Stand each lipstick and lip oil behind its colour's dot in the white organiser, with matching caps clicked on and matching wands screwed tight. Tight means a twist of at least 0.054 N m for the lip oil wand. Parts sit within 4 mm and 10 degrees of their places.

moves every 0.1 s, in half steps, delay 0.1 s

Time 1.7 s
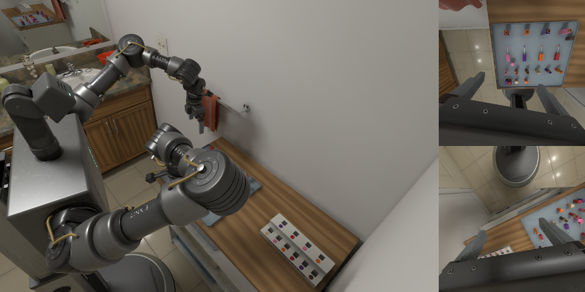C543 R472684378500600500454500589110e501595326 L476691490500600500546500411110e416606499

hold
R500496500 L500496500
R500486500e500486500 L500486500e500486500
R500470500e500470500 L500472500e500470500
R500456500e500458500 L499456498e500458500
R499448498e498452496 L497446499e499452498
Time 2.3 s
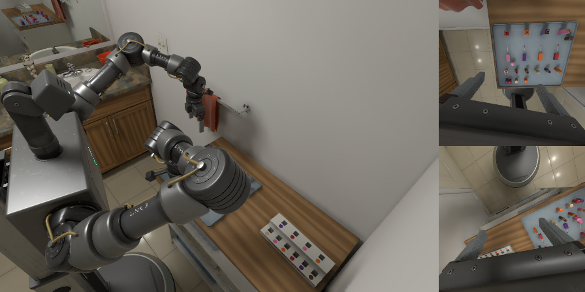C543 R472681378500600500454500589110e500592326 L476688490500600500546500411110e416604499

R499448498e497452497 L500446500e499452498
R500450500e497452499 L500450500e499452498
R500454500e500454500 L500454500e500454500
R500456500e501456502 L500456500e500454500
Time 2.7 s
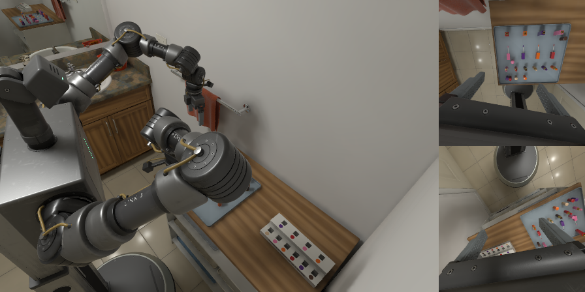C543 R472671378500600500454500589110e500582325 L476678490500600500546500411110e416594499

R498454501e500456500 L500454500e500456500
R498456501e500456500 L500456500e500458500
R500458500e501458502 L500458500e500458500
R500458500e500456500 L500458500e500456500
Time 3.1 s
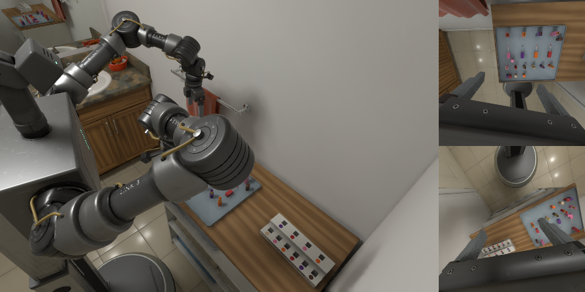C543 R472661378500600500454500589110e500573325 L476669490500600500546500411110e416585499

R500458500e500458500 L500458500e500458500
R500458500e500458500 L500458500e500458500
R499466498e503462503 L498466501e501462502
R499480498e505474507 L498478501e502472504
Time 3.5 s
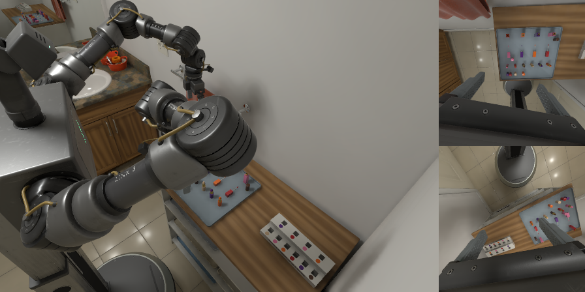C543 R472653378500600500454500589110e500564326 L476660490500600500546500411110e416576499

R500492500 L500492500
hold
hold
hold
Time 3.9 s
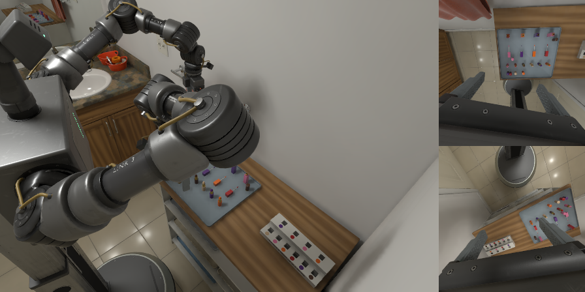C543 R472650378500600500454500589110e501561326 L476658490500600500546500411110e416573499

hold
hold
B501500505
B503500515
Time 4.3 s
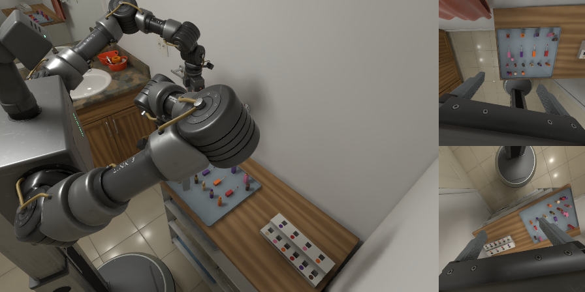C543 R472650378500600500454500589110e501561326 L476657490500600500546500411110e416573499

B505500527
R500500504 L498502505 B507500538
B508500548
R498500505 B510501557
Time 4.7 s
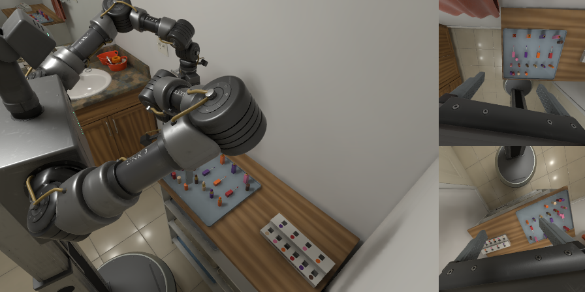C543 R473650385500600500447500585110e505561336 L468657497500600500552500415110e408573503

L496500502 B512501564
L496498502 B513501569
B513501574
L498500501 B513501576
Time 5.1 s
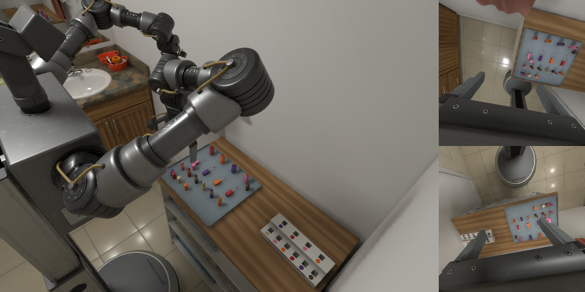C543 R471650407500600500432500573110e513561365 L445658516500600500568500427110e385573509

B514501578
R496498502 B514501577
B514501575
B513501569
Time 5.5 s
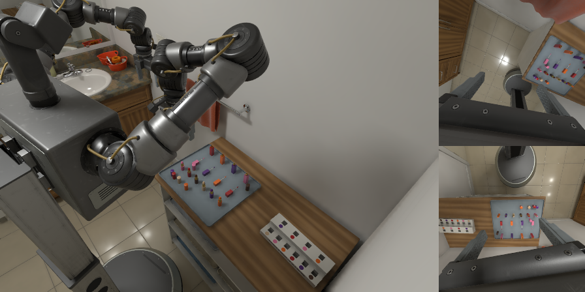C543 R464650432500600500417500556110e514561400 L413658531500600500583500444110e356573511

B512501564
B510501556
R502500495 L503498497 B508501548
B507500538
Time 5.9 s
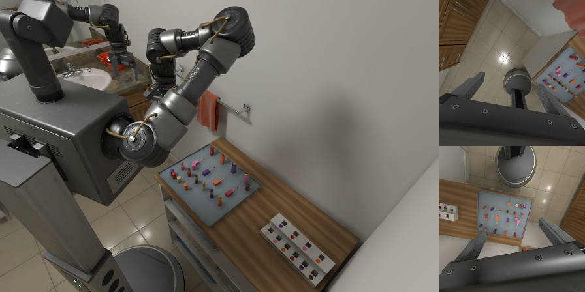C543 R454650451500600500408500538110e509561430 L385658539500600500592500462110e333573507

B505500526
L504498498 B503500515
L506498499
R503498497 L506498498
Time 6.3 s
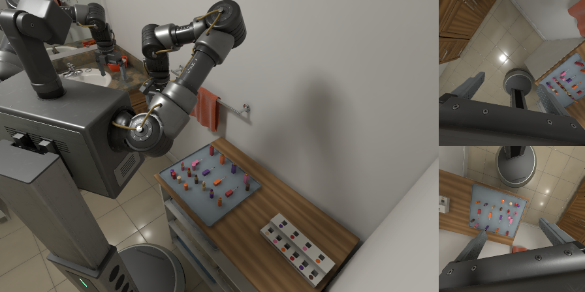C543 R448650458500600500405500530110e506561442 L372658540500600500595500470110e323573504

hold
hold
hold
hold
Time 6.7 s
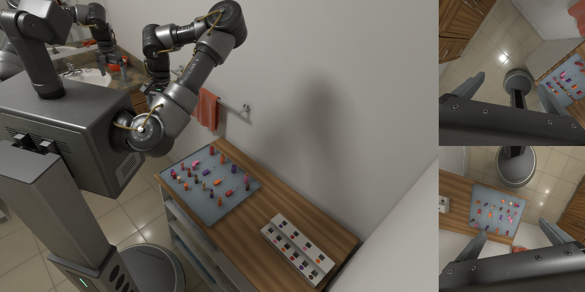C543 R449650458500600500405500530110e506561442 L373657540500600500595500470110e324573504

R500500500
hold
hold
hold
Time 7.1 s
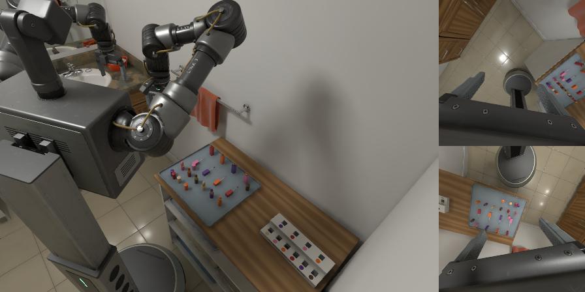C543 R449650458500600500405500530110e506561442 L372658540500600500595500470110e324573504

hold
R498500501500546500468
R500500500500592500500
R500500500500618500500e499496498
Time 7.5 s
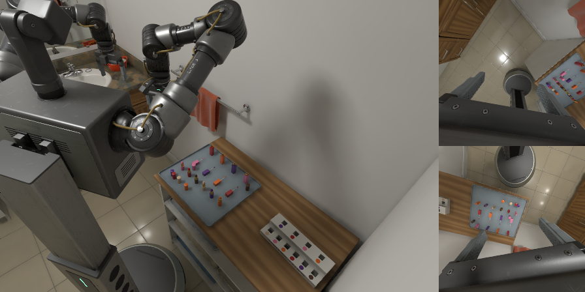C543 R449650458500600500408500539110e506561442 L372658540500600500595500470110e324573504

R502500499500620500500
R500500500500620500500
R499500498500618500500e498496496
R500500500500618500500
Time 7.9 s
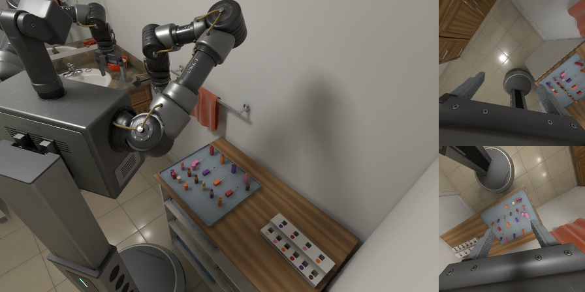C543 R449650458500600500467500594078e506561442 L372658540500600500595500470110e324573504

R500498500500618500500
R500500500500620500500e499494498
R499500498500620500500
R499500498500620500500
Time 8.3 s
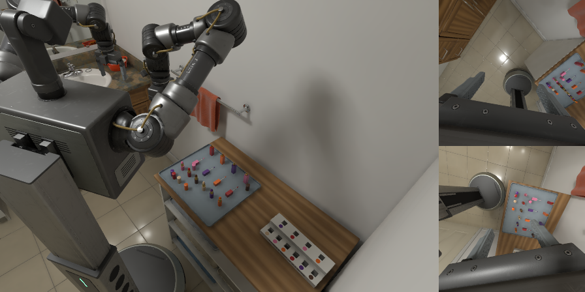C543 R449650458500600500547500588078e505560441 L372658540500600500595500470110e324573504

R500500500500620500500e499496498
R500500500500618500500
R500498500500620500500
R500500500500618500500e498496496
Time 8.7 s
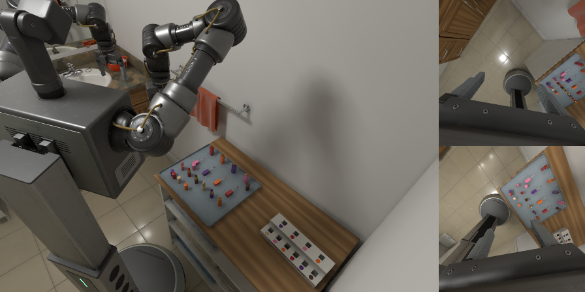C543 R449650458500600500597500523078e505559441 L372658540500600500595500470110e324573504

R500500500500610500500
R500500500500572500500
R499498498500530500500
hold
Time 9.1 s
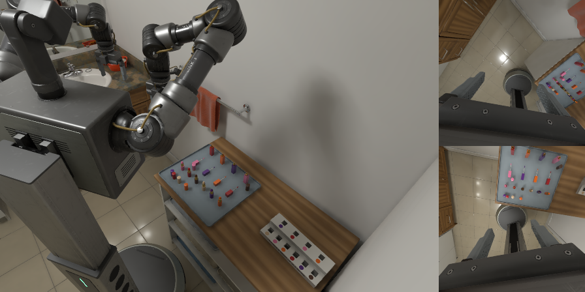C543 R449650458500600500589500454078e505559440 L372658540500600500595500470110e324573504

hold
hold
R501502502500502500500
R502508510500510504500
R506522524500526511500
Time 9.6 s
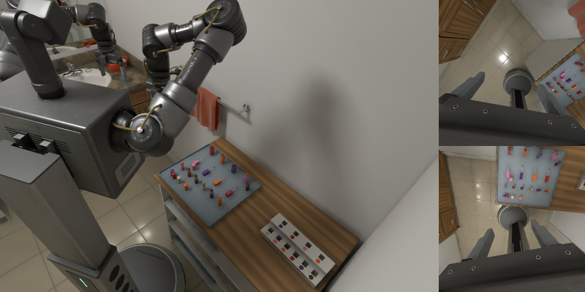C543 R449650458500600500587500451078e505559440 L372658540500600500595500470110e324573504

R516538541501546517500
R531558556498566520500
R550580565497582523500
R576606565495598519500
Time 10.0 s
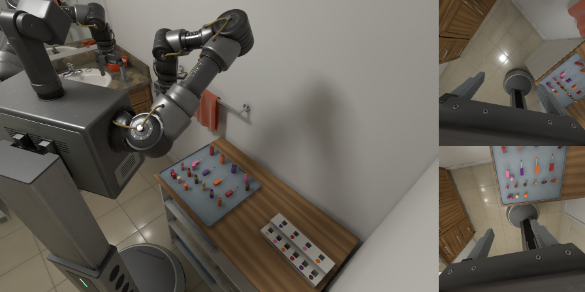C543 R452657465490599501569508428078e513569441 L372658540500600500595500470110e323573504

R604630555491610515500
R629648531489614509500
R649664503487614501500
R660668468483608492500
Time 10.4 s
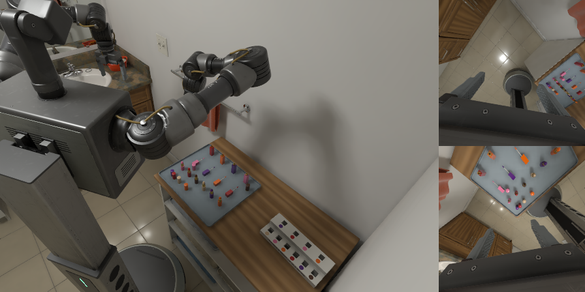C543 R471682477481598506503507400078e529593436 L372658540500600500595500470110e323573504

R657658441483598486500
R645638422484586483500
R618608421488568481500
R584572433491546484500
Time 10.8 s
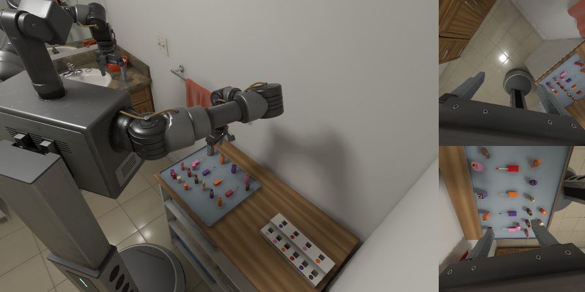C543 R502714467492600504438498421078e540614423 L373658540500600500595500470110e323573504

R546538460494524492500
R517514484498510496500
hold
R498500501499500498500
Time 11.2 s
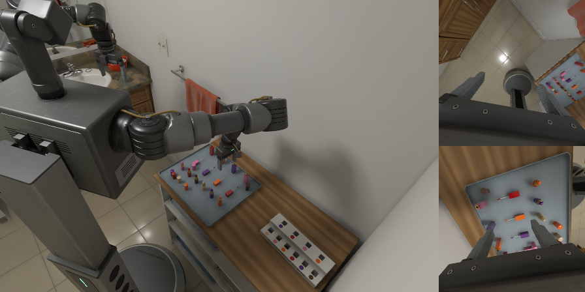C543 R513724457499600500423500437078e543619417 L373657540500600500595500470110e324573504

hold
R501500497
R513502486
R530506469
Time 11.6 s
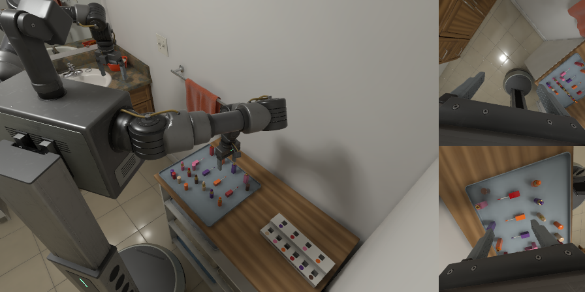C543 R513724458500600500422500437078e543619417 L372658540500600500595500470110e324573504

R551512447
R568516431
R579520420
R582520417
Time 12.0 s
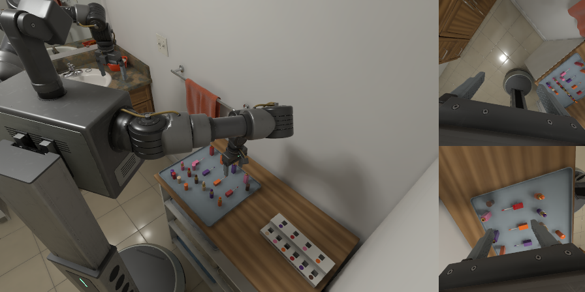C543 R522726448500600500423500437078e547620406 L372658540500600500595500470110e324573504

R582518417
R580518418
R581520419
R581520419
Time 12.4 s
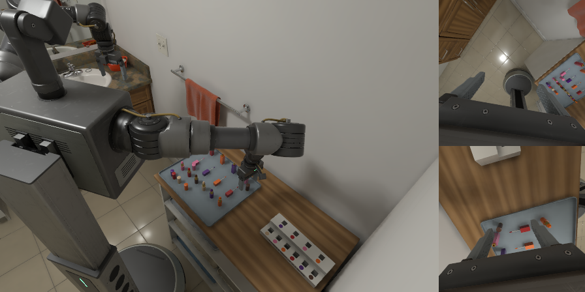C543 R539730432500600500423500437078e550621386 L372658540500600500595500470110e324573504

R582518417
R581518419
R581518419
R581518419
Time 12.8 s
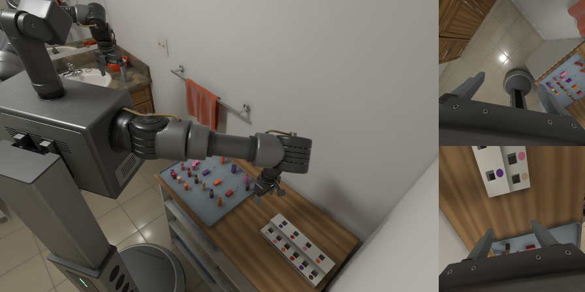C543 R555734415500600500423500437078e550621372 L372658540500600500595500470110e324573504

R581518419
R579520420
R581518419
R581518419
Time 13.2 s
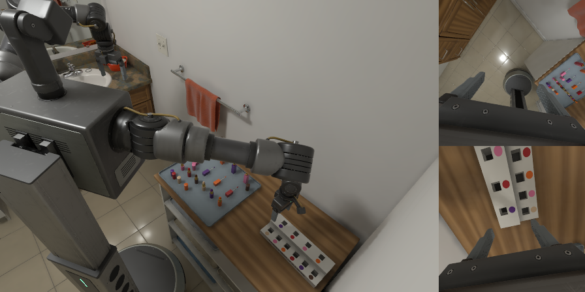C543 R572738399500600500423500437078e549621365 L372658540500600500595500470110e324573504

R575516426
R564516435
R547510453
R530506469
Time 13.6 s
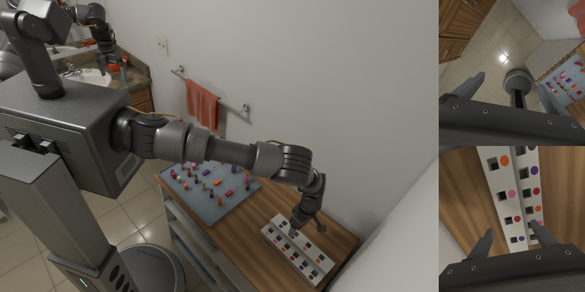C543 R587741383500600500423500437078e549624365 L372657540500600500595500470110e324573504

R515502485
hold
hold
hold
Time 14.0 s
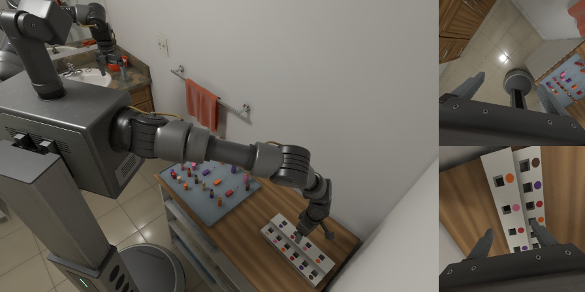C543 R591742379500600500423500437078e549625366 L372658540500600500595500470110e324573504

hold
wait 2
R498526501
R496550502
R496562502
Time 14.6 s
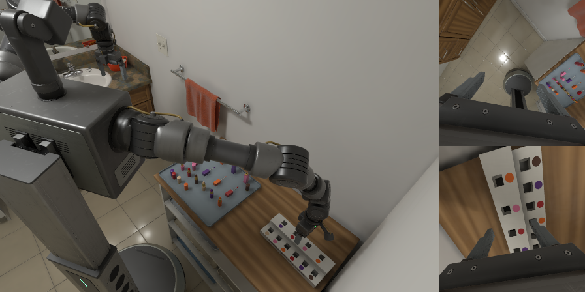C543 R591745379500600500423500437078e549626367 L372657540500600500595500470110e324573504

R500556500
R500540500
R498520501
hold
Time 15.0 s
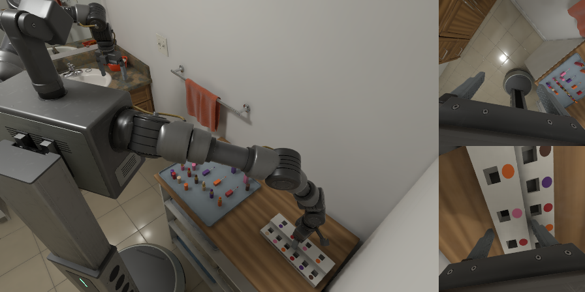C543 R590756380500600500423500437078e548636373 L373658540500600500595500470110e324573504

hold
hold
R500500500500500500460
R502500499500500500460
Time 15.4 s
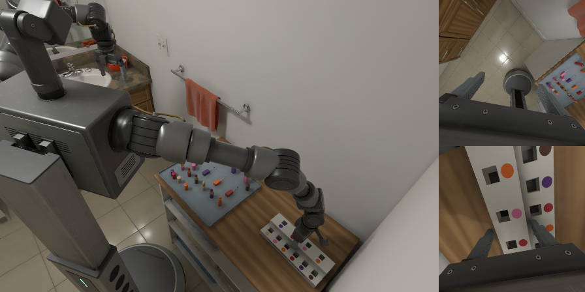C543 R590756379500600500423500437078e548637373 L372658540500600500595500470110e324573504

R500500500500500500460
hold
R498500501500500500460
R501500502502500499490
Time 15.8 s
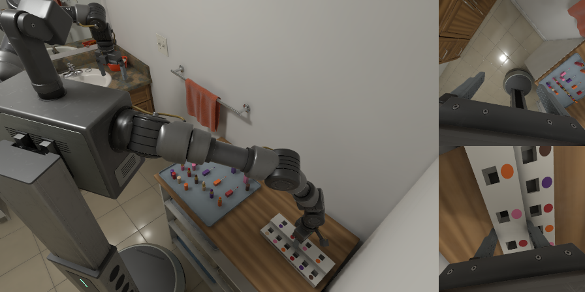C543 R590756379500600500422500437060e548637373 L372657540500600500595500470110e324573504

R501500502502500499490
R500500500500500500490
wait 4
R497492508
R488486514
R482484523
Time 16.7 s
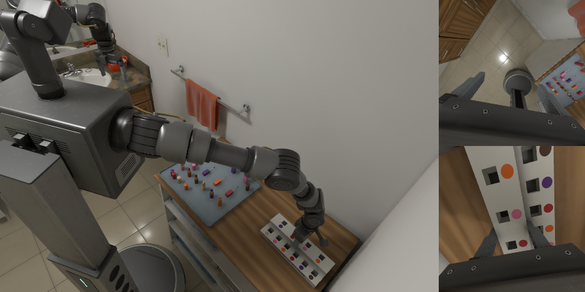C543 R590756379500600500423500437060e548637373 L373658540500600500595500470110e324573504

R475486528
R474490526
R478494520
R486496513
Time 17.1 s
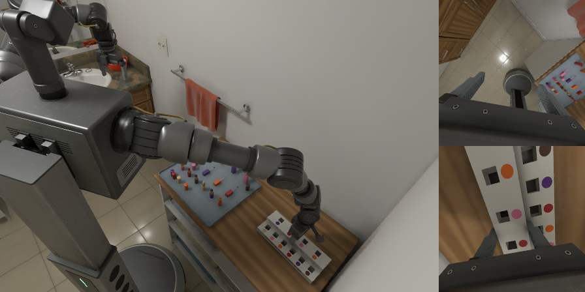C543 R587756383501600499423500436060e548634373 L373657540500600500595500470110e324573504

R491498510503502503500
hold
R494498507
hold
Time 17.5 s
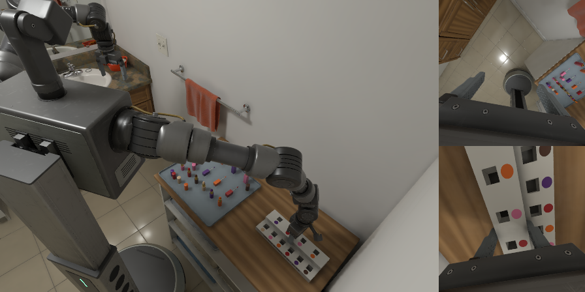C543 R586756384501600499423500436060e548635374 L373657539500600500595500470110e324573504

hold
R496498506503502501512
hold
hold
hold
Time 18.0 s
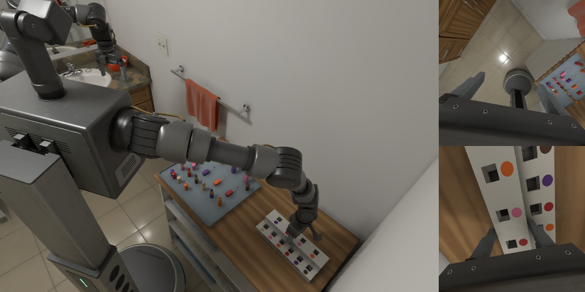C543 R585756385500600500423500436072e548634373 L372657540500600500595500470110e323573504

hold
hold
R500500500
R498496501
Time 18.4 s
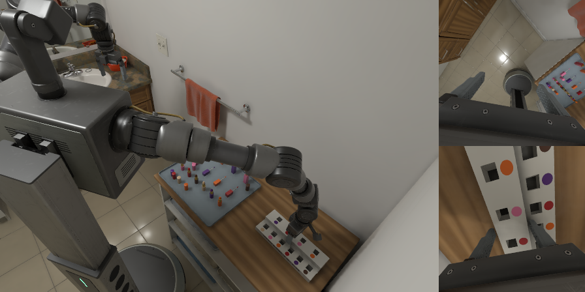C543 R585756385500600501423500437072e548634373 L372658540500600500595500470110e323573504

R495476504500498500500
R492454512500492500500
R481446528500482500500
R471452543498470501500
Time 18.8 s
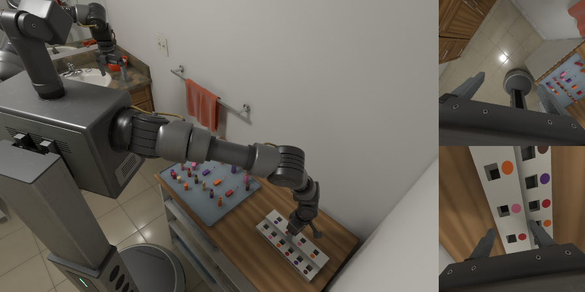C543 R585751386500600501424500435072e549630371 L373658540500600500595500470110e324573504

R464470553498464501500
R461486556500462500500
R460496559500460500500
R462498558500460500462
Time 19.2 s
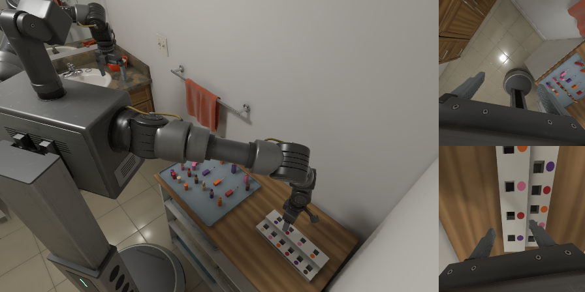C543 R578744396500600500441500419072e550625369 L372658540500600500595500470110e324573504

R462498558500462500500
R462498558500462500500
R461498561500460500500
R462500558500460500500
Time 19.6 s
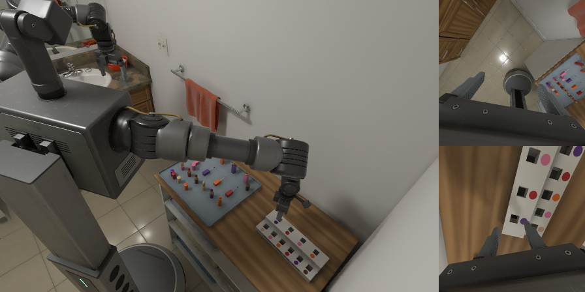C543 R571744408500600500465500406043e550625374 L372657540500600500595500470110e324573504

R462500558501462502500
R461498556500462500500
R461498556500462500500
R461498556500462500500
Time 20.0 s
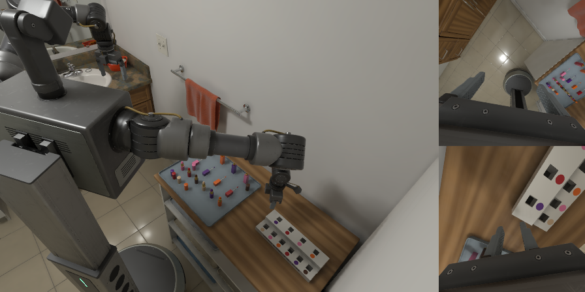C543 R563744419500600500492500400034e550626381 L372658540500600500595500470110e324573504

R462498558500462500500
R462498558500462500500
R462500558500460500500
R461500556500460500500
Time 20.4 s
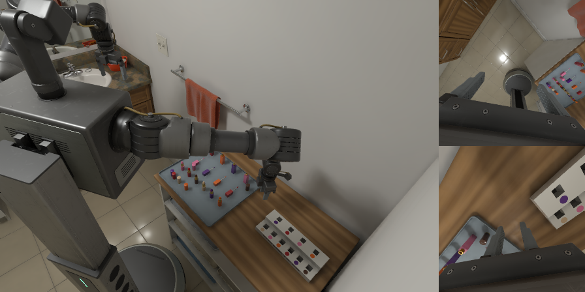C543 R555744431500600500519500402034e549627390 L372658540500600500595500470110e324573504

R462498558500460500500e490498557
R462498558500462500500
R462498558500462500500
R464498553500464500500
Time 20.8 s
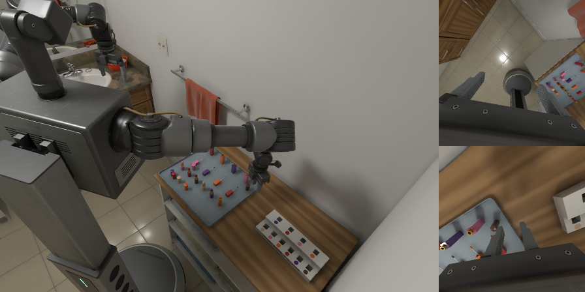C543 R548743443500600500546500411034e547628401 L372657540500600500595500470110e324573504

R472498541500472500500e489508531
R481498528500482500500e493512514
R490500513500492500500e496508506
hold
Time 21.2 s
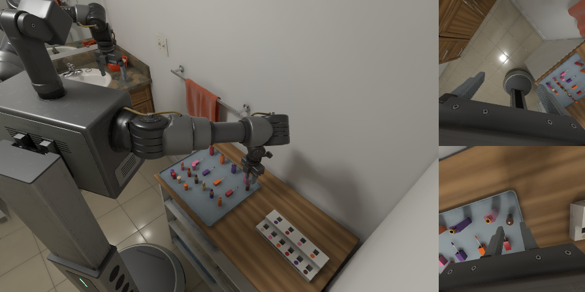C543 R542743451500600500563500422034e545629408 L372658540500600500595500470110e324573504

hold
R500500500500500500500
hold
hold
hold
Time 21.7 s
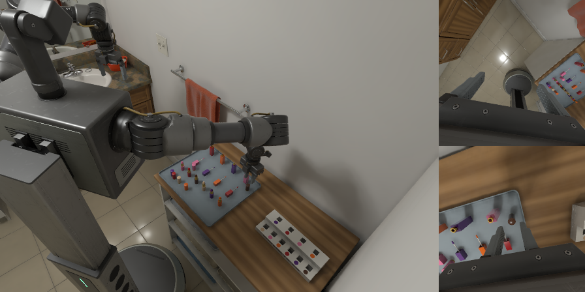C543 R541743452500600500564500423034e545630409 L372658540500600500595500470110e324573504

R497526499
R496552500
R496564500
R498558501
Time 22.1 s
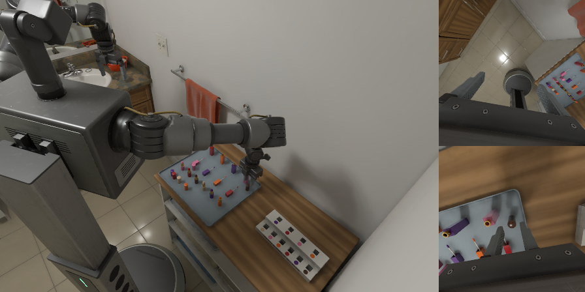C543 R541750452500600500563500423034e543633410 L372657540500600500595500470110e324573504

R500540500
R499520498
hold
hold
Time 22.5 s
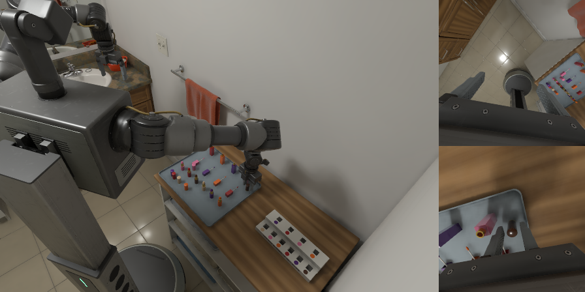C543 R541757452500600500563500423034e541639413 L372658540500600500595500470110e324573504

R498500501
R499500503500500500466
hold
R500500500
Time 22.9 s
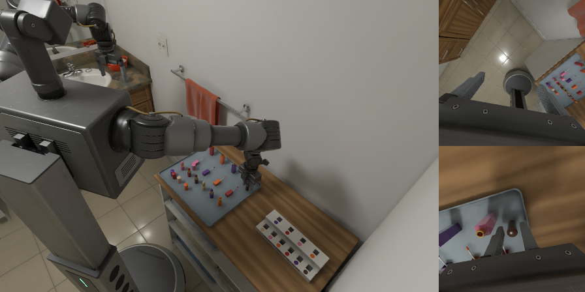C543 R541757452500600500563500423034e541639413 L372658540500600500595500470110e324573504

hold
hold
hold
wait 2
R487482501
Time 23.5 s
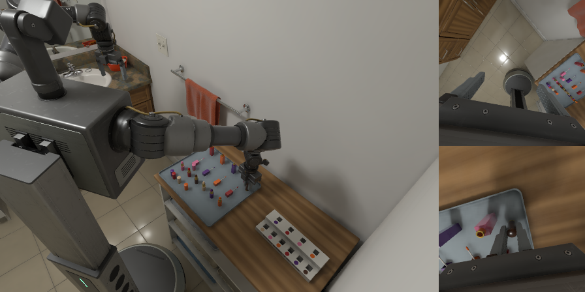C543 R541757452500600500564500423019e541639413 L372658540500600500595500470110e324573504

R471464504
R443456509
R418462512
R400470515e492488527
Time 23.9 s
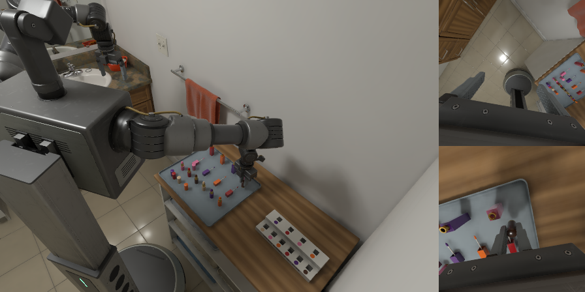C543 R533751453500600500563500423019e542636412 L373657540500600500595500470110e324573504

R394474517
R396476517
R394476517
R395476515
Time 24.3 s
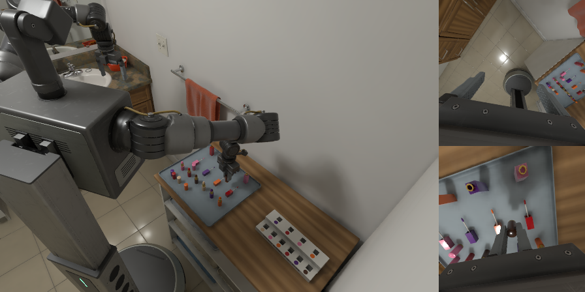C543 R512745457500600500563500423019e540635418 L372658540500600500595500470110e324573504

R395476515
R396476517e460504563
R400476515e453500568
R412480512
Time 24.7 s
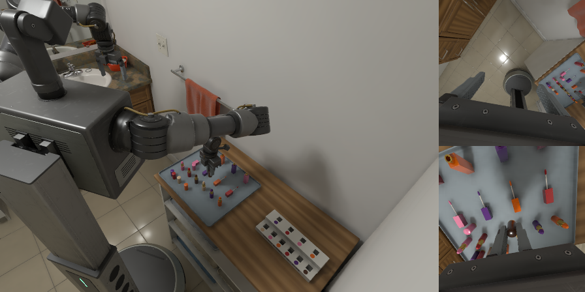C543 R491741460500600500563500423019e533636429 L372657540500600500595500470110e324573504

R427482512
R449488509
R469492505
R485498500
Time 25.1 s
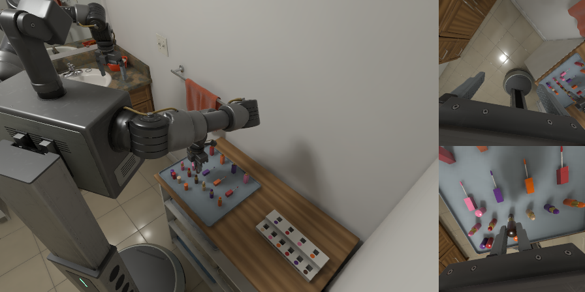C543 R478737462500600500563500423019e525636440 L372658540500600500595500470110e324573504

hold
R500500500
hold
hold
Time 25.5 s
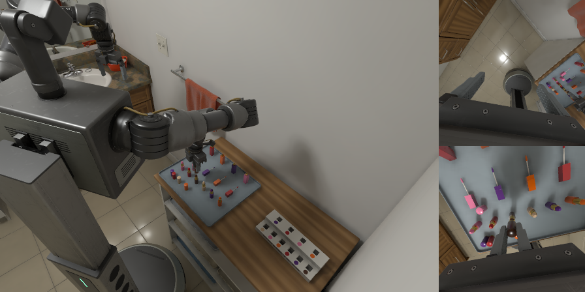C543 R476737462500600500563500423019e524637441 L372658540500600500595500470110e324573504

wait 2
R497510497
R494520496
R496528495
R498528496
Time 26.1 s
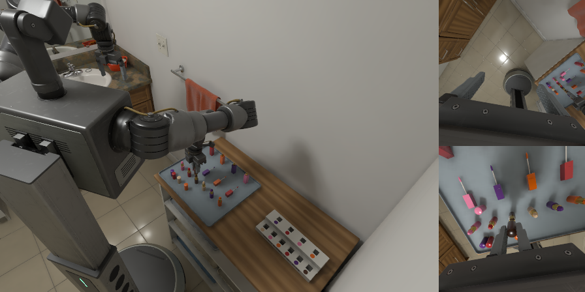C543 R476740462500600500563500423019e524638441 L372658540500600500595500470110e324573504

R499528498
R498526501
R500518500
hold
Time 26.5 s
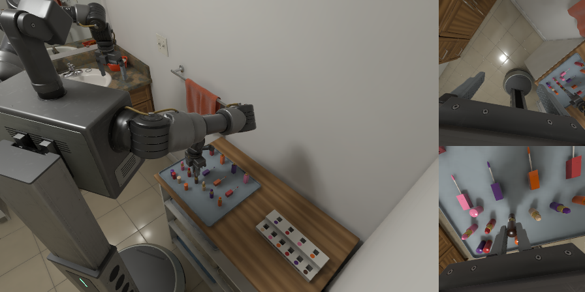C543 R476746462500600500563500423019e522642440 L372658540500600500595500470110e324573504

hold
hold
R500512500
R500524500
R499528498
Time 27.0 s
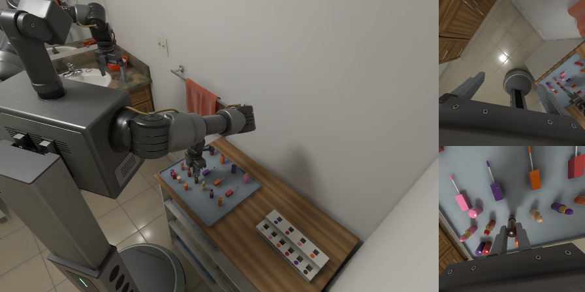C543 R476747462500600500563500423019e522643440 L372658540500600500595500470110e324573504

R499522498
R500514500
hold
R500514500
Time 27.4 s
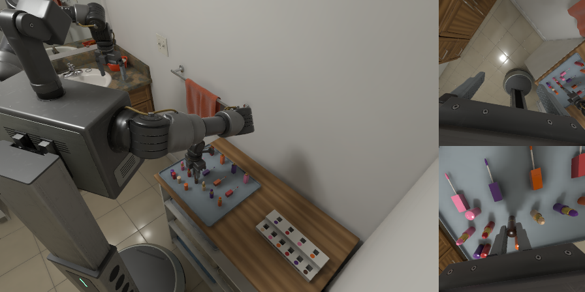C543 R476749462501600500563500423019e521645440 L372657539500600500595500470110e324573504

hold
hold
R499488498
R501460497e511468504
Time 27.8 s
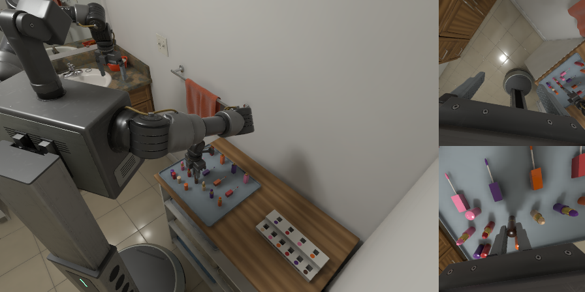C543 R475749462500600500564500423019e521645440 L372658539500600500595500470110e324573504

R507422497
R517402484
R540416461
R565446439
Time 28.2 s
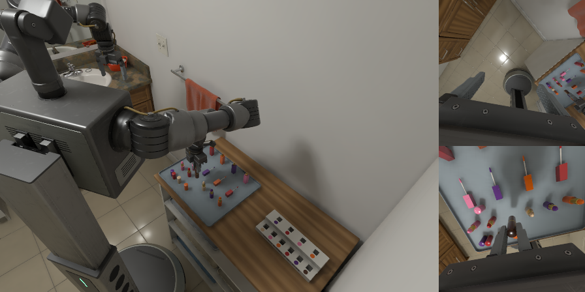C543 R478734460500600501564501423019e525636440 L372658540500600500595500470110e324573504

R583478425
R588494421
R590500420
R586500421e552480384
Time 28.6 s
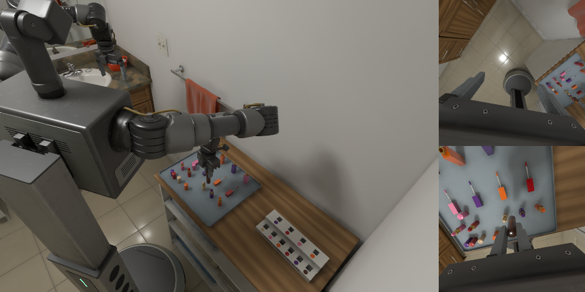C543 R494730445500600500564500423019e539630422 L373658540500600500595500470110e324573504

R583500420e544478381
R584500422e536476377
R586502421
R588502421
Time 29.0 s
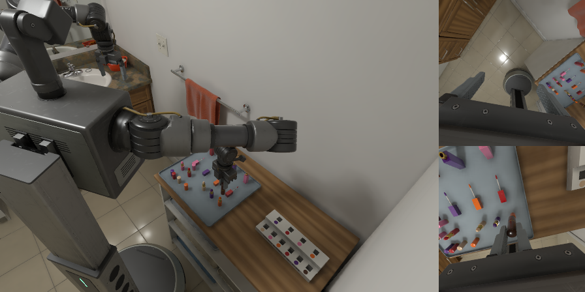C543 R511730429500600500564500423019e548626398 L372658540500600500595500470110e324573504

R587502419
R588500421
R586498421
R586498421
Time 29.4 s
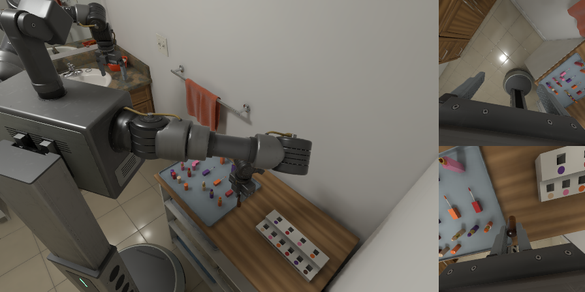C543 R529730413500600500564500423019e550622373 L373657540500600500595500470110e324573504

R586500421
R588502421
R587502423
R586500421
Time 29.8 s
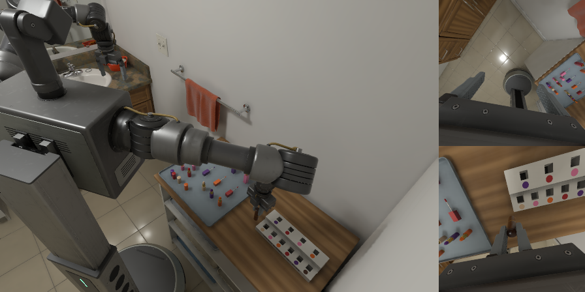C543 R546730397500600500564500423019e548617355 L372658540500600500595500470110e324573504

R586500421e482490453
R586500421e485494461
R585500424e488496472
R586500421e493496483
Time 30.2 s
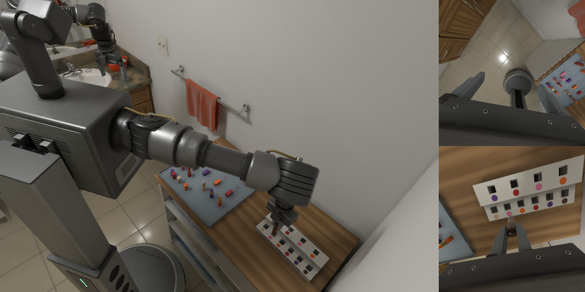C543 R564731381500600500564500423019e544615345 L372658540500600500595500470110e324573504

R586500421e498500494
R587500419
R587504423
R583512425
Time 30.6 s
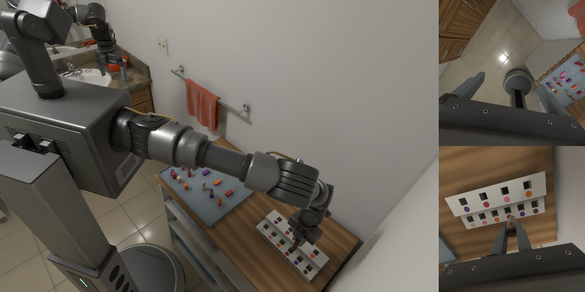C543 R581731365499600500563501423019e544615343 L372657540500600500595500470110e324573504

R567530443
R548546460
R524546481
R507534491e502530525
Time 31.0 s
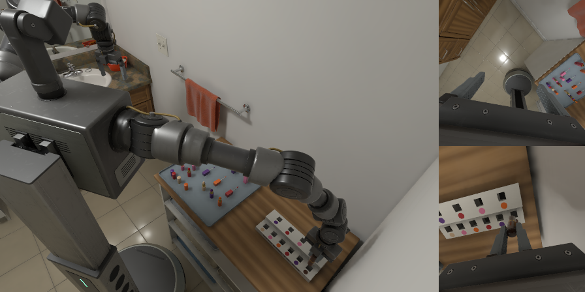C543 R594737354499600500564500423019e547620354 L372657540500600500595500470110e323573504

R498518496e498516505
hold
hold
hold
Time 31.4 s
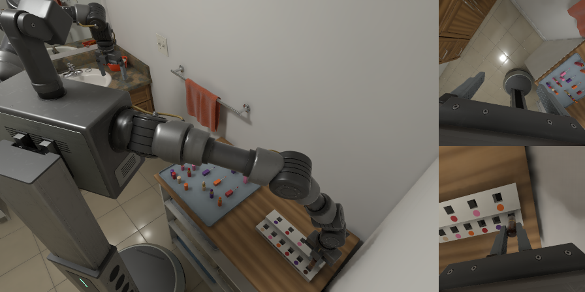C543 R594741353500600500564500423019e548624357 L372657540500600500595500470110e324573504

hold
hold
hold
hold
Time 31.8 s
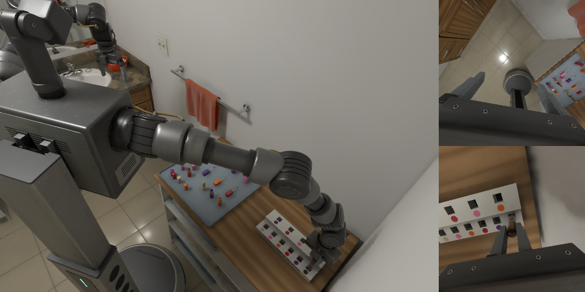C543 R594741353500600500564500423019e548624357 L373658540500600500595500470110e324573504

hold
hold
R501508502
R498518501
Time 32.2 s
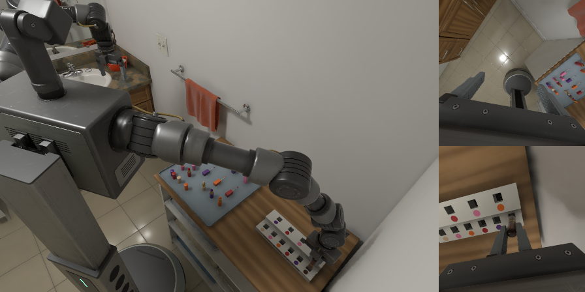C543 R594741353500600500563500423019e548624357 L372658540500600500595500470110e324573504

R497522499
R497520499
R498524501
R500528500
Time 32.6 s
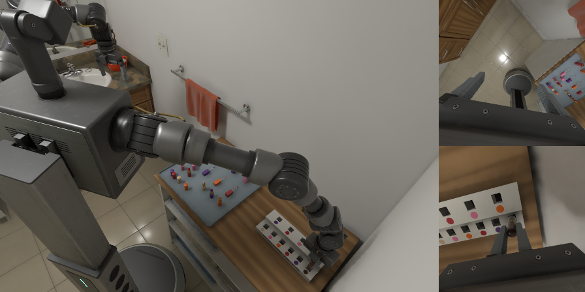C543 R594745353500600500564500423019e548627359 L372658540500600500595500470110e324573504

R499520498
hold
hold
hold
R500502500500500500515
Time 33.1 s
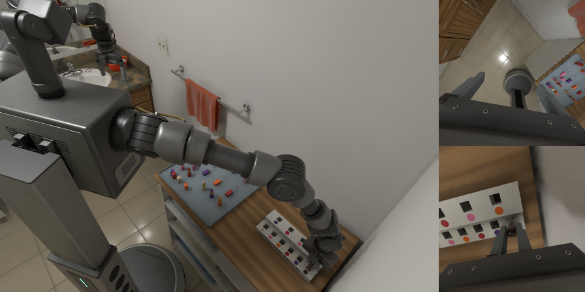C543 R594748353500600500564500423019e547631361 L372658540500600500595500470110e324573504

hold
hold
hold
hold
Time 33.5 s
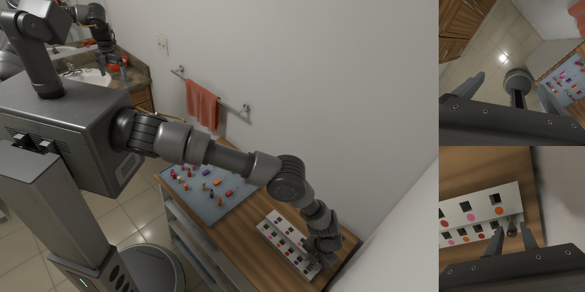C543 R594749353500600500564500423034e547632361 L372658540500600500595500470110e324573504

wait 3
R500472500
R499442503
R487414510500496500500
R465408524500492500500
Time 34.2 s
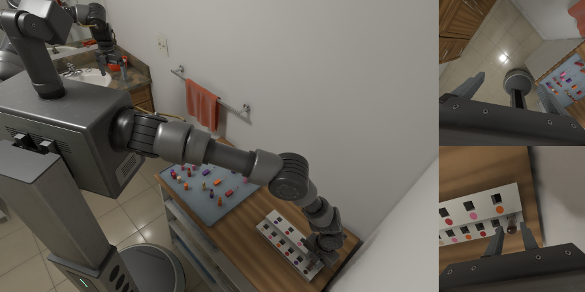C543 R594743353500600500563500423034e548626358 L373658540500600500595500470110e324573504

R437430545501484502500
R417462564499478503500
R408488575499476503500
R406498580500476500500
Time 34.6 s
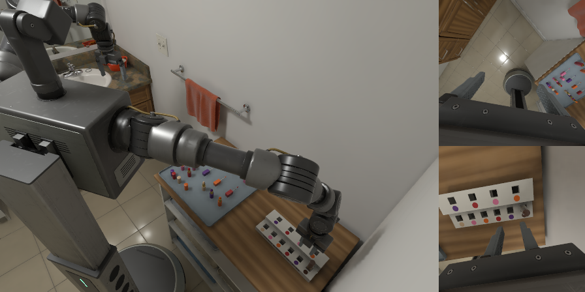C543 R583730361500600500571500429034e544613345 L372657539500600500595500470110e324573504

R405500578500476500500
R403500577501476502500
R402500575501476502500
R404500574501476502500
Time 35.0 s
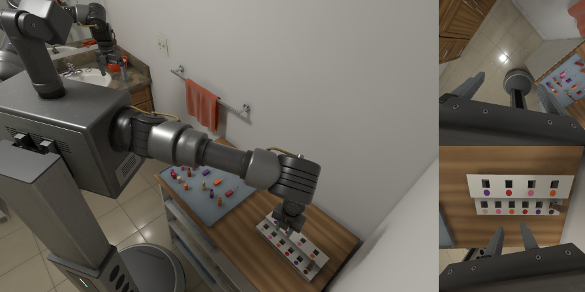C543 R564729377501600500582500442034e544611344 L373658540500600500595500470110e324573504

R404500576500476500500
R404500576500476500500
R406500575500476500500
R404500576501476502500
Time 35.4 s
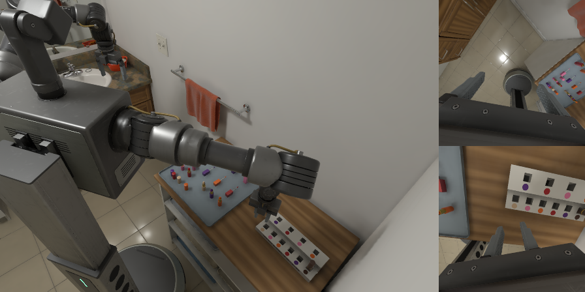C543 R545729392501600500590499457034e546615350 L372658540500600500595500470110e324573504

R404500576499476503500
R403500577498476501500
R405500574500476500500
R404500576500476500500
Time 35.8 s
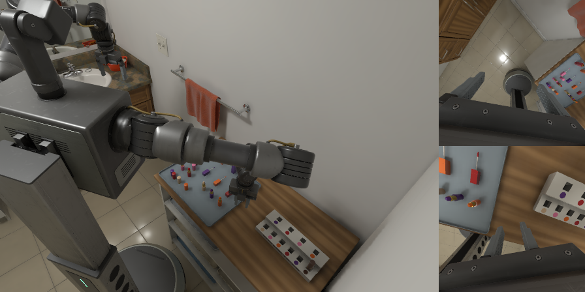C543 R525729408500600500596500473034e549623365 L372657540500600500595500470110e324573504

R406500575500478500500e495546620
R404500576500476500500e486542633
R404500574500476500500
R404500574500476500500
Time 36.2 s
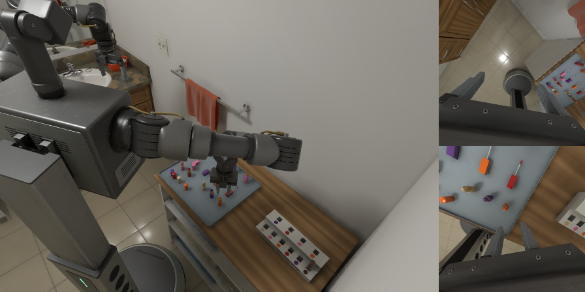C543 R506729423500600500599500489034e548632389 L372657540500600500595500470110e324573504

R404500576500476500500e452532641
R404500576500476500500e440510648
R404498576500476500500e429488653
R404498576500476500500e422488636
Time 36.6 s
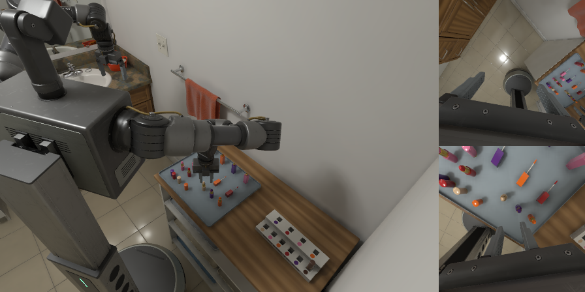C543 R487730439500600500600500506034e539638418 L372658540500600500595500470110e324573504

R404498574498476501500e412488625
R404500574498476501500e407488612
R405500574500476500500e406486600
R405500574500476500500
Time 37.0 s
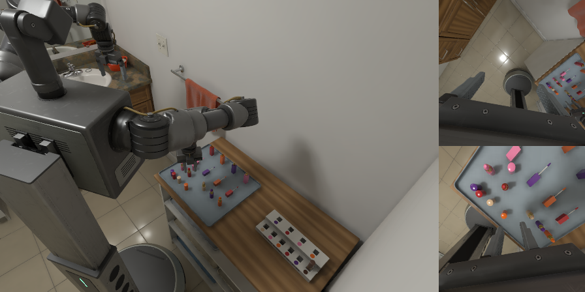C543 R468729454500600500597500523034e522635444 L372658540500600500595500470110e324573504

R405508574500476500500
R412522569501478502500
R436546549501484502500
R464564528502492499500
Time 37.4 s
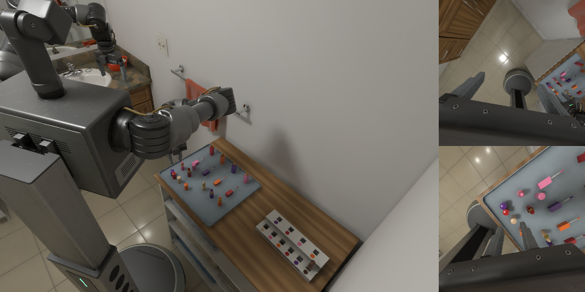C543 R449732469500600499592500539034e502636459 L372658540500600500595500470110e324573504

R487560510
R499542503
R502520499
hold
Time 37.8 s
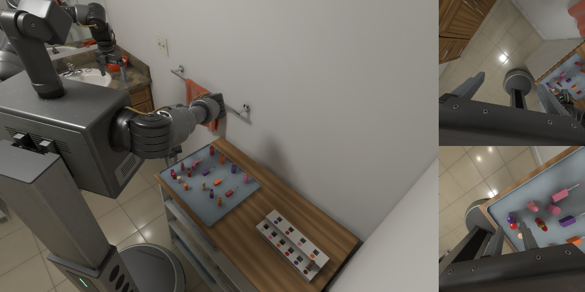C543 R444742473501600500591500542034e495644460 L372658540500600500595500470110e324573504

hold
hold
hold
hold
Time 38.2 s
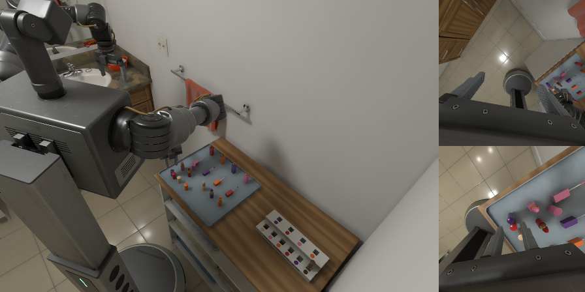C543 R444743473500600500591500542034e495645460 L372658540500600500595500470110e324573504

hold
R497526499500490500500
R495552498500482500500
R495564498500484500500
R498558501
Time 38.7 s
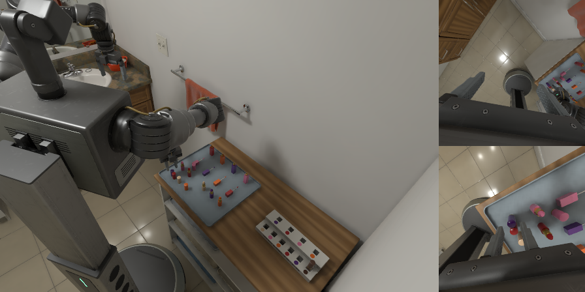C543 R443750473501600500587500549034e494648459 L372658540500600500595500470110e324573504

R500542500
R502522499
R500506500
hold
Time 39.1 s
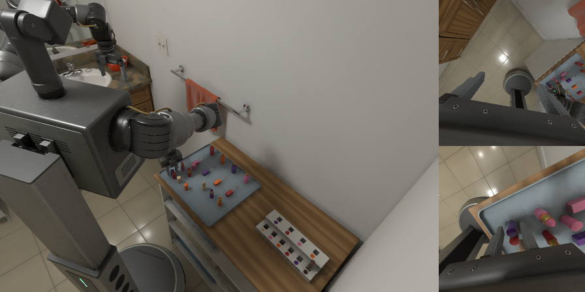C543 R443757473500600500587500550034e491653458 L372658540500600500595500470110e324573504

hold
R500500500501500502466
hold
R500498500500500500500
R499498498
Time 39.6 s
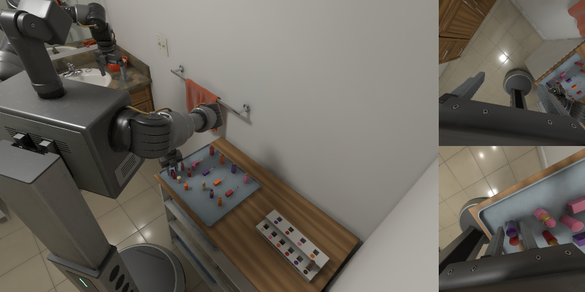C543 R443757473500600500587500550026e492653457 L372658540500600500595500470110e324573504

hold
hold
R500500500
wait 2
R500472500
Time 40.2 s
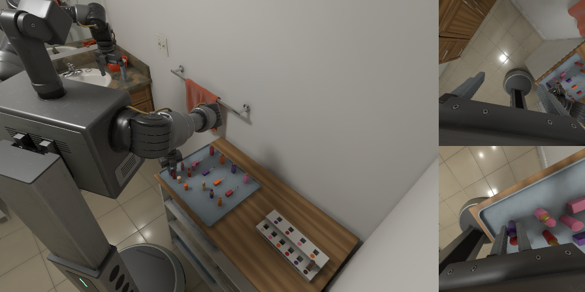C543 R443757473500600500587500550019e492653457 L372658540500600500595500470110e324573504

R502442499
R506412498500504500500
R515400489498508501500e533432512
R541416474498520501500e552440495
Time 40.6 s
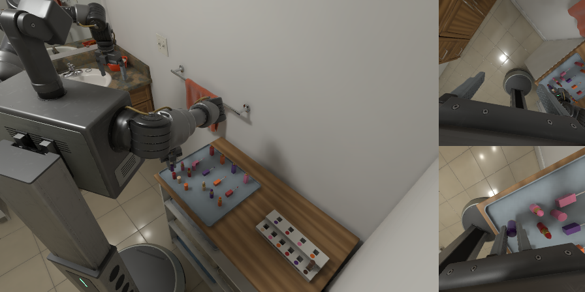C543 R444745472500600501587500549019e495647459 L372658540500600500595500470110e324573504

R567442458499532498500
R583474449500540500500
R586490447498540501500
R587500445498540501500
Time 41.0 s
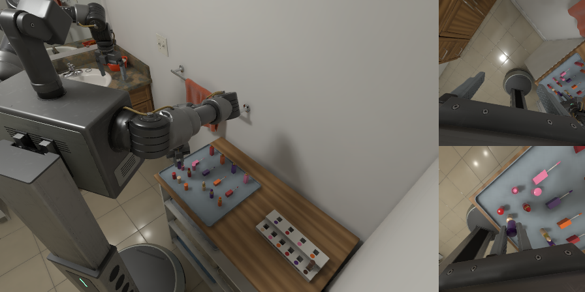C543 R457734464500600501596500528020e508638454 L372658540500600500595500470110e324573504

R585500446500542500500
R584500446499542498500
R584500446499540498500
R585502446500542500500
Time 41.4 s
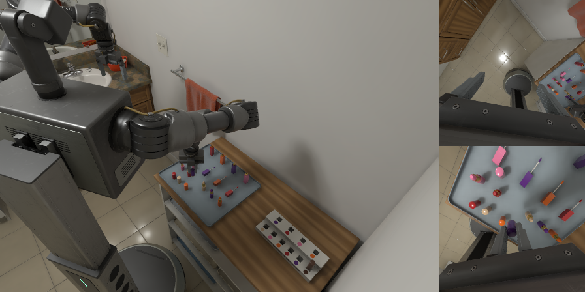C543 R474734453500600500600500499019e525638440 L372658540500600500595500470110e324573504

R584502446500542500500e566484410
R579504451500538500500e555482415
R570508456500534500500
R549514468500524500500
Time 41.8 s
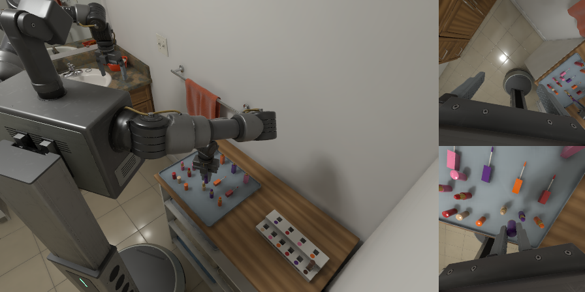C543 R491735443500600500596500472019e538635422 L373657540500600500595500470110e324573504

R528514484500512500500
R512510493
R502504499500502500500
hold
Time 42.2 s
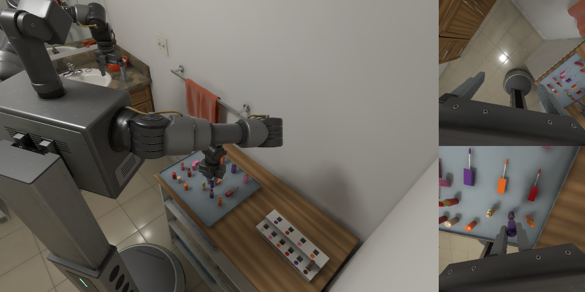C543 R496737439500600500593500464019e542635413 L372658540500600500595500470110e324573504

hold
hold
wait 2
R497510499
R497520499
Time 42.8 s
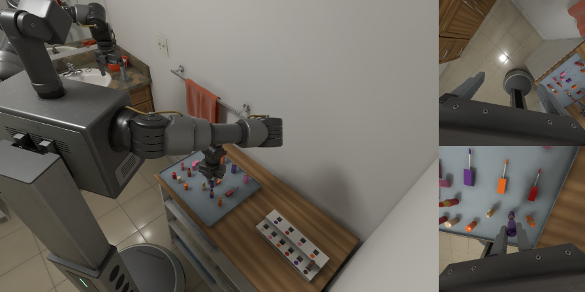C543 R496737439500600500593500463019e542635413 L372658540500600500595500470110e324573504

R497528499
R497528499
R497528499
R499526498
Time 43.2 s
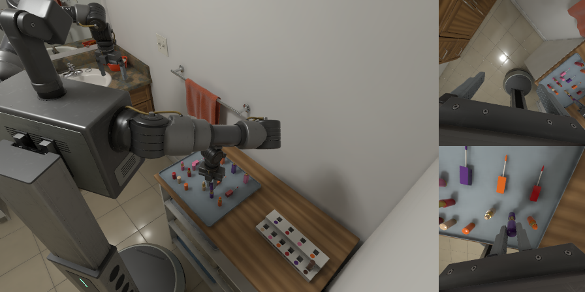C543 R496742439500600500593500463019e541638414 L372658540500600500595500470110e324573504

R500516500
hold
hold
hold
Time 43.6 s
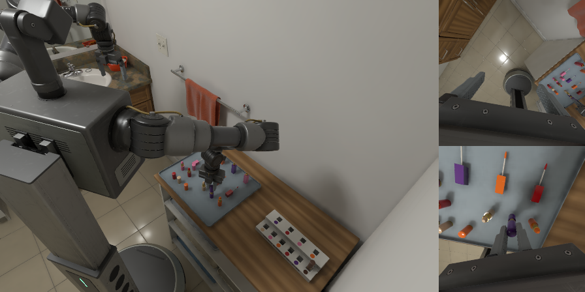C543 R496746439500600500593500463019e540641414 L372658540500600500595500470110e324573504

R500514500
R500526500
R500528500
R500520500
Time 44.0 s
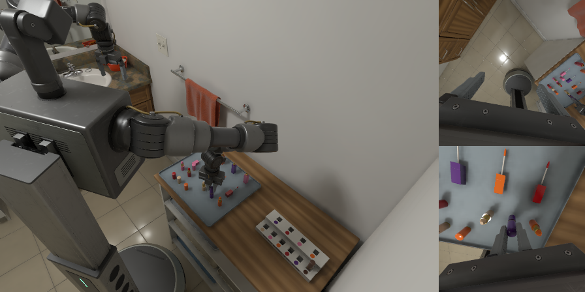C543 R496749439500600500593500463019e539642414 L372658540500600500595500470110e324573504

R499514498
hold
hold
hold
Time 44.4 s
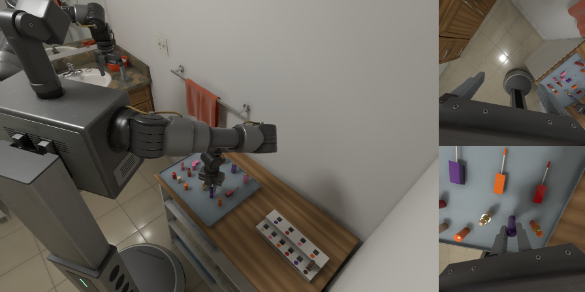C543 R496749439501600501593500463019e539643414 L372657539500600500595500470110e324573504

R500486500
R502456499
R510418493500502500500e522444490
R521400482500504500500
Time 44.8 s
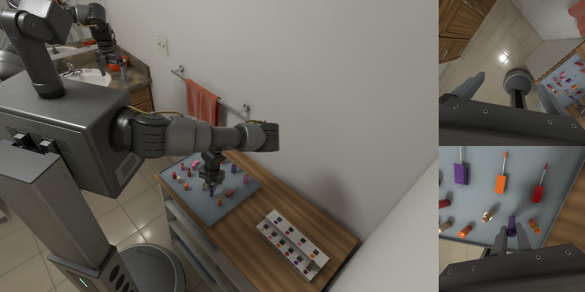C543 R496744439500600501593500463019e540641413 L373658540500600500595500470110e323573504

R545418459498508501500
R571452439498510501500
R589482424500514500500
R596496419500514500500
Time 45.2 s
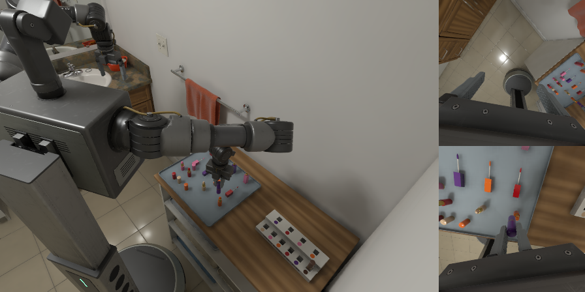C543 R506730430500600500591500458019e547629401 L372658540500600500595500470110e324573504

R595500417500514500500
R592500421499514498500
R590500422499516498500
R590500422500516500500
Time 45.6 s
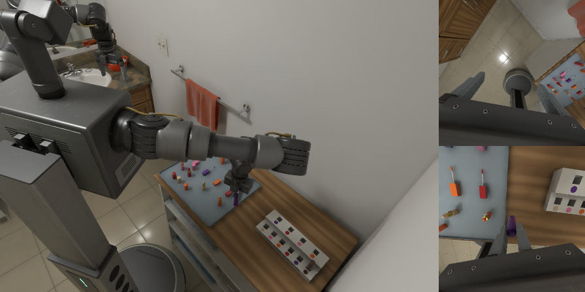C543 R525730414500600500586500449019e550623375 L373657540500600500595500470110e324573504

R595500422500514500500
R597500421500514500500
R592500421499514498500
R592500421501516497500
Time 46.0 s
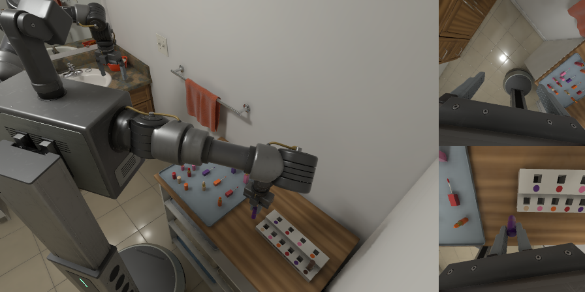C543 R544730398499600500580500440019e548618356 L372657540500600500595500470110e323573504

R592500421501516497500e484486453
R592500421500514500500e486492462
R591500424500514500500e490496476
R593502423500514500500e494500487
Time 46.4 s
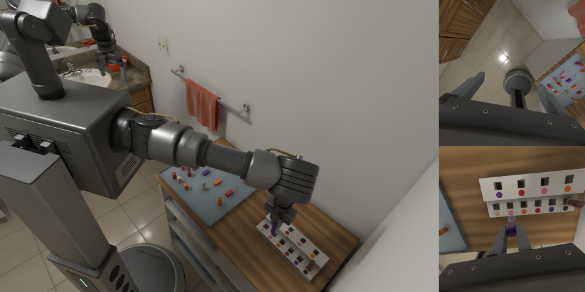C543 R563730382500600500574500432019e545614346 L372658540500600500595500470110e324573504

R593504423499514498500
R589510424499514498500
R571528437499512498500
R552546458499508498500
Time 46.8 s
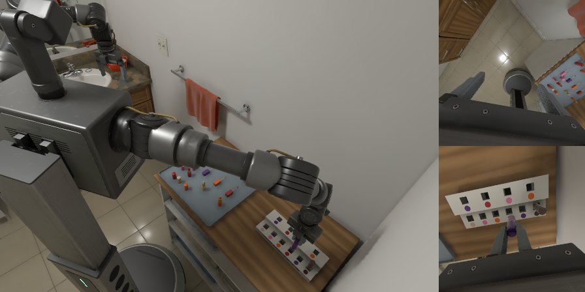C543 R581732366500600500566500425019e545615345 L372657540500600500595500470110e324573504

R529546477499504498500
R511536491
R501518497
hold
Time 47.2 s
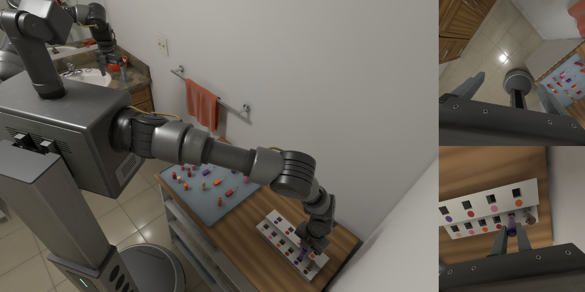C543 R587740362500600500564500424019e547620354 L373658540500600500595500470110e323573504

hold
hold
R498500501
hold
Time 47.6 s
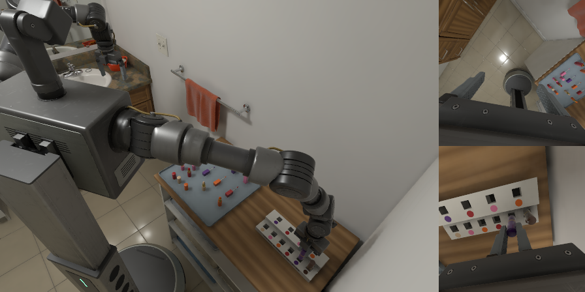C543 R586740362500600500564500424019e547620354 L372657540500600500595500470110e324573504

hold
hold
hold
R500510500501500502500
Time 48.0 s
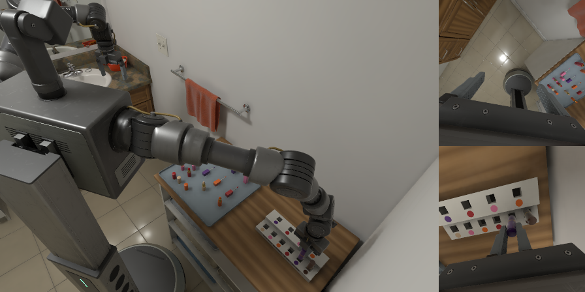C543 R586740362500600500564500424019e547620354 L372658540500600500595500470110e324573504

R501518502
R502522504
R501522502
R500524500e499522513
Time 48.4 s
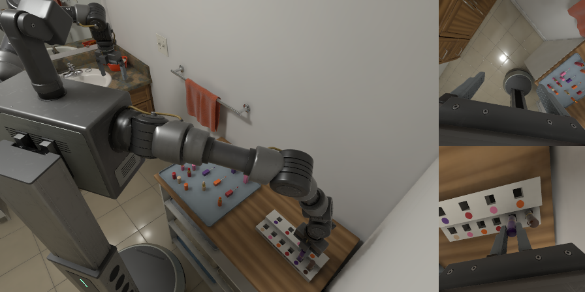C543 R587744362499600500564501423019e548622357 L372658540500600500595500470110e324573504

R497528499e498526512
R497520499e499518507
hold
hold
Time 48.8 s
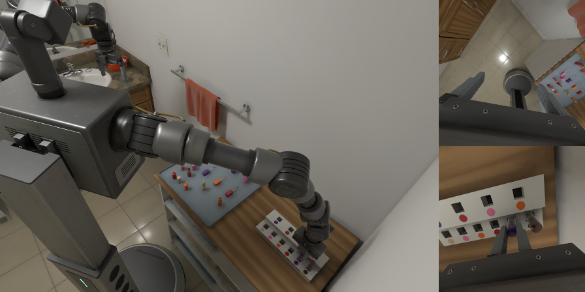C543 R586748362500600500564500424019e548627360 L372658540500600500595500470110e324573504

hold
R500500500500500500515
hold
hold
hold
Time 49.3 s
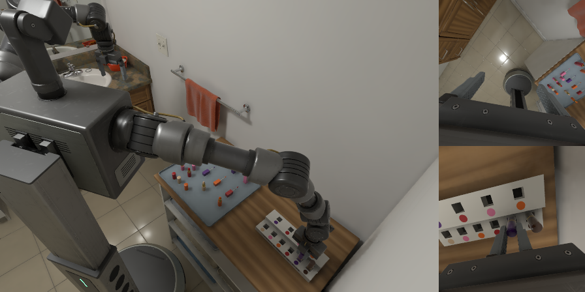C543 R586748362500600500564500423028e548627360 L372658540500600500595500470110e324573504

R500500500
hold
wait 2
R500472500
R496444502
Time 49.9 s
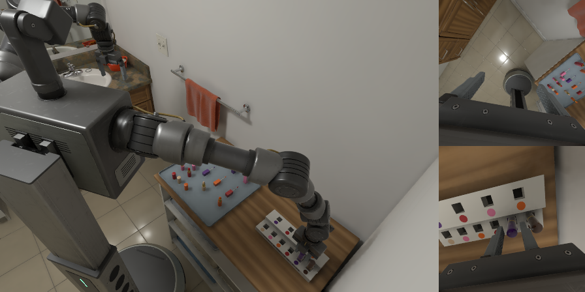C543 R586748362499600500564500424034e548627360 L372658540500600500595500470110e324573504

R480422515500504500500
R457422532500506500500
R430446550500510500500
R412480564501512502500
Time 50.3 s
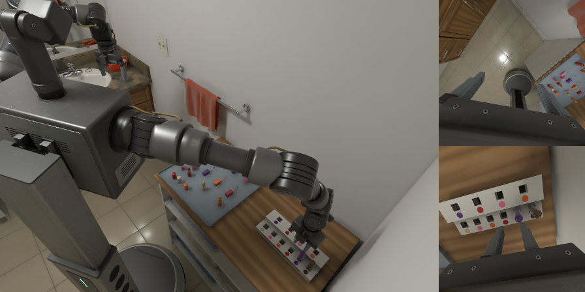C543 R581734366500600500562500422034e546616350 L372657540500600500595500470110e324573504

R405502574501514502500
R405508574498514501500
R405508574498514501500
R405508572501514502500
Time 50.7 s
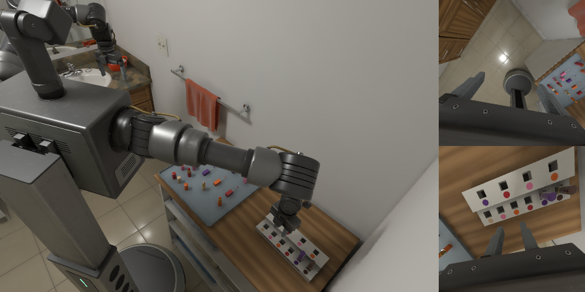C543 R562734381500600500554500416034e545613347 L372658540500600500595500470110e324573504

R402508571501514502500
R404508570500512500500
R402508575500512500500
R404508574500514500500
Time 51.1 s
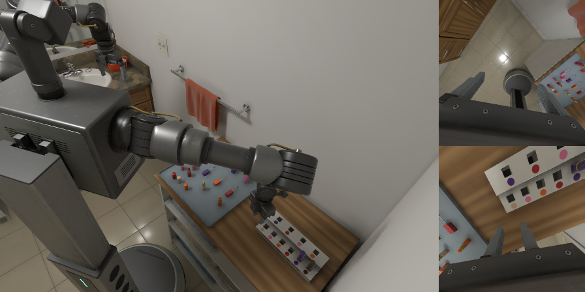C543 R543735395500600500546500411034e547617354 L372657540500600500595500470110e324573504

R405508572501514502500
R405508572501514502500e506542585
R405508572500514500500
R405508572500514500500
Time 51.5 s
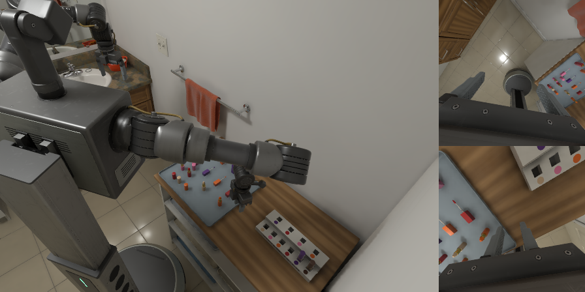C543 R524737410500600500537500407034e549625368 L372657540500600500595500470110e324573504

R405508572500514500500
R405508572500512500500
R403508573500512500500e472546626
R405508572498514501500
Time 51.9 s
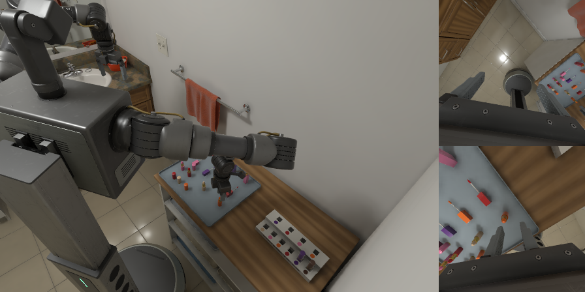C543 R504738425500600501528501404034e548636390 L372658540500600500595500470110e324573504

R406508571498514501500
R405508572500514500500
R405508572500514500500
R403506573500514500500
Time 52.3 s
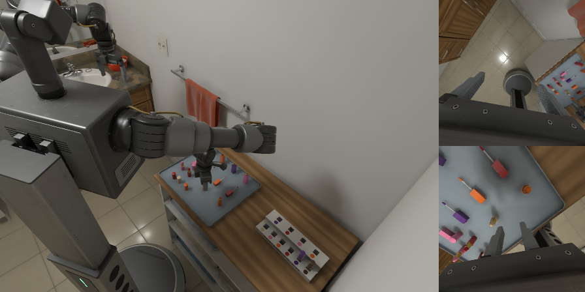C543 R485740439500600500519500402034e538644415 L372658540500600500595500470110e324573504

R403506573500514500500e418524607
R404508570500514500500e413516601
R405508572500514500500e408500601
R406508569500512500500e406498591
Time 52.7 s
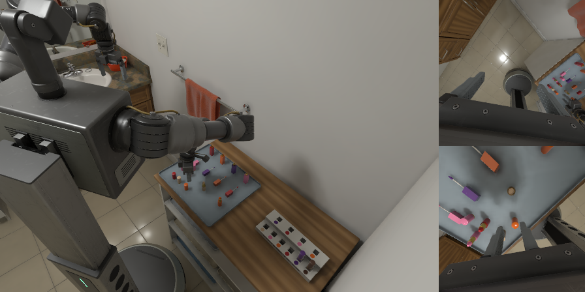C543 R465742454500600500509500400034e522649436 L372658540500600500595500470110e324573504

R416504563500512500500
R427504553500510500500
R449502539500508500500
R469502524
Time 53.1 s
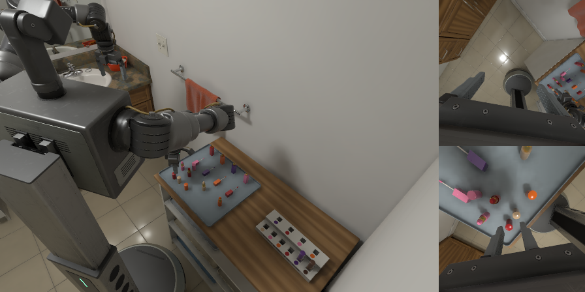C543 R449743467500600500501500400034e505650452 L372658540500600500595500470110e324573504

R487502510
hold
hold
hold
hold
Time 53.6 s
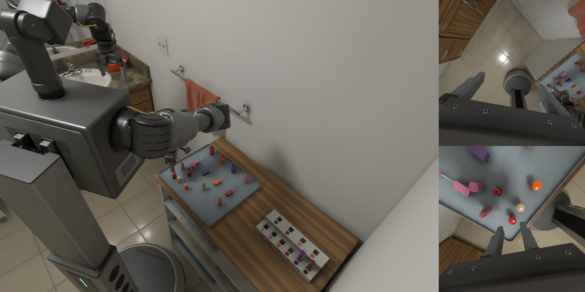C543 R447743469500600500500500400034e500651454 L372658540500600500595500470110e324573504

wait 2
R497526499
R495552498
R497566497
R500560500
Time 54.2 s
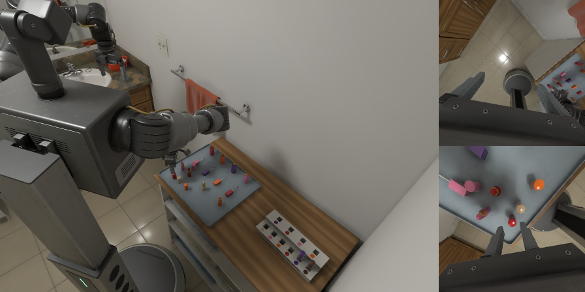C543 R446748468500600499500499400034e499654453 L372658540500600500595500470110e324573504

R500542500
R499520498
R500506500
hold
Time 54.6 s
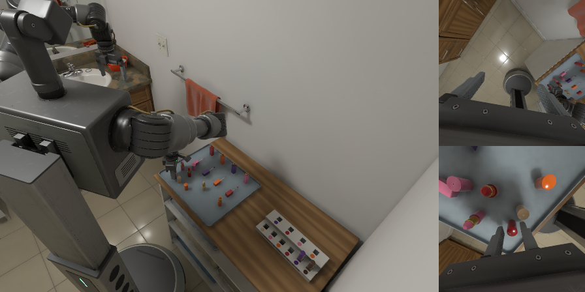C543 R446757468500600499500499400034e497659451 L372658540500600500595500470110e324573504

hold
R500500500502502499466
hold
R499500498500500500500
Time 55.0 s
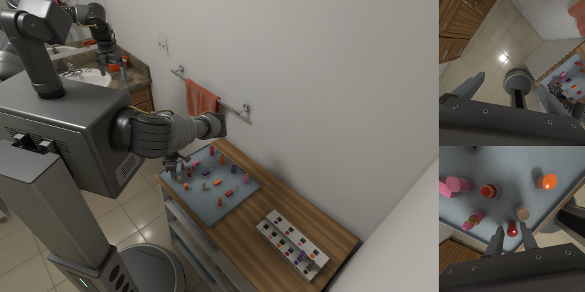C543 R446757468500600500500500400034e497659451 L372658540500600500595500470110e324573504

hold
hold
hold
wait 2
R503476501
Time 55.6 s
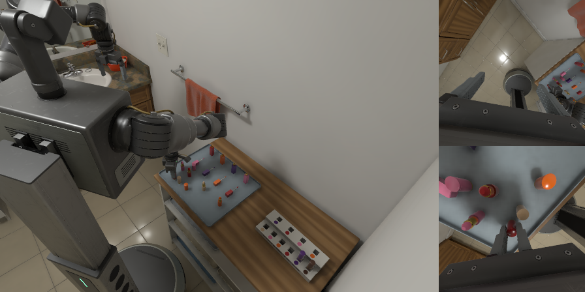C543 R446757468500600500500500400019e497659451 L372658540500600500595500470110e324573504

R507450501500496500500e516466513
R522430506500486500500e530446513
R539428509500476500500e541438509
R554442514500468500500
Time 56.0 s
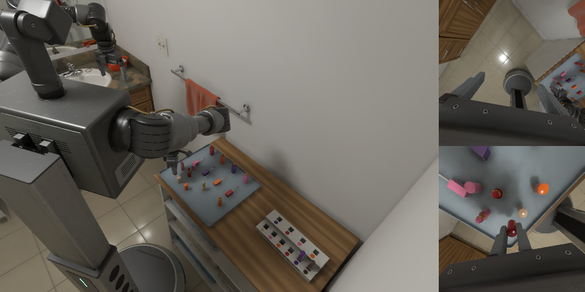C543 R449747469500600500506500400019e500654453 L372657540500600500595500470110e324573504

R560460513500464500500
R560474513498464501500
R556478513500466500500
R544484511500472500500
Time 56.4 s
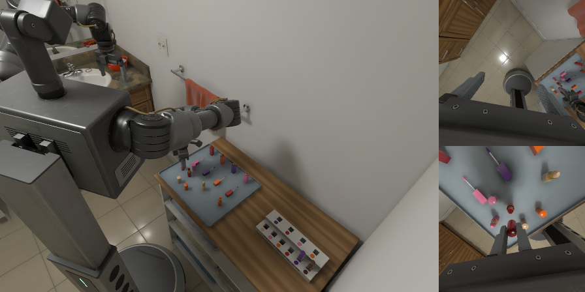C543 R460739472500600500530500405019e510644451 L372658540500600500595500470110e324573504

R529490507500480500500
R514496503
hold
hold
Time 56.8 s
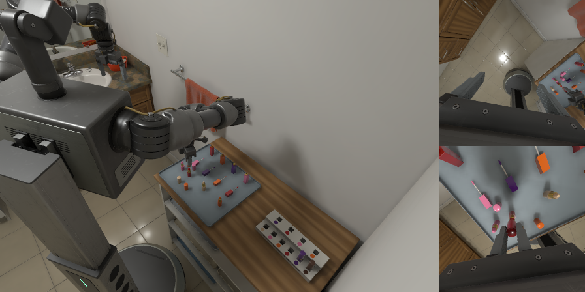C543 R466738473500600500541500409019e514640449 L372658540500600500595500470110e324573504

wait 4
R497510499
R497520497
R497526497
R499528498
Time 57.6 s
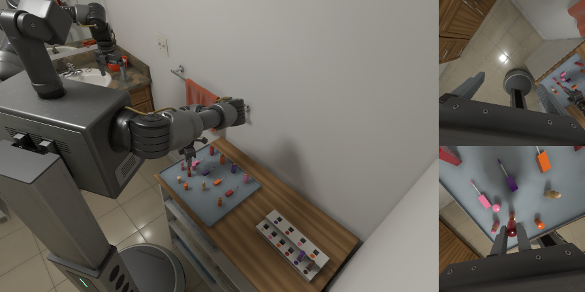C543 R465739473500600500541500409019e514642449 L372658540500600500595500470110e324573504

R500528500
R500526500
R500516500
hold
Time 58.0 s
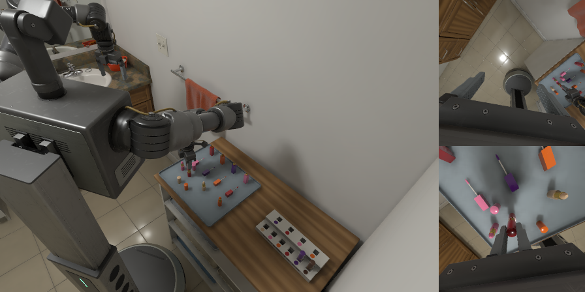C543 R465745473500600500541500409019e512645448 L372658540500600500595500470110e324573504

hold
hold
R500512500
R500526500
R499528498
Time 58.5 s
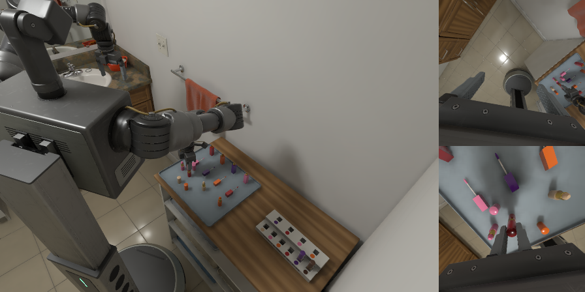C543 R465747473500600500541500409019e512646448 L372658540500600500595500470110e324573504

R500522500
hold
R500514500
hold
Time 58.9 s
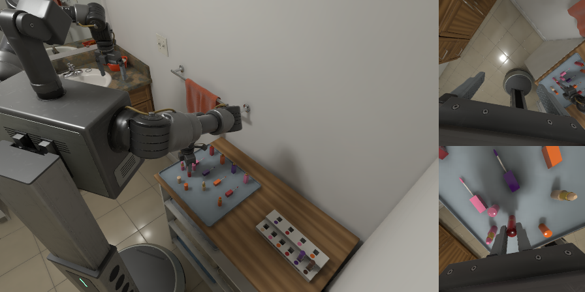C543 R465750473500600500541500409019e511648448 L372657539500600500595500470110e324573504

hold
R502486499
R501458497
R508420494e524446505
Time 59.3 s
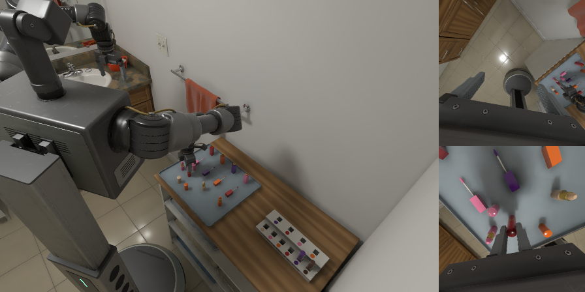C543 R465749473500600500541500409019e511648448 L372658540500600500595500470110e324573504

R516402482500498500500e535430500
R543418459500496500500
R569450438499494498500
R585478424497494499500
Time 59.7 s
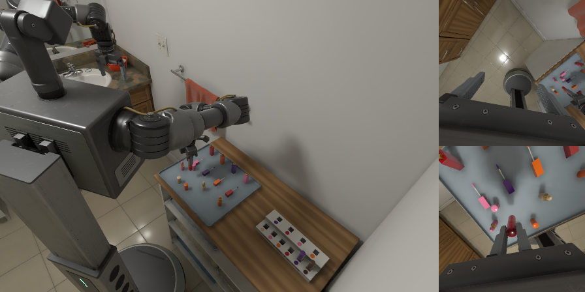C543 R469733469500600501542501409019e519637446 L372658540500600500595500470110e324573504

R590494422498494501500
R592500421500494500500
R590502420500494500500
R589500418500494500500
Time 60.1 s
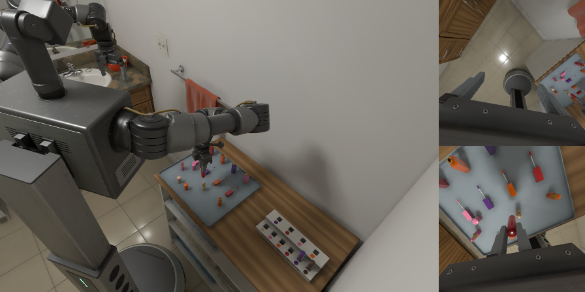C543 R487730454500600500546500411019e535633428 L373658540500600500595500470110e324573504

R587500419500494500500e551478386
R590500420500494500500
R588502422500494500500
R590502420500494500500
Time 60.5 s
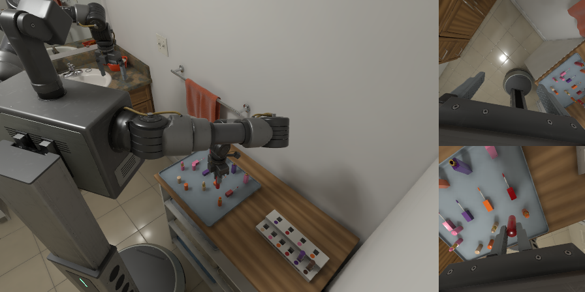C543 R505730438500600500550500413019e546629405 L372657540500600500595500470110e323573504

R590500420500494500500
R590500420500494500500
R588500421500494500500
R588500421499494498500
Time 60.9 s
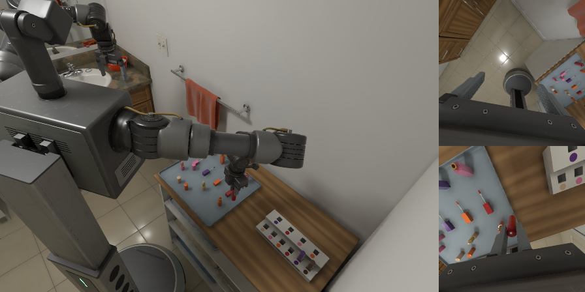C543 R523730421500600500553500415019e550624379 L372658540500600500595500470110e324573504

R590500420499494498500
R590500422500494500500
R588500422500494500500
R588500421500494500500
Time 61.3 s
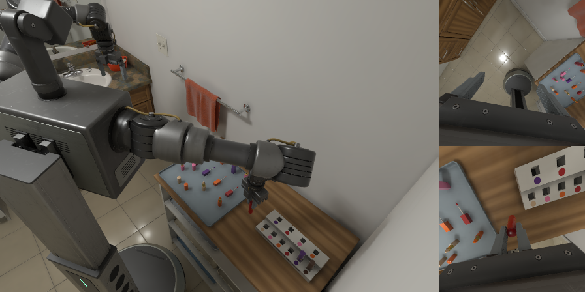C543 R541731405500600500557500418019e549619360 L372658540500600500595500470110e324573504

R588500421500494500500
R588500421499494498500
R588500422501494497500
R588504421e492496475
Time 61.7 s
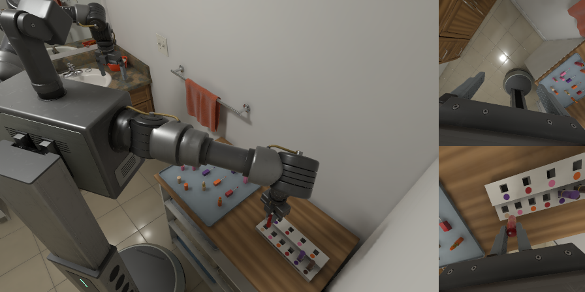C543 R559731389500600500561500420019e546615350 L372657540500600500595500470110e324573504

R585510424500496500500e495504493
R571530437500494500500e505514515
R552546458
R525546478499498498500
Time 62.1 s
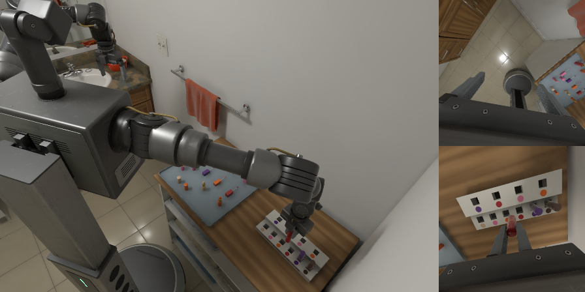C543 R576733374499600500563501423019e546615348 L372657540500600500595500470110e324573504

R509534492
R499518498
hold
hold
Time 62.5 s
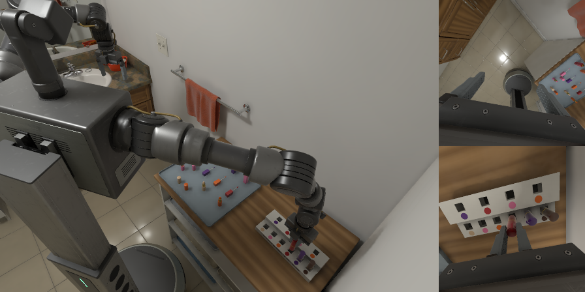C543 R579741371500600500564500423019e547619354 L373658540500600500595500470110e324573504

hold
hold
R500500500
hold
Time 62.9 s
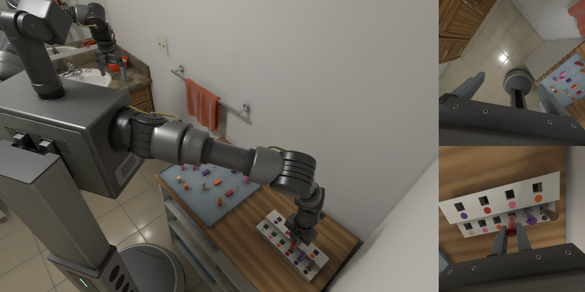C543 R579741371500600500564500423019e547619354 L372657540500600500595500470110e324573504

hold
R500508500
R500516500
R500522500
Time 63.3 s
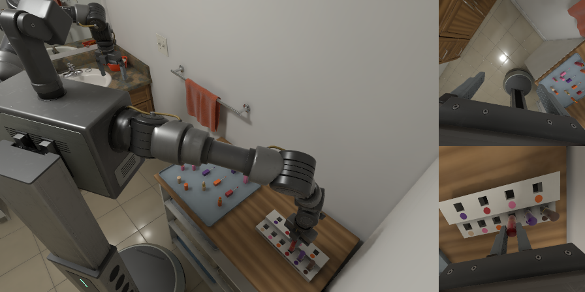C543 R579742371500600500564500423019e547619354 L372657540500600500595500470110e324573504

R500520500
R500524500
R500526500
R499520498
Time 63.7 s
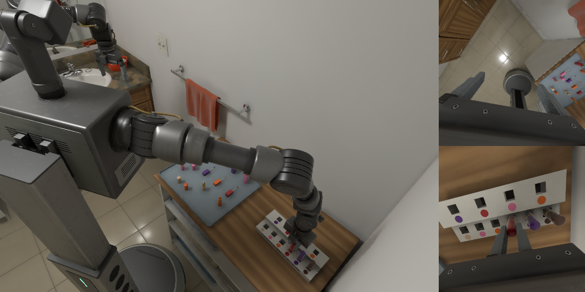C543 R579747371500600500564500423019e548622358 L372658540500600500595500470110e324573504

hold
hold
hold
R500500500498500501515
hold
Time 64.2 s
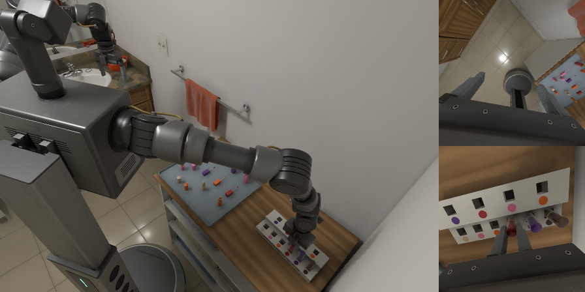C543 R579748371500600500564500423019e548624360 L372658540500600500595500470110e324573504

hold
hold
hold
hold
R498474501
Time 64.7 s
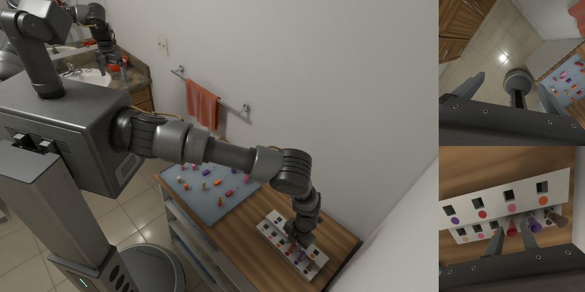C543 R579748371500600499564500423034e548624360 L372658540500600500595500470110e324573504

R493448505
R473430518
R446432536
R424456550
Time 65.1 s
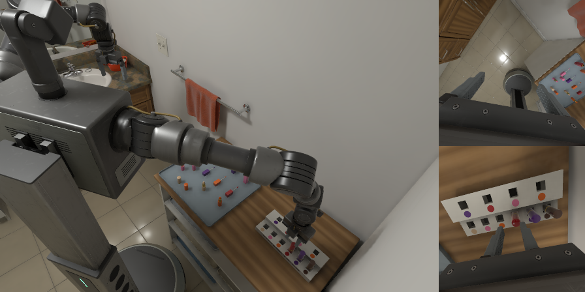C543 R576738373500600500564500423034e547618353 L373658540500600500595500470110e324573504

R409486561
R401506569501500502500
R402510571
R403510568
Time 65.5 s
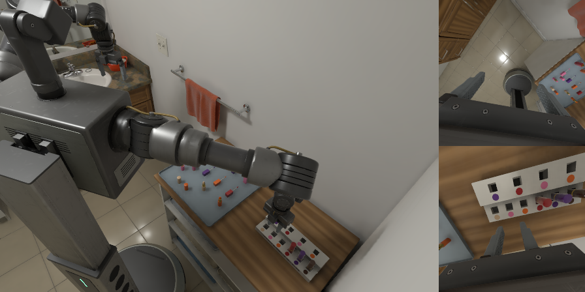C543 R558735386500600500564500423034e546616350 L372658540500600500595500470110e324573504

R400508567
R400508565
R401508569
R401508569
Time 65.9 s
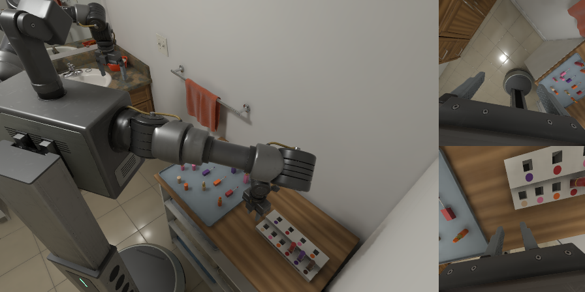C543 R538737399500600500564500423034e548620358 L372657540500600500595500470110e324573504

R403508568
R403508568
R402508566e495544605
R400508567e487544617
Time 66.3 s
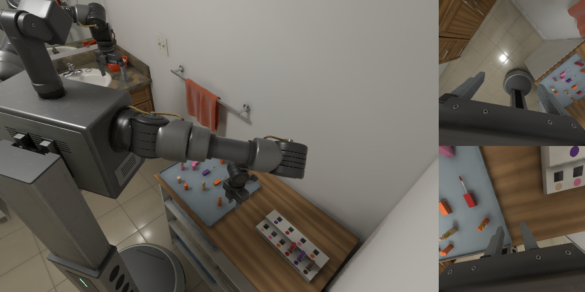C543 R518739413500600500564500423034e550628375 L372658540500600500595500470110e324573504

R402508566e479542622
R403508568
R401508569
R402508566
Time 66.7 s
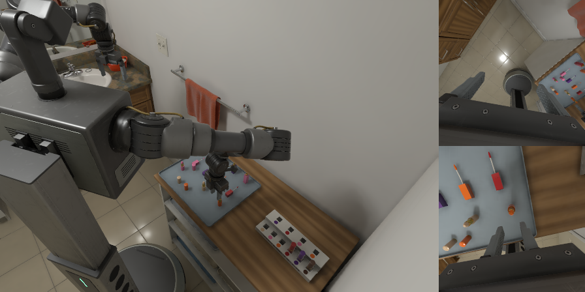C543 R498741427500600500564500423034e546636399 L372658540500600500595500470110e324573504

R402508566
R402508566
R404508565e421524615
R414506559e423516599
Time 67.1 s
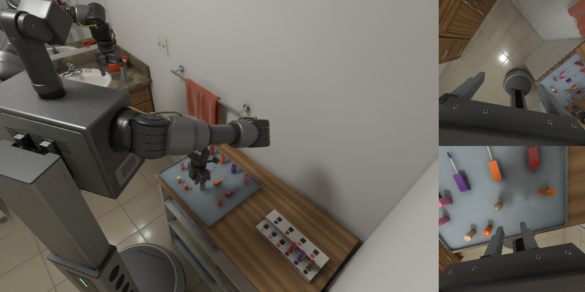C543 R479742441500600500564500423034e534645423 L372658540500600500595500470110e324573504

R426504551e433514577
R446504536
R468502521
R486500508
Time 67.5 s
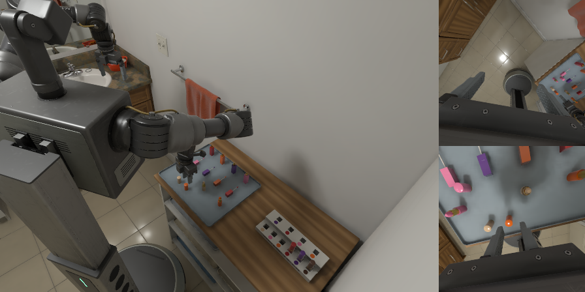C543 R465743450500600500564500423034e521648439 L372658540500600500595500470110e324573504

hold
R500500500
hold
hold
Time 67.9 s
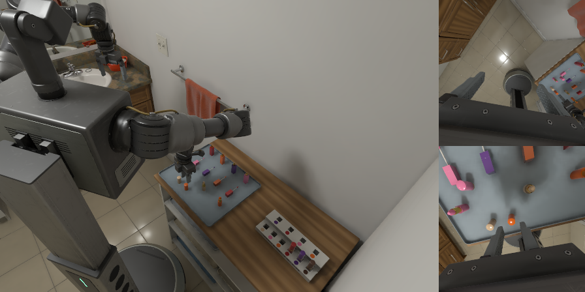C543 R464743451500600500564500423034e519648441 L372658540500600500595500470110e324573504

hold
hold
R497528499
R493554499
R493566499
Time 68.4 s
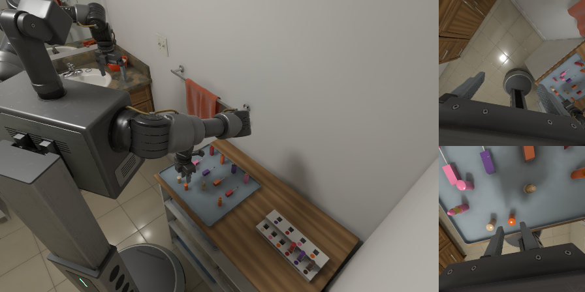C543 R464745451500600500564500423034e519649440 L372658540500600500595500470110e324573504

R498558501
R500540500
R499520498
R499506498
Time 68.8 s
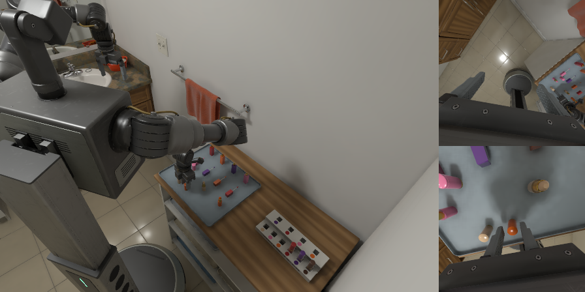C543 R463757451500600500564500423034e516657438 L372658540500600500595500470110e324573504

hold
hold
R500500500500500500466
hold
hold
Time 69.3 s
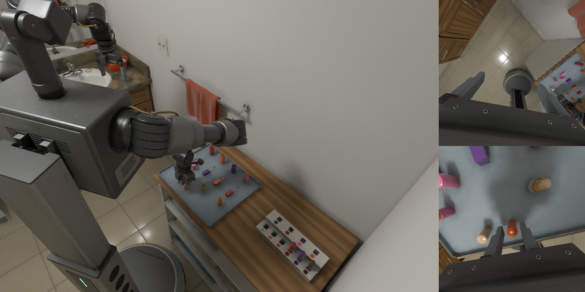C543 R463758451500600500564500423034e516658438 L372658540500600500595500470110e324573504

hold
hold
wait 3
R517482493
R536466482
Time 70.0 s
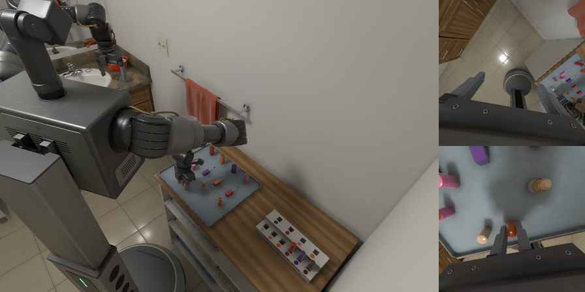C543 R463758451500600500564500423019e516658438 L372658540500600500595500470110e324573504

R564458468
R585460455e574452440
R598460449
R600462448
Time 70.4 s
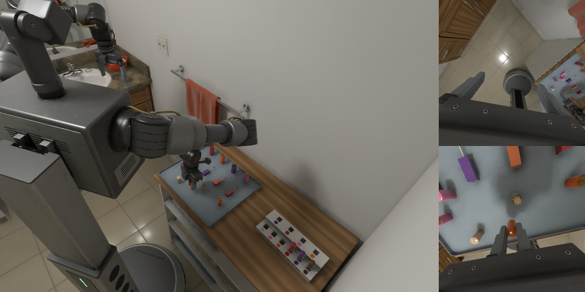C543 R474750445500600500564500423019e527650430 L372658540500600500595500470110e324573504

R600462450
R594462451
R586466456
R573472462
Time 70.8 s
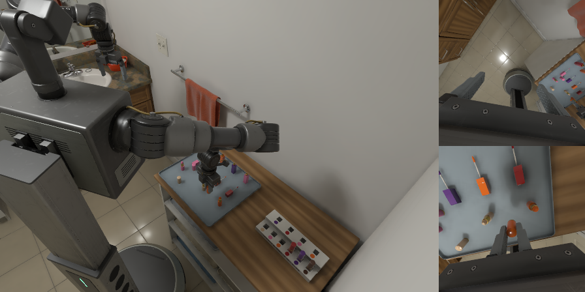C543 R494742435500600500564500423019e541640410 L372658540500600500595500470110e324573504

R552480473
R532486484
R515494494
hold
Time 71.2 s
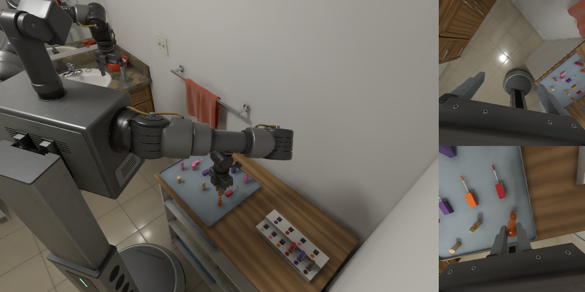C543 R506738429499600500564500423019e547634397 L372657540500600500595500470110e324573504

hold
hold
hold
hold
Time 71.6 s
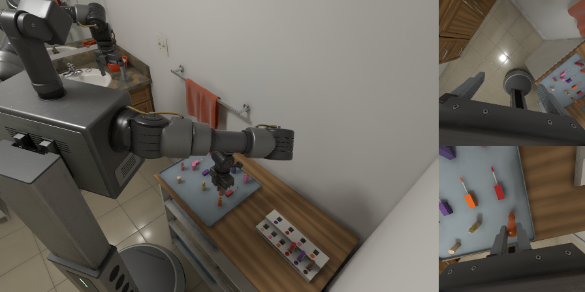C543 R506738429500600500564500423019e547633397 L372658540500600500595500470110e324573504

hold
R500500500
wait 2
R497510499e499500507
R495520498
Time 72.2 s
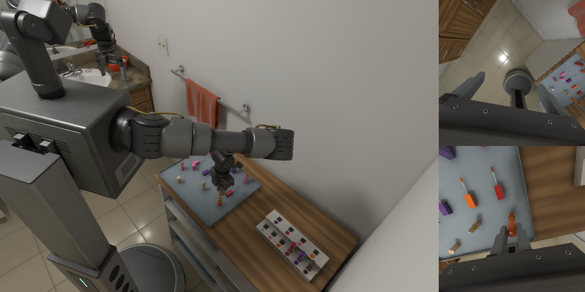C543 R506738428500600500564500423019e547633397 L372658540500600500595500470110e324573504

R495526498
R497528499
R500528500
R499524498
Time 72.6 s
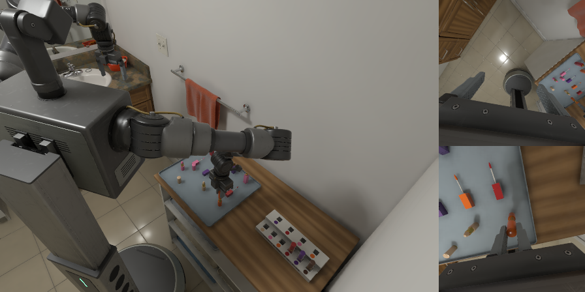C543 R506743428500600500564500423019e546636398 L372658540500600500595500470110e324573504

R499516498
hold
hold
hold
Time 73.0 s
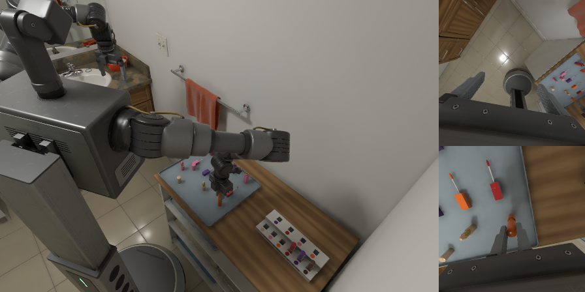C543 R506746428500600500564500423019e545638399 L372658540500600500595500470110e324573504

R500512500
R500524500
R500528500
R500522500
R500514500
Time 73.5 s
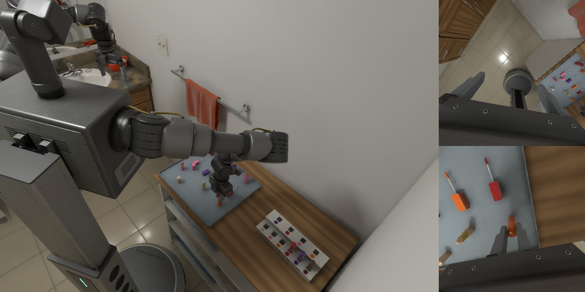C543 R506749428500600500564500423019e545640399 L372657540500600500595500470110e324573504

hold
hold
hold
R500486500
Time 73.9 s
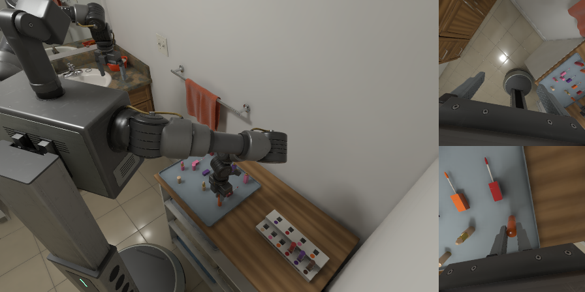C543 R506750428500600500564500423019e544640400 L372658539500600500595500470110e324573504

R505460496
R530446478
R557452456
R580472439
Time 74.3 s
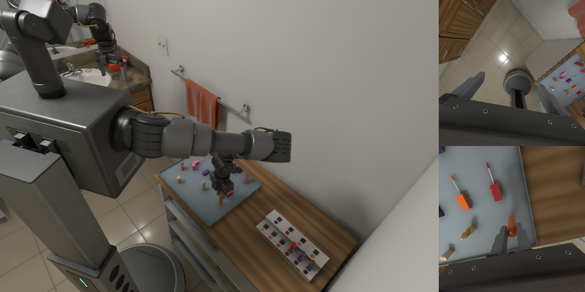C543 R508744427500600500564500423019e546636396 L373658540500600500595500470110e324573504

R592490432
R596500430
R598502429
R598500429
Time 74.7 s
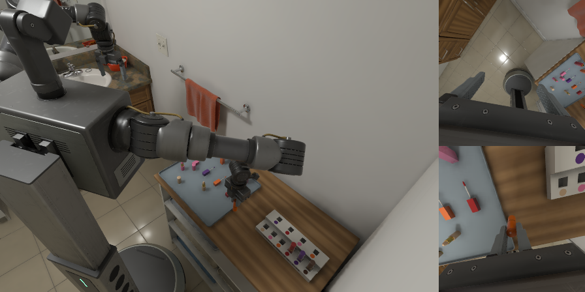C543 R525740414499600500564500423019e550628376 L372657539500600500595500470110e323573504

R598500429
R596500430
R597502427
R597502427
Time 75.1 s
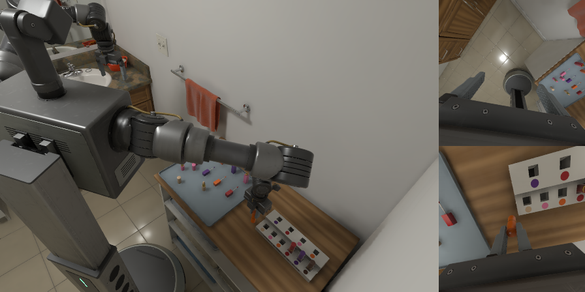C543 R545740400499600500564500423019e549622362 L372658540500600500595500470110e323573504

R595500433
R587500439
R573500447
R552500460
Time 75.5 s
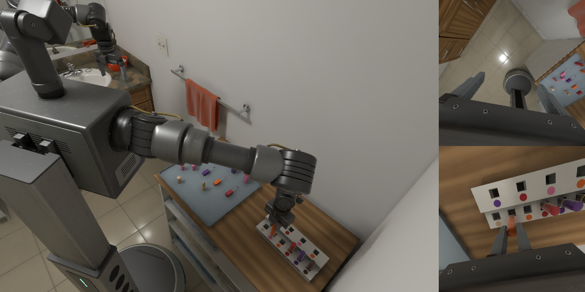C543 R564741386499600500564500423019e548619356 L373657540500600500595500470110e323573504

R533500475
R515500489
hold
hold
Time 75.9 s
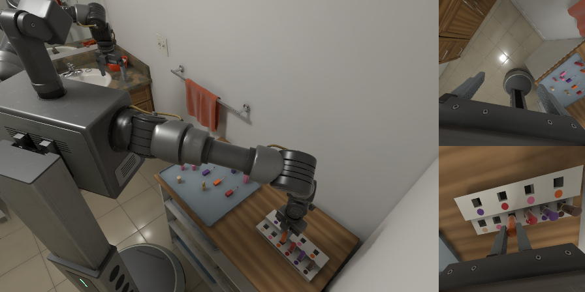C543 R572741380500600500564500423019e548619355 L372657540500600500595500470110e324573504

hold
hold
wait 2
R500508500
R500518500
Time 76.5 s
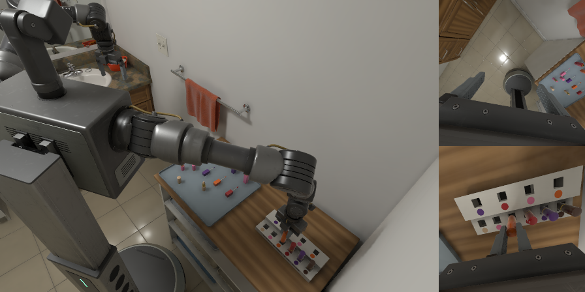C543 R572741380500600500564500423019e548619355 L372658540500600500595500470110e324573504

R499522498501500497500
R500520500
R500524500
R498528501
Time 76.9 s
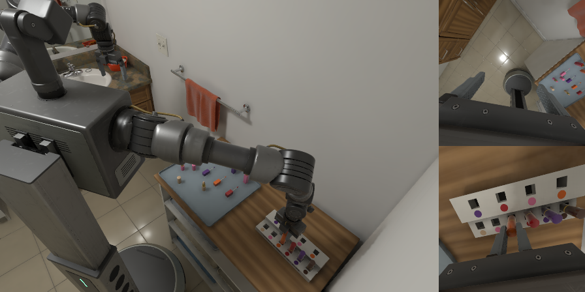C543 R572745380501600500564500423019e548621357 L372658540500600500595500470110e324573504

R499520498
hold
R500500500500500500500
hold
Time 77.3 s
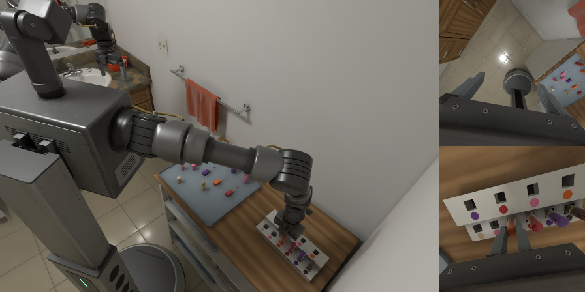C543 R572749380501600500564500423019e548624360 L372658540500600500595500470110e324573504

hold
R500500500500500500515
hold
hold
hold
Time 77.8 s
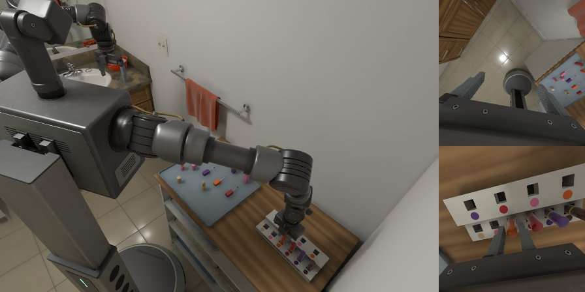C543 R572749380501600500564500423034e548624360 L372658540500600500595500470110e324573504

R500500500
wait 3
R500472500
R497444503
R484422518
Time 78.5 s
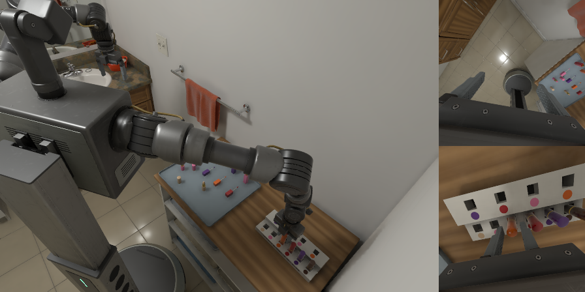C543 R572747380501600500564500423034e548623359 L372658540500600500595500470110e324573504

R461418536
R439440561
R424474576
R418496588
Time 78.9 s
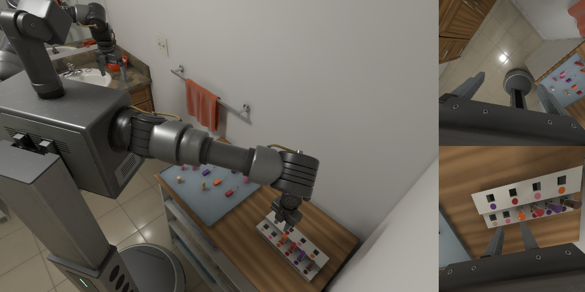C543 R565732386501600501564500423034e546615351 L372657539500600500595500470110e324573504

R416502589
R414500589
R414500587
R415500585
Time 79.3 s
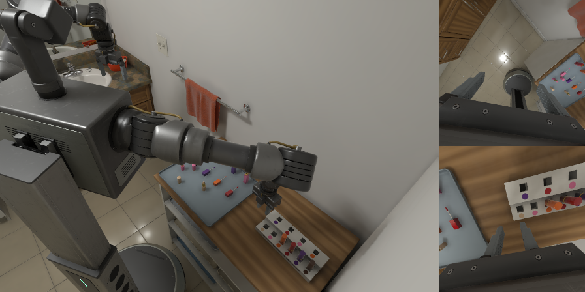C543 R548732404501600500564500423034e549619359 L373658540500600500595500470110e324573504

R414500587e507532586
R417500586
R418500588
R417500586
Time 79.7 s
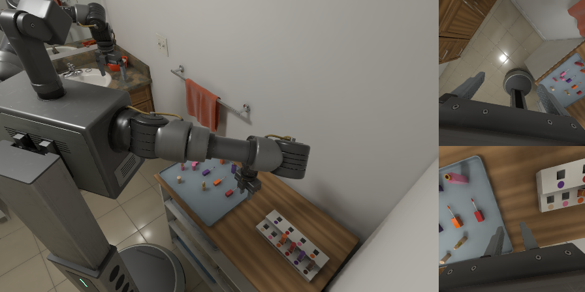C543 R531732422501600501564500423034e550626376 L372658540500600500595500470110e324573504

R415498587
R415498587
R415500585e470524613
R415500587
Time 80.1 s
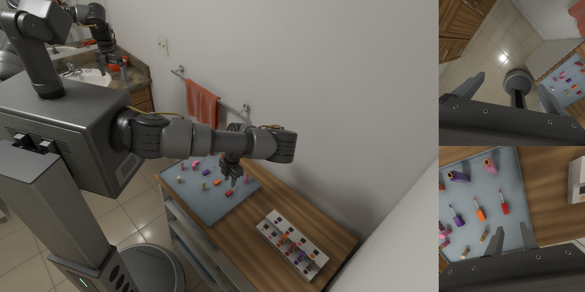C543 R515732439501600500564500423034e547633397 L372657540500600500595500470110e324573504

R415500587
R417500586
R415500587
R414500587e435510602
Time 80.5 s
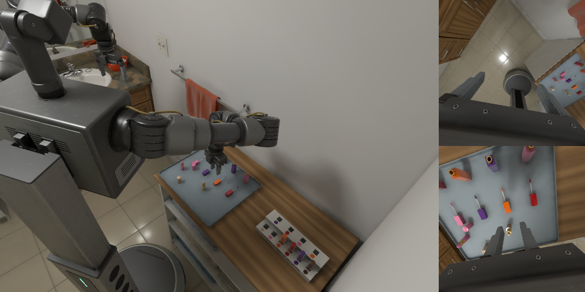C543 R498732457501600500564500423034e538637420 L372658540500600500595500470110e324573504

R415500585e428492605
R417504584e423492599
R420512582500500500500e419504585
R438536564
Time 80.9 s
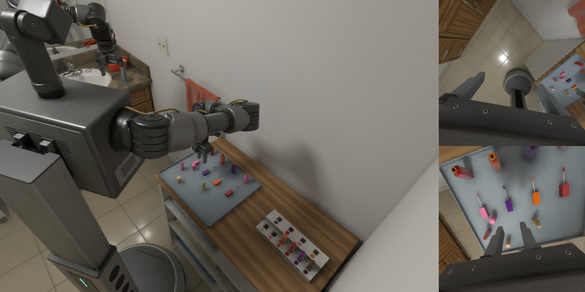C543 R481732475501600500564500423034e524638441 L372658540500600500595500470110e324573504

R459554542
R480554520
R494538507
R501520502
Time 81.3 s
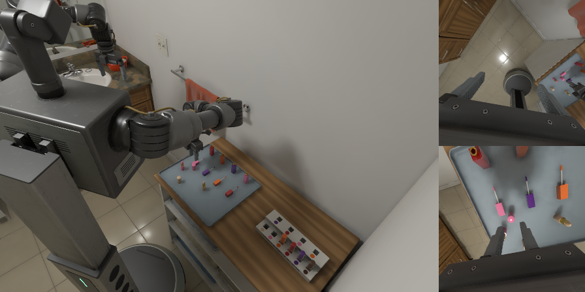C543 R471741485500600499564499423034e511644450 L372658540500600500595500470110e324573504

hold
R500500500
hold
hold
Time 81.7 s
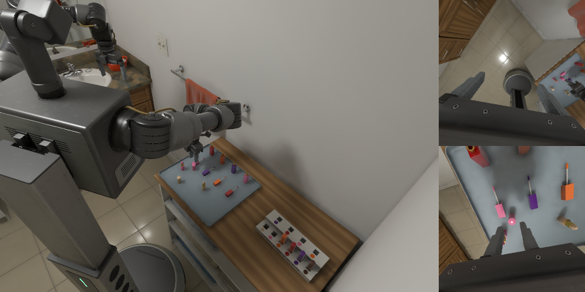C543 R471743485500600500564500423034e511645450 L372658540500600500595500470110e324573504

hold
hold
R497526499
R495552498
R496566495
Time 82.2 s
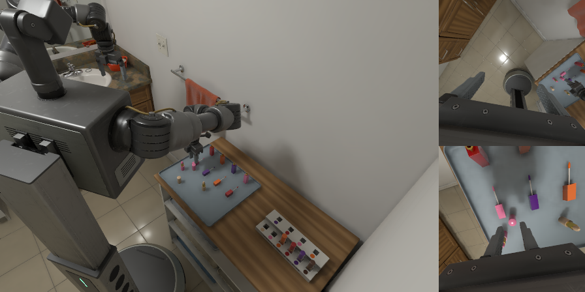C543 R471747485500600500564500423034e510646449 L372658540500600500595500470110e324573504

R499560498
R502540499
R500520500
hold
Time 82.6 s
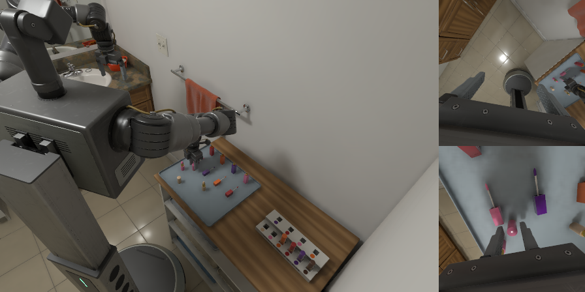C543 R470757485500600500564500423034e506653449 L372658540500600500595500470110e324573504

hold
hold
R500498500500500500466
hold
R500500500
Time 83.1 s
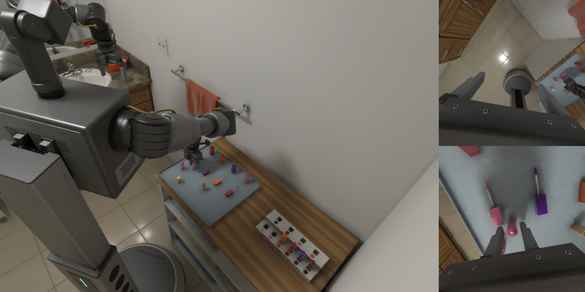C543 R470757484500600500564500423034e506654449 L372658540500600500595500470110e324573504

hold
hold
hold
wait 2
R500476500
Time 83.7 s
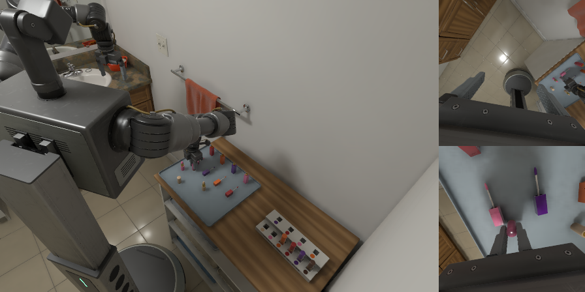C543 R470757484500600500564500423019e506654449 L372658540500600500595500470110e324573504

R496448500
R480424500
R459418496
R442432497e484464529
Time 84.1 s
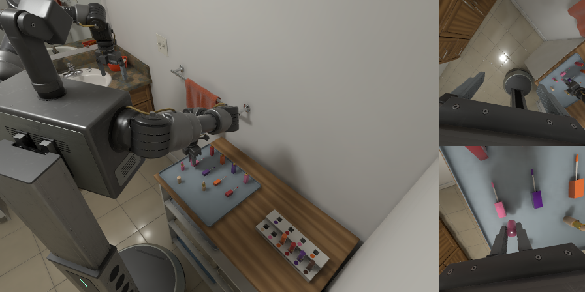C543 R468747484500600501564500423019e509649449 L373658540500600500595500470110e324573504

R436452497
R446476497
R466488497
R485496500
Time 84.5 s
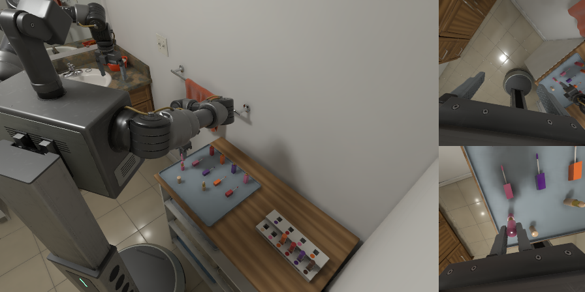C543 R457738484501600500564500423020e504644455 L372658540500600500595500470110e324573504

R496498500
hold
hold
hold
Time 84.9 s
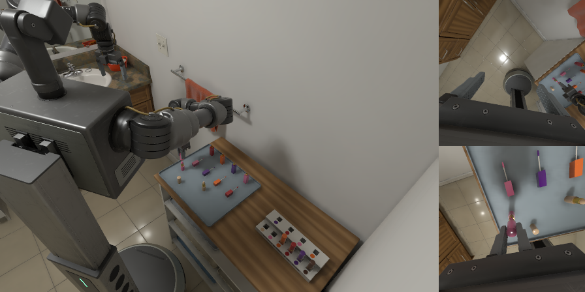C543 R456737484500600500564500423019e503644456 L373657540500600500595500470110e324573504

hold
hold
hold
R499510498
R497520499
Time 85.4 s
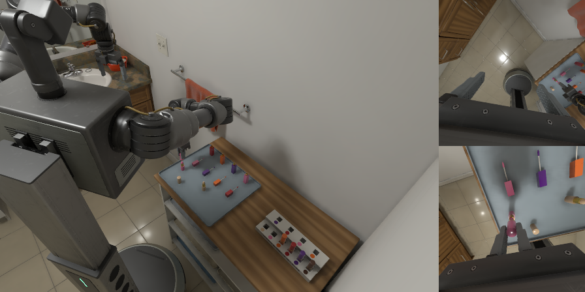C543 R456738484500600500564500423019e503644456 L372658540500600500595500470110e324573504

R496528500
R498528501
R500528500
R502526499
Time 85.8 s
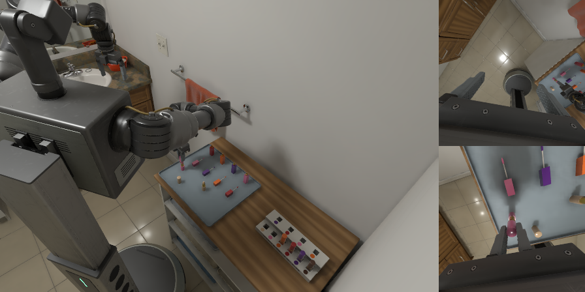C543 R455743484500600500564500423019e501647455 L372658540500600500595500470110e324573504

R501516497
R500506500
hold
hold
hold
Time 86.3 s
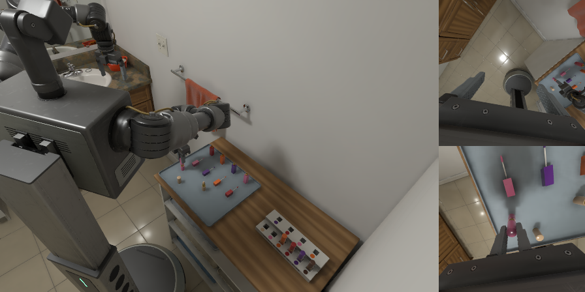C543 R455746484500600500564500423019e501649455 L372658540500600500595500470110e324573504

R500512500
R500526500
R499528498
R499522498
R500516500
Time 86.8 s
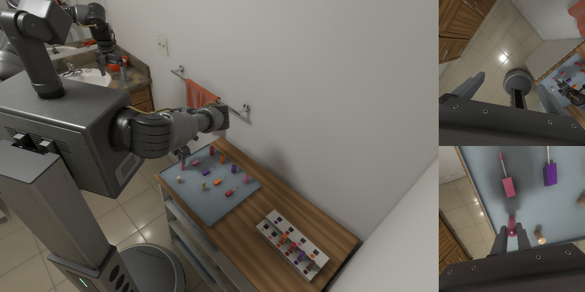C543 R455749484500600500564500423019e499651454 L372658540500600500595500470110e324573504

hold
R500514500
hold
hold
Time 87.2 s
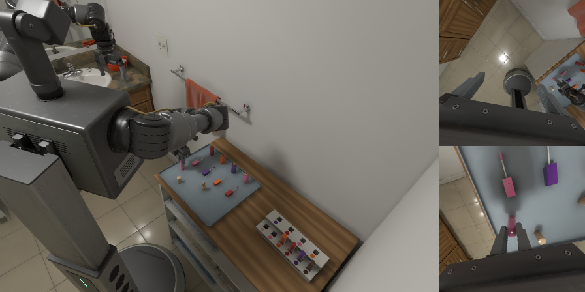C543 R455749484501600500564500423019e499652454 L372657539500600500595500470110e324573504

R500486500501500502500
R501456497
R508418494e531446506
R521400482e541418509
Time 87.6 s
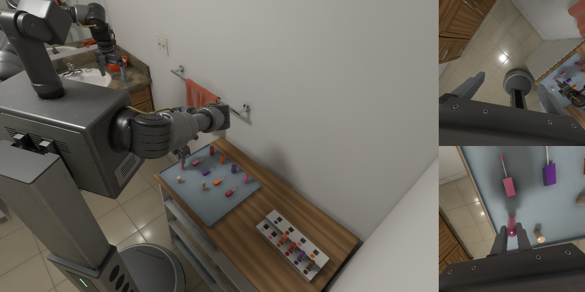C543 R455746484500600500564500423019e501650454 L372658540500600500595500470110e323573504

R547418458e561424489
R574450433
R591482419
R596494419
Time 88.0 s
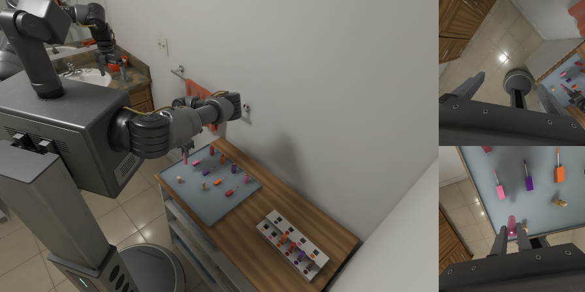C543 R463731476500600501564501423019e513637451 L372658540500600500595500470110e324573504

R595502417
R591500419
R591500419
R591500419
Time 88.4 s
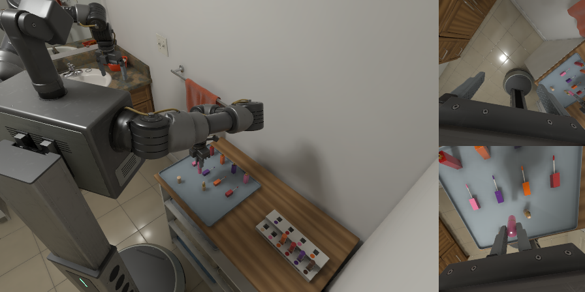C543 R482730460500600500564500423019e531635433 L373658540500600500595500470110e324573504

R591502419
R594502420
R594500420
R594500420
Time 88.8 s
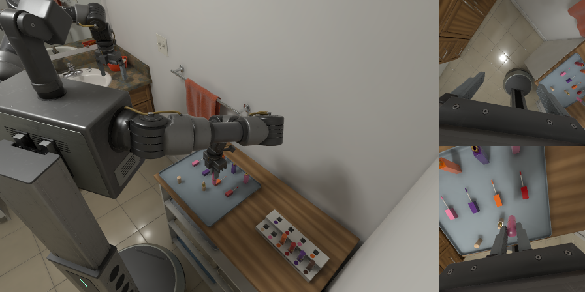C543 R501730444500600500564500423019e543632410 L372658540500600500595500470110e323573504

R593500418
R591500419
R591500419
R591500419
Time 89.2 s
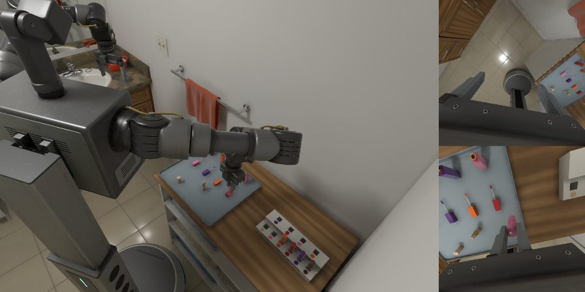C543 R520730427500600500564500423019e550627385 L372658540500600500595500470110e324573504

R594500420
R591500419
R593500418
R592500421
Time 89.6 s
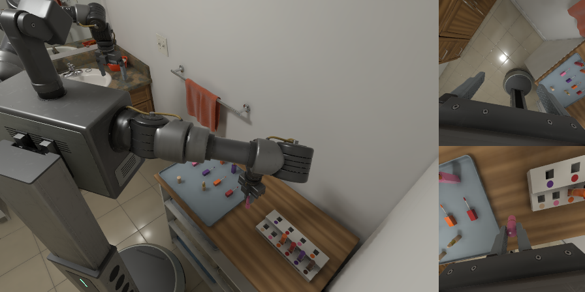C543 R539730411500600500564500423019e549621365 L372658540500600500595500470110e324573504

R592502421
R587510425
R573530436
R554546453
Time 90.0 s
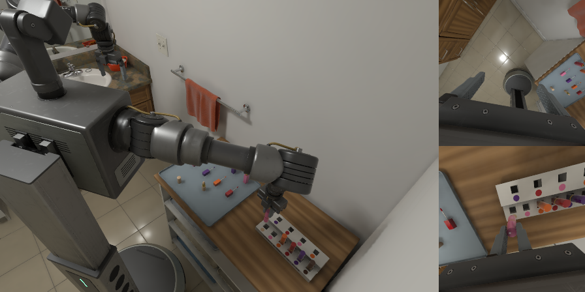C543 R557731395499600500564500423019e547617354 L372657540500600500595500470110e324573504

R529546477
R511534491
R502518499
hold
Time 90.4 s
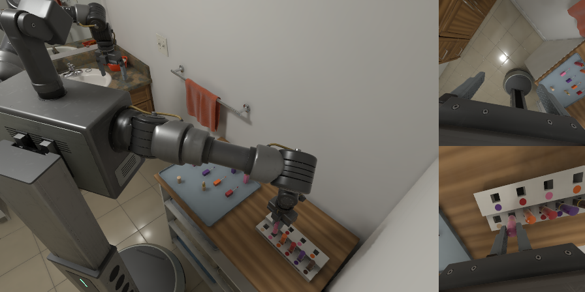C543 R565740388500600500564500423019e548619356 L373658540500600500595500470110e323573504

hold
hold
hold
hold
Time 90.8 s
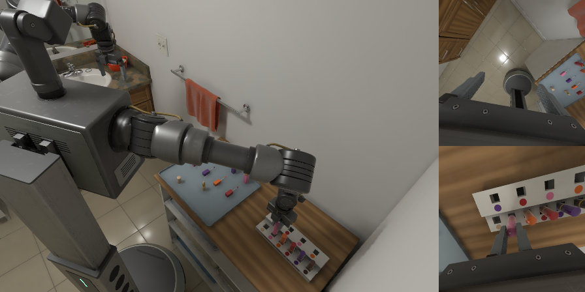C543 R564741388500600500564500423019e548620357 L372657540500600500595500470110e324573504

R498500501
hold
hold
hold
R500508500
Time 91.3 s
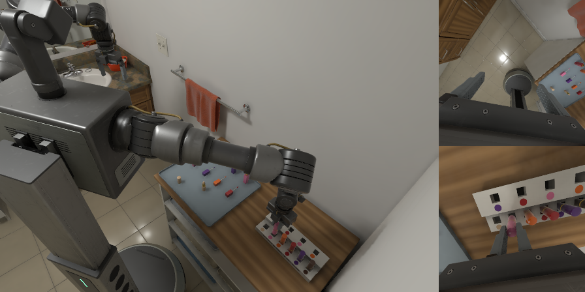C543 R564741389500600500564500423019e548620357 L372658540500600500595500470110e324573504

R500518500
R498522501
R498522501
R499524498
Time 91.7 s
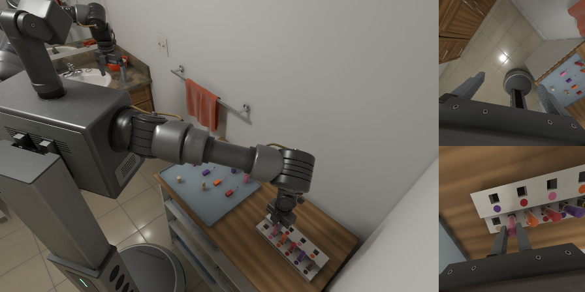C543 R564744389500600500564500423019e548621359 L372658540500600500595500470110e324573504

R500526500
R500518500
R500508500
hold
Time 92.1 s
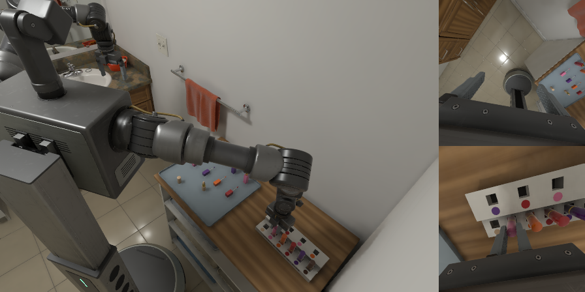C543 R564748389500600500564500423019e548624362 L372658540500600500595500470110e324573504

hold
R500500500500500500515
hold
hold
hold
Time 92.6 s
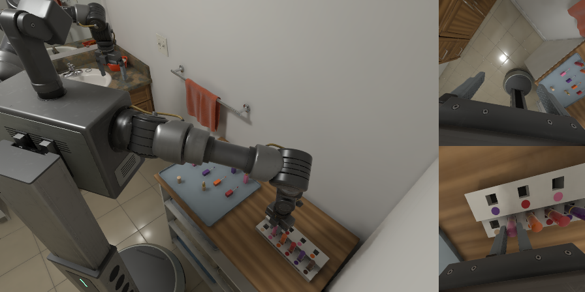C543 R564748389500600500564500423028e548624362 L372658540500600500595500470110e324573504

hold
hold
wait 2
R500474500
R496444502
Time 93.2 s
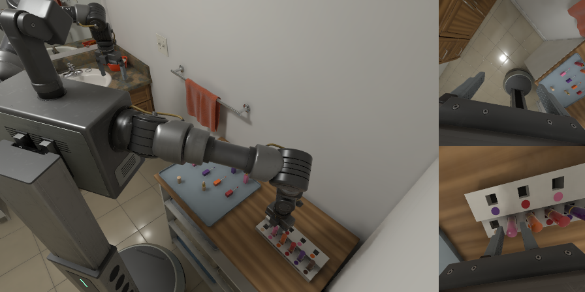C543 R564748389500600500564500423034e548624362 L372658540500600500595500470110e324573504

R479422511
R455418528
R428442546
R411472560
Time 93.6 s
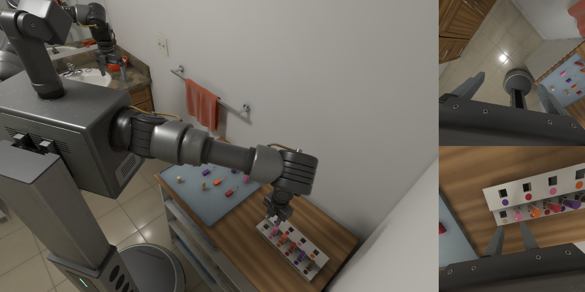C543 R559733392500600500564500423034e547617354 L372657540500600500595500470110e324573504

R400494567
R399500570
R400502567e513524571
R398500566e510526578
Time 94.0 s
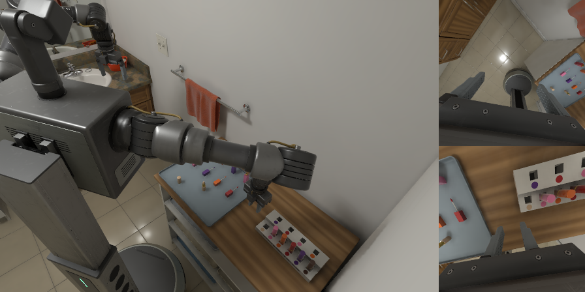C543 R539732406500600500564500423034e549619359 L372658540500600500595500470110e324573504

R399498568e507528591
R396502562
R400500565
R400500567
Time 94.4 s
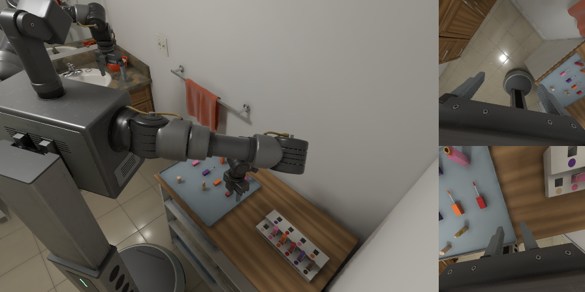C543 R518731419500600500564500423034e550625377 L372657540500600500595500470110e324573504

R400500567
R400500565e468532632
R398500566
R400498567
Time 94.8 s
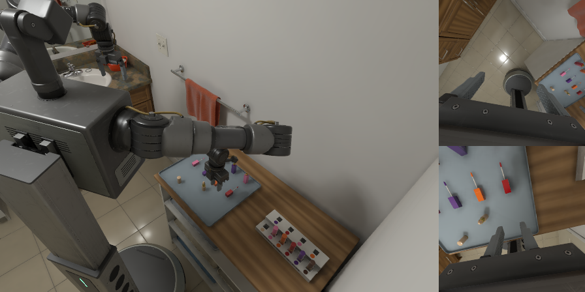C543 R498732433500600500564500423034e546633401 L373658540500600500595500470110e324573504

R398498566
R398500566
R400500565e418514618
R400500565e410494620
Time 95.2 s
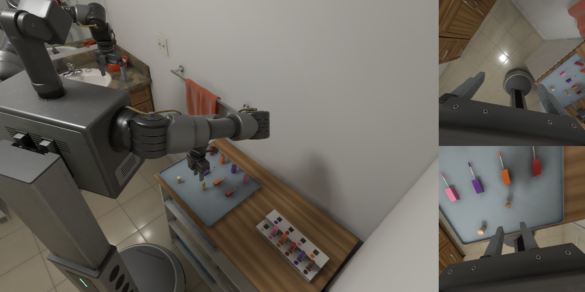C543 R478732446500600500564500423034e534639427 L372658540500600500595500470110e324573504

R400504567e403492609
R405514563
R427538547
R450556530
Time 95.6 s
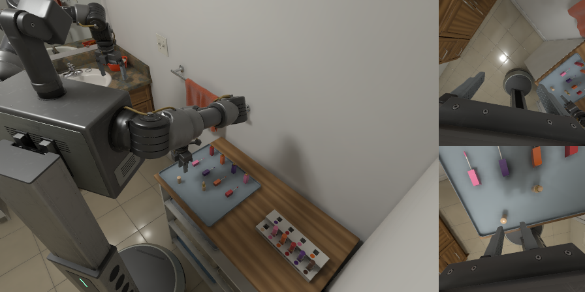C543 R458734459500600500564500423034e515639449 L372658540500600500595500470110e324573504

R478554514
R495538504
R502518499
hold
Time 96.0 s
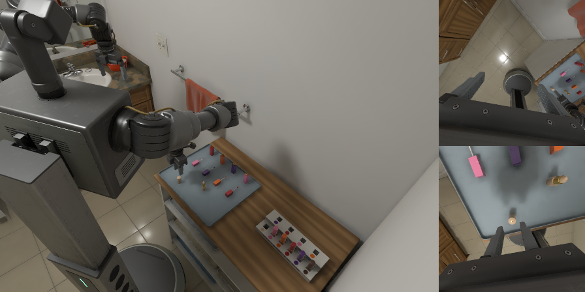C543 R454743462500600500564500423034e507646452 L372658540500600500595500470110e324573504

R500500500
hold
hold
R500500500
hold
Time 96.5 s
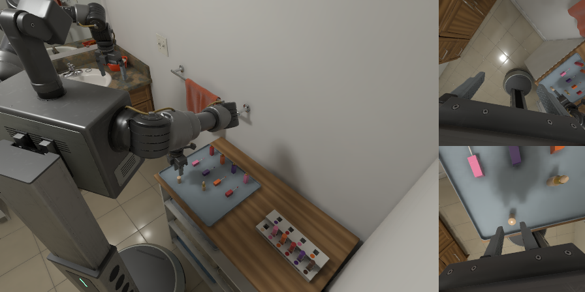C543 R454743462500600500564500423034e508647451 L372658540500600500595500470110e324573504

hold
hold
R497526499
R495552498
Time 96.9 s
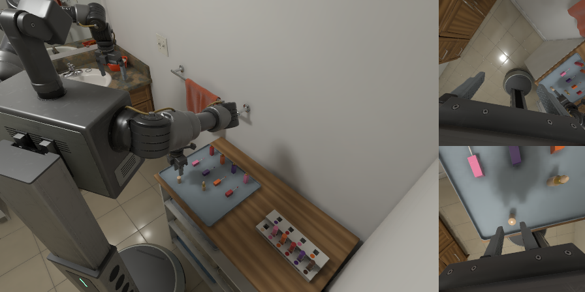C543 R454744462500600500564500423034e508647451 L372658540500600500595500470110e324573504

R496566495
R499558498
R500540500
R500520500
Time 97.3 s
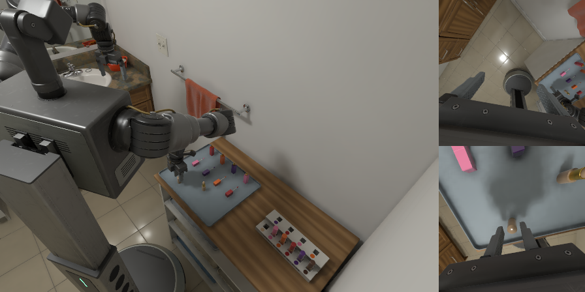C543 R453756462500600500564500423034e505654449 L372658540500600500595500470110e324573504

R500506500
hold
hold
R500500500500500500466
hold
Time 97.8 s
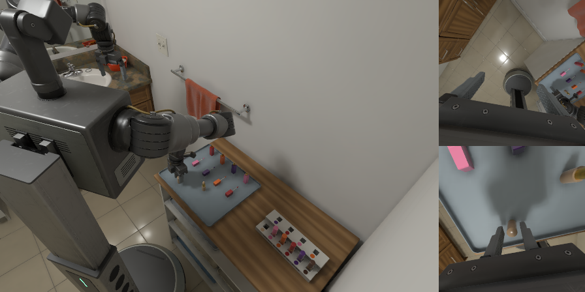C543 R453757462500600500564500423034e505656448 L372658540500600500595500470110e324573504

hold
hold
hold
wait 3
R511478495e512480503
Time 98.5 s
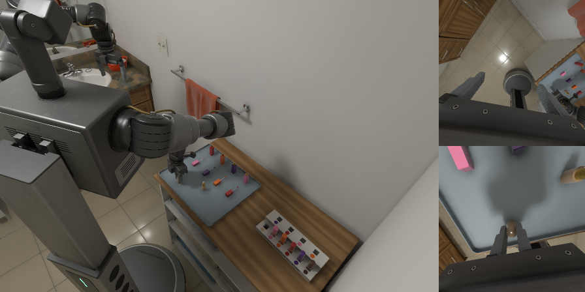C543 R453757462500600500564500423019e505656448 L372658540500600500595500470110e324573504

R528456490
R559446481
R585448470
R599452466
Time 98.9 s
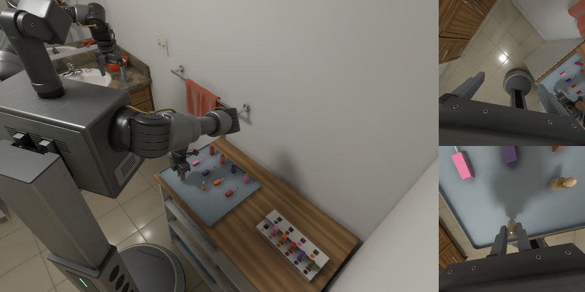C543 R459750460500600500564500423019e511650447 L372658540500600500595500470110e324573504

R601454467
R591460469
R576466474e559454446
R553476481e538468462
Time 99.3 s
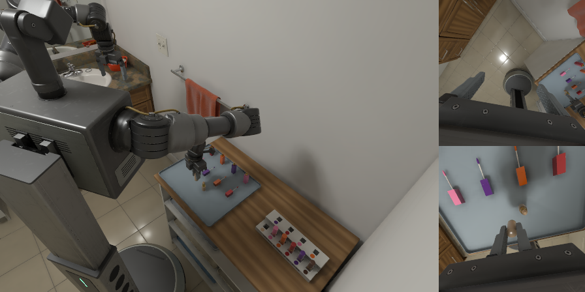C543 R479741453500600500564501423019e528641434 L373657540500600500595500470110e324573504

R532484488
R515492495
hold
hold
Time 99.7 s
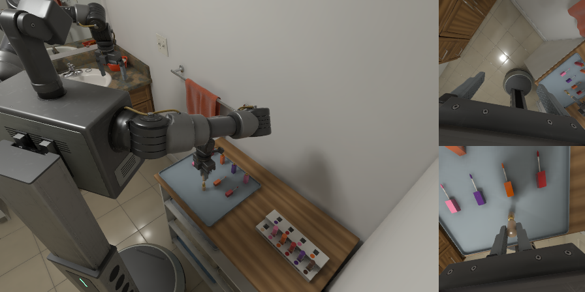C543 R487737450500600500564500423019e534636428 L372658540500600500595500470110e324573504

hold
hold
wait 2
R497510499
R493520499
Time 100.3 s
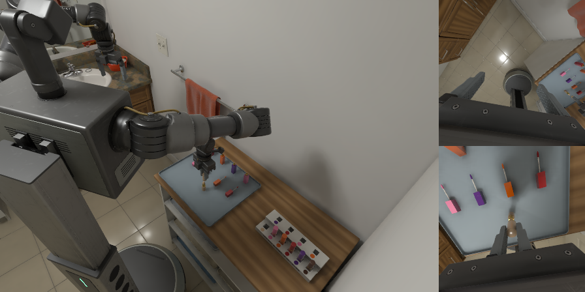C543 R487737450500600500564500423019e534636428 L372658540500600500595500470110e324573504

R493528499
R496528500
R498528501
R500526500
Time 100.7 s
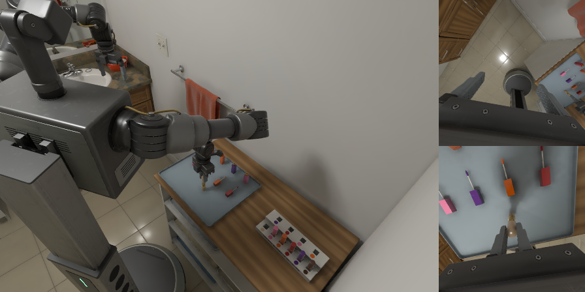C543 R485743450500600500564500423019e533640428 L372658540500600500595500470110e324573504

R501518497
hold
hold
hold
R498512501
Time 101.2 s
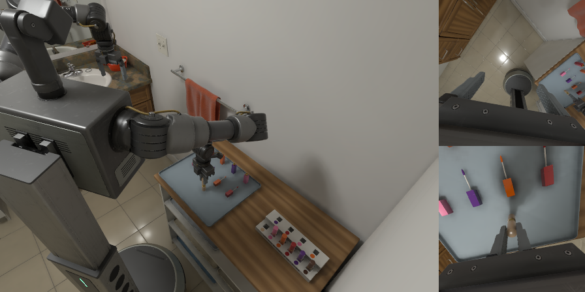C543 R486746450500600500564500423019e532642428 L372658540500600500595500470110e324573504

R498524501
R500528500
R500522500
R500516500
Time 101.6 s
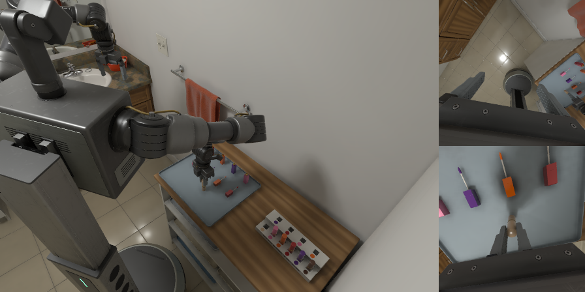C543 R485749450500600500564500423019e531644428 L372658540500600500595500470110e324573504

hold
hold
hold
hold
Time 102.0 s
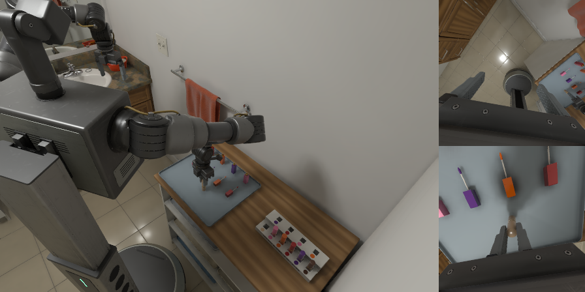C543 R485750450501600500564500423019e531645428 L372657539500600500595500470110e324573504

R502490499
R505464496
R527448482e530456478
R551448461
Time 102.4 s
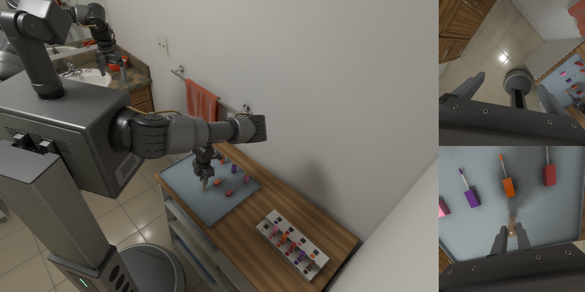C543 R486747450500600500564500423019e532643427 L372658540500600500595500470110e323573504

R574468444
R587488434
R594500429
R592502432
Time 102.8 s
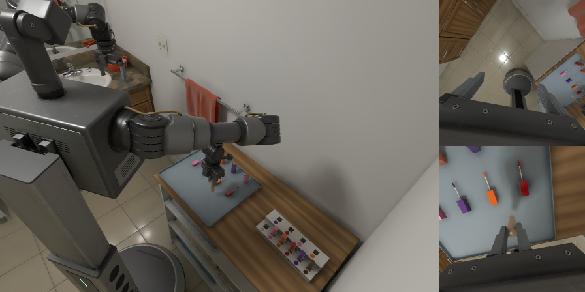C543 R499740440500600500564500423019e542635413 L372657540500600500595500470110e323573504

R593502433
R592500432
R591500432e517470403
R590500431e511468410
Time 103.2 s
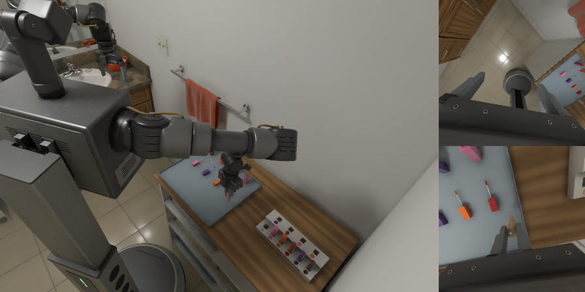C543 R518740427500600500564500423019e549630391 L372658540500600500595500470110e324573504

R592500432e505472417
R593502433e502476423
R592502432
R589500433
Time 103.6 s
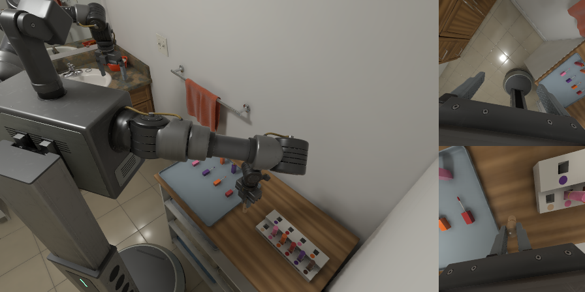C543 R537741413500600500564500423019e550624373 L372658540500600500595500470110e324573504

R580500439
R568500451
R548500466
R530500478
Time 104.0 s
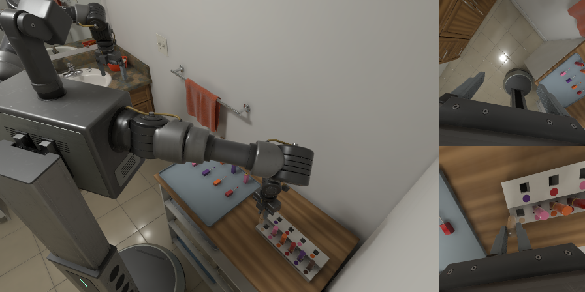C543 R553741400500600500564500423019e549621363 L372657540500600500595500470110e324573504

R513500490
R503498497
hold
hold
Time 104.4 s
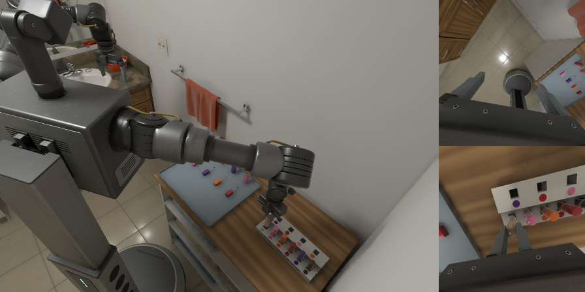C543 R557741397500600500564500423019e549621361 L372658540500600500595500470110e324573504

hold
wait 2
R500510500
R500518500
R500522500
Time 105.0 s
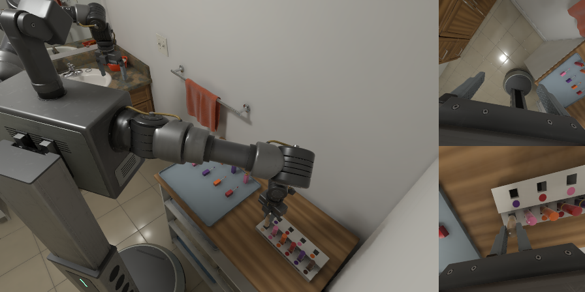C543 R557741397500600500564500423019e549621362 L372658540500600500595500470110e324573504

R501520502
R500524500
R500528500
R499520498
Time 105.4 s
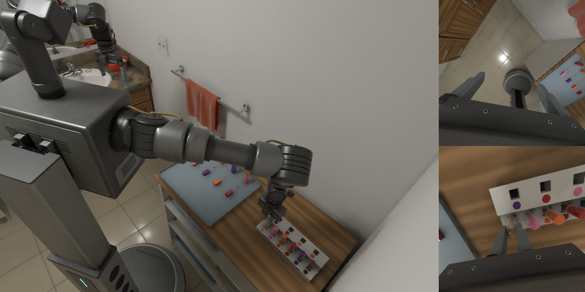C543 R557746398500600500564500423019e549624365 L372658540500600500595500470110e324573504

hold
hold
R500502500500500500515
hold
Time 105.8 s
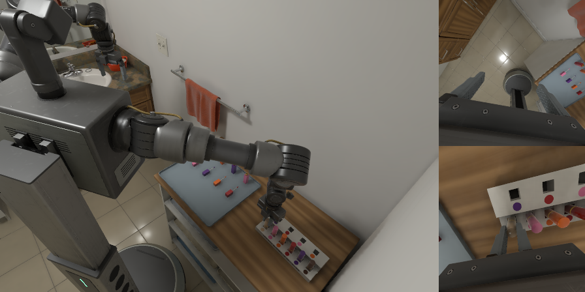C543 R557748398500600500564500423019e549625367 L372658540500600500595500470110e324573504

hold
hold
hold
R499498498
hold
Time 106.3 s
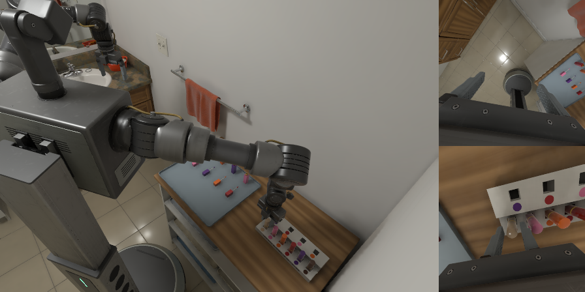C543 R557749398500600500564500423034e549625367 L372658540500600500595500470110e324573504

hold
hold
R500474500
R499446503
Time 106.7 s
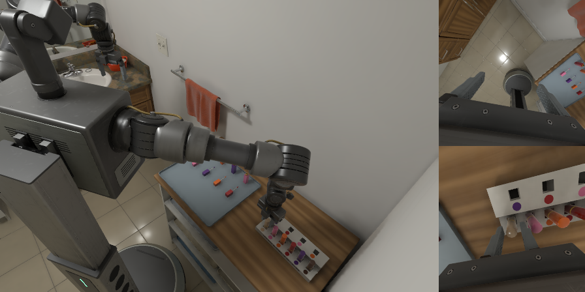C543 R557749397500600500564500423034e549625367 L372658540500600500595500470110e324573504

R494418516
R482412534
R469438564
R456474591
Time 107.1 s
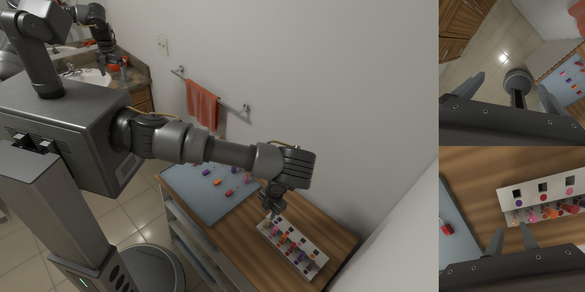C543 R556735400500600500564500423034e549619359 L372657540500600500595500470110e324573504

R451500608498498501500e512518593
R450510611e509516605
R449512609500498500500
R448512605500498500500
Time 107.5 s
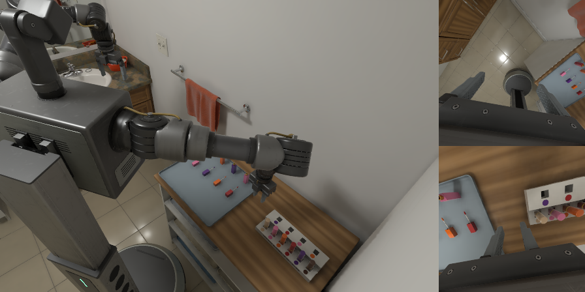C543 R547732420500600500565500424034e550622374 L372658540500600500595500470110e324573504

R448510605
R448512605500498500500
R448512605
R449512605
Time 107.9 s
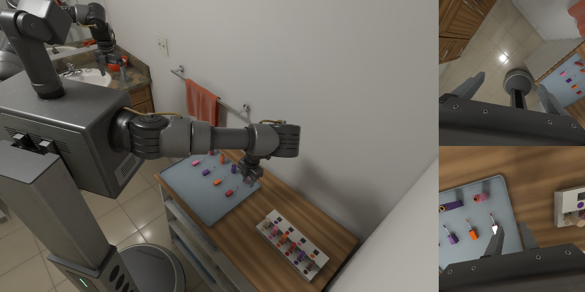C543 R536735441500600500566500425034e548626396 L372657540500600500595500470110e324573504

R450512607500498500500
R448512605
R448512605
R449512605502498499500
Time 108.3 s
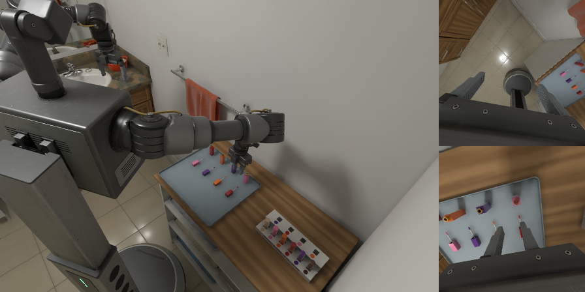C543 R526737463500600500567500425034e541631417 L372658540500600500595500470110e324573504

R449512605e436512599
R452512599e431512593
R455508593
R461508580500498500500
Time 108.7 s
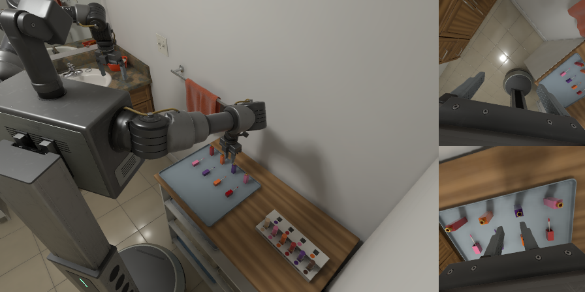C543 R516740484500600500567500426034e529634436 L372658540500600500595500470110e324573504

R472506556
R484504533
R493502514
hold
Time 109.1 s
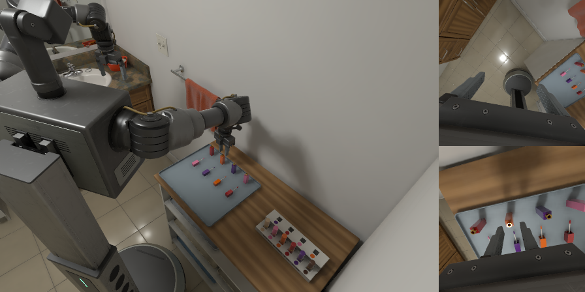C543 R510741497500600500568500426034e518637447 L372658540500600500595500470110e324573504

hold
R502498499
hold
hold
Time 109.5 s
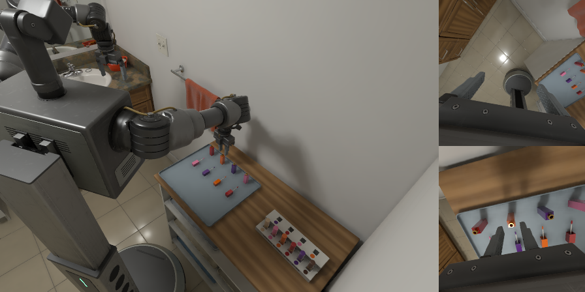C543 R510741497500600500568500426034e517637447 L372658540500600500595500470110e324573504

hold
R497522499500504500500
R494546501500506500500
R494558501
R496552502
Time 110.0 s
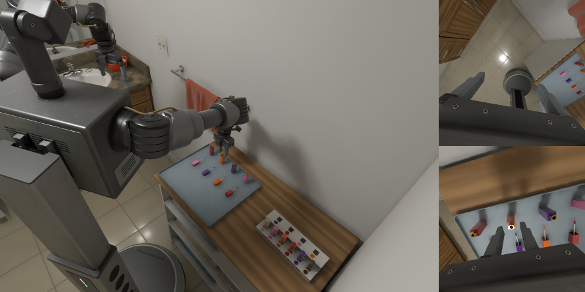C543 R509746497500600500566500425034e516640448 L372657540500600500595500470110e324573504

R500534500
R500516500
hold
R500502500
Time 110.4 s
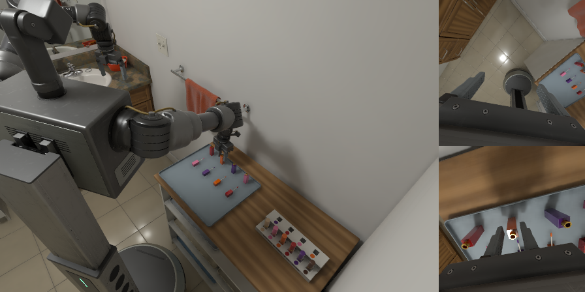C543 R509753497500600500566500425034e511646449 L372658540500600500595500470110e324573504

R500500500500500500466
hold
hold
hold
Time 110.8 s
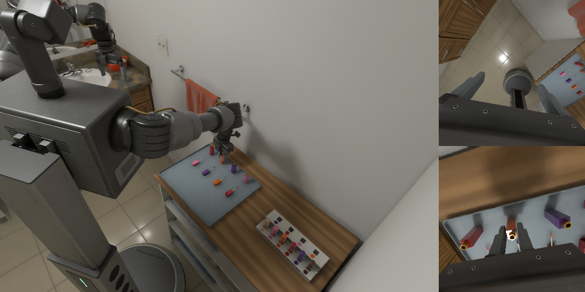C543 R509753497500600500566500425019e511646449 L372658540500600500595500470110e324573504

hold
hold
R500472500
R501442497
R510414487
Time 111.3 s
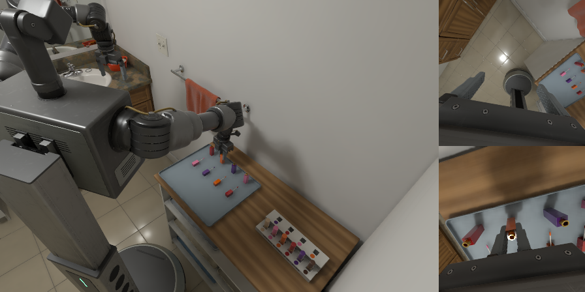C543 R509750497500600500566500425018e512645449 L372658540500600500595500470110e324573504

R520406470
R541426443
R558460418
R572486404500502500500
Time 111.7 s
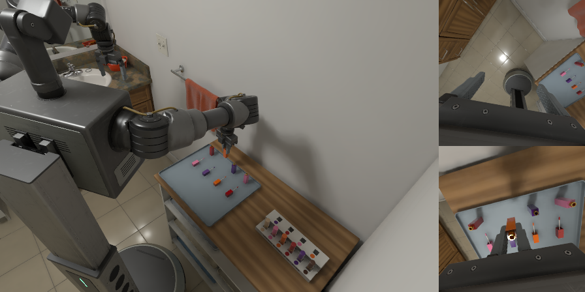C543 R514734489500600500566500425018e525633441 L372658540500600500595500470110e324573504

R574496400
R572502399e558484407
R570500400e551482406
R568498401e545482407
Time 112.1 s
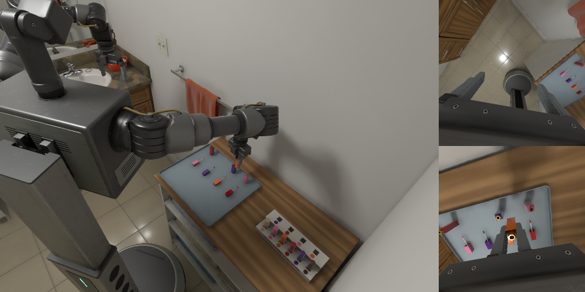C543 R529734469500600500565500424018e539629422 L373658540500600500595500470110e324573504

R570500400e538484407
R571500402
R573500401
R571500402
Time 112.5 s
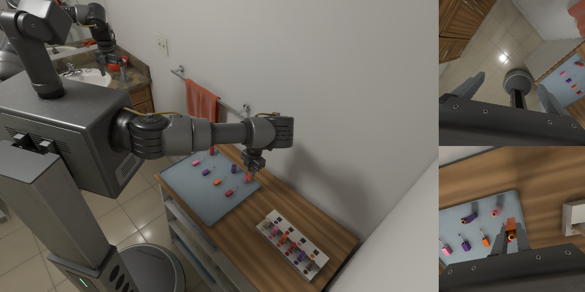C543 R543733449500600500565500424018e547626404 L372658540500600500595500470110e324573504

R571500402
R573500401
R571500402500502500500
R571498402
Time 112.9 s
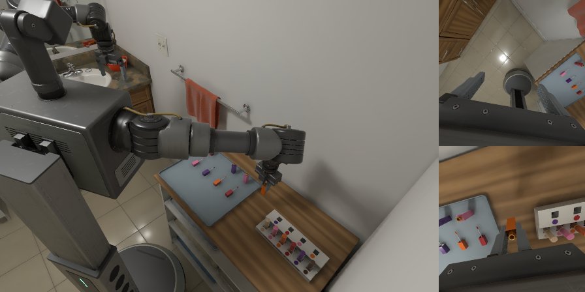C543 R558734429500600500565500424018e550624385 L372658540500600500595500470110e324573504

R571498402
R571500402
R571500402
R571500402
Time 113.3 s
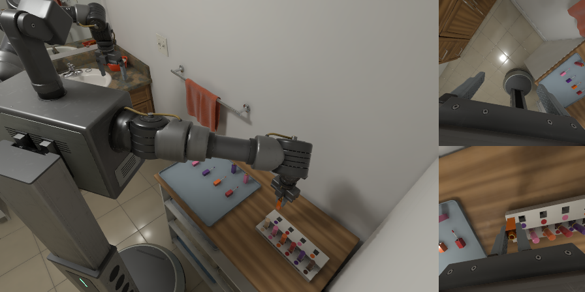C543 R572734409500600500565500424018e550622371 L372658540500600500595500470110e324573504

R570500400
R570498400
R571498402
R573500401499502498500
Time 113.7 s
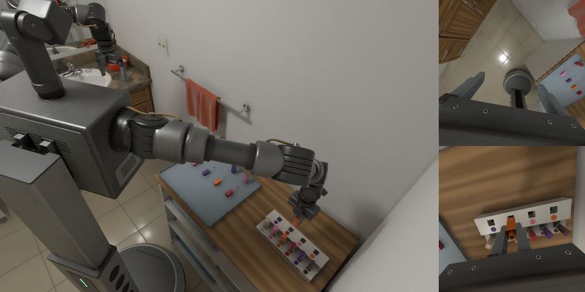C543 R587733389500600500565500424018e549621363 L372658540500600500595500470110e324573504

R570502404
R561514415
R549526433
R530530459
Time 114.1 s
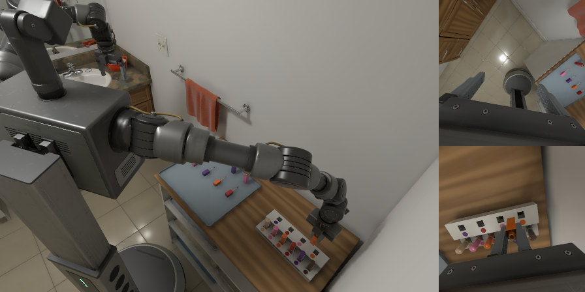C543 R600735371500600500564500423018e549624364 L372657540500600500595500470110e324573504

R514526481
R503516497
hold
R498500501
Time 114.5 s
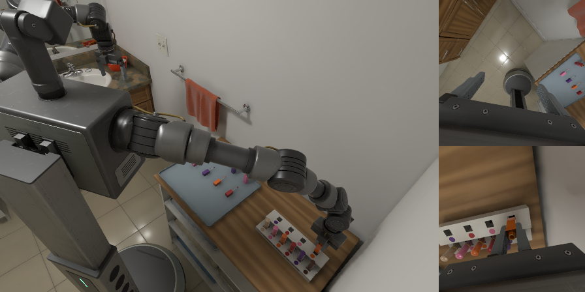C543 R603740367500600500564500423018e548631367 L373658540500600500595500470110e324573504

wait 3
R500500500
hold
hold
R500510500
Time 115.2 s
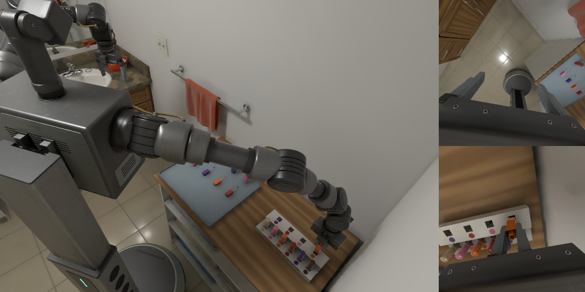C543 R603740367500600500564500423018e548631367 L372658540500600500595500470110e324573504

R499522498501500502500
R499530498
R500532500
R501538502
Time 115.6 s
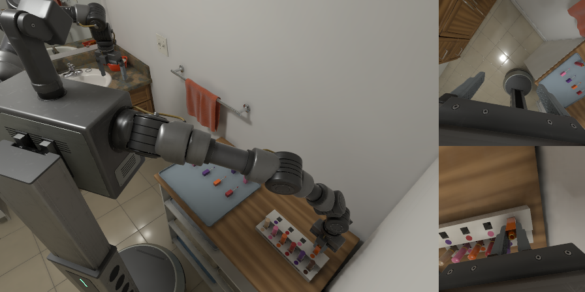C543 R603744367499600500564501423018e548635369 L372658540500600500595500470110e324573504

R500538500
R499526498
hold
hold
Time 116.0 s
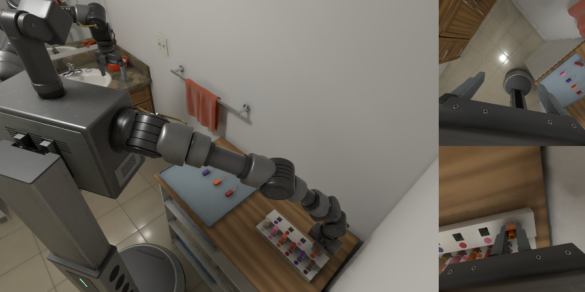C543 R603750367499600500564501423018e545645371 L372658540500600500595500470110e324573504

hold
hold
R500500500500500500516
hold
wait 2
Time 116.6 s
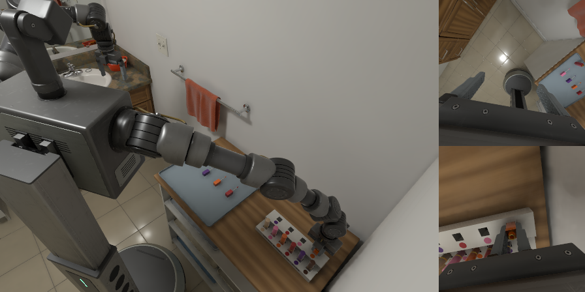C543 R603750367500600500564500423020e545644371 L372658540500600500595500470110e324573504

R500500500
hold
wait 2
R500472500
R499442503
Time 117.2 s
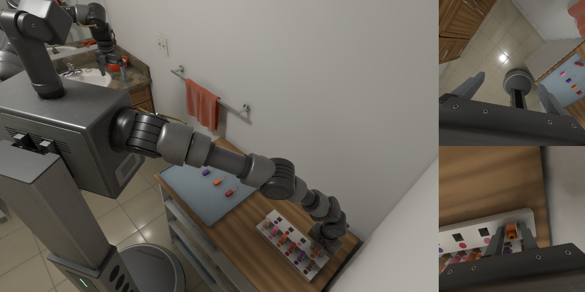C543 R603751367500600500564500423034e545644371 L372658540500600500595500470110e324573504

R491414515
R474412535
R453438564
R439474590499498503500
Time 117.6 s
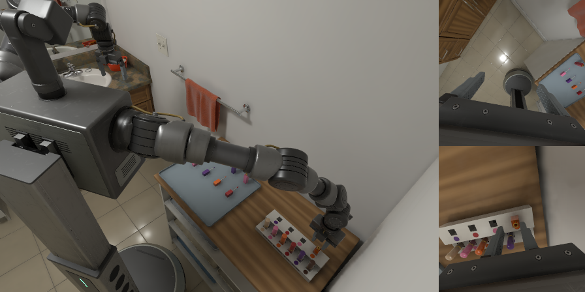C543 R601736370500600500564500423034e549627365 L372658540500600500595500470110e324573504

R433500603
R434508605498498501500
R435510602500498500500
R432510606
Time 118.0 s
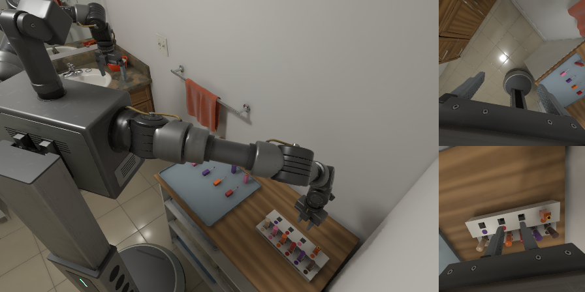C543 R589734389500600500565500424034e549622364 L372658540500600500595500470110e324573504

R431510602
R431510602500498500500
R435510602
R433510603
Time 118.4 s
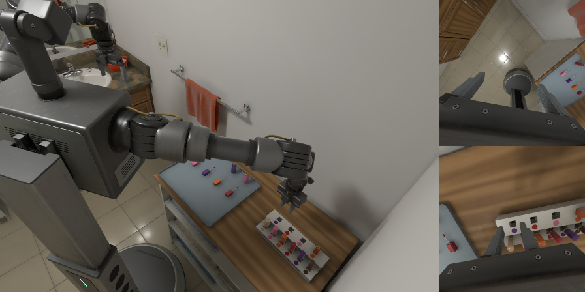C543 R575736409500600500566500424034e550624372 L372657540500600500595500470110e324573504

R433510603501498502500
R433510603
R435510602500498500500
R433510603e485518591
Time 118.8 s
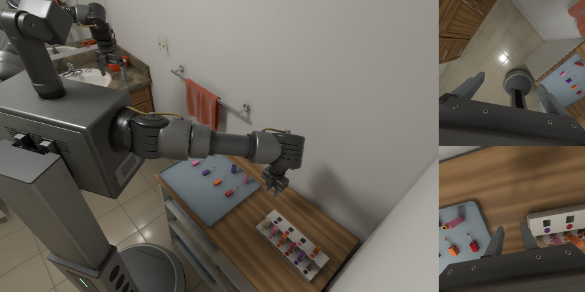C543 R562738430500600500567500425034e549628386 L372658540500600500595500470110e324573504

R433510601
R435508598500498500500
R439508592
R449508579
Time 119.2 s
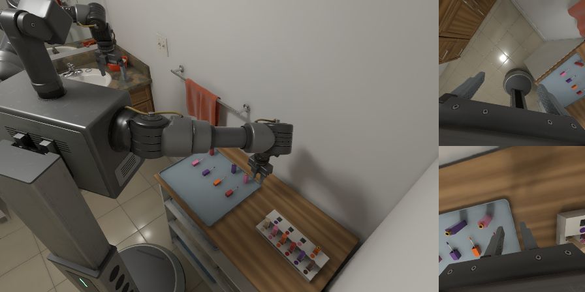C543 R549740451500600500567500426034e546632403 L372658540500600500595500470110e324573504

R465506554
R478502534
R489500516
hold
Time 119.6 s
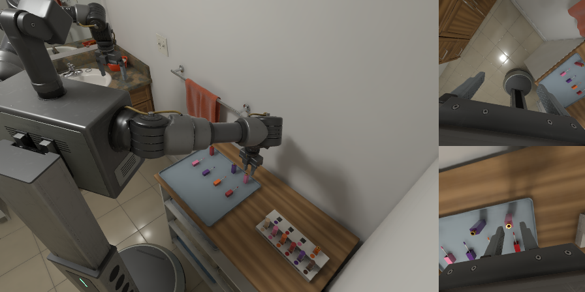C543 R541741463500600500568500426034e541634415 L372658540500600500595500470110e324573504

R500500500
hold
hold
hold
hold
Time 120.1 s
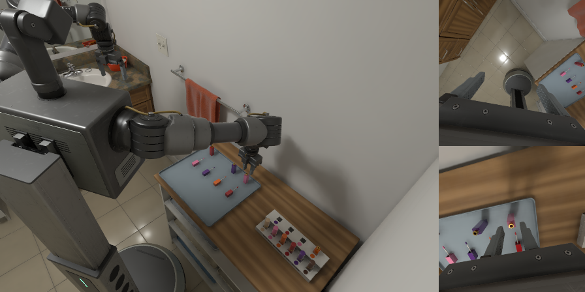C543 R540741464500600500568500426034e541635415 L372658540500600500595500470110e324573504

hold
R495522498
R491544500500502500500
R493556499
R497550499
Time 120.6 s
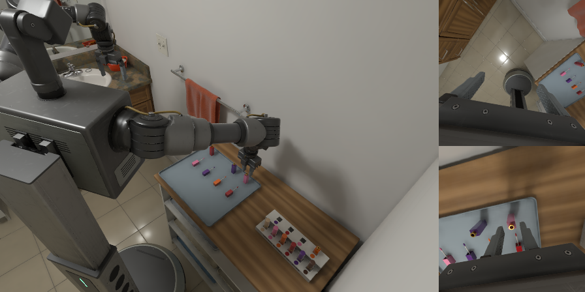C543 R539746464500600500567500426034e540637416 L372657540500600500595500470110e324573504

R498534501
R500516500
R500506500
hold
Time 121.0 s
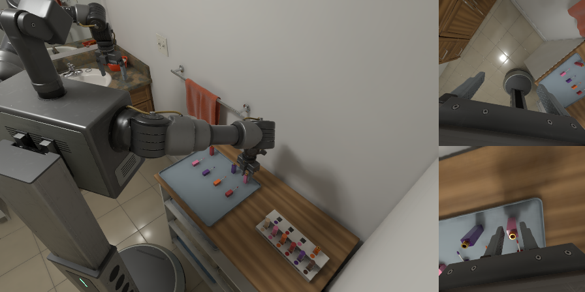C543 R539753464500600500567500426034e537642418 L372658540500600500595500470110e324573504

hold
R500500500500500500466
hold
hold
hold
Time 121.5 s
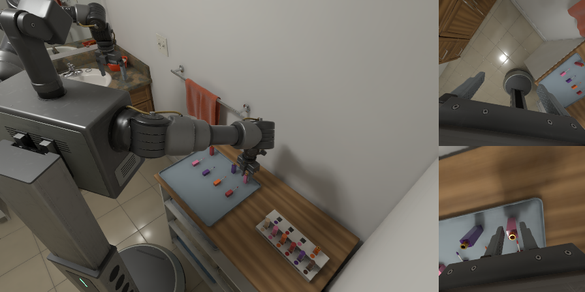C543 R539754464500600500567500426027e537642418 L372658540500600500595500470110e324573504

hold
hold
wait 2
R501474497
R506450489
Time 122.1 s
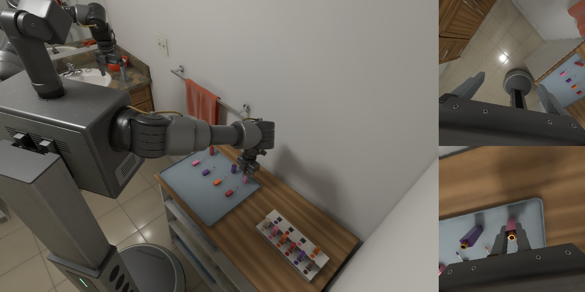C543 R539754464500600500567500426018e537642418 L372658540500600500595500470110e324573504

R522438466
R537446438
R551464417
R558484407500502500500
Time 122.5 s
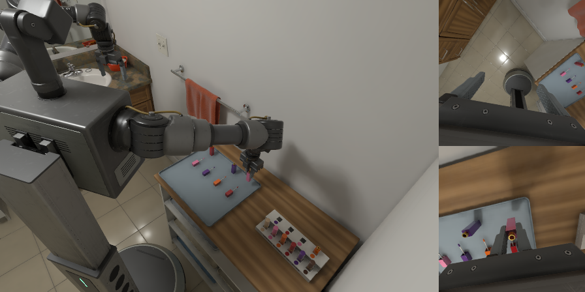C543 R543743458500600500567500426019e543635410 L372658540500600500595500470110e324573504

R561496404
R560500407e518478427
R560498407
R559498405500502500500
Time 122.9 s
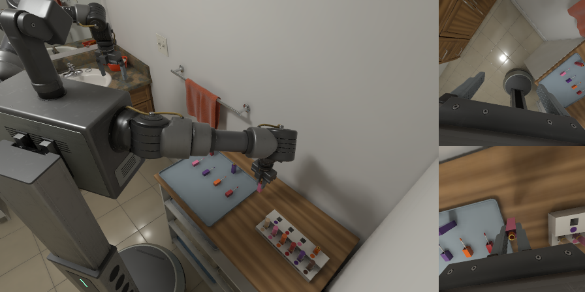C543 R555741439500600500566500425018e548630393 L373657540500600500595500470110e324573504

R560498402
R560498402
R561498404500502500500
R561498404
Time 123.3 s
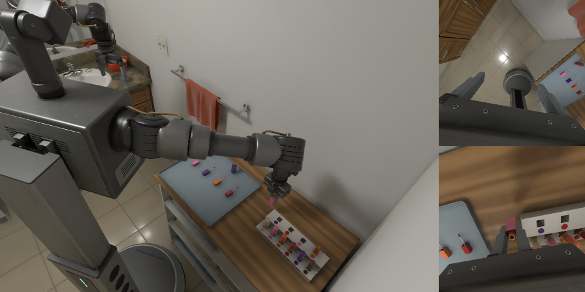C543 R567741419500600500566500425018e550627379 L372658540500600500595500470110e323573504

R561498404
R562496406
R559498405500502500500
R559498405
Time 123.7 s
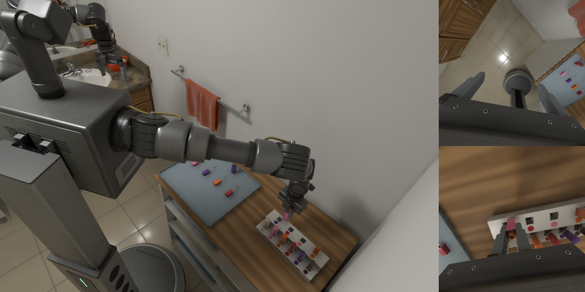C543 R579740400500600500565500424018e550625369 L372658540500600500595500470110e324573504

R551498417
R544498431
R530498454
R518498471
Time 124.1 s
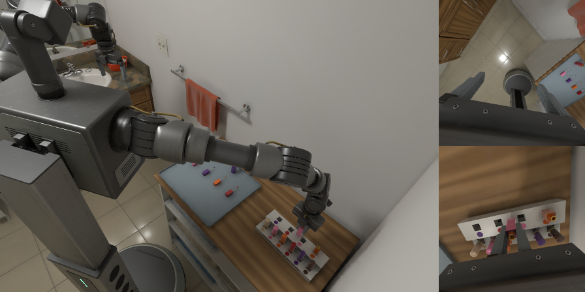C543 R590740383500600500564501423018e549625365 L372657540500600500595500470110e324573504

R508498488
R502500495
hold
R500500500
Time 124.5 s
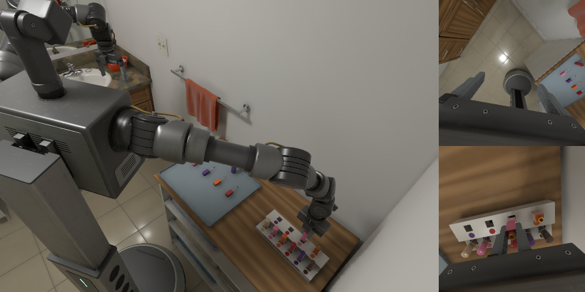C543 R593740379500600500564500423018e549626365 L372658540500600500595500470110e324573504

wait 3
R497510499
R497522499
R498530501499502498500
R502532499499502498500
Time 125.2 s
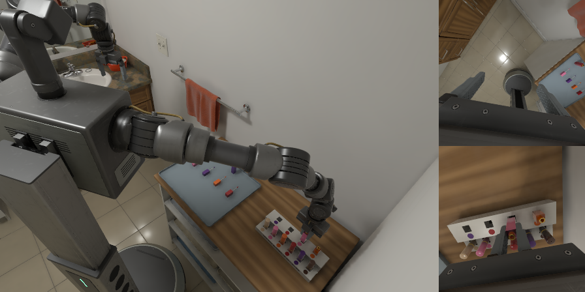C543 R592742379500600500564500424018e549627366 L372658540500600500595500470110e324573504

R500538500
R500538500
R498524501
hold
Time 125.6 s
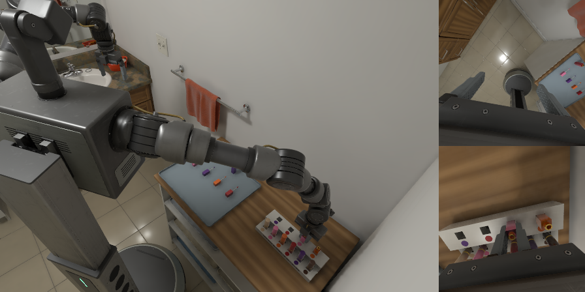C543 R592750379500600500564500423018e548633370 L372658540500600500595500470110e324573504

hold
R500502500
hold
hold
R500502500500500500516
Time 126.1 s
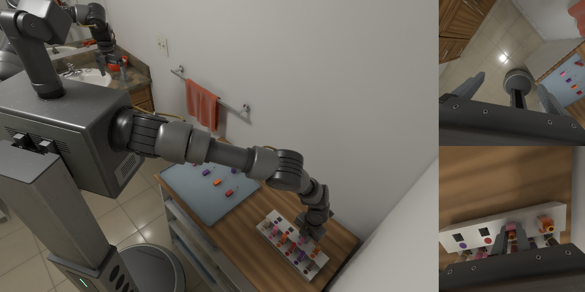C543 R592750379500600500564500423018e548634370 L372658540500600500595500470110e324573504

hold
hold
hold
hold
hold
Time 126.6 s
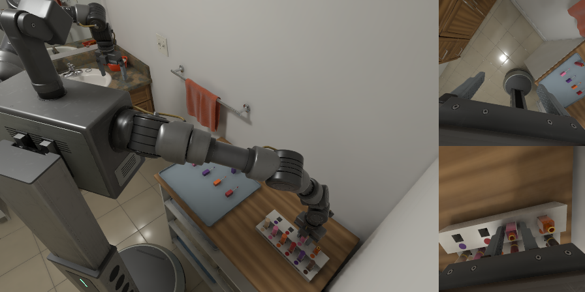C543 R592751379500600500564500423034e548634370 L372658540500600500595500470110e324573504

hold
R500474500
R500444500
R497412503
R488400512
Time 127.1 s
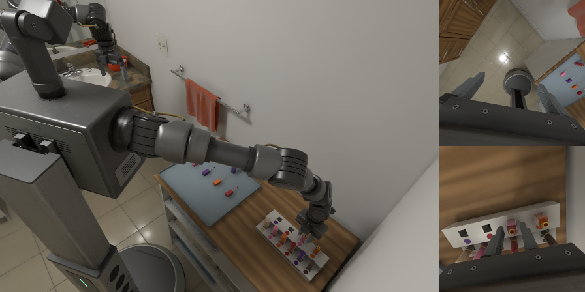C543 R593744379501600500564500423034e549630367 L373658540500600500595500470110e324573504

R467416540
R449448568
R436480589499498503500
R432500595
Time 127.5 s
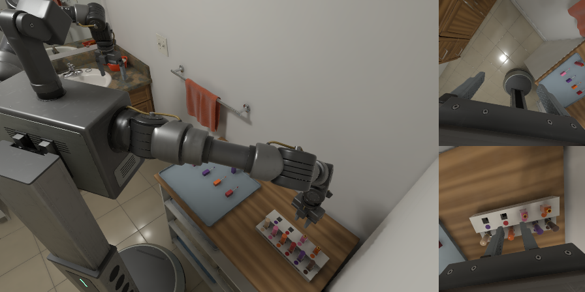C543 R585729388501600500564499423034e548619359 L372657539500600500595500470110e324573504

R429510598
R430510596500498500500e507510547
R429510594e507510556
R430508596
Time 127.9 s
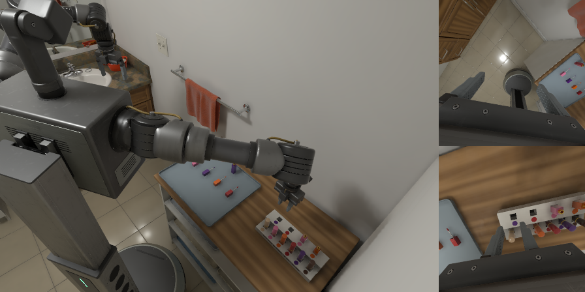C543 R572731408500600500565499424034e549621365 L373657540500600500595500470110e324573504

R430510596
R430510596
R430510596
R429508594501498502500
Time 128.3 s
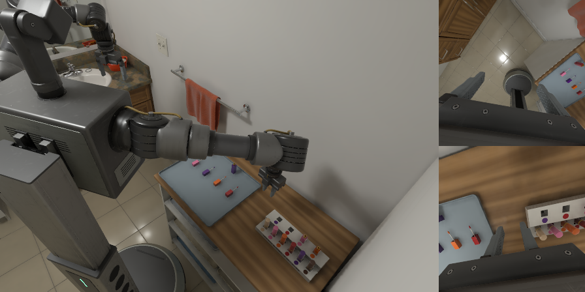C543 R557733427500600500565500424034e550624378 L372658540500600500595500470110e324573504

R429510594e490518587
R428510596500498500500
R430508596
R432508595
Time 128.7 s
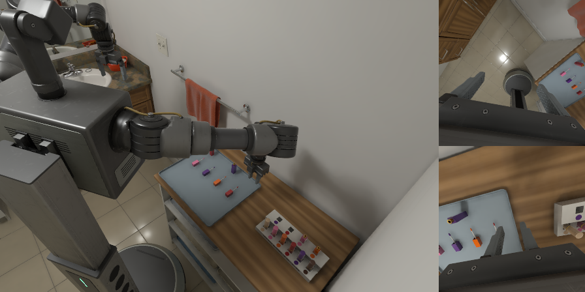C543 R543735447500600500566500425034e548628396 L372657540500600500595500470110e324573504

R431510593500498500500
R429510594
R430508596
R430508596
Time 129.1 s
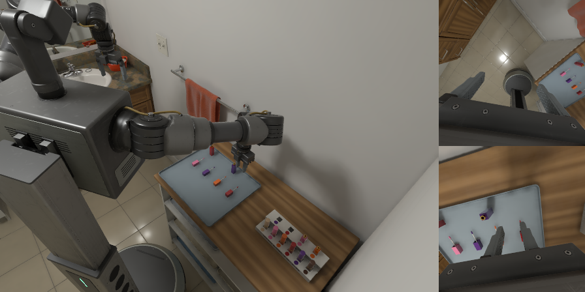C543 R529737466500600500566500425034e542633414 L372658540500600500595500470110e324573504

R430510596
R429510594500498500500
R429508594
R429508594e420510587
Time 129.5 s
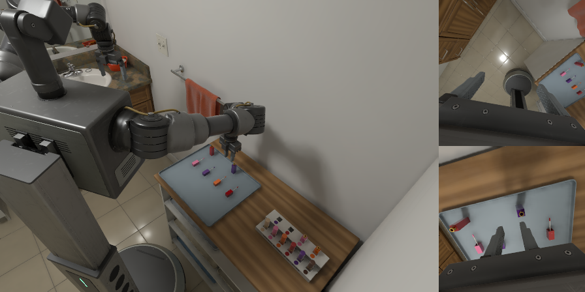C543 R515739485500600499567500426034e530637433 L372658540500600500595500470110e324573504

R431508593
R432508595
R438508583502498499500
R447506569
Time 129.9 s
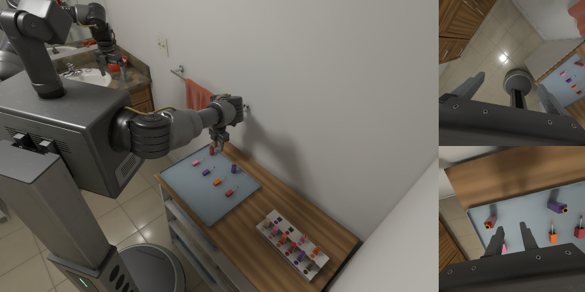C543 R501740504500600499567500426034e512640451 L372658540500600500595500470110e324573504

R463504551
R479504531
R491502515
hold
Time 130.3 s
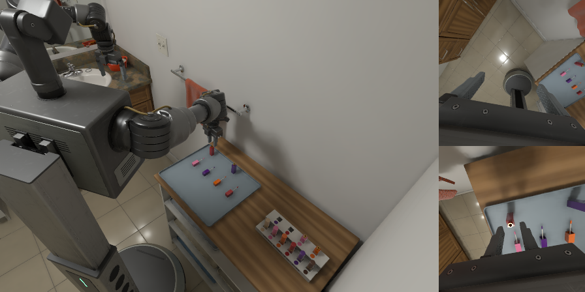C543 R494741514500600500568500426034e497642460 L372658540500600500595500470110e324573504

hold
hold
hold
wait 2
R497522499
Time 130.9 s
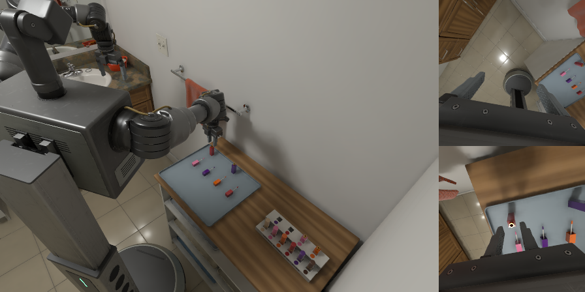C543 R494741514500600500568500426034e496642460 L372658540500600500595500470110e324573504

R496544500
R495556498
R499552498
R500536500
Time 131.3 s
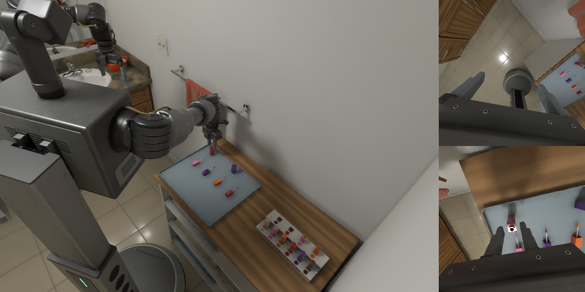C543 R494748514500600500568500426034e489647461 L372658540500600500595500470110e324573504

R501516502
R501504502
hold
hold
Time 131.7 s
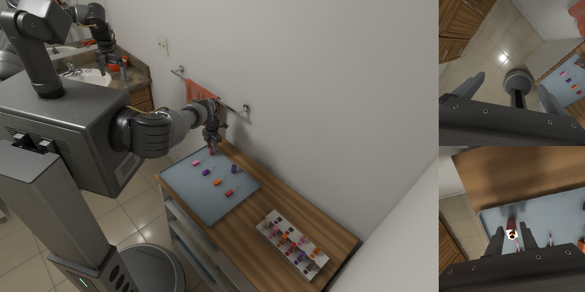C543 R494753514500600500568500427034e482652462 L372658540500600500595500470110e324573504

R500500500500498500466
hold
hold
hold
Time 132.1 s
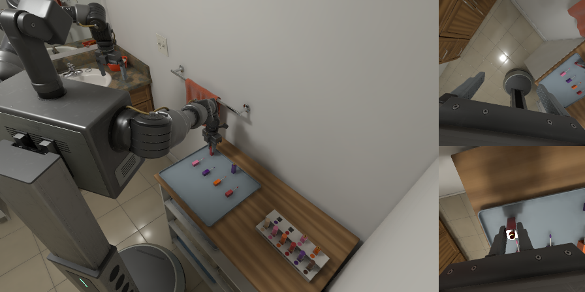C543 R494753514500600500568500427019e482652462 L372658540500600500595500470110e324573504

hold
hold
R507488482500502500500
R516472462
R534464437
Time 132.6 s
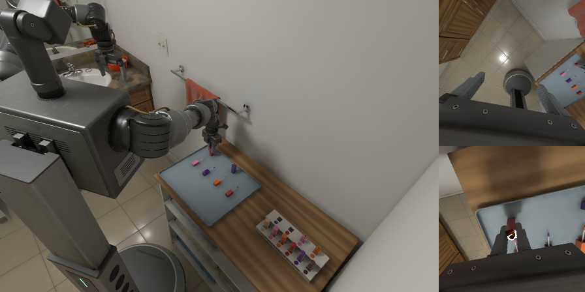C543 R494752512501600500568500426018e486651461 L372658540500600500595500470110e324573504

R542470412
R550476393
R549480392498502501500
R548482390498502501500
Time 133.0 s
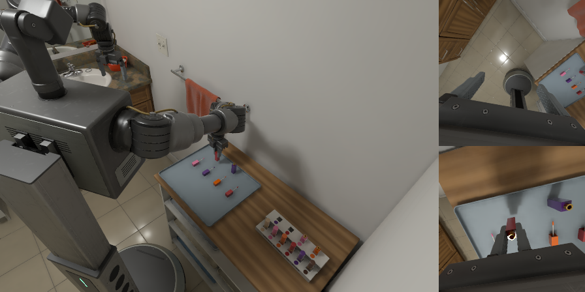C543 R503746494500600501568500426018e514646446 L373657540500600500595500470110e324573504

R549484392
R551484391
R555486391498502501500
R558484392
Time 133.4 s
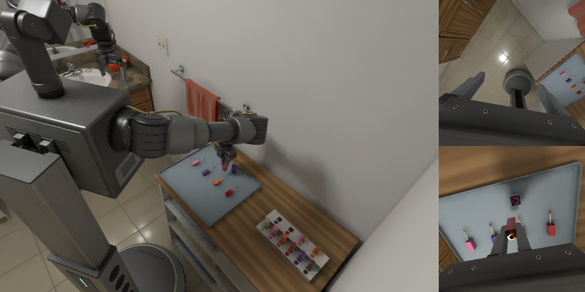C543 R513743473500600500567500426018e532643427 L372658540500600500595500470110e323573504

R558484397
R559484400
R563484403500502500500
R566482406
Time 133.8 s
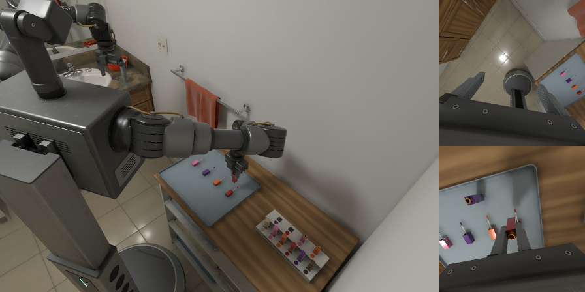C543 R525740452500600500566500425018e543638406 L372658540500600500595500470110e324573504

R571482406
R573484407
R577484410
R580484413500502500500
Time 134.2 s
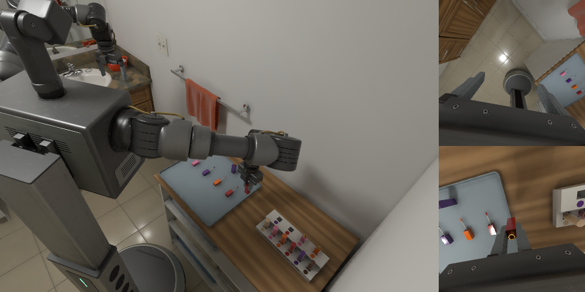C543 R539737433500600500566500425018e549632387 L372658540500600500595500470110e324573504

R582484417
R582484419500502500500
R585482420
R585484420
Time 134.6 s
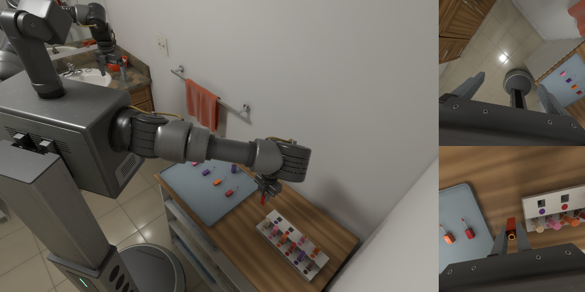C543 R556733416500600500565500424018e550625371 L372658540500600500595500470110e323573504

R585484420
R585488420500502500500
R584494422
R567518438
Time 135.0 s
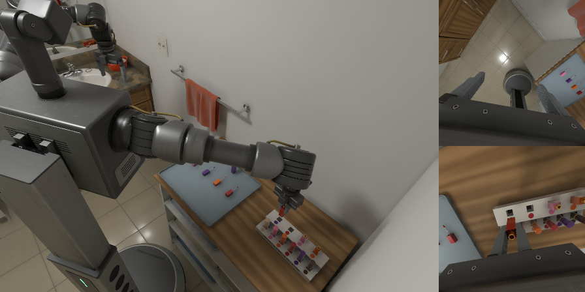C543 R574731399500600500564501423018e549620361 L372658540500600500595500470110e323573504

R548544455499500498500
R525550478
R509538492
R502518499
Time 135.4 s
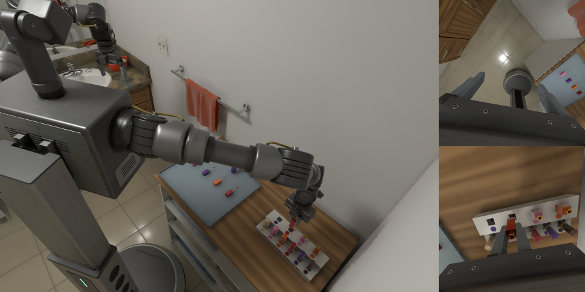C543 R582738391500600500564500423018e549623363 L373658540500600500595500470110e323573504

hold
hold
hold
R499500498
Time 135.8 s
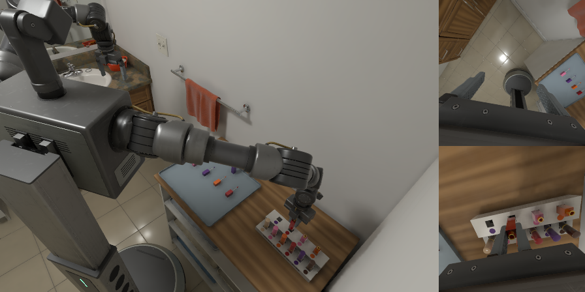C543 R582740391500600500564500423018e549625364 L372658540500600500595500470110e324573504

hold
hold
hold
R500510500
R500522500
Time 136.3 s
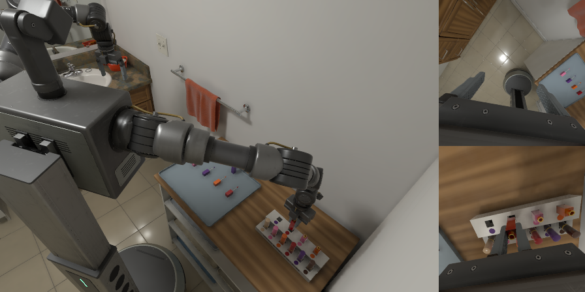C543 R582740391500600500564500423018e549625364 L372658540500600500595500470110e324573504

R500530500
R499532503
R500536500
R500538500
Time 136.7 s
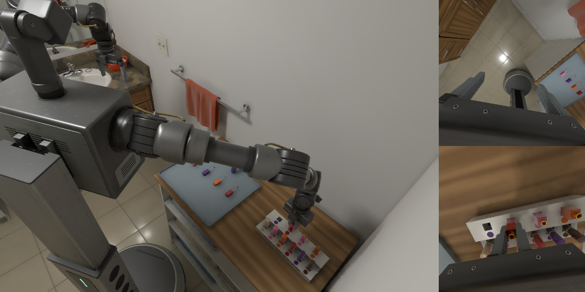C543 R582745391500600500564500423018e549628366 L372658540500600500595500470110e324573504

R500526500
hold
R500500500500502500500
hold
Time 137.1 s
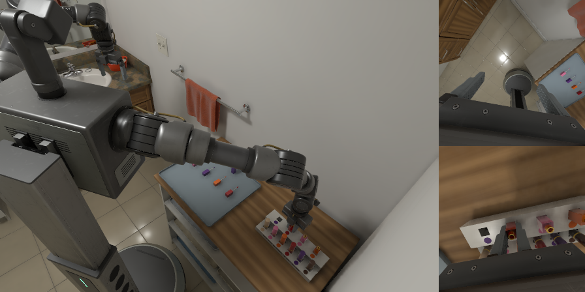C543 R582750391500600500564500423018e548632369 L372658540500600500595500470110e324573504

hold
R499500498500500500516
hold
hold
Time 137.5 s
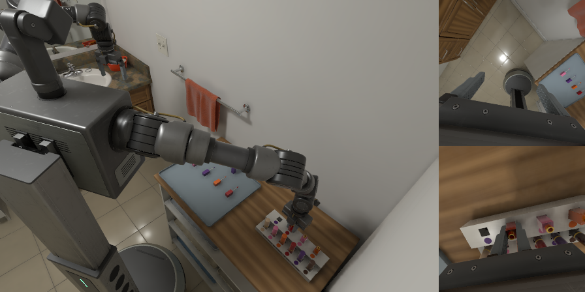C543 R582750391500600500564500423020e548632369 L372658540500600500595500470110e324573504

hold
hold
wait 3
R500472500
R499444503
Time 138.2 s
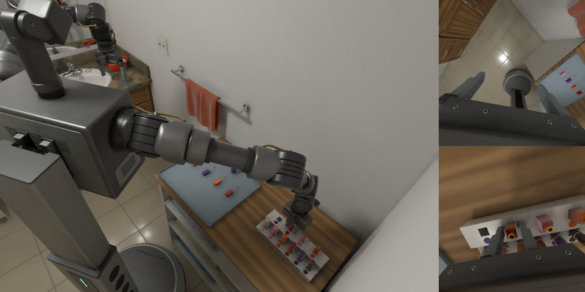C543 R582750391500600500564500423034e548632369 L372658540500600500595500470110e324573504

R491418515
R479410531
R460430559500498500500
R444464583
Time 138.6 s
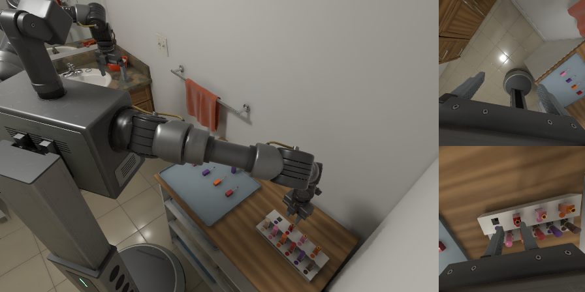C543 R580734395501600500564500423034e549623362 L372657540500600500595500470110e324573504

R436488599499498503500
R437498601499498503500e506514554
R435502602
R434500600500498500500
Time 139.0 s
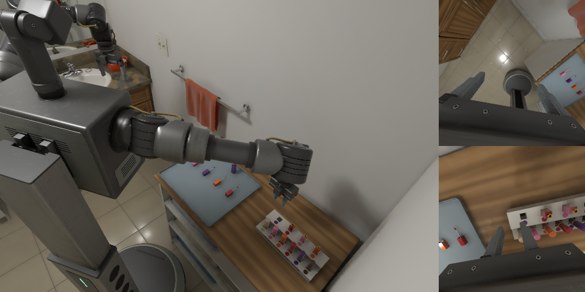C543 R567732415500600500565500424034e550623368 L372658540500600500595500470110e324573504

R432500599
R433498601500498500500
R434500600500498500500
R436500599
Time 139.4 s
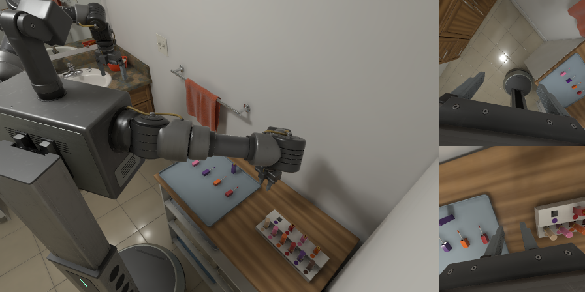C543 R554731435500600500566500425034e550628382 L372657540500600500595500470110e324573504

R434500600500498500500
R434500600
R434500600500498500500
R434500600
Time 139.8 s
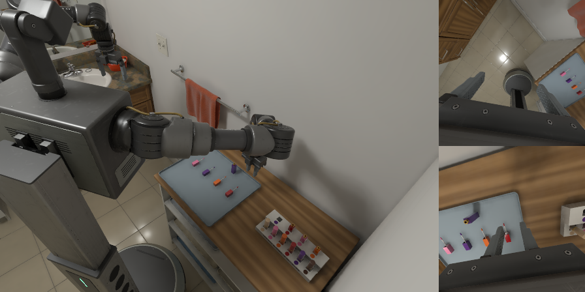C543 R541732455500600500566500425034e547632400 L372658540500600500595500470110e324573504

R436502599500498500500
R438510594
R448528577e452520582
R463546555
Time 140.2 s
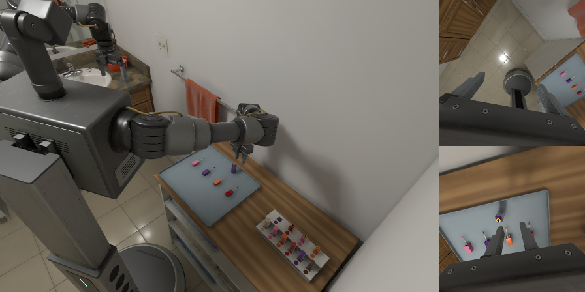C543 R528733475500600500567500426034e539637419 L372658540500600500595500470110e324573504

R481546528
R493536509
R500518500
hold
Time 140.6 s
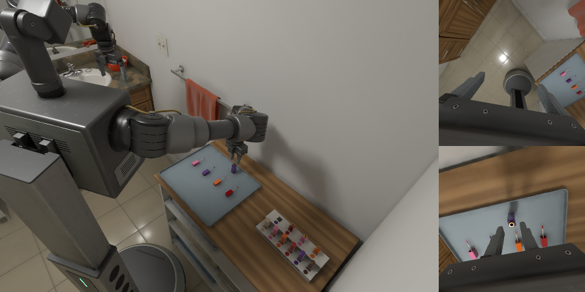C543 R525741481500600500567500426034e532641428 L372658540500600500595500470110e324573504

R500500500
hold
hold
hold
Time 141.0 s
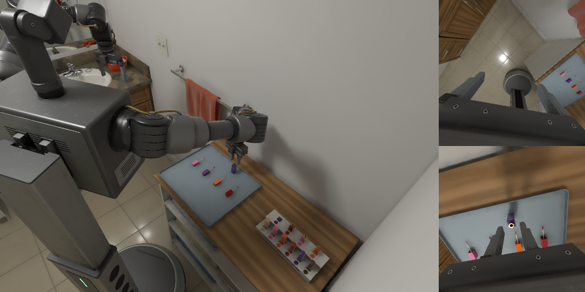C543 R525741481500600500567500426034e532642428 L372658540500600500595500470110e324573504

hold
R497522499500502500500
R494544501500506500500
R494556501
R498550501
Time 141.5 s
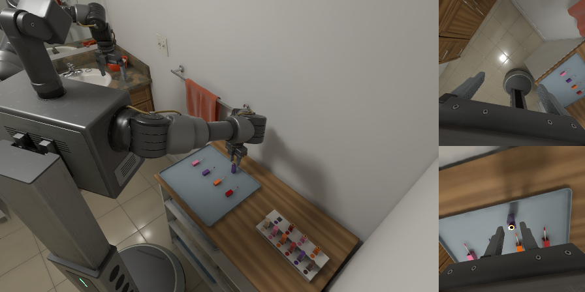C543 R524746480500600500566500425034e530644429 L372657540500600500595500470110e323573504

R499534498
R500516500
R499506498
hold
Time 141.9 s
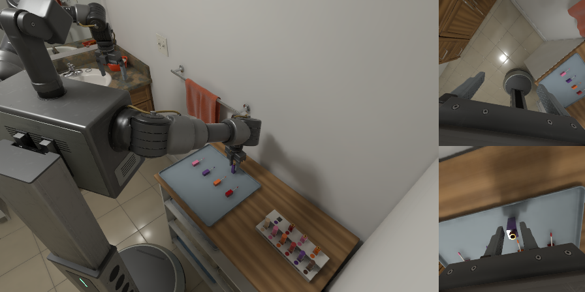C543 R524753481500600500565500424034e527649431 L372658540500600500595500470110e323573504

hold
R500500500500500500466
hold
hold
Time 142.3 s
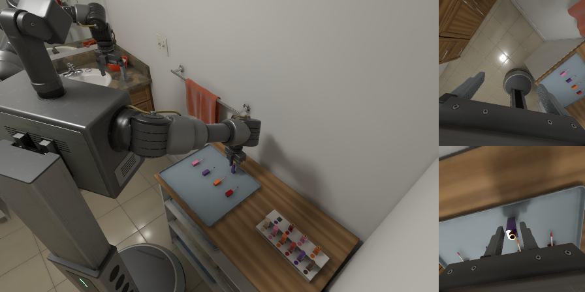C543 R524753481500600500565500424034e527649430 L372658540500600500595500470110e323573504

hold
hold
hold
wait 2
R504476494
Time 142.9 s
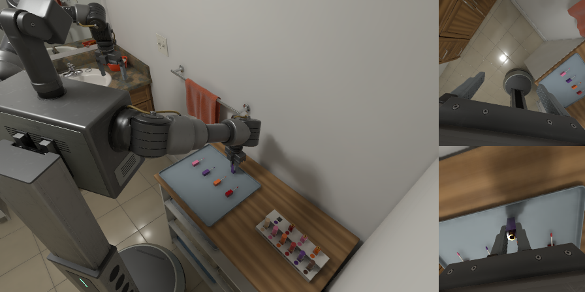C543 R524753481500600500565500424018e527649430 L372658540500600500595500470110e324573504

R512456482
R530452454
R544466426
R557478410
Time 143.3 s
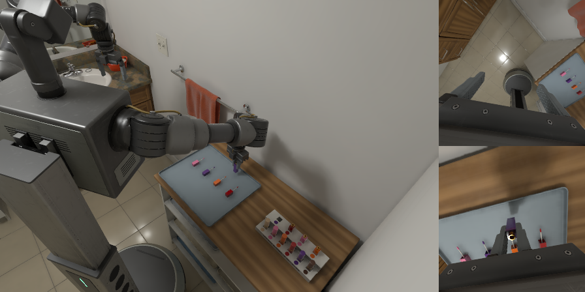C543 R528746475500600500566500424018e532645425 L372658540500600500595500470110e324573504

R559488405500502500500
R559492405
R557494406
R558492407
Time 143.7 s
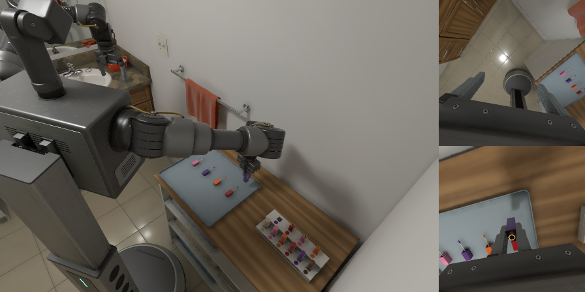C543 R540744456500600500565500424018e542640407 L373657540500600500595500470110e324573504

R559492405
R559494405
R561494404
R559494405
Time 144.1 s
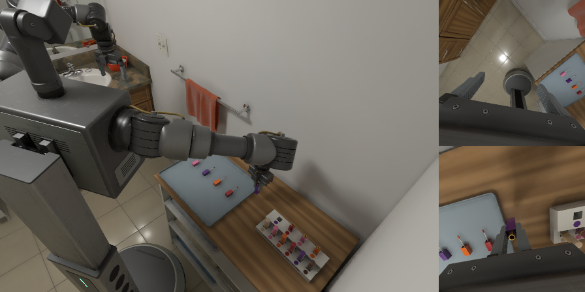C543 R552742436500600500565500424018e547635390 L372658540500600500595500470110e323573504

R559492405
R558492407500502500500
R558492407
R551494417
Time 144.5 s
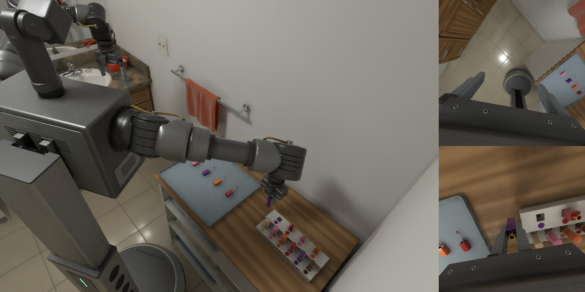C543 R564741417500600500564500423018e549630376 L372658540500600500595500470110e323573504

R542494432
R530496454
R520498470
R507498486
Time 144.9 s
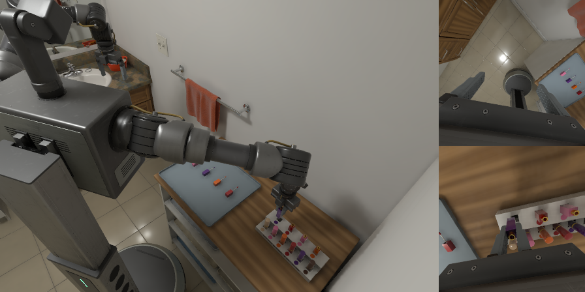C543 R571740405500600500564500423018e549626368 L372657540500600500595500470110e323573504

R502498495
hold
R500500500
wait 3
R498510501
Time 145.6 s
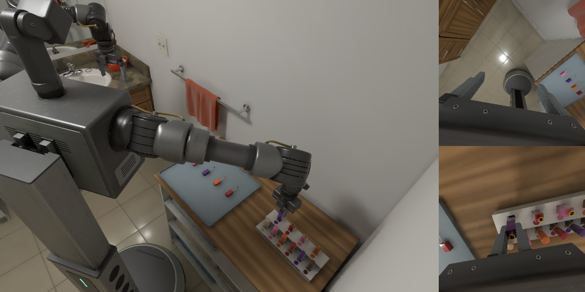C543 R572740403500600500564500423018e549626367 L372658540500600500595500470110e323573504

R498522501
R500530500
R500532500
R500536500
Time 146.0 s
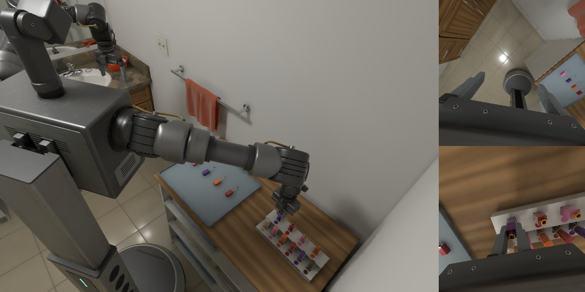C543 R572745404500600500564500423018e549628369 L372658540500600500595500470110e323573504

R500538500e498522520
R500526500e499512518
hold
hold
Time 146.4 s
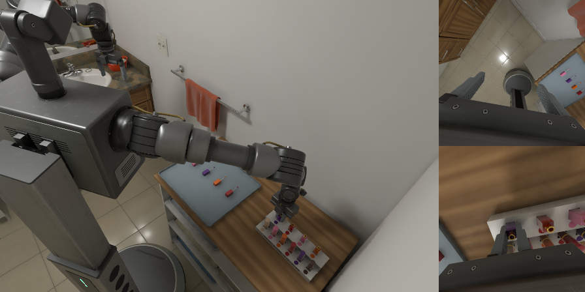C543 R572751404500600500564500423018e549632372 L372658540500600500595500470110e323573504

hold
R499500498500500500516
hold
hold
hold
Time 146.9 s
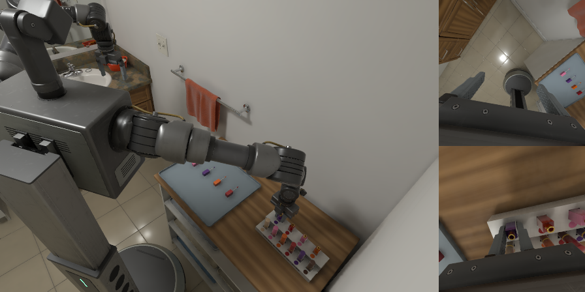C543 R572751404500600500564500423031e549632373 L372658540500600500595500470110e324573504

hold
hold
R498476501
R499448503
R494420507502500499500
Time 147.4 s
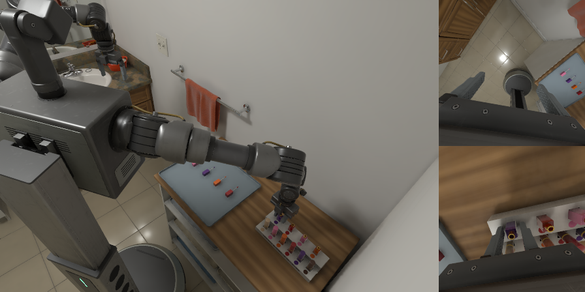C543 R572749404500600500564500423034e549631372 L372658540500600500595500470110e324573504

R481410512503500497500
R456432534508498492500
R432472555510498489500
R418506568513498486500
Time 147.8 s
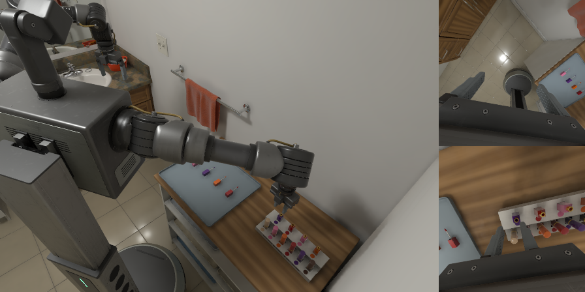C543 R568734407503600503564500424034e549622363 L372657540500600500595500470110e324573504

R417522571513498486500
R415528571515498485500
R415528570515498485500
R414526568515498485500
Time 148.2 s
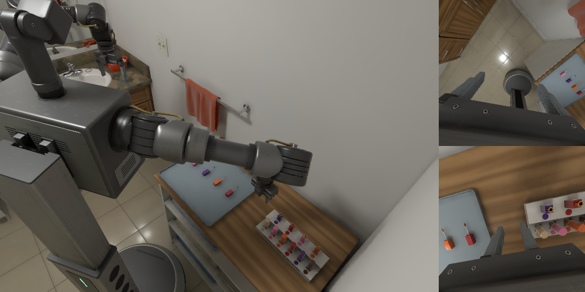C543 R552737421513598512566500425034e549625367 L372658540500600500595500470110e324573504

R416526569514498483500e495548563
R416526569514500483500e490554572
R415526571515498485500e483558577
R415528570515498485500
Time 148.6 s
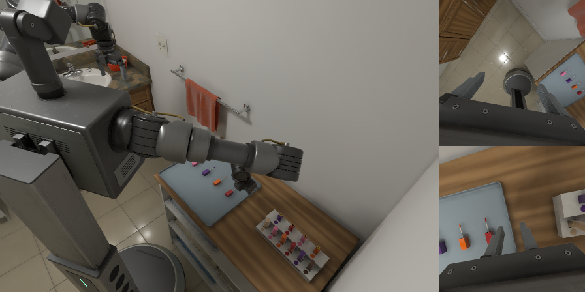C543 R535742435525594522566500425034e548635380 L372657540500600500595500470110e324573504

R415526570514498483500
R415526565513498484500
R416524567515498485500
R426522560513498486500
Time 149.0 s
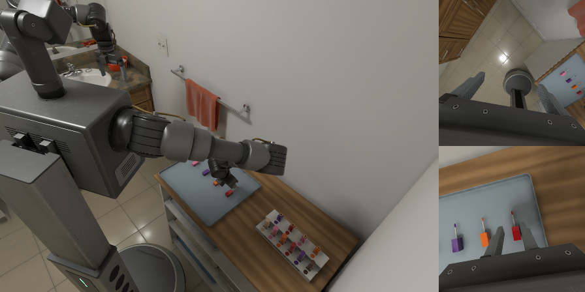C543 R518747449534589531567500426034e542649396 L372658540500600500595500470110e324573504

R439518550510498489500
R456512534508500492500
R472508521507500495500
R486504508
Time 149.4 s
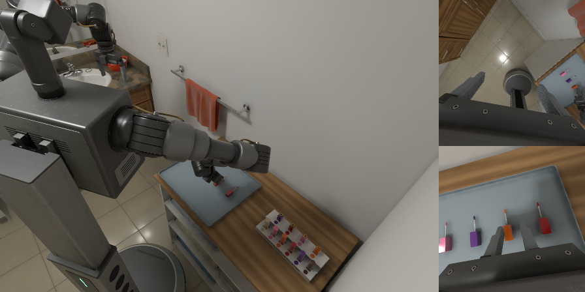C543 R505751459541583538568500427034e533660407 L372658540500600500595500470110e324573504

R497500503
hold
hold
hold
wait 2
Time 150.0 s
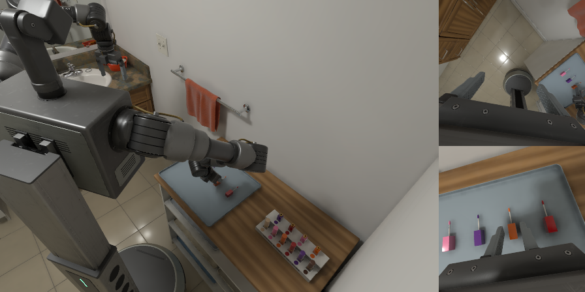C543 R503752461542582539568501427034e532661408 L372658540500600500595500470110e324573504

R496516500499502498500
R492534501
R492544501500502500500
R499538503
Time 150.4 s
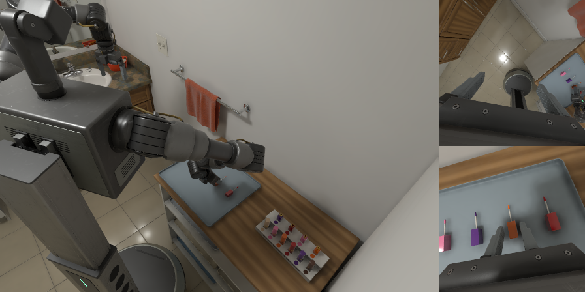C543 R503756461543582539567500426034e530663410 L372657540500600500595500470110e324573504

R500528500
R500514500
hold
hold
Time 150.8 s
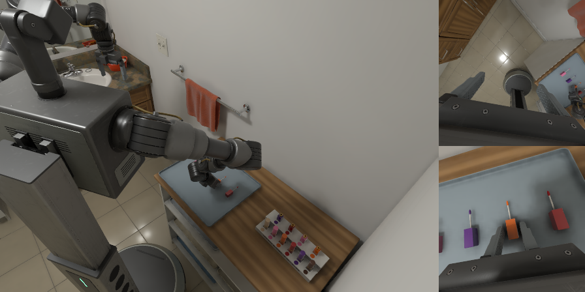C543 R502761461543582539567500426034e528664413 L372658540500600500595500470110e324573504

R499500498500500500466
hold
R500500500
hold
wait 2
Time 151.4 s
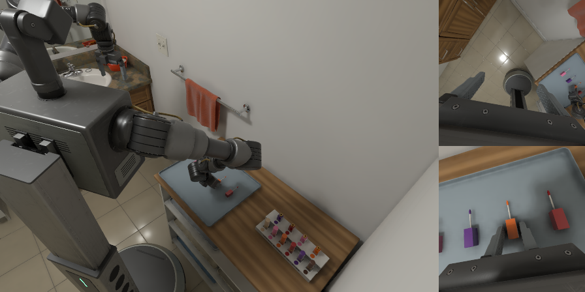C543 R502761461543582539567500426025e528664413 L372658540500600500595500470110e324573504

hold
hold
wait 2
R497484497492500508500e507502482
R495466498485500515500e512502468
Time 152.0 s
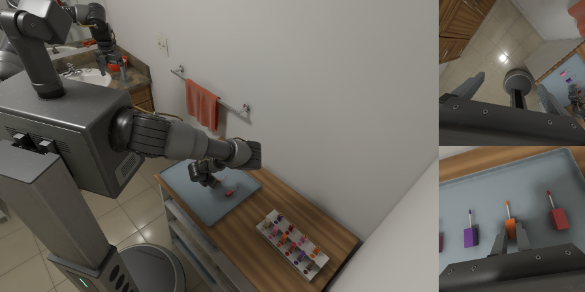C543 R502761461542582538567500426018e528664413 L372658540500600500595500470110e324573504

R497452497480502520500
R498448494478502520500
R498450494480502520500
R500456496484508518500
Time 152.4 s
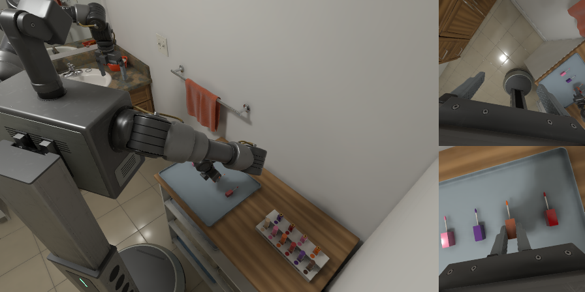C543 R501751460530591527567500426018e531663409 L372657540500600500595500470110e324573504

R501474497501544522500
R499490498517584523500
R499500498526608526500
R500500500530612524500
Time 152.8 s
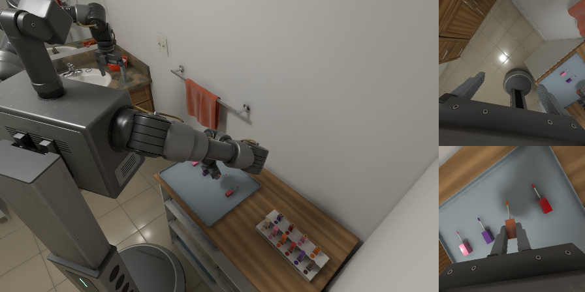C543 R501747460525595521533512407018e531662409 L372658540500600500595500470110e324573504

R500500500530612524500e493514490
R501496497527606523500e502498499
R515482485521578517500e519472498
R531462471511548510500e538446492
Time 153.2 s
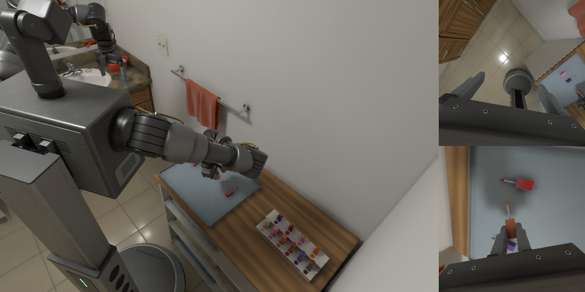C543 R501747459525595521459530414018e530664407 L372658540500600500595500470110e324573504

R550444454508536509500e547432469
R560432441507536510500e551434441
R565432435508538509500
R565442435508540509500
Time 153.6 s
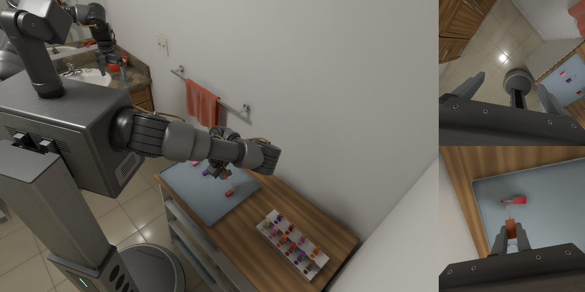C543 R511735450524595520436531430018e539652401 L372658540500600500595500470110e324573504

R564460437508540509500
R565474439508540509500
R565488439510540509500
R567496438512538508500
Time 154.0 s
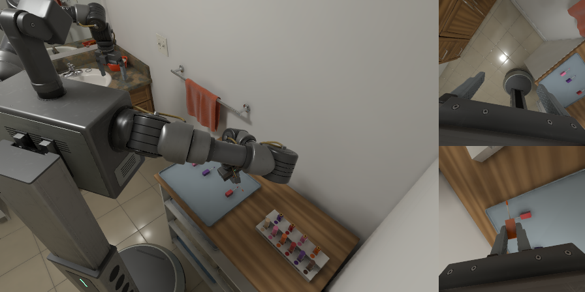C543 R525727437524595519417530453018e547641383 L372658540500600500595500470110e324573504

R570500435517536508500
R572498434520536506500
R575498433524534505500
R574496435528530503500
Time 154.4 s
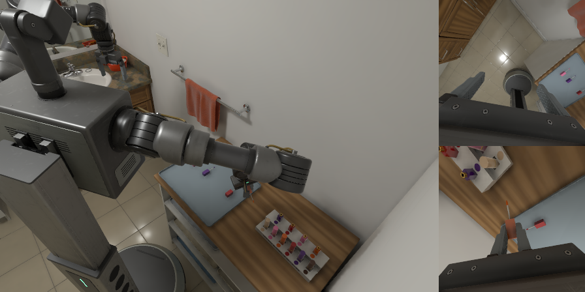C543 R539727424525594524407530481018e548627364 L372657540500600500595500470110e324573504

R576496434529530503500
R580496433530530500500
R580496433530530500500
R580496433530528500500
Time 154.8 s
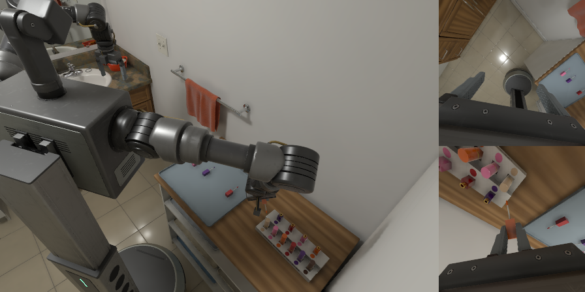C543 R554727411530588536405530507018e547613352 L372658540500600500595500470110e323573504

R577496432530528500500
R577496432530530500500
R579498431530530500500
R577498432530530500500
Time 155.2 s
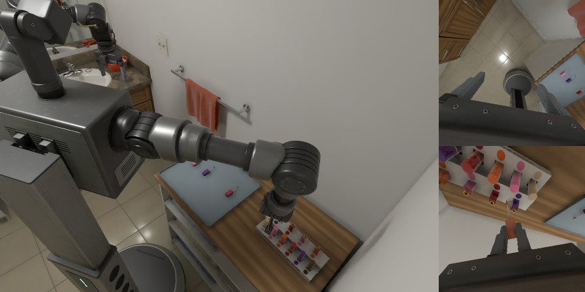C543 R570726397538580547409525532018e546609349 L372658540500600500595500470110e323573504

R577496432530530500500
R577496432530530500500
R579498431530530500500
R579496431529530501500
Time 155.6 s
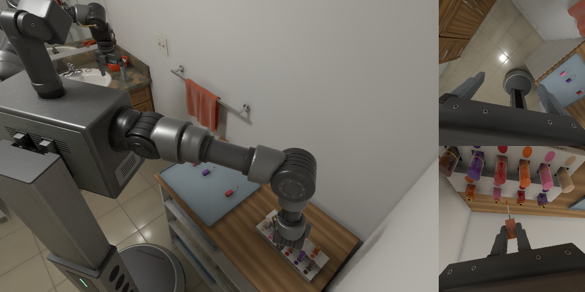C543 R586725383548569554418515555018e546614349 L372658540500600500595500470110e323573504

R574496435527528501500
R566496441526526500500
R548498455519520498500
R531498471513514499500
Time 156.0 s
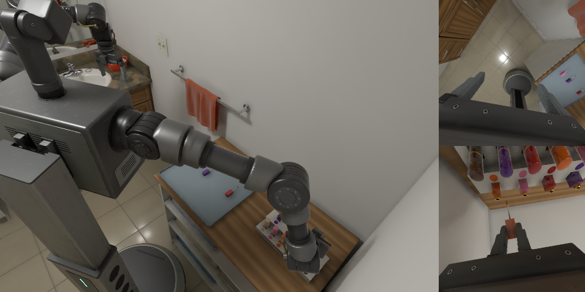C543 R600725370557560556429502570018e545626349 L372658540500600500595500470110e323573504

R516498487
hold
hold
R498500501500502500500
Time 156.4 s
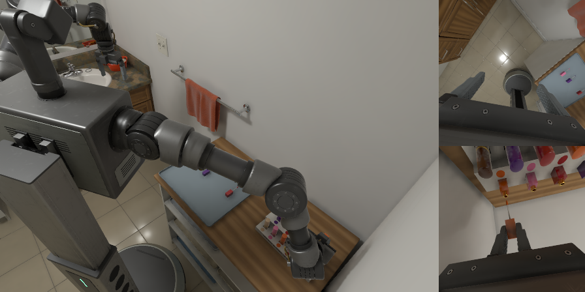C543 R603724367560557556432500573018e544630349 L372658540500600500595500470110e323573504

R500500500
hold
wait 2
R499504498
R499508498
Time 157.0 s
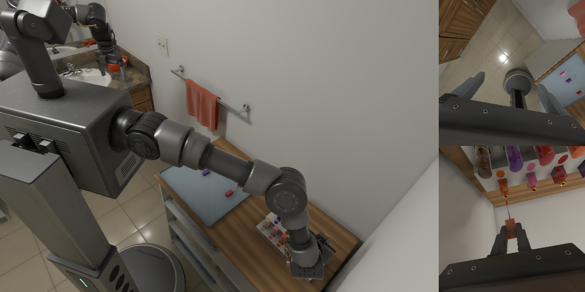C543 R603724367560557555433500574018e544629349 L372658540500600500595500470110e324573504

R499512498
R500512500
R500512500
R498510501
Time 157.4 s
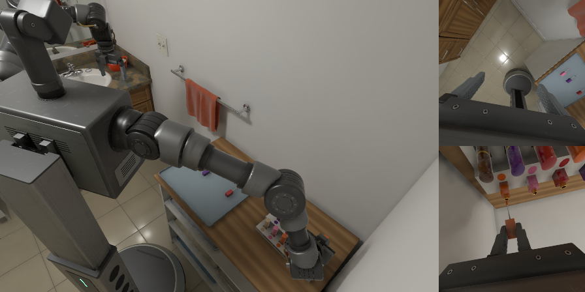C543 R603727367560557555433500574018e544632349 L372658540500600500595500470110e324573504

R498516501
R500522500e496526511
R500534500e492542506
R501540502e488548503
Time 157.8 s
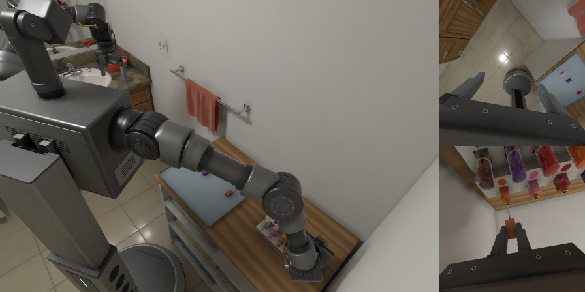C543 R603730367560558555433500574018e543636349 L372658540500600500595500470110e324573504

R499540498e487544499
R500528500e490532502
R500518500
R500512500
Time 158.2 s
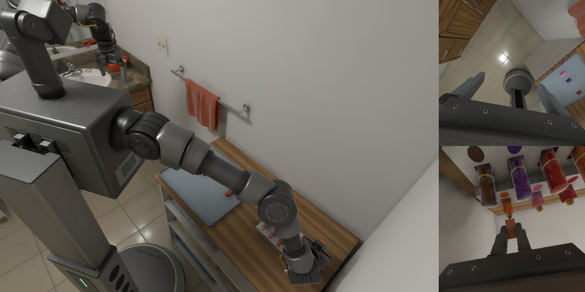C543 R603737367560557555432500574018e540644350 L373657540500600500595500470110e324573504

R499508498
R497508499
hold
R500504500
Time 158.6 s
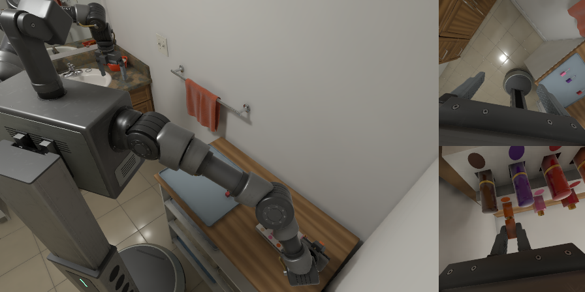C543 R603739367560557555433500574018e540646350 L372658540500600500595500470110e324573504

hold
hold
R500504500500500500513
hold
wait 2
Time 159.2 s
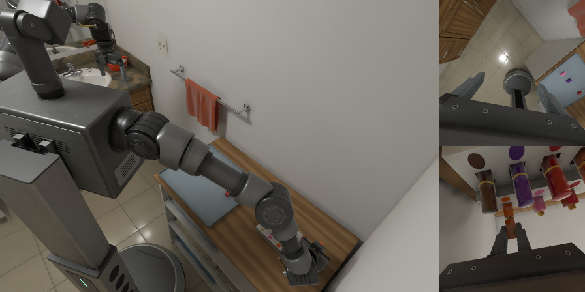C543 R603739367561557555433500574019e539647350 L372658540500600500595500470110e324573504

R502500499496500502500
R500498500490500511500
R500498500481500521500
R498498501475500528500
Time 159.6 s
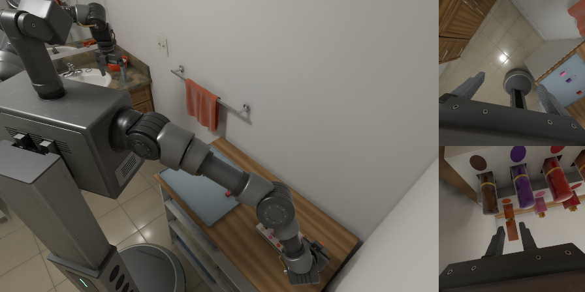C543 R603740367559560554433500574031e541644350 L373657540500600500595500470110e324573504

R498498501473500529500
R497498499473500529500
R499500498473500529500
R499500498471500530500
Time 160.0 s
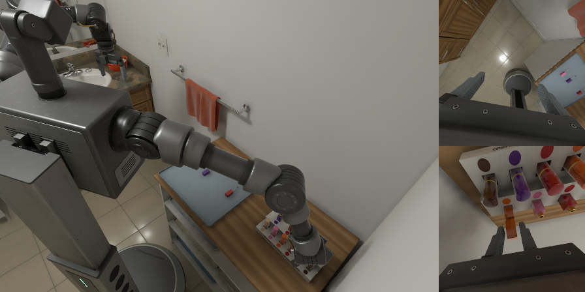C543 R603740367546579541433500574031e545630352 L372658540500600500595500470110e324573504

R497500499472500532500
R497498499474500531500
R499498498473500529500
R499500498473500529500
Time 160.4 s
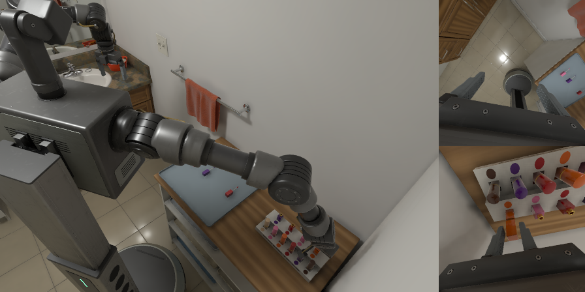C543 R603740367528593525433500574031e547623353 L372658540500600500595500470110e324573504

R500500500471500530500
R501502497471500530500
R500500500474500526500
R499500503483500516500
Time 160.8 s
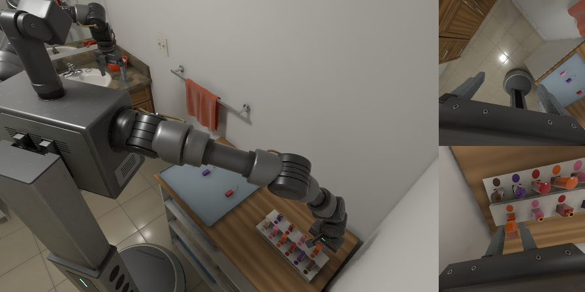C543 R603740366508599507432500574031e548628360 L372657540500600500595500470110e324573504

hold
hold
hold
hold
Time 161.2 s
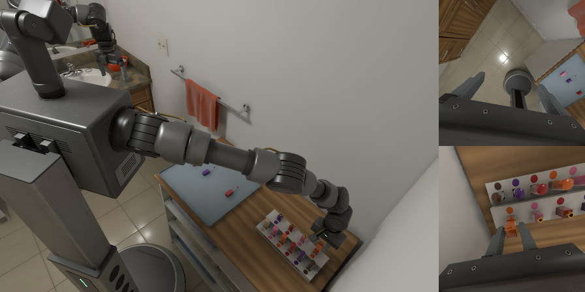C543 R603740367500600500432500574031e548632366 L373658540500600500595500470110e324573504

R500500500500458500500
R500500500500416500500
R500500500500396500500
R500500500500392500500
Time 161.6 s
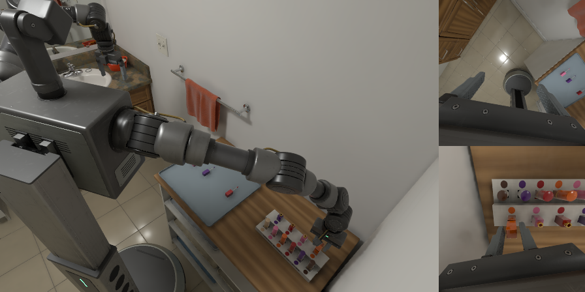C543 R603740367500600500415500553031e548632366 L372658540500600500595500470110e324573504

R500500500500392500500
R500500500500392500500
R500500500500392500500
R500500500500392500500
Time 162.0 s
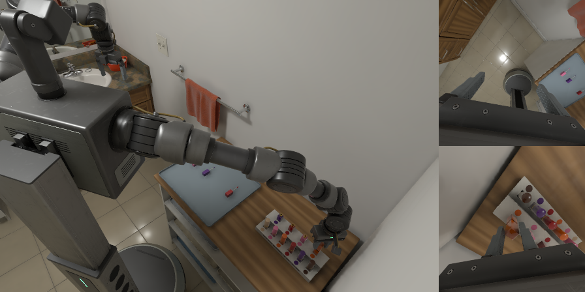C543 R603740367500600500402500481031e548632367 L372657540500600500595500470110e324573504

R500500500499392498500
R498498501500392500500
R500498500500394500500
R500498500500392500500
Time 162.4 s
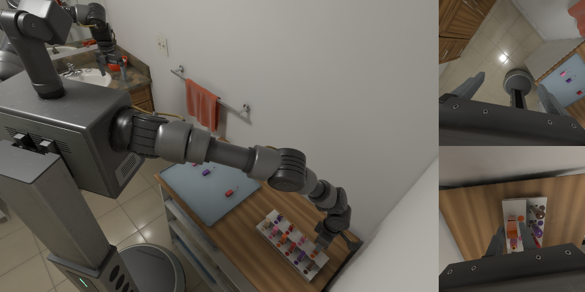C543 R603740367500600500442500418031e548631368 L372658540500600500595500470110e324573504

R500500500502392499500e501502497
R500500500502392499500
R499500498500392500500
R498500501500396500497e499502498
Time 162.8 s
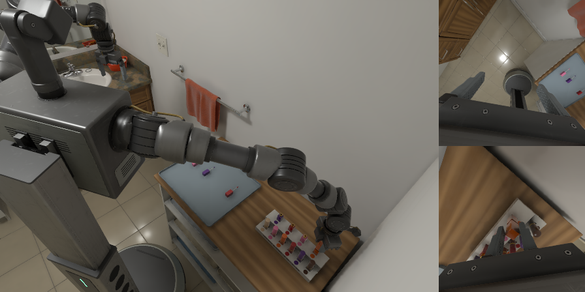C543 R603740367500600500514500401031e548630368 L372658540500600500595500470110e324573504

R498500501500420500500
R499498498500450500500
R500498500500476500497
hold
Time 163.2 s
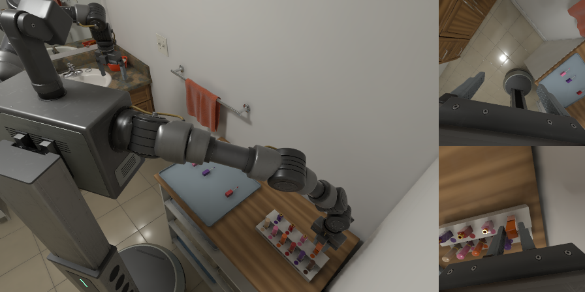C543 R603740367500600500565500424028e548630367 L372658540500600500595500470110e324573504

R500500500500500500497
R500500500500502500500
R500500500500514500497
R500500500500532500500
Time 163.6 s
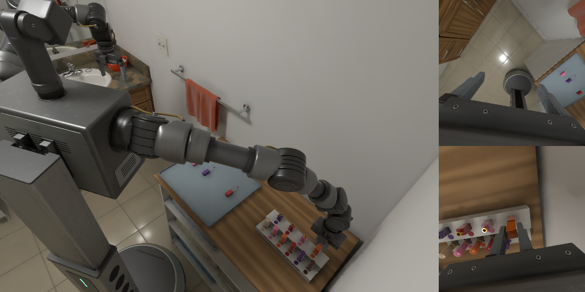C543 R603740367500600500567500426022e548631368 L372658540500600500595500470110e324573504

R500500500500566500497
R500500500500596500500
R500500500500614500500
R500500500500618500500
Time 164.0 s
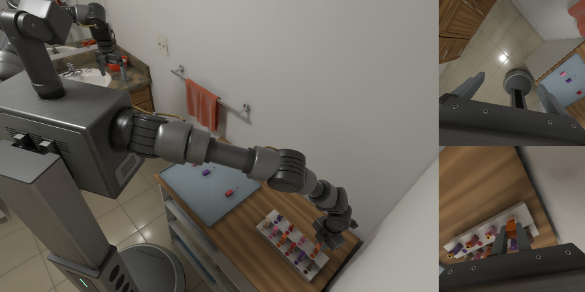C543 R603740367500600500532500405019e548631367 L372658540500600500595500470110e324573504

R500500500500618500500
R498500501500618500500
R498500501500618500500
R500500500500616500500
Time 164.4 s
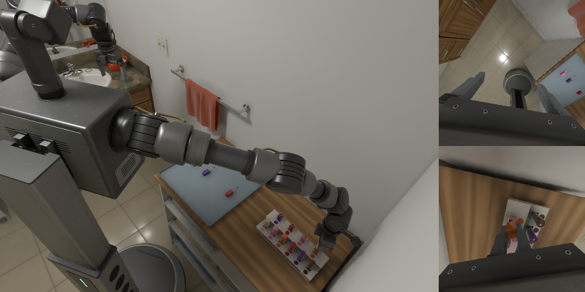C543 R603740367500600500451500413018e548633366 L372658540500600500595500470110e324573504

R500500500500618500500
R500500500500618500500
R500500500500618500500
R500500500500616500500
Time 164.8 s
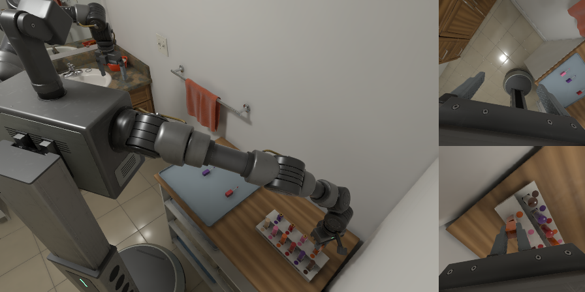C543 R603740367500600500403500477018e547635366 L372658540500600500595500470110e324573504

R500500500500618500500
R500500500500618500500
R500500500500618500500
R500500500500618500500
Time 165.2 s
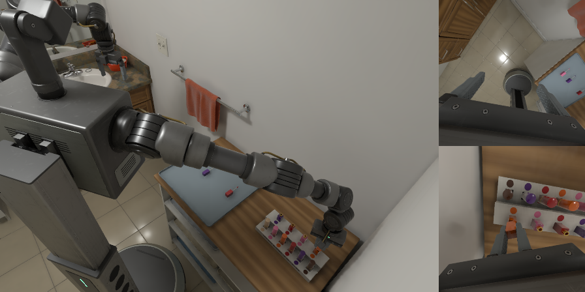C543 R603740367500600500417500556018e546639368 L372658540500600500595500470110e324573504

R500500500500618500500
R498500501500610500500
R498500501500572500500
hold
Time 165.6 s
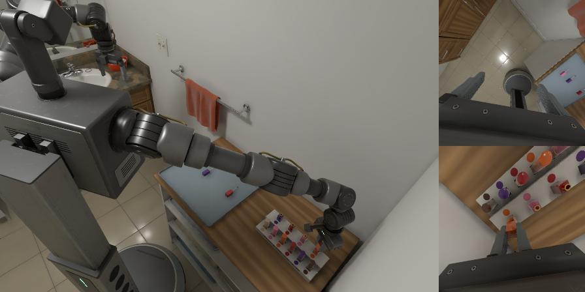C543 R603740367500600500483500598018e545645375 L372658540500600500595500470110e324573504

R500500500
R500500500500500500500
hold
hold
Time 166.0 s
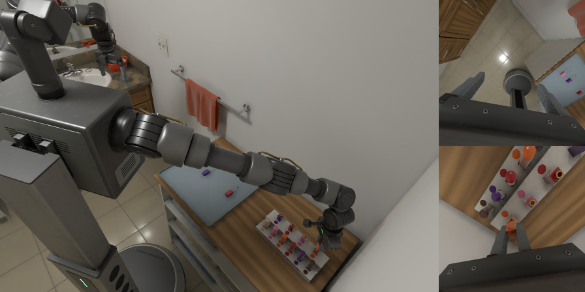C543 R603740367500600500496500600018e545646376 L372658540500600500595500470110e324573504

R500500500500500500513
hold
hold
hold
hold
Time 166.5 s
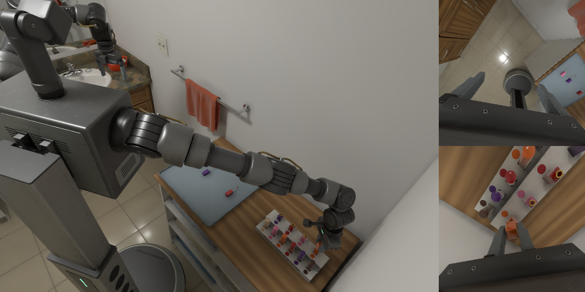C543 R603740367500600500496500600031e545646376 L372658540500600500595500470110e324573504

hold
R500498500500474500500
R500500500500430500500
R499500498500396500500
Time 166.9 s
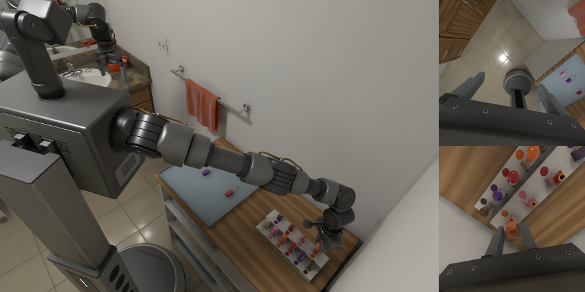C543 R603740367500600500484500599031e545646375 L372658540500600500595500470110e324573504

R500500500502384499500
R500498500502382499500
R498498501500382500500
R500498500500380500500
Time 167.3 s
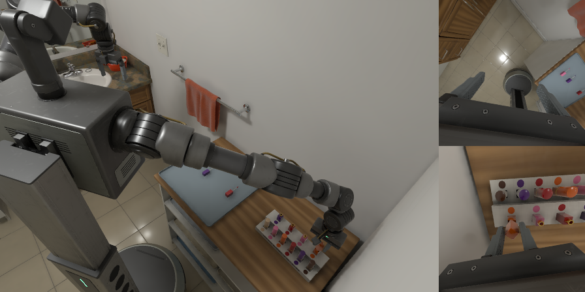C543 R603740367500600500418500557031e546640368 L372657540500600500595500470110e324573504

R501500502500380500500
R500500500500380500500
R499500498500382500500
R499500498500382500500
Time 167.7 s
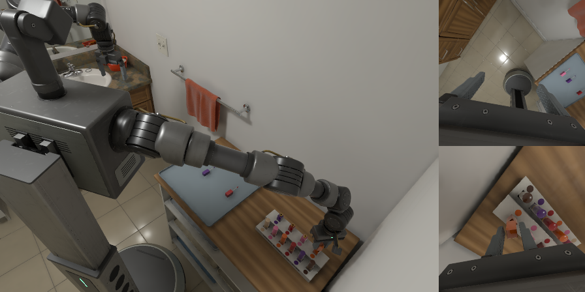C543 R603740367500600500403500477031e547636367 L372658540500600500595500470110e324573504

R500498500500380500500
R500498500500380500500
R500498500502382499500
R500500500502382499500
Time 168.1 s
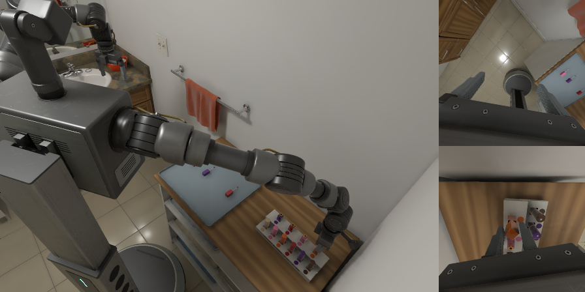C543 R603740367500600500452500412031e548634367 L372658540500600500595500470110e324573504

R500500500500380500500
R500500500500382500500
R498500501500380500500
R500500500500380500500
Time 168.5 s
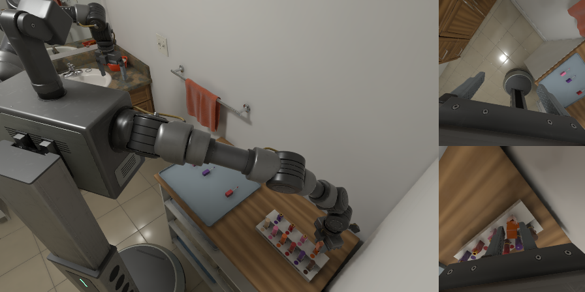C543 R603740367500600500532500405031e548633367 L372658540500600500595500470110e324573504

R500500500502380499500
R500500500502382499500
R499498498500382500500
R500498500500400500497
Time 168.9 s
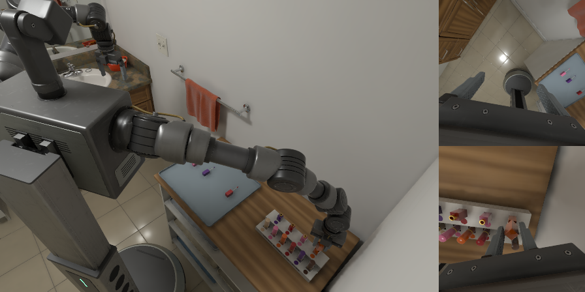C543 R603740367500600500592500461031e548631367 L372658540500600500595500470110e324573504

R501500502500430500500
R500500500500462500500
R498500501500486500497
hold
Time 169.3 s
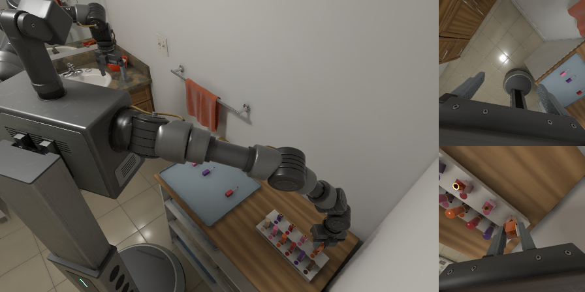C543 R603740367500600500600500504025e548631368 L372658540500600500595500470110e324573504

R500498500500500500497
R500498500500508500500
R500500500500520500497
R500500500500548500500
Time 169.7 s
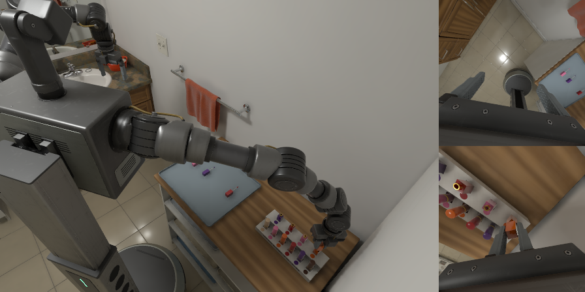C543 R603740367500600500600500501020e549630368 L372658540500600500595500470110e324573504

R500500500500582500497
R499500498500608500500
R499500498500618500500
R500500500500620500500
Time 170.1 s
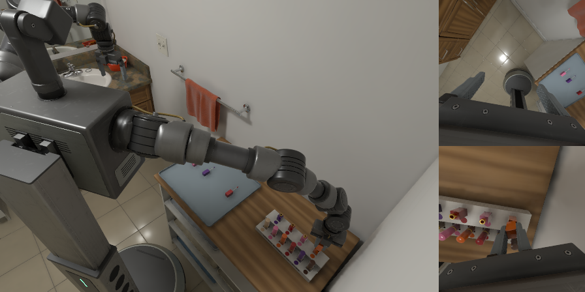C543 R603740367500600500584500445019e548631367 L372658540500600500595500470110e324573504

R498500501500620500500
R498500501500618500500
R498500501500618500500
R500500500500620500500
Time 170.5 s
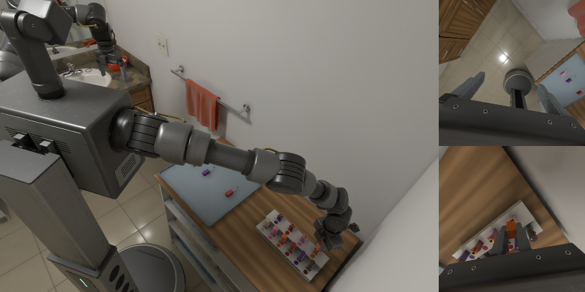C543 R603740367500600500515500401019e548633366 L372658540500600500595500470110e324573504

R500500500500618500500
R500500500501618502500
R500500500501618502500
R498500501500620500500
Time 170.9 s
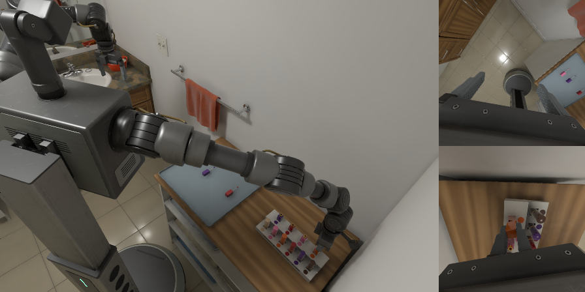C543 R603740367500600500437500423019e547635366 L372658540500600500595500470110e324573504

R498500501500618500500e494526511
R498500501500618500500
R500502500500620500500
R500502500500620500500
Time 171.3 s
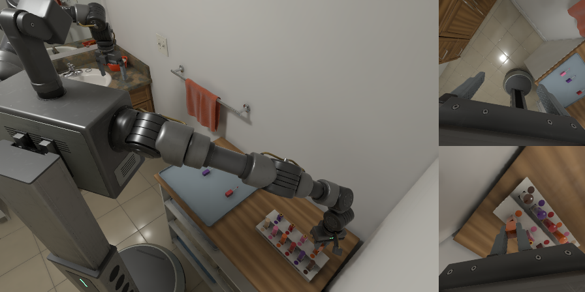C543 R603740367500600500400500495019e546640369 L372657540500600500595500470110e324573504

R498500501500618500500
R498500501500618500500
R500502500500618500500
R500500500500620500500
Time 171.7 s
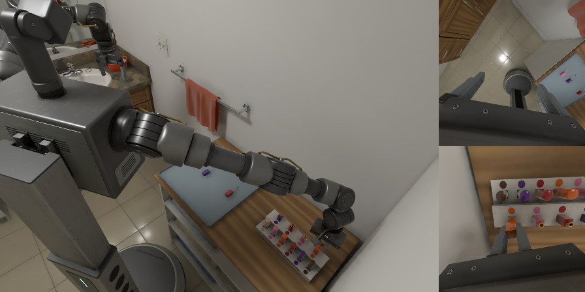C543 R603740367500600500430500571019e545646376 L372658540500600500595500470110e323573504

R500500500500618500500e501500497
R500500500500594500500e502494490
R500500500500550500500
hold
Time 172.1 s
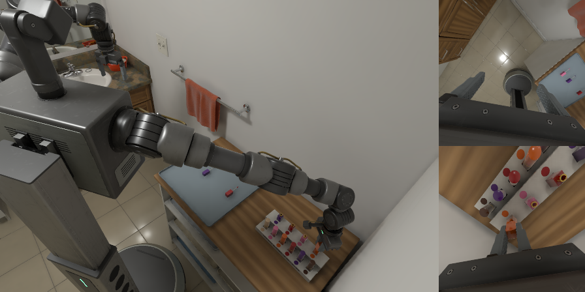C543 R603741367500600500493500600019e545646376 L372658540500600500595500470110e324573504

hold
hold
R500500500502500499513
hold
R500500500500500500500
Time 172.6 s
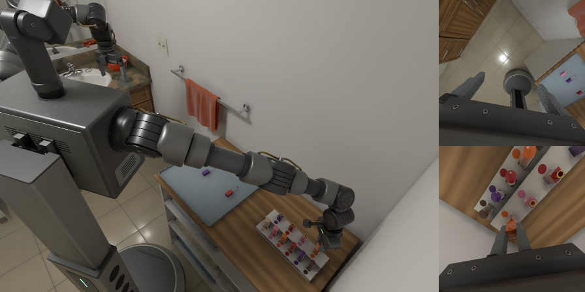C543 R603741367500600500496500600019e545646376 L372658540500600500595500470110e324573504

hold
hold
hold
R500500500500474500500e502490484
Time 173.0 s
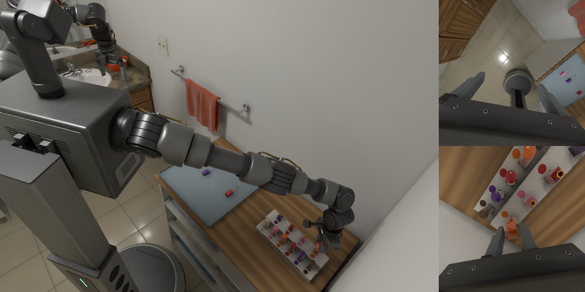C543 R603741367500600500496500600032e545646376 L372658540500600500595500470110e324573504

R500500500500430500500
R500498500500396500500
R500498500500382500500
R499500498500380500500
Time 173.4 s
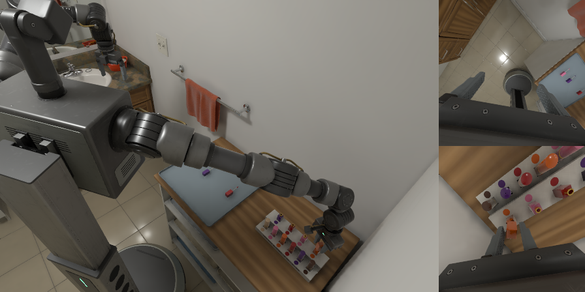C543 R603741367500600500457500590032e546643371 L372658540500600500595500470110e324573504

R498500501500382500500
R500500500500382500500
R500498500500382500500
R500498500500380500500
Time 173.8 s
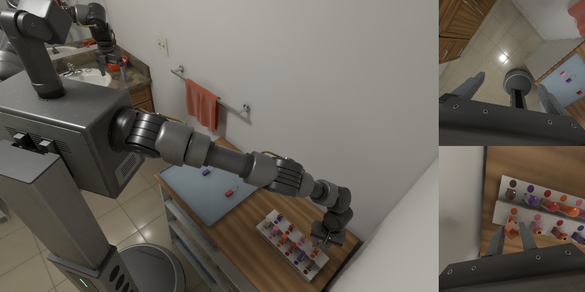C543 R603741367500600500404500528032e547638367 L372658540500600500595500470110e324573504

R500498500500382500500
R500500500500382500500
R500500500500382500500
R500500500500382500500
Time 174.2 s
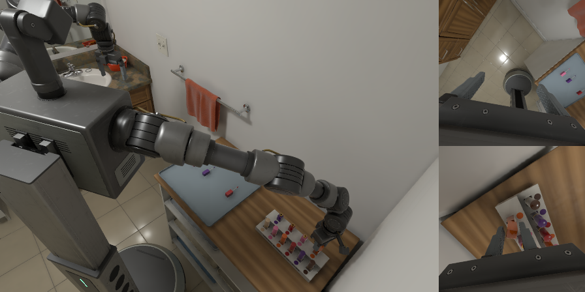C543 R603741367500600500415500448032e547635367 L372658540500600500595500470110e324573504

R500500500500382500500
R500500500500380500500
R500498500500380500500
R500498500500382500500
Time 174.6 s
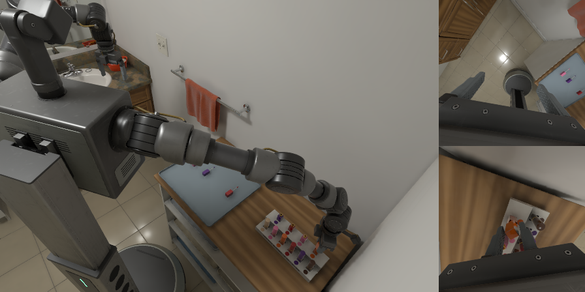C543 R603741367500600500482500402032e548633367 L372658540500600500595500470110e324573504

R500500500500380500500
R500500500500382500500
R500500500501382502500
R499498498501382502500
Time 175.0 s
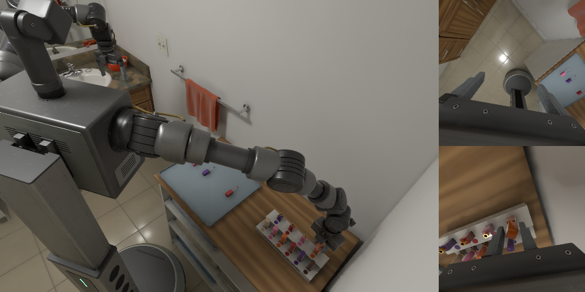C543 R603741367500600500560500420032e548632368 L372658540500600500595500470110e324573504

R500500500500380500500
R500500500502400499497e501502497
R498500501502432499500
R499498498500464500500
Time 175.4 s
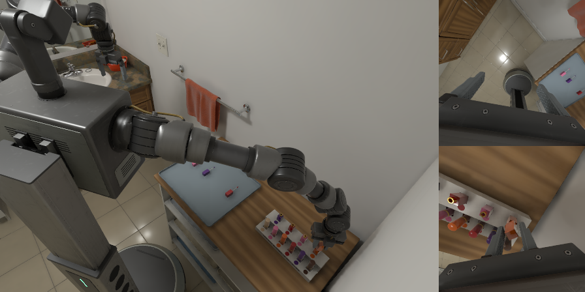C543 R603741367500600500599500488032e548632368 L372658540500600500595500470110e324573504

R498498501500486500497
R500500500500496500500
R499500498500500500497
R500500500500508500500
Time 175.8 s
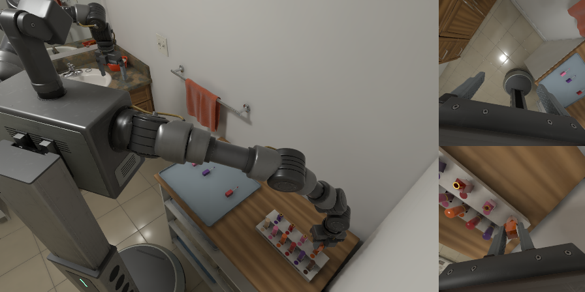C543 R603741367500600500600500504026e548631368 L372658540500600500595500470110e324573504

R500500500500520500497
R500500500500546500500
R500500500500578500497
R500500500500600500500
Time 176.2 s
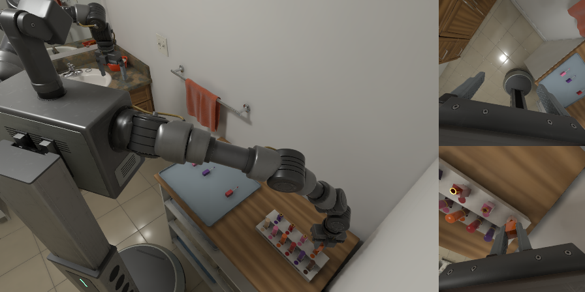C543 R603741367500600500599500489020e548632368 L372658540500600500595500470110e324573504

R500500500500610500500
R500500500500610500500
R500500500500610500500
R500500500500610500500
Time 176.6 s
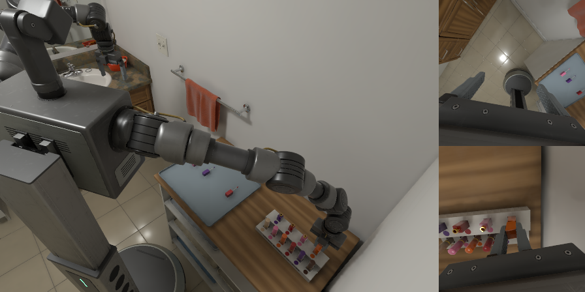C543 R603741367500600500567500425019e548633367 L372658540500600500595500470110e324573504

R500500500500612500500
R500500500500612500500
R500500500500612500500
R500500500500610500500
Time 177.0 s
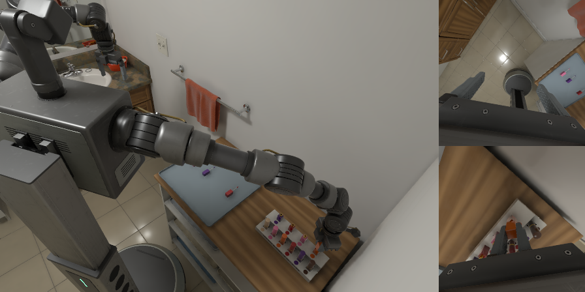C543 R603741367500600500495500400019e547635367 L372658540500600500595500470110e324573504

R498500501500608500500
R498500501500610500500
R500500500500610500500
R500500500500612500500
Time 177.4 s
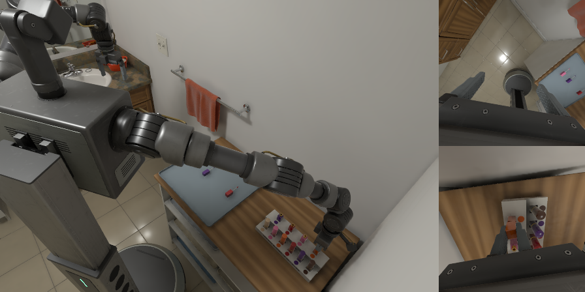C543 R603741367500600500427500432019e547638367 L372658540500600500595500470110e324573504

R500500500500610500500
R500500500500610500500
R500500500500610500500
R500500500500610500500
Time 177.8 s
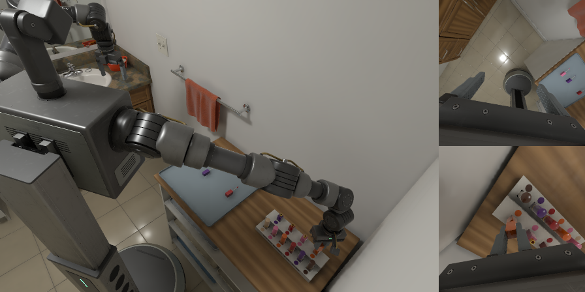C543 R603741367500600500400500503019e545643371 L372658540500600500595500470110e324573504

R500500500500610500500
R498500501500596500500
R500500500500572500500e501498497
R500500500500548500500
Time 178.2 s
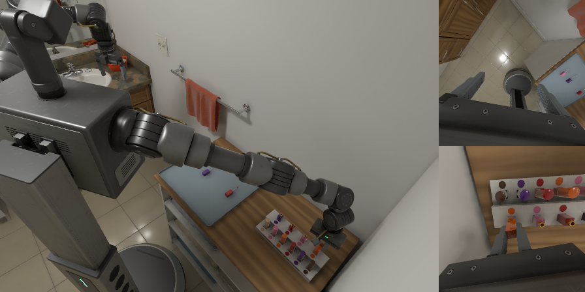C543 R603741367500600500428500570019e544647377 L372658540500600500595500470110e324573504

R500500500500534500500e502494490
R500500500500522500500
hold
R500500500500504500508
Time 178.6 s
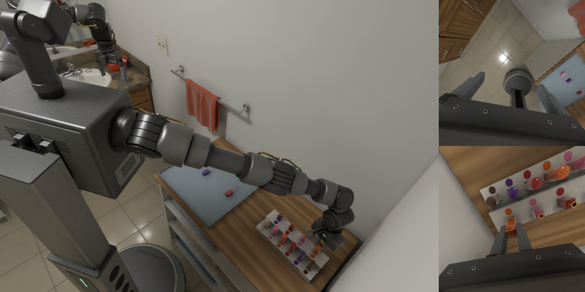C543 R603741367500600500449500586020e545646375 L372658540500600500595500470110e324573504

hold
hold
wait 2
R500500500502502499514
hold
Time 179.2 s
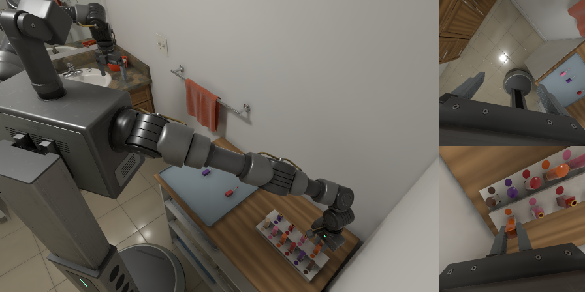C543 R603741367500600500450500587020e545646375 L372658540500600500595500470110e324573504

hold
hold
R498498501498476501500
R498498501500432500500
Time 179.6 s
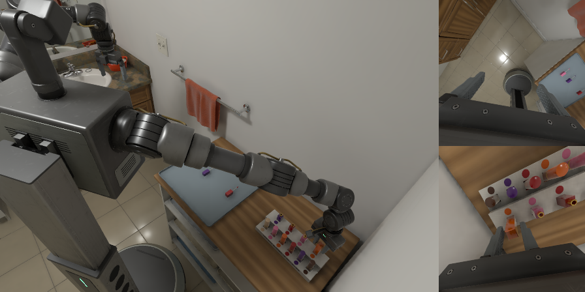C543 R603741367500600500451500587034e545646375 L372658540500600500595500470110e324573504

R500498500500396500500
R500500500500382500500
R499500498500382500500
R500500500500382500500
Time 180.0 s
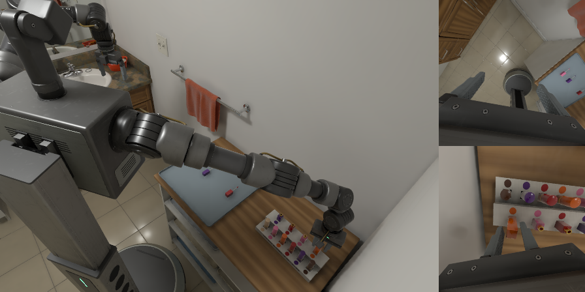C543 R603741367500600500409500542034e546642370 L372658540500600500595500470110e324573504

R500500500500382500500
R500498500500382500500
R500498500502382499500
R500500500502384499500
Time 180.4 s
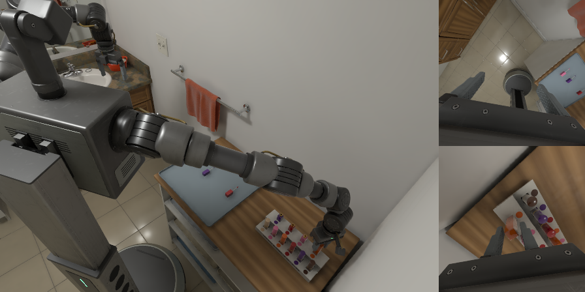C543 R603741367500600500408500461034e547637368 L372658540500600500595500470110e324573504

R500500500500406500500
R500500500500450500500
hold
hold
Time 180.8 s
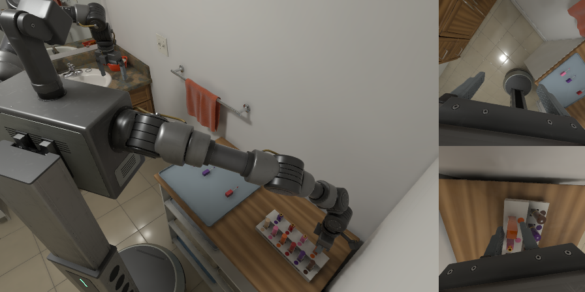C543 R603741367500600500448500414034e547636367 L372657540500600500595500470110e324573504

hold
R499472498
R495446504500500500500
R472446525500492496500
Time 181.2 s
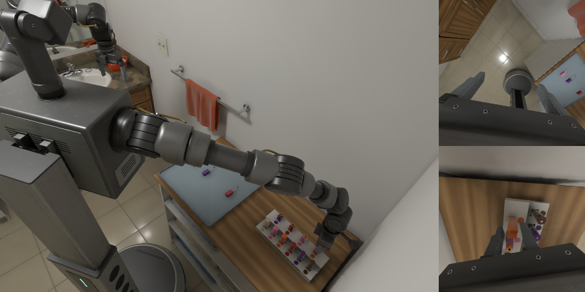C543 R603740367500600500449500414034e548634366 L372658540500600500595500470110e324573504

R442464553501484493500
R424486572502480488500
R418502581502478488500
R413514586502476488500
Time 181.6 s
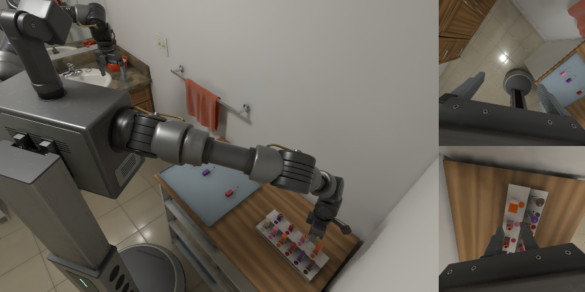C543 R594732375505600501456503410034e548619356 L372657540500600500595500470110e324573504

R413516586502476488500
R414516583502476488500
R414516583502476488500
R410516585502476488500
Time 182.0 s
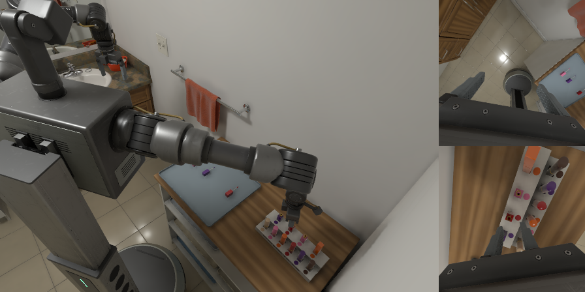C543 R577735393514599503472506404034e548618356 L372658540500600500595500470110e324573504

R413514586502476488500
R415514585502476488500e505534548
R413514586502476488500e505538557
R413514586502476488500e501546567
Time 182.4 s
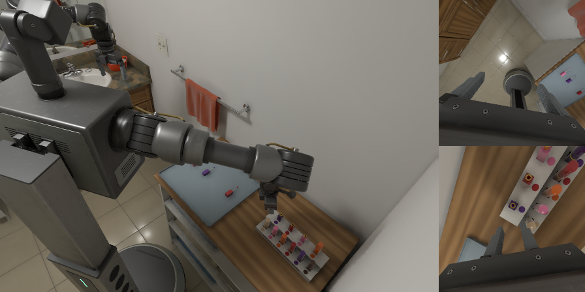C543 R559738410521598507489509401034e549624362 L372657540500600500595500470110e324573504

R412516584502476488500e498552571
R414514583502478488500e494552581
R412514584501478487500
R413514586501476487500
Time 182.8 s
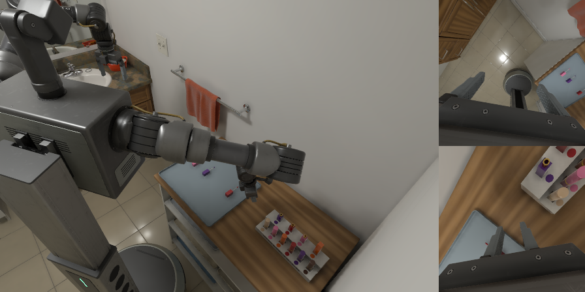C543 R542741427528595512506510401034e548634377 L372658540500600500595500470110e324573504

R415516585502476488500
R415514585502476488500
R412514584501476487500
R412514584501476487500
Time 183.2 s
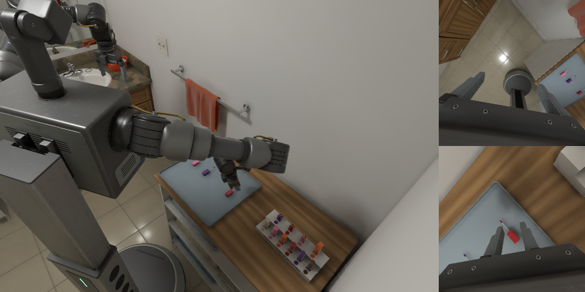C543 R524744444533593518524510403034e543646397 L372658540500600500595500470110e324573504

R413514586501478487500e434548614
R413514586501478487500e427542612
R412512584501476487500
R412512584502476488500
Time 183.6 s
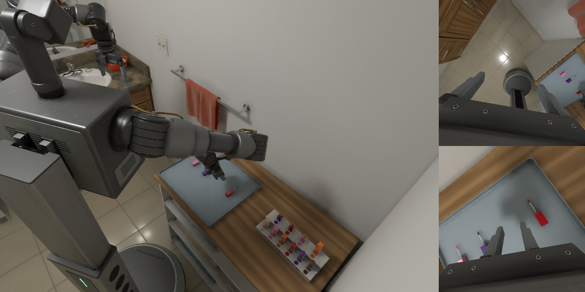C543 R506746462538589524540507409034e530656420 L372657540500600500595500470110e324573504

R410512585502476488500
R414514583503478488500
R413514581503478486500
R421512575502478488500
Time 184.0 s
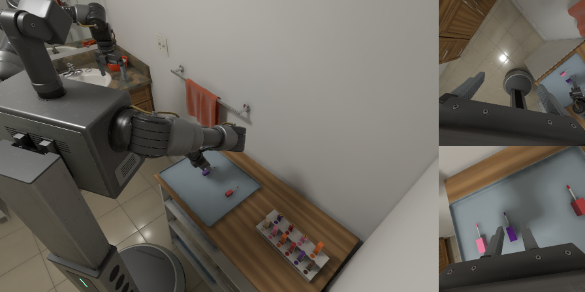C543 R489749479541586532555504417034e513662437 L372658540500600500595500470110e324573504

R432508564500482491500
R453506547501486493500
R471504528
R488502512502496499500
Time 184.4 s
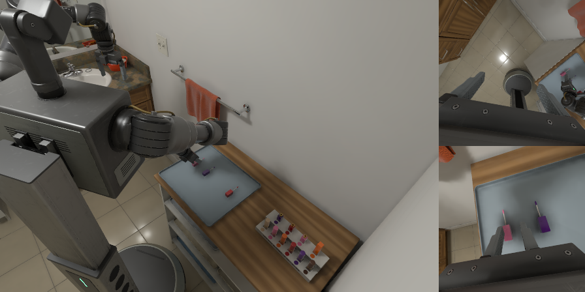C543 R475751492543582537566500425034e498664447 L372658540500600500595500470110e324573504

hold
R500500500
hold
hold
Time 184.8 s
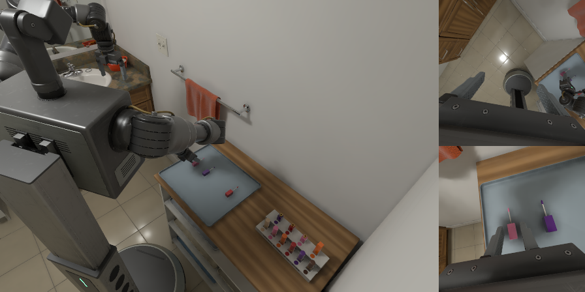C543 R473752494543582539567500426034e496664448 L372658540500600500595500470110e324573504

hold
hold
R496516502
R494532502
R494542501
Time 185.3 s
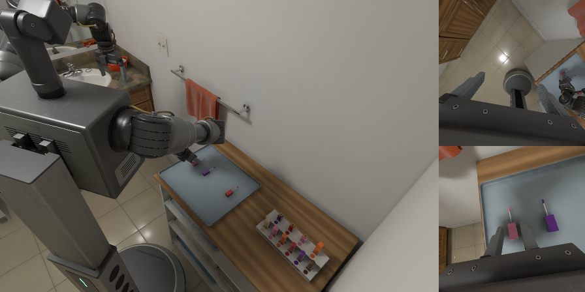C543 R473754494543582539567500426034e496665448 L372658540500600500595500470110e324573504

R496538500
R497528499
R499516498
hold
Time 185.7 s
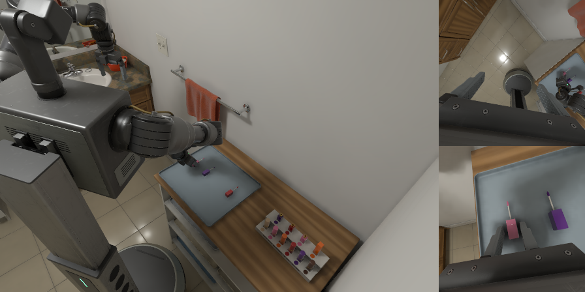C543 R472761494543582539567500426034e493667448 L372658540500600500595500470110e324573504

hold
R500500500
R500500500500500500466
hold
hold
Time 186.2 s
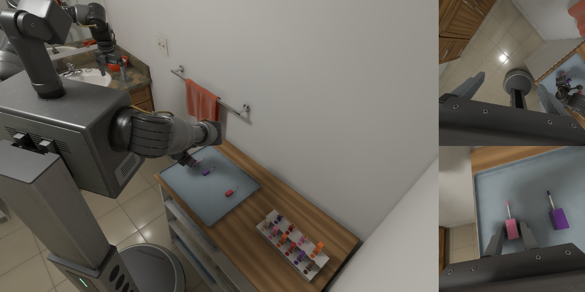C543 R472761494543582539567500426034e493667447 L372658540500600500595500470110e324573504

hold
hold
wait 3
R499484498492500508500e509484507
R497466497486500513500
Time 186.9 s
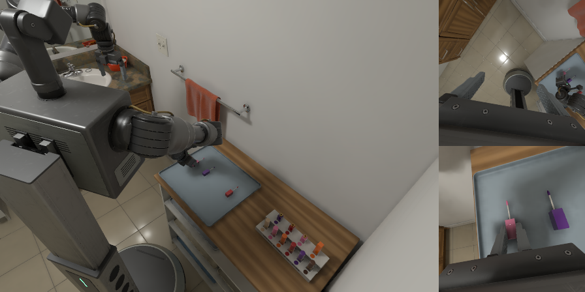C543 R472761494543582539567500426018e493667447 L372658540500600500595500470110e324573504

R497450497480500520500
R496446495479500522500
R498448494478502520500
R496458495484508518500
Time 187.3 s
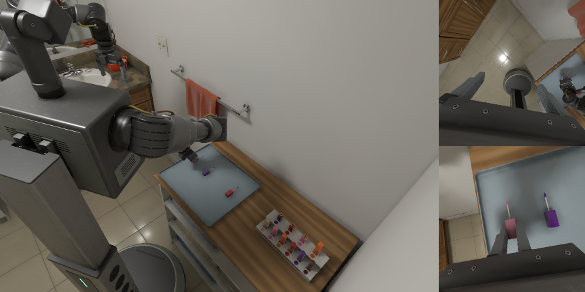C543 R471753493532590529567500426018e499661449 L372658540500600500595500470110e324573504

R497476499502544521500
R498490501519584524500e506500498
R500498500526608526500e500500500
R504496498527606523500e503496501
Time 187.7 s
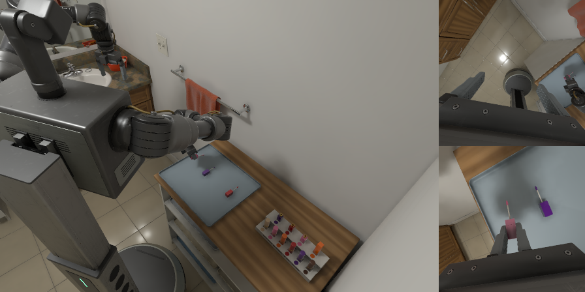C543 R471747493525595521543509410018e502658448 L372658540500600500595500470110e323573504

R519488483521578517500e521486493
R537478464511546510500e544468490
R557466445508534508500e565446485
R569460433508536508500e576432478
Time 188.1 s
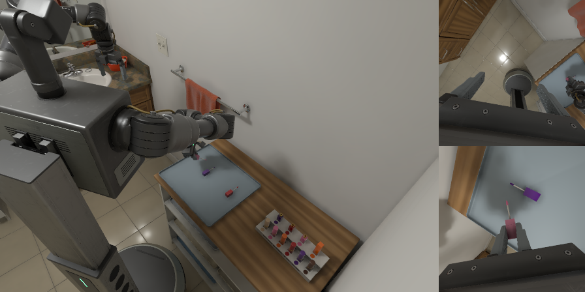C543 R474745490525595521487525404018e506655447 L372658540500600500595500470110e324573504

R575456426508538509500e577422471
R575456426507540510500e578432458
R574456424507540510500e579448440
R577456425508540509500e578460423
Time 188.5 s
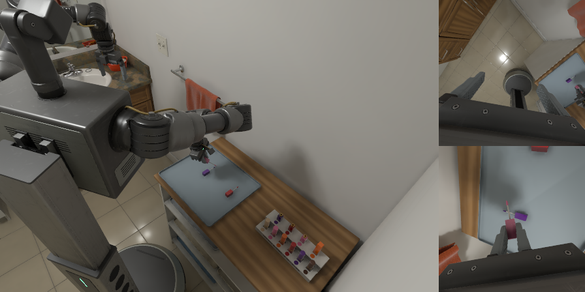C543 R488736476524595521461529413018e522641441 L372658540500600500595500470110e324573504

R577462425508540509500e577466410
R577470425508540509500e569472403
R575482426510538509500e561476395
R574490429509538507500e557486386
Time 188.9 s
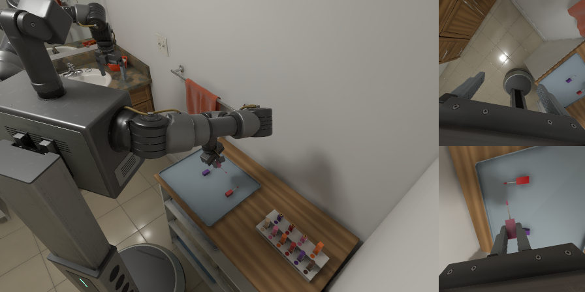C543 R504728461524595520436530429018e537634424 L372658540500600500595500470110e323573504

R574496429509538507500e547492377
R576498428510540509500
R577500425510540509500
R575500426510538509500
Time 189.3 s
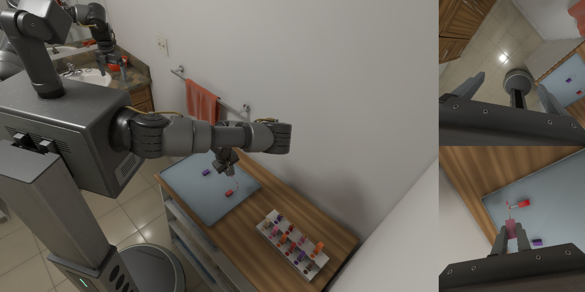C543 R519727446524595520418531452018e547631400 L372658540500600500595500470110e323573504

R574500429512538508500
R574498429514538507500
R571498432520536506500
R571498437524532505500
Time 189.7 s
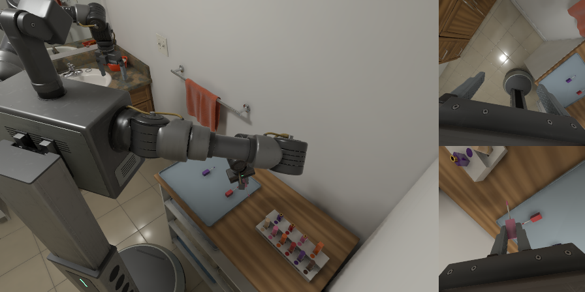C543 R534727431524595521407529478018e550626375 L372658540500600500595500470110e323573504

R570498439527530501500
R568498440530530500500
R567496443532530499500
R567496443532528499500
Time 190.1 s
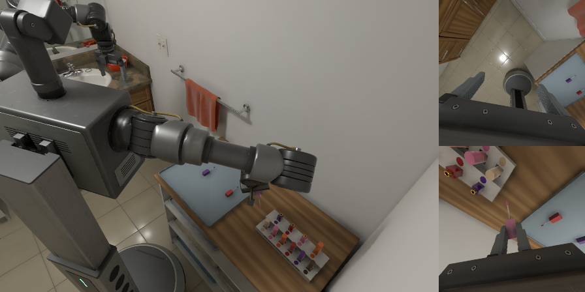C543 R548727419528591532404528505018e548618355 L372657540500600500595500470110e323573504

R567496443530528500500
R567496443530528500500e489488470 Le500500500
R568498440530528500500
R568496440532530497500
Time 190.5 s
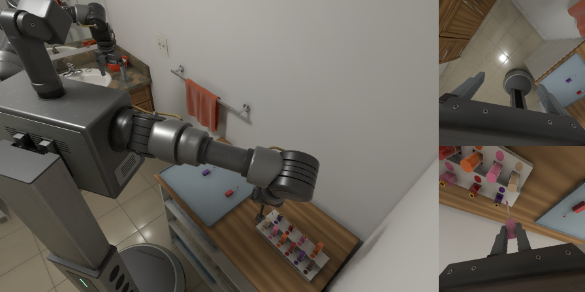C543 R562726407536583543408525530018e545613346 L372658540500600500595500470110e323573504

R568496440530530498500
R568496440530528498500
R568496440530528498500
R566496441530528500500
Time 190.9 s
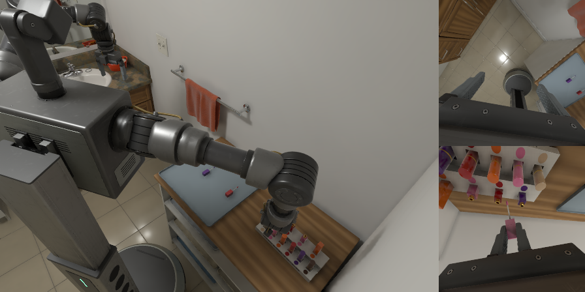C543 R576725395546572551416517552018e545614346 L372657540500600500595500470110e323573504

R565496444530528500500
R560496448528526499500
R546496460521520498500e501536517
R530496474513514499500e498526505
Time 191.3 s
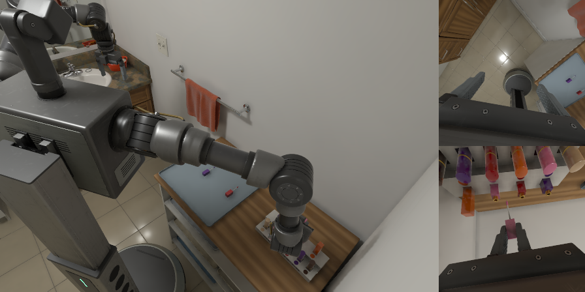C543 R589725383556561555428504569018e546621351 L372658540500600500595500470110e323573504

R514498487506508499500e497512497
hold
hold
hold
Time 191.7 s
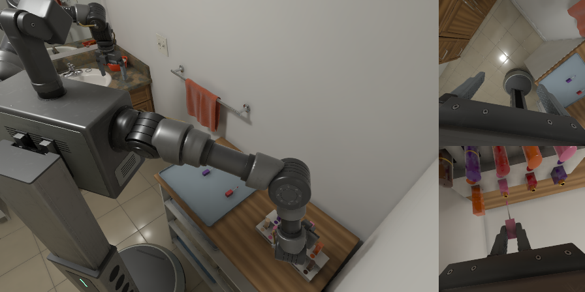C543 R593724379560558555433500574018e546624351 L372657540500600500595500470110e324573504

R500500500
hold
hold
R499504498
R499508498
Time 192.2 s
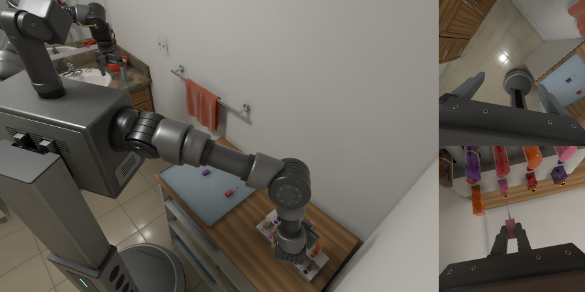C543 R593724380560558555433500574018e546624351 L372658540500600500595500470110e324573504

R497510499
R498512501
R500512500
R500512500
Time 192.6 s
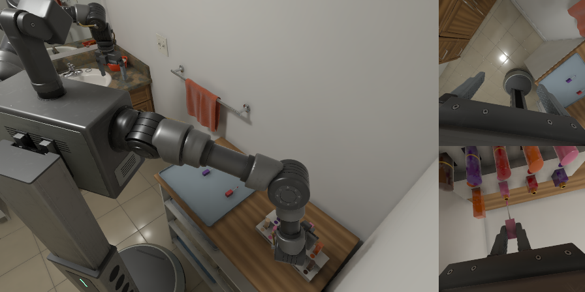C543 R593726379560558555433500574018e546626352 L372658540500600500595500470110e323573504

R499516498
R498524501
R498534501
R500540500
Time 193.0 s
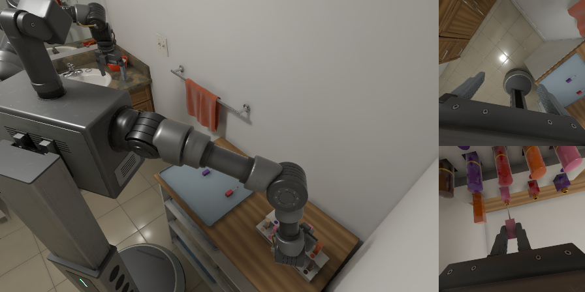C543 R593730379560558555432500574018e545630353 L372658540500600500595500470110e323573504

R499538498
R500528500
R500518500
R500512500
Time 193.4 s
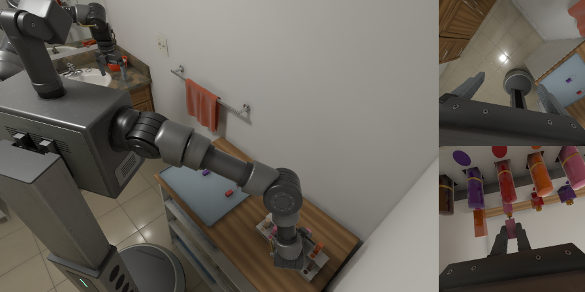C543 R593737379560558555432500574018e544638355 L372658540500600500595500470110e323573504

R499510498
R500508500
R500504500
hold
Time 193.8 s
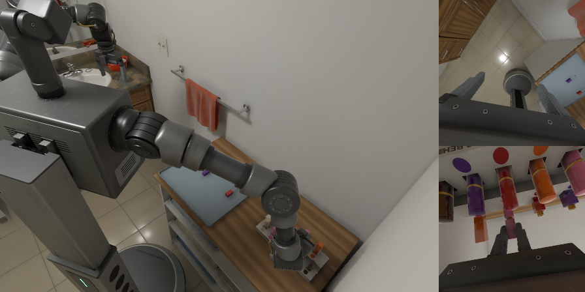C543 R593739379560557555432500574018e543640355 L372658540500600500595500470110e323573504

hold
R500502500500500500513
hold
hold
hold
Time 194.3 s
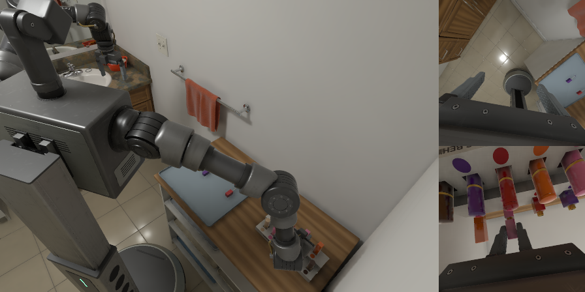C543 R593739379561557555433500574028e543640355 L372658540500600500595500470110e324573504

R500500500494500507500
R500500500483500516500
R500498500476500526500
R497498499473500529500
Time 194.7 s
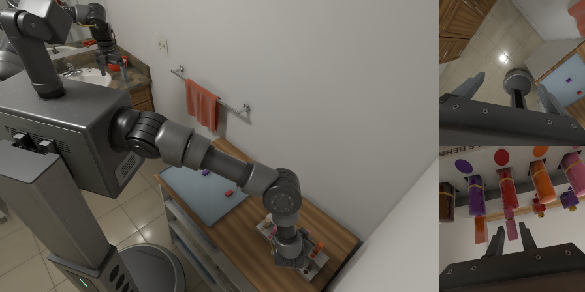C543 R593740379558563552433500574031e544636355 L372657540500600500595500470110e324573504

R497498499473500529500
R497500499473500529500
R499500498474500531500
R499498498474500531500
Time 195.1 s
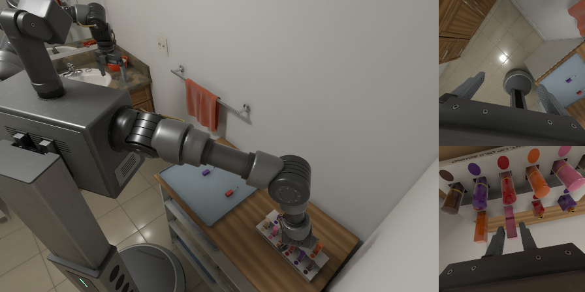C543 R593740379544581539433500574031e546623353 L372658540500600500595500470110e324573504

R500498500473500529500
R500500500471500530500
R501500497471500530500
R499500498471500530500
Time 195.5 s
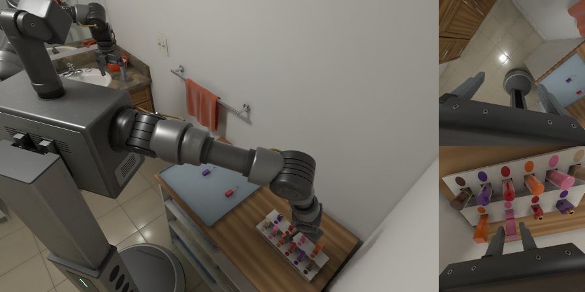C543 R593740379525594523432500574031e547619352 L372658540500600500595500470110e324573504

R499500498473500527500
R500502500473500529500
R500500500477500523500
R498500501488500512500
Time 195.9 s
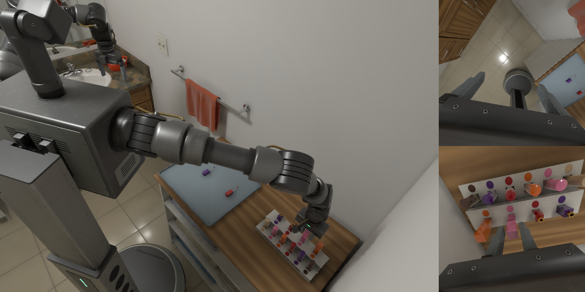C543 R593740379505600506432500574031e548623359 L372657540500600500595500470110e324573504

hold
R499500498
hold
R500500500500494500500
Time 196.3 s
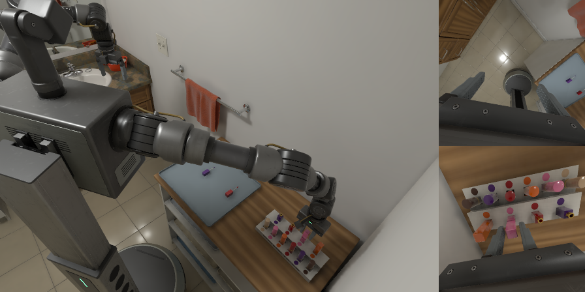C543 R592740379500600500432500574031e548626363 L372658540500600500595500470110e324573504

R500500500500458500500
R501500502500420500500
R500500500500398500500
R499500498500394500500
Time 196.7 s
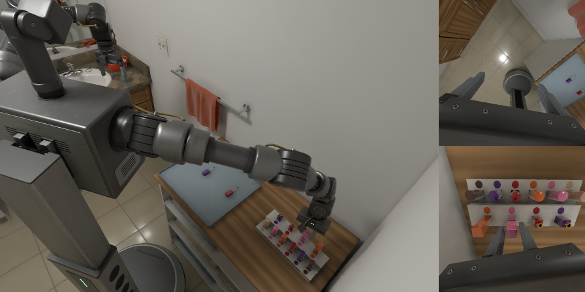C543 R593740379500600500415500552031e549626363 L372658540500600500595500470110e323573504

R500500500500392500500
R500500500500392500500
R500500500500390500500
R500500500500392500500
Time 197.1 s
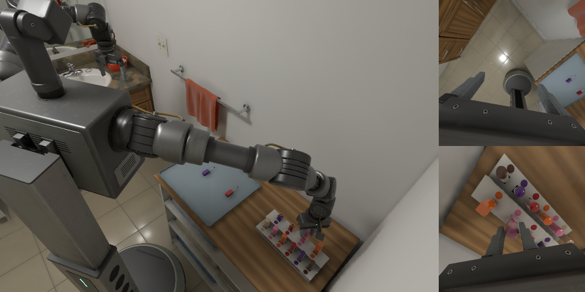C543 R593740379500600500402500480031e549626364 L372657540500600500595500470110e323573504

R498500501500392500500
R498500501502394499500
R500498500502394499500
R500498500500394500500
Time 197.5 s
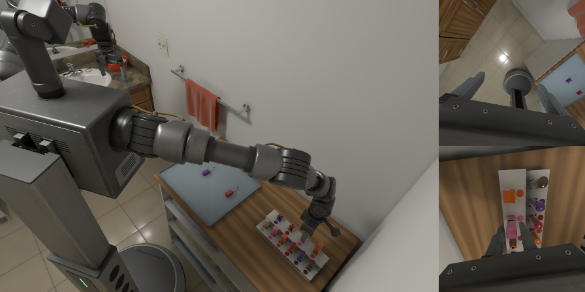C543 R592740379500600500443500418031e549626364 L372658540500600500595500470110e324573504

R500500500499392498500
R500500500500392500500
R500500500500392500500
R500500500500398500497
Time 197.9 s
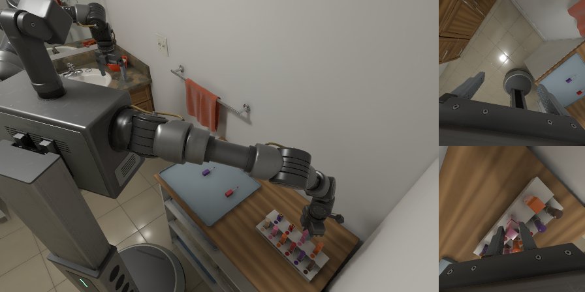C543 R593740379500600500514500401031e549625364 L372658540500600500595500470110e324573504

R498500501500422500500
R498498501500450500500e502492504
R500500500500476500497
R500500500
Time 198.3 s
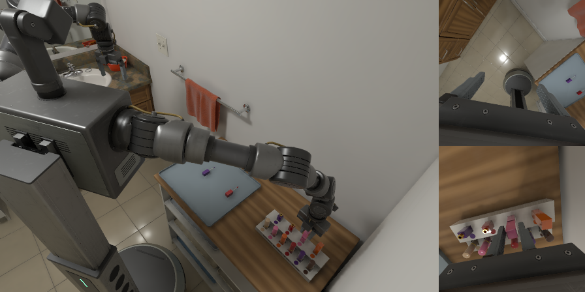C543 R592740379500600500565500424028e549625365 L372658540500600500595500470110e323573504

R499500498500498500497
R499498498500502500500
R500498500500514500497
R500500500500530500500
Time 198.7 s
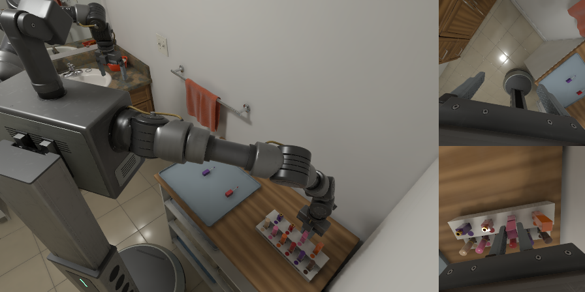C543 R592740379500600500567500426022e549625365 L372658540500600500595500470110e324573504

R500500500500562500497
R500500500500590500500
R500500500500606500500
R500500500500610500500
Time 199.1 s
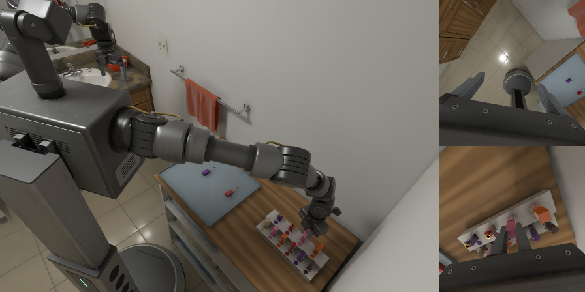C543 R593740379500600500534500406019e549625365 L372658540500600500595500470110e324573504

R500500500500610500500
R500500500500610500500
R500500500500610500500
R500500500500610500500
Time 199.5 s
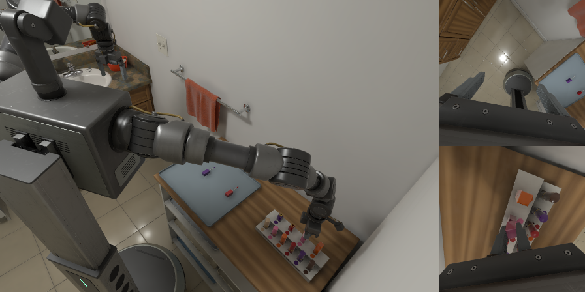C543 R593740379500600500459500409018e549626364 L372658540500600500595500470110e324573504

R500500500500610500500
R499500498500610500500
R499500498500608500500
R500500500498610501500
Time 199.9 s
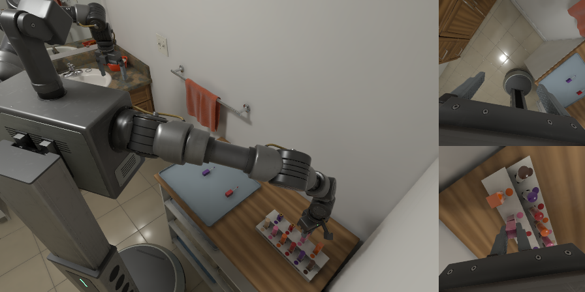C543 R593740379500600501407500463018e549626363 L372658540500600500595500470110e324573504

R500500500498610501500
R499500498500610500500e501496502
R499500498500610500500
R498500501500610500500
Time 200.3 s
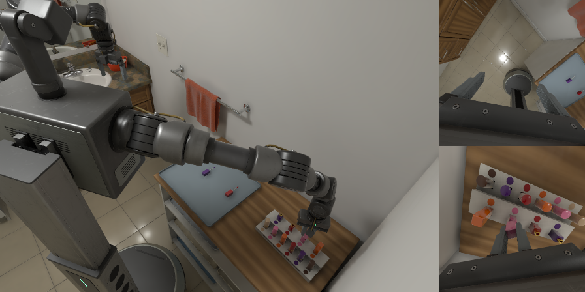C543 R593740379500600500407500538018e548627363 L372658540500600500595500470110e323573504

R498502501500610500500
R498500501500604500500
R499500498501568502500
hold
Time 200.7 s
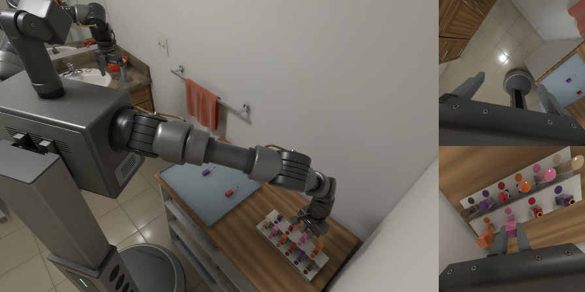C543 R593740379501600500459500591018e548627363 L372658540500600500595500470110e324573504

hold
R498500501
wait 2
R498500501500500500513
hold
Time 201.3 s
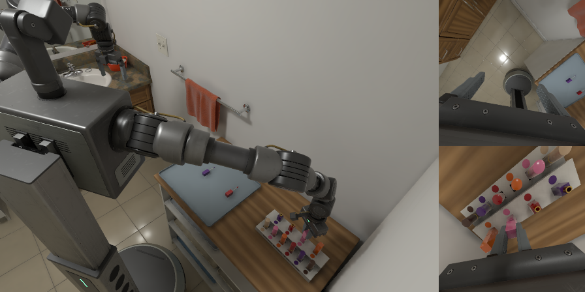C543 R593740379500600500470500595018e548627363 L372658540500600500595500470110e324573504

hold
hold
R500500500500492500500
R500500500500454500500
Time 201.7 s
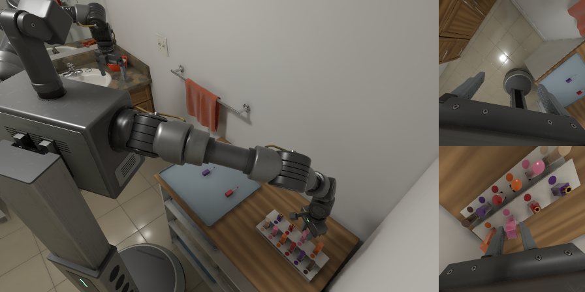C543 R592740379500600500469500595031e548627363 L372658540500600500595500470110e324573504

R500500500500412500500
R499500498500386500500
R500498500500382500500
R500498500500382500500
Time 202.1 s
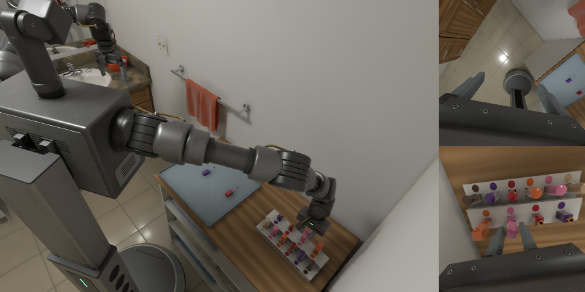C543 R592740379500600500420500560031e548627363 L372658540500600500595500470110e324573504

R500500500500382500500
R500500500500380500500
R500500500499380498500
R500500500499380498500
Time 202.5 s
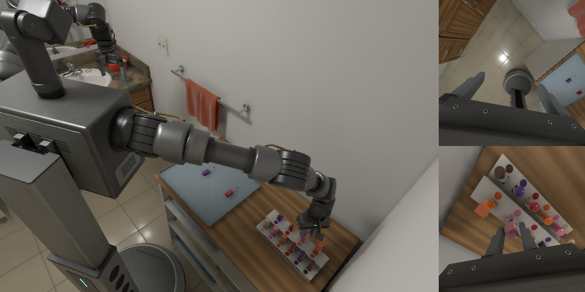C543 R593740379500600500402500482031e548627364 L372658540500600500595500470110e324573504

R499500498500380500500
R500500500500380500500e504494509
R500500500500382500500
R499498503500380500500
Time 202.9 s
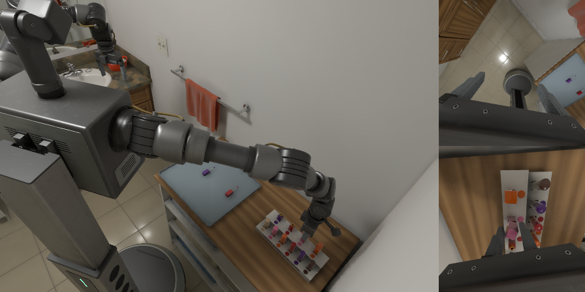C543 R593740379500600500448500415031e549626364 L372658540500600500595500470110e324573504

R497500499500382500500
R499500498500382500500
R499500498500380500500
R500498500500380500500
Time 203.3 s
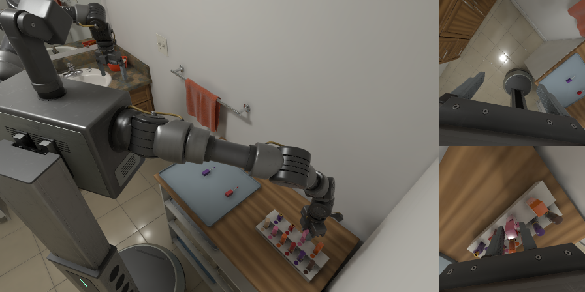C543 R592740379500600500528500404031e549625365 L372658540500600500595500470110e324573504

R501498502500380500500
R500500500500382500500
R500500500500380500500
R499500498500380500500
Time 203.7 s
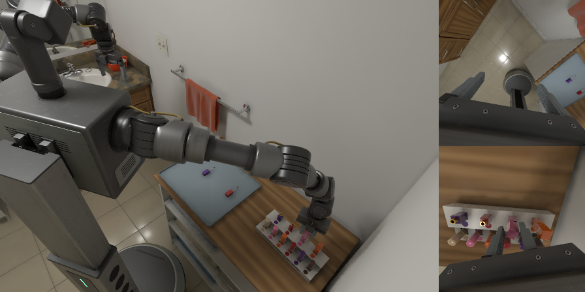C543 R593740379500600500590500456031e549625365 L372658540500600500595500470110e324573504

R500498500500388500497
R500500500500414500500
R500500500501446502500
R500500500501474502497
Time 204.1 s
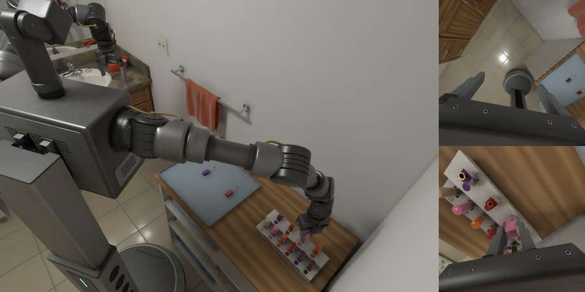C543 R593740379500600500597500523028e549624366 L372658540500600500595500470110e324573504

hold
R498500501500500500497
hold
R500498500500514500497
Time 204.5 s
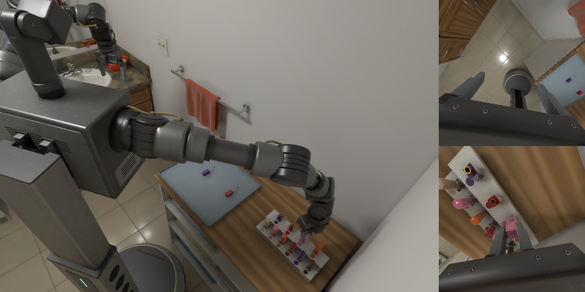C543 R593740379500600500595500530022e549625366 L372658540500600500595500470110e324573504

R500498500500532500500
R500500500500566500497
R499500498500598500500
R499500498500616500500
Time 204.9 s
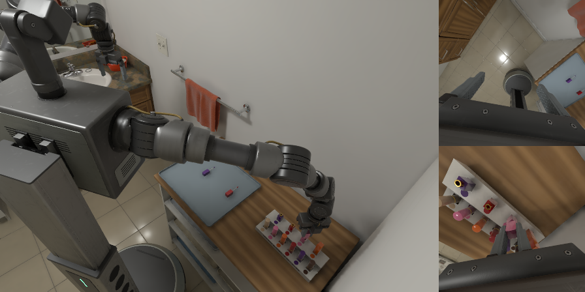C543 R593740379500600500600500498019e549625366 L372658540500600500595500470110e324573504

R499500498500618500500
R500500500500618500500
R498500501498620501500
R498500501498620501500
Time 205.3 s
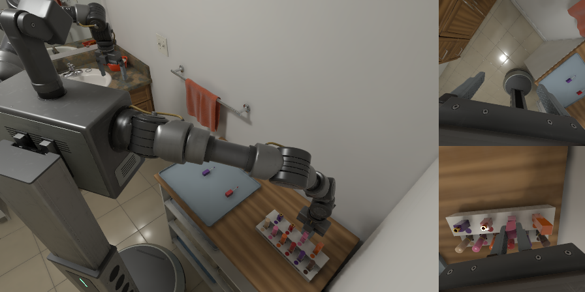C543 R593740379500600500566500425019e549625365 L372658540500600500595500470110e323573504

R498500501500618500500
R499500498500618500500
R500500500500618500500
R500500500500620500500
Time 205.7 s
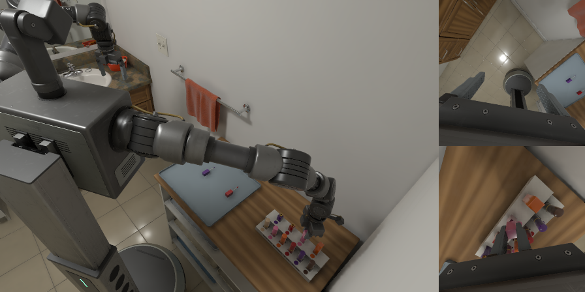C543 R593740379500600500489500401019e549626364 L372658540500600500595500470110e324573504

R498500501500620500500
R498500501500618500500
R500500500501620502500
R500500500501618502500
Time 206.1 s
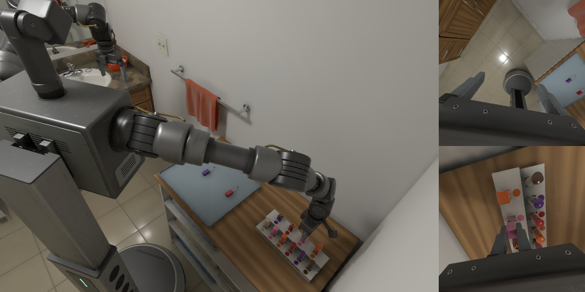C543 R593740379501600500419500442019e548627363 L372658540500600500595500470110e324573504

R498500501500618500500
R498500501500618500500
R500500500500618500500
R500500500501620502500
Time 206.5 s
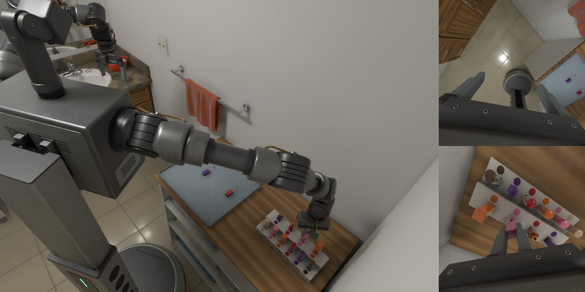C543 R593740379500600500402500521019e548628363 L372658540500600500595500470110e324573504

R500500500500620500500e502500504
R500500500500618500500
R500500500500610500500
R500500500500572500500
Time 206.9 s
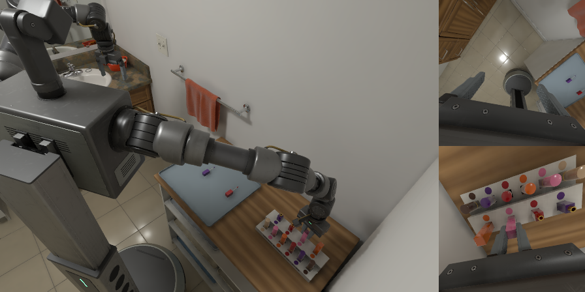C543 R593740379500600500450500586019e548628363 L372658540500600500595500470110e323573504

R500500500500530500500
hold
hold
R500500500500500500513
hold
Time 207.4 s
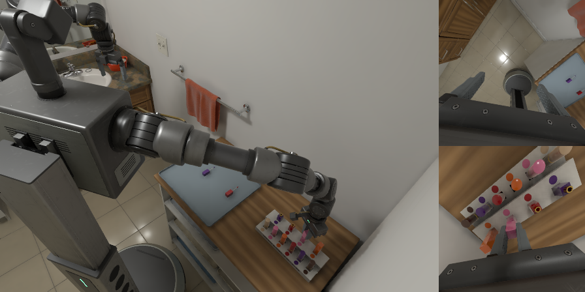C543 R593740379500600500470500595019e548628363 L372658540500600500595500470110e323573504

hold
hold
R500500500500492500500
R498500501500454500500
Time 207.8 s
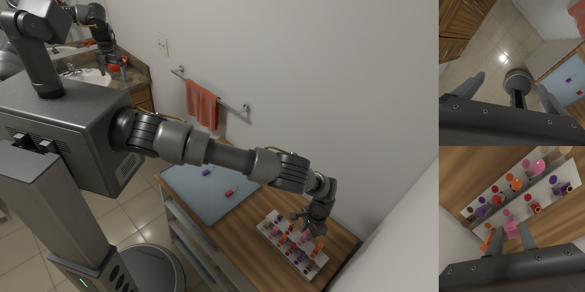C543 R593741379500600500470500595032e548629363 L372658540500600500595500470110e323573504

R498500501500410500500
R499498498500386500500
R499498498500380500500
R500500500500380500500
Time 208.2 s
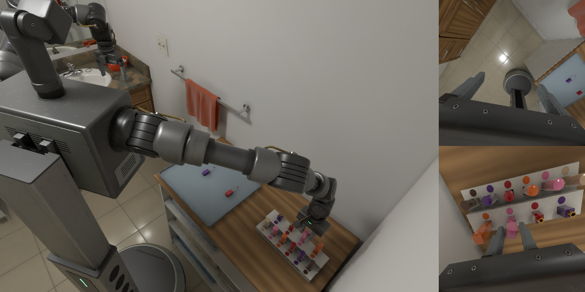C543 R593741379500600500427500569032e548628363 L372658540500600500595500470110e323573504

R500500500500382500500
R500500500500382500500
R500500500500380500500
R498500501500382500500
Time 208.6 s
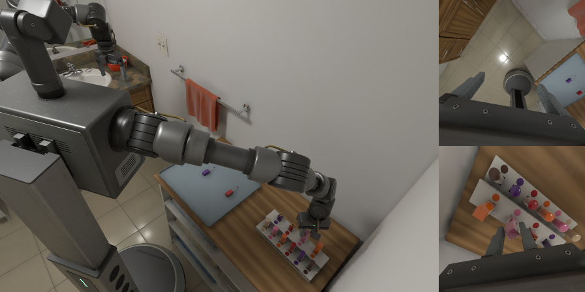C543 R593741379500600500400500492032e548628363 L372658540500600500595500470110e323573504

R498500501500382500500
R500498500500380500500
R500500500500380500500
R500500500500380500500
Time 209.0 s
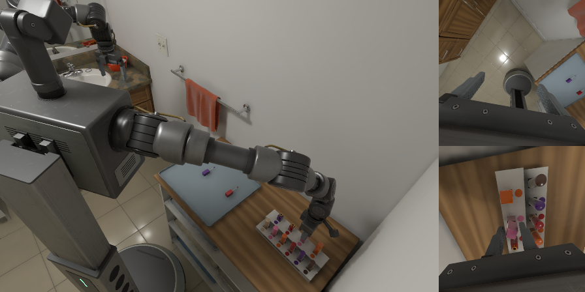C543 R592741379500600500439500421032e548627364 L372658540500600500595500470110e323573504

R499500498500382500500e502492506
R500498500500380500500
R500498500500380500500
R500500500500380500500
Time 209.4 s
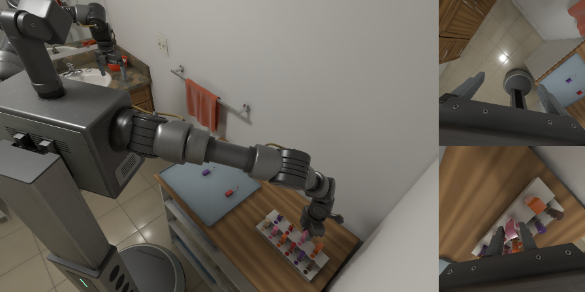C543 R593741379500600500517500402032e549626365 L372658540500600500595500470110e323573504

R500500500500380500500
R500500500500382500500
R499500498500380500500
R498500501501382502500
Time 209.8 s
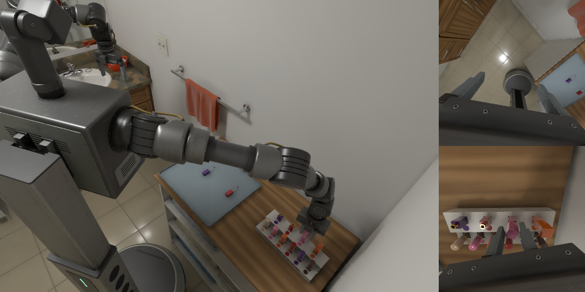C543 R593741379500600500585500448032e549626365 L372658540500600500595500470110e324573504

R498498501501386502497
R500498500500414500500
R502500499500446500497
R500500500500476500500
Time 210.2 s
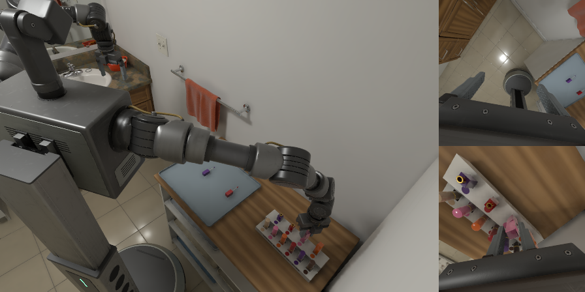C543 R592740379500600500598500519029e549626365 L372658540500600500595500470110e324573504

R498500501500492500497
hold
R500500500500502500497
R500500500500514500500
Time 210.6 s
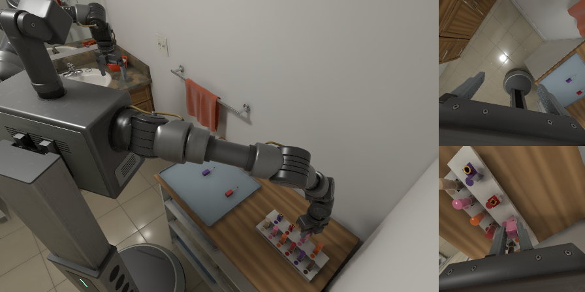C543 R592741379500600500595500530023e549626366 L372658540500600500595500470110e324573504

R500500500500530500497
R500500500500566500500
R499500498500596500500
R499500498500614500500
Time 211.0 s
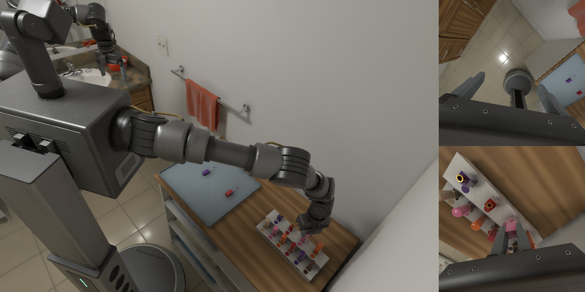C543 R593741379500600500600500508019e549626365 L372658540500600500595500470110e324573504

R499500498500618500500
R499500498500618500500e501496502
R500500500500618500500
R498500501500618500500
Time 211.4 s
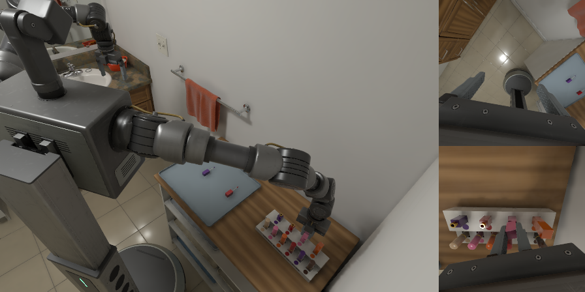C543 R593741379500600500574500433019e549626365 L372658540500600500595500470110e323573504

R498500501498618501500
R500500500498618501500
R500500500500620500500
R500500500500618500500
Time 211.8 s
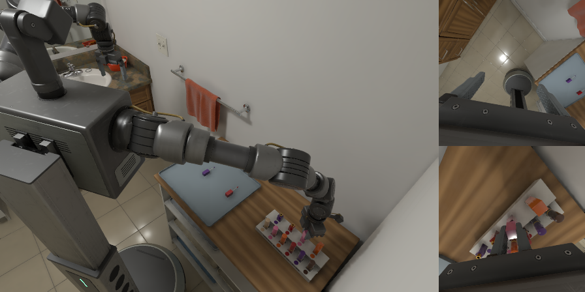C543 R593741379500600500501500400019e549627365 L372658540500600500595500470110e324573504

R500500500500620500500
R498500501500620500500
R497500499500620500500
R500500500500618500500
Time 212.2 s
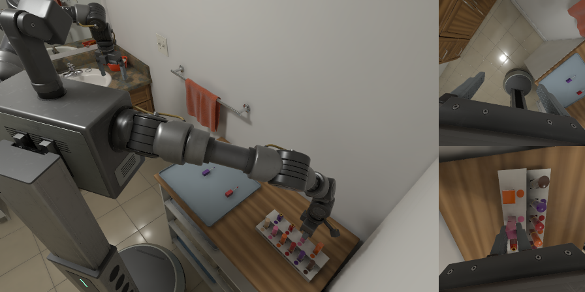C543 R593741379500600500427500432019e548627364 L372658540500600500595500470110e324573504

R500500500500616500500
R500500500500618500500
R500500500500620500500
R500500500501620502500
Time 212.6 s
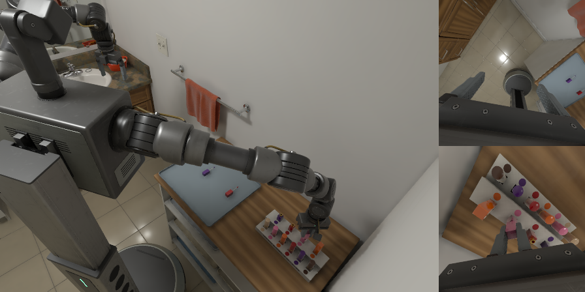C543 R593741379500600500400500507019e548628363 L372658540500600500595500470110e324573504

R500500500500612500500
R498500501500588500500
R498500501500562500500
R500500500500542500500
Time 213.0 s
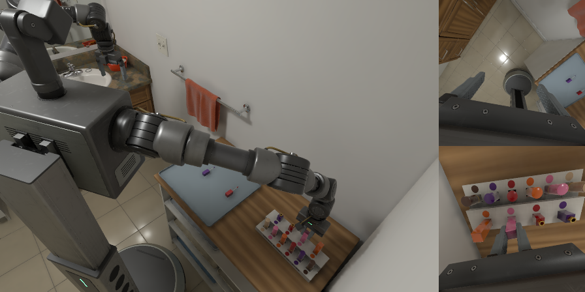C543 R593741379500600500432500574019e548629363 L372658540500600500595500470110e324573504

R500500500500528500500
R499500498500516500500
hold
hold
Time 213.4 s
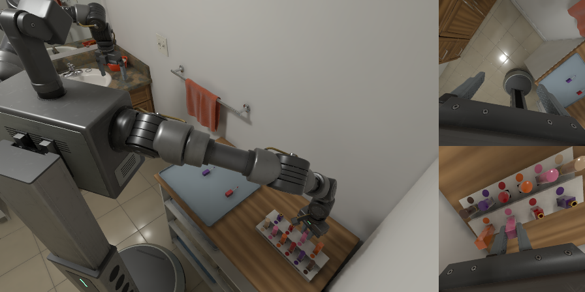C543 R593741379500600500450500587020e548629363 L372658540500600500595500470110e324573504

R500500500500502500514
hold
hold
hold
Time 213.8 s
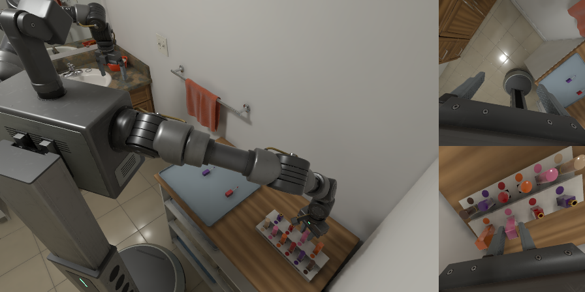C543 R593741379500600500451500587034e548629363 L372658540500600500595500470110e323573504

R500498500500492500500
R500498500500454500500
R500500500500412500500
R498500501500388500500
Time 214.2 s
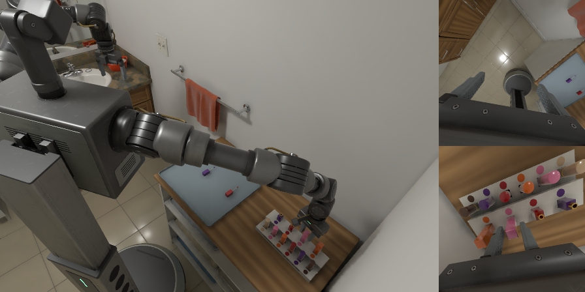C543 R593741379500600500441500581034e548629363 L372658540500600500595500470110e324573504

R498500501500380500500
R500498500500380500500
R500500500500380500500
R499500498500380500500
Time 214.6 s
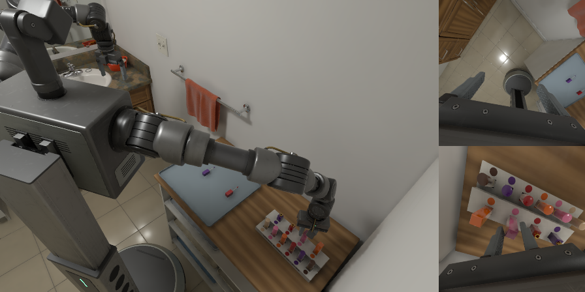C543 R593741379500600500401500513034e548629363 L372658540500600500595500470110e324573504

R500500500500382500500
R500500500500382500500
R500500500500388500500
R500500500500426500500
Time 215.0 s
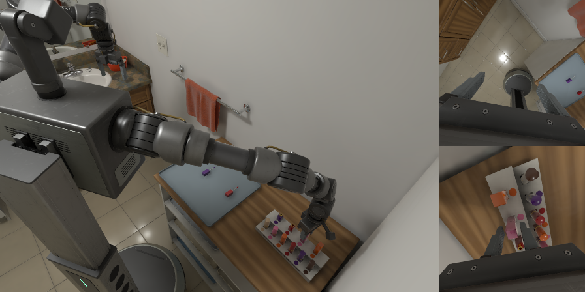C543 R593741379500600500424500436034e548628363 L372658540500600500595500470110e324573504

hold
hold
R500498500500500500500
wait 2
R498474501
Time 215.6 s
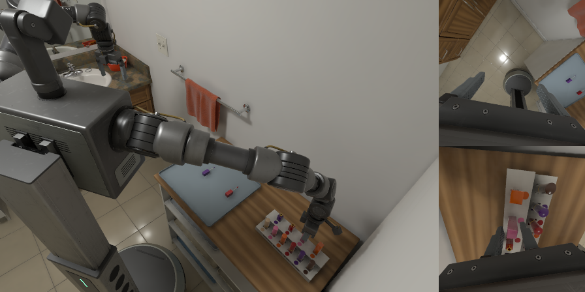C543 R593741379500600500449500414034e548628364 L372658540500600500595500470110e324573504

R494448502499498498500
R476436519501488493500
R452444536502478488500
R436472554503470486500
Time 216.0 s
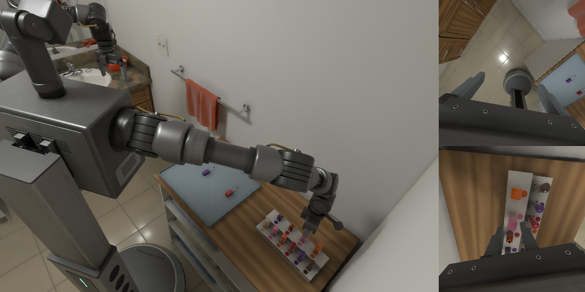C543 R591733380502600500451501413034e548621359 L373658540500600500595500470110e324573504

R431504558502466484500
R429522563501466482500
R428528566503464481500
R427528564503464481500
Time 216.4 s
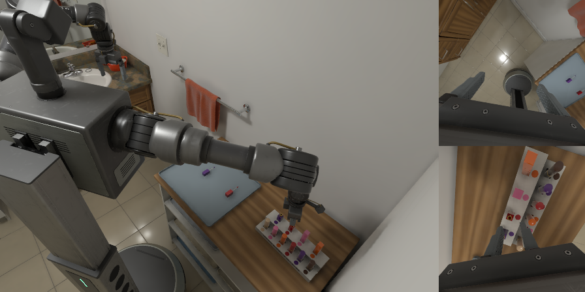C543 R578731392513599503472506404034e547616354 L372658540500600500595500470110e324573504

R425526563503464481500
R425524563503464481500
R426524565503466481500
R426526565501464482500e503542542
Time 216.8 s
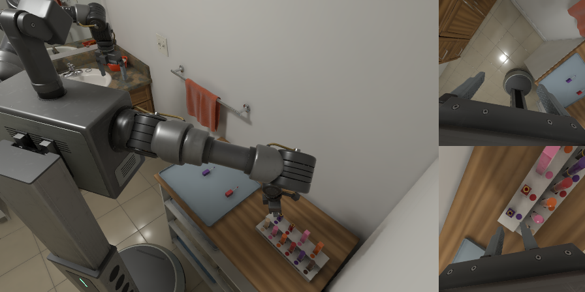C543 R563737405525596509498510400034e548621358 L372657540500600500595500470110e324573504

R426526565501464482500e502544549
R426524567503464481500
R424526566503464481500
R423526564503464481500
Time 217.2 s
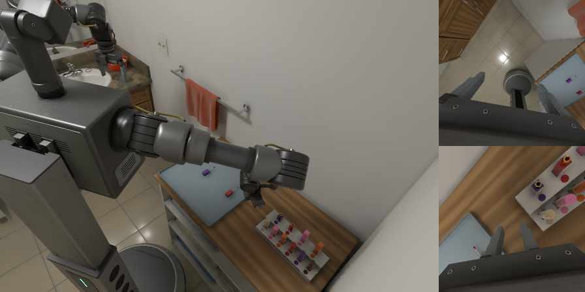C543 R548742418534592518525509404034e548630367 L372658540500600500595500470110e324573504

R424524566503464481500
R424524566503464481500
R426524565503466481500e481558556
R430522561502468484500
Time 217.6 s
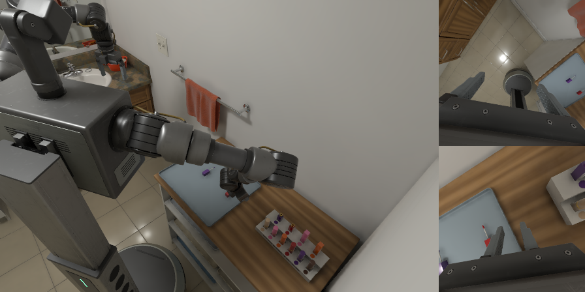C543 R533747432540587528549506413034e546642377 L372658540500600500595500470110e323573504

R439518555503472486500
R454514540502478488500
R471508523501486493500
R488504512
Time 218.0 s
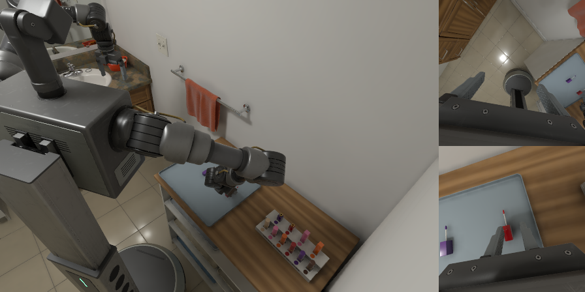C543 R520751442542583537565501424034e542652388 L372658540500600500595500470110e323573504

R495502504502498499500
hold
hold
hold
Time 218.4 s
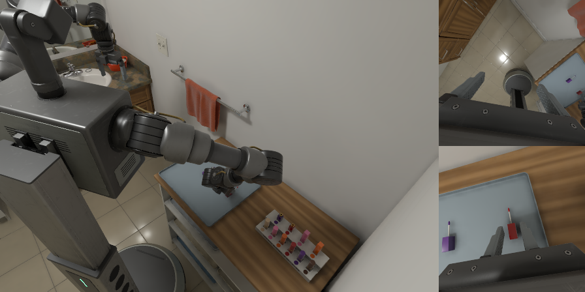C543 R519752444542582539568500426034e541653389 L372658540500600500595500470110e323573504

hold
hold
R496516502
R494534502
R494542501
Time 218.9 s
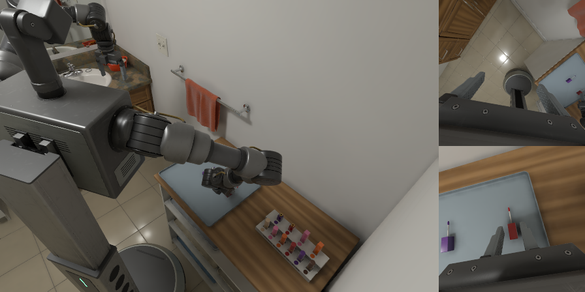C543 R518754444542582539568500426034e541654390 L372657540500600500595500470110e323573504

R498538501
R498528501
R499516498
R497506499
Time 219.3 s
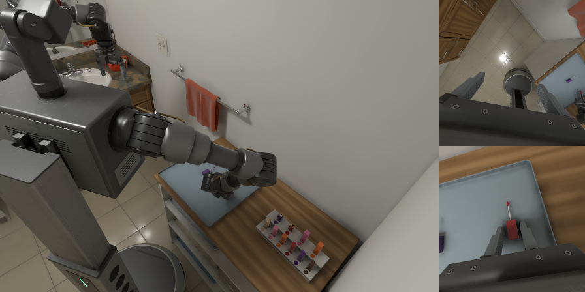C543 R518761444542582539568500426034e538658392 L372658540500600500595500470110e323573504

hold
hold
R500500500500500500466
hold
hold
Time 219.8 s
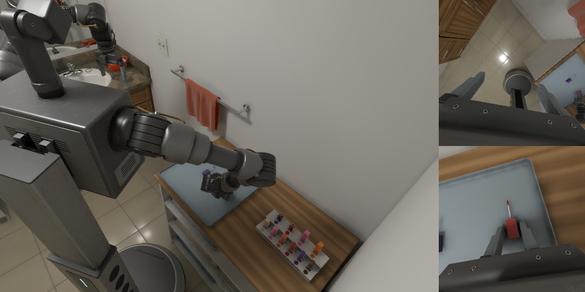C543 R517761444542582539568500426034e537659393 L372658540500600500595500470110e323573504

hold
hold
hold
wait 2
R497484499492502508500
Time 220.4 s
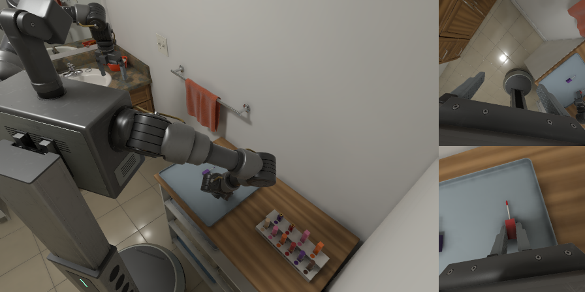C543 R517761444542582539568500426018e537659393 L372658540500600500595500470110e323573504

R497466497487502514500
R497452497482500519500
R496448495478500520500
R498448494478502520500
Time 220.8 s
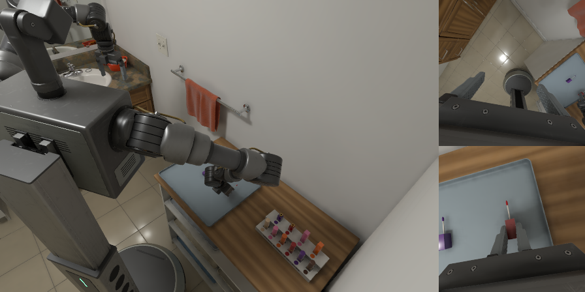C543 R517754444534589531567500426018e540655389 L372658540500600500595500470110e323573504

R499456494482506519500
R500474496498540520500
R501490497515580524500
R499498498526606524500
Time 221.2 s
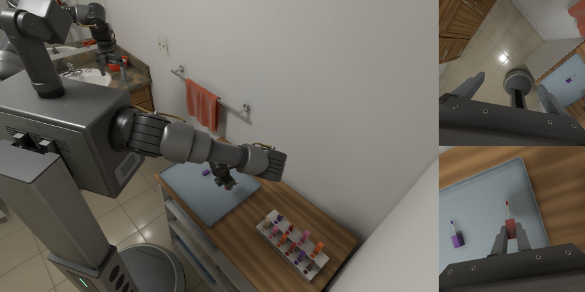C543 R516747443525594521553505415018e542650391 L372658540500600500595500470110e323573504

R499498498528614525500e498510494
R497500499530612524500
R500500500530612524500
R500500500530612524500
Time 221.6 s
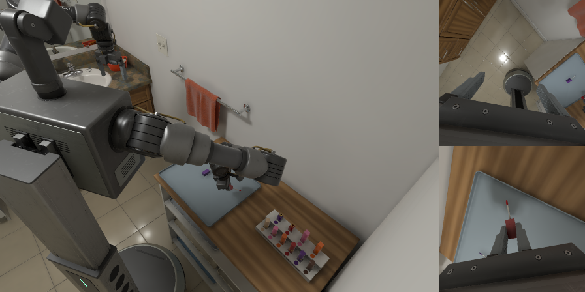C543 R516747443525594521477527407018e542652389 L372658540500600500595500470110e323573504

R500500500529612527500
R500500500529612527500e497508493
R502496499527608523500
R510480493521578517500
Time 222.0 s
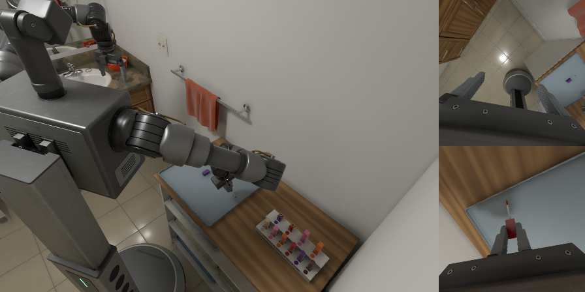C543 R516747443525595521415531458018e541655387 L372658540500600500595500470110e323573504

R519458483511544510500
R533434470505526507500
R542418462505526507500
R553424455506532508500
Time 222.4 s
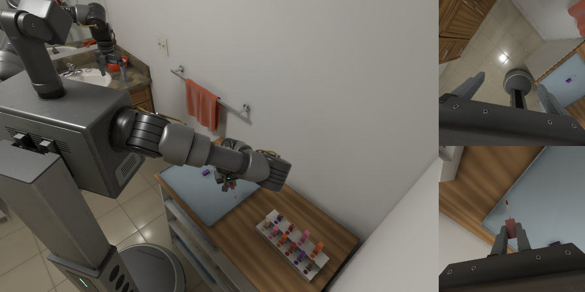C543 R521737439524595521404527491018e543650383 L372658540500600500595500470110e324573504

R557442451508536509500
R564468446512536508500
R568488445515534504500
R570498446522530501500
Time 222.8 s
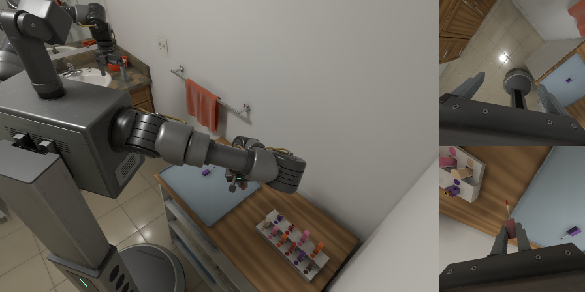C543 R533727429524595521404521517018e548634370 L372658540500600500595500470110e324573504

R573498447527526497500
R574494449532524493500
R573494447533522490500
R575494446533522490500
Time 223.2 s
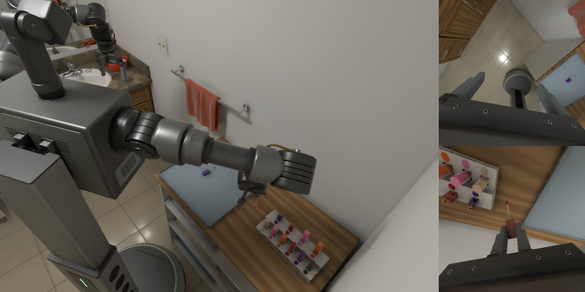C543 R547727418532589533409518538018e548619356 L372657540500600500595500470110e324573504

R576494445533522490500
R576494445533522490500
R575496446533522490500
R574496444532522488500
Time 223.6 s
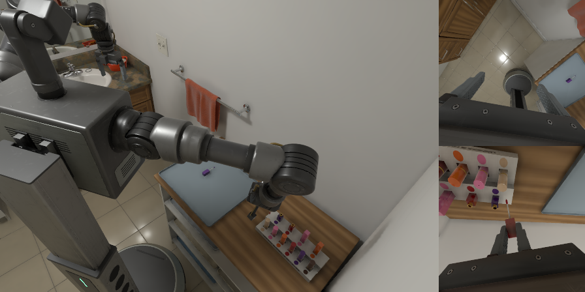C543 R562726407543578545418513555018e547613352 L372658540500600500595500470110e323573504

R574496444532522488500
R568496446533522490500
R564496451529520492500
R547496462521516493500
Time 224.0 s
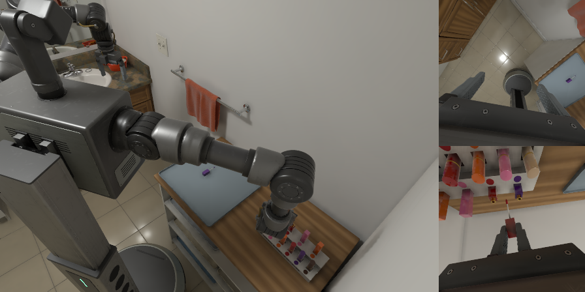C543 R577725396555564554428504569018e546618351 L372658540500600500595500470110e323573504

R531498476513510494500
R513500490507506497500
hold
hold
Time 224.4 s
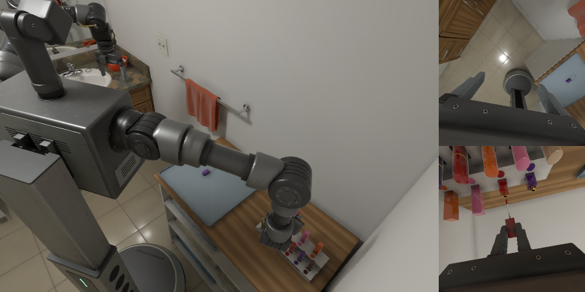C543 R583724392560557556432500574018e546623350 L372658540500600500595500470110e324573504

hold
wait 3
R501502497
R501506497
R501510497
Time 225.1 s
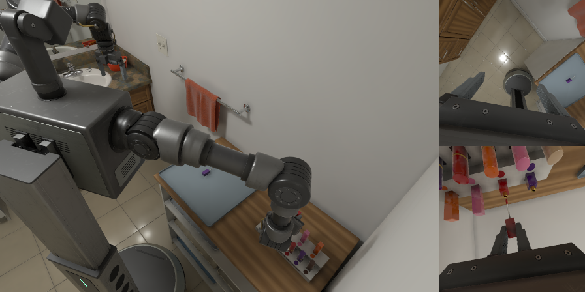C543 R583725392560557555432500574018e546623350 L372658540500600500595500470110e324573504

R500510500
R500510500
R500512500
R500518500
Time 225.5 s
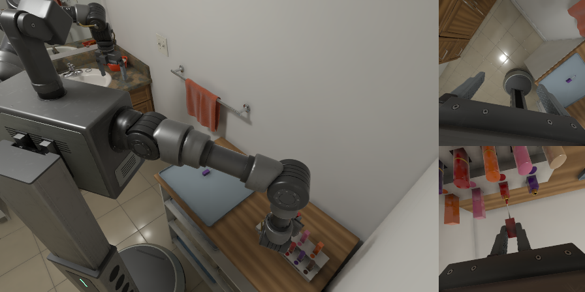C543 R583727392560557555432500574018e546625351 L372658540500600500595500470110e324573504

R498524501
R497534499
R499540498
R500538500
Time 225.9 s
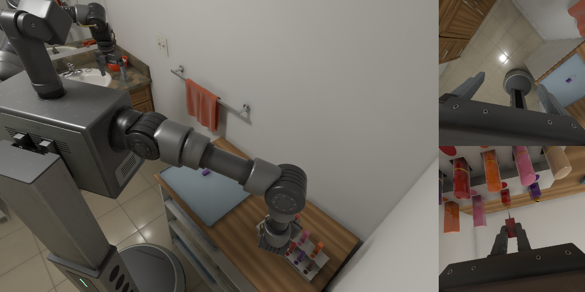C543 R583732392560557556432500574018e545630351 L372658540500600500595500470110e323573504

R500528500
R500518500
R499512498
R500508500
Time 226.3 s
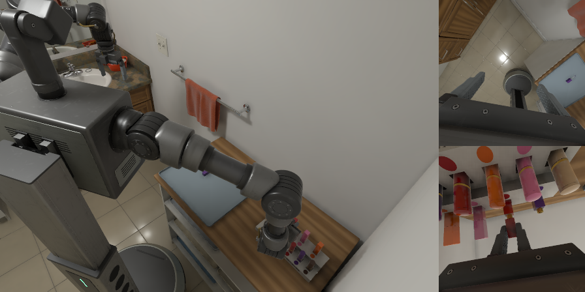C543 R583738392560557556432500574018e543636351 L372658540500600500595500470110e323573504

R500510500
R500510500
hold
hold
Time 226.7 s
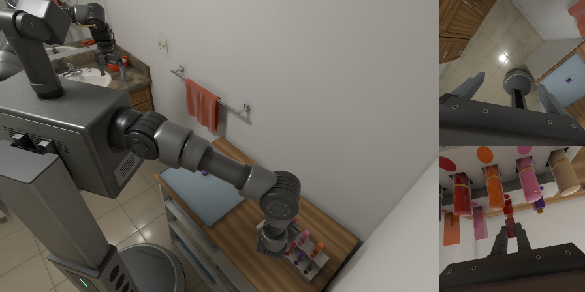C543 R583738392561556556432500574018e543637351 L372658540500600500595500470110e324573504

R500504500
R500498500
R500496500
hold
R497500499
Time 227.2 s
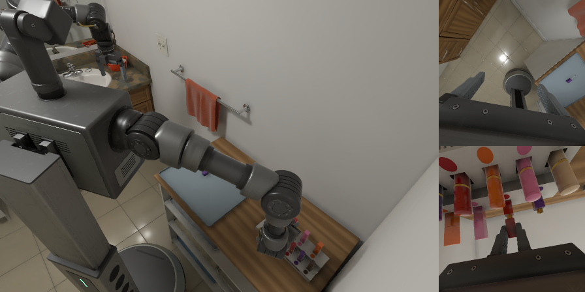C543 R583738392560557555432500574018e543636351 L372658540500600500595500470110e323573504

R497504499
R497508499
R500510500
hold
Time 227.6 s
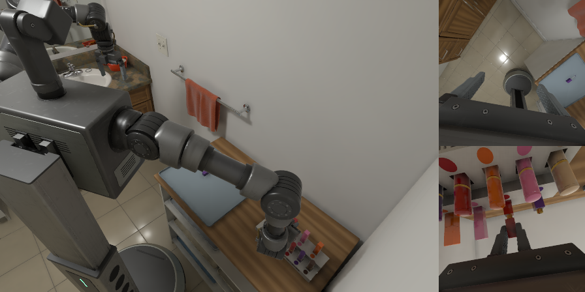C543 R583738392561557556432500574018e543637351 L372657540500600500595500470110e324573504

hold
hold
R500504500
R500498500
R500496500
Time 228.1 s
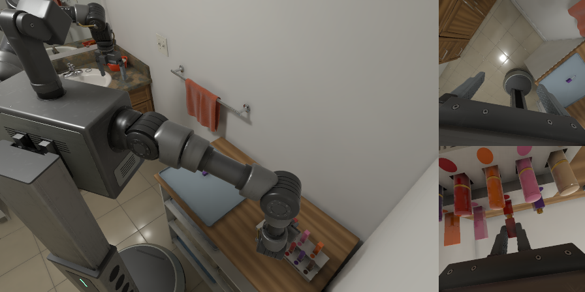C543 R583738392561557556432500574018e543637351 L372658540500600500595500470110e324573504

R499496498
R497500499
R497506499
R497510499
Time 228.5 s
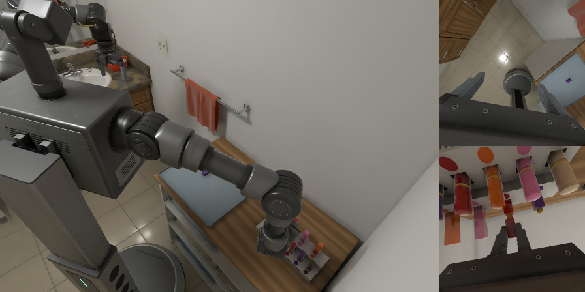C543 R583738391560557556432500574018e543636351 L372657540500600500595500470110e324573504

R499510498e500510511
Re501504508
hold
hold
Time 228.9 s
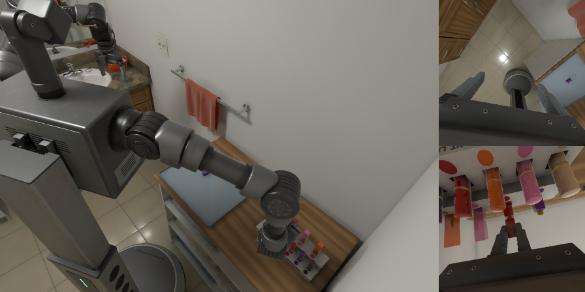C543 R583739391561557556432500574018e543638352 L372658540500600500595500470110e323573504

hold
R500504500498500501514
hold
hold
R500502500
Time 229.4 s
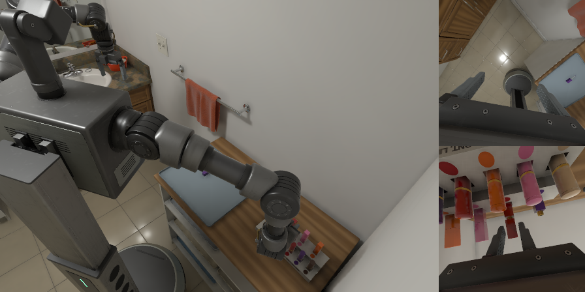C543 R582739391561557556432500574032e543638352 L372658540500600500595500470110e323573504

R500500500499500503500
R498500501490500513500
R498500501479500522500
R500498500474500526500
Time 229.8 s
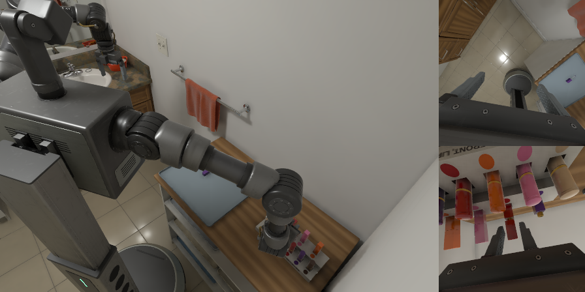C543 R583739392557563553432500574032e544636352 L372657540500600500595500470110e324573504

R500498500473500529500
R500500500473500529500
R499500498473500529500
R499500498471500530500
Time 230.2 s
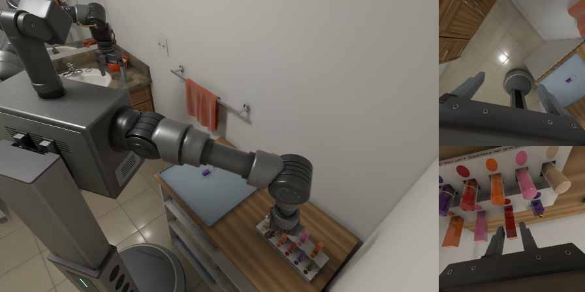C543 R582740392543581540432500574032e546622352 L372658540500600500595500470110e324573504

R499498498471500530500
R499500498471500530500
R499500498471500530500
R500500500473500529500
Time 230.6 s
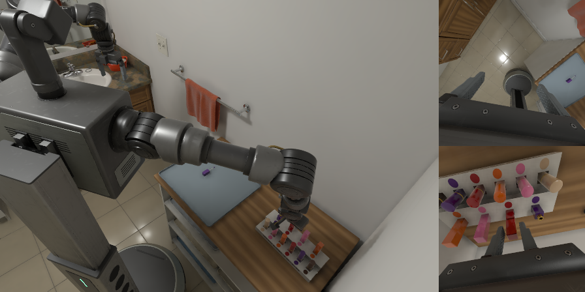C543 R582739391526594523432500574032e547617353 L372658540500600500595500470110e324573504

R500500500473500529500
R502502499471500530500
R500502500473500529500
R496500502484500518500
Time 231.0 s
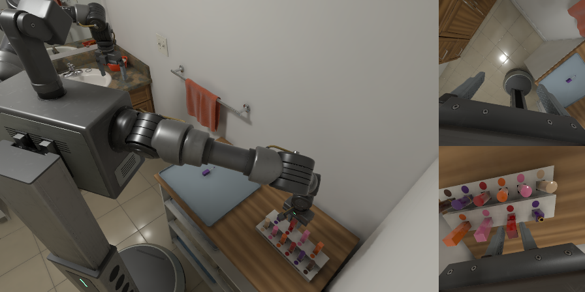C543 R583739391506600505432500574032e548622358 L372657540500600500595500470110e324573504

R496500502492500508500
hold
R499500498
hold
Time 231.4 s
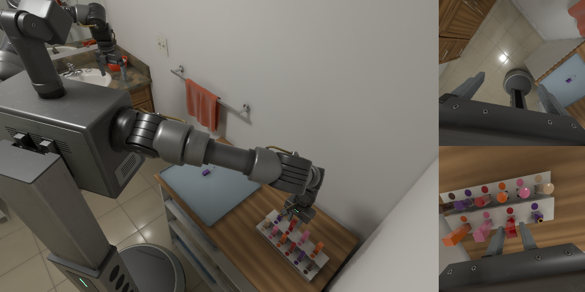C543 R582739391500600500432500574032e548627362 L372658540500600500595500470110e324573504

R500500500500478500500
R500502500500438500500
R500500500500406500500
R500500500500394500500
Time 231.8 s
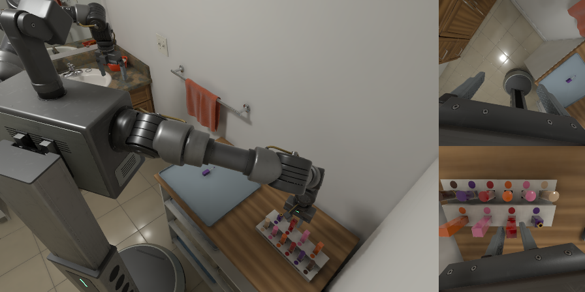C543 R582740391500600500415500553032e548627362 L372658540500600500595500470110e324573504

R500498500500392500500
R500500500500392500500
R500500500500392500500
R500500500500390500500
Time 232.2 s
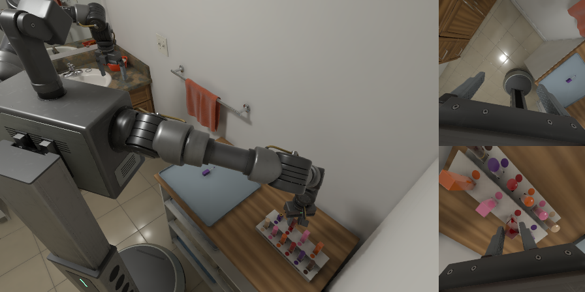C543 R582740391500600500402500481032e548627362 L372658540500600500595500470110e324573504

R500500500500390500500
R500500500502392499500
R500500500502394499500
R499498498500394500500
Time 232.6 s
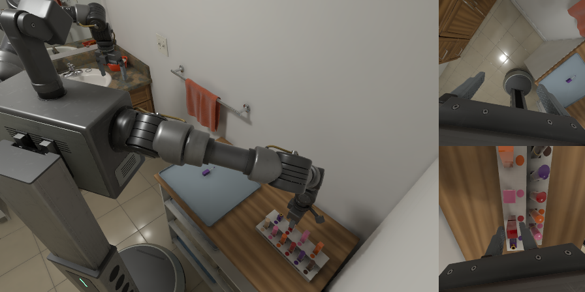C543 R582740391500600500442500418032e548627362 L372658540500600500595500470110e324573504

R499498498500392500500
R500500500500392500500
R500500500500392500500
R498500501500392500500
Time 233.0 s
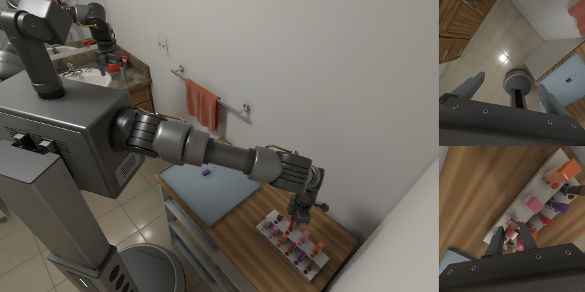C543 R582740391500600500514500401032e548626362 L372658540500600500595500470110e324573504

R500500500500408500497
R500500500500436500500
R500500500500464500500
R498498501500484500497
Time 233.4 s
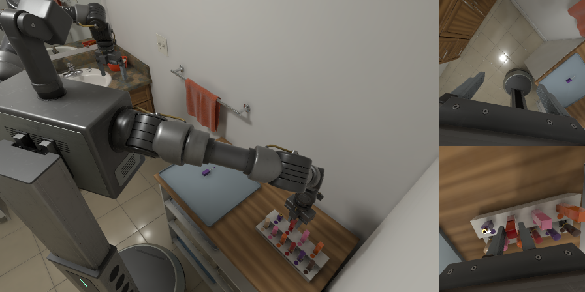C543 R582740391500600500565500424029e548626363 L372658540500600500595500470110e324573504

hold
R500498500500502500497
R500500500500508500500
R500500500500520500497
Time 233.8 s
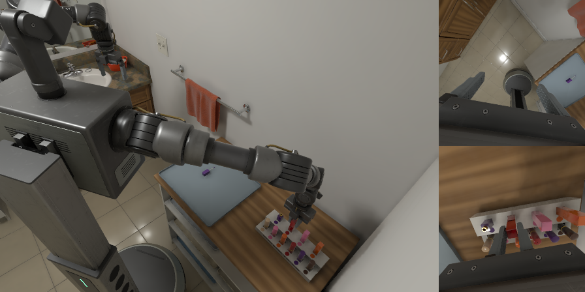C543 R582739391500600500567500426023e548626363 L372658540500600500595500470110e324573504

R500500500500546500500
R499500498500578500497
R499500498500600500500
R499500498500608500500e501496502
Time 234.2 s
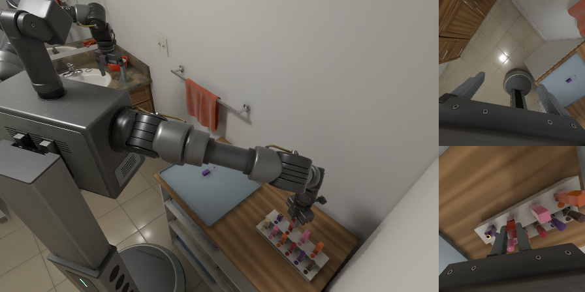C543 R582740391500600500534500406019e548626362 L372658540500600500595500470110e324573504

R499500498500610500500
R498500501500610500500
R498502501498608501500
R500502500498610501500
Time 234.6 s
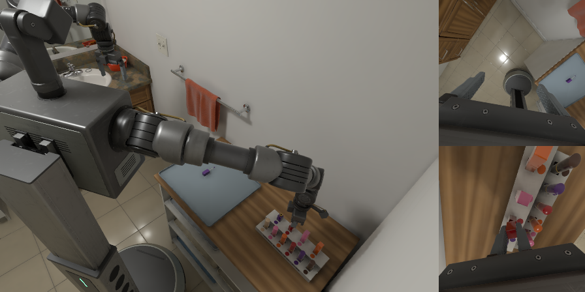C543 R582740391500600500459500409019e548626362 L372658540500600500595500470110e323573504

R500500500500610500500
R499502498500610500500
R499502498500610500500
R500502500500610500500
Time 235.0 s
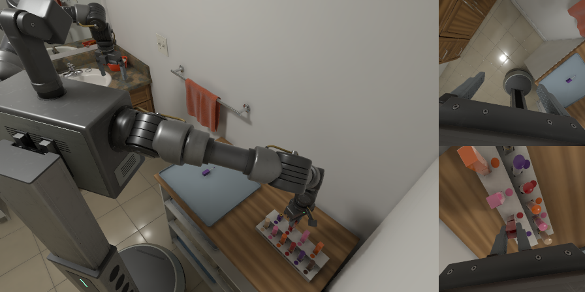C543 R582740391500600500407500463019e548627362 L372658540500600500595500470110e323573504

R500500500500610500500
R500500500500608500500
R500502500500610500500
R500502500500610500500
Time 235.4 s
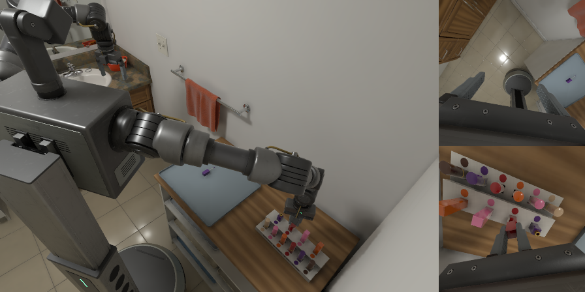C543 R582740391500600500408500538019e548627362 L372658540500600500595500470110e323573504

R500500500501610502500
R500502500501610502500
R500502500500586500500
R500500500500546500500
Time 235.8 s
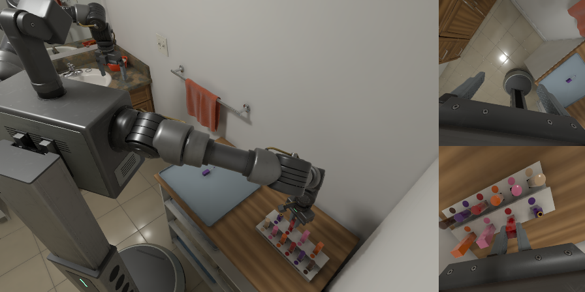C543 R582740391500600500459500591019e548628361 L372658540500600500595500470110e323573504

hold
hold
hold
R500500500500500500513
hold
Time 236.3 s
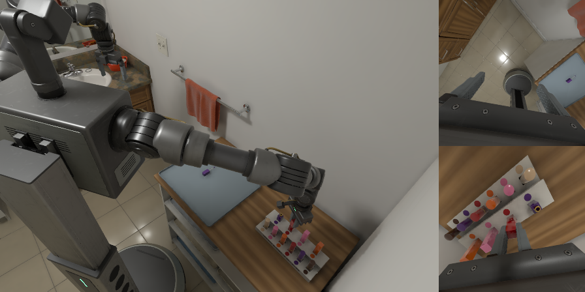C543 R582740391500600500470500595019e548628361 L372658540500600500595500470110e323573504

hold
hold
hold
hold
R497500499500474500500
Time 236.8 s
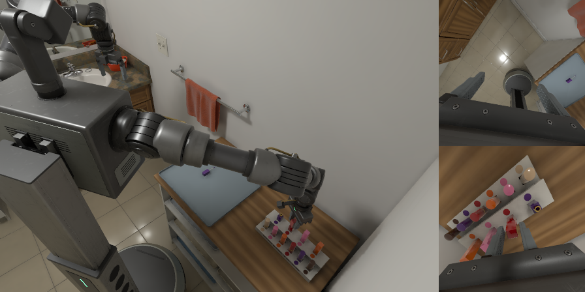C543 R582740391500600500470500596032e548628361 L372658540500600500595500470110e323573504

R497500499500430500500
R500500500500396500500
R500500500500384500500
R500500500500380500500
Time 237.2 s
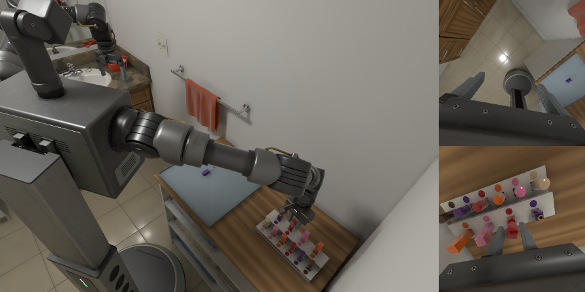C543 R582740391500600500435500576032e548628361 L372658540500600500595500470110e323573504

R500500500500380500500
R500500500499382498500
R500498500500382500500
R500498500500382500500
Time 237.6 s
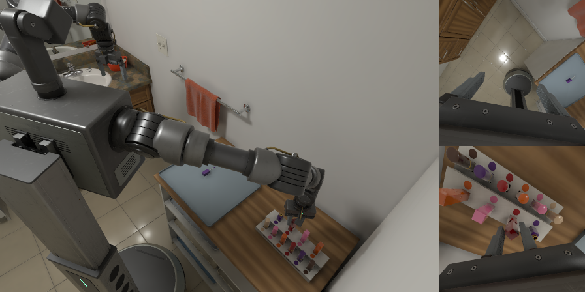C543 R582740391500600500400500502032e548628362 L372658540500600500595500470110e323573504

R500500500500380500500
R500500500500382500500
R500500500500382500500
R500500500502382499500
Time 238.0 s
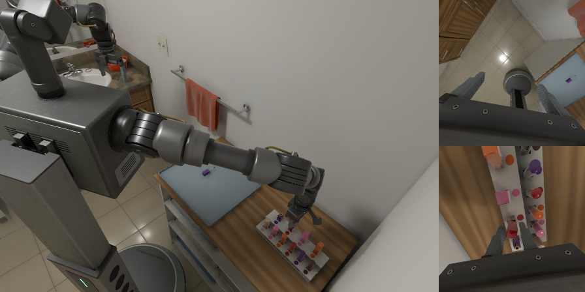C543 R582740391500600500431500427032e548627362 L372658540500600500595500470110e323573504

R498500501502380499500
R499498498500382500500
R500498500500382500500
R500500500500382500500
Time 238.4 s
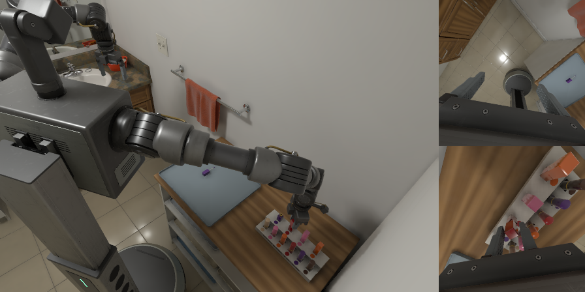C543 R582740391500600500508500400032e548627362 L372658540500600500595500470110e323573504

R500500500500382500500
R500500500500380500500
R500500500500380500500
R498500501500380500500
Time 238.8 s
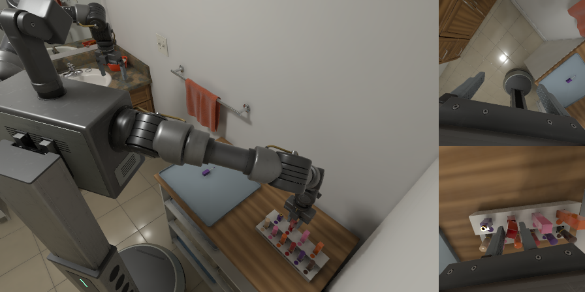C543 R582740391500600500579500438032e548627362 L372658540500600500595500470110e323573504

R497500499500382500500
R500498500500400500497
R500498500502430499500
R500500500500462500500
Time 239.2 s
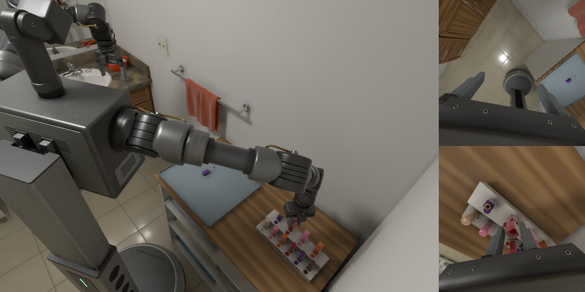C543 R582740391500600500599500513032e548627363 L372658540500600500595500470110e323573504

R499500498500484500497
hold
R500500500500500500497
R500500500500508500500
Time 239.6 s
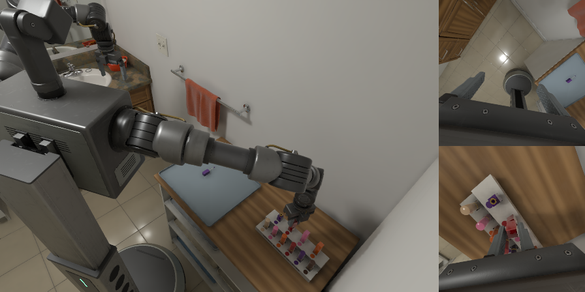C543 R582740391500600500595500531026e548626362 L372658540500600500595500470110e323573504

R500500500500520500497
R500500500500548500500
R500500500500584500497
R500500500500610500500
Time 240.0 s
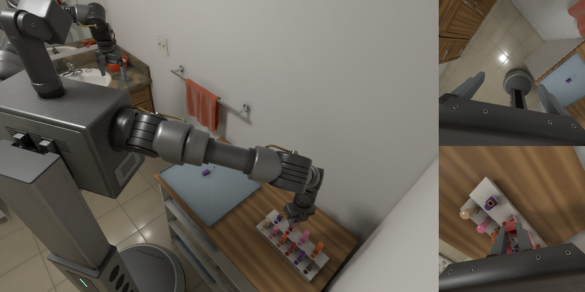C543 R582740391500600500599500515020e548627362 L372658540500600500595500470110e323573504

R500500500500618500500e502498504
R500500500500618500500
R500500500500618500500
R500500500500620500500
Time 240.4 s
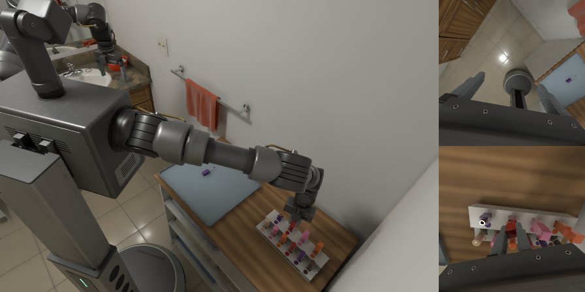C543 R582740391500600500580500441019e548626363 L372658540500600500595500470110e323573504

R500500500500622500500
R500500500500620500500
R500500500500620500500
R500500500500620500500
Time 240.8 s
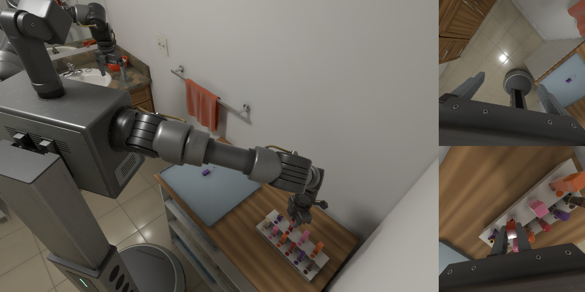C543 R582740391500600500510500401019e548627362 L372658540500600500595500470110e323573504

R500500500500620500500
R499500498500620500500
R499500498498620501500
R500500500498618501500
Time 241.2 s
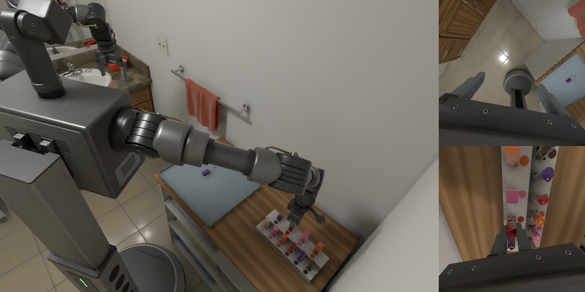C543 R582740391500600501432500426019e548627362 L372658540500600500595500470110e323573504

R500500500500618500500
R499500498500620500500
R499500498500618500500
R499500498498618501500
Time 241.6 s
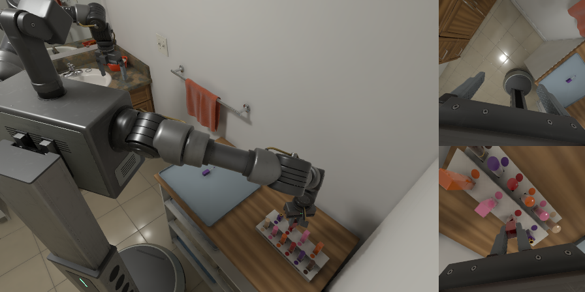C543 R582740391500600500400500500019e548628361 L372658540500600500595500470110e323573504

R500500500498620501500
R500500500500620500500
R497500499500618500500e500496500
R497500499500594500500
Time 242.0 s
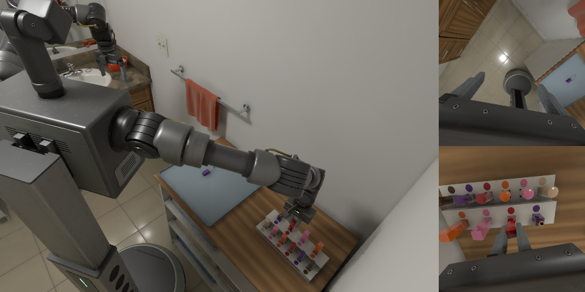C543 R582740391500600500433500574019e548629361 L372658540500600500595500470110e323573504

R499500498500550500500
hold
hold
hold
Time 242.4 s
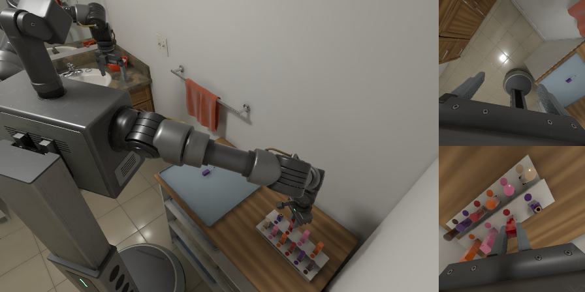C543 R582741391500600500470500595019e548628361 L372658540500600500595500470110e324573504

R498500501498500501513
hold
hold
hold
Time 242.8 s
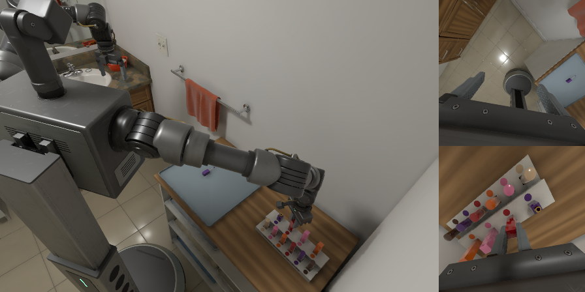C543 R582741391500600500470500595023e548629361 L372658540500600500595500470110e323573504

hold
hold
R500500500500474500500
R500500500500430500500
R500498500500396500500
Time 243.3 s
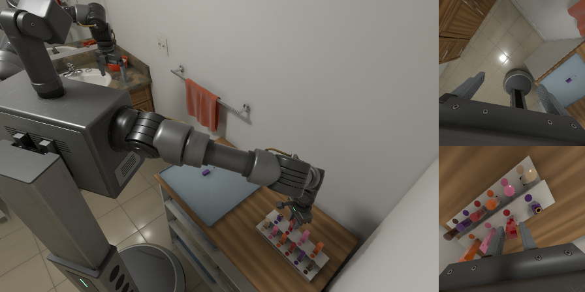C543 R582741391500600500465500594032e548629362 L372658540500600500595500470110e324573504

R500498500500384500500
R499500498500382500500
R499500498500380500500
R500500500500380500500
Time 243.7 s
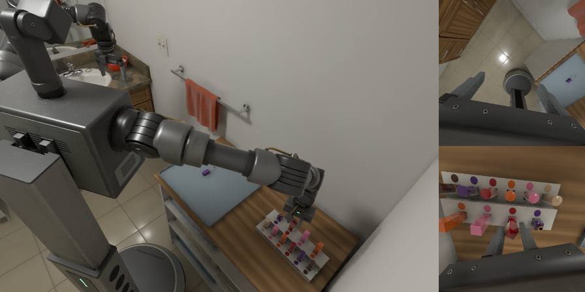C543 R582741391500600500410500543032e548628362 L372658540500600500595500470110e323573504

R500500500500382500500
R500500500500380500500
R500498500500380500500
R500500500500382500500
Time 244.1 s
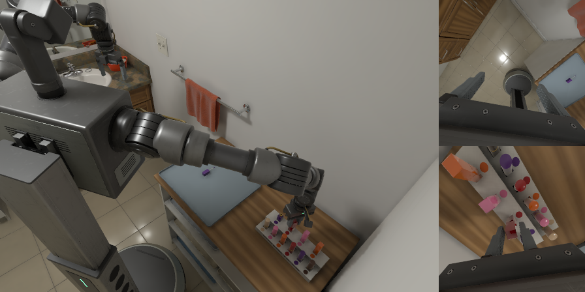C543 R582741391500600500408500462032e548628362 L372658540500600500595500470110e323573504

R500500500500382500500
R500500500500380500500
R500500500500380500500
R500498500500380500500
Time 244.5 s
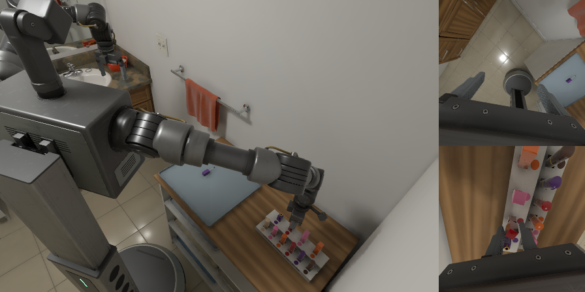C543 R582741391500600500466500406032e548628362 L372658540500600500595500470110e323573504

R500500500500382500500
R500500500500380500500
R500500500500380500500
R500498500500382500500
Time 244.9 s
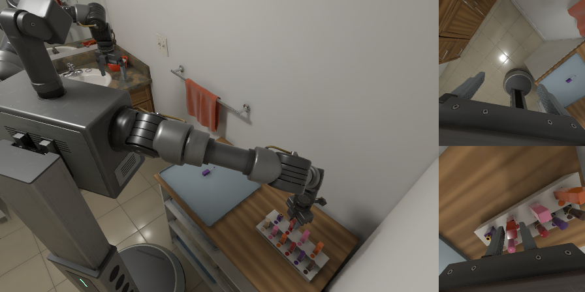C543 R582741391500600500548500412032e548628363 L372658540500600500595500470110e323573504

R499500498500382500500
R497500499500380500500
R498500501500380500500
R500498500500398500497
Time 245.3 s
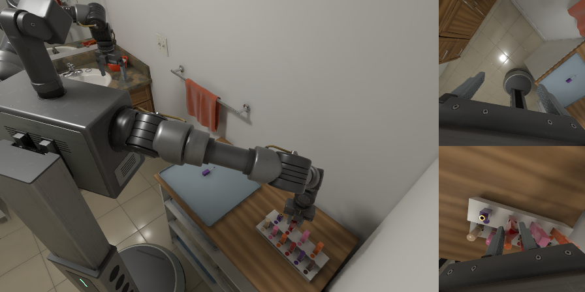C543 R582741391500600500597500476032e548627363 L372658540500600500595500470110e323573504

R500498500501432502500
R500500500501464502497
R500500500500484500500
R500500500500496500497
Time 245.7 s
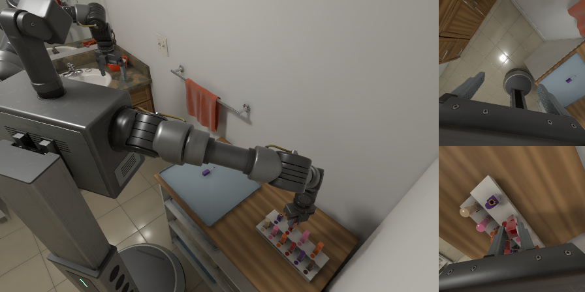C543 R582741391500600500596500528026e548627363 L372658540500600500595500470110e323573504

hold
R500500500500508500497
R500500500500520500500
R500500500500548500497
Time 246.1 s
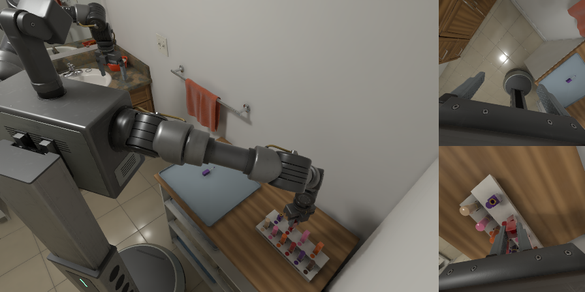C543 R582741391500600500596500529020e548627363 L372658540500600500595500470110e323573504

R500500500500582500500e502496504
R498500501500608500500
R500500500500618500497
R499500498500618500500
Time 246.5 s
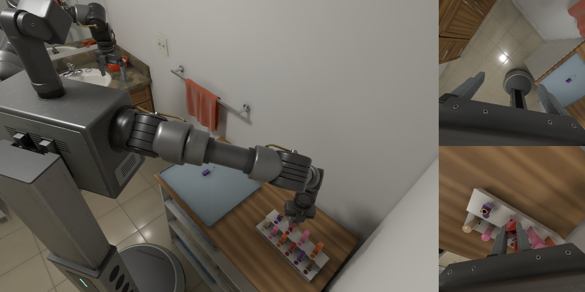C543 R582741391500600500598500479019e548627363 L372658540500600500595500470110e323573504

R499500498500618500500
R500500500500620500500
R500500500498618501500
R500500500498618501500
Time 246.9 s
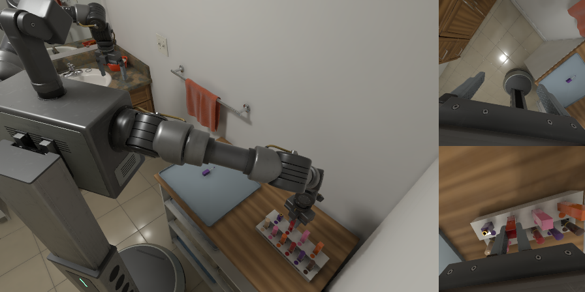C543 R582741391500600501551501414018e548627363 L372658540500600500595500470110e323573504

R499500498500618500500
R499500498500618500500
R499500498500618500500
R500500500498620501500
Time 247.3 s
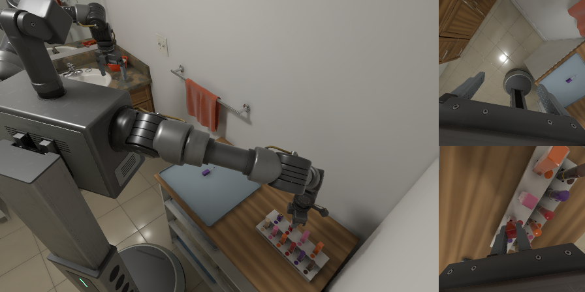C543 R582741391500600501471501404018e548627362 L372658540500600500595500470110e323573504

R500500500498620501500
R500500500498618501500
R497500499500618500500
R497500499500620500500
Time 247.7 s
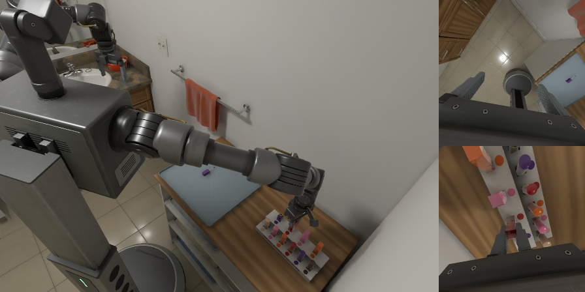C543 R582741391500600500410500457018e548628362 L372658540500600500595500470110e323573504

R499500498500618500500
R500500500498616501500
R500500500498618501500e500500504
R500500500500604500500
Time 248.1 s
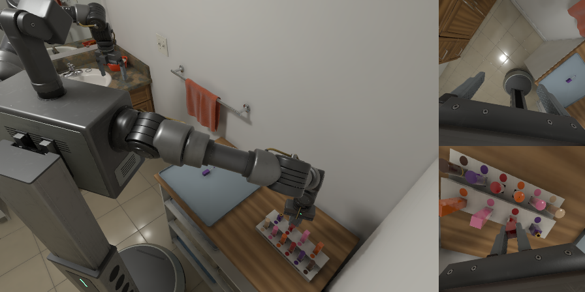C543 R582741391500600500407500537018e548629361 L372658540500600500595500470110e323573504

R499500498500576500500
R499500498500550500500
R499500498500534500500
R500500500500522500500
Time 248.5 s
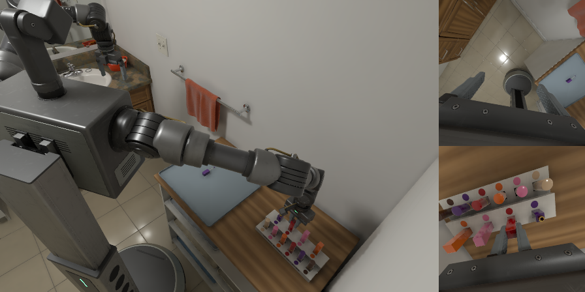C543 R582741391500600500442500582019e548629362 L372658540500600500595500470110e323573504

R500500500500514500508
hold
hold
R500500500500502500500
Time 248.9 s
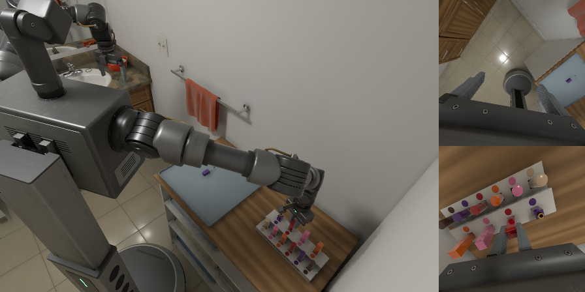C543 R582741391500600500450500587020e548629362 L372658540500600500595500470110e323573504

hold
hold
R500500500500502500514
hold
hold
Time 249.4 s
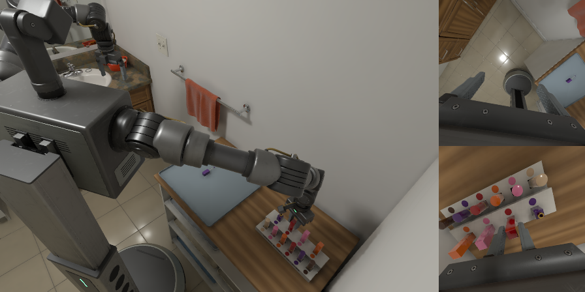C543 R582741391500600500451500587034e548629362 L372658540500600500595500470110e324573504

hold
R500500500500474500500
R500500500500430500500
R498500501500396500500
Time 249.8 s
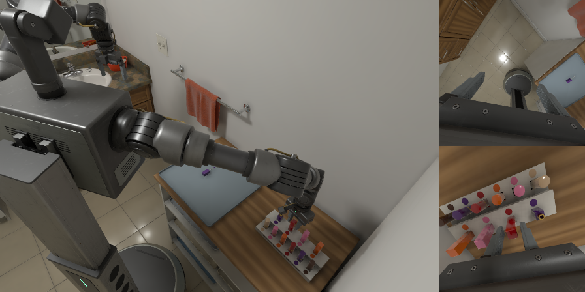C543 R582741391500600500441500581034e548629362 L372658540500600500595500470110e324573504

R499498498500382500500
R500498500500382500500
R500500500500380500500
R498500501500382500500
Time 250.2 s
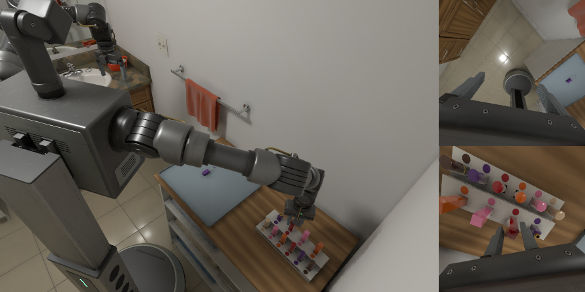C543 R582741391500600500401500513034e548628362 L372658540500600500595500470110e324573504

R500500500500382500500
R500500500500380500500
R500500500502380499500
R500500500502404499500
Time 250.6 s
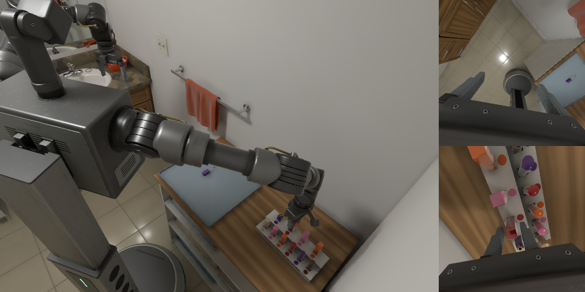C543 R582741391500600500424500435034e548628362 L372658540500600500595500470110e323573504

R499498498500450500500
hold
R500500500
R500500500500500500500
hold
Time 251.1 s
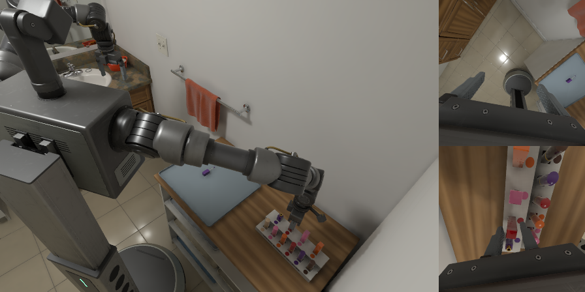C543 R582741391500600500448500414034e548628362 L372658540500600500595500470110e323573504

R500494500
R498472501
R493448505499498498500
R475436524501490493500
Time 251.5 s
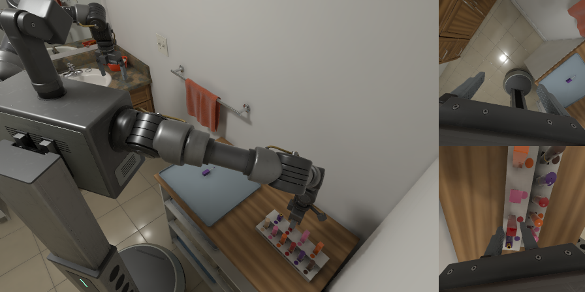C543 R582738391500600500449500414034e548627362 L373658540500600500595500470110e323573504

R449442544502482490500
R429472561501474487500
R419504574502468484500
R416522578502466484500
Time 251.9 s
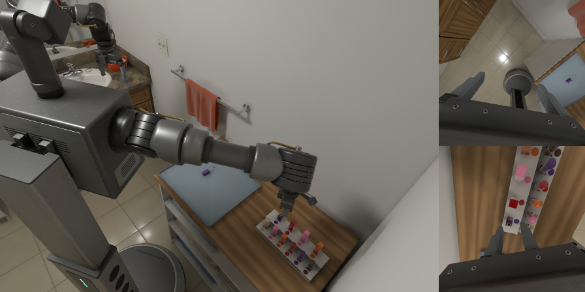C543 R571729401508600501461504408034e548618357 L372657540500600500595500470110e324573504

R416526578502468484500
R414526579502468484500
R412524579502468484500e501552552
R414522579501466482500e498558560
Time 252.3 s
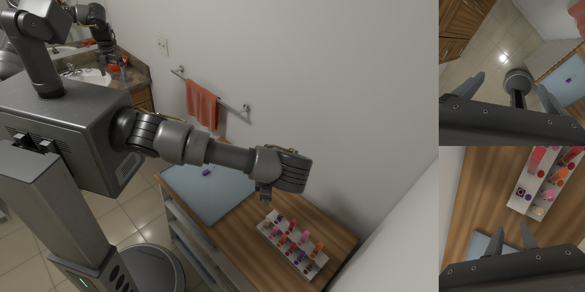C543 R554734417519598505484508402034e548626363 L373658540500600500595500470110e324573504

R413522581503466481500
R412526579502466484500
R414524579502468484500
R412524579501468482500
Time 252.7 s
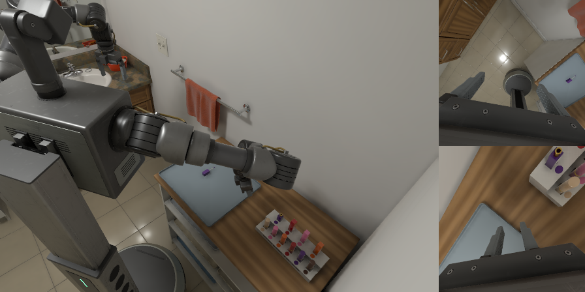C543 R537739433528595512509510401034e547639376 L372658540500600500595500470110e324573504

R414522579503468481500
R414522579503468481500
R412522579502468484500
R410522580502468484500e443558594
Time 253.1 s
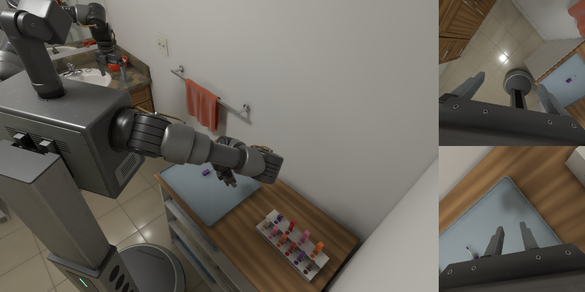C543 R519743449536591521532509406034e540654393 L372658540500600500595500470110e324573504

R412524578501468482500
R412524579503466481500
R412522578502468484500
R421518569502470484500
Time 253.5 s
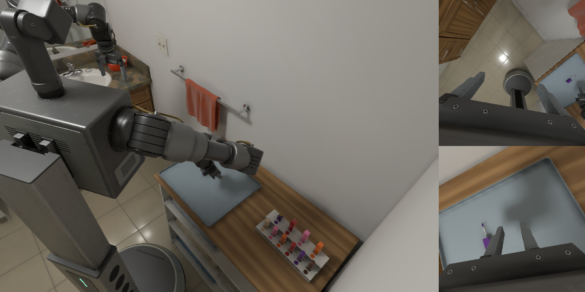C543 R502748465541586531554505416034e528665411 L372658540500600500595500470110e323573504

R432516560503474486500
R453512542502482490500
R470506526500490496500
R488502512501496497500
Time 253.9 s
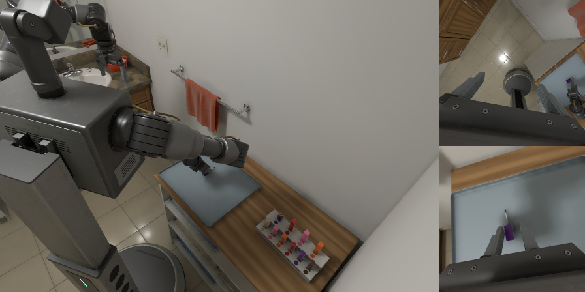C543 R490751476543582538567500425034e517670423 L372658540500600500595500470110e323573504

R495500504
hold
hold
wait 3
R496518500
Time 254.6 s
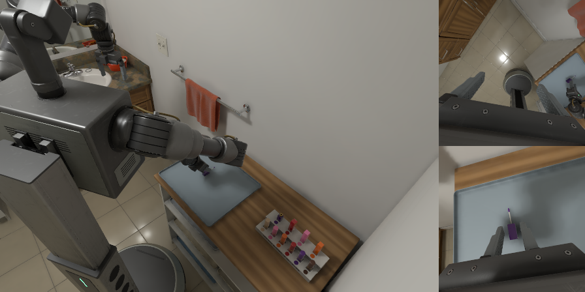C543 R488751477543582539568500426034e515671425 L372658540500600500595500470110e323573504

R491534500
R492542501
R496540502
R498528501
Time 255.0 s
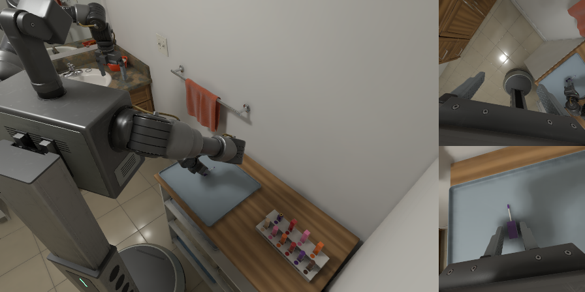C543 R487757477543582539567500426034e514670427 L372658540500600500595500470110e323573504

R499514498
hold
hold
R500500500
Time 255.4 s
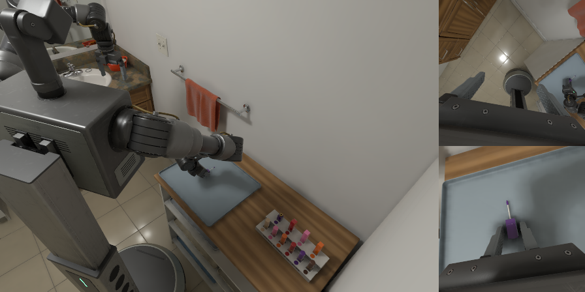C543 R487761477543582539567500426034e513670429 L372658540500600500595500470110e323573504

R500500500500500500466
hold
hold
hold
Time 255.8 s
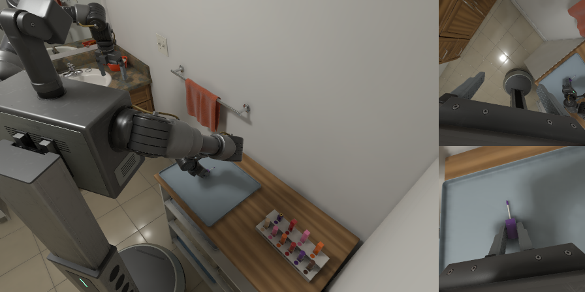C543 R487761477543582539567500426018e513670429 L372658540500600500595500470110e323573504

hold
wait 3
R499484498492500508500
R497466497485500515500
R498452496480500520500e517488493
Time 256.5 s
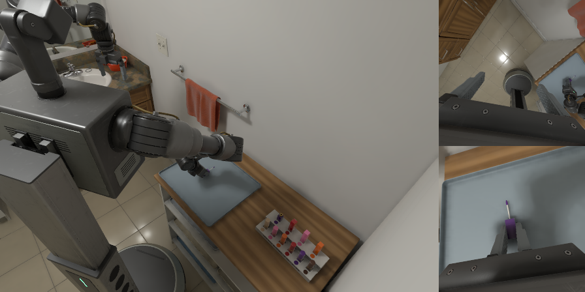C543 R487760477541583538568500426018e514670428 L372658540500600500595500470110e323573504

R496448495478500520500e514480507
R497448497480502520500e513468520
R498458494484510518500e513458529
R497474499501544522500e511452535
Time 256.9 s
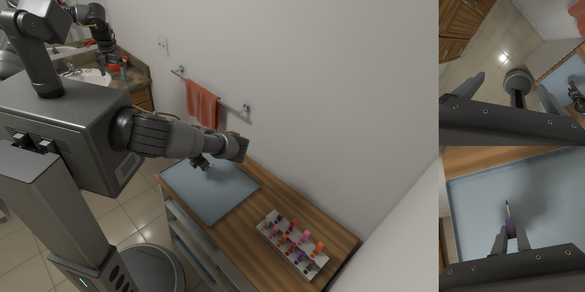C543 R486750476529592526568500426018e517666428 L372658540500600500595500470110e323573504

R499490498517584523500e506456534
R500498500526606524500e501480517
R500500500528612525500e499492507
R500500500530612524500e500500500
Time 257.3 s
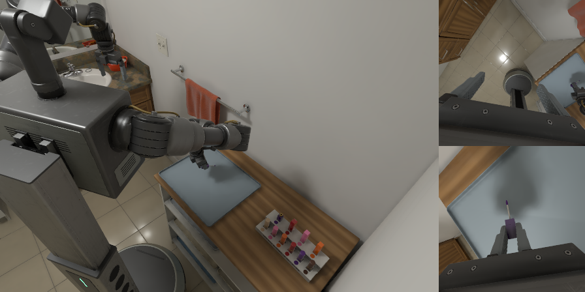C543 R486747476525595521525515404018e519658434 L372658540500600500595500470110e323573504

R500500500530612524500e501498502
R499500498528612525500e501502497
R500498500528612525500e500500500
R500500500530614524500e501498502
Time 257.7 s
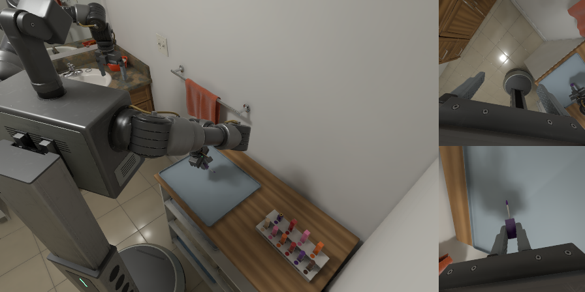C543 R486747476525595521448531421018e519658434 L372658540500600500595500470110e324573504

R504498498529606522500e504494500
R517486484521576517500e520478496
R536472467511542510500e540462483
R557456449506528508500e560442467
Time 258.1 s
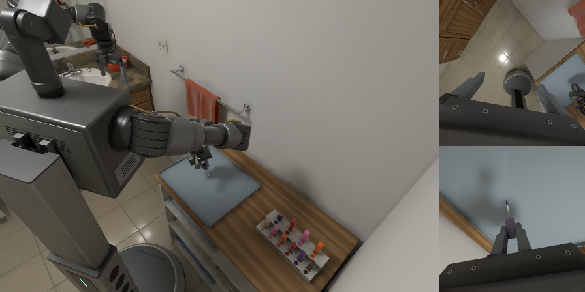C543 R487746475525594521407529480018e520657433 L372658540500600500595500470110e323573504

R571446437505528507500e571440447
R578440429506530508500e576442424
R578442429506530508500e570448411
R582448427506530508500e566450395
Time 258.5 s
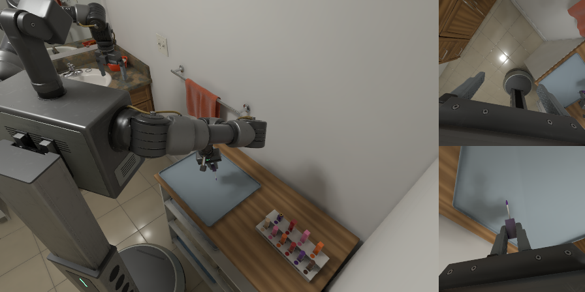C543 R500736463524595521403525501018e533646423 L372658540500600500595500470110e323573504

R584460427507532506500e560454387
R587476423508534508500
R588488421508534508500
R591496419509534507500
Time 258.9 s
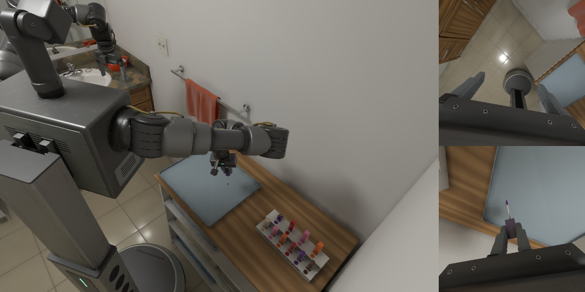C543 R517728449524595520405519524018e545636401 L372658540500600500595500470110e323573504

R590498422511534506500
R589500424518532501500
R586498428524528496500
R582496434530522489500
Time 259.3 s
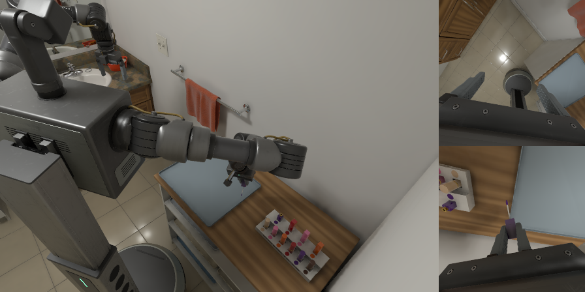C543 R535727433525594522413512547018e549628374 L372657540500600500595500470110e323573504

R578494442532516484500
R573494447535514480500
R572494449535514480500
R571492447536514478500
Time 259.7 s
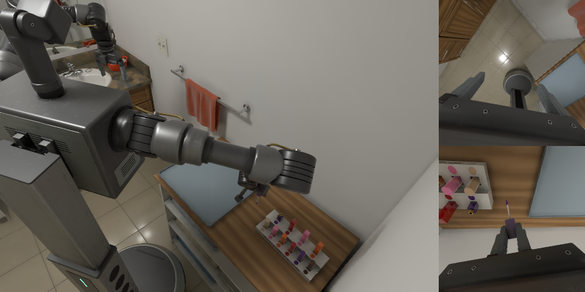C543 R551727420537585536421509560018e548619355 L372657540500600500595500470110e323573504

R569492448534514479500
R567494449534514479500
R563496453532514479500
R547496462524510485500
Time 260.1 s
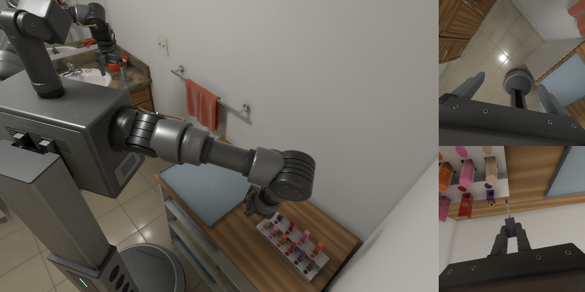C543 R565725410552569550428504570018e547619352 L372658540500600500595500470110e323573504

R529498477516506491500
R513500490
R503502497504502498500
hold
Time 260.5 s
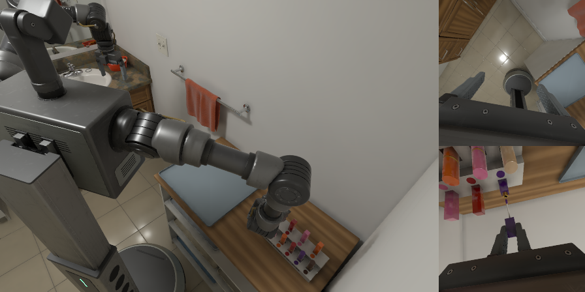C543 R573724404560558555432500573018e546624353 L372657540500600500595500470110e323573504

hold
hold
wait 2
R498502501
R498504501
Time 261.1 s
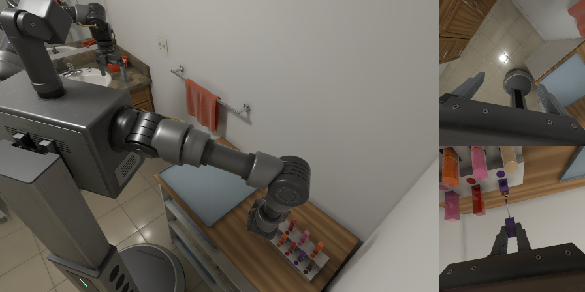C543 R573724404560558555432500574018e546625354 L372658540500600500595500470110e323573504

R498508501
R500510500
R500510500
R500510500
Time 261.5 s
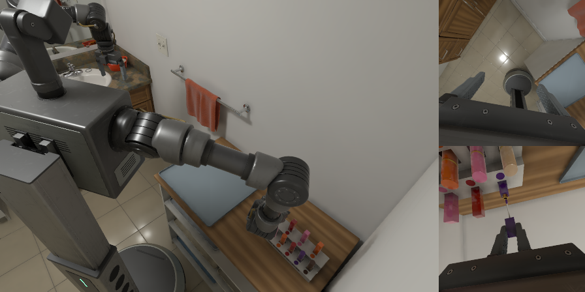C543 R572726404560558555432500574018e546627354 L372658540500600500595500470110e323573504

R500516500
R499524498
R499534498
R500540500
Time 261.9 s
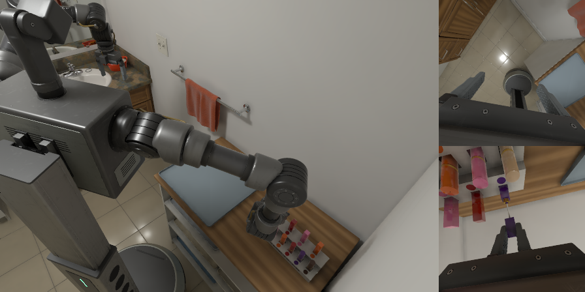C543 R572729404560558556432500574018e546630355 L372658540500600500595500470110e323573504

R498538501
R500530500
R500518500e498520516
R500512500e499512513
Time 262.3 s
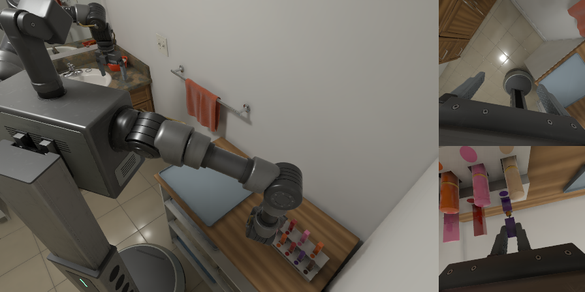C543 R572737404560558556432500574018e545636358 L372658540500600500595500470110e323573504

R500508500
R499508498
hold
hold
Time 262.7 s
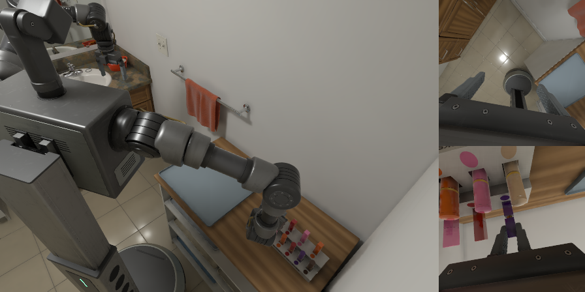C543 R573738404560557556432500574018e545638360 L372658540500600500595500470110e323573504

hold
R498504501498500501514
hold
hold
hold
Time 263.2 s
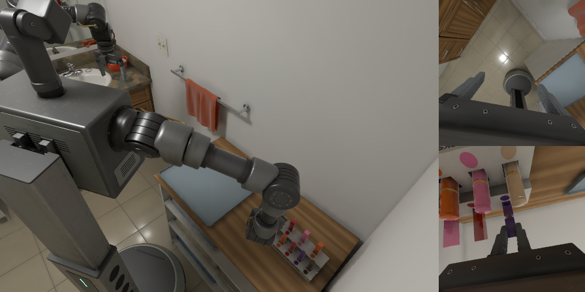C543 R572739404561557555433500574022e545639360 L372658540500600500595500470110e323573504

R500500500499500503500
R500498500490500511500
R500498500481500521500
R500498500475500528500
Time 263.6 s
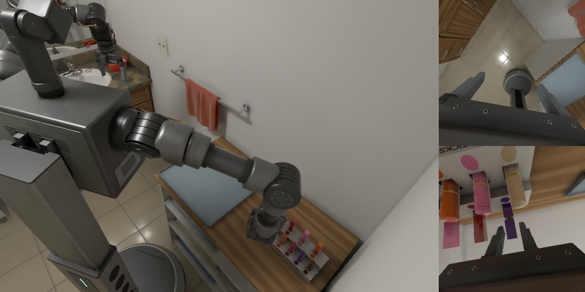C543 R572739404559561554432500574032e546636360 L372658540500600500595500470110e323573504

R497500499473500529500
R499500498471500530500
R499500498473500529500
R499500498473500529500
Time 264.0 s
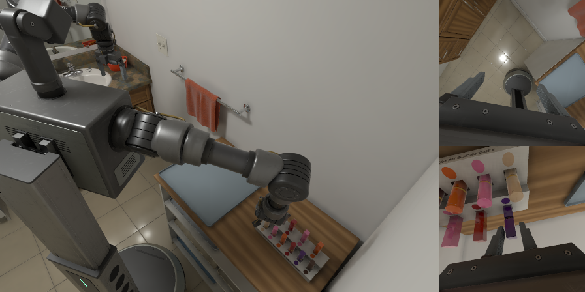C543 R572739404545579541432500574032e547624356 L372658540500600500595500470110e323573504

R498502496471500530500
R501500497471500530500
R501500497471500530500
R500500500473500529500
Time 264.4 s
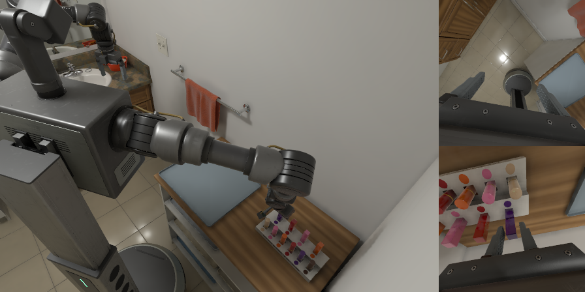C543 R572739404528593525432500574032e548620356 L372658540500600500595500470110e323573504

R500502500471500530500
R500502500471500530500
R500500500475500528500
R498500501484500518500
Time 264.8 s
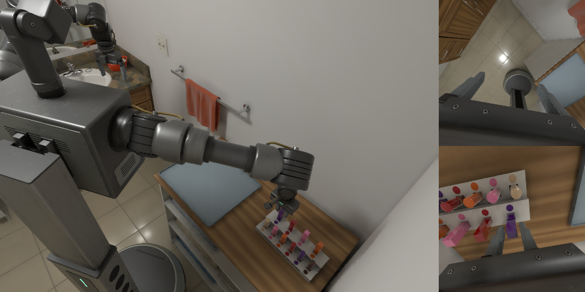C543 R572739404508599507432500574032e549623362 L372657540500600500595500470110e323573504

R498500501492500508500
hold
R499500498
hold
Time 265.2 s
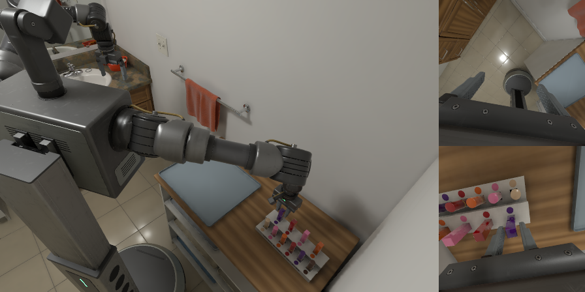C543 R572739404500600500433500574032e549625367 L372658540500600500595500470110e323573504

R500500500500478500500
R500500500500438500500
R500500500500406500500
R500500500500394500500
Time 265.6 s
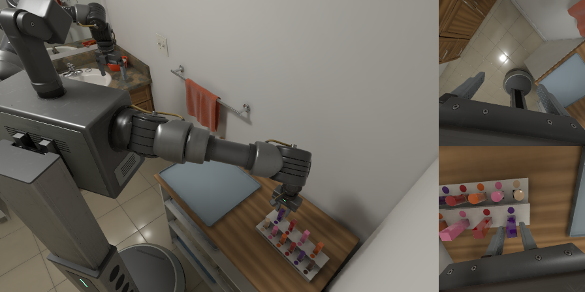C543 R572739404500600500420500560032e549625367 L372658540500600500595500470110e323573504

R500500500500390500500
R500500500500392500500
R500500500500392500500
R500500500500392500500
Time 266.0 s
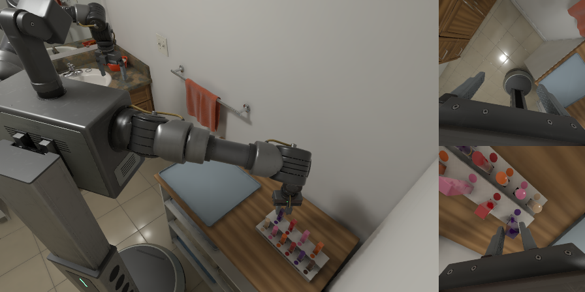C543 R572740404500600500401500489032e549625368 L372658540500600500595500470110e323573504

R500500500502392499500
R500500500502392499500e502490504
R499498498500394500500
R498498501500392500500
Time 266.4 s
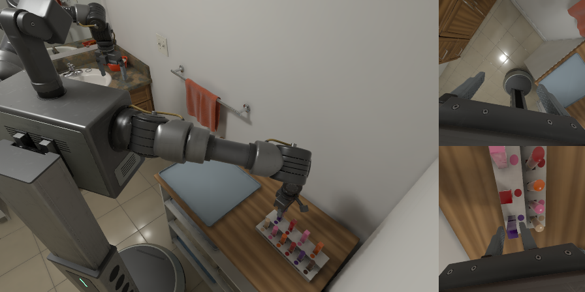C543 R572740404500600500435500424032e549625368 L372658540500600500595500470110e323573504

R497500499500392500500
R500500500500392500500
R500500500500392500500
R500500500500392500500
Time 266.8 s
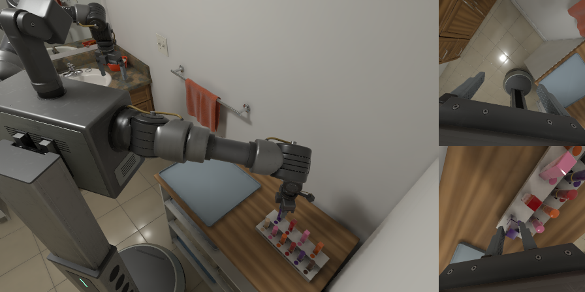C543 R572740404500600500505500400032e550624368 L372658540500600500595500470110e323573504

R500500500502408499497
R500500500502436499500
R499498498500464500500
R500498500500484500497
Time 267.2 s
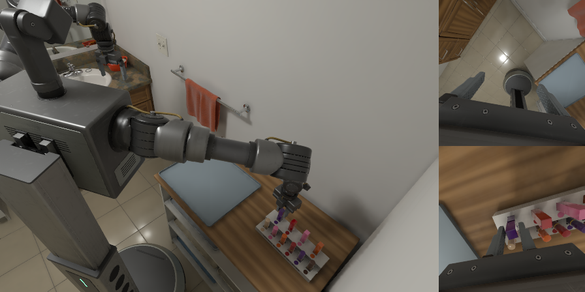C543 R572740404500600500562500422029e550624368 L372658540500600500595500470110e323573504

R500500500
R500500500500500500497
R500500500500508500500
R500500500500522500497
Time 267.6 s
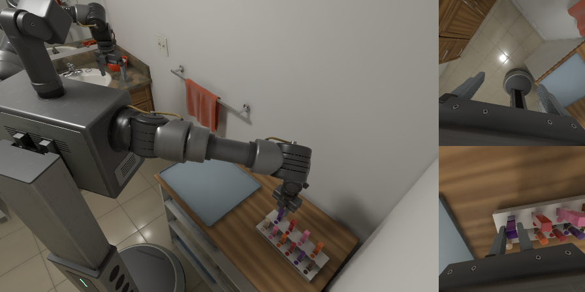C543 R572740404500600500568500427023e550624368 L372658540500600500595500470110e323573504

R500500500500548500500
R498500501500582500497
R500500500500606500500
R499500498500616500500
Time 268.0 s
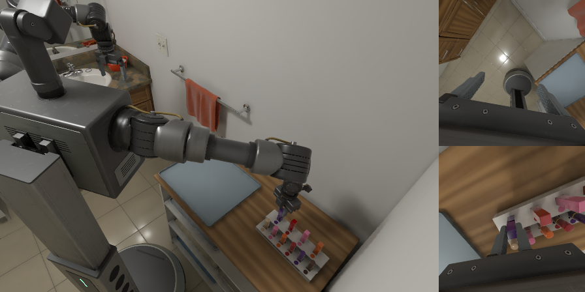C543 R572740404500600500541500409019e549624368 L372658540500600500595500470110e323573504

R500500500500618500500
R498500501500618500500e502498504
R498500501500616500500
R498500501500616500500
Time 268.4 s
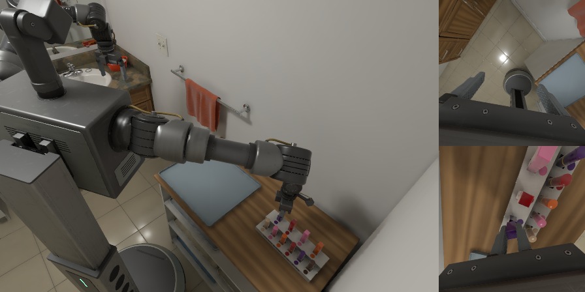C543 R572740404500600500461500408019e549624368 L372658540500600500595500470110e323573504

R500500500500616500500
R500500500501618502500
R500500500501618502500
R500500500500616500500
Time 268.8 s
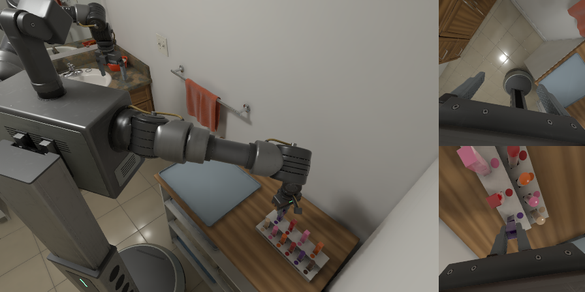C543 R572740404500600500406500465019e549625368 L372658540500600500595500470110e323573504

R500500500500616500500
R500500500500618500500
R500500500500618500500
R500500500500618500500
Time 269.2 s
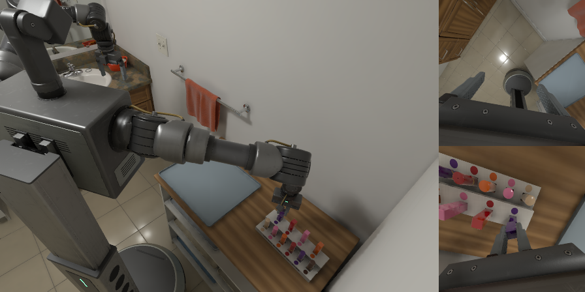C543 R572740404500600500410500544019e549626367 L372658540500600500595500470110e323573504

R500500500500594500500
R500500500500550500500
hold
hold
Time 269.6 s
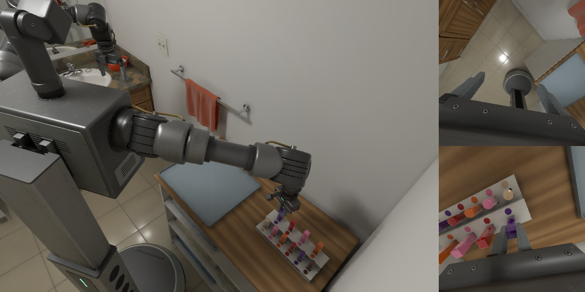C543 R572740404500600500454500589019e549626367 L372658540500600500595500470110e323573504

hold
R500500500500498500513
hold
hold
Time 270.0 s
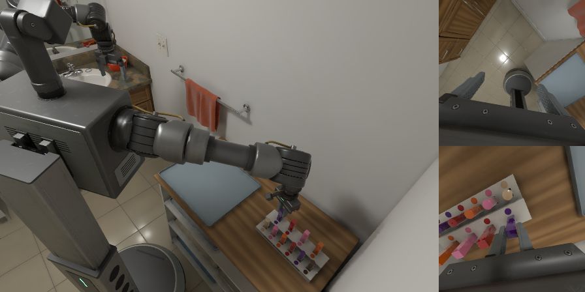C543 R572740404500600500454500589030e549626367 L372658540500600500595500470110e323573504

hold
R500500500502476499500
R500500500502432499500e502490504
R500498500500396500500
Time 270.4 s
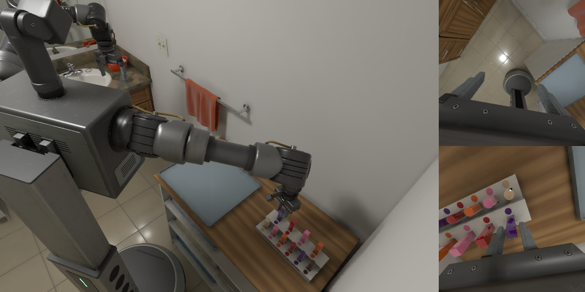C543 R572740404500600500444500583032e549626367 L372658540500600500595500470110e323573504

R499498503500382500500
R498500501500380500500
R499500498500380500500
R499500498500382500500
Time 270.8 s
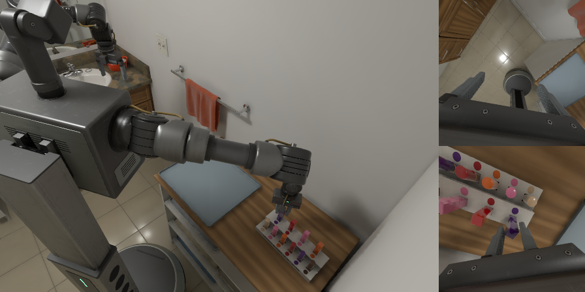C543 R572740404500600500401500516032e549625368 L372658540500600500595500470110e323573504

R500500500500380500500
R501500502500380500500
R500500500500382500500
R499500498500382500500
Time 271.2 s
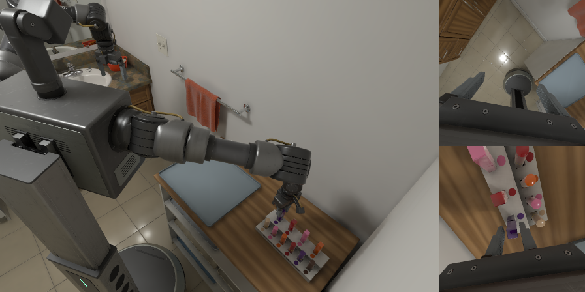C543 R572740404500600500422500438032e549625368 L372658540500600500595500470110e323573504

R499500498502380499500
R500498500502380499500
R500498500500380500500e502494506
R498498501500380500500
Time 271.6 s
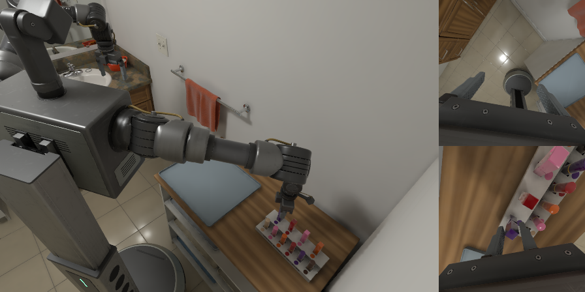C543 R572740404500600500493500400032e549625368 L372658540500600500595500470110e323573504

R499500503500380500500
R499500498500380500500
R502500499500382500500
R500500500502382499500
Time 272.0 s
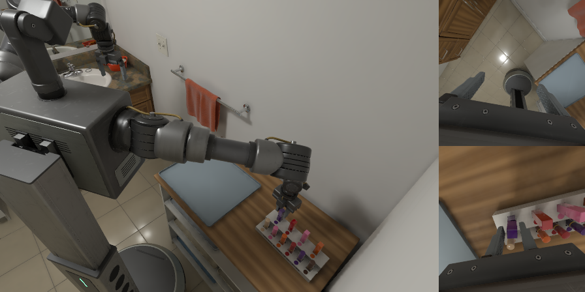C543 R572740404500600500570500428032e550624369 L372658540500600500595500470110e324573504

R500500500502382499500
R499500498500380500500e501490506
R500500500500380500500
R501498502500398500497
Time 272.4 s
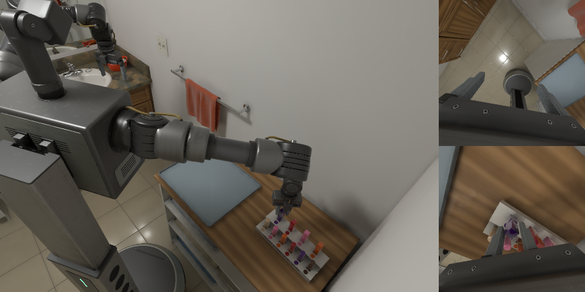C543 R572740403500600500600500504032e550623369 L372657540500600500595500470110e324573504

R500500500500430500500
R500498500500462500500
R500500500500486500497
hold
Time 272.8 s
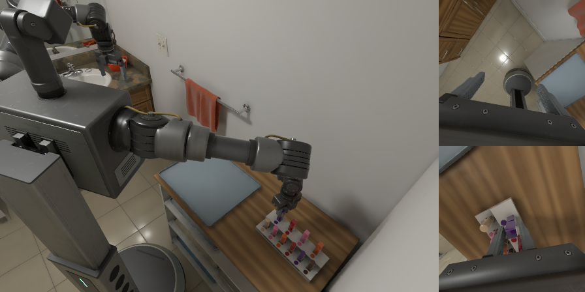C543 R572740404500600500589500546026e550623370 L372658540500600500595500470110e323573504

R498500501500500500497
R498500501500508500500
R500500500500520500497
R499500498500548500500
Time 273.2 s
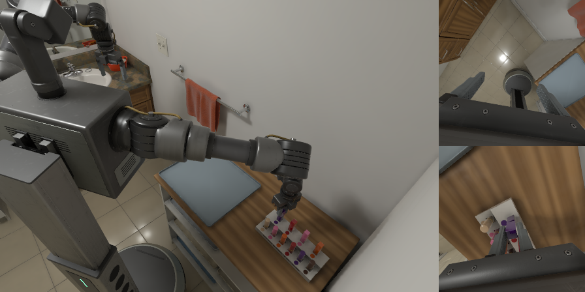C543 R572740404500600500590500543020e550623370 L372658540500600500595500470110e323573504

R500498500500584500497
R500500500500608500500
R500500500500616500500
R499500498500618500500
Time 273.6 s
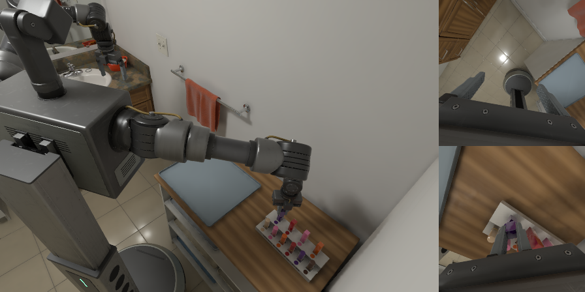C543 R572740404500600500599500485019e550623370 L372658540500600500595500470110e323573504

R499500498500618500500
R500500500500620500500
R500500500500620500500
R500500500500618500500
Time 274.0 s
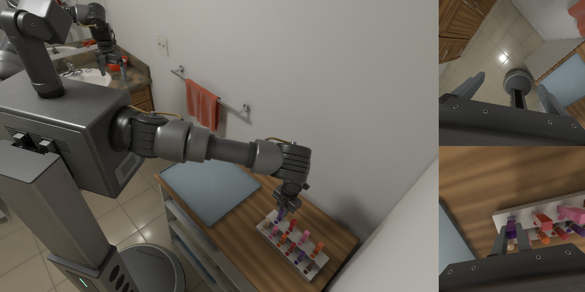C543 R572740404500600500555500417019e550624369 L372658540500600500595500470110e323573504

R498500501500620500500
R498500501500620500500e501498502
R498500501500620500500
R500500500500620500500
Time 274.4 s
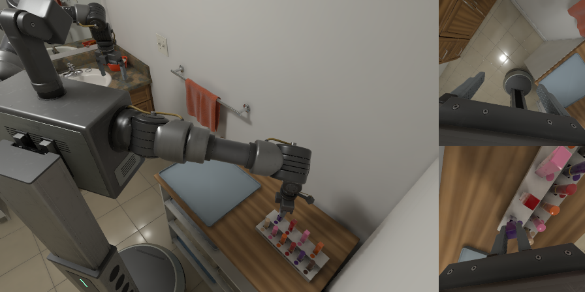C543 R572740404500600500476500403019e549625368 L372658540500600500595500470110e323573504

R500500500500620500500
R500500500500620500500
R500500500501620502500
R500500500501618502500
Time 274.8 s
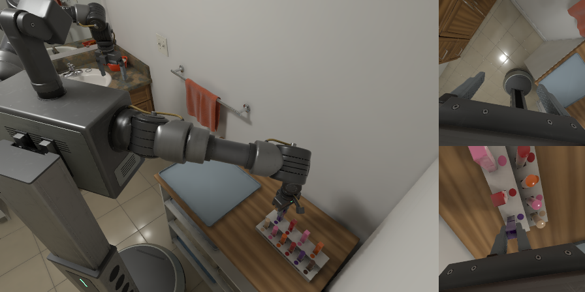C543 R572740404500600500411500454019e549625368 L372658540500600500595500470110e323573504

R500500500500618500500
R498500501500620500500
R500500500500620500500
R500500500500618500500e501498502
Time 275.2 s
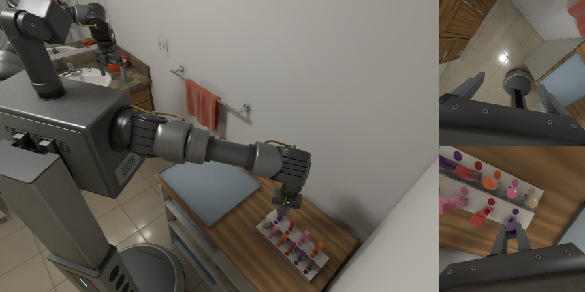C543 R572740404500600500406500534019e549626367 L372658540500600500595500470110e324573504

R500500500500620500500
R500500500500594500500
R500500500500550500500
R500500500500514500500
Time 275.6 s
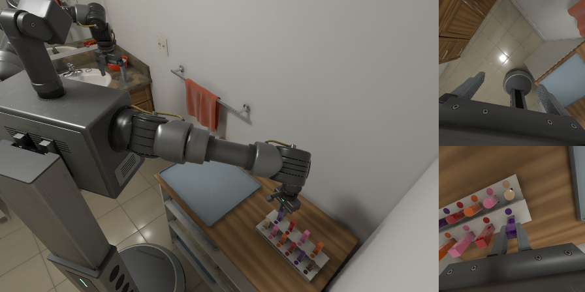C543 R572741404500600500452500588019e549626368 L372658540500600500595500470110e323573504

hold
hold
R500500500500500500513
hold
hold
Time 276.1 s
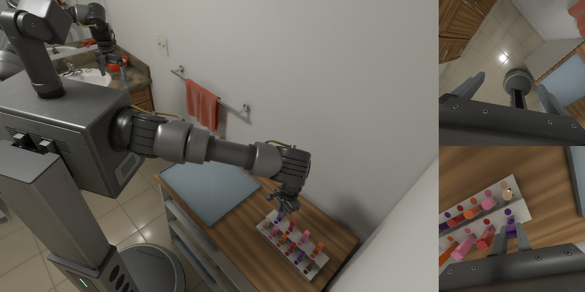C543 R572741404500600500454500589024e549626368 L372658540500600500595500470110e323573504

hold
R500498500500492500500
R500498500500454500500
R500500500502410499500
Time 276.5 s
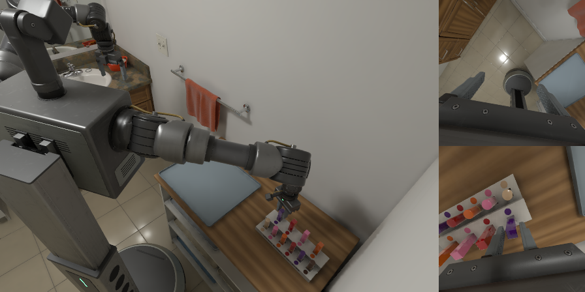C543 R572741404500600500453500588032e549626368 L372658540500600500595500470110e323573504

R500500500502388499500
R500500500500382500500
R500500500500380500500
R498500501500380500500
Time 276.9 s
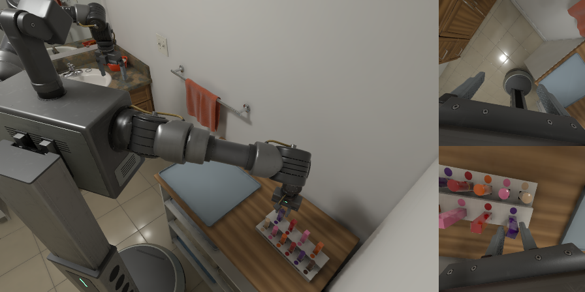C543 R572741404500600500407500537032e549626367 L372658540500600500595500470110e323573504

R500498500500380500500
R500498500500380500500e501490506
R499500498500382500500
R498500501502380499500
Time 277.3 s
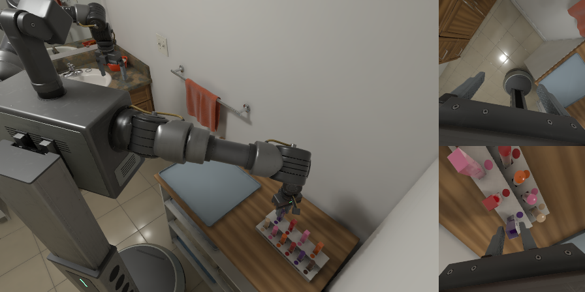C543 R572740404499600500410499456032e549625368 L372658540500600500595500470110e323573504

R500502500500380500500
R500500500500380500500
R500500500500382500500
R499498498502382499500
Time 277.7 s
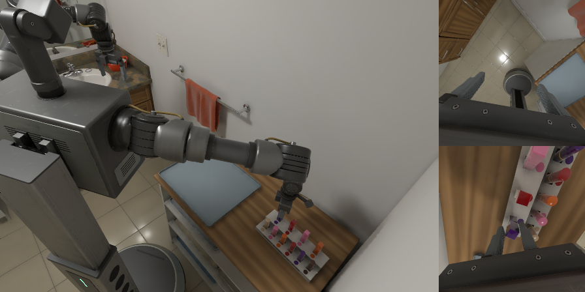C543 R572741404499600500473500404032e549625369 L372658540500600500595500470110e323573505

R500498500502380499500
R500500500500380500500
R498500501500382500500
R500500500500382500500
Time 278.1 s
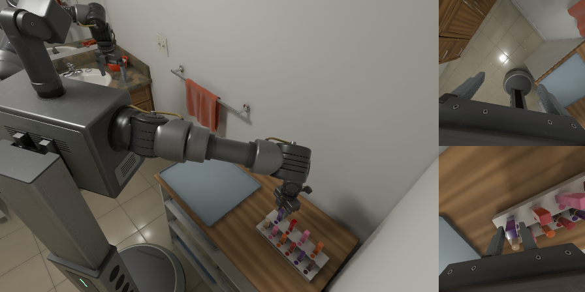C543 R572740404500600500554500416032e549625369 L372658540500600500595500470110e323572505

R500500500502382499500
R500500500502380499500e502490506
R500498500500380500500
R498498501500386500497
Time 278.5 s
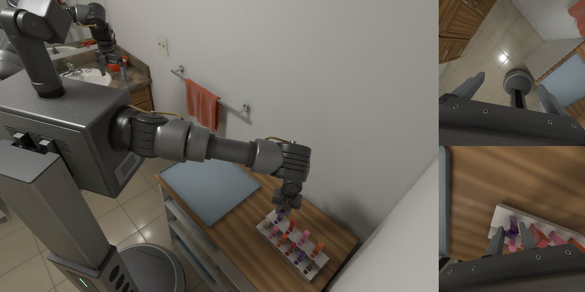C543 R572741404500600500598500483032e550624369 L372658540500600500595500470110e323573505

R497500499500414500500
R500500500500448500500
R502500499500476500497
hold
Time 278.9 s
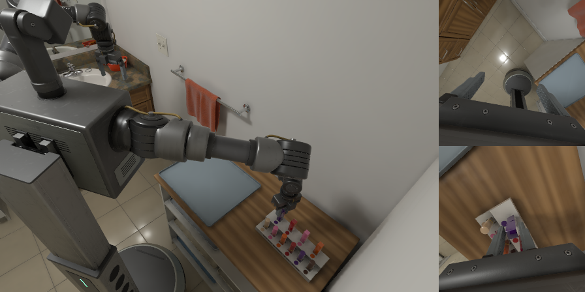C543 R572741404500600500590500543029e550623370 L372658540500600500595500470110e323573504

R500500500500500500497
R498498501500502500500
R498498501500514500497
R500500500500530500500
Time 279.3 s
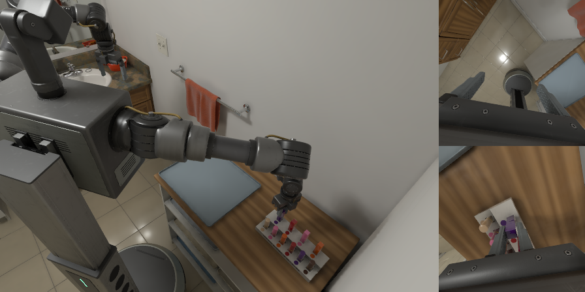C543 R572741404500600500589500546023e550623370 L372658540500600500595500470110e323573504

R500500500500562500497
R500500500500592500500
R500500500500608500500
R500500500500612500500
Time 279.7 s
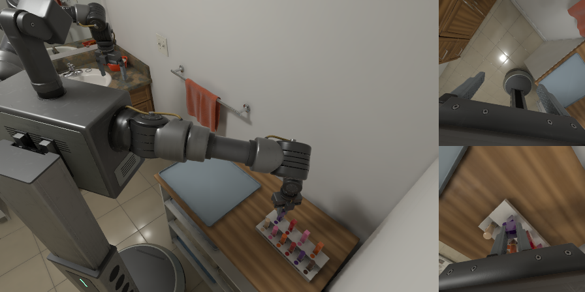C543 R572740404500600500600500507019e550623370 L372658540500600500595500470110e323573504

R499500498500614500500
R499500498500612500500
R500500500500612500500
R500500500500612500500
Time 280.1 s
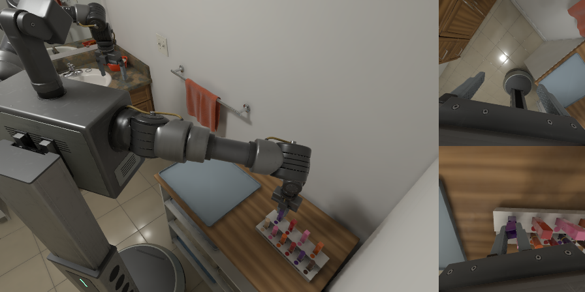C543 R572741404500600500576500435019e550624369 L372658540500600500595500470110e323573504

R500500500500612500500
R500500500500612500500
R500500500500612500500e502500504
R498500501500614500500
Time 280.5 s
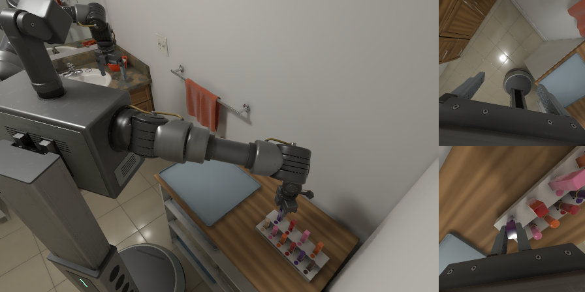C543 R572741404500600500508500400019e549625368 L372658540500600500595500470110e323573504

R498500501500612500500
R500500500500612500500
R500500500501612502500
R500500500500612500500
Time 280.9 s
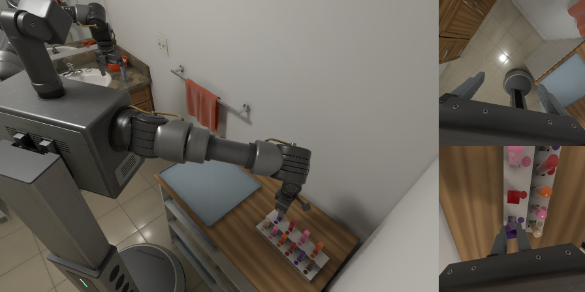C543 R572741404500600500435500424019e549625368 L372658540500600500595500470110e323573504

R498500501500612500500
R498500501500612500500
R500500500500612500500
R500500500500612500500
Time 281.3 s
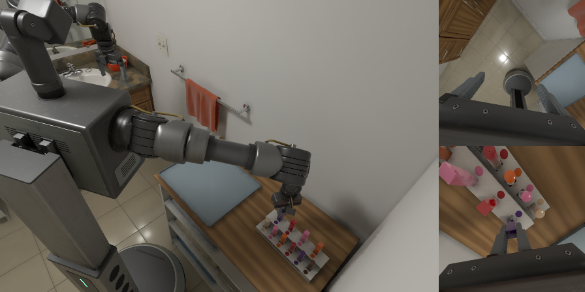C543 R572741404500600500400500491019e549626368 L372658540500600500595500470110e324573504

R500502500500612500500e499496503
R500502500500608500500
R500500500500588500500
R500500500500562500500
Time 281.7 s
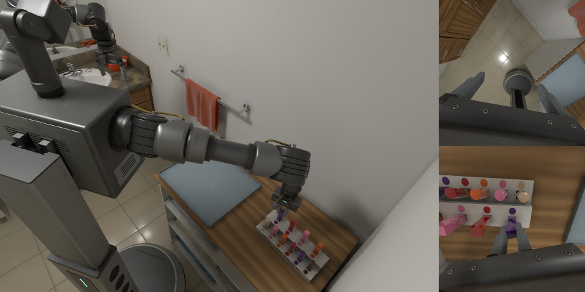C543 R572741404500600500423500563019e549626368 L372657540500600500595500470110e323572505

R500500500500540500500
R500500500500528500500
R500500500500518500500
R500500500500508500508
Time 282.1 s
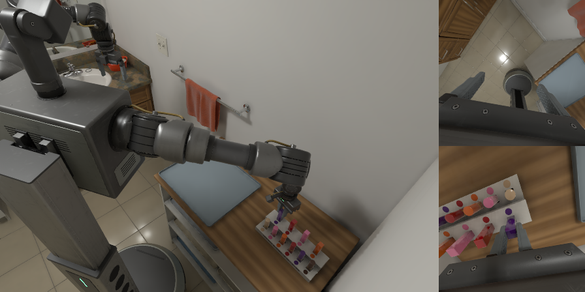C543 R572741404500600500448500585020e549626368 L372658540500600500595500470110e323572505

hold
hold
hold
hold
R500500500500500500514
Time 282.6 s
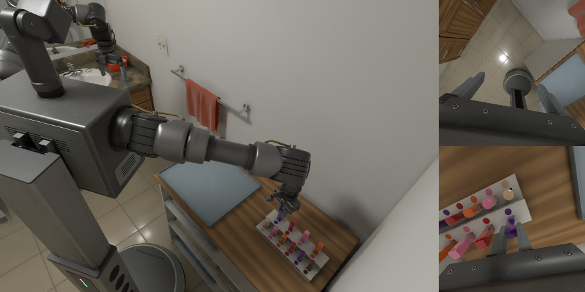C543 R572741404500600500450500587020e549626368 L372658540500600500595500470110e323572505

hold
hold
hold
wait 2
R500474500
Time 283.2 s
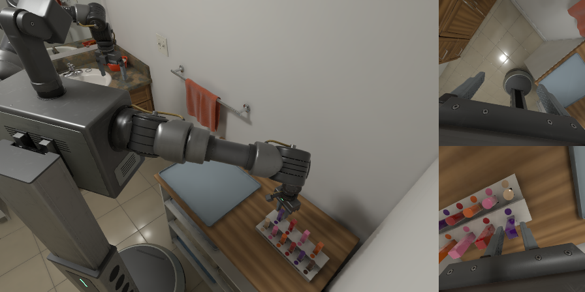C543 R572741404500600500450500587034e549626368 L372658540500600500595500470110e323572505

R496446502
R488418512
R473412527500500500540
R452432549500500500540
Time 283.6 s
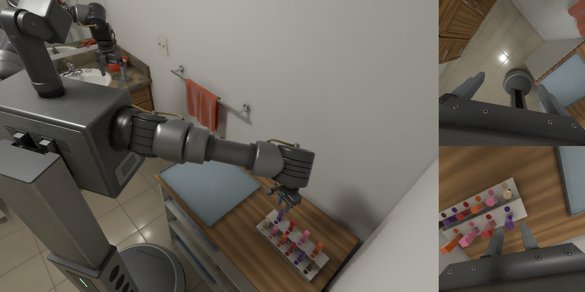C543 R571729405500600500451500587034e549622364 L373658540500600500595500470110e324572505

R430460570500500500540
R420480582500500500540
R422488582501500502540
R434492568501500502531
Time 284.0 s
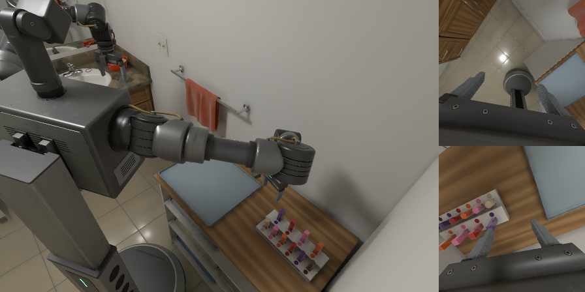C543 R557721419501600500451500587086e550620366 L372658540500600500595500470110e323572505

R450494550
R473494527
hold
hold
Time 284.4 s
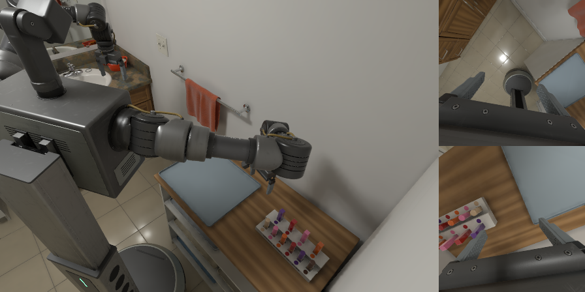C543 R549720428500600500451500587110e550623374 L372658540500600500595500470110e323572505

hold
hold
hold
hold
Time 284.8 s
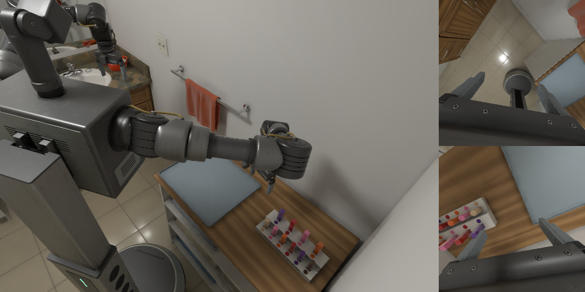C543 R549720428500600500451500587110e550623374 L372658540500600500595500470110e323572505

hold
hold
hold
hold
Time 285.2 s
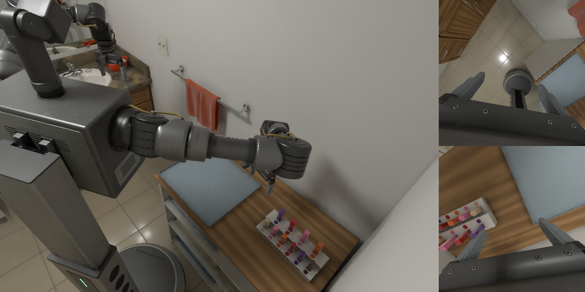C543 R549720428500600500451500587110e550623374 L372658540500600500595500470110e323572505

hold
hold
hold
hold
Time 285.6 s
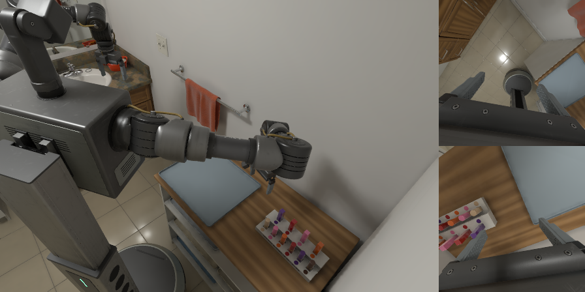C543 R549720428500600500451500587110e550623374 L372658540500600500595500470110e323572505

done
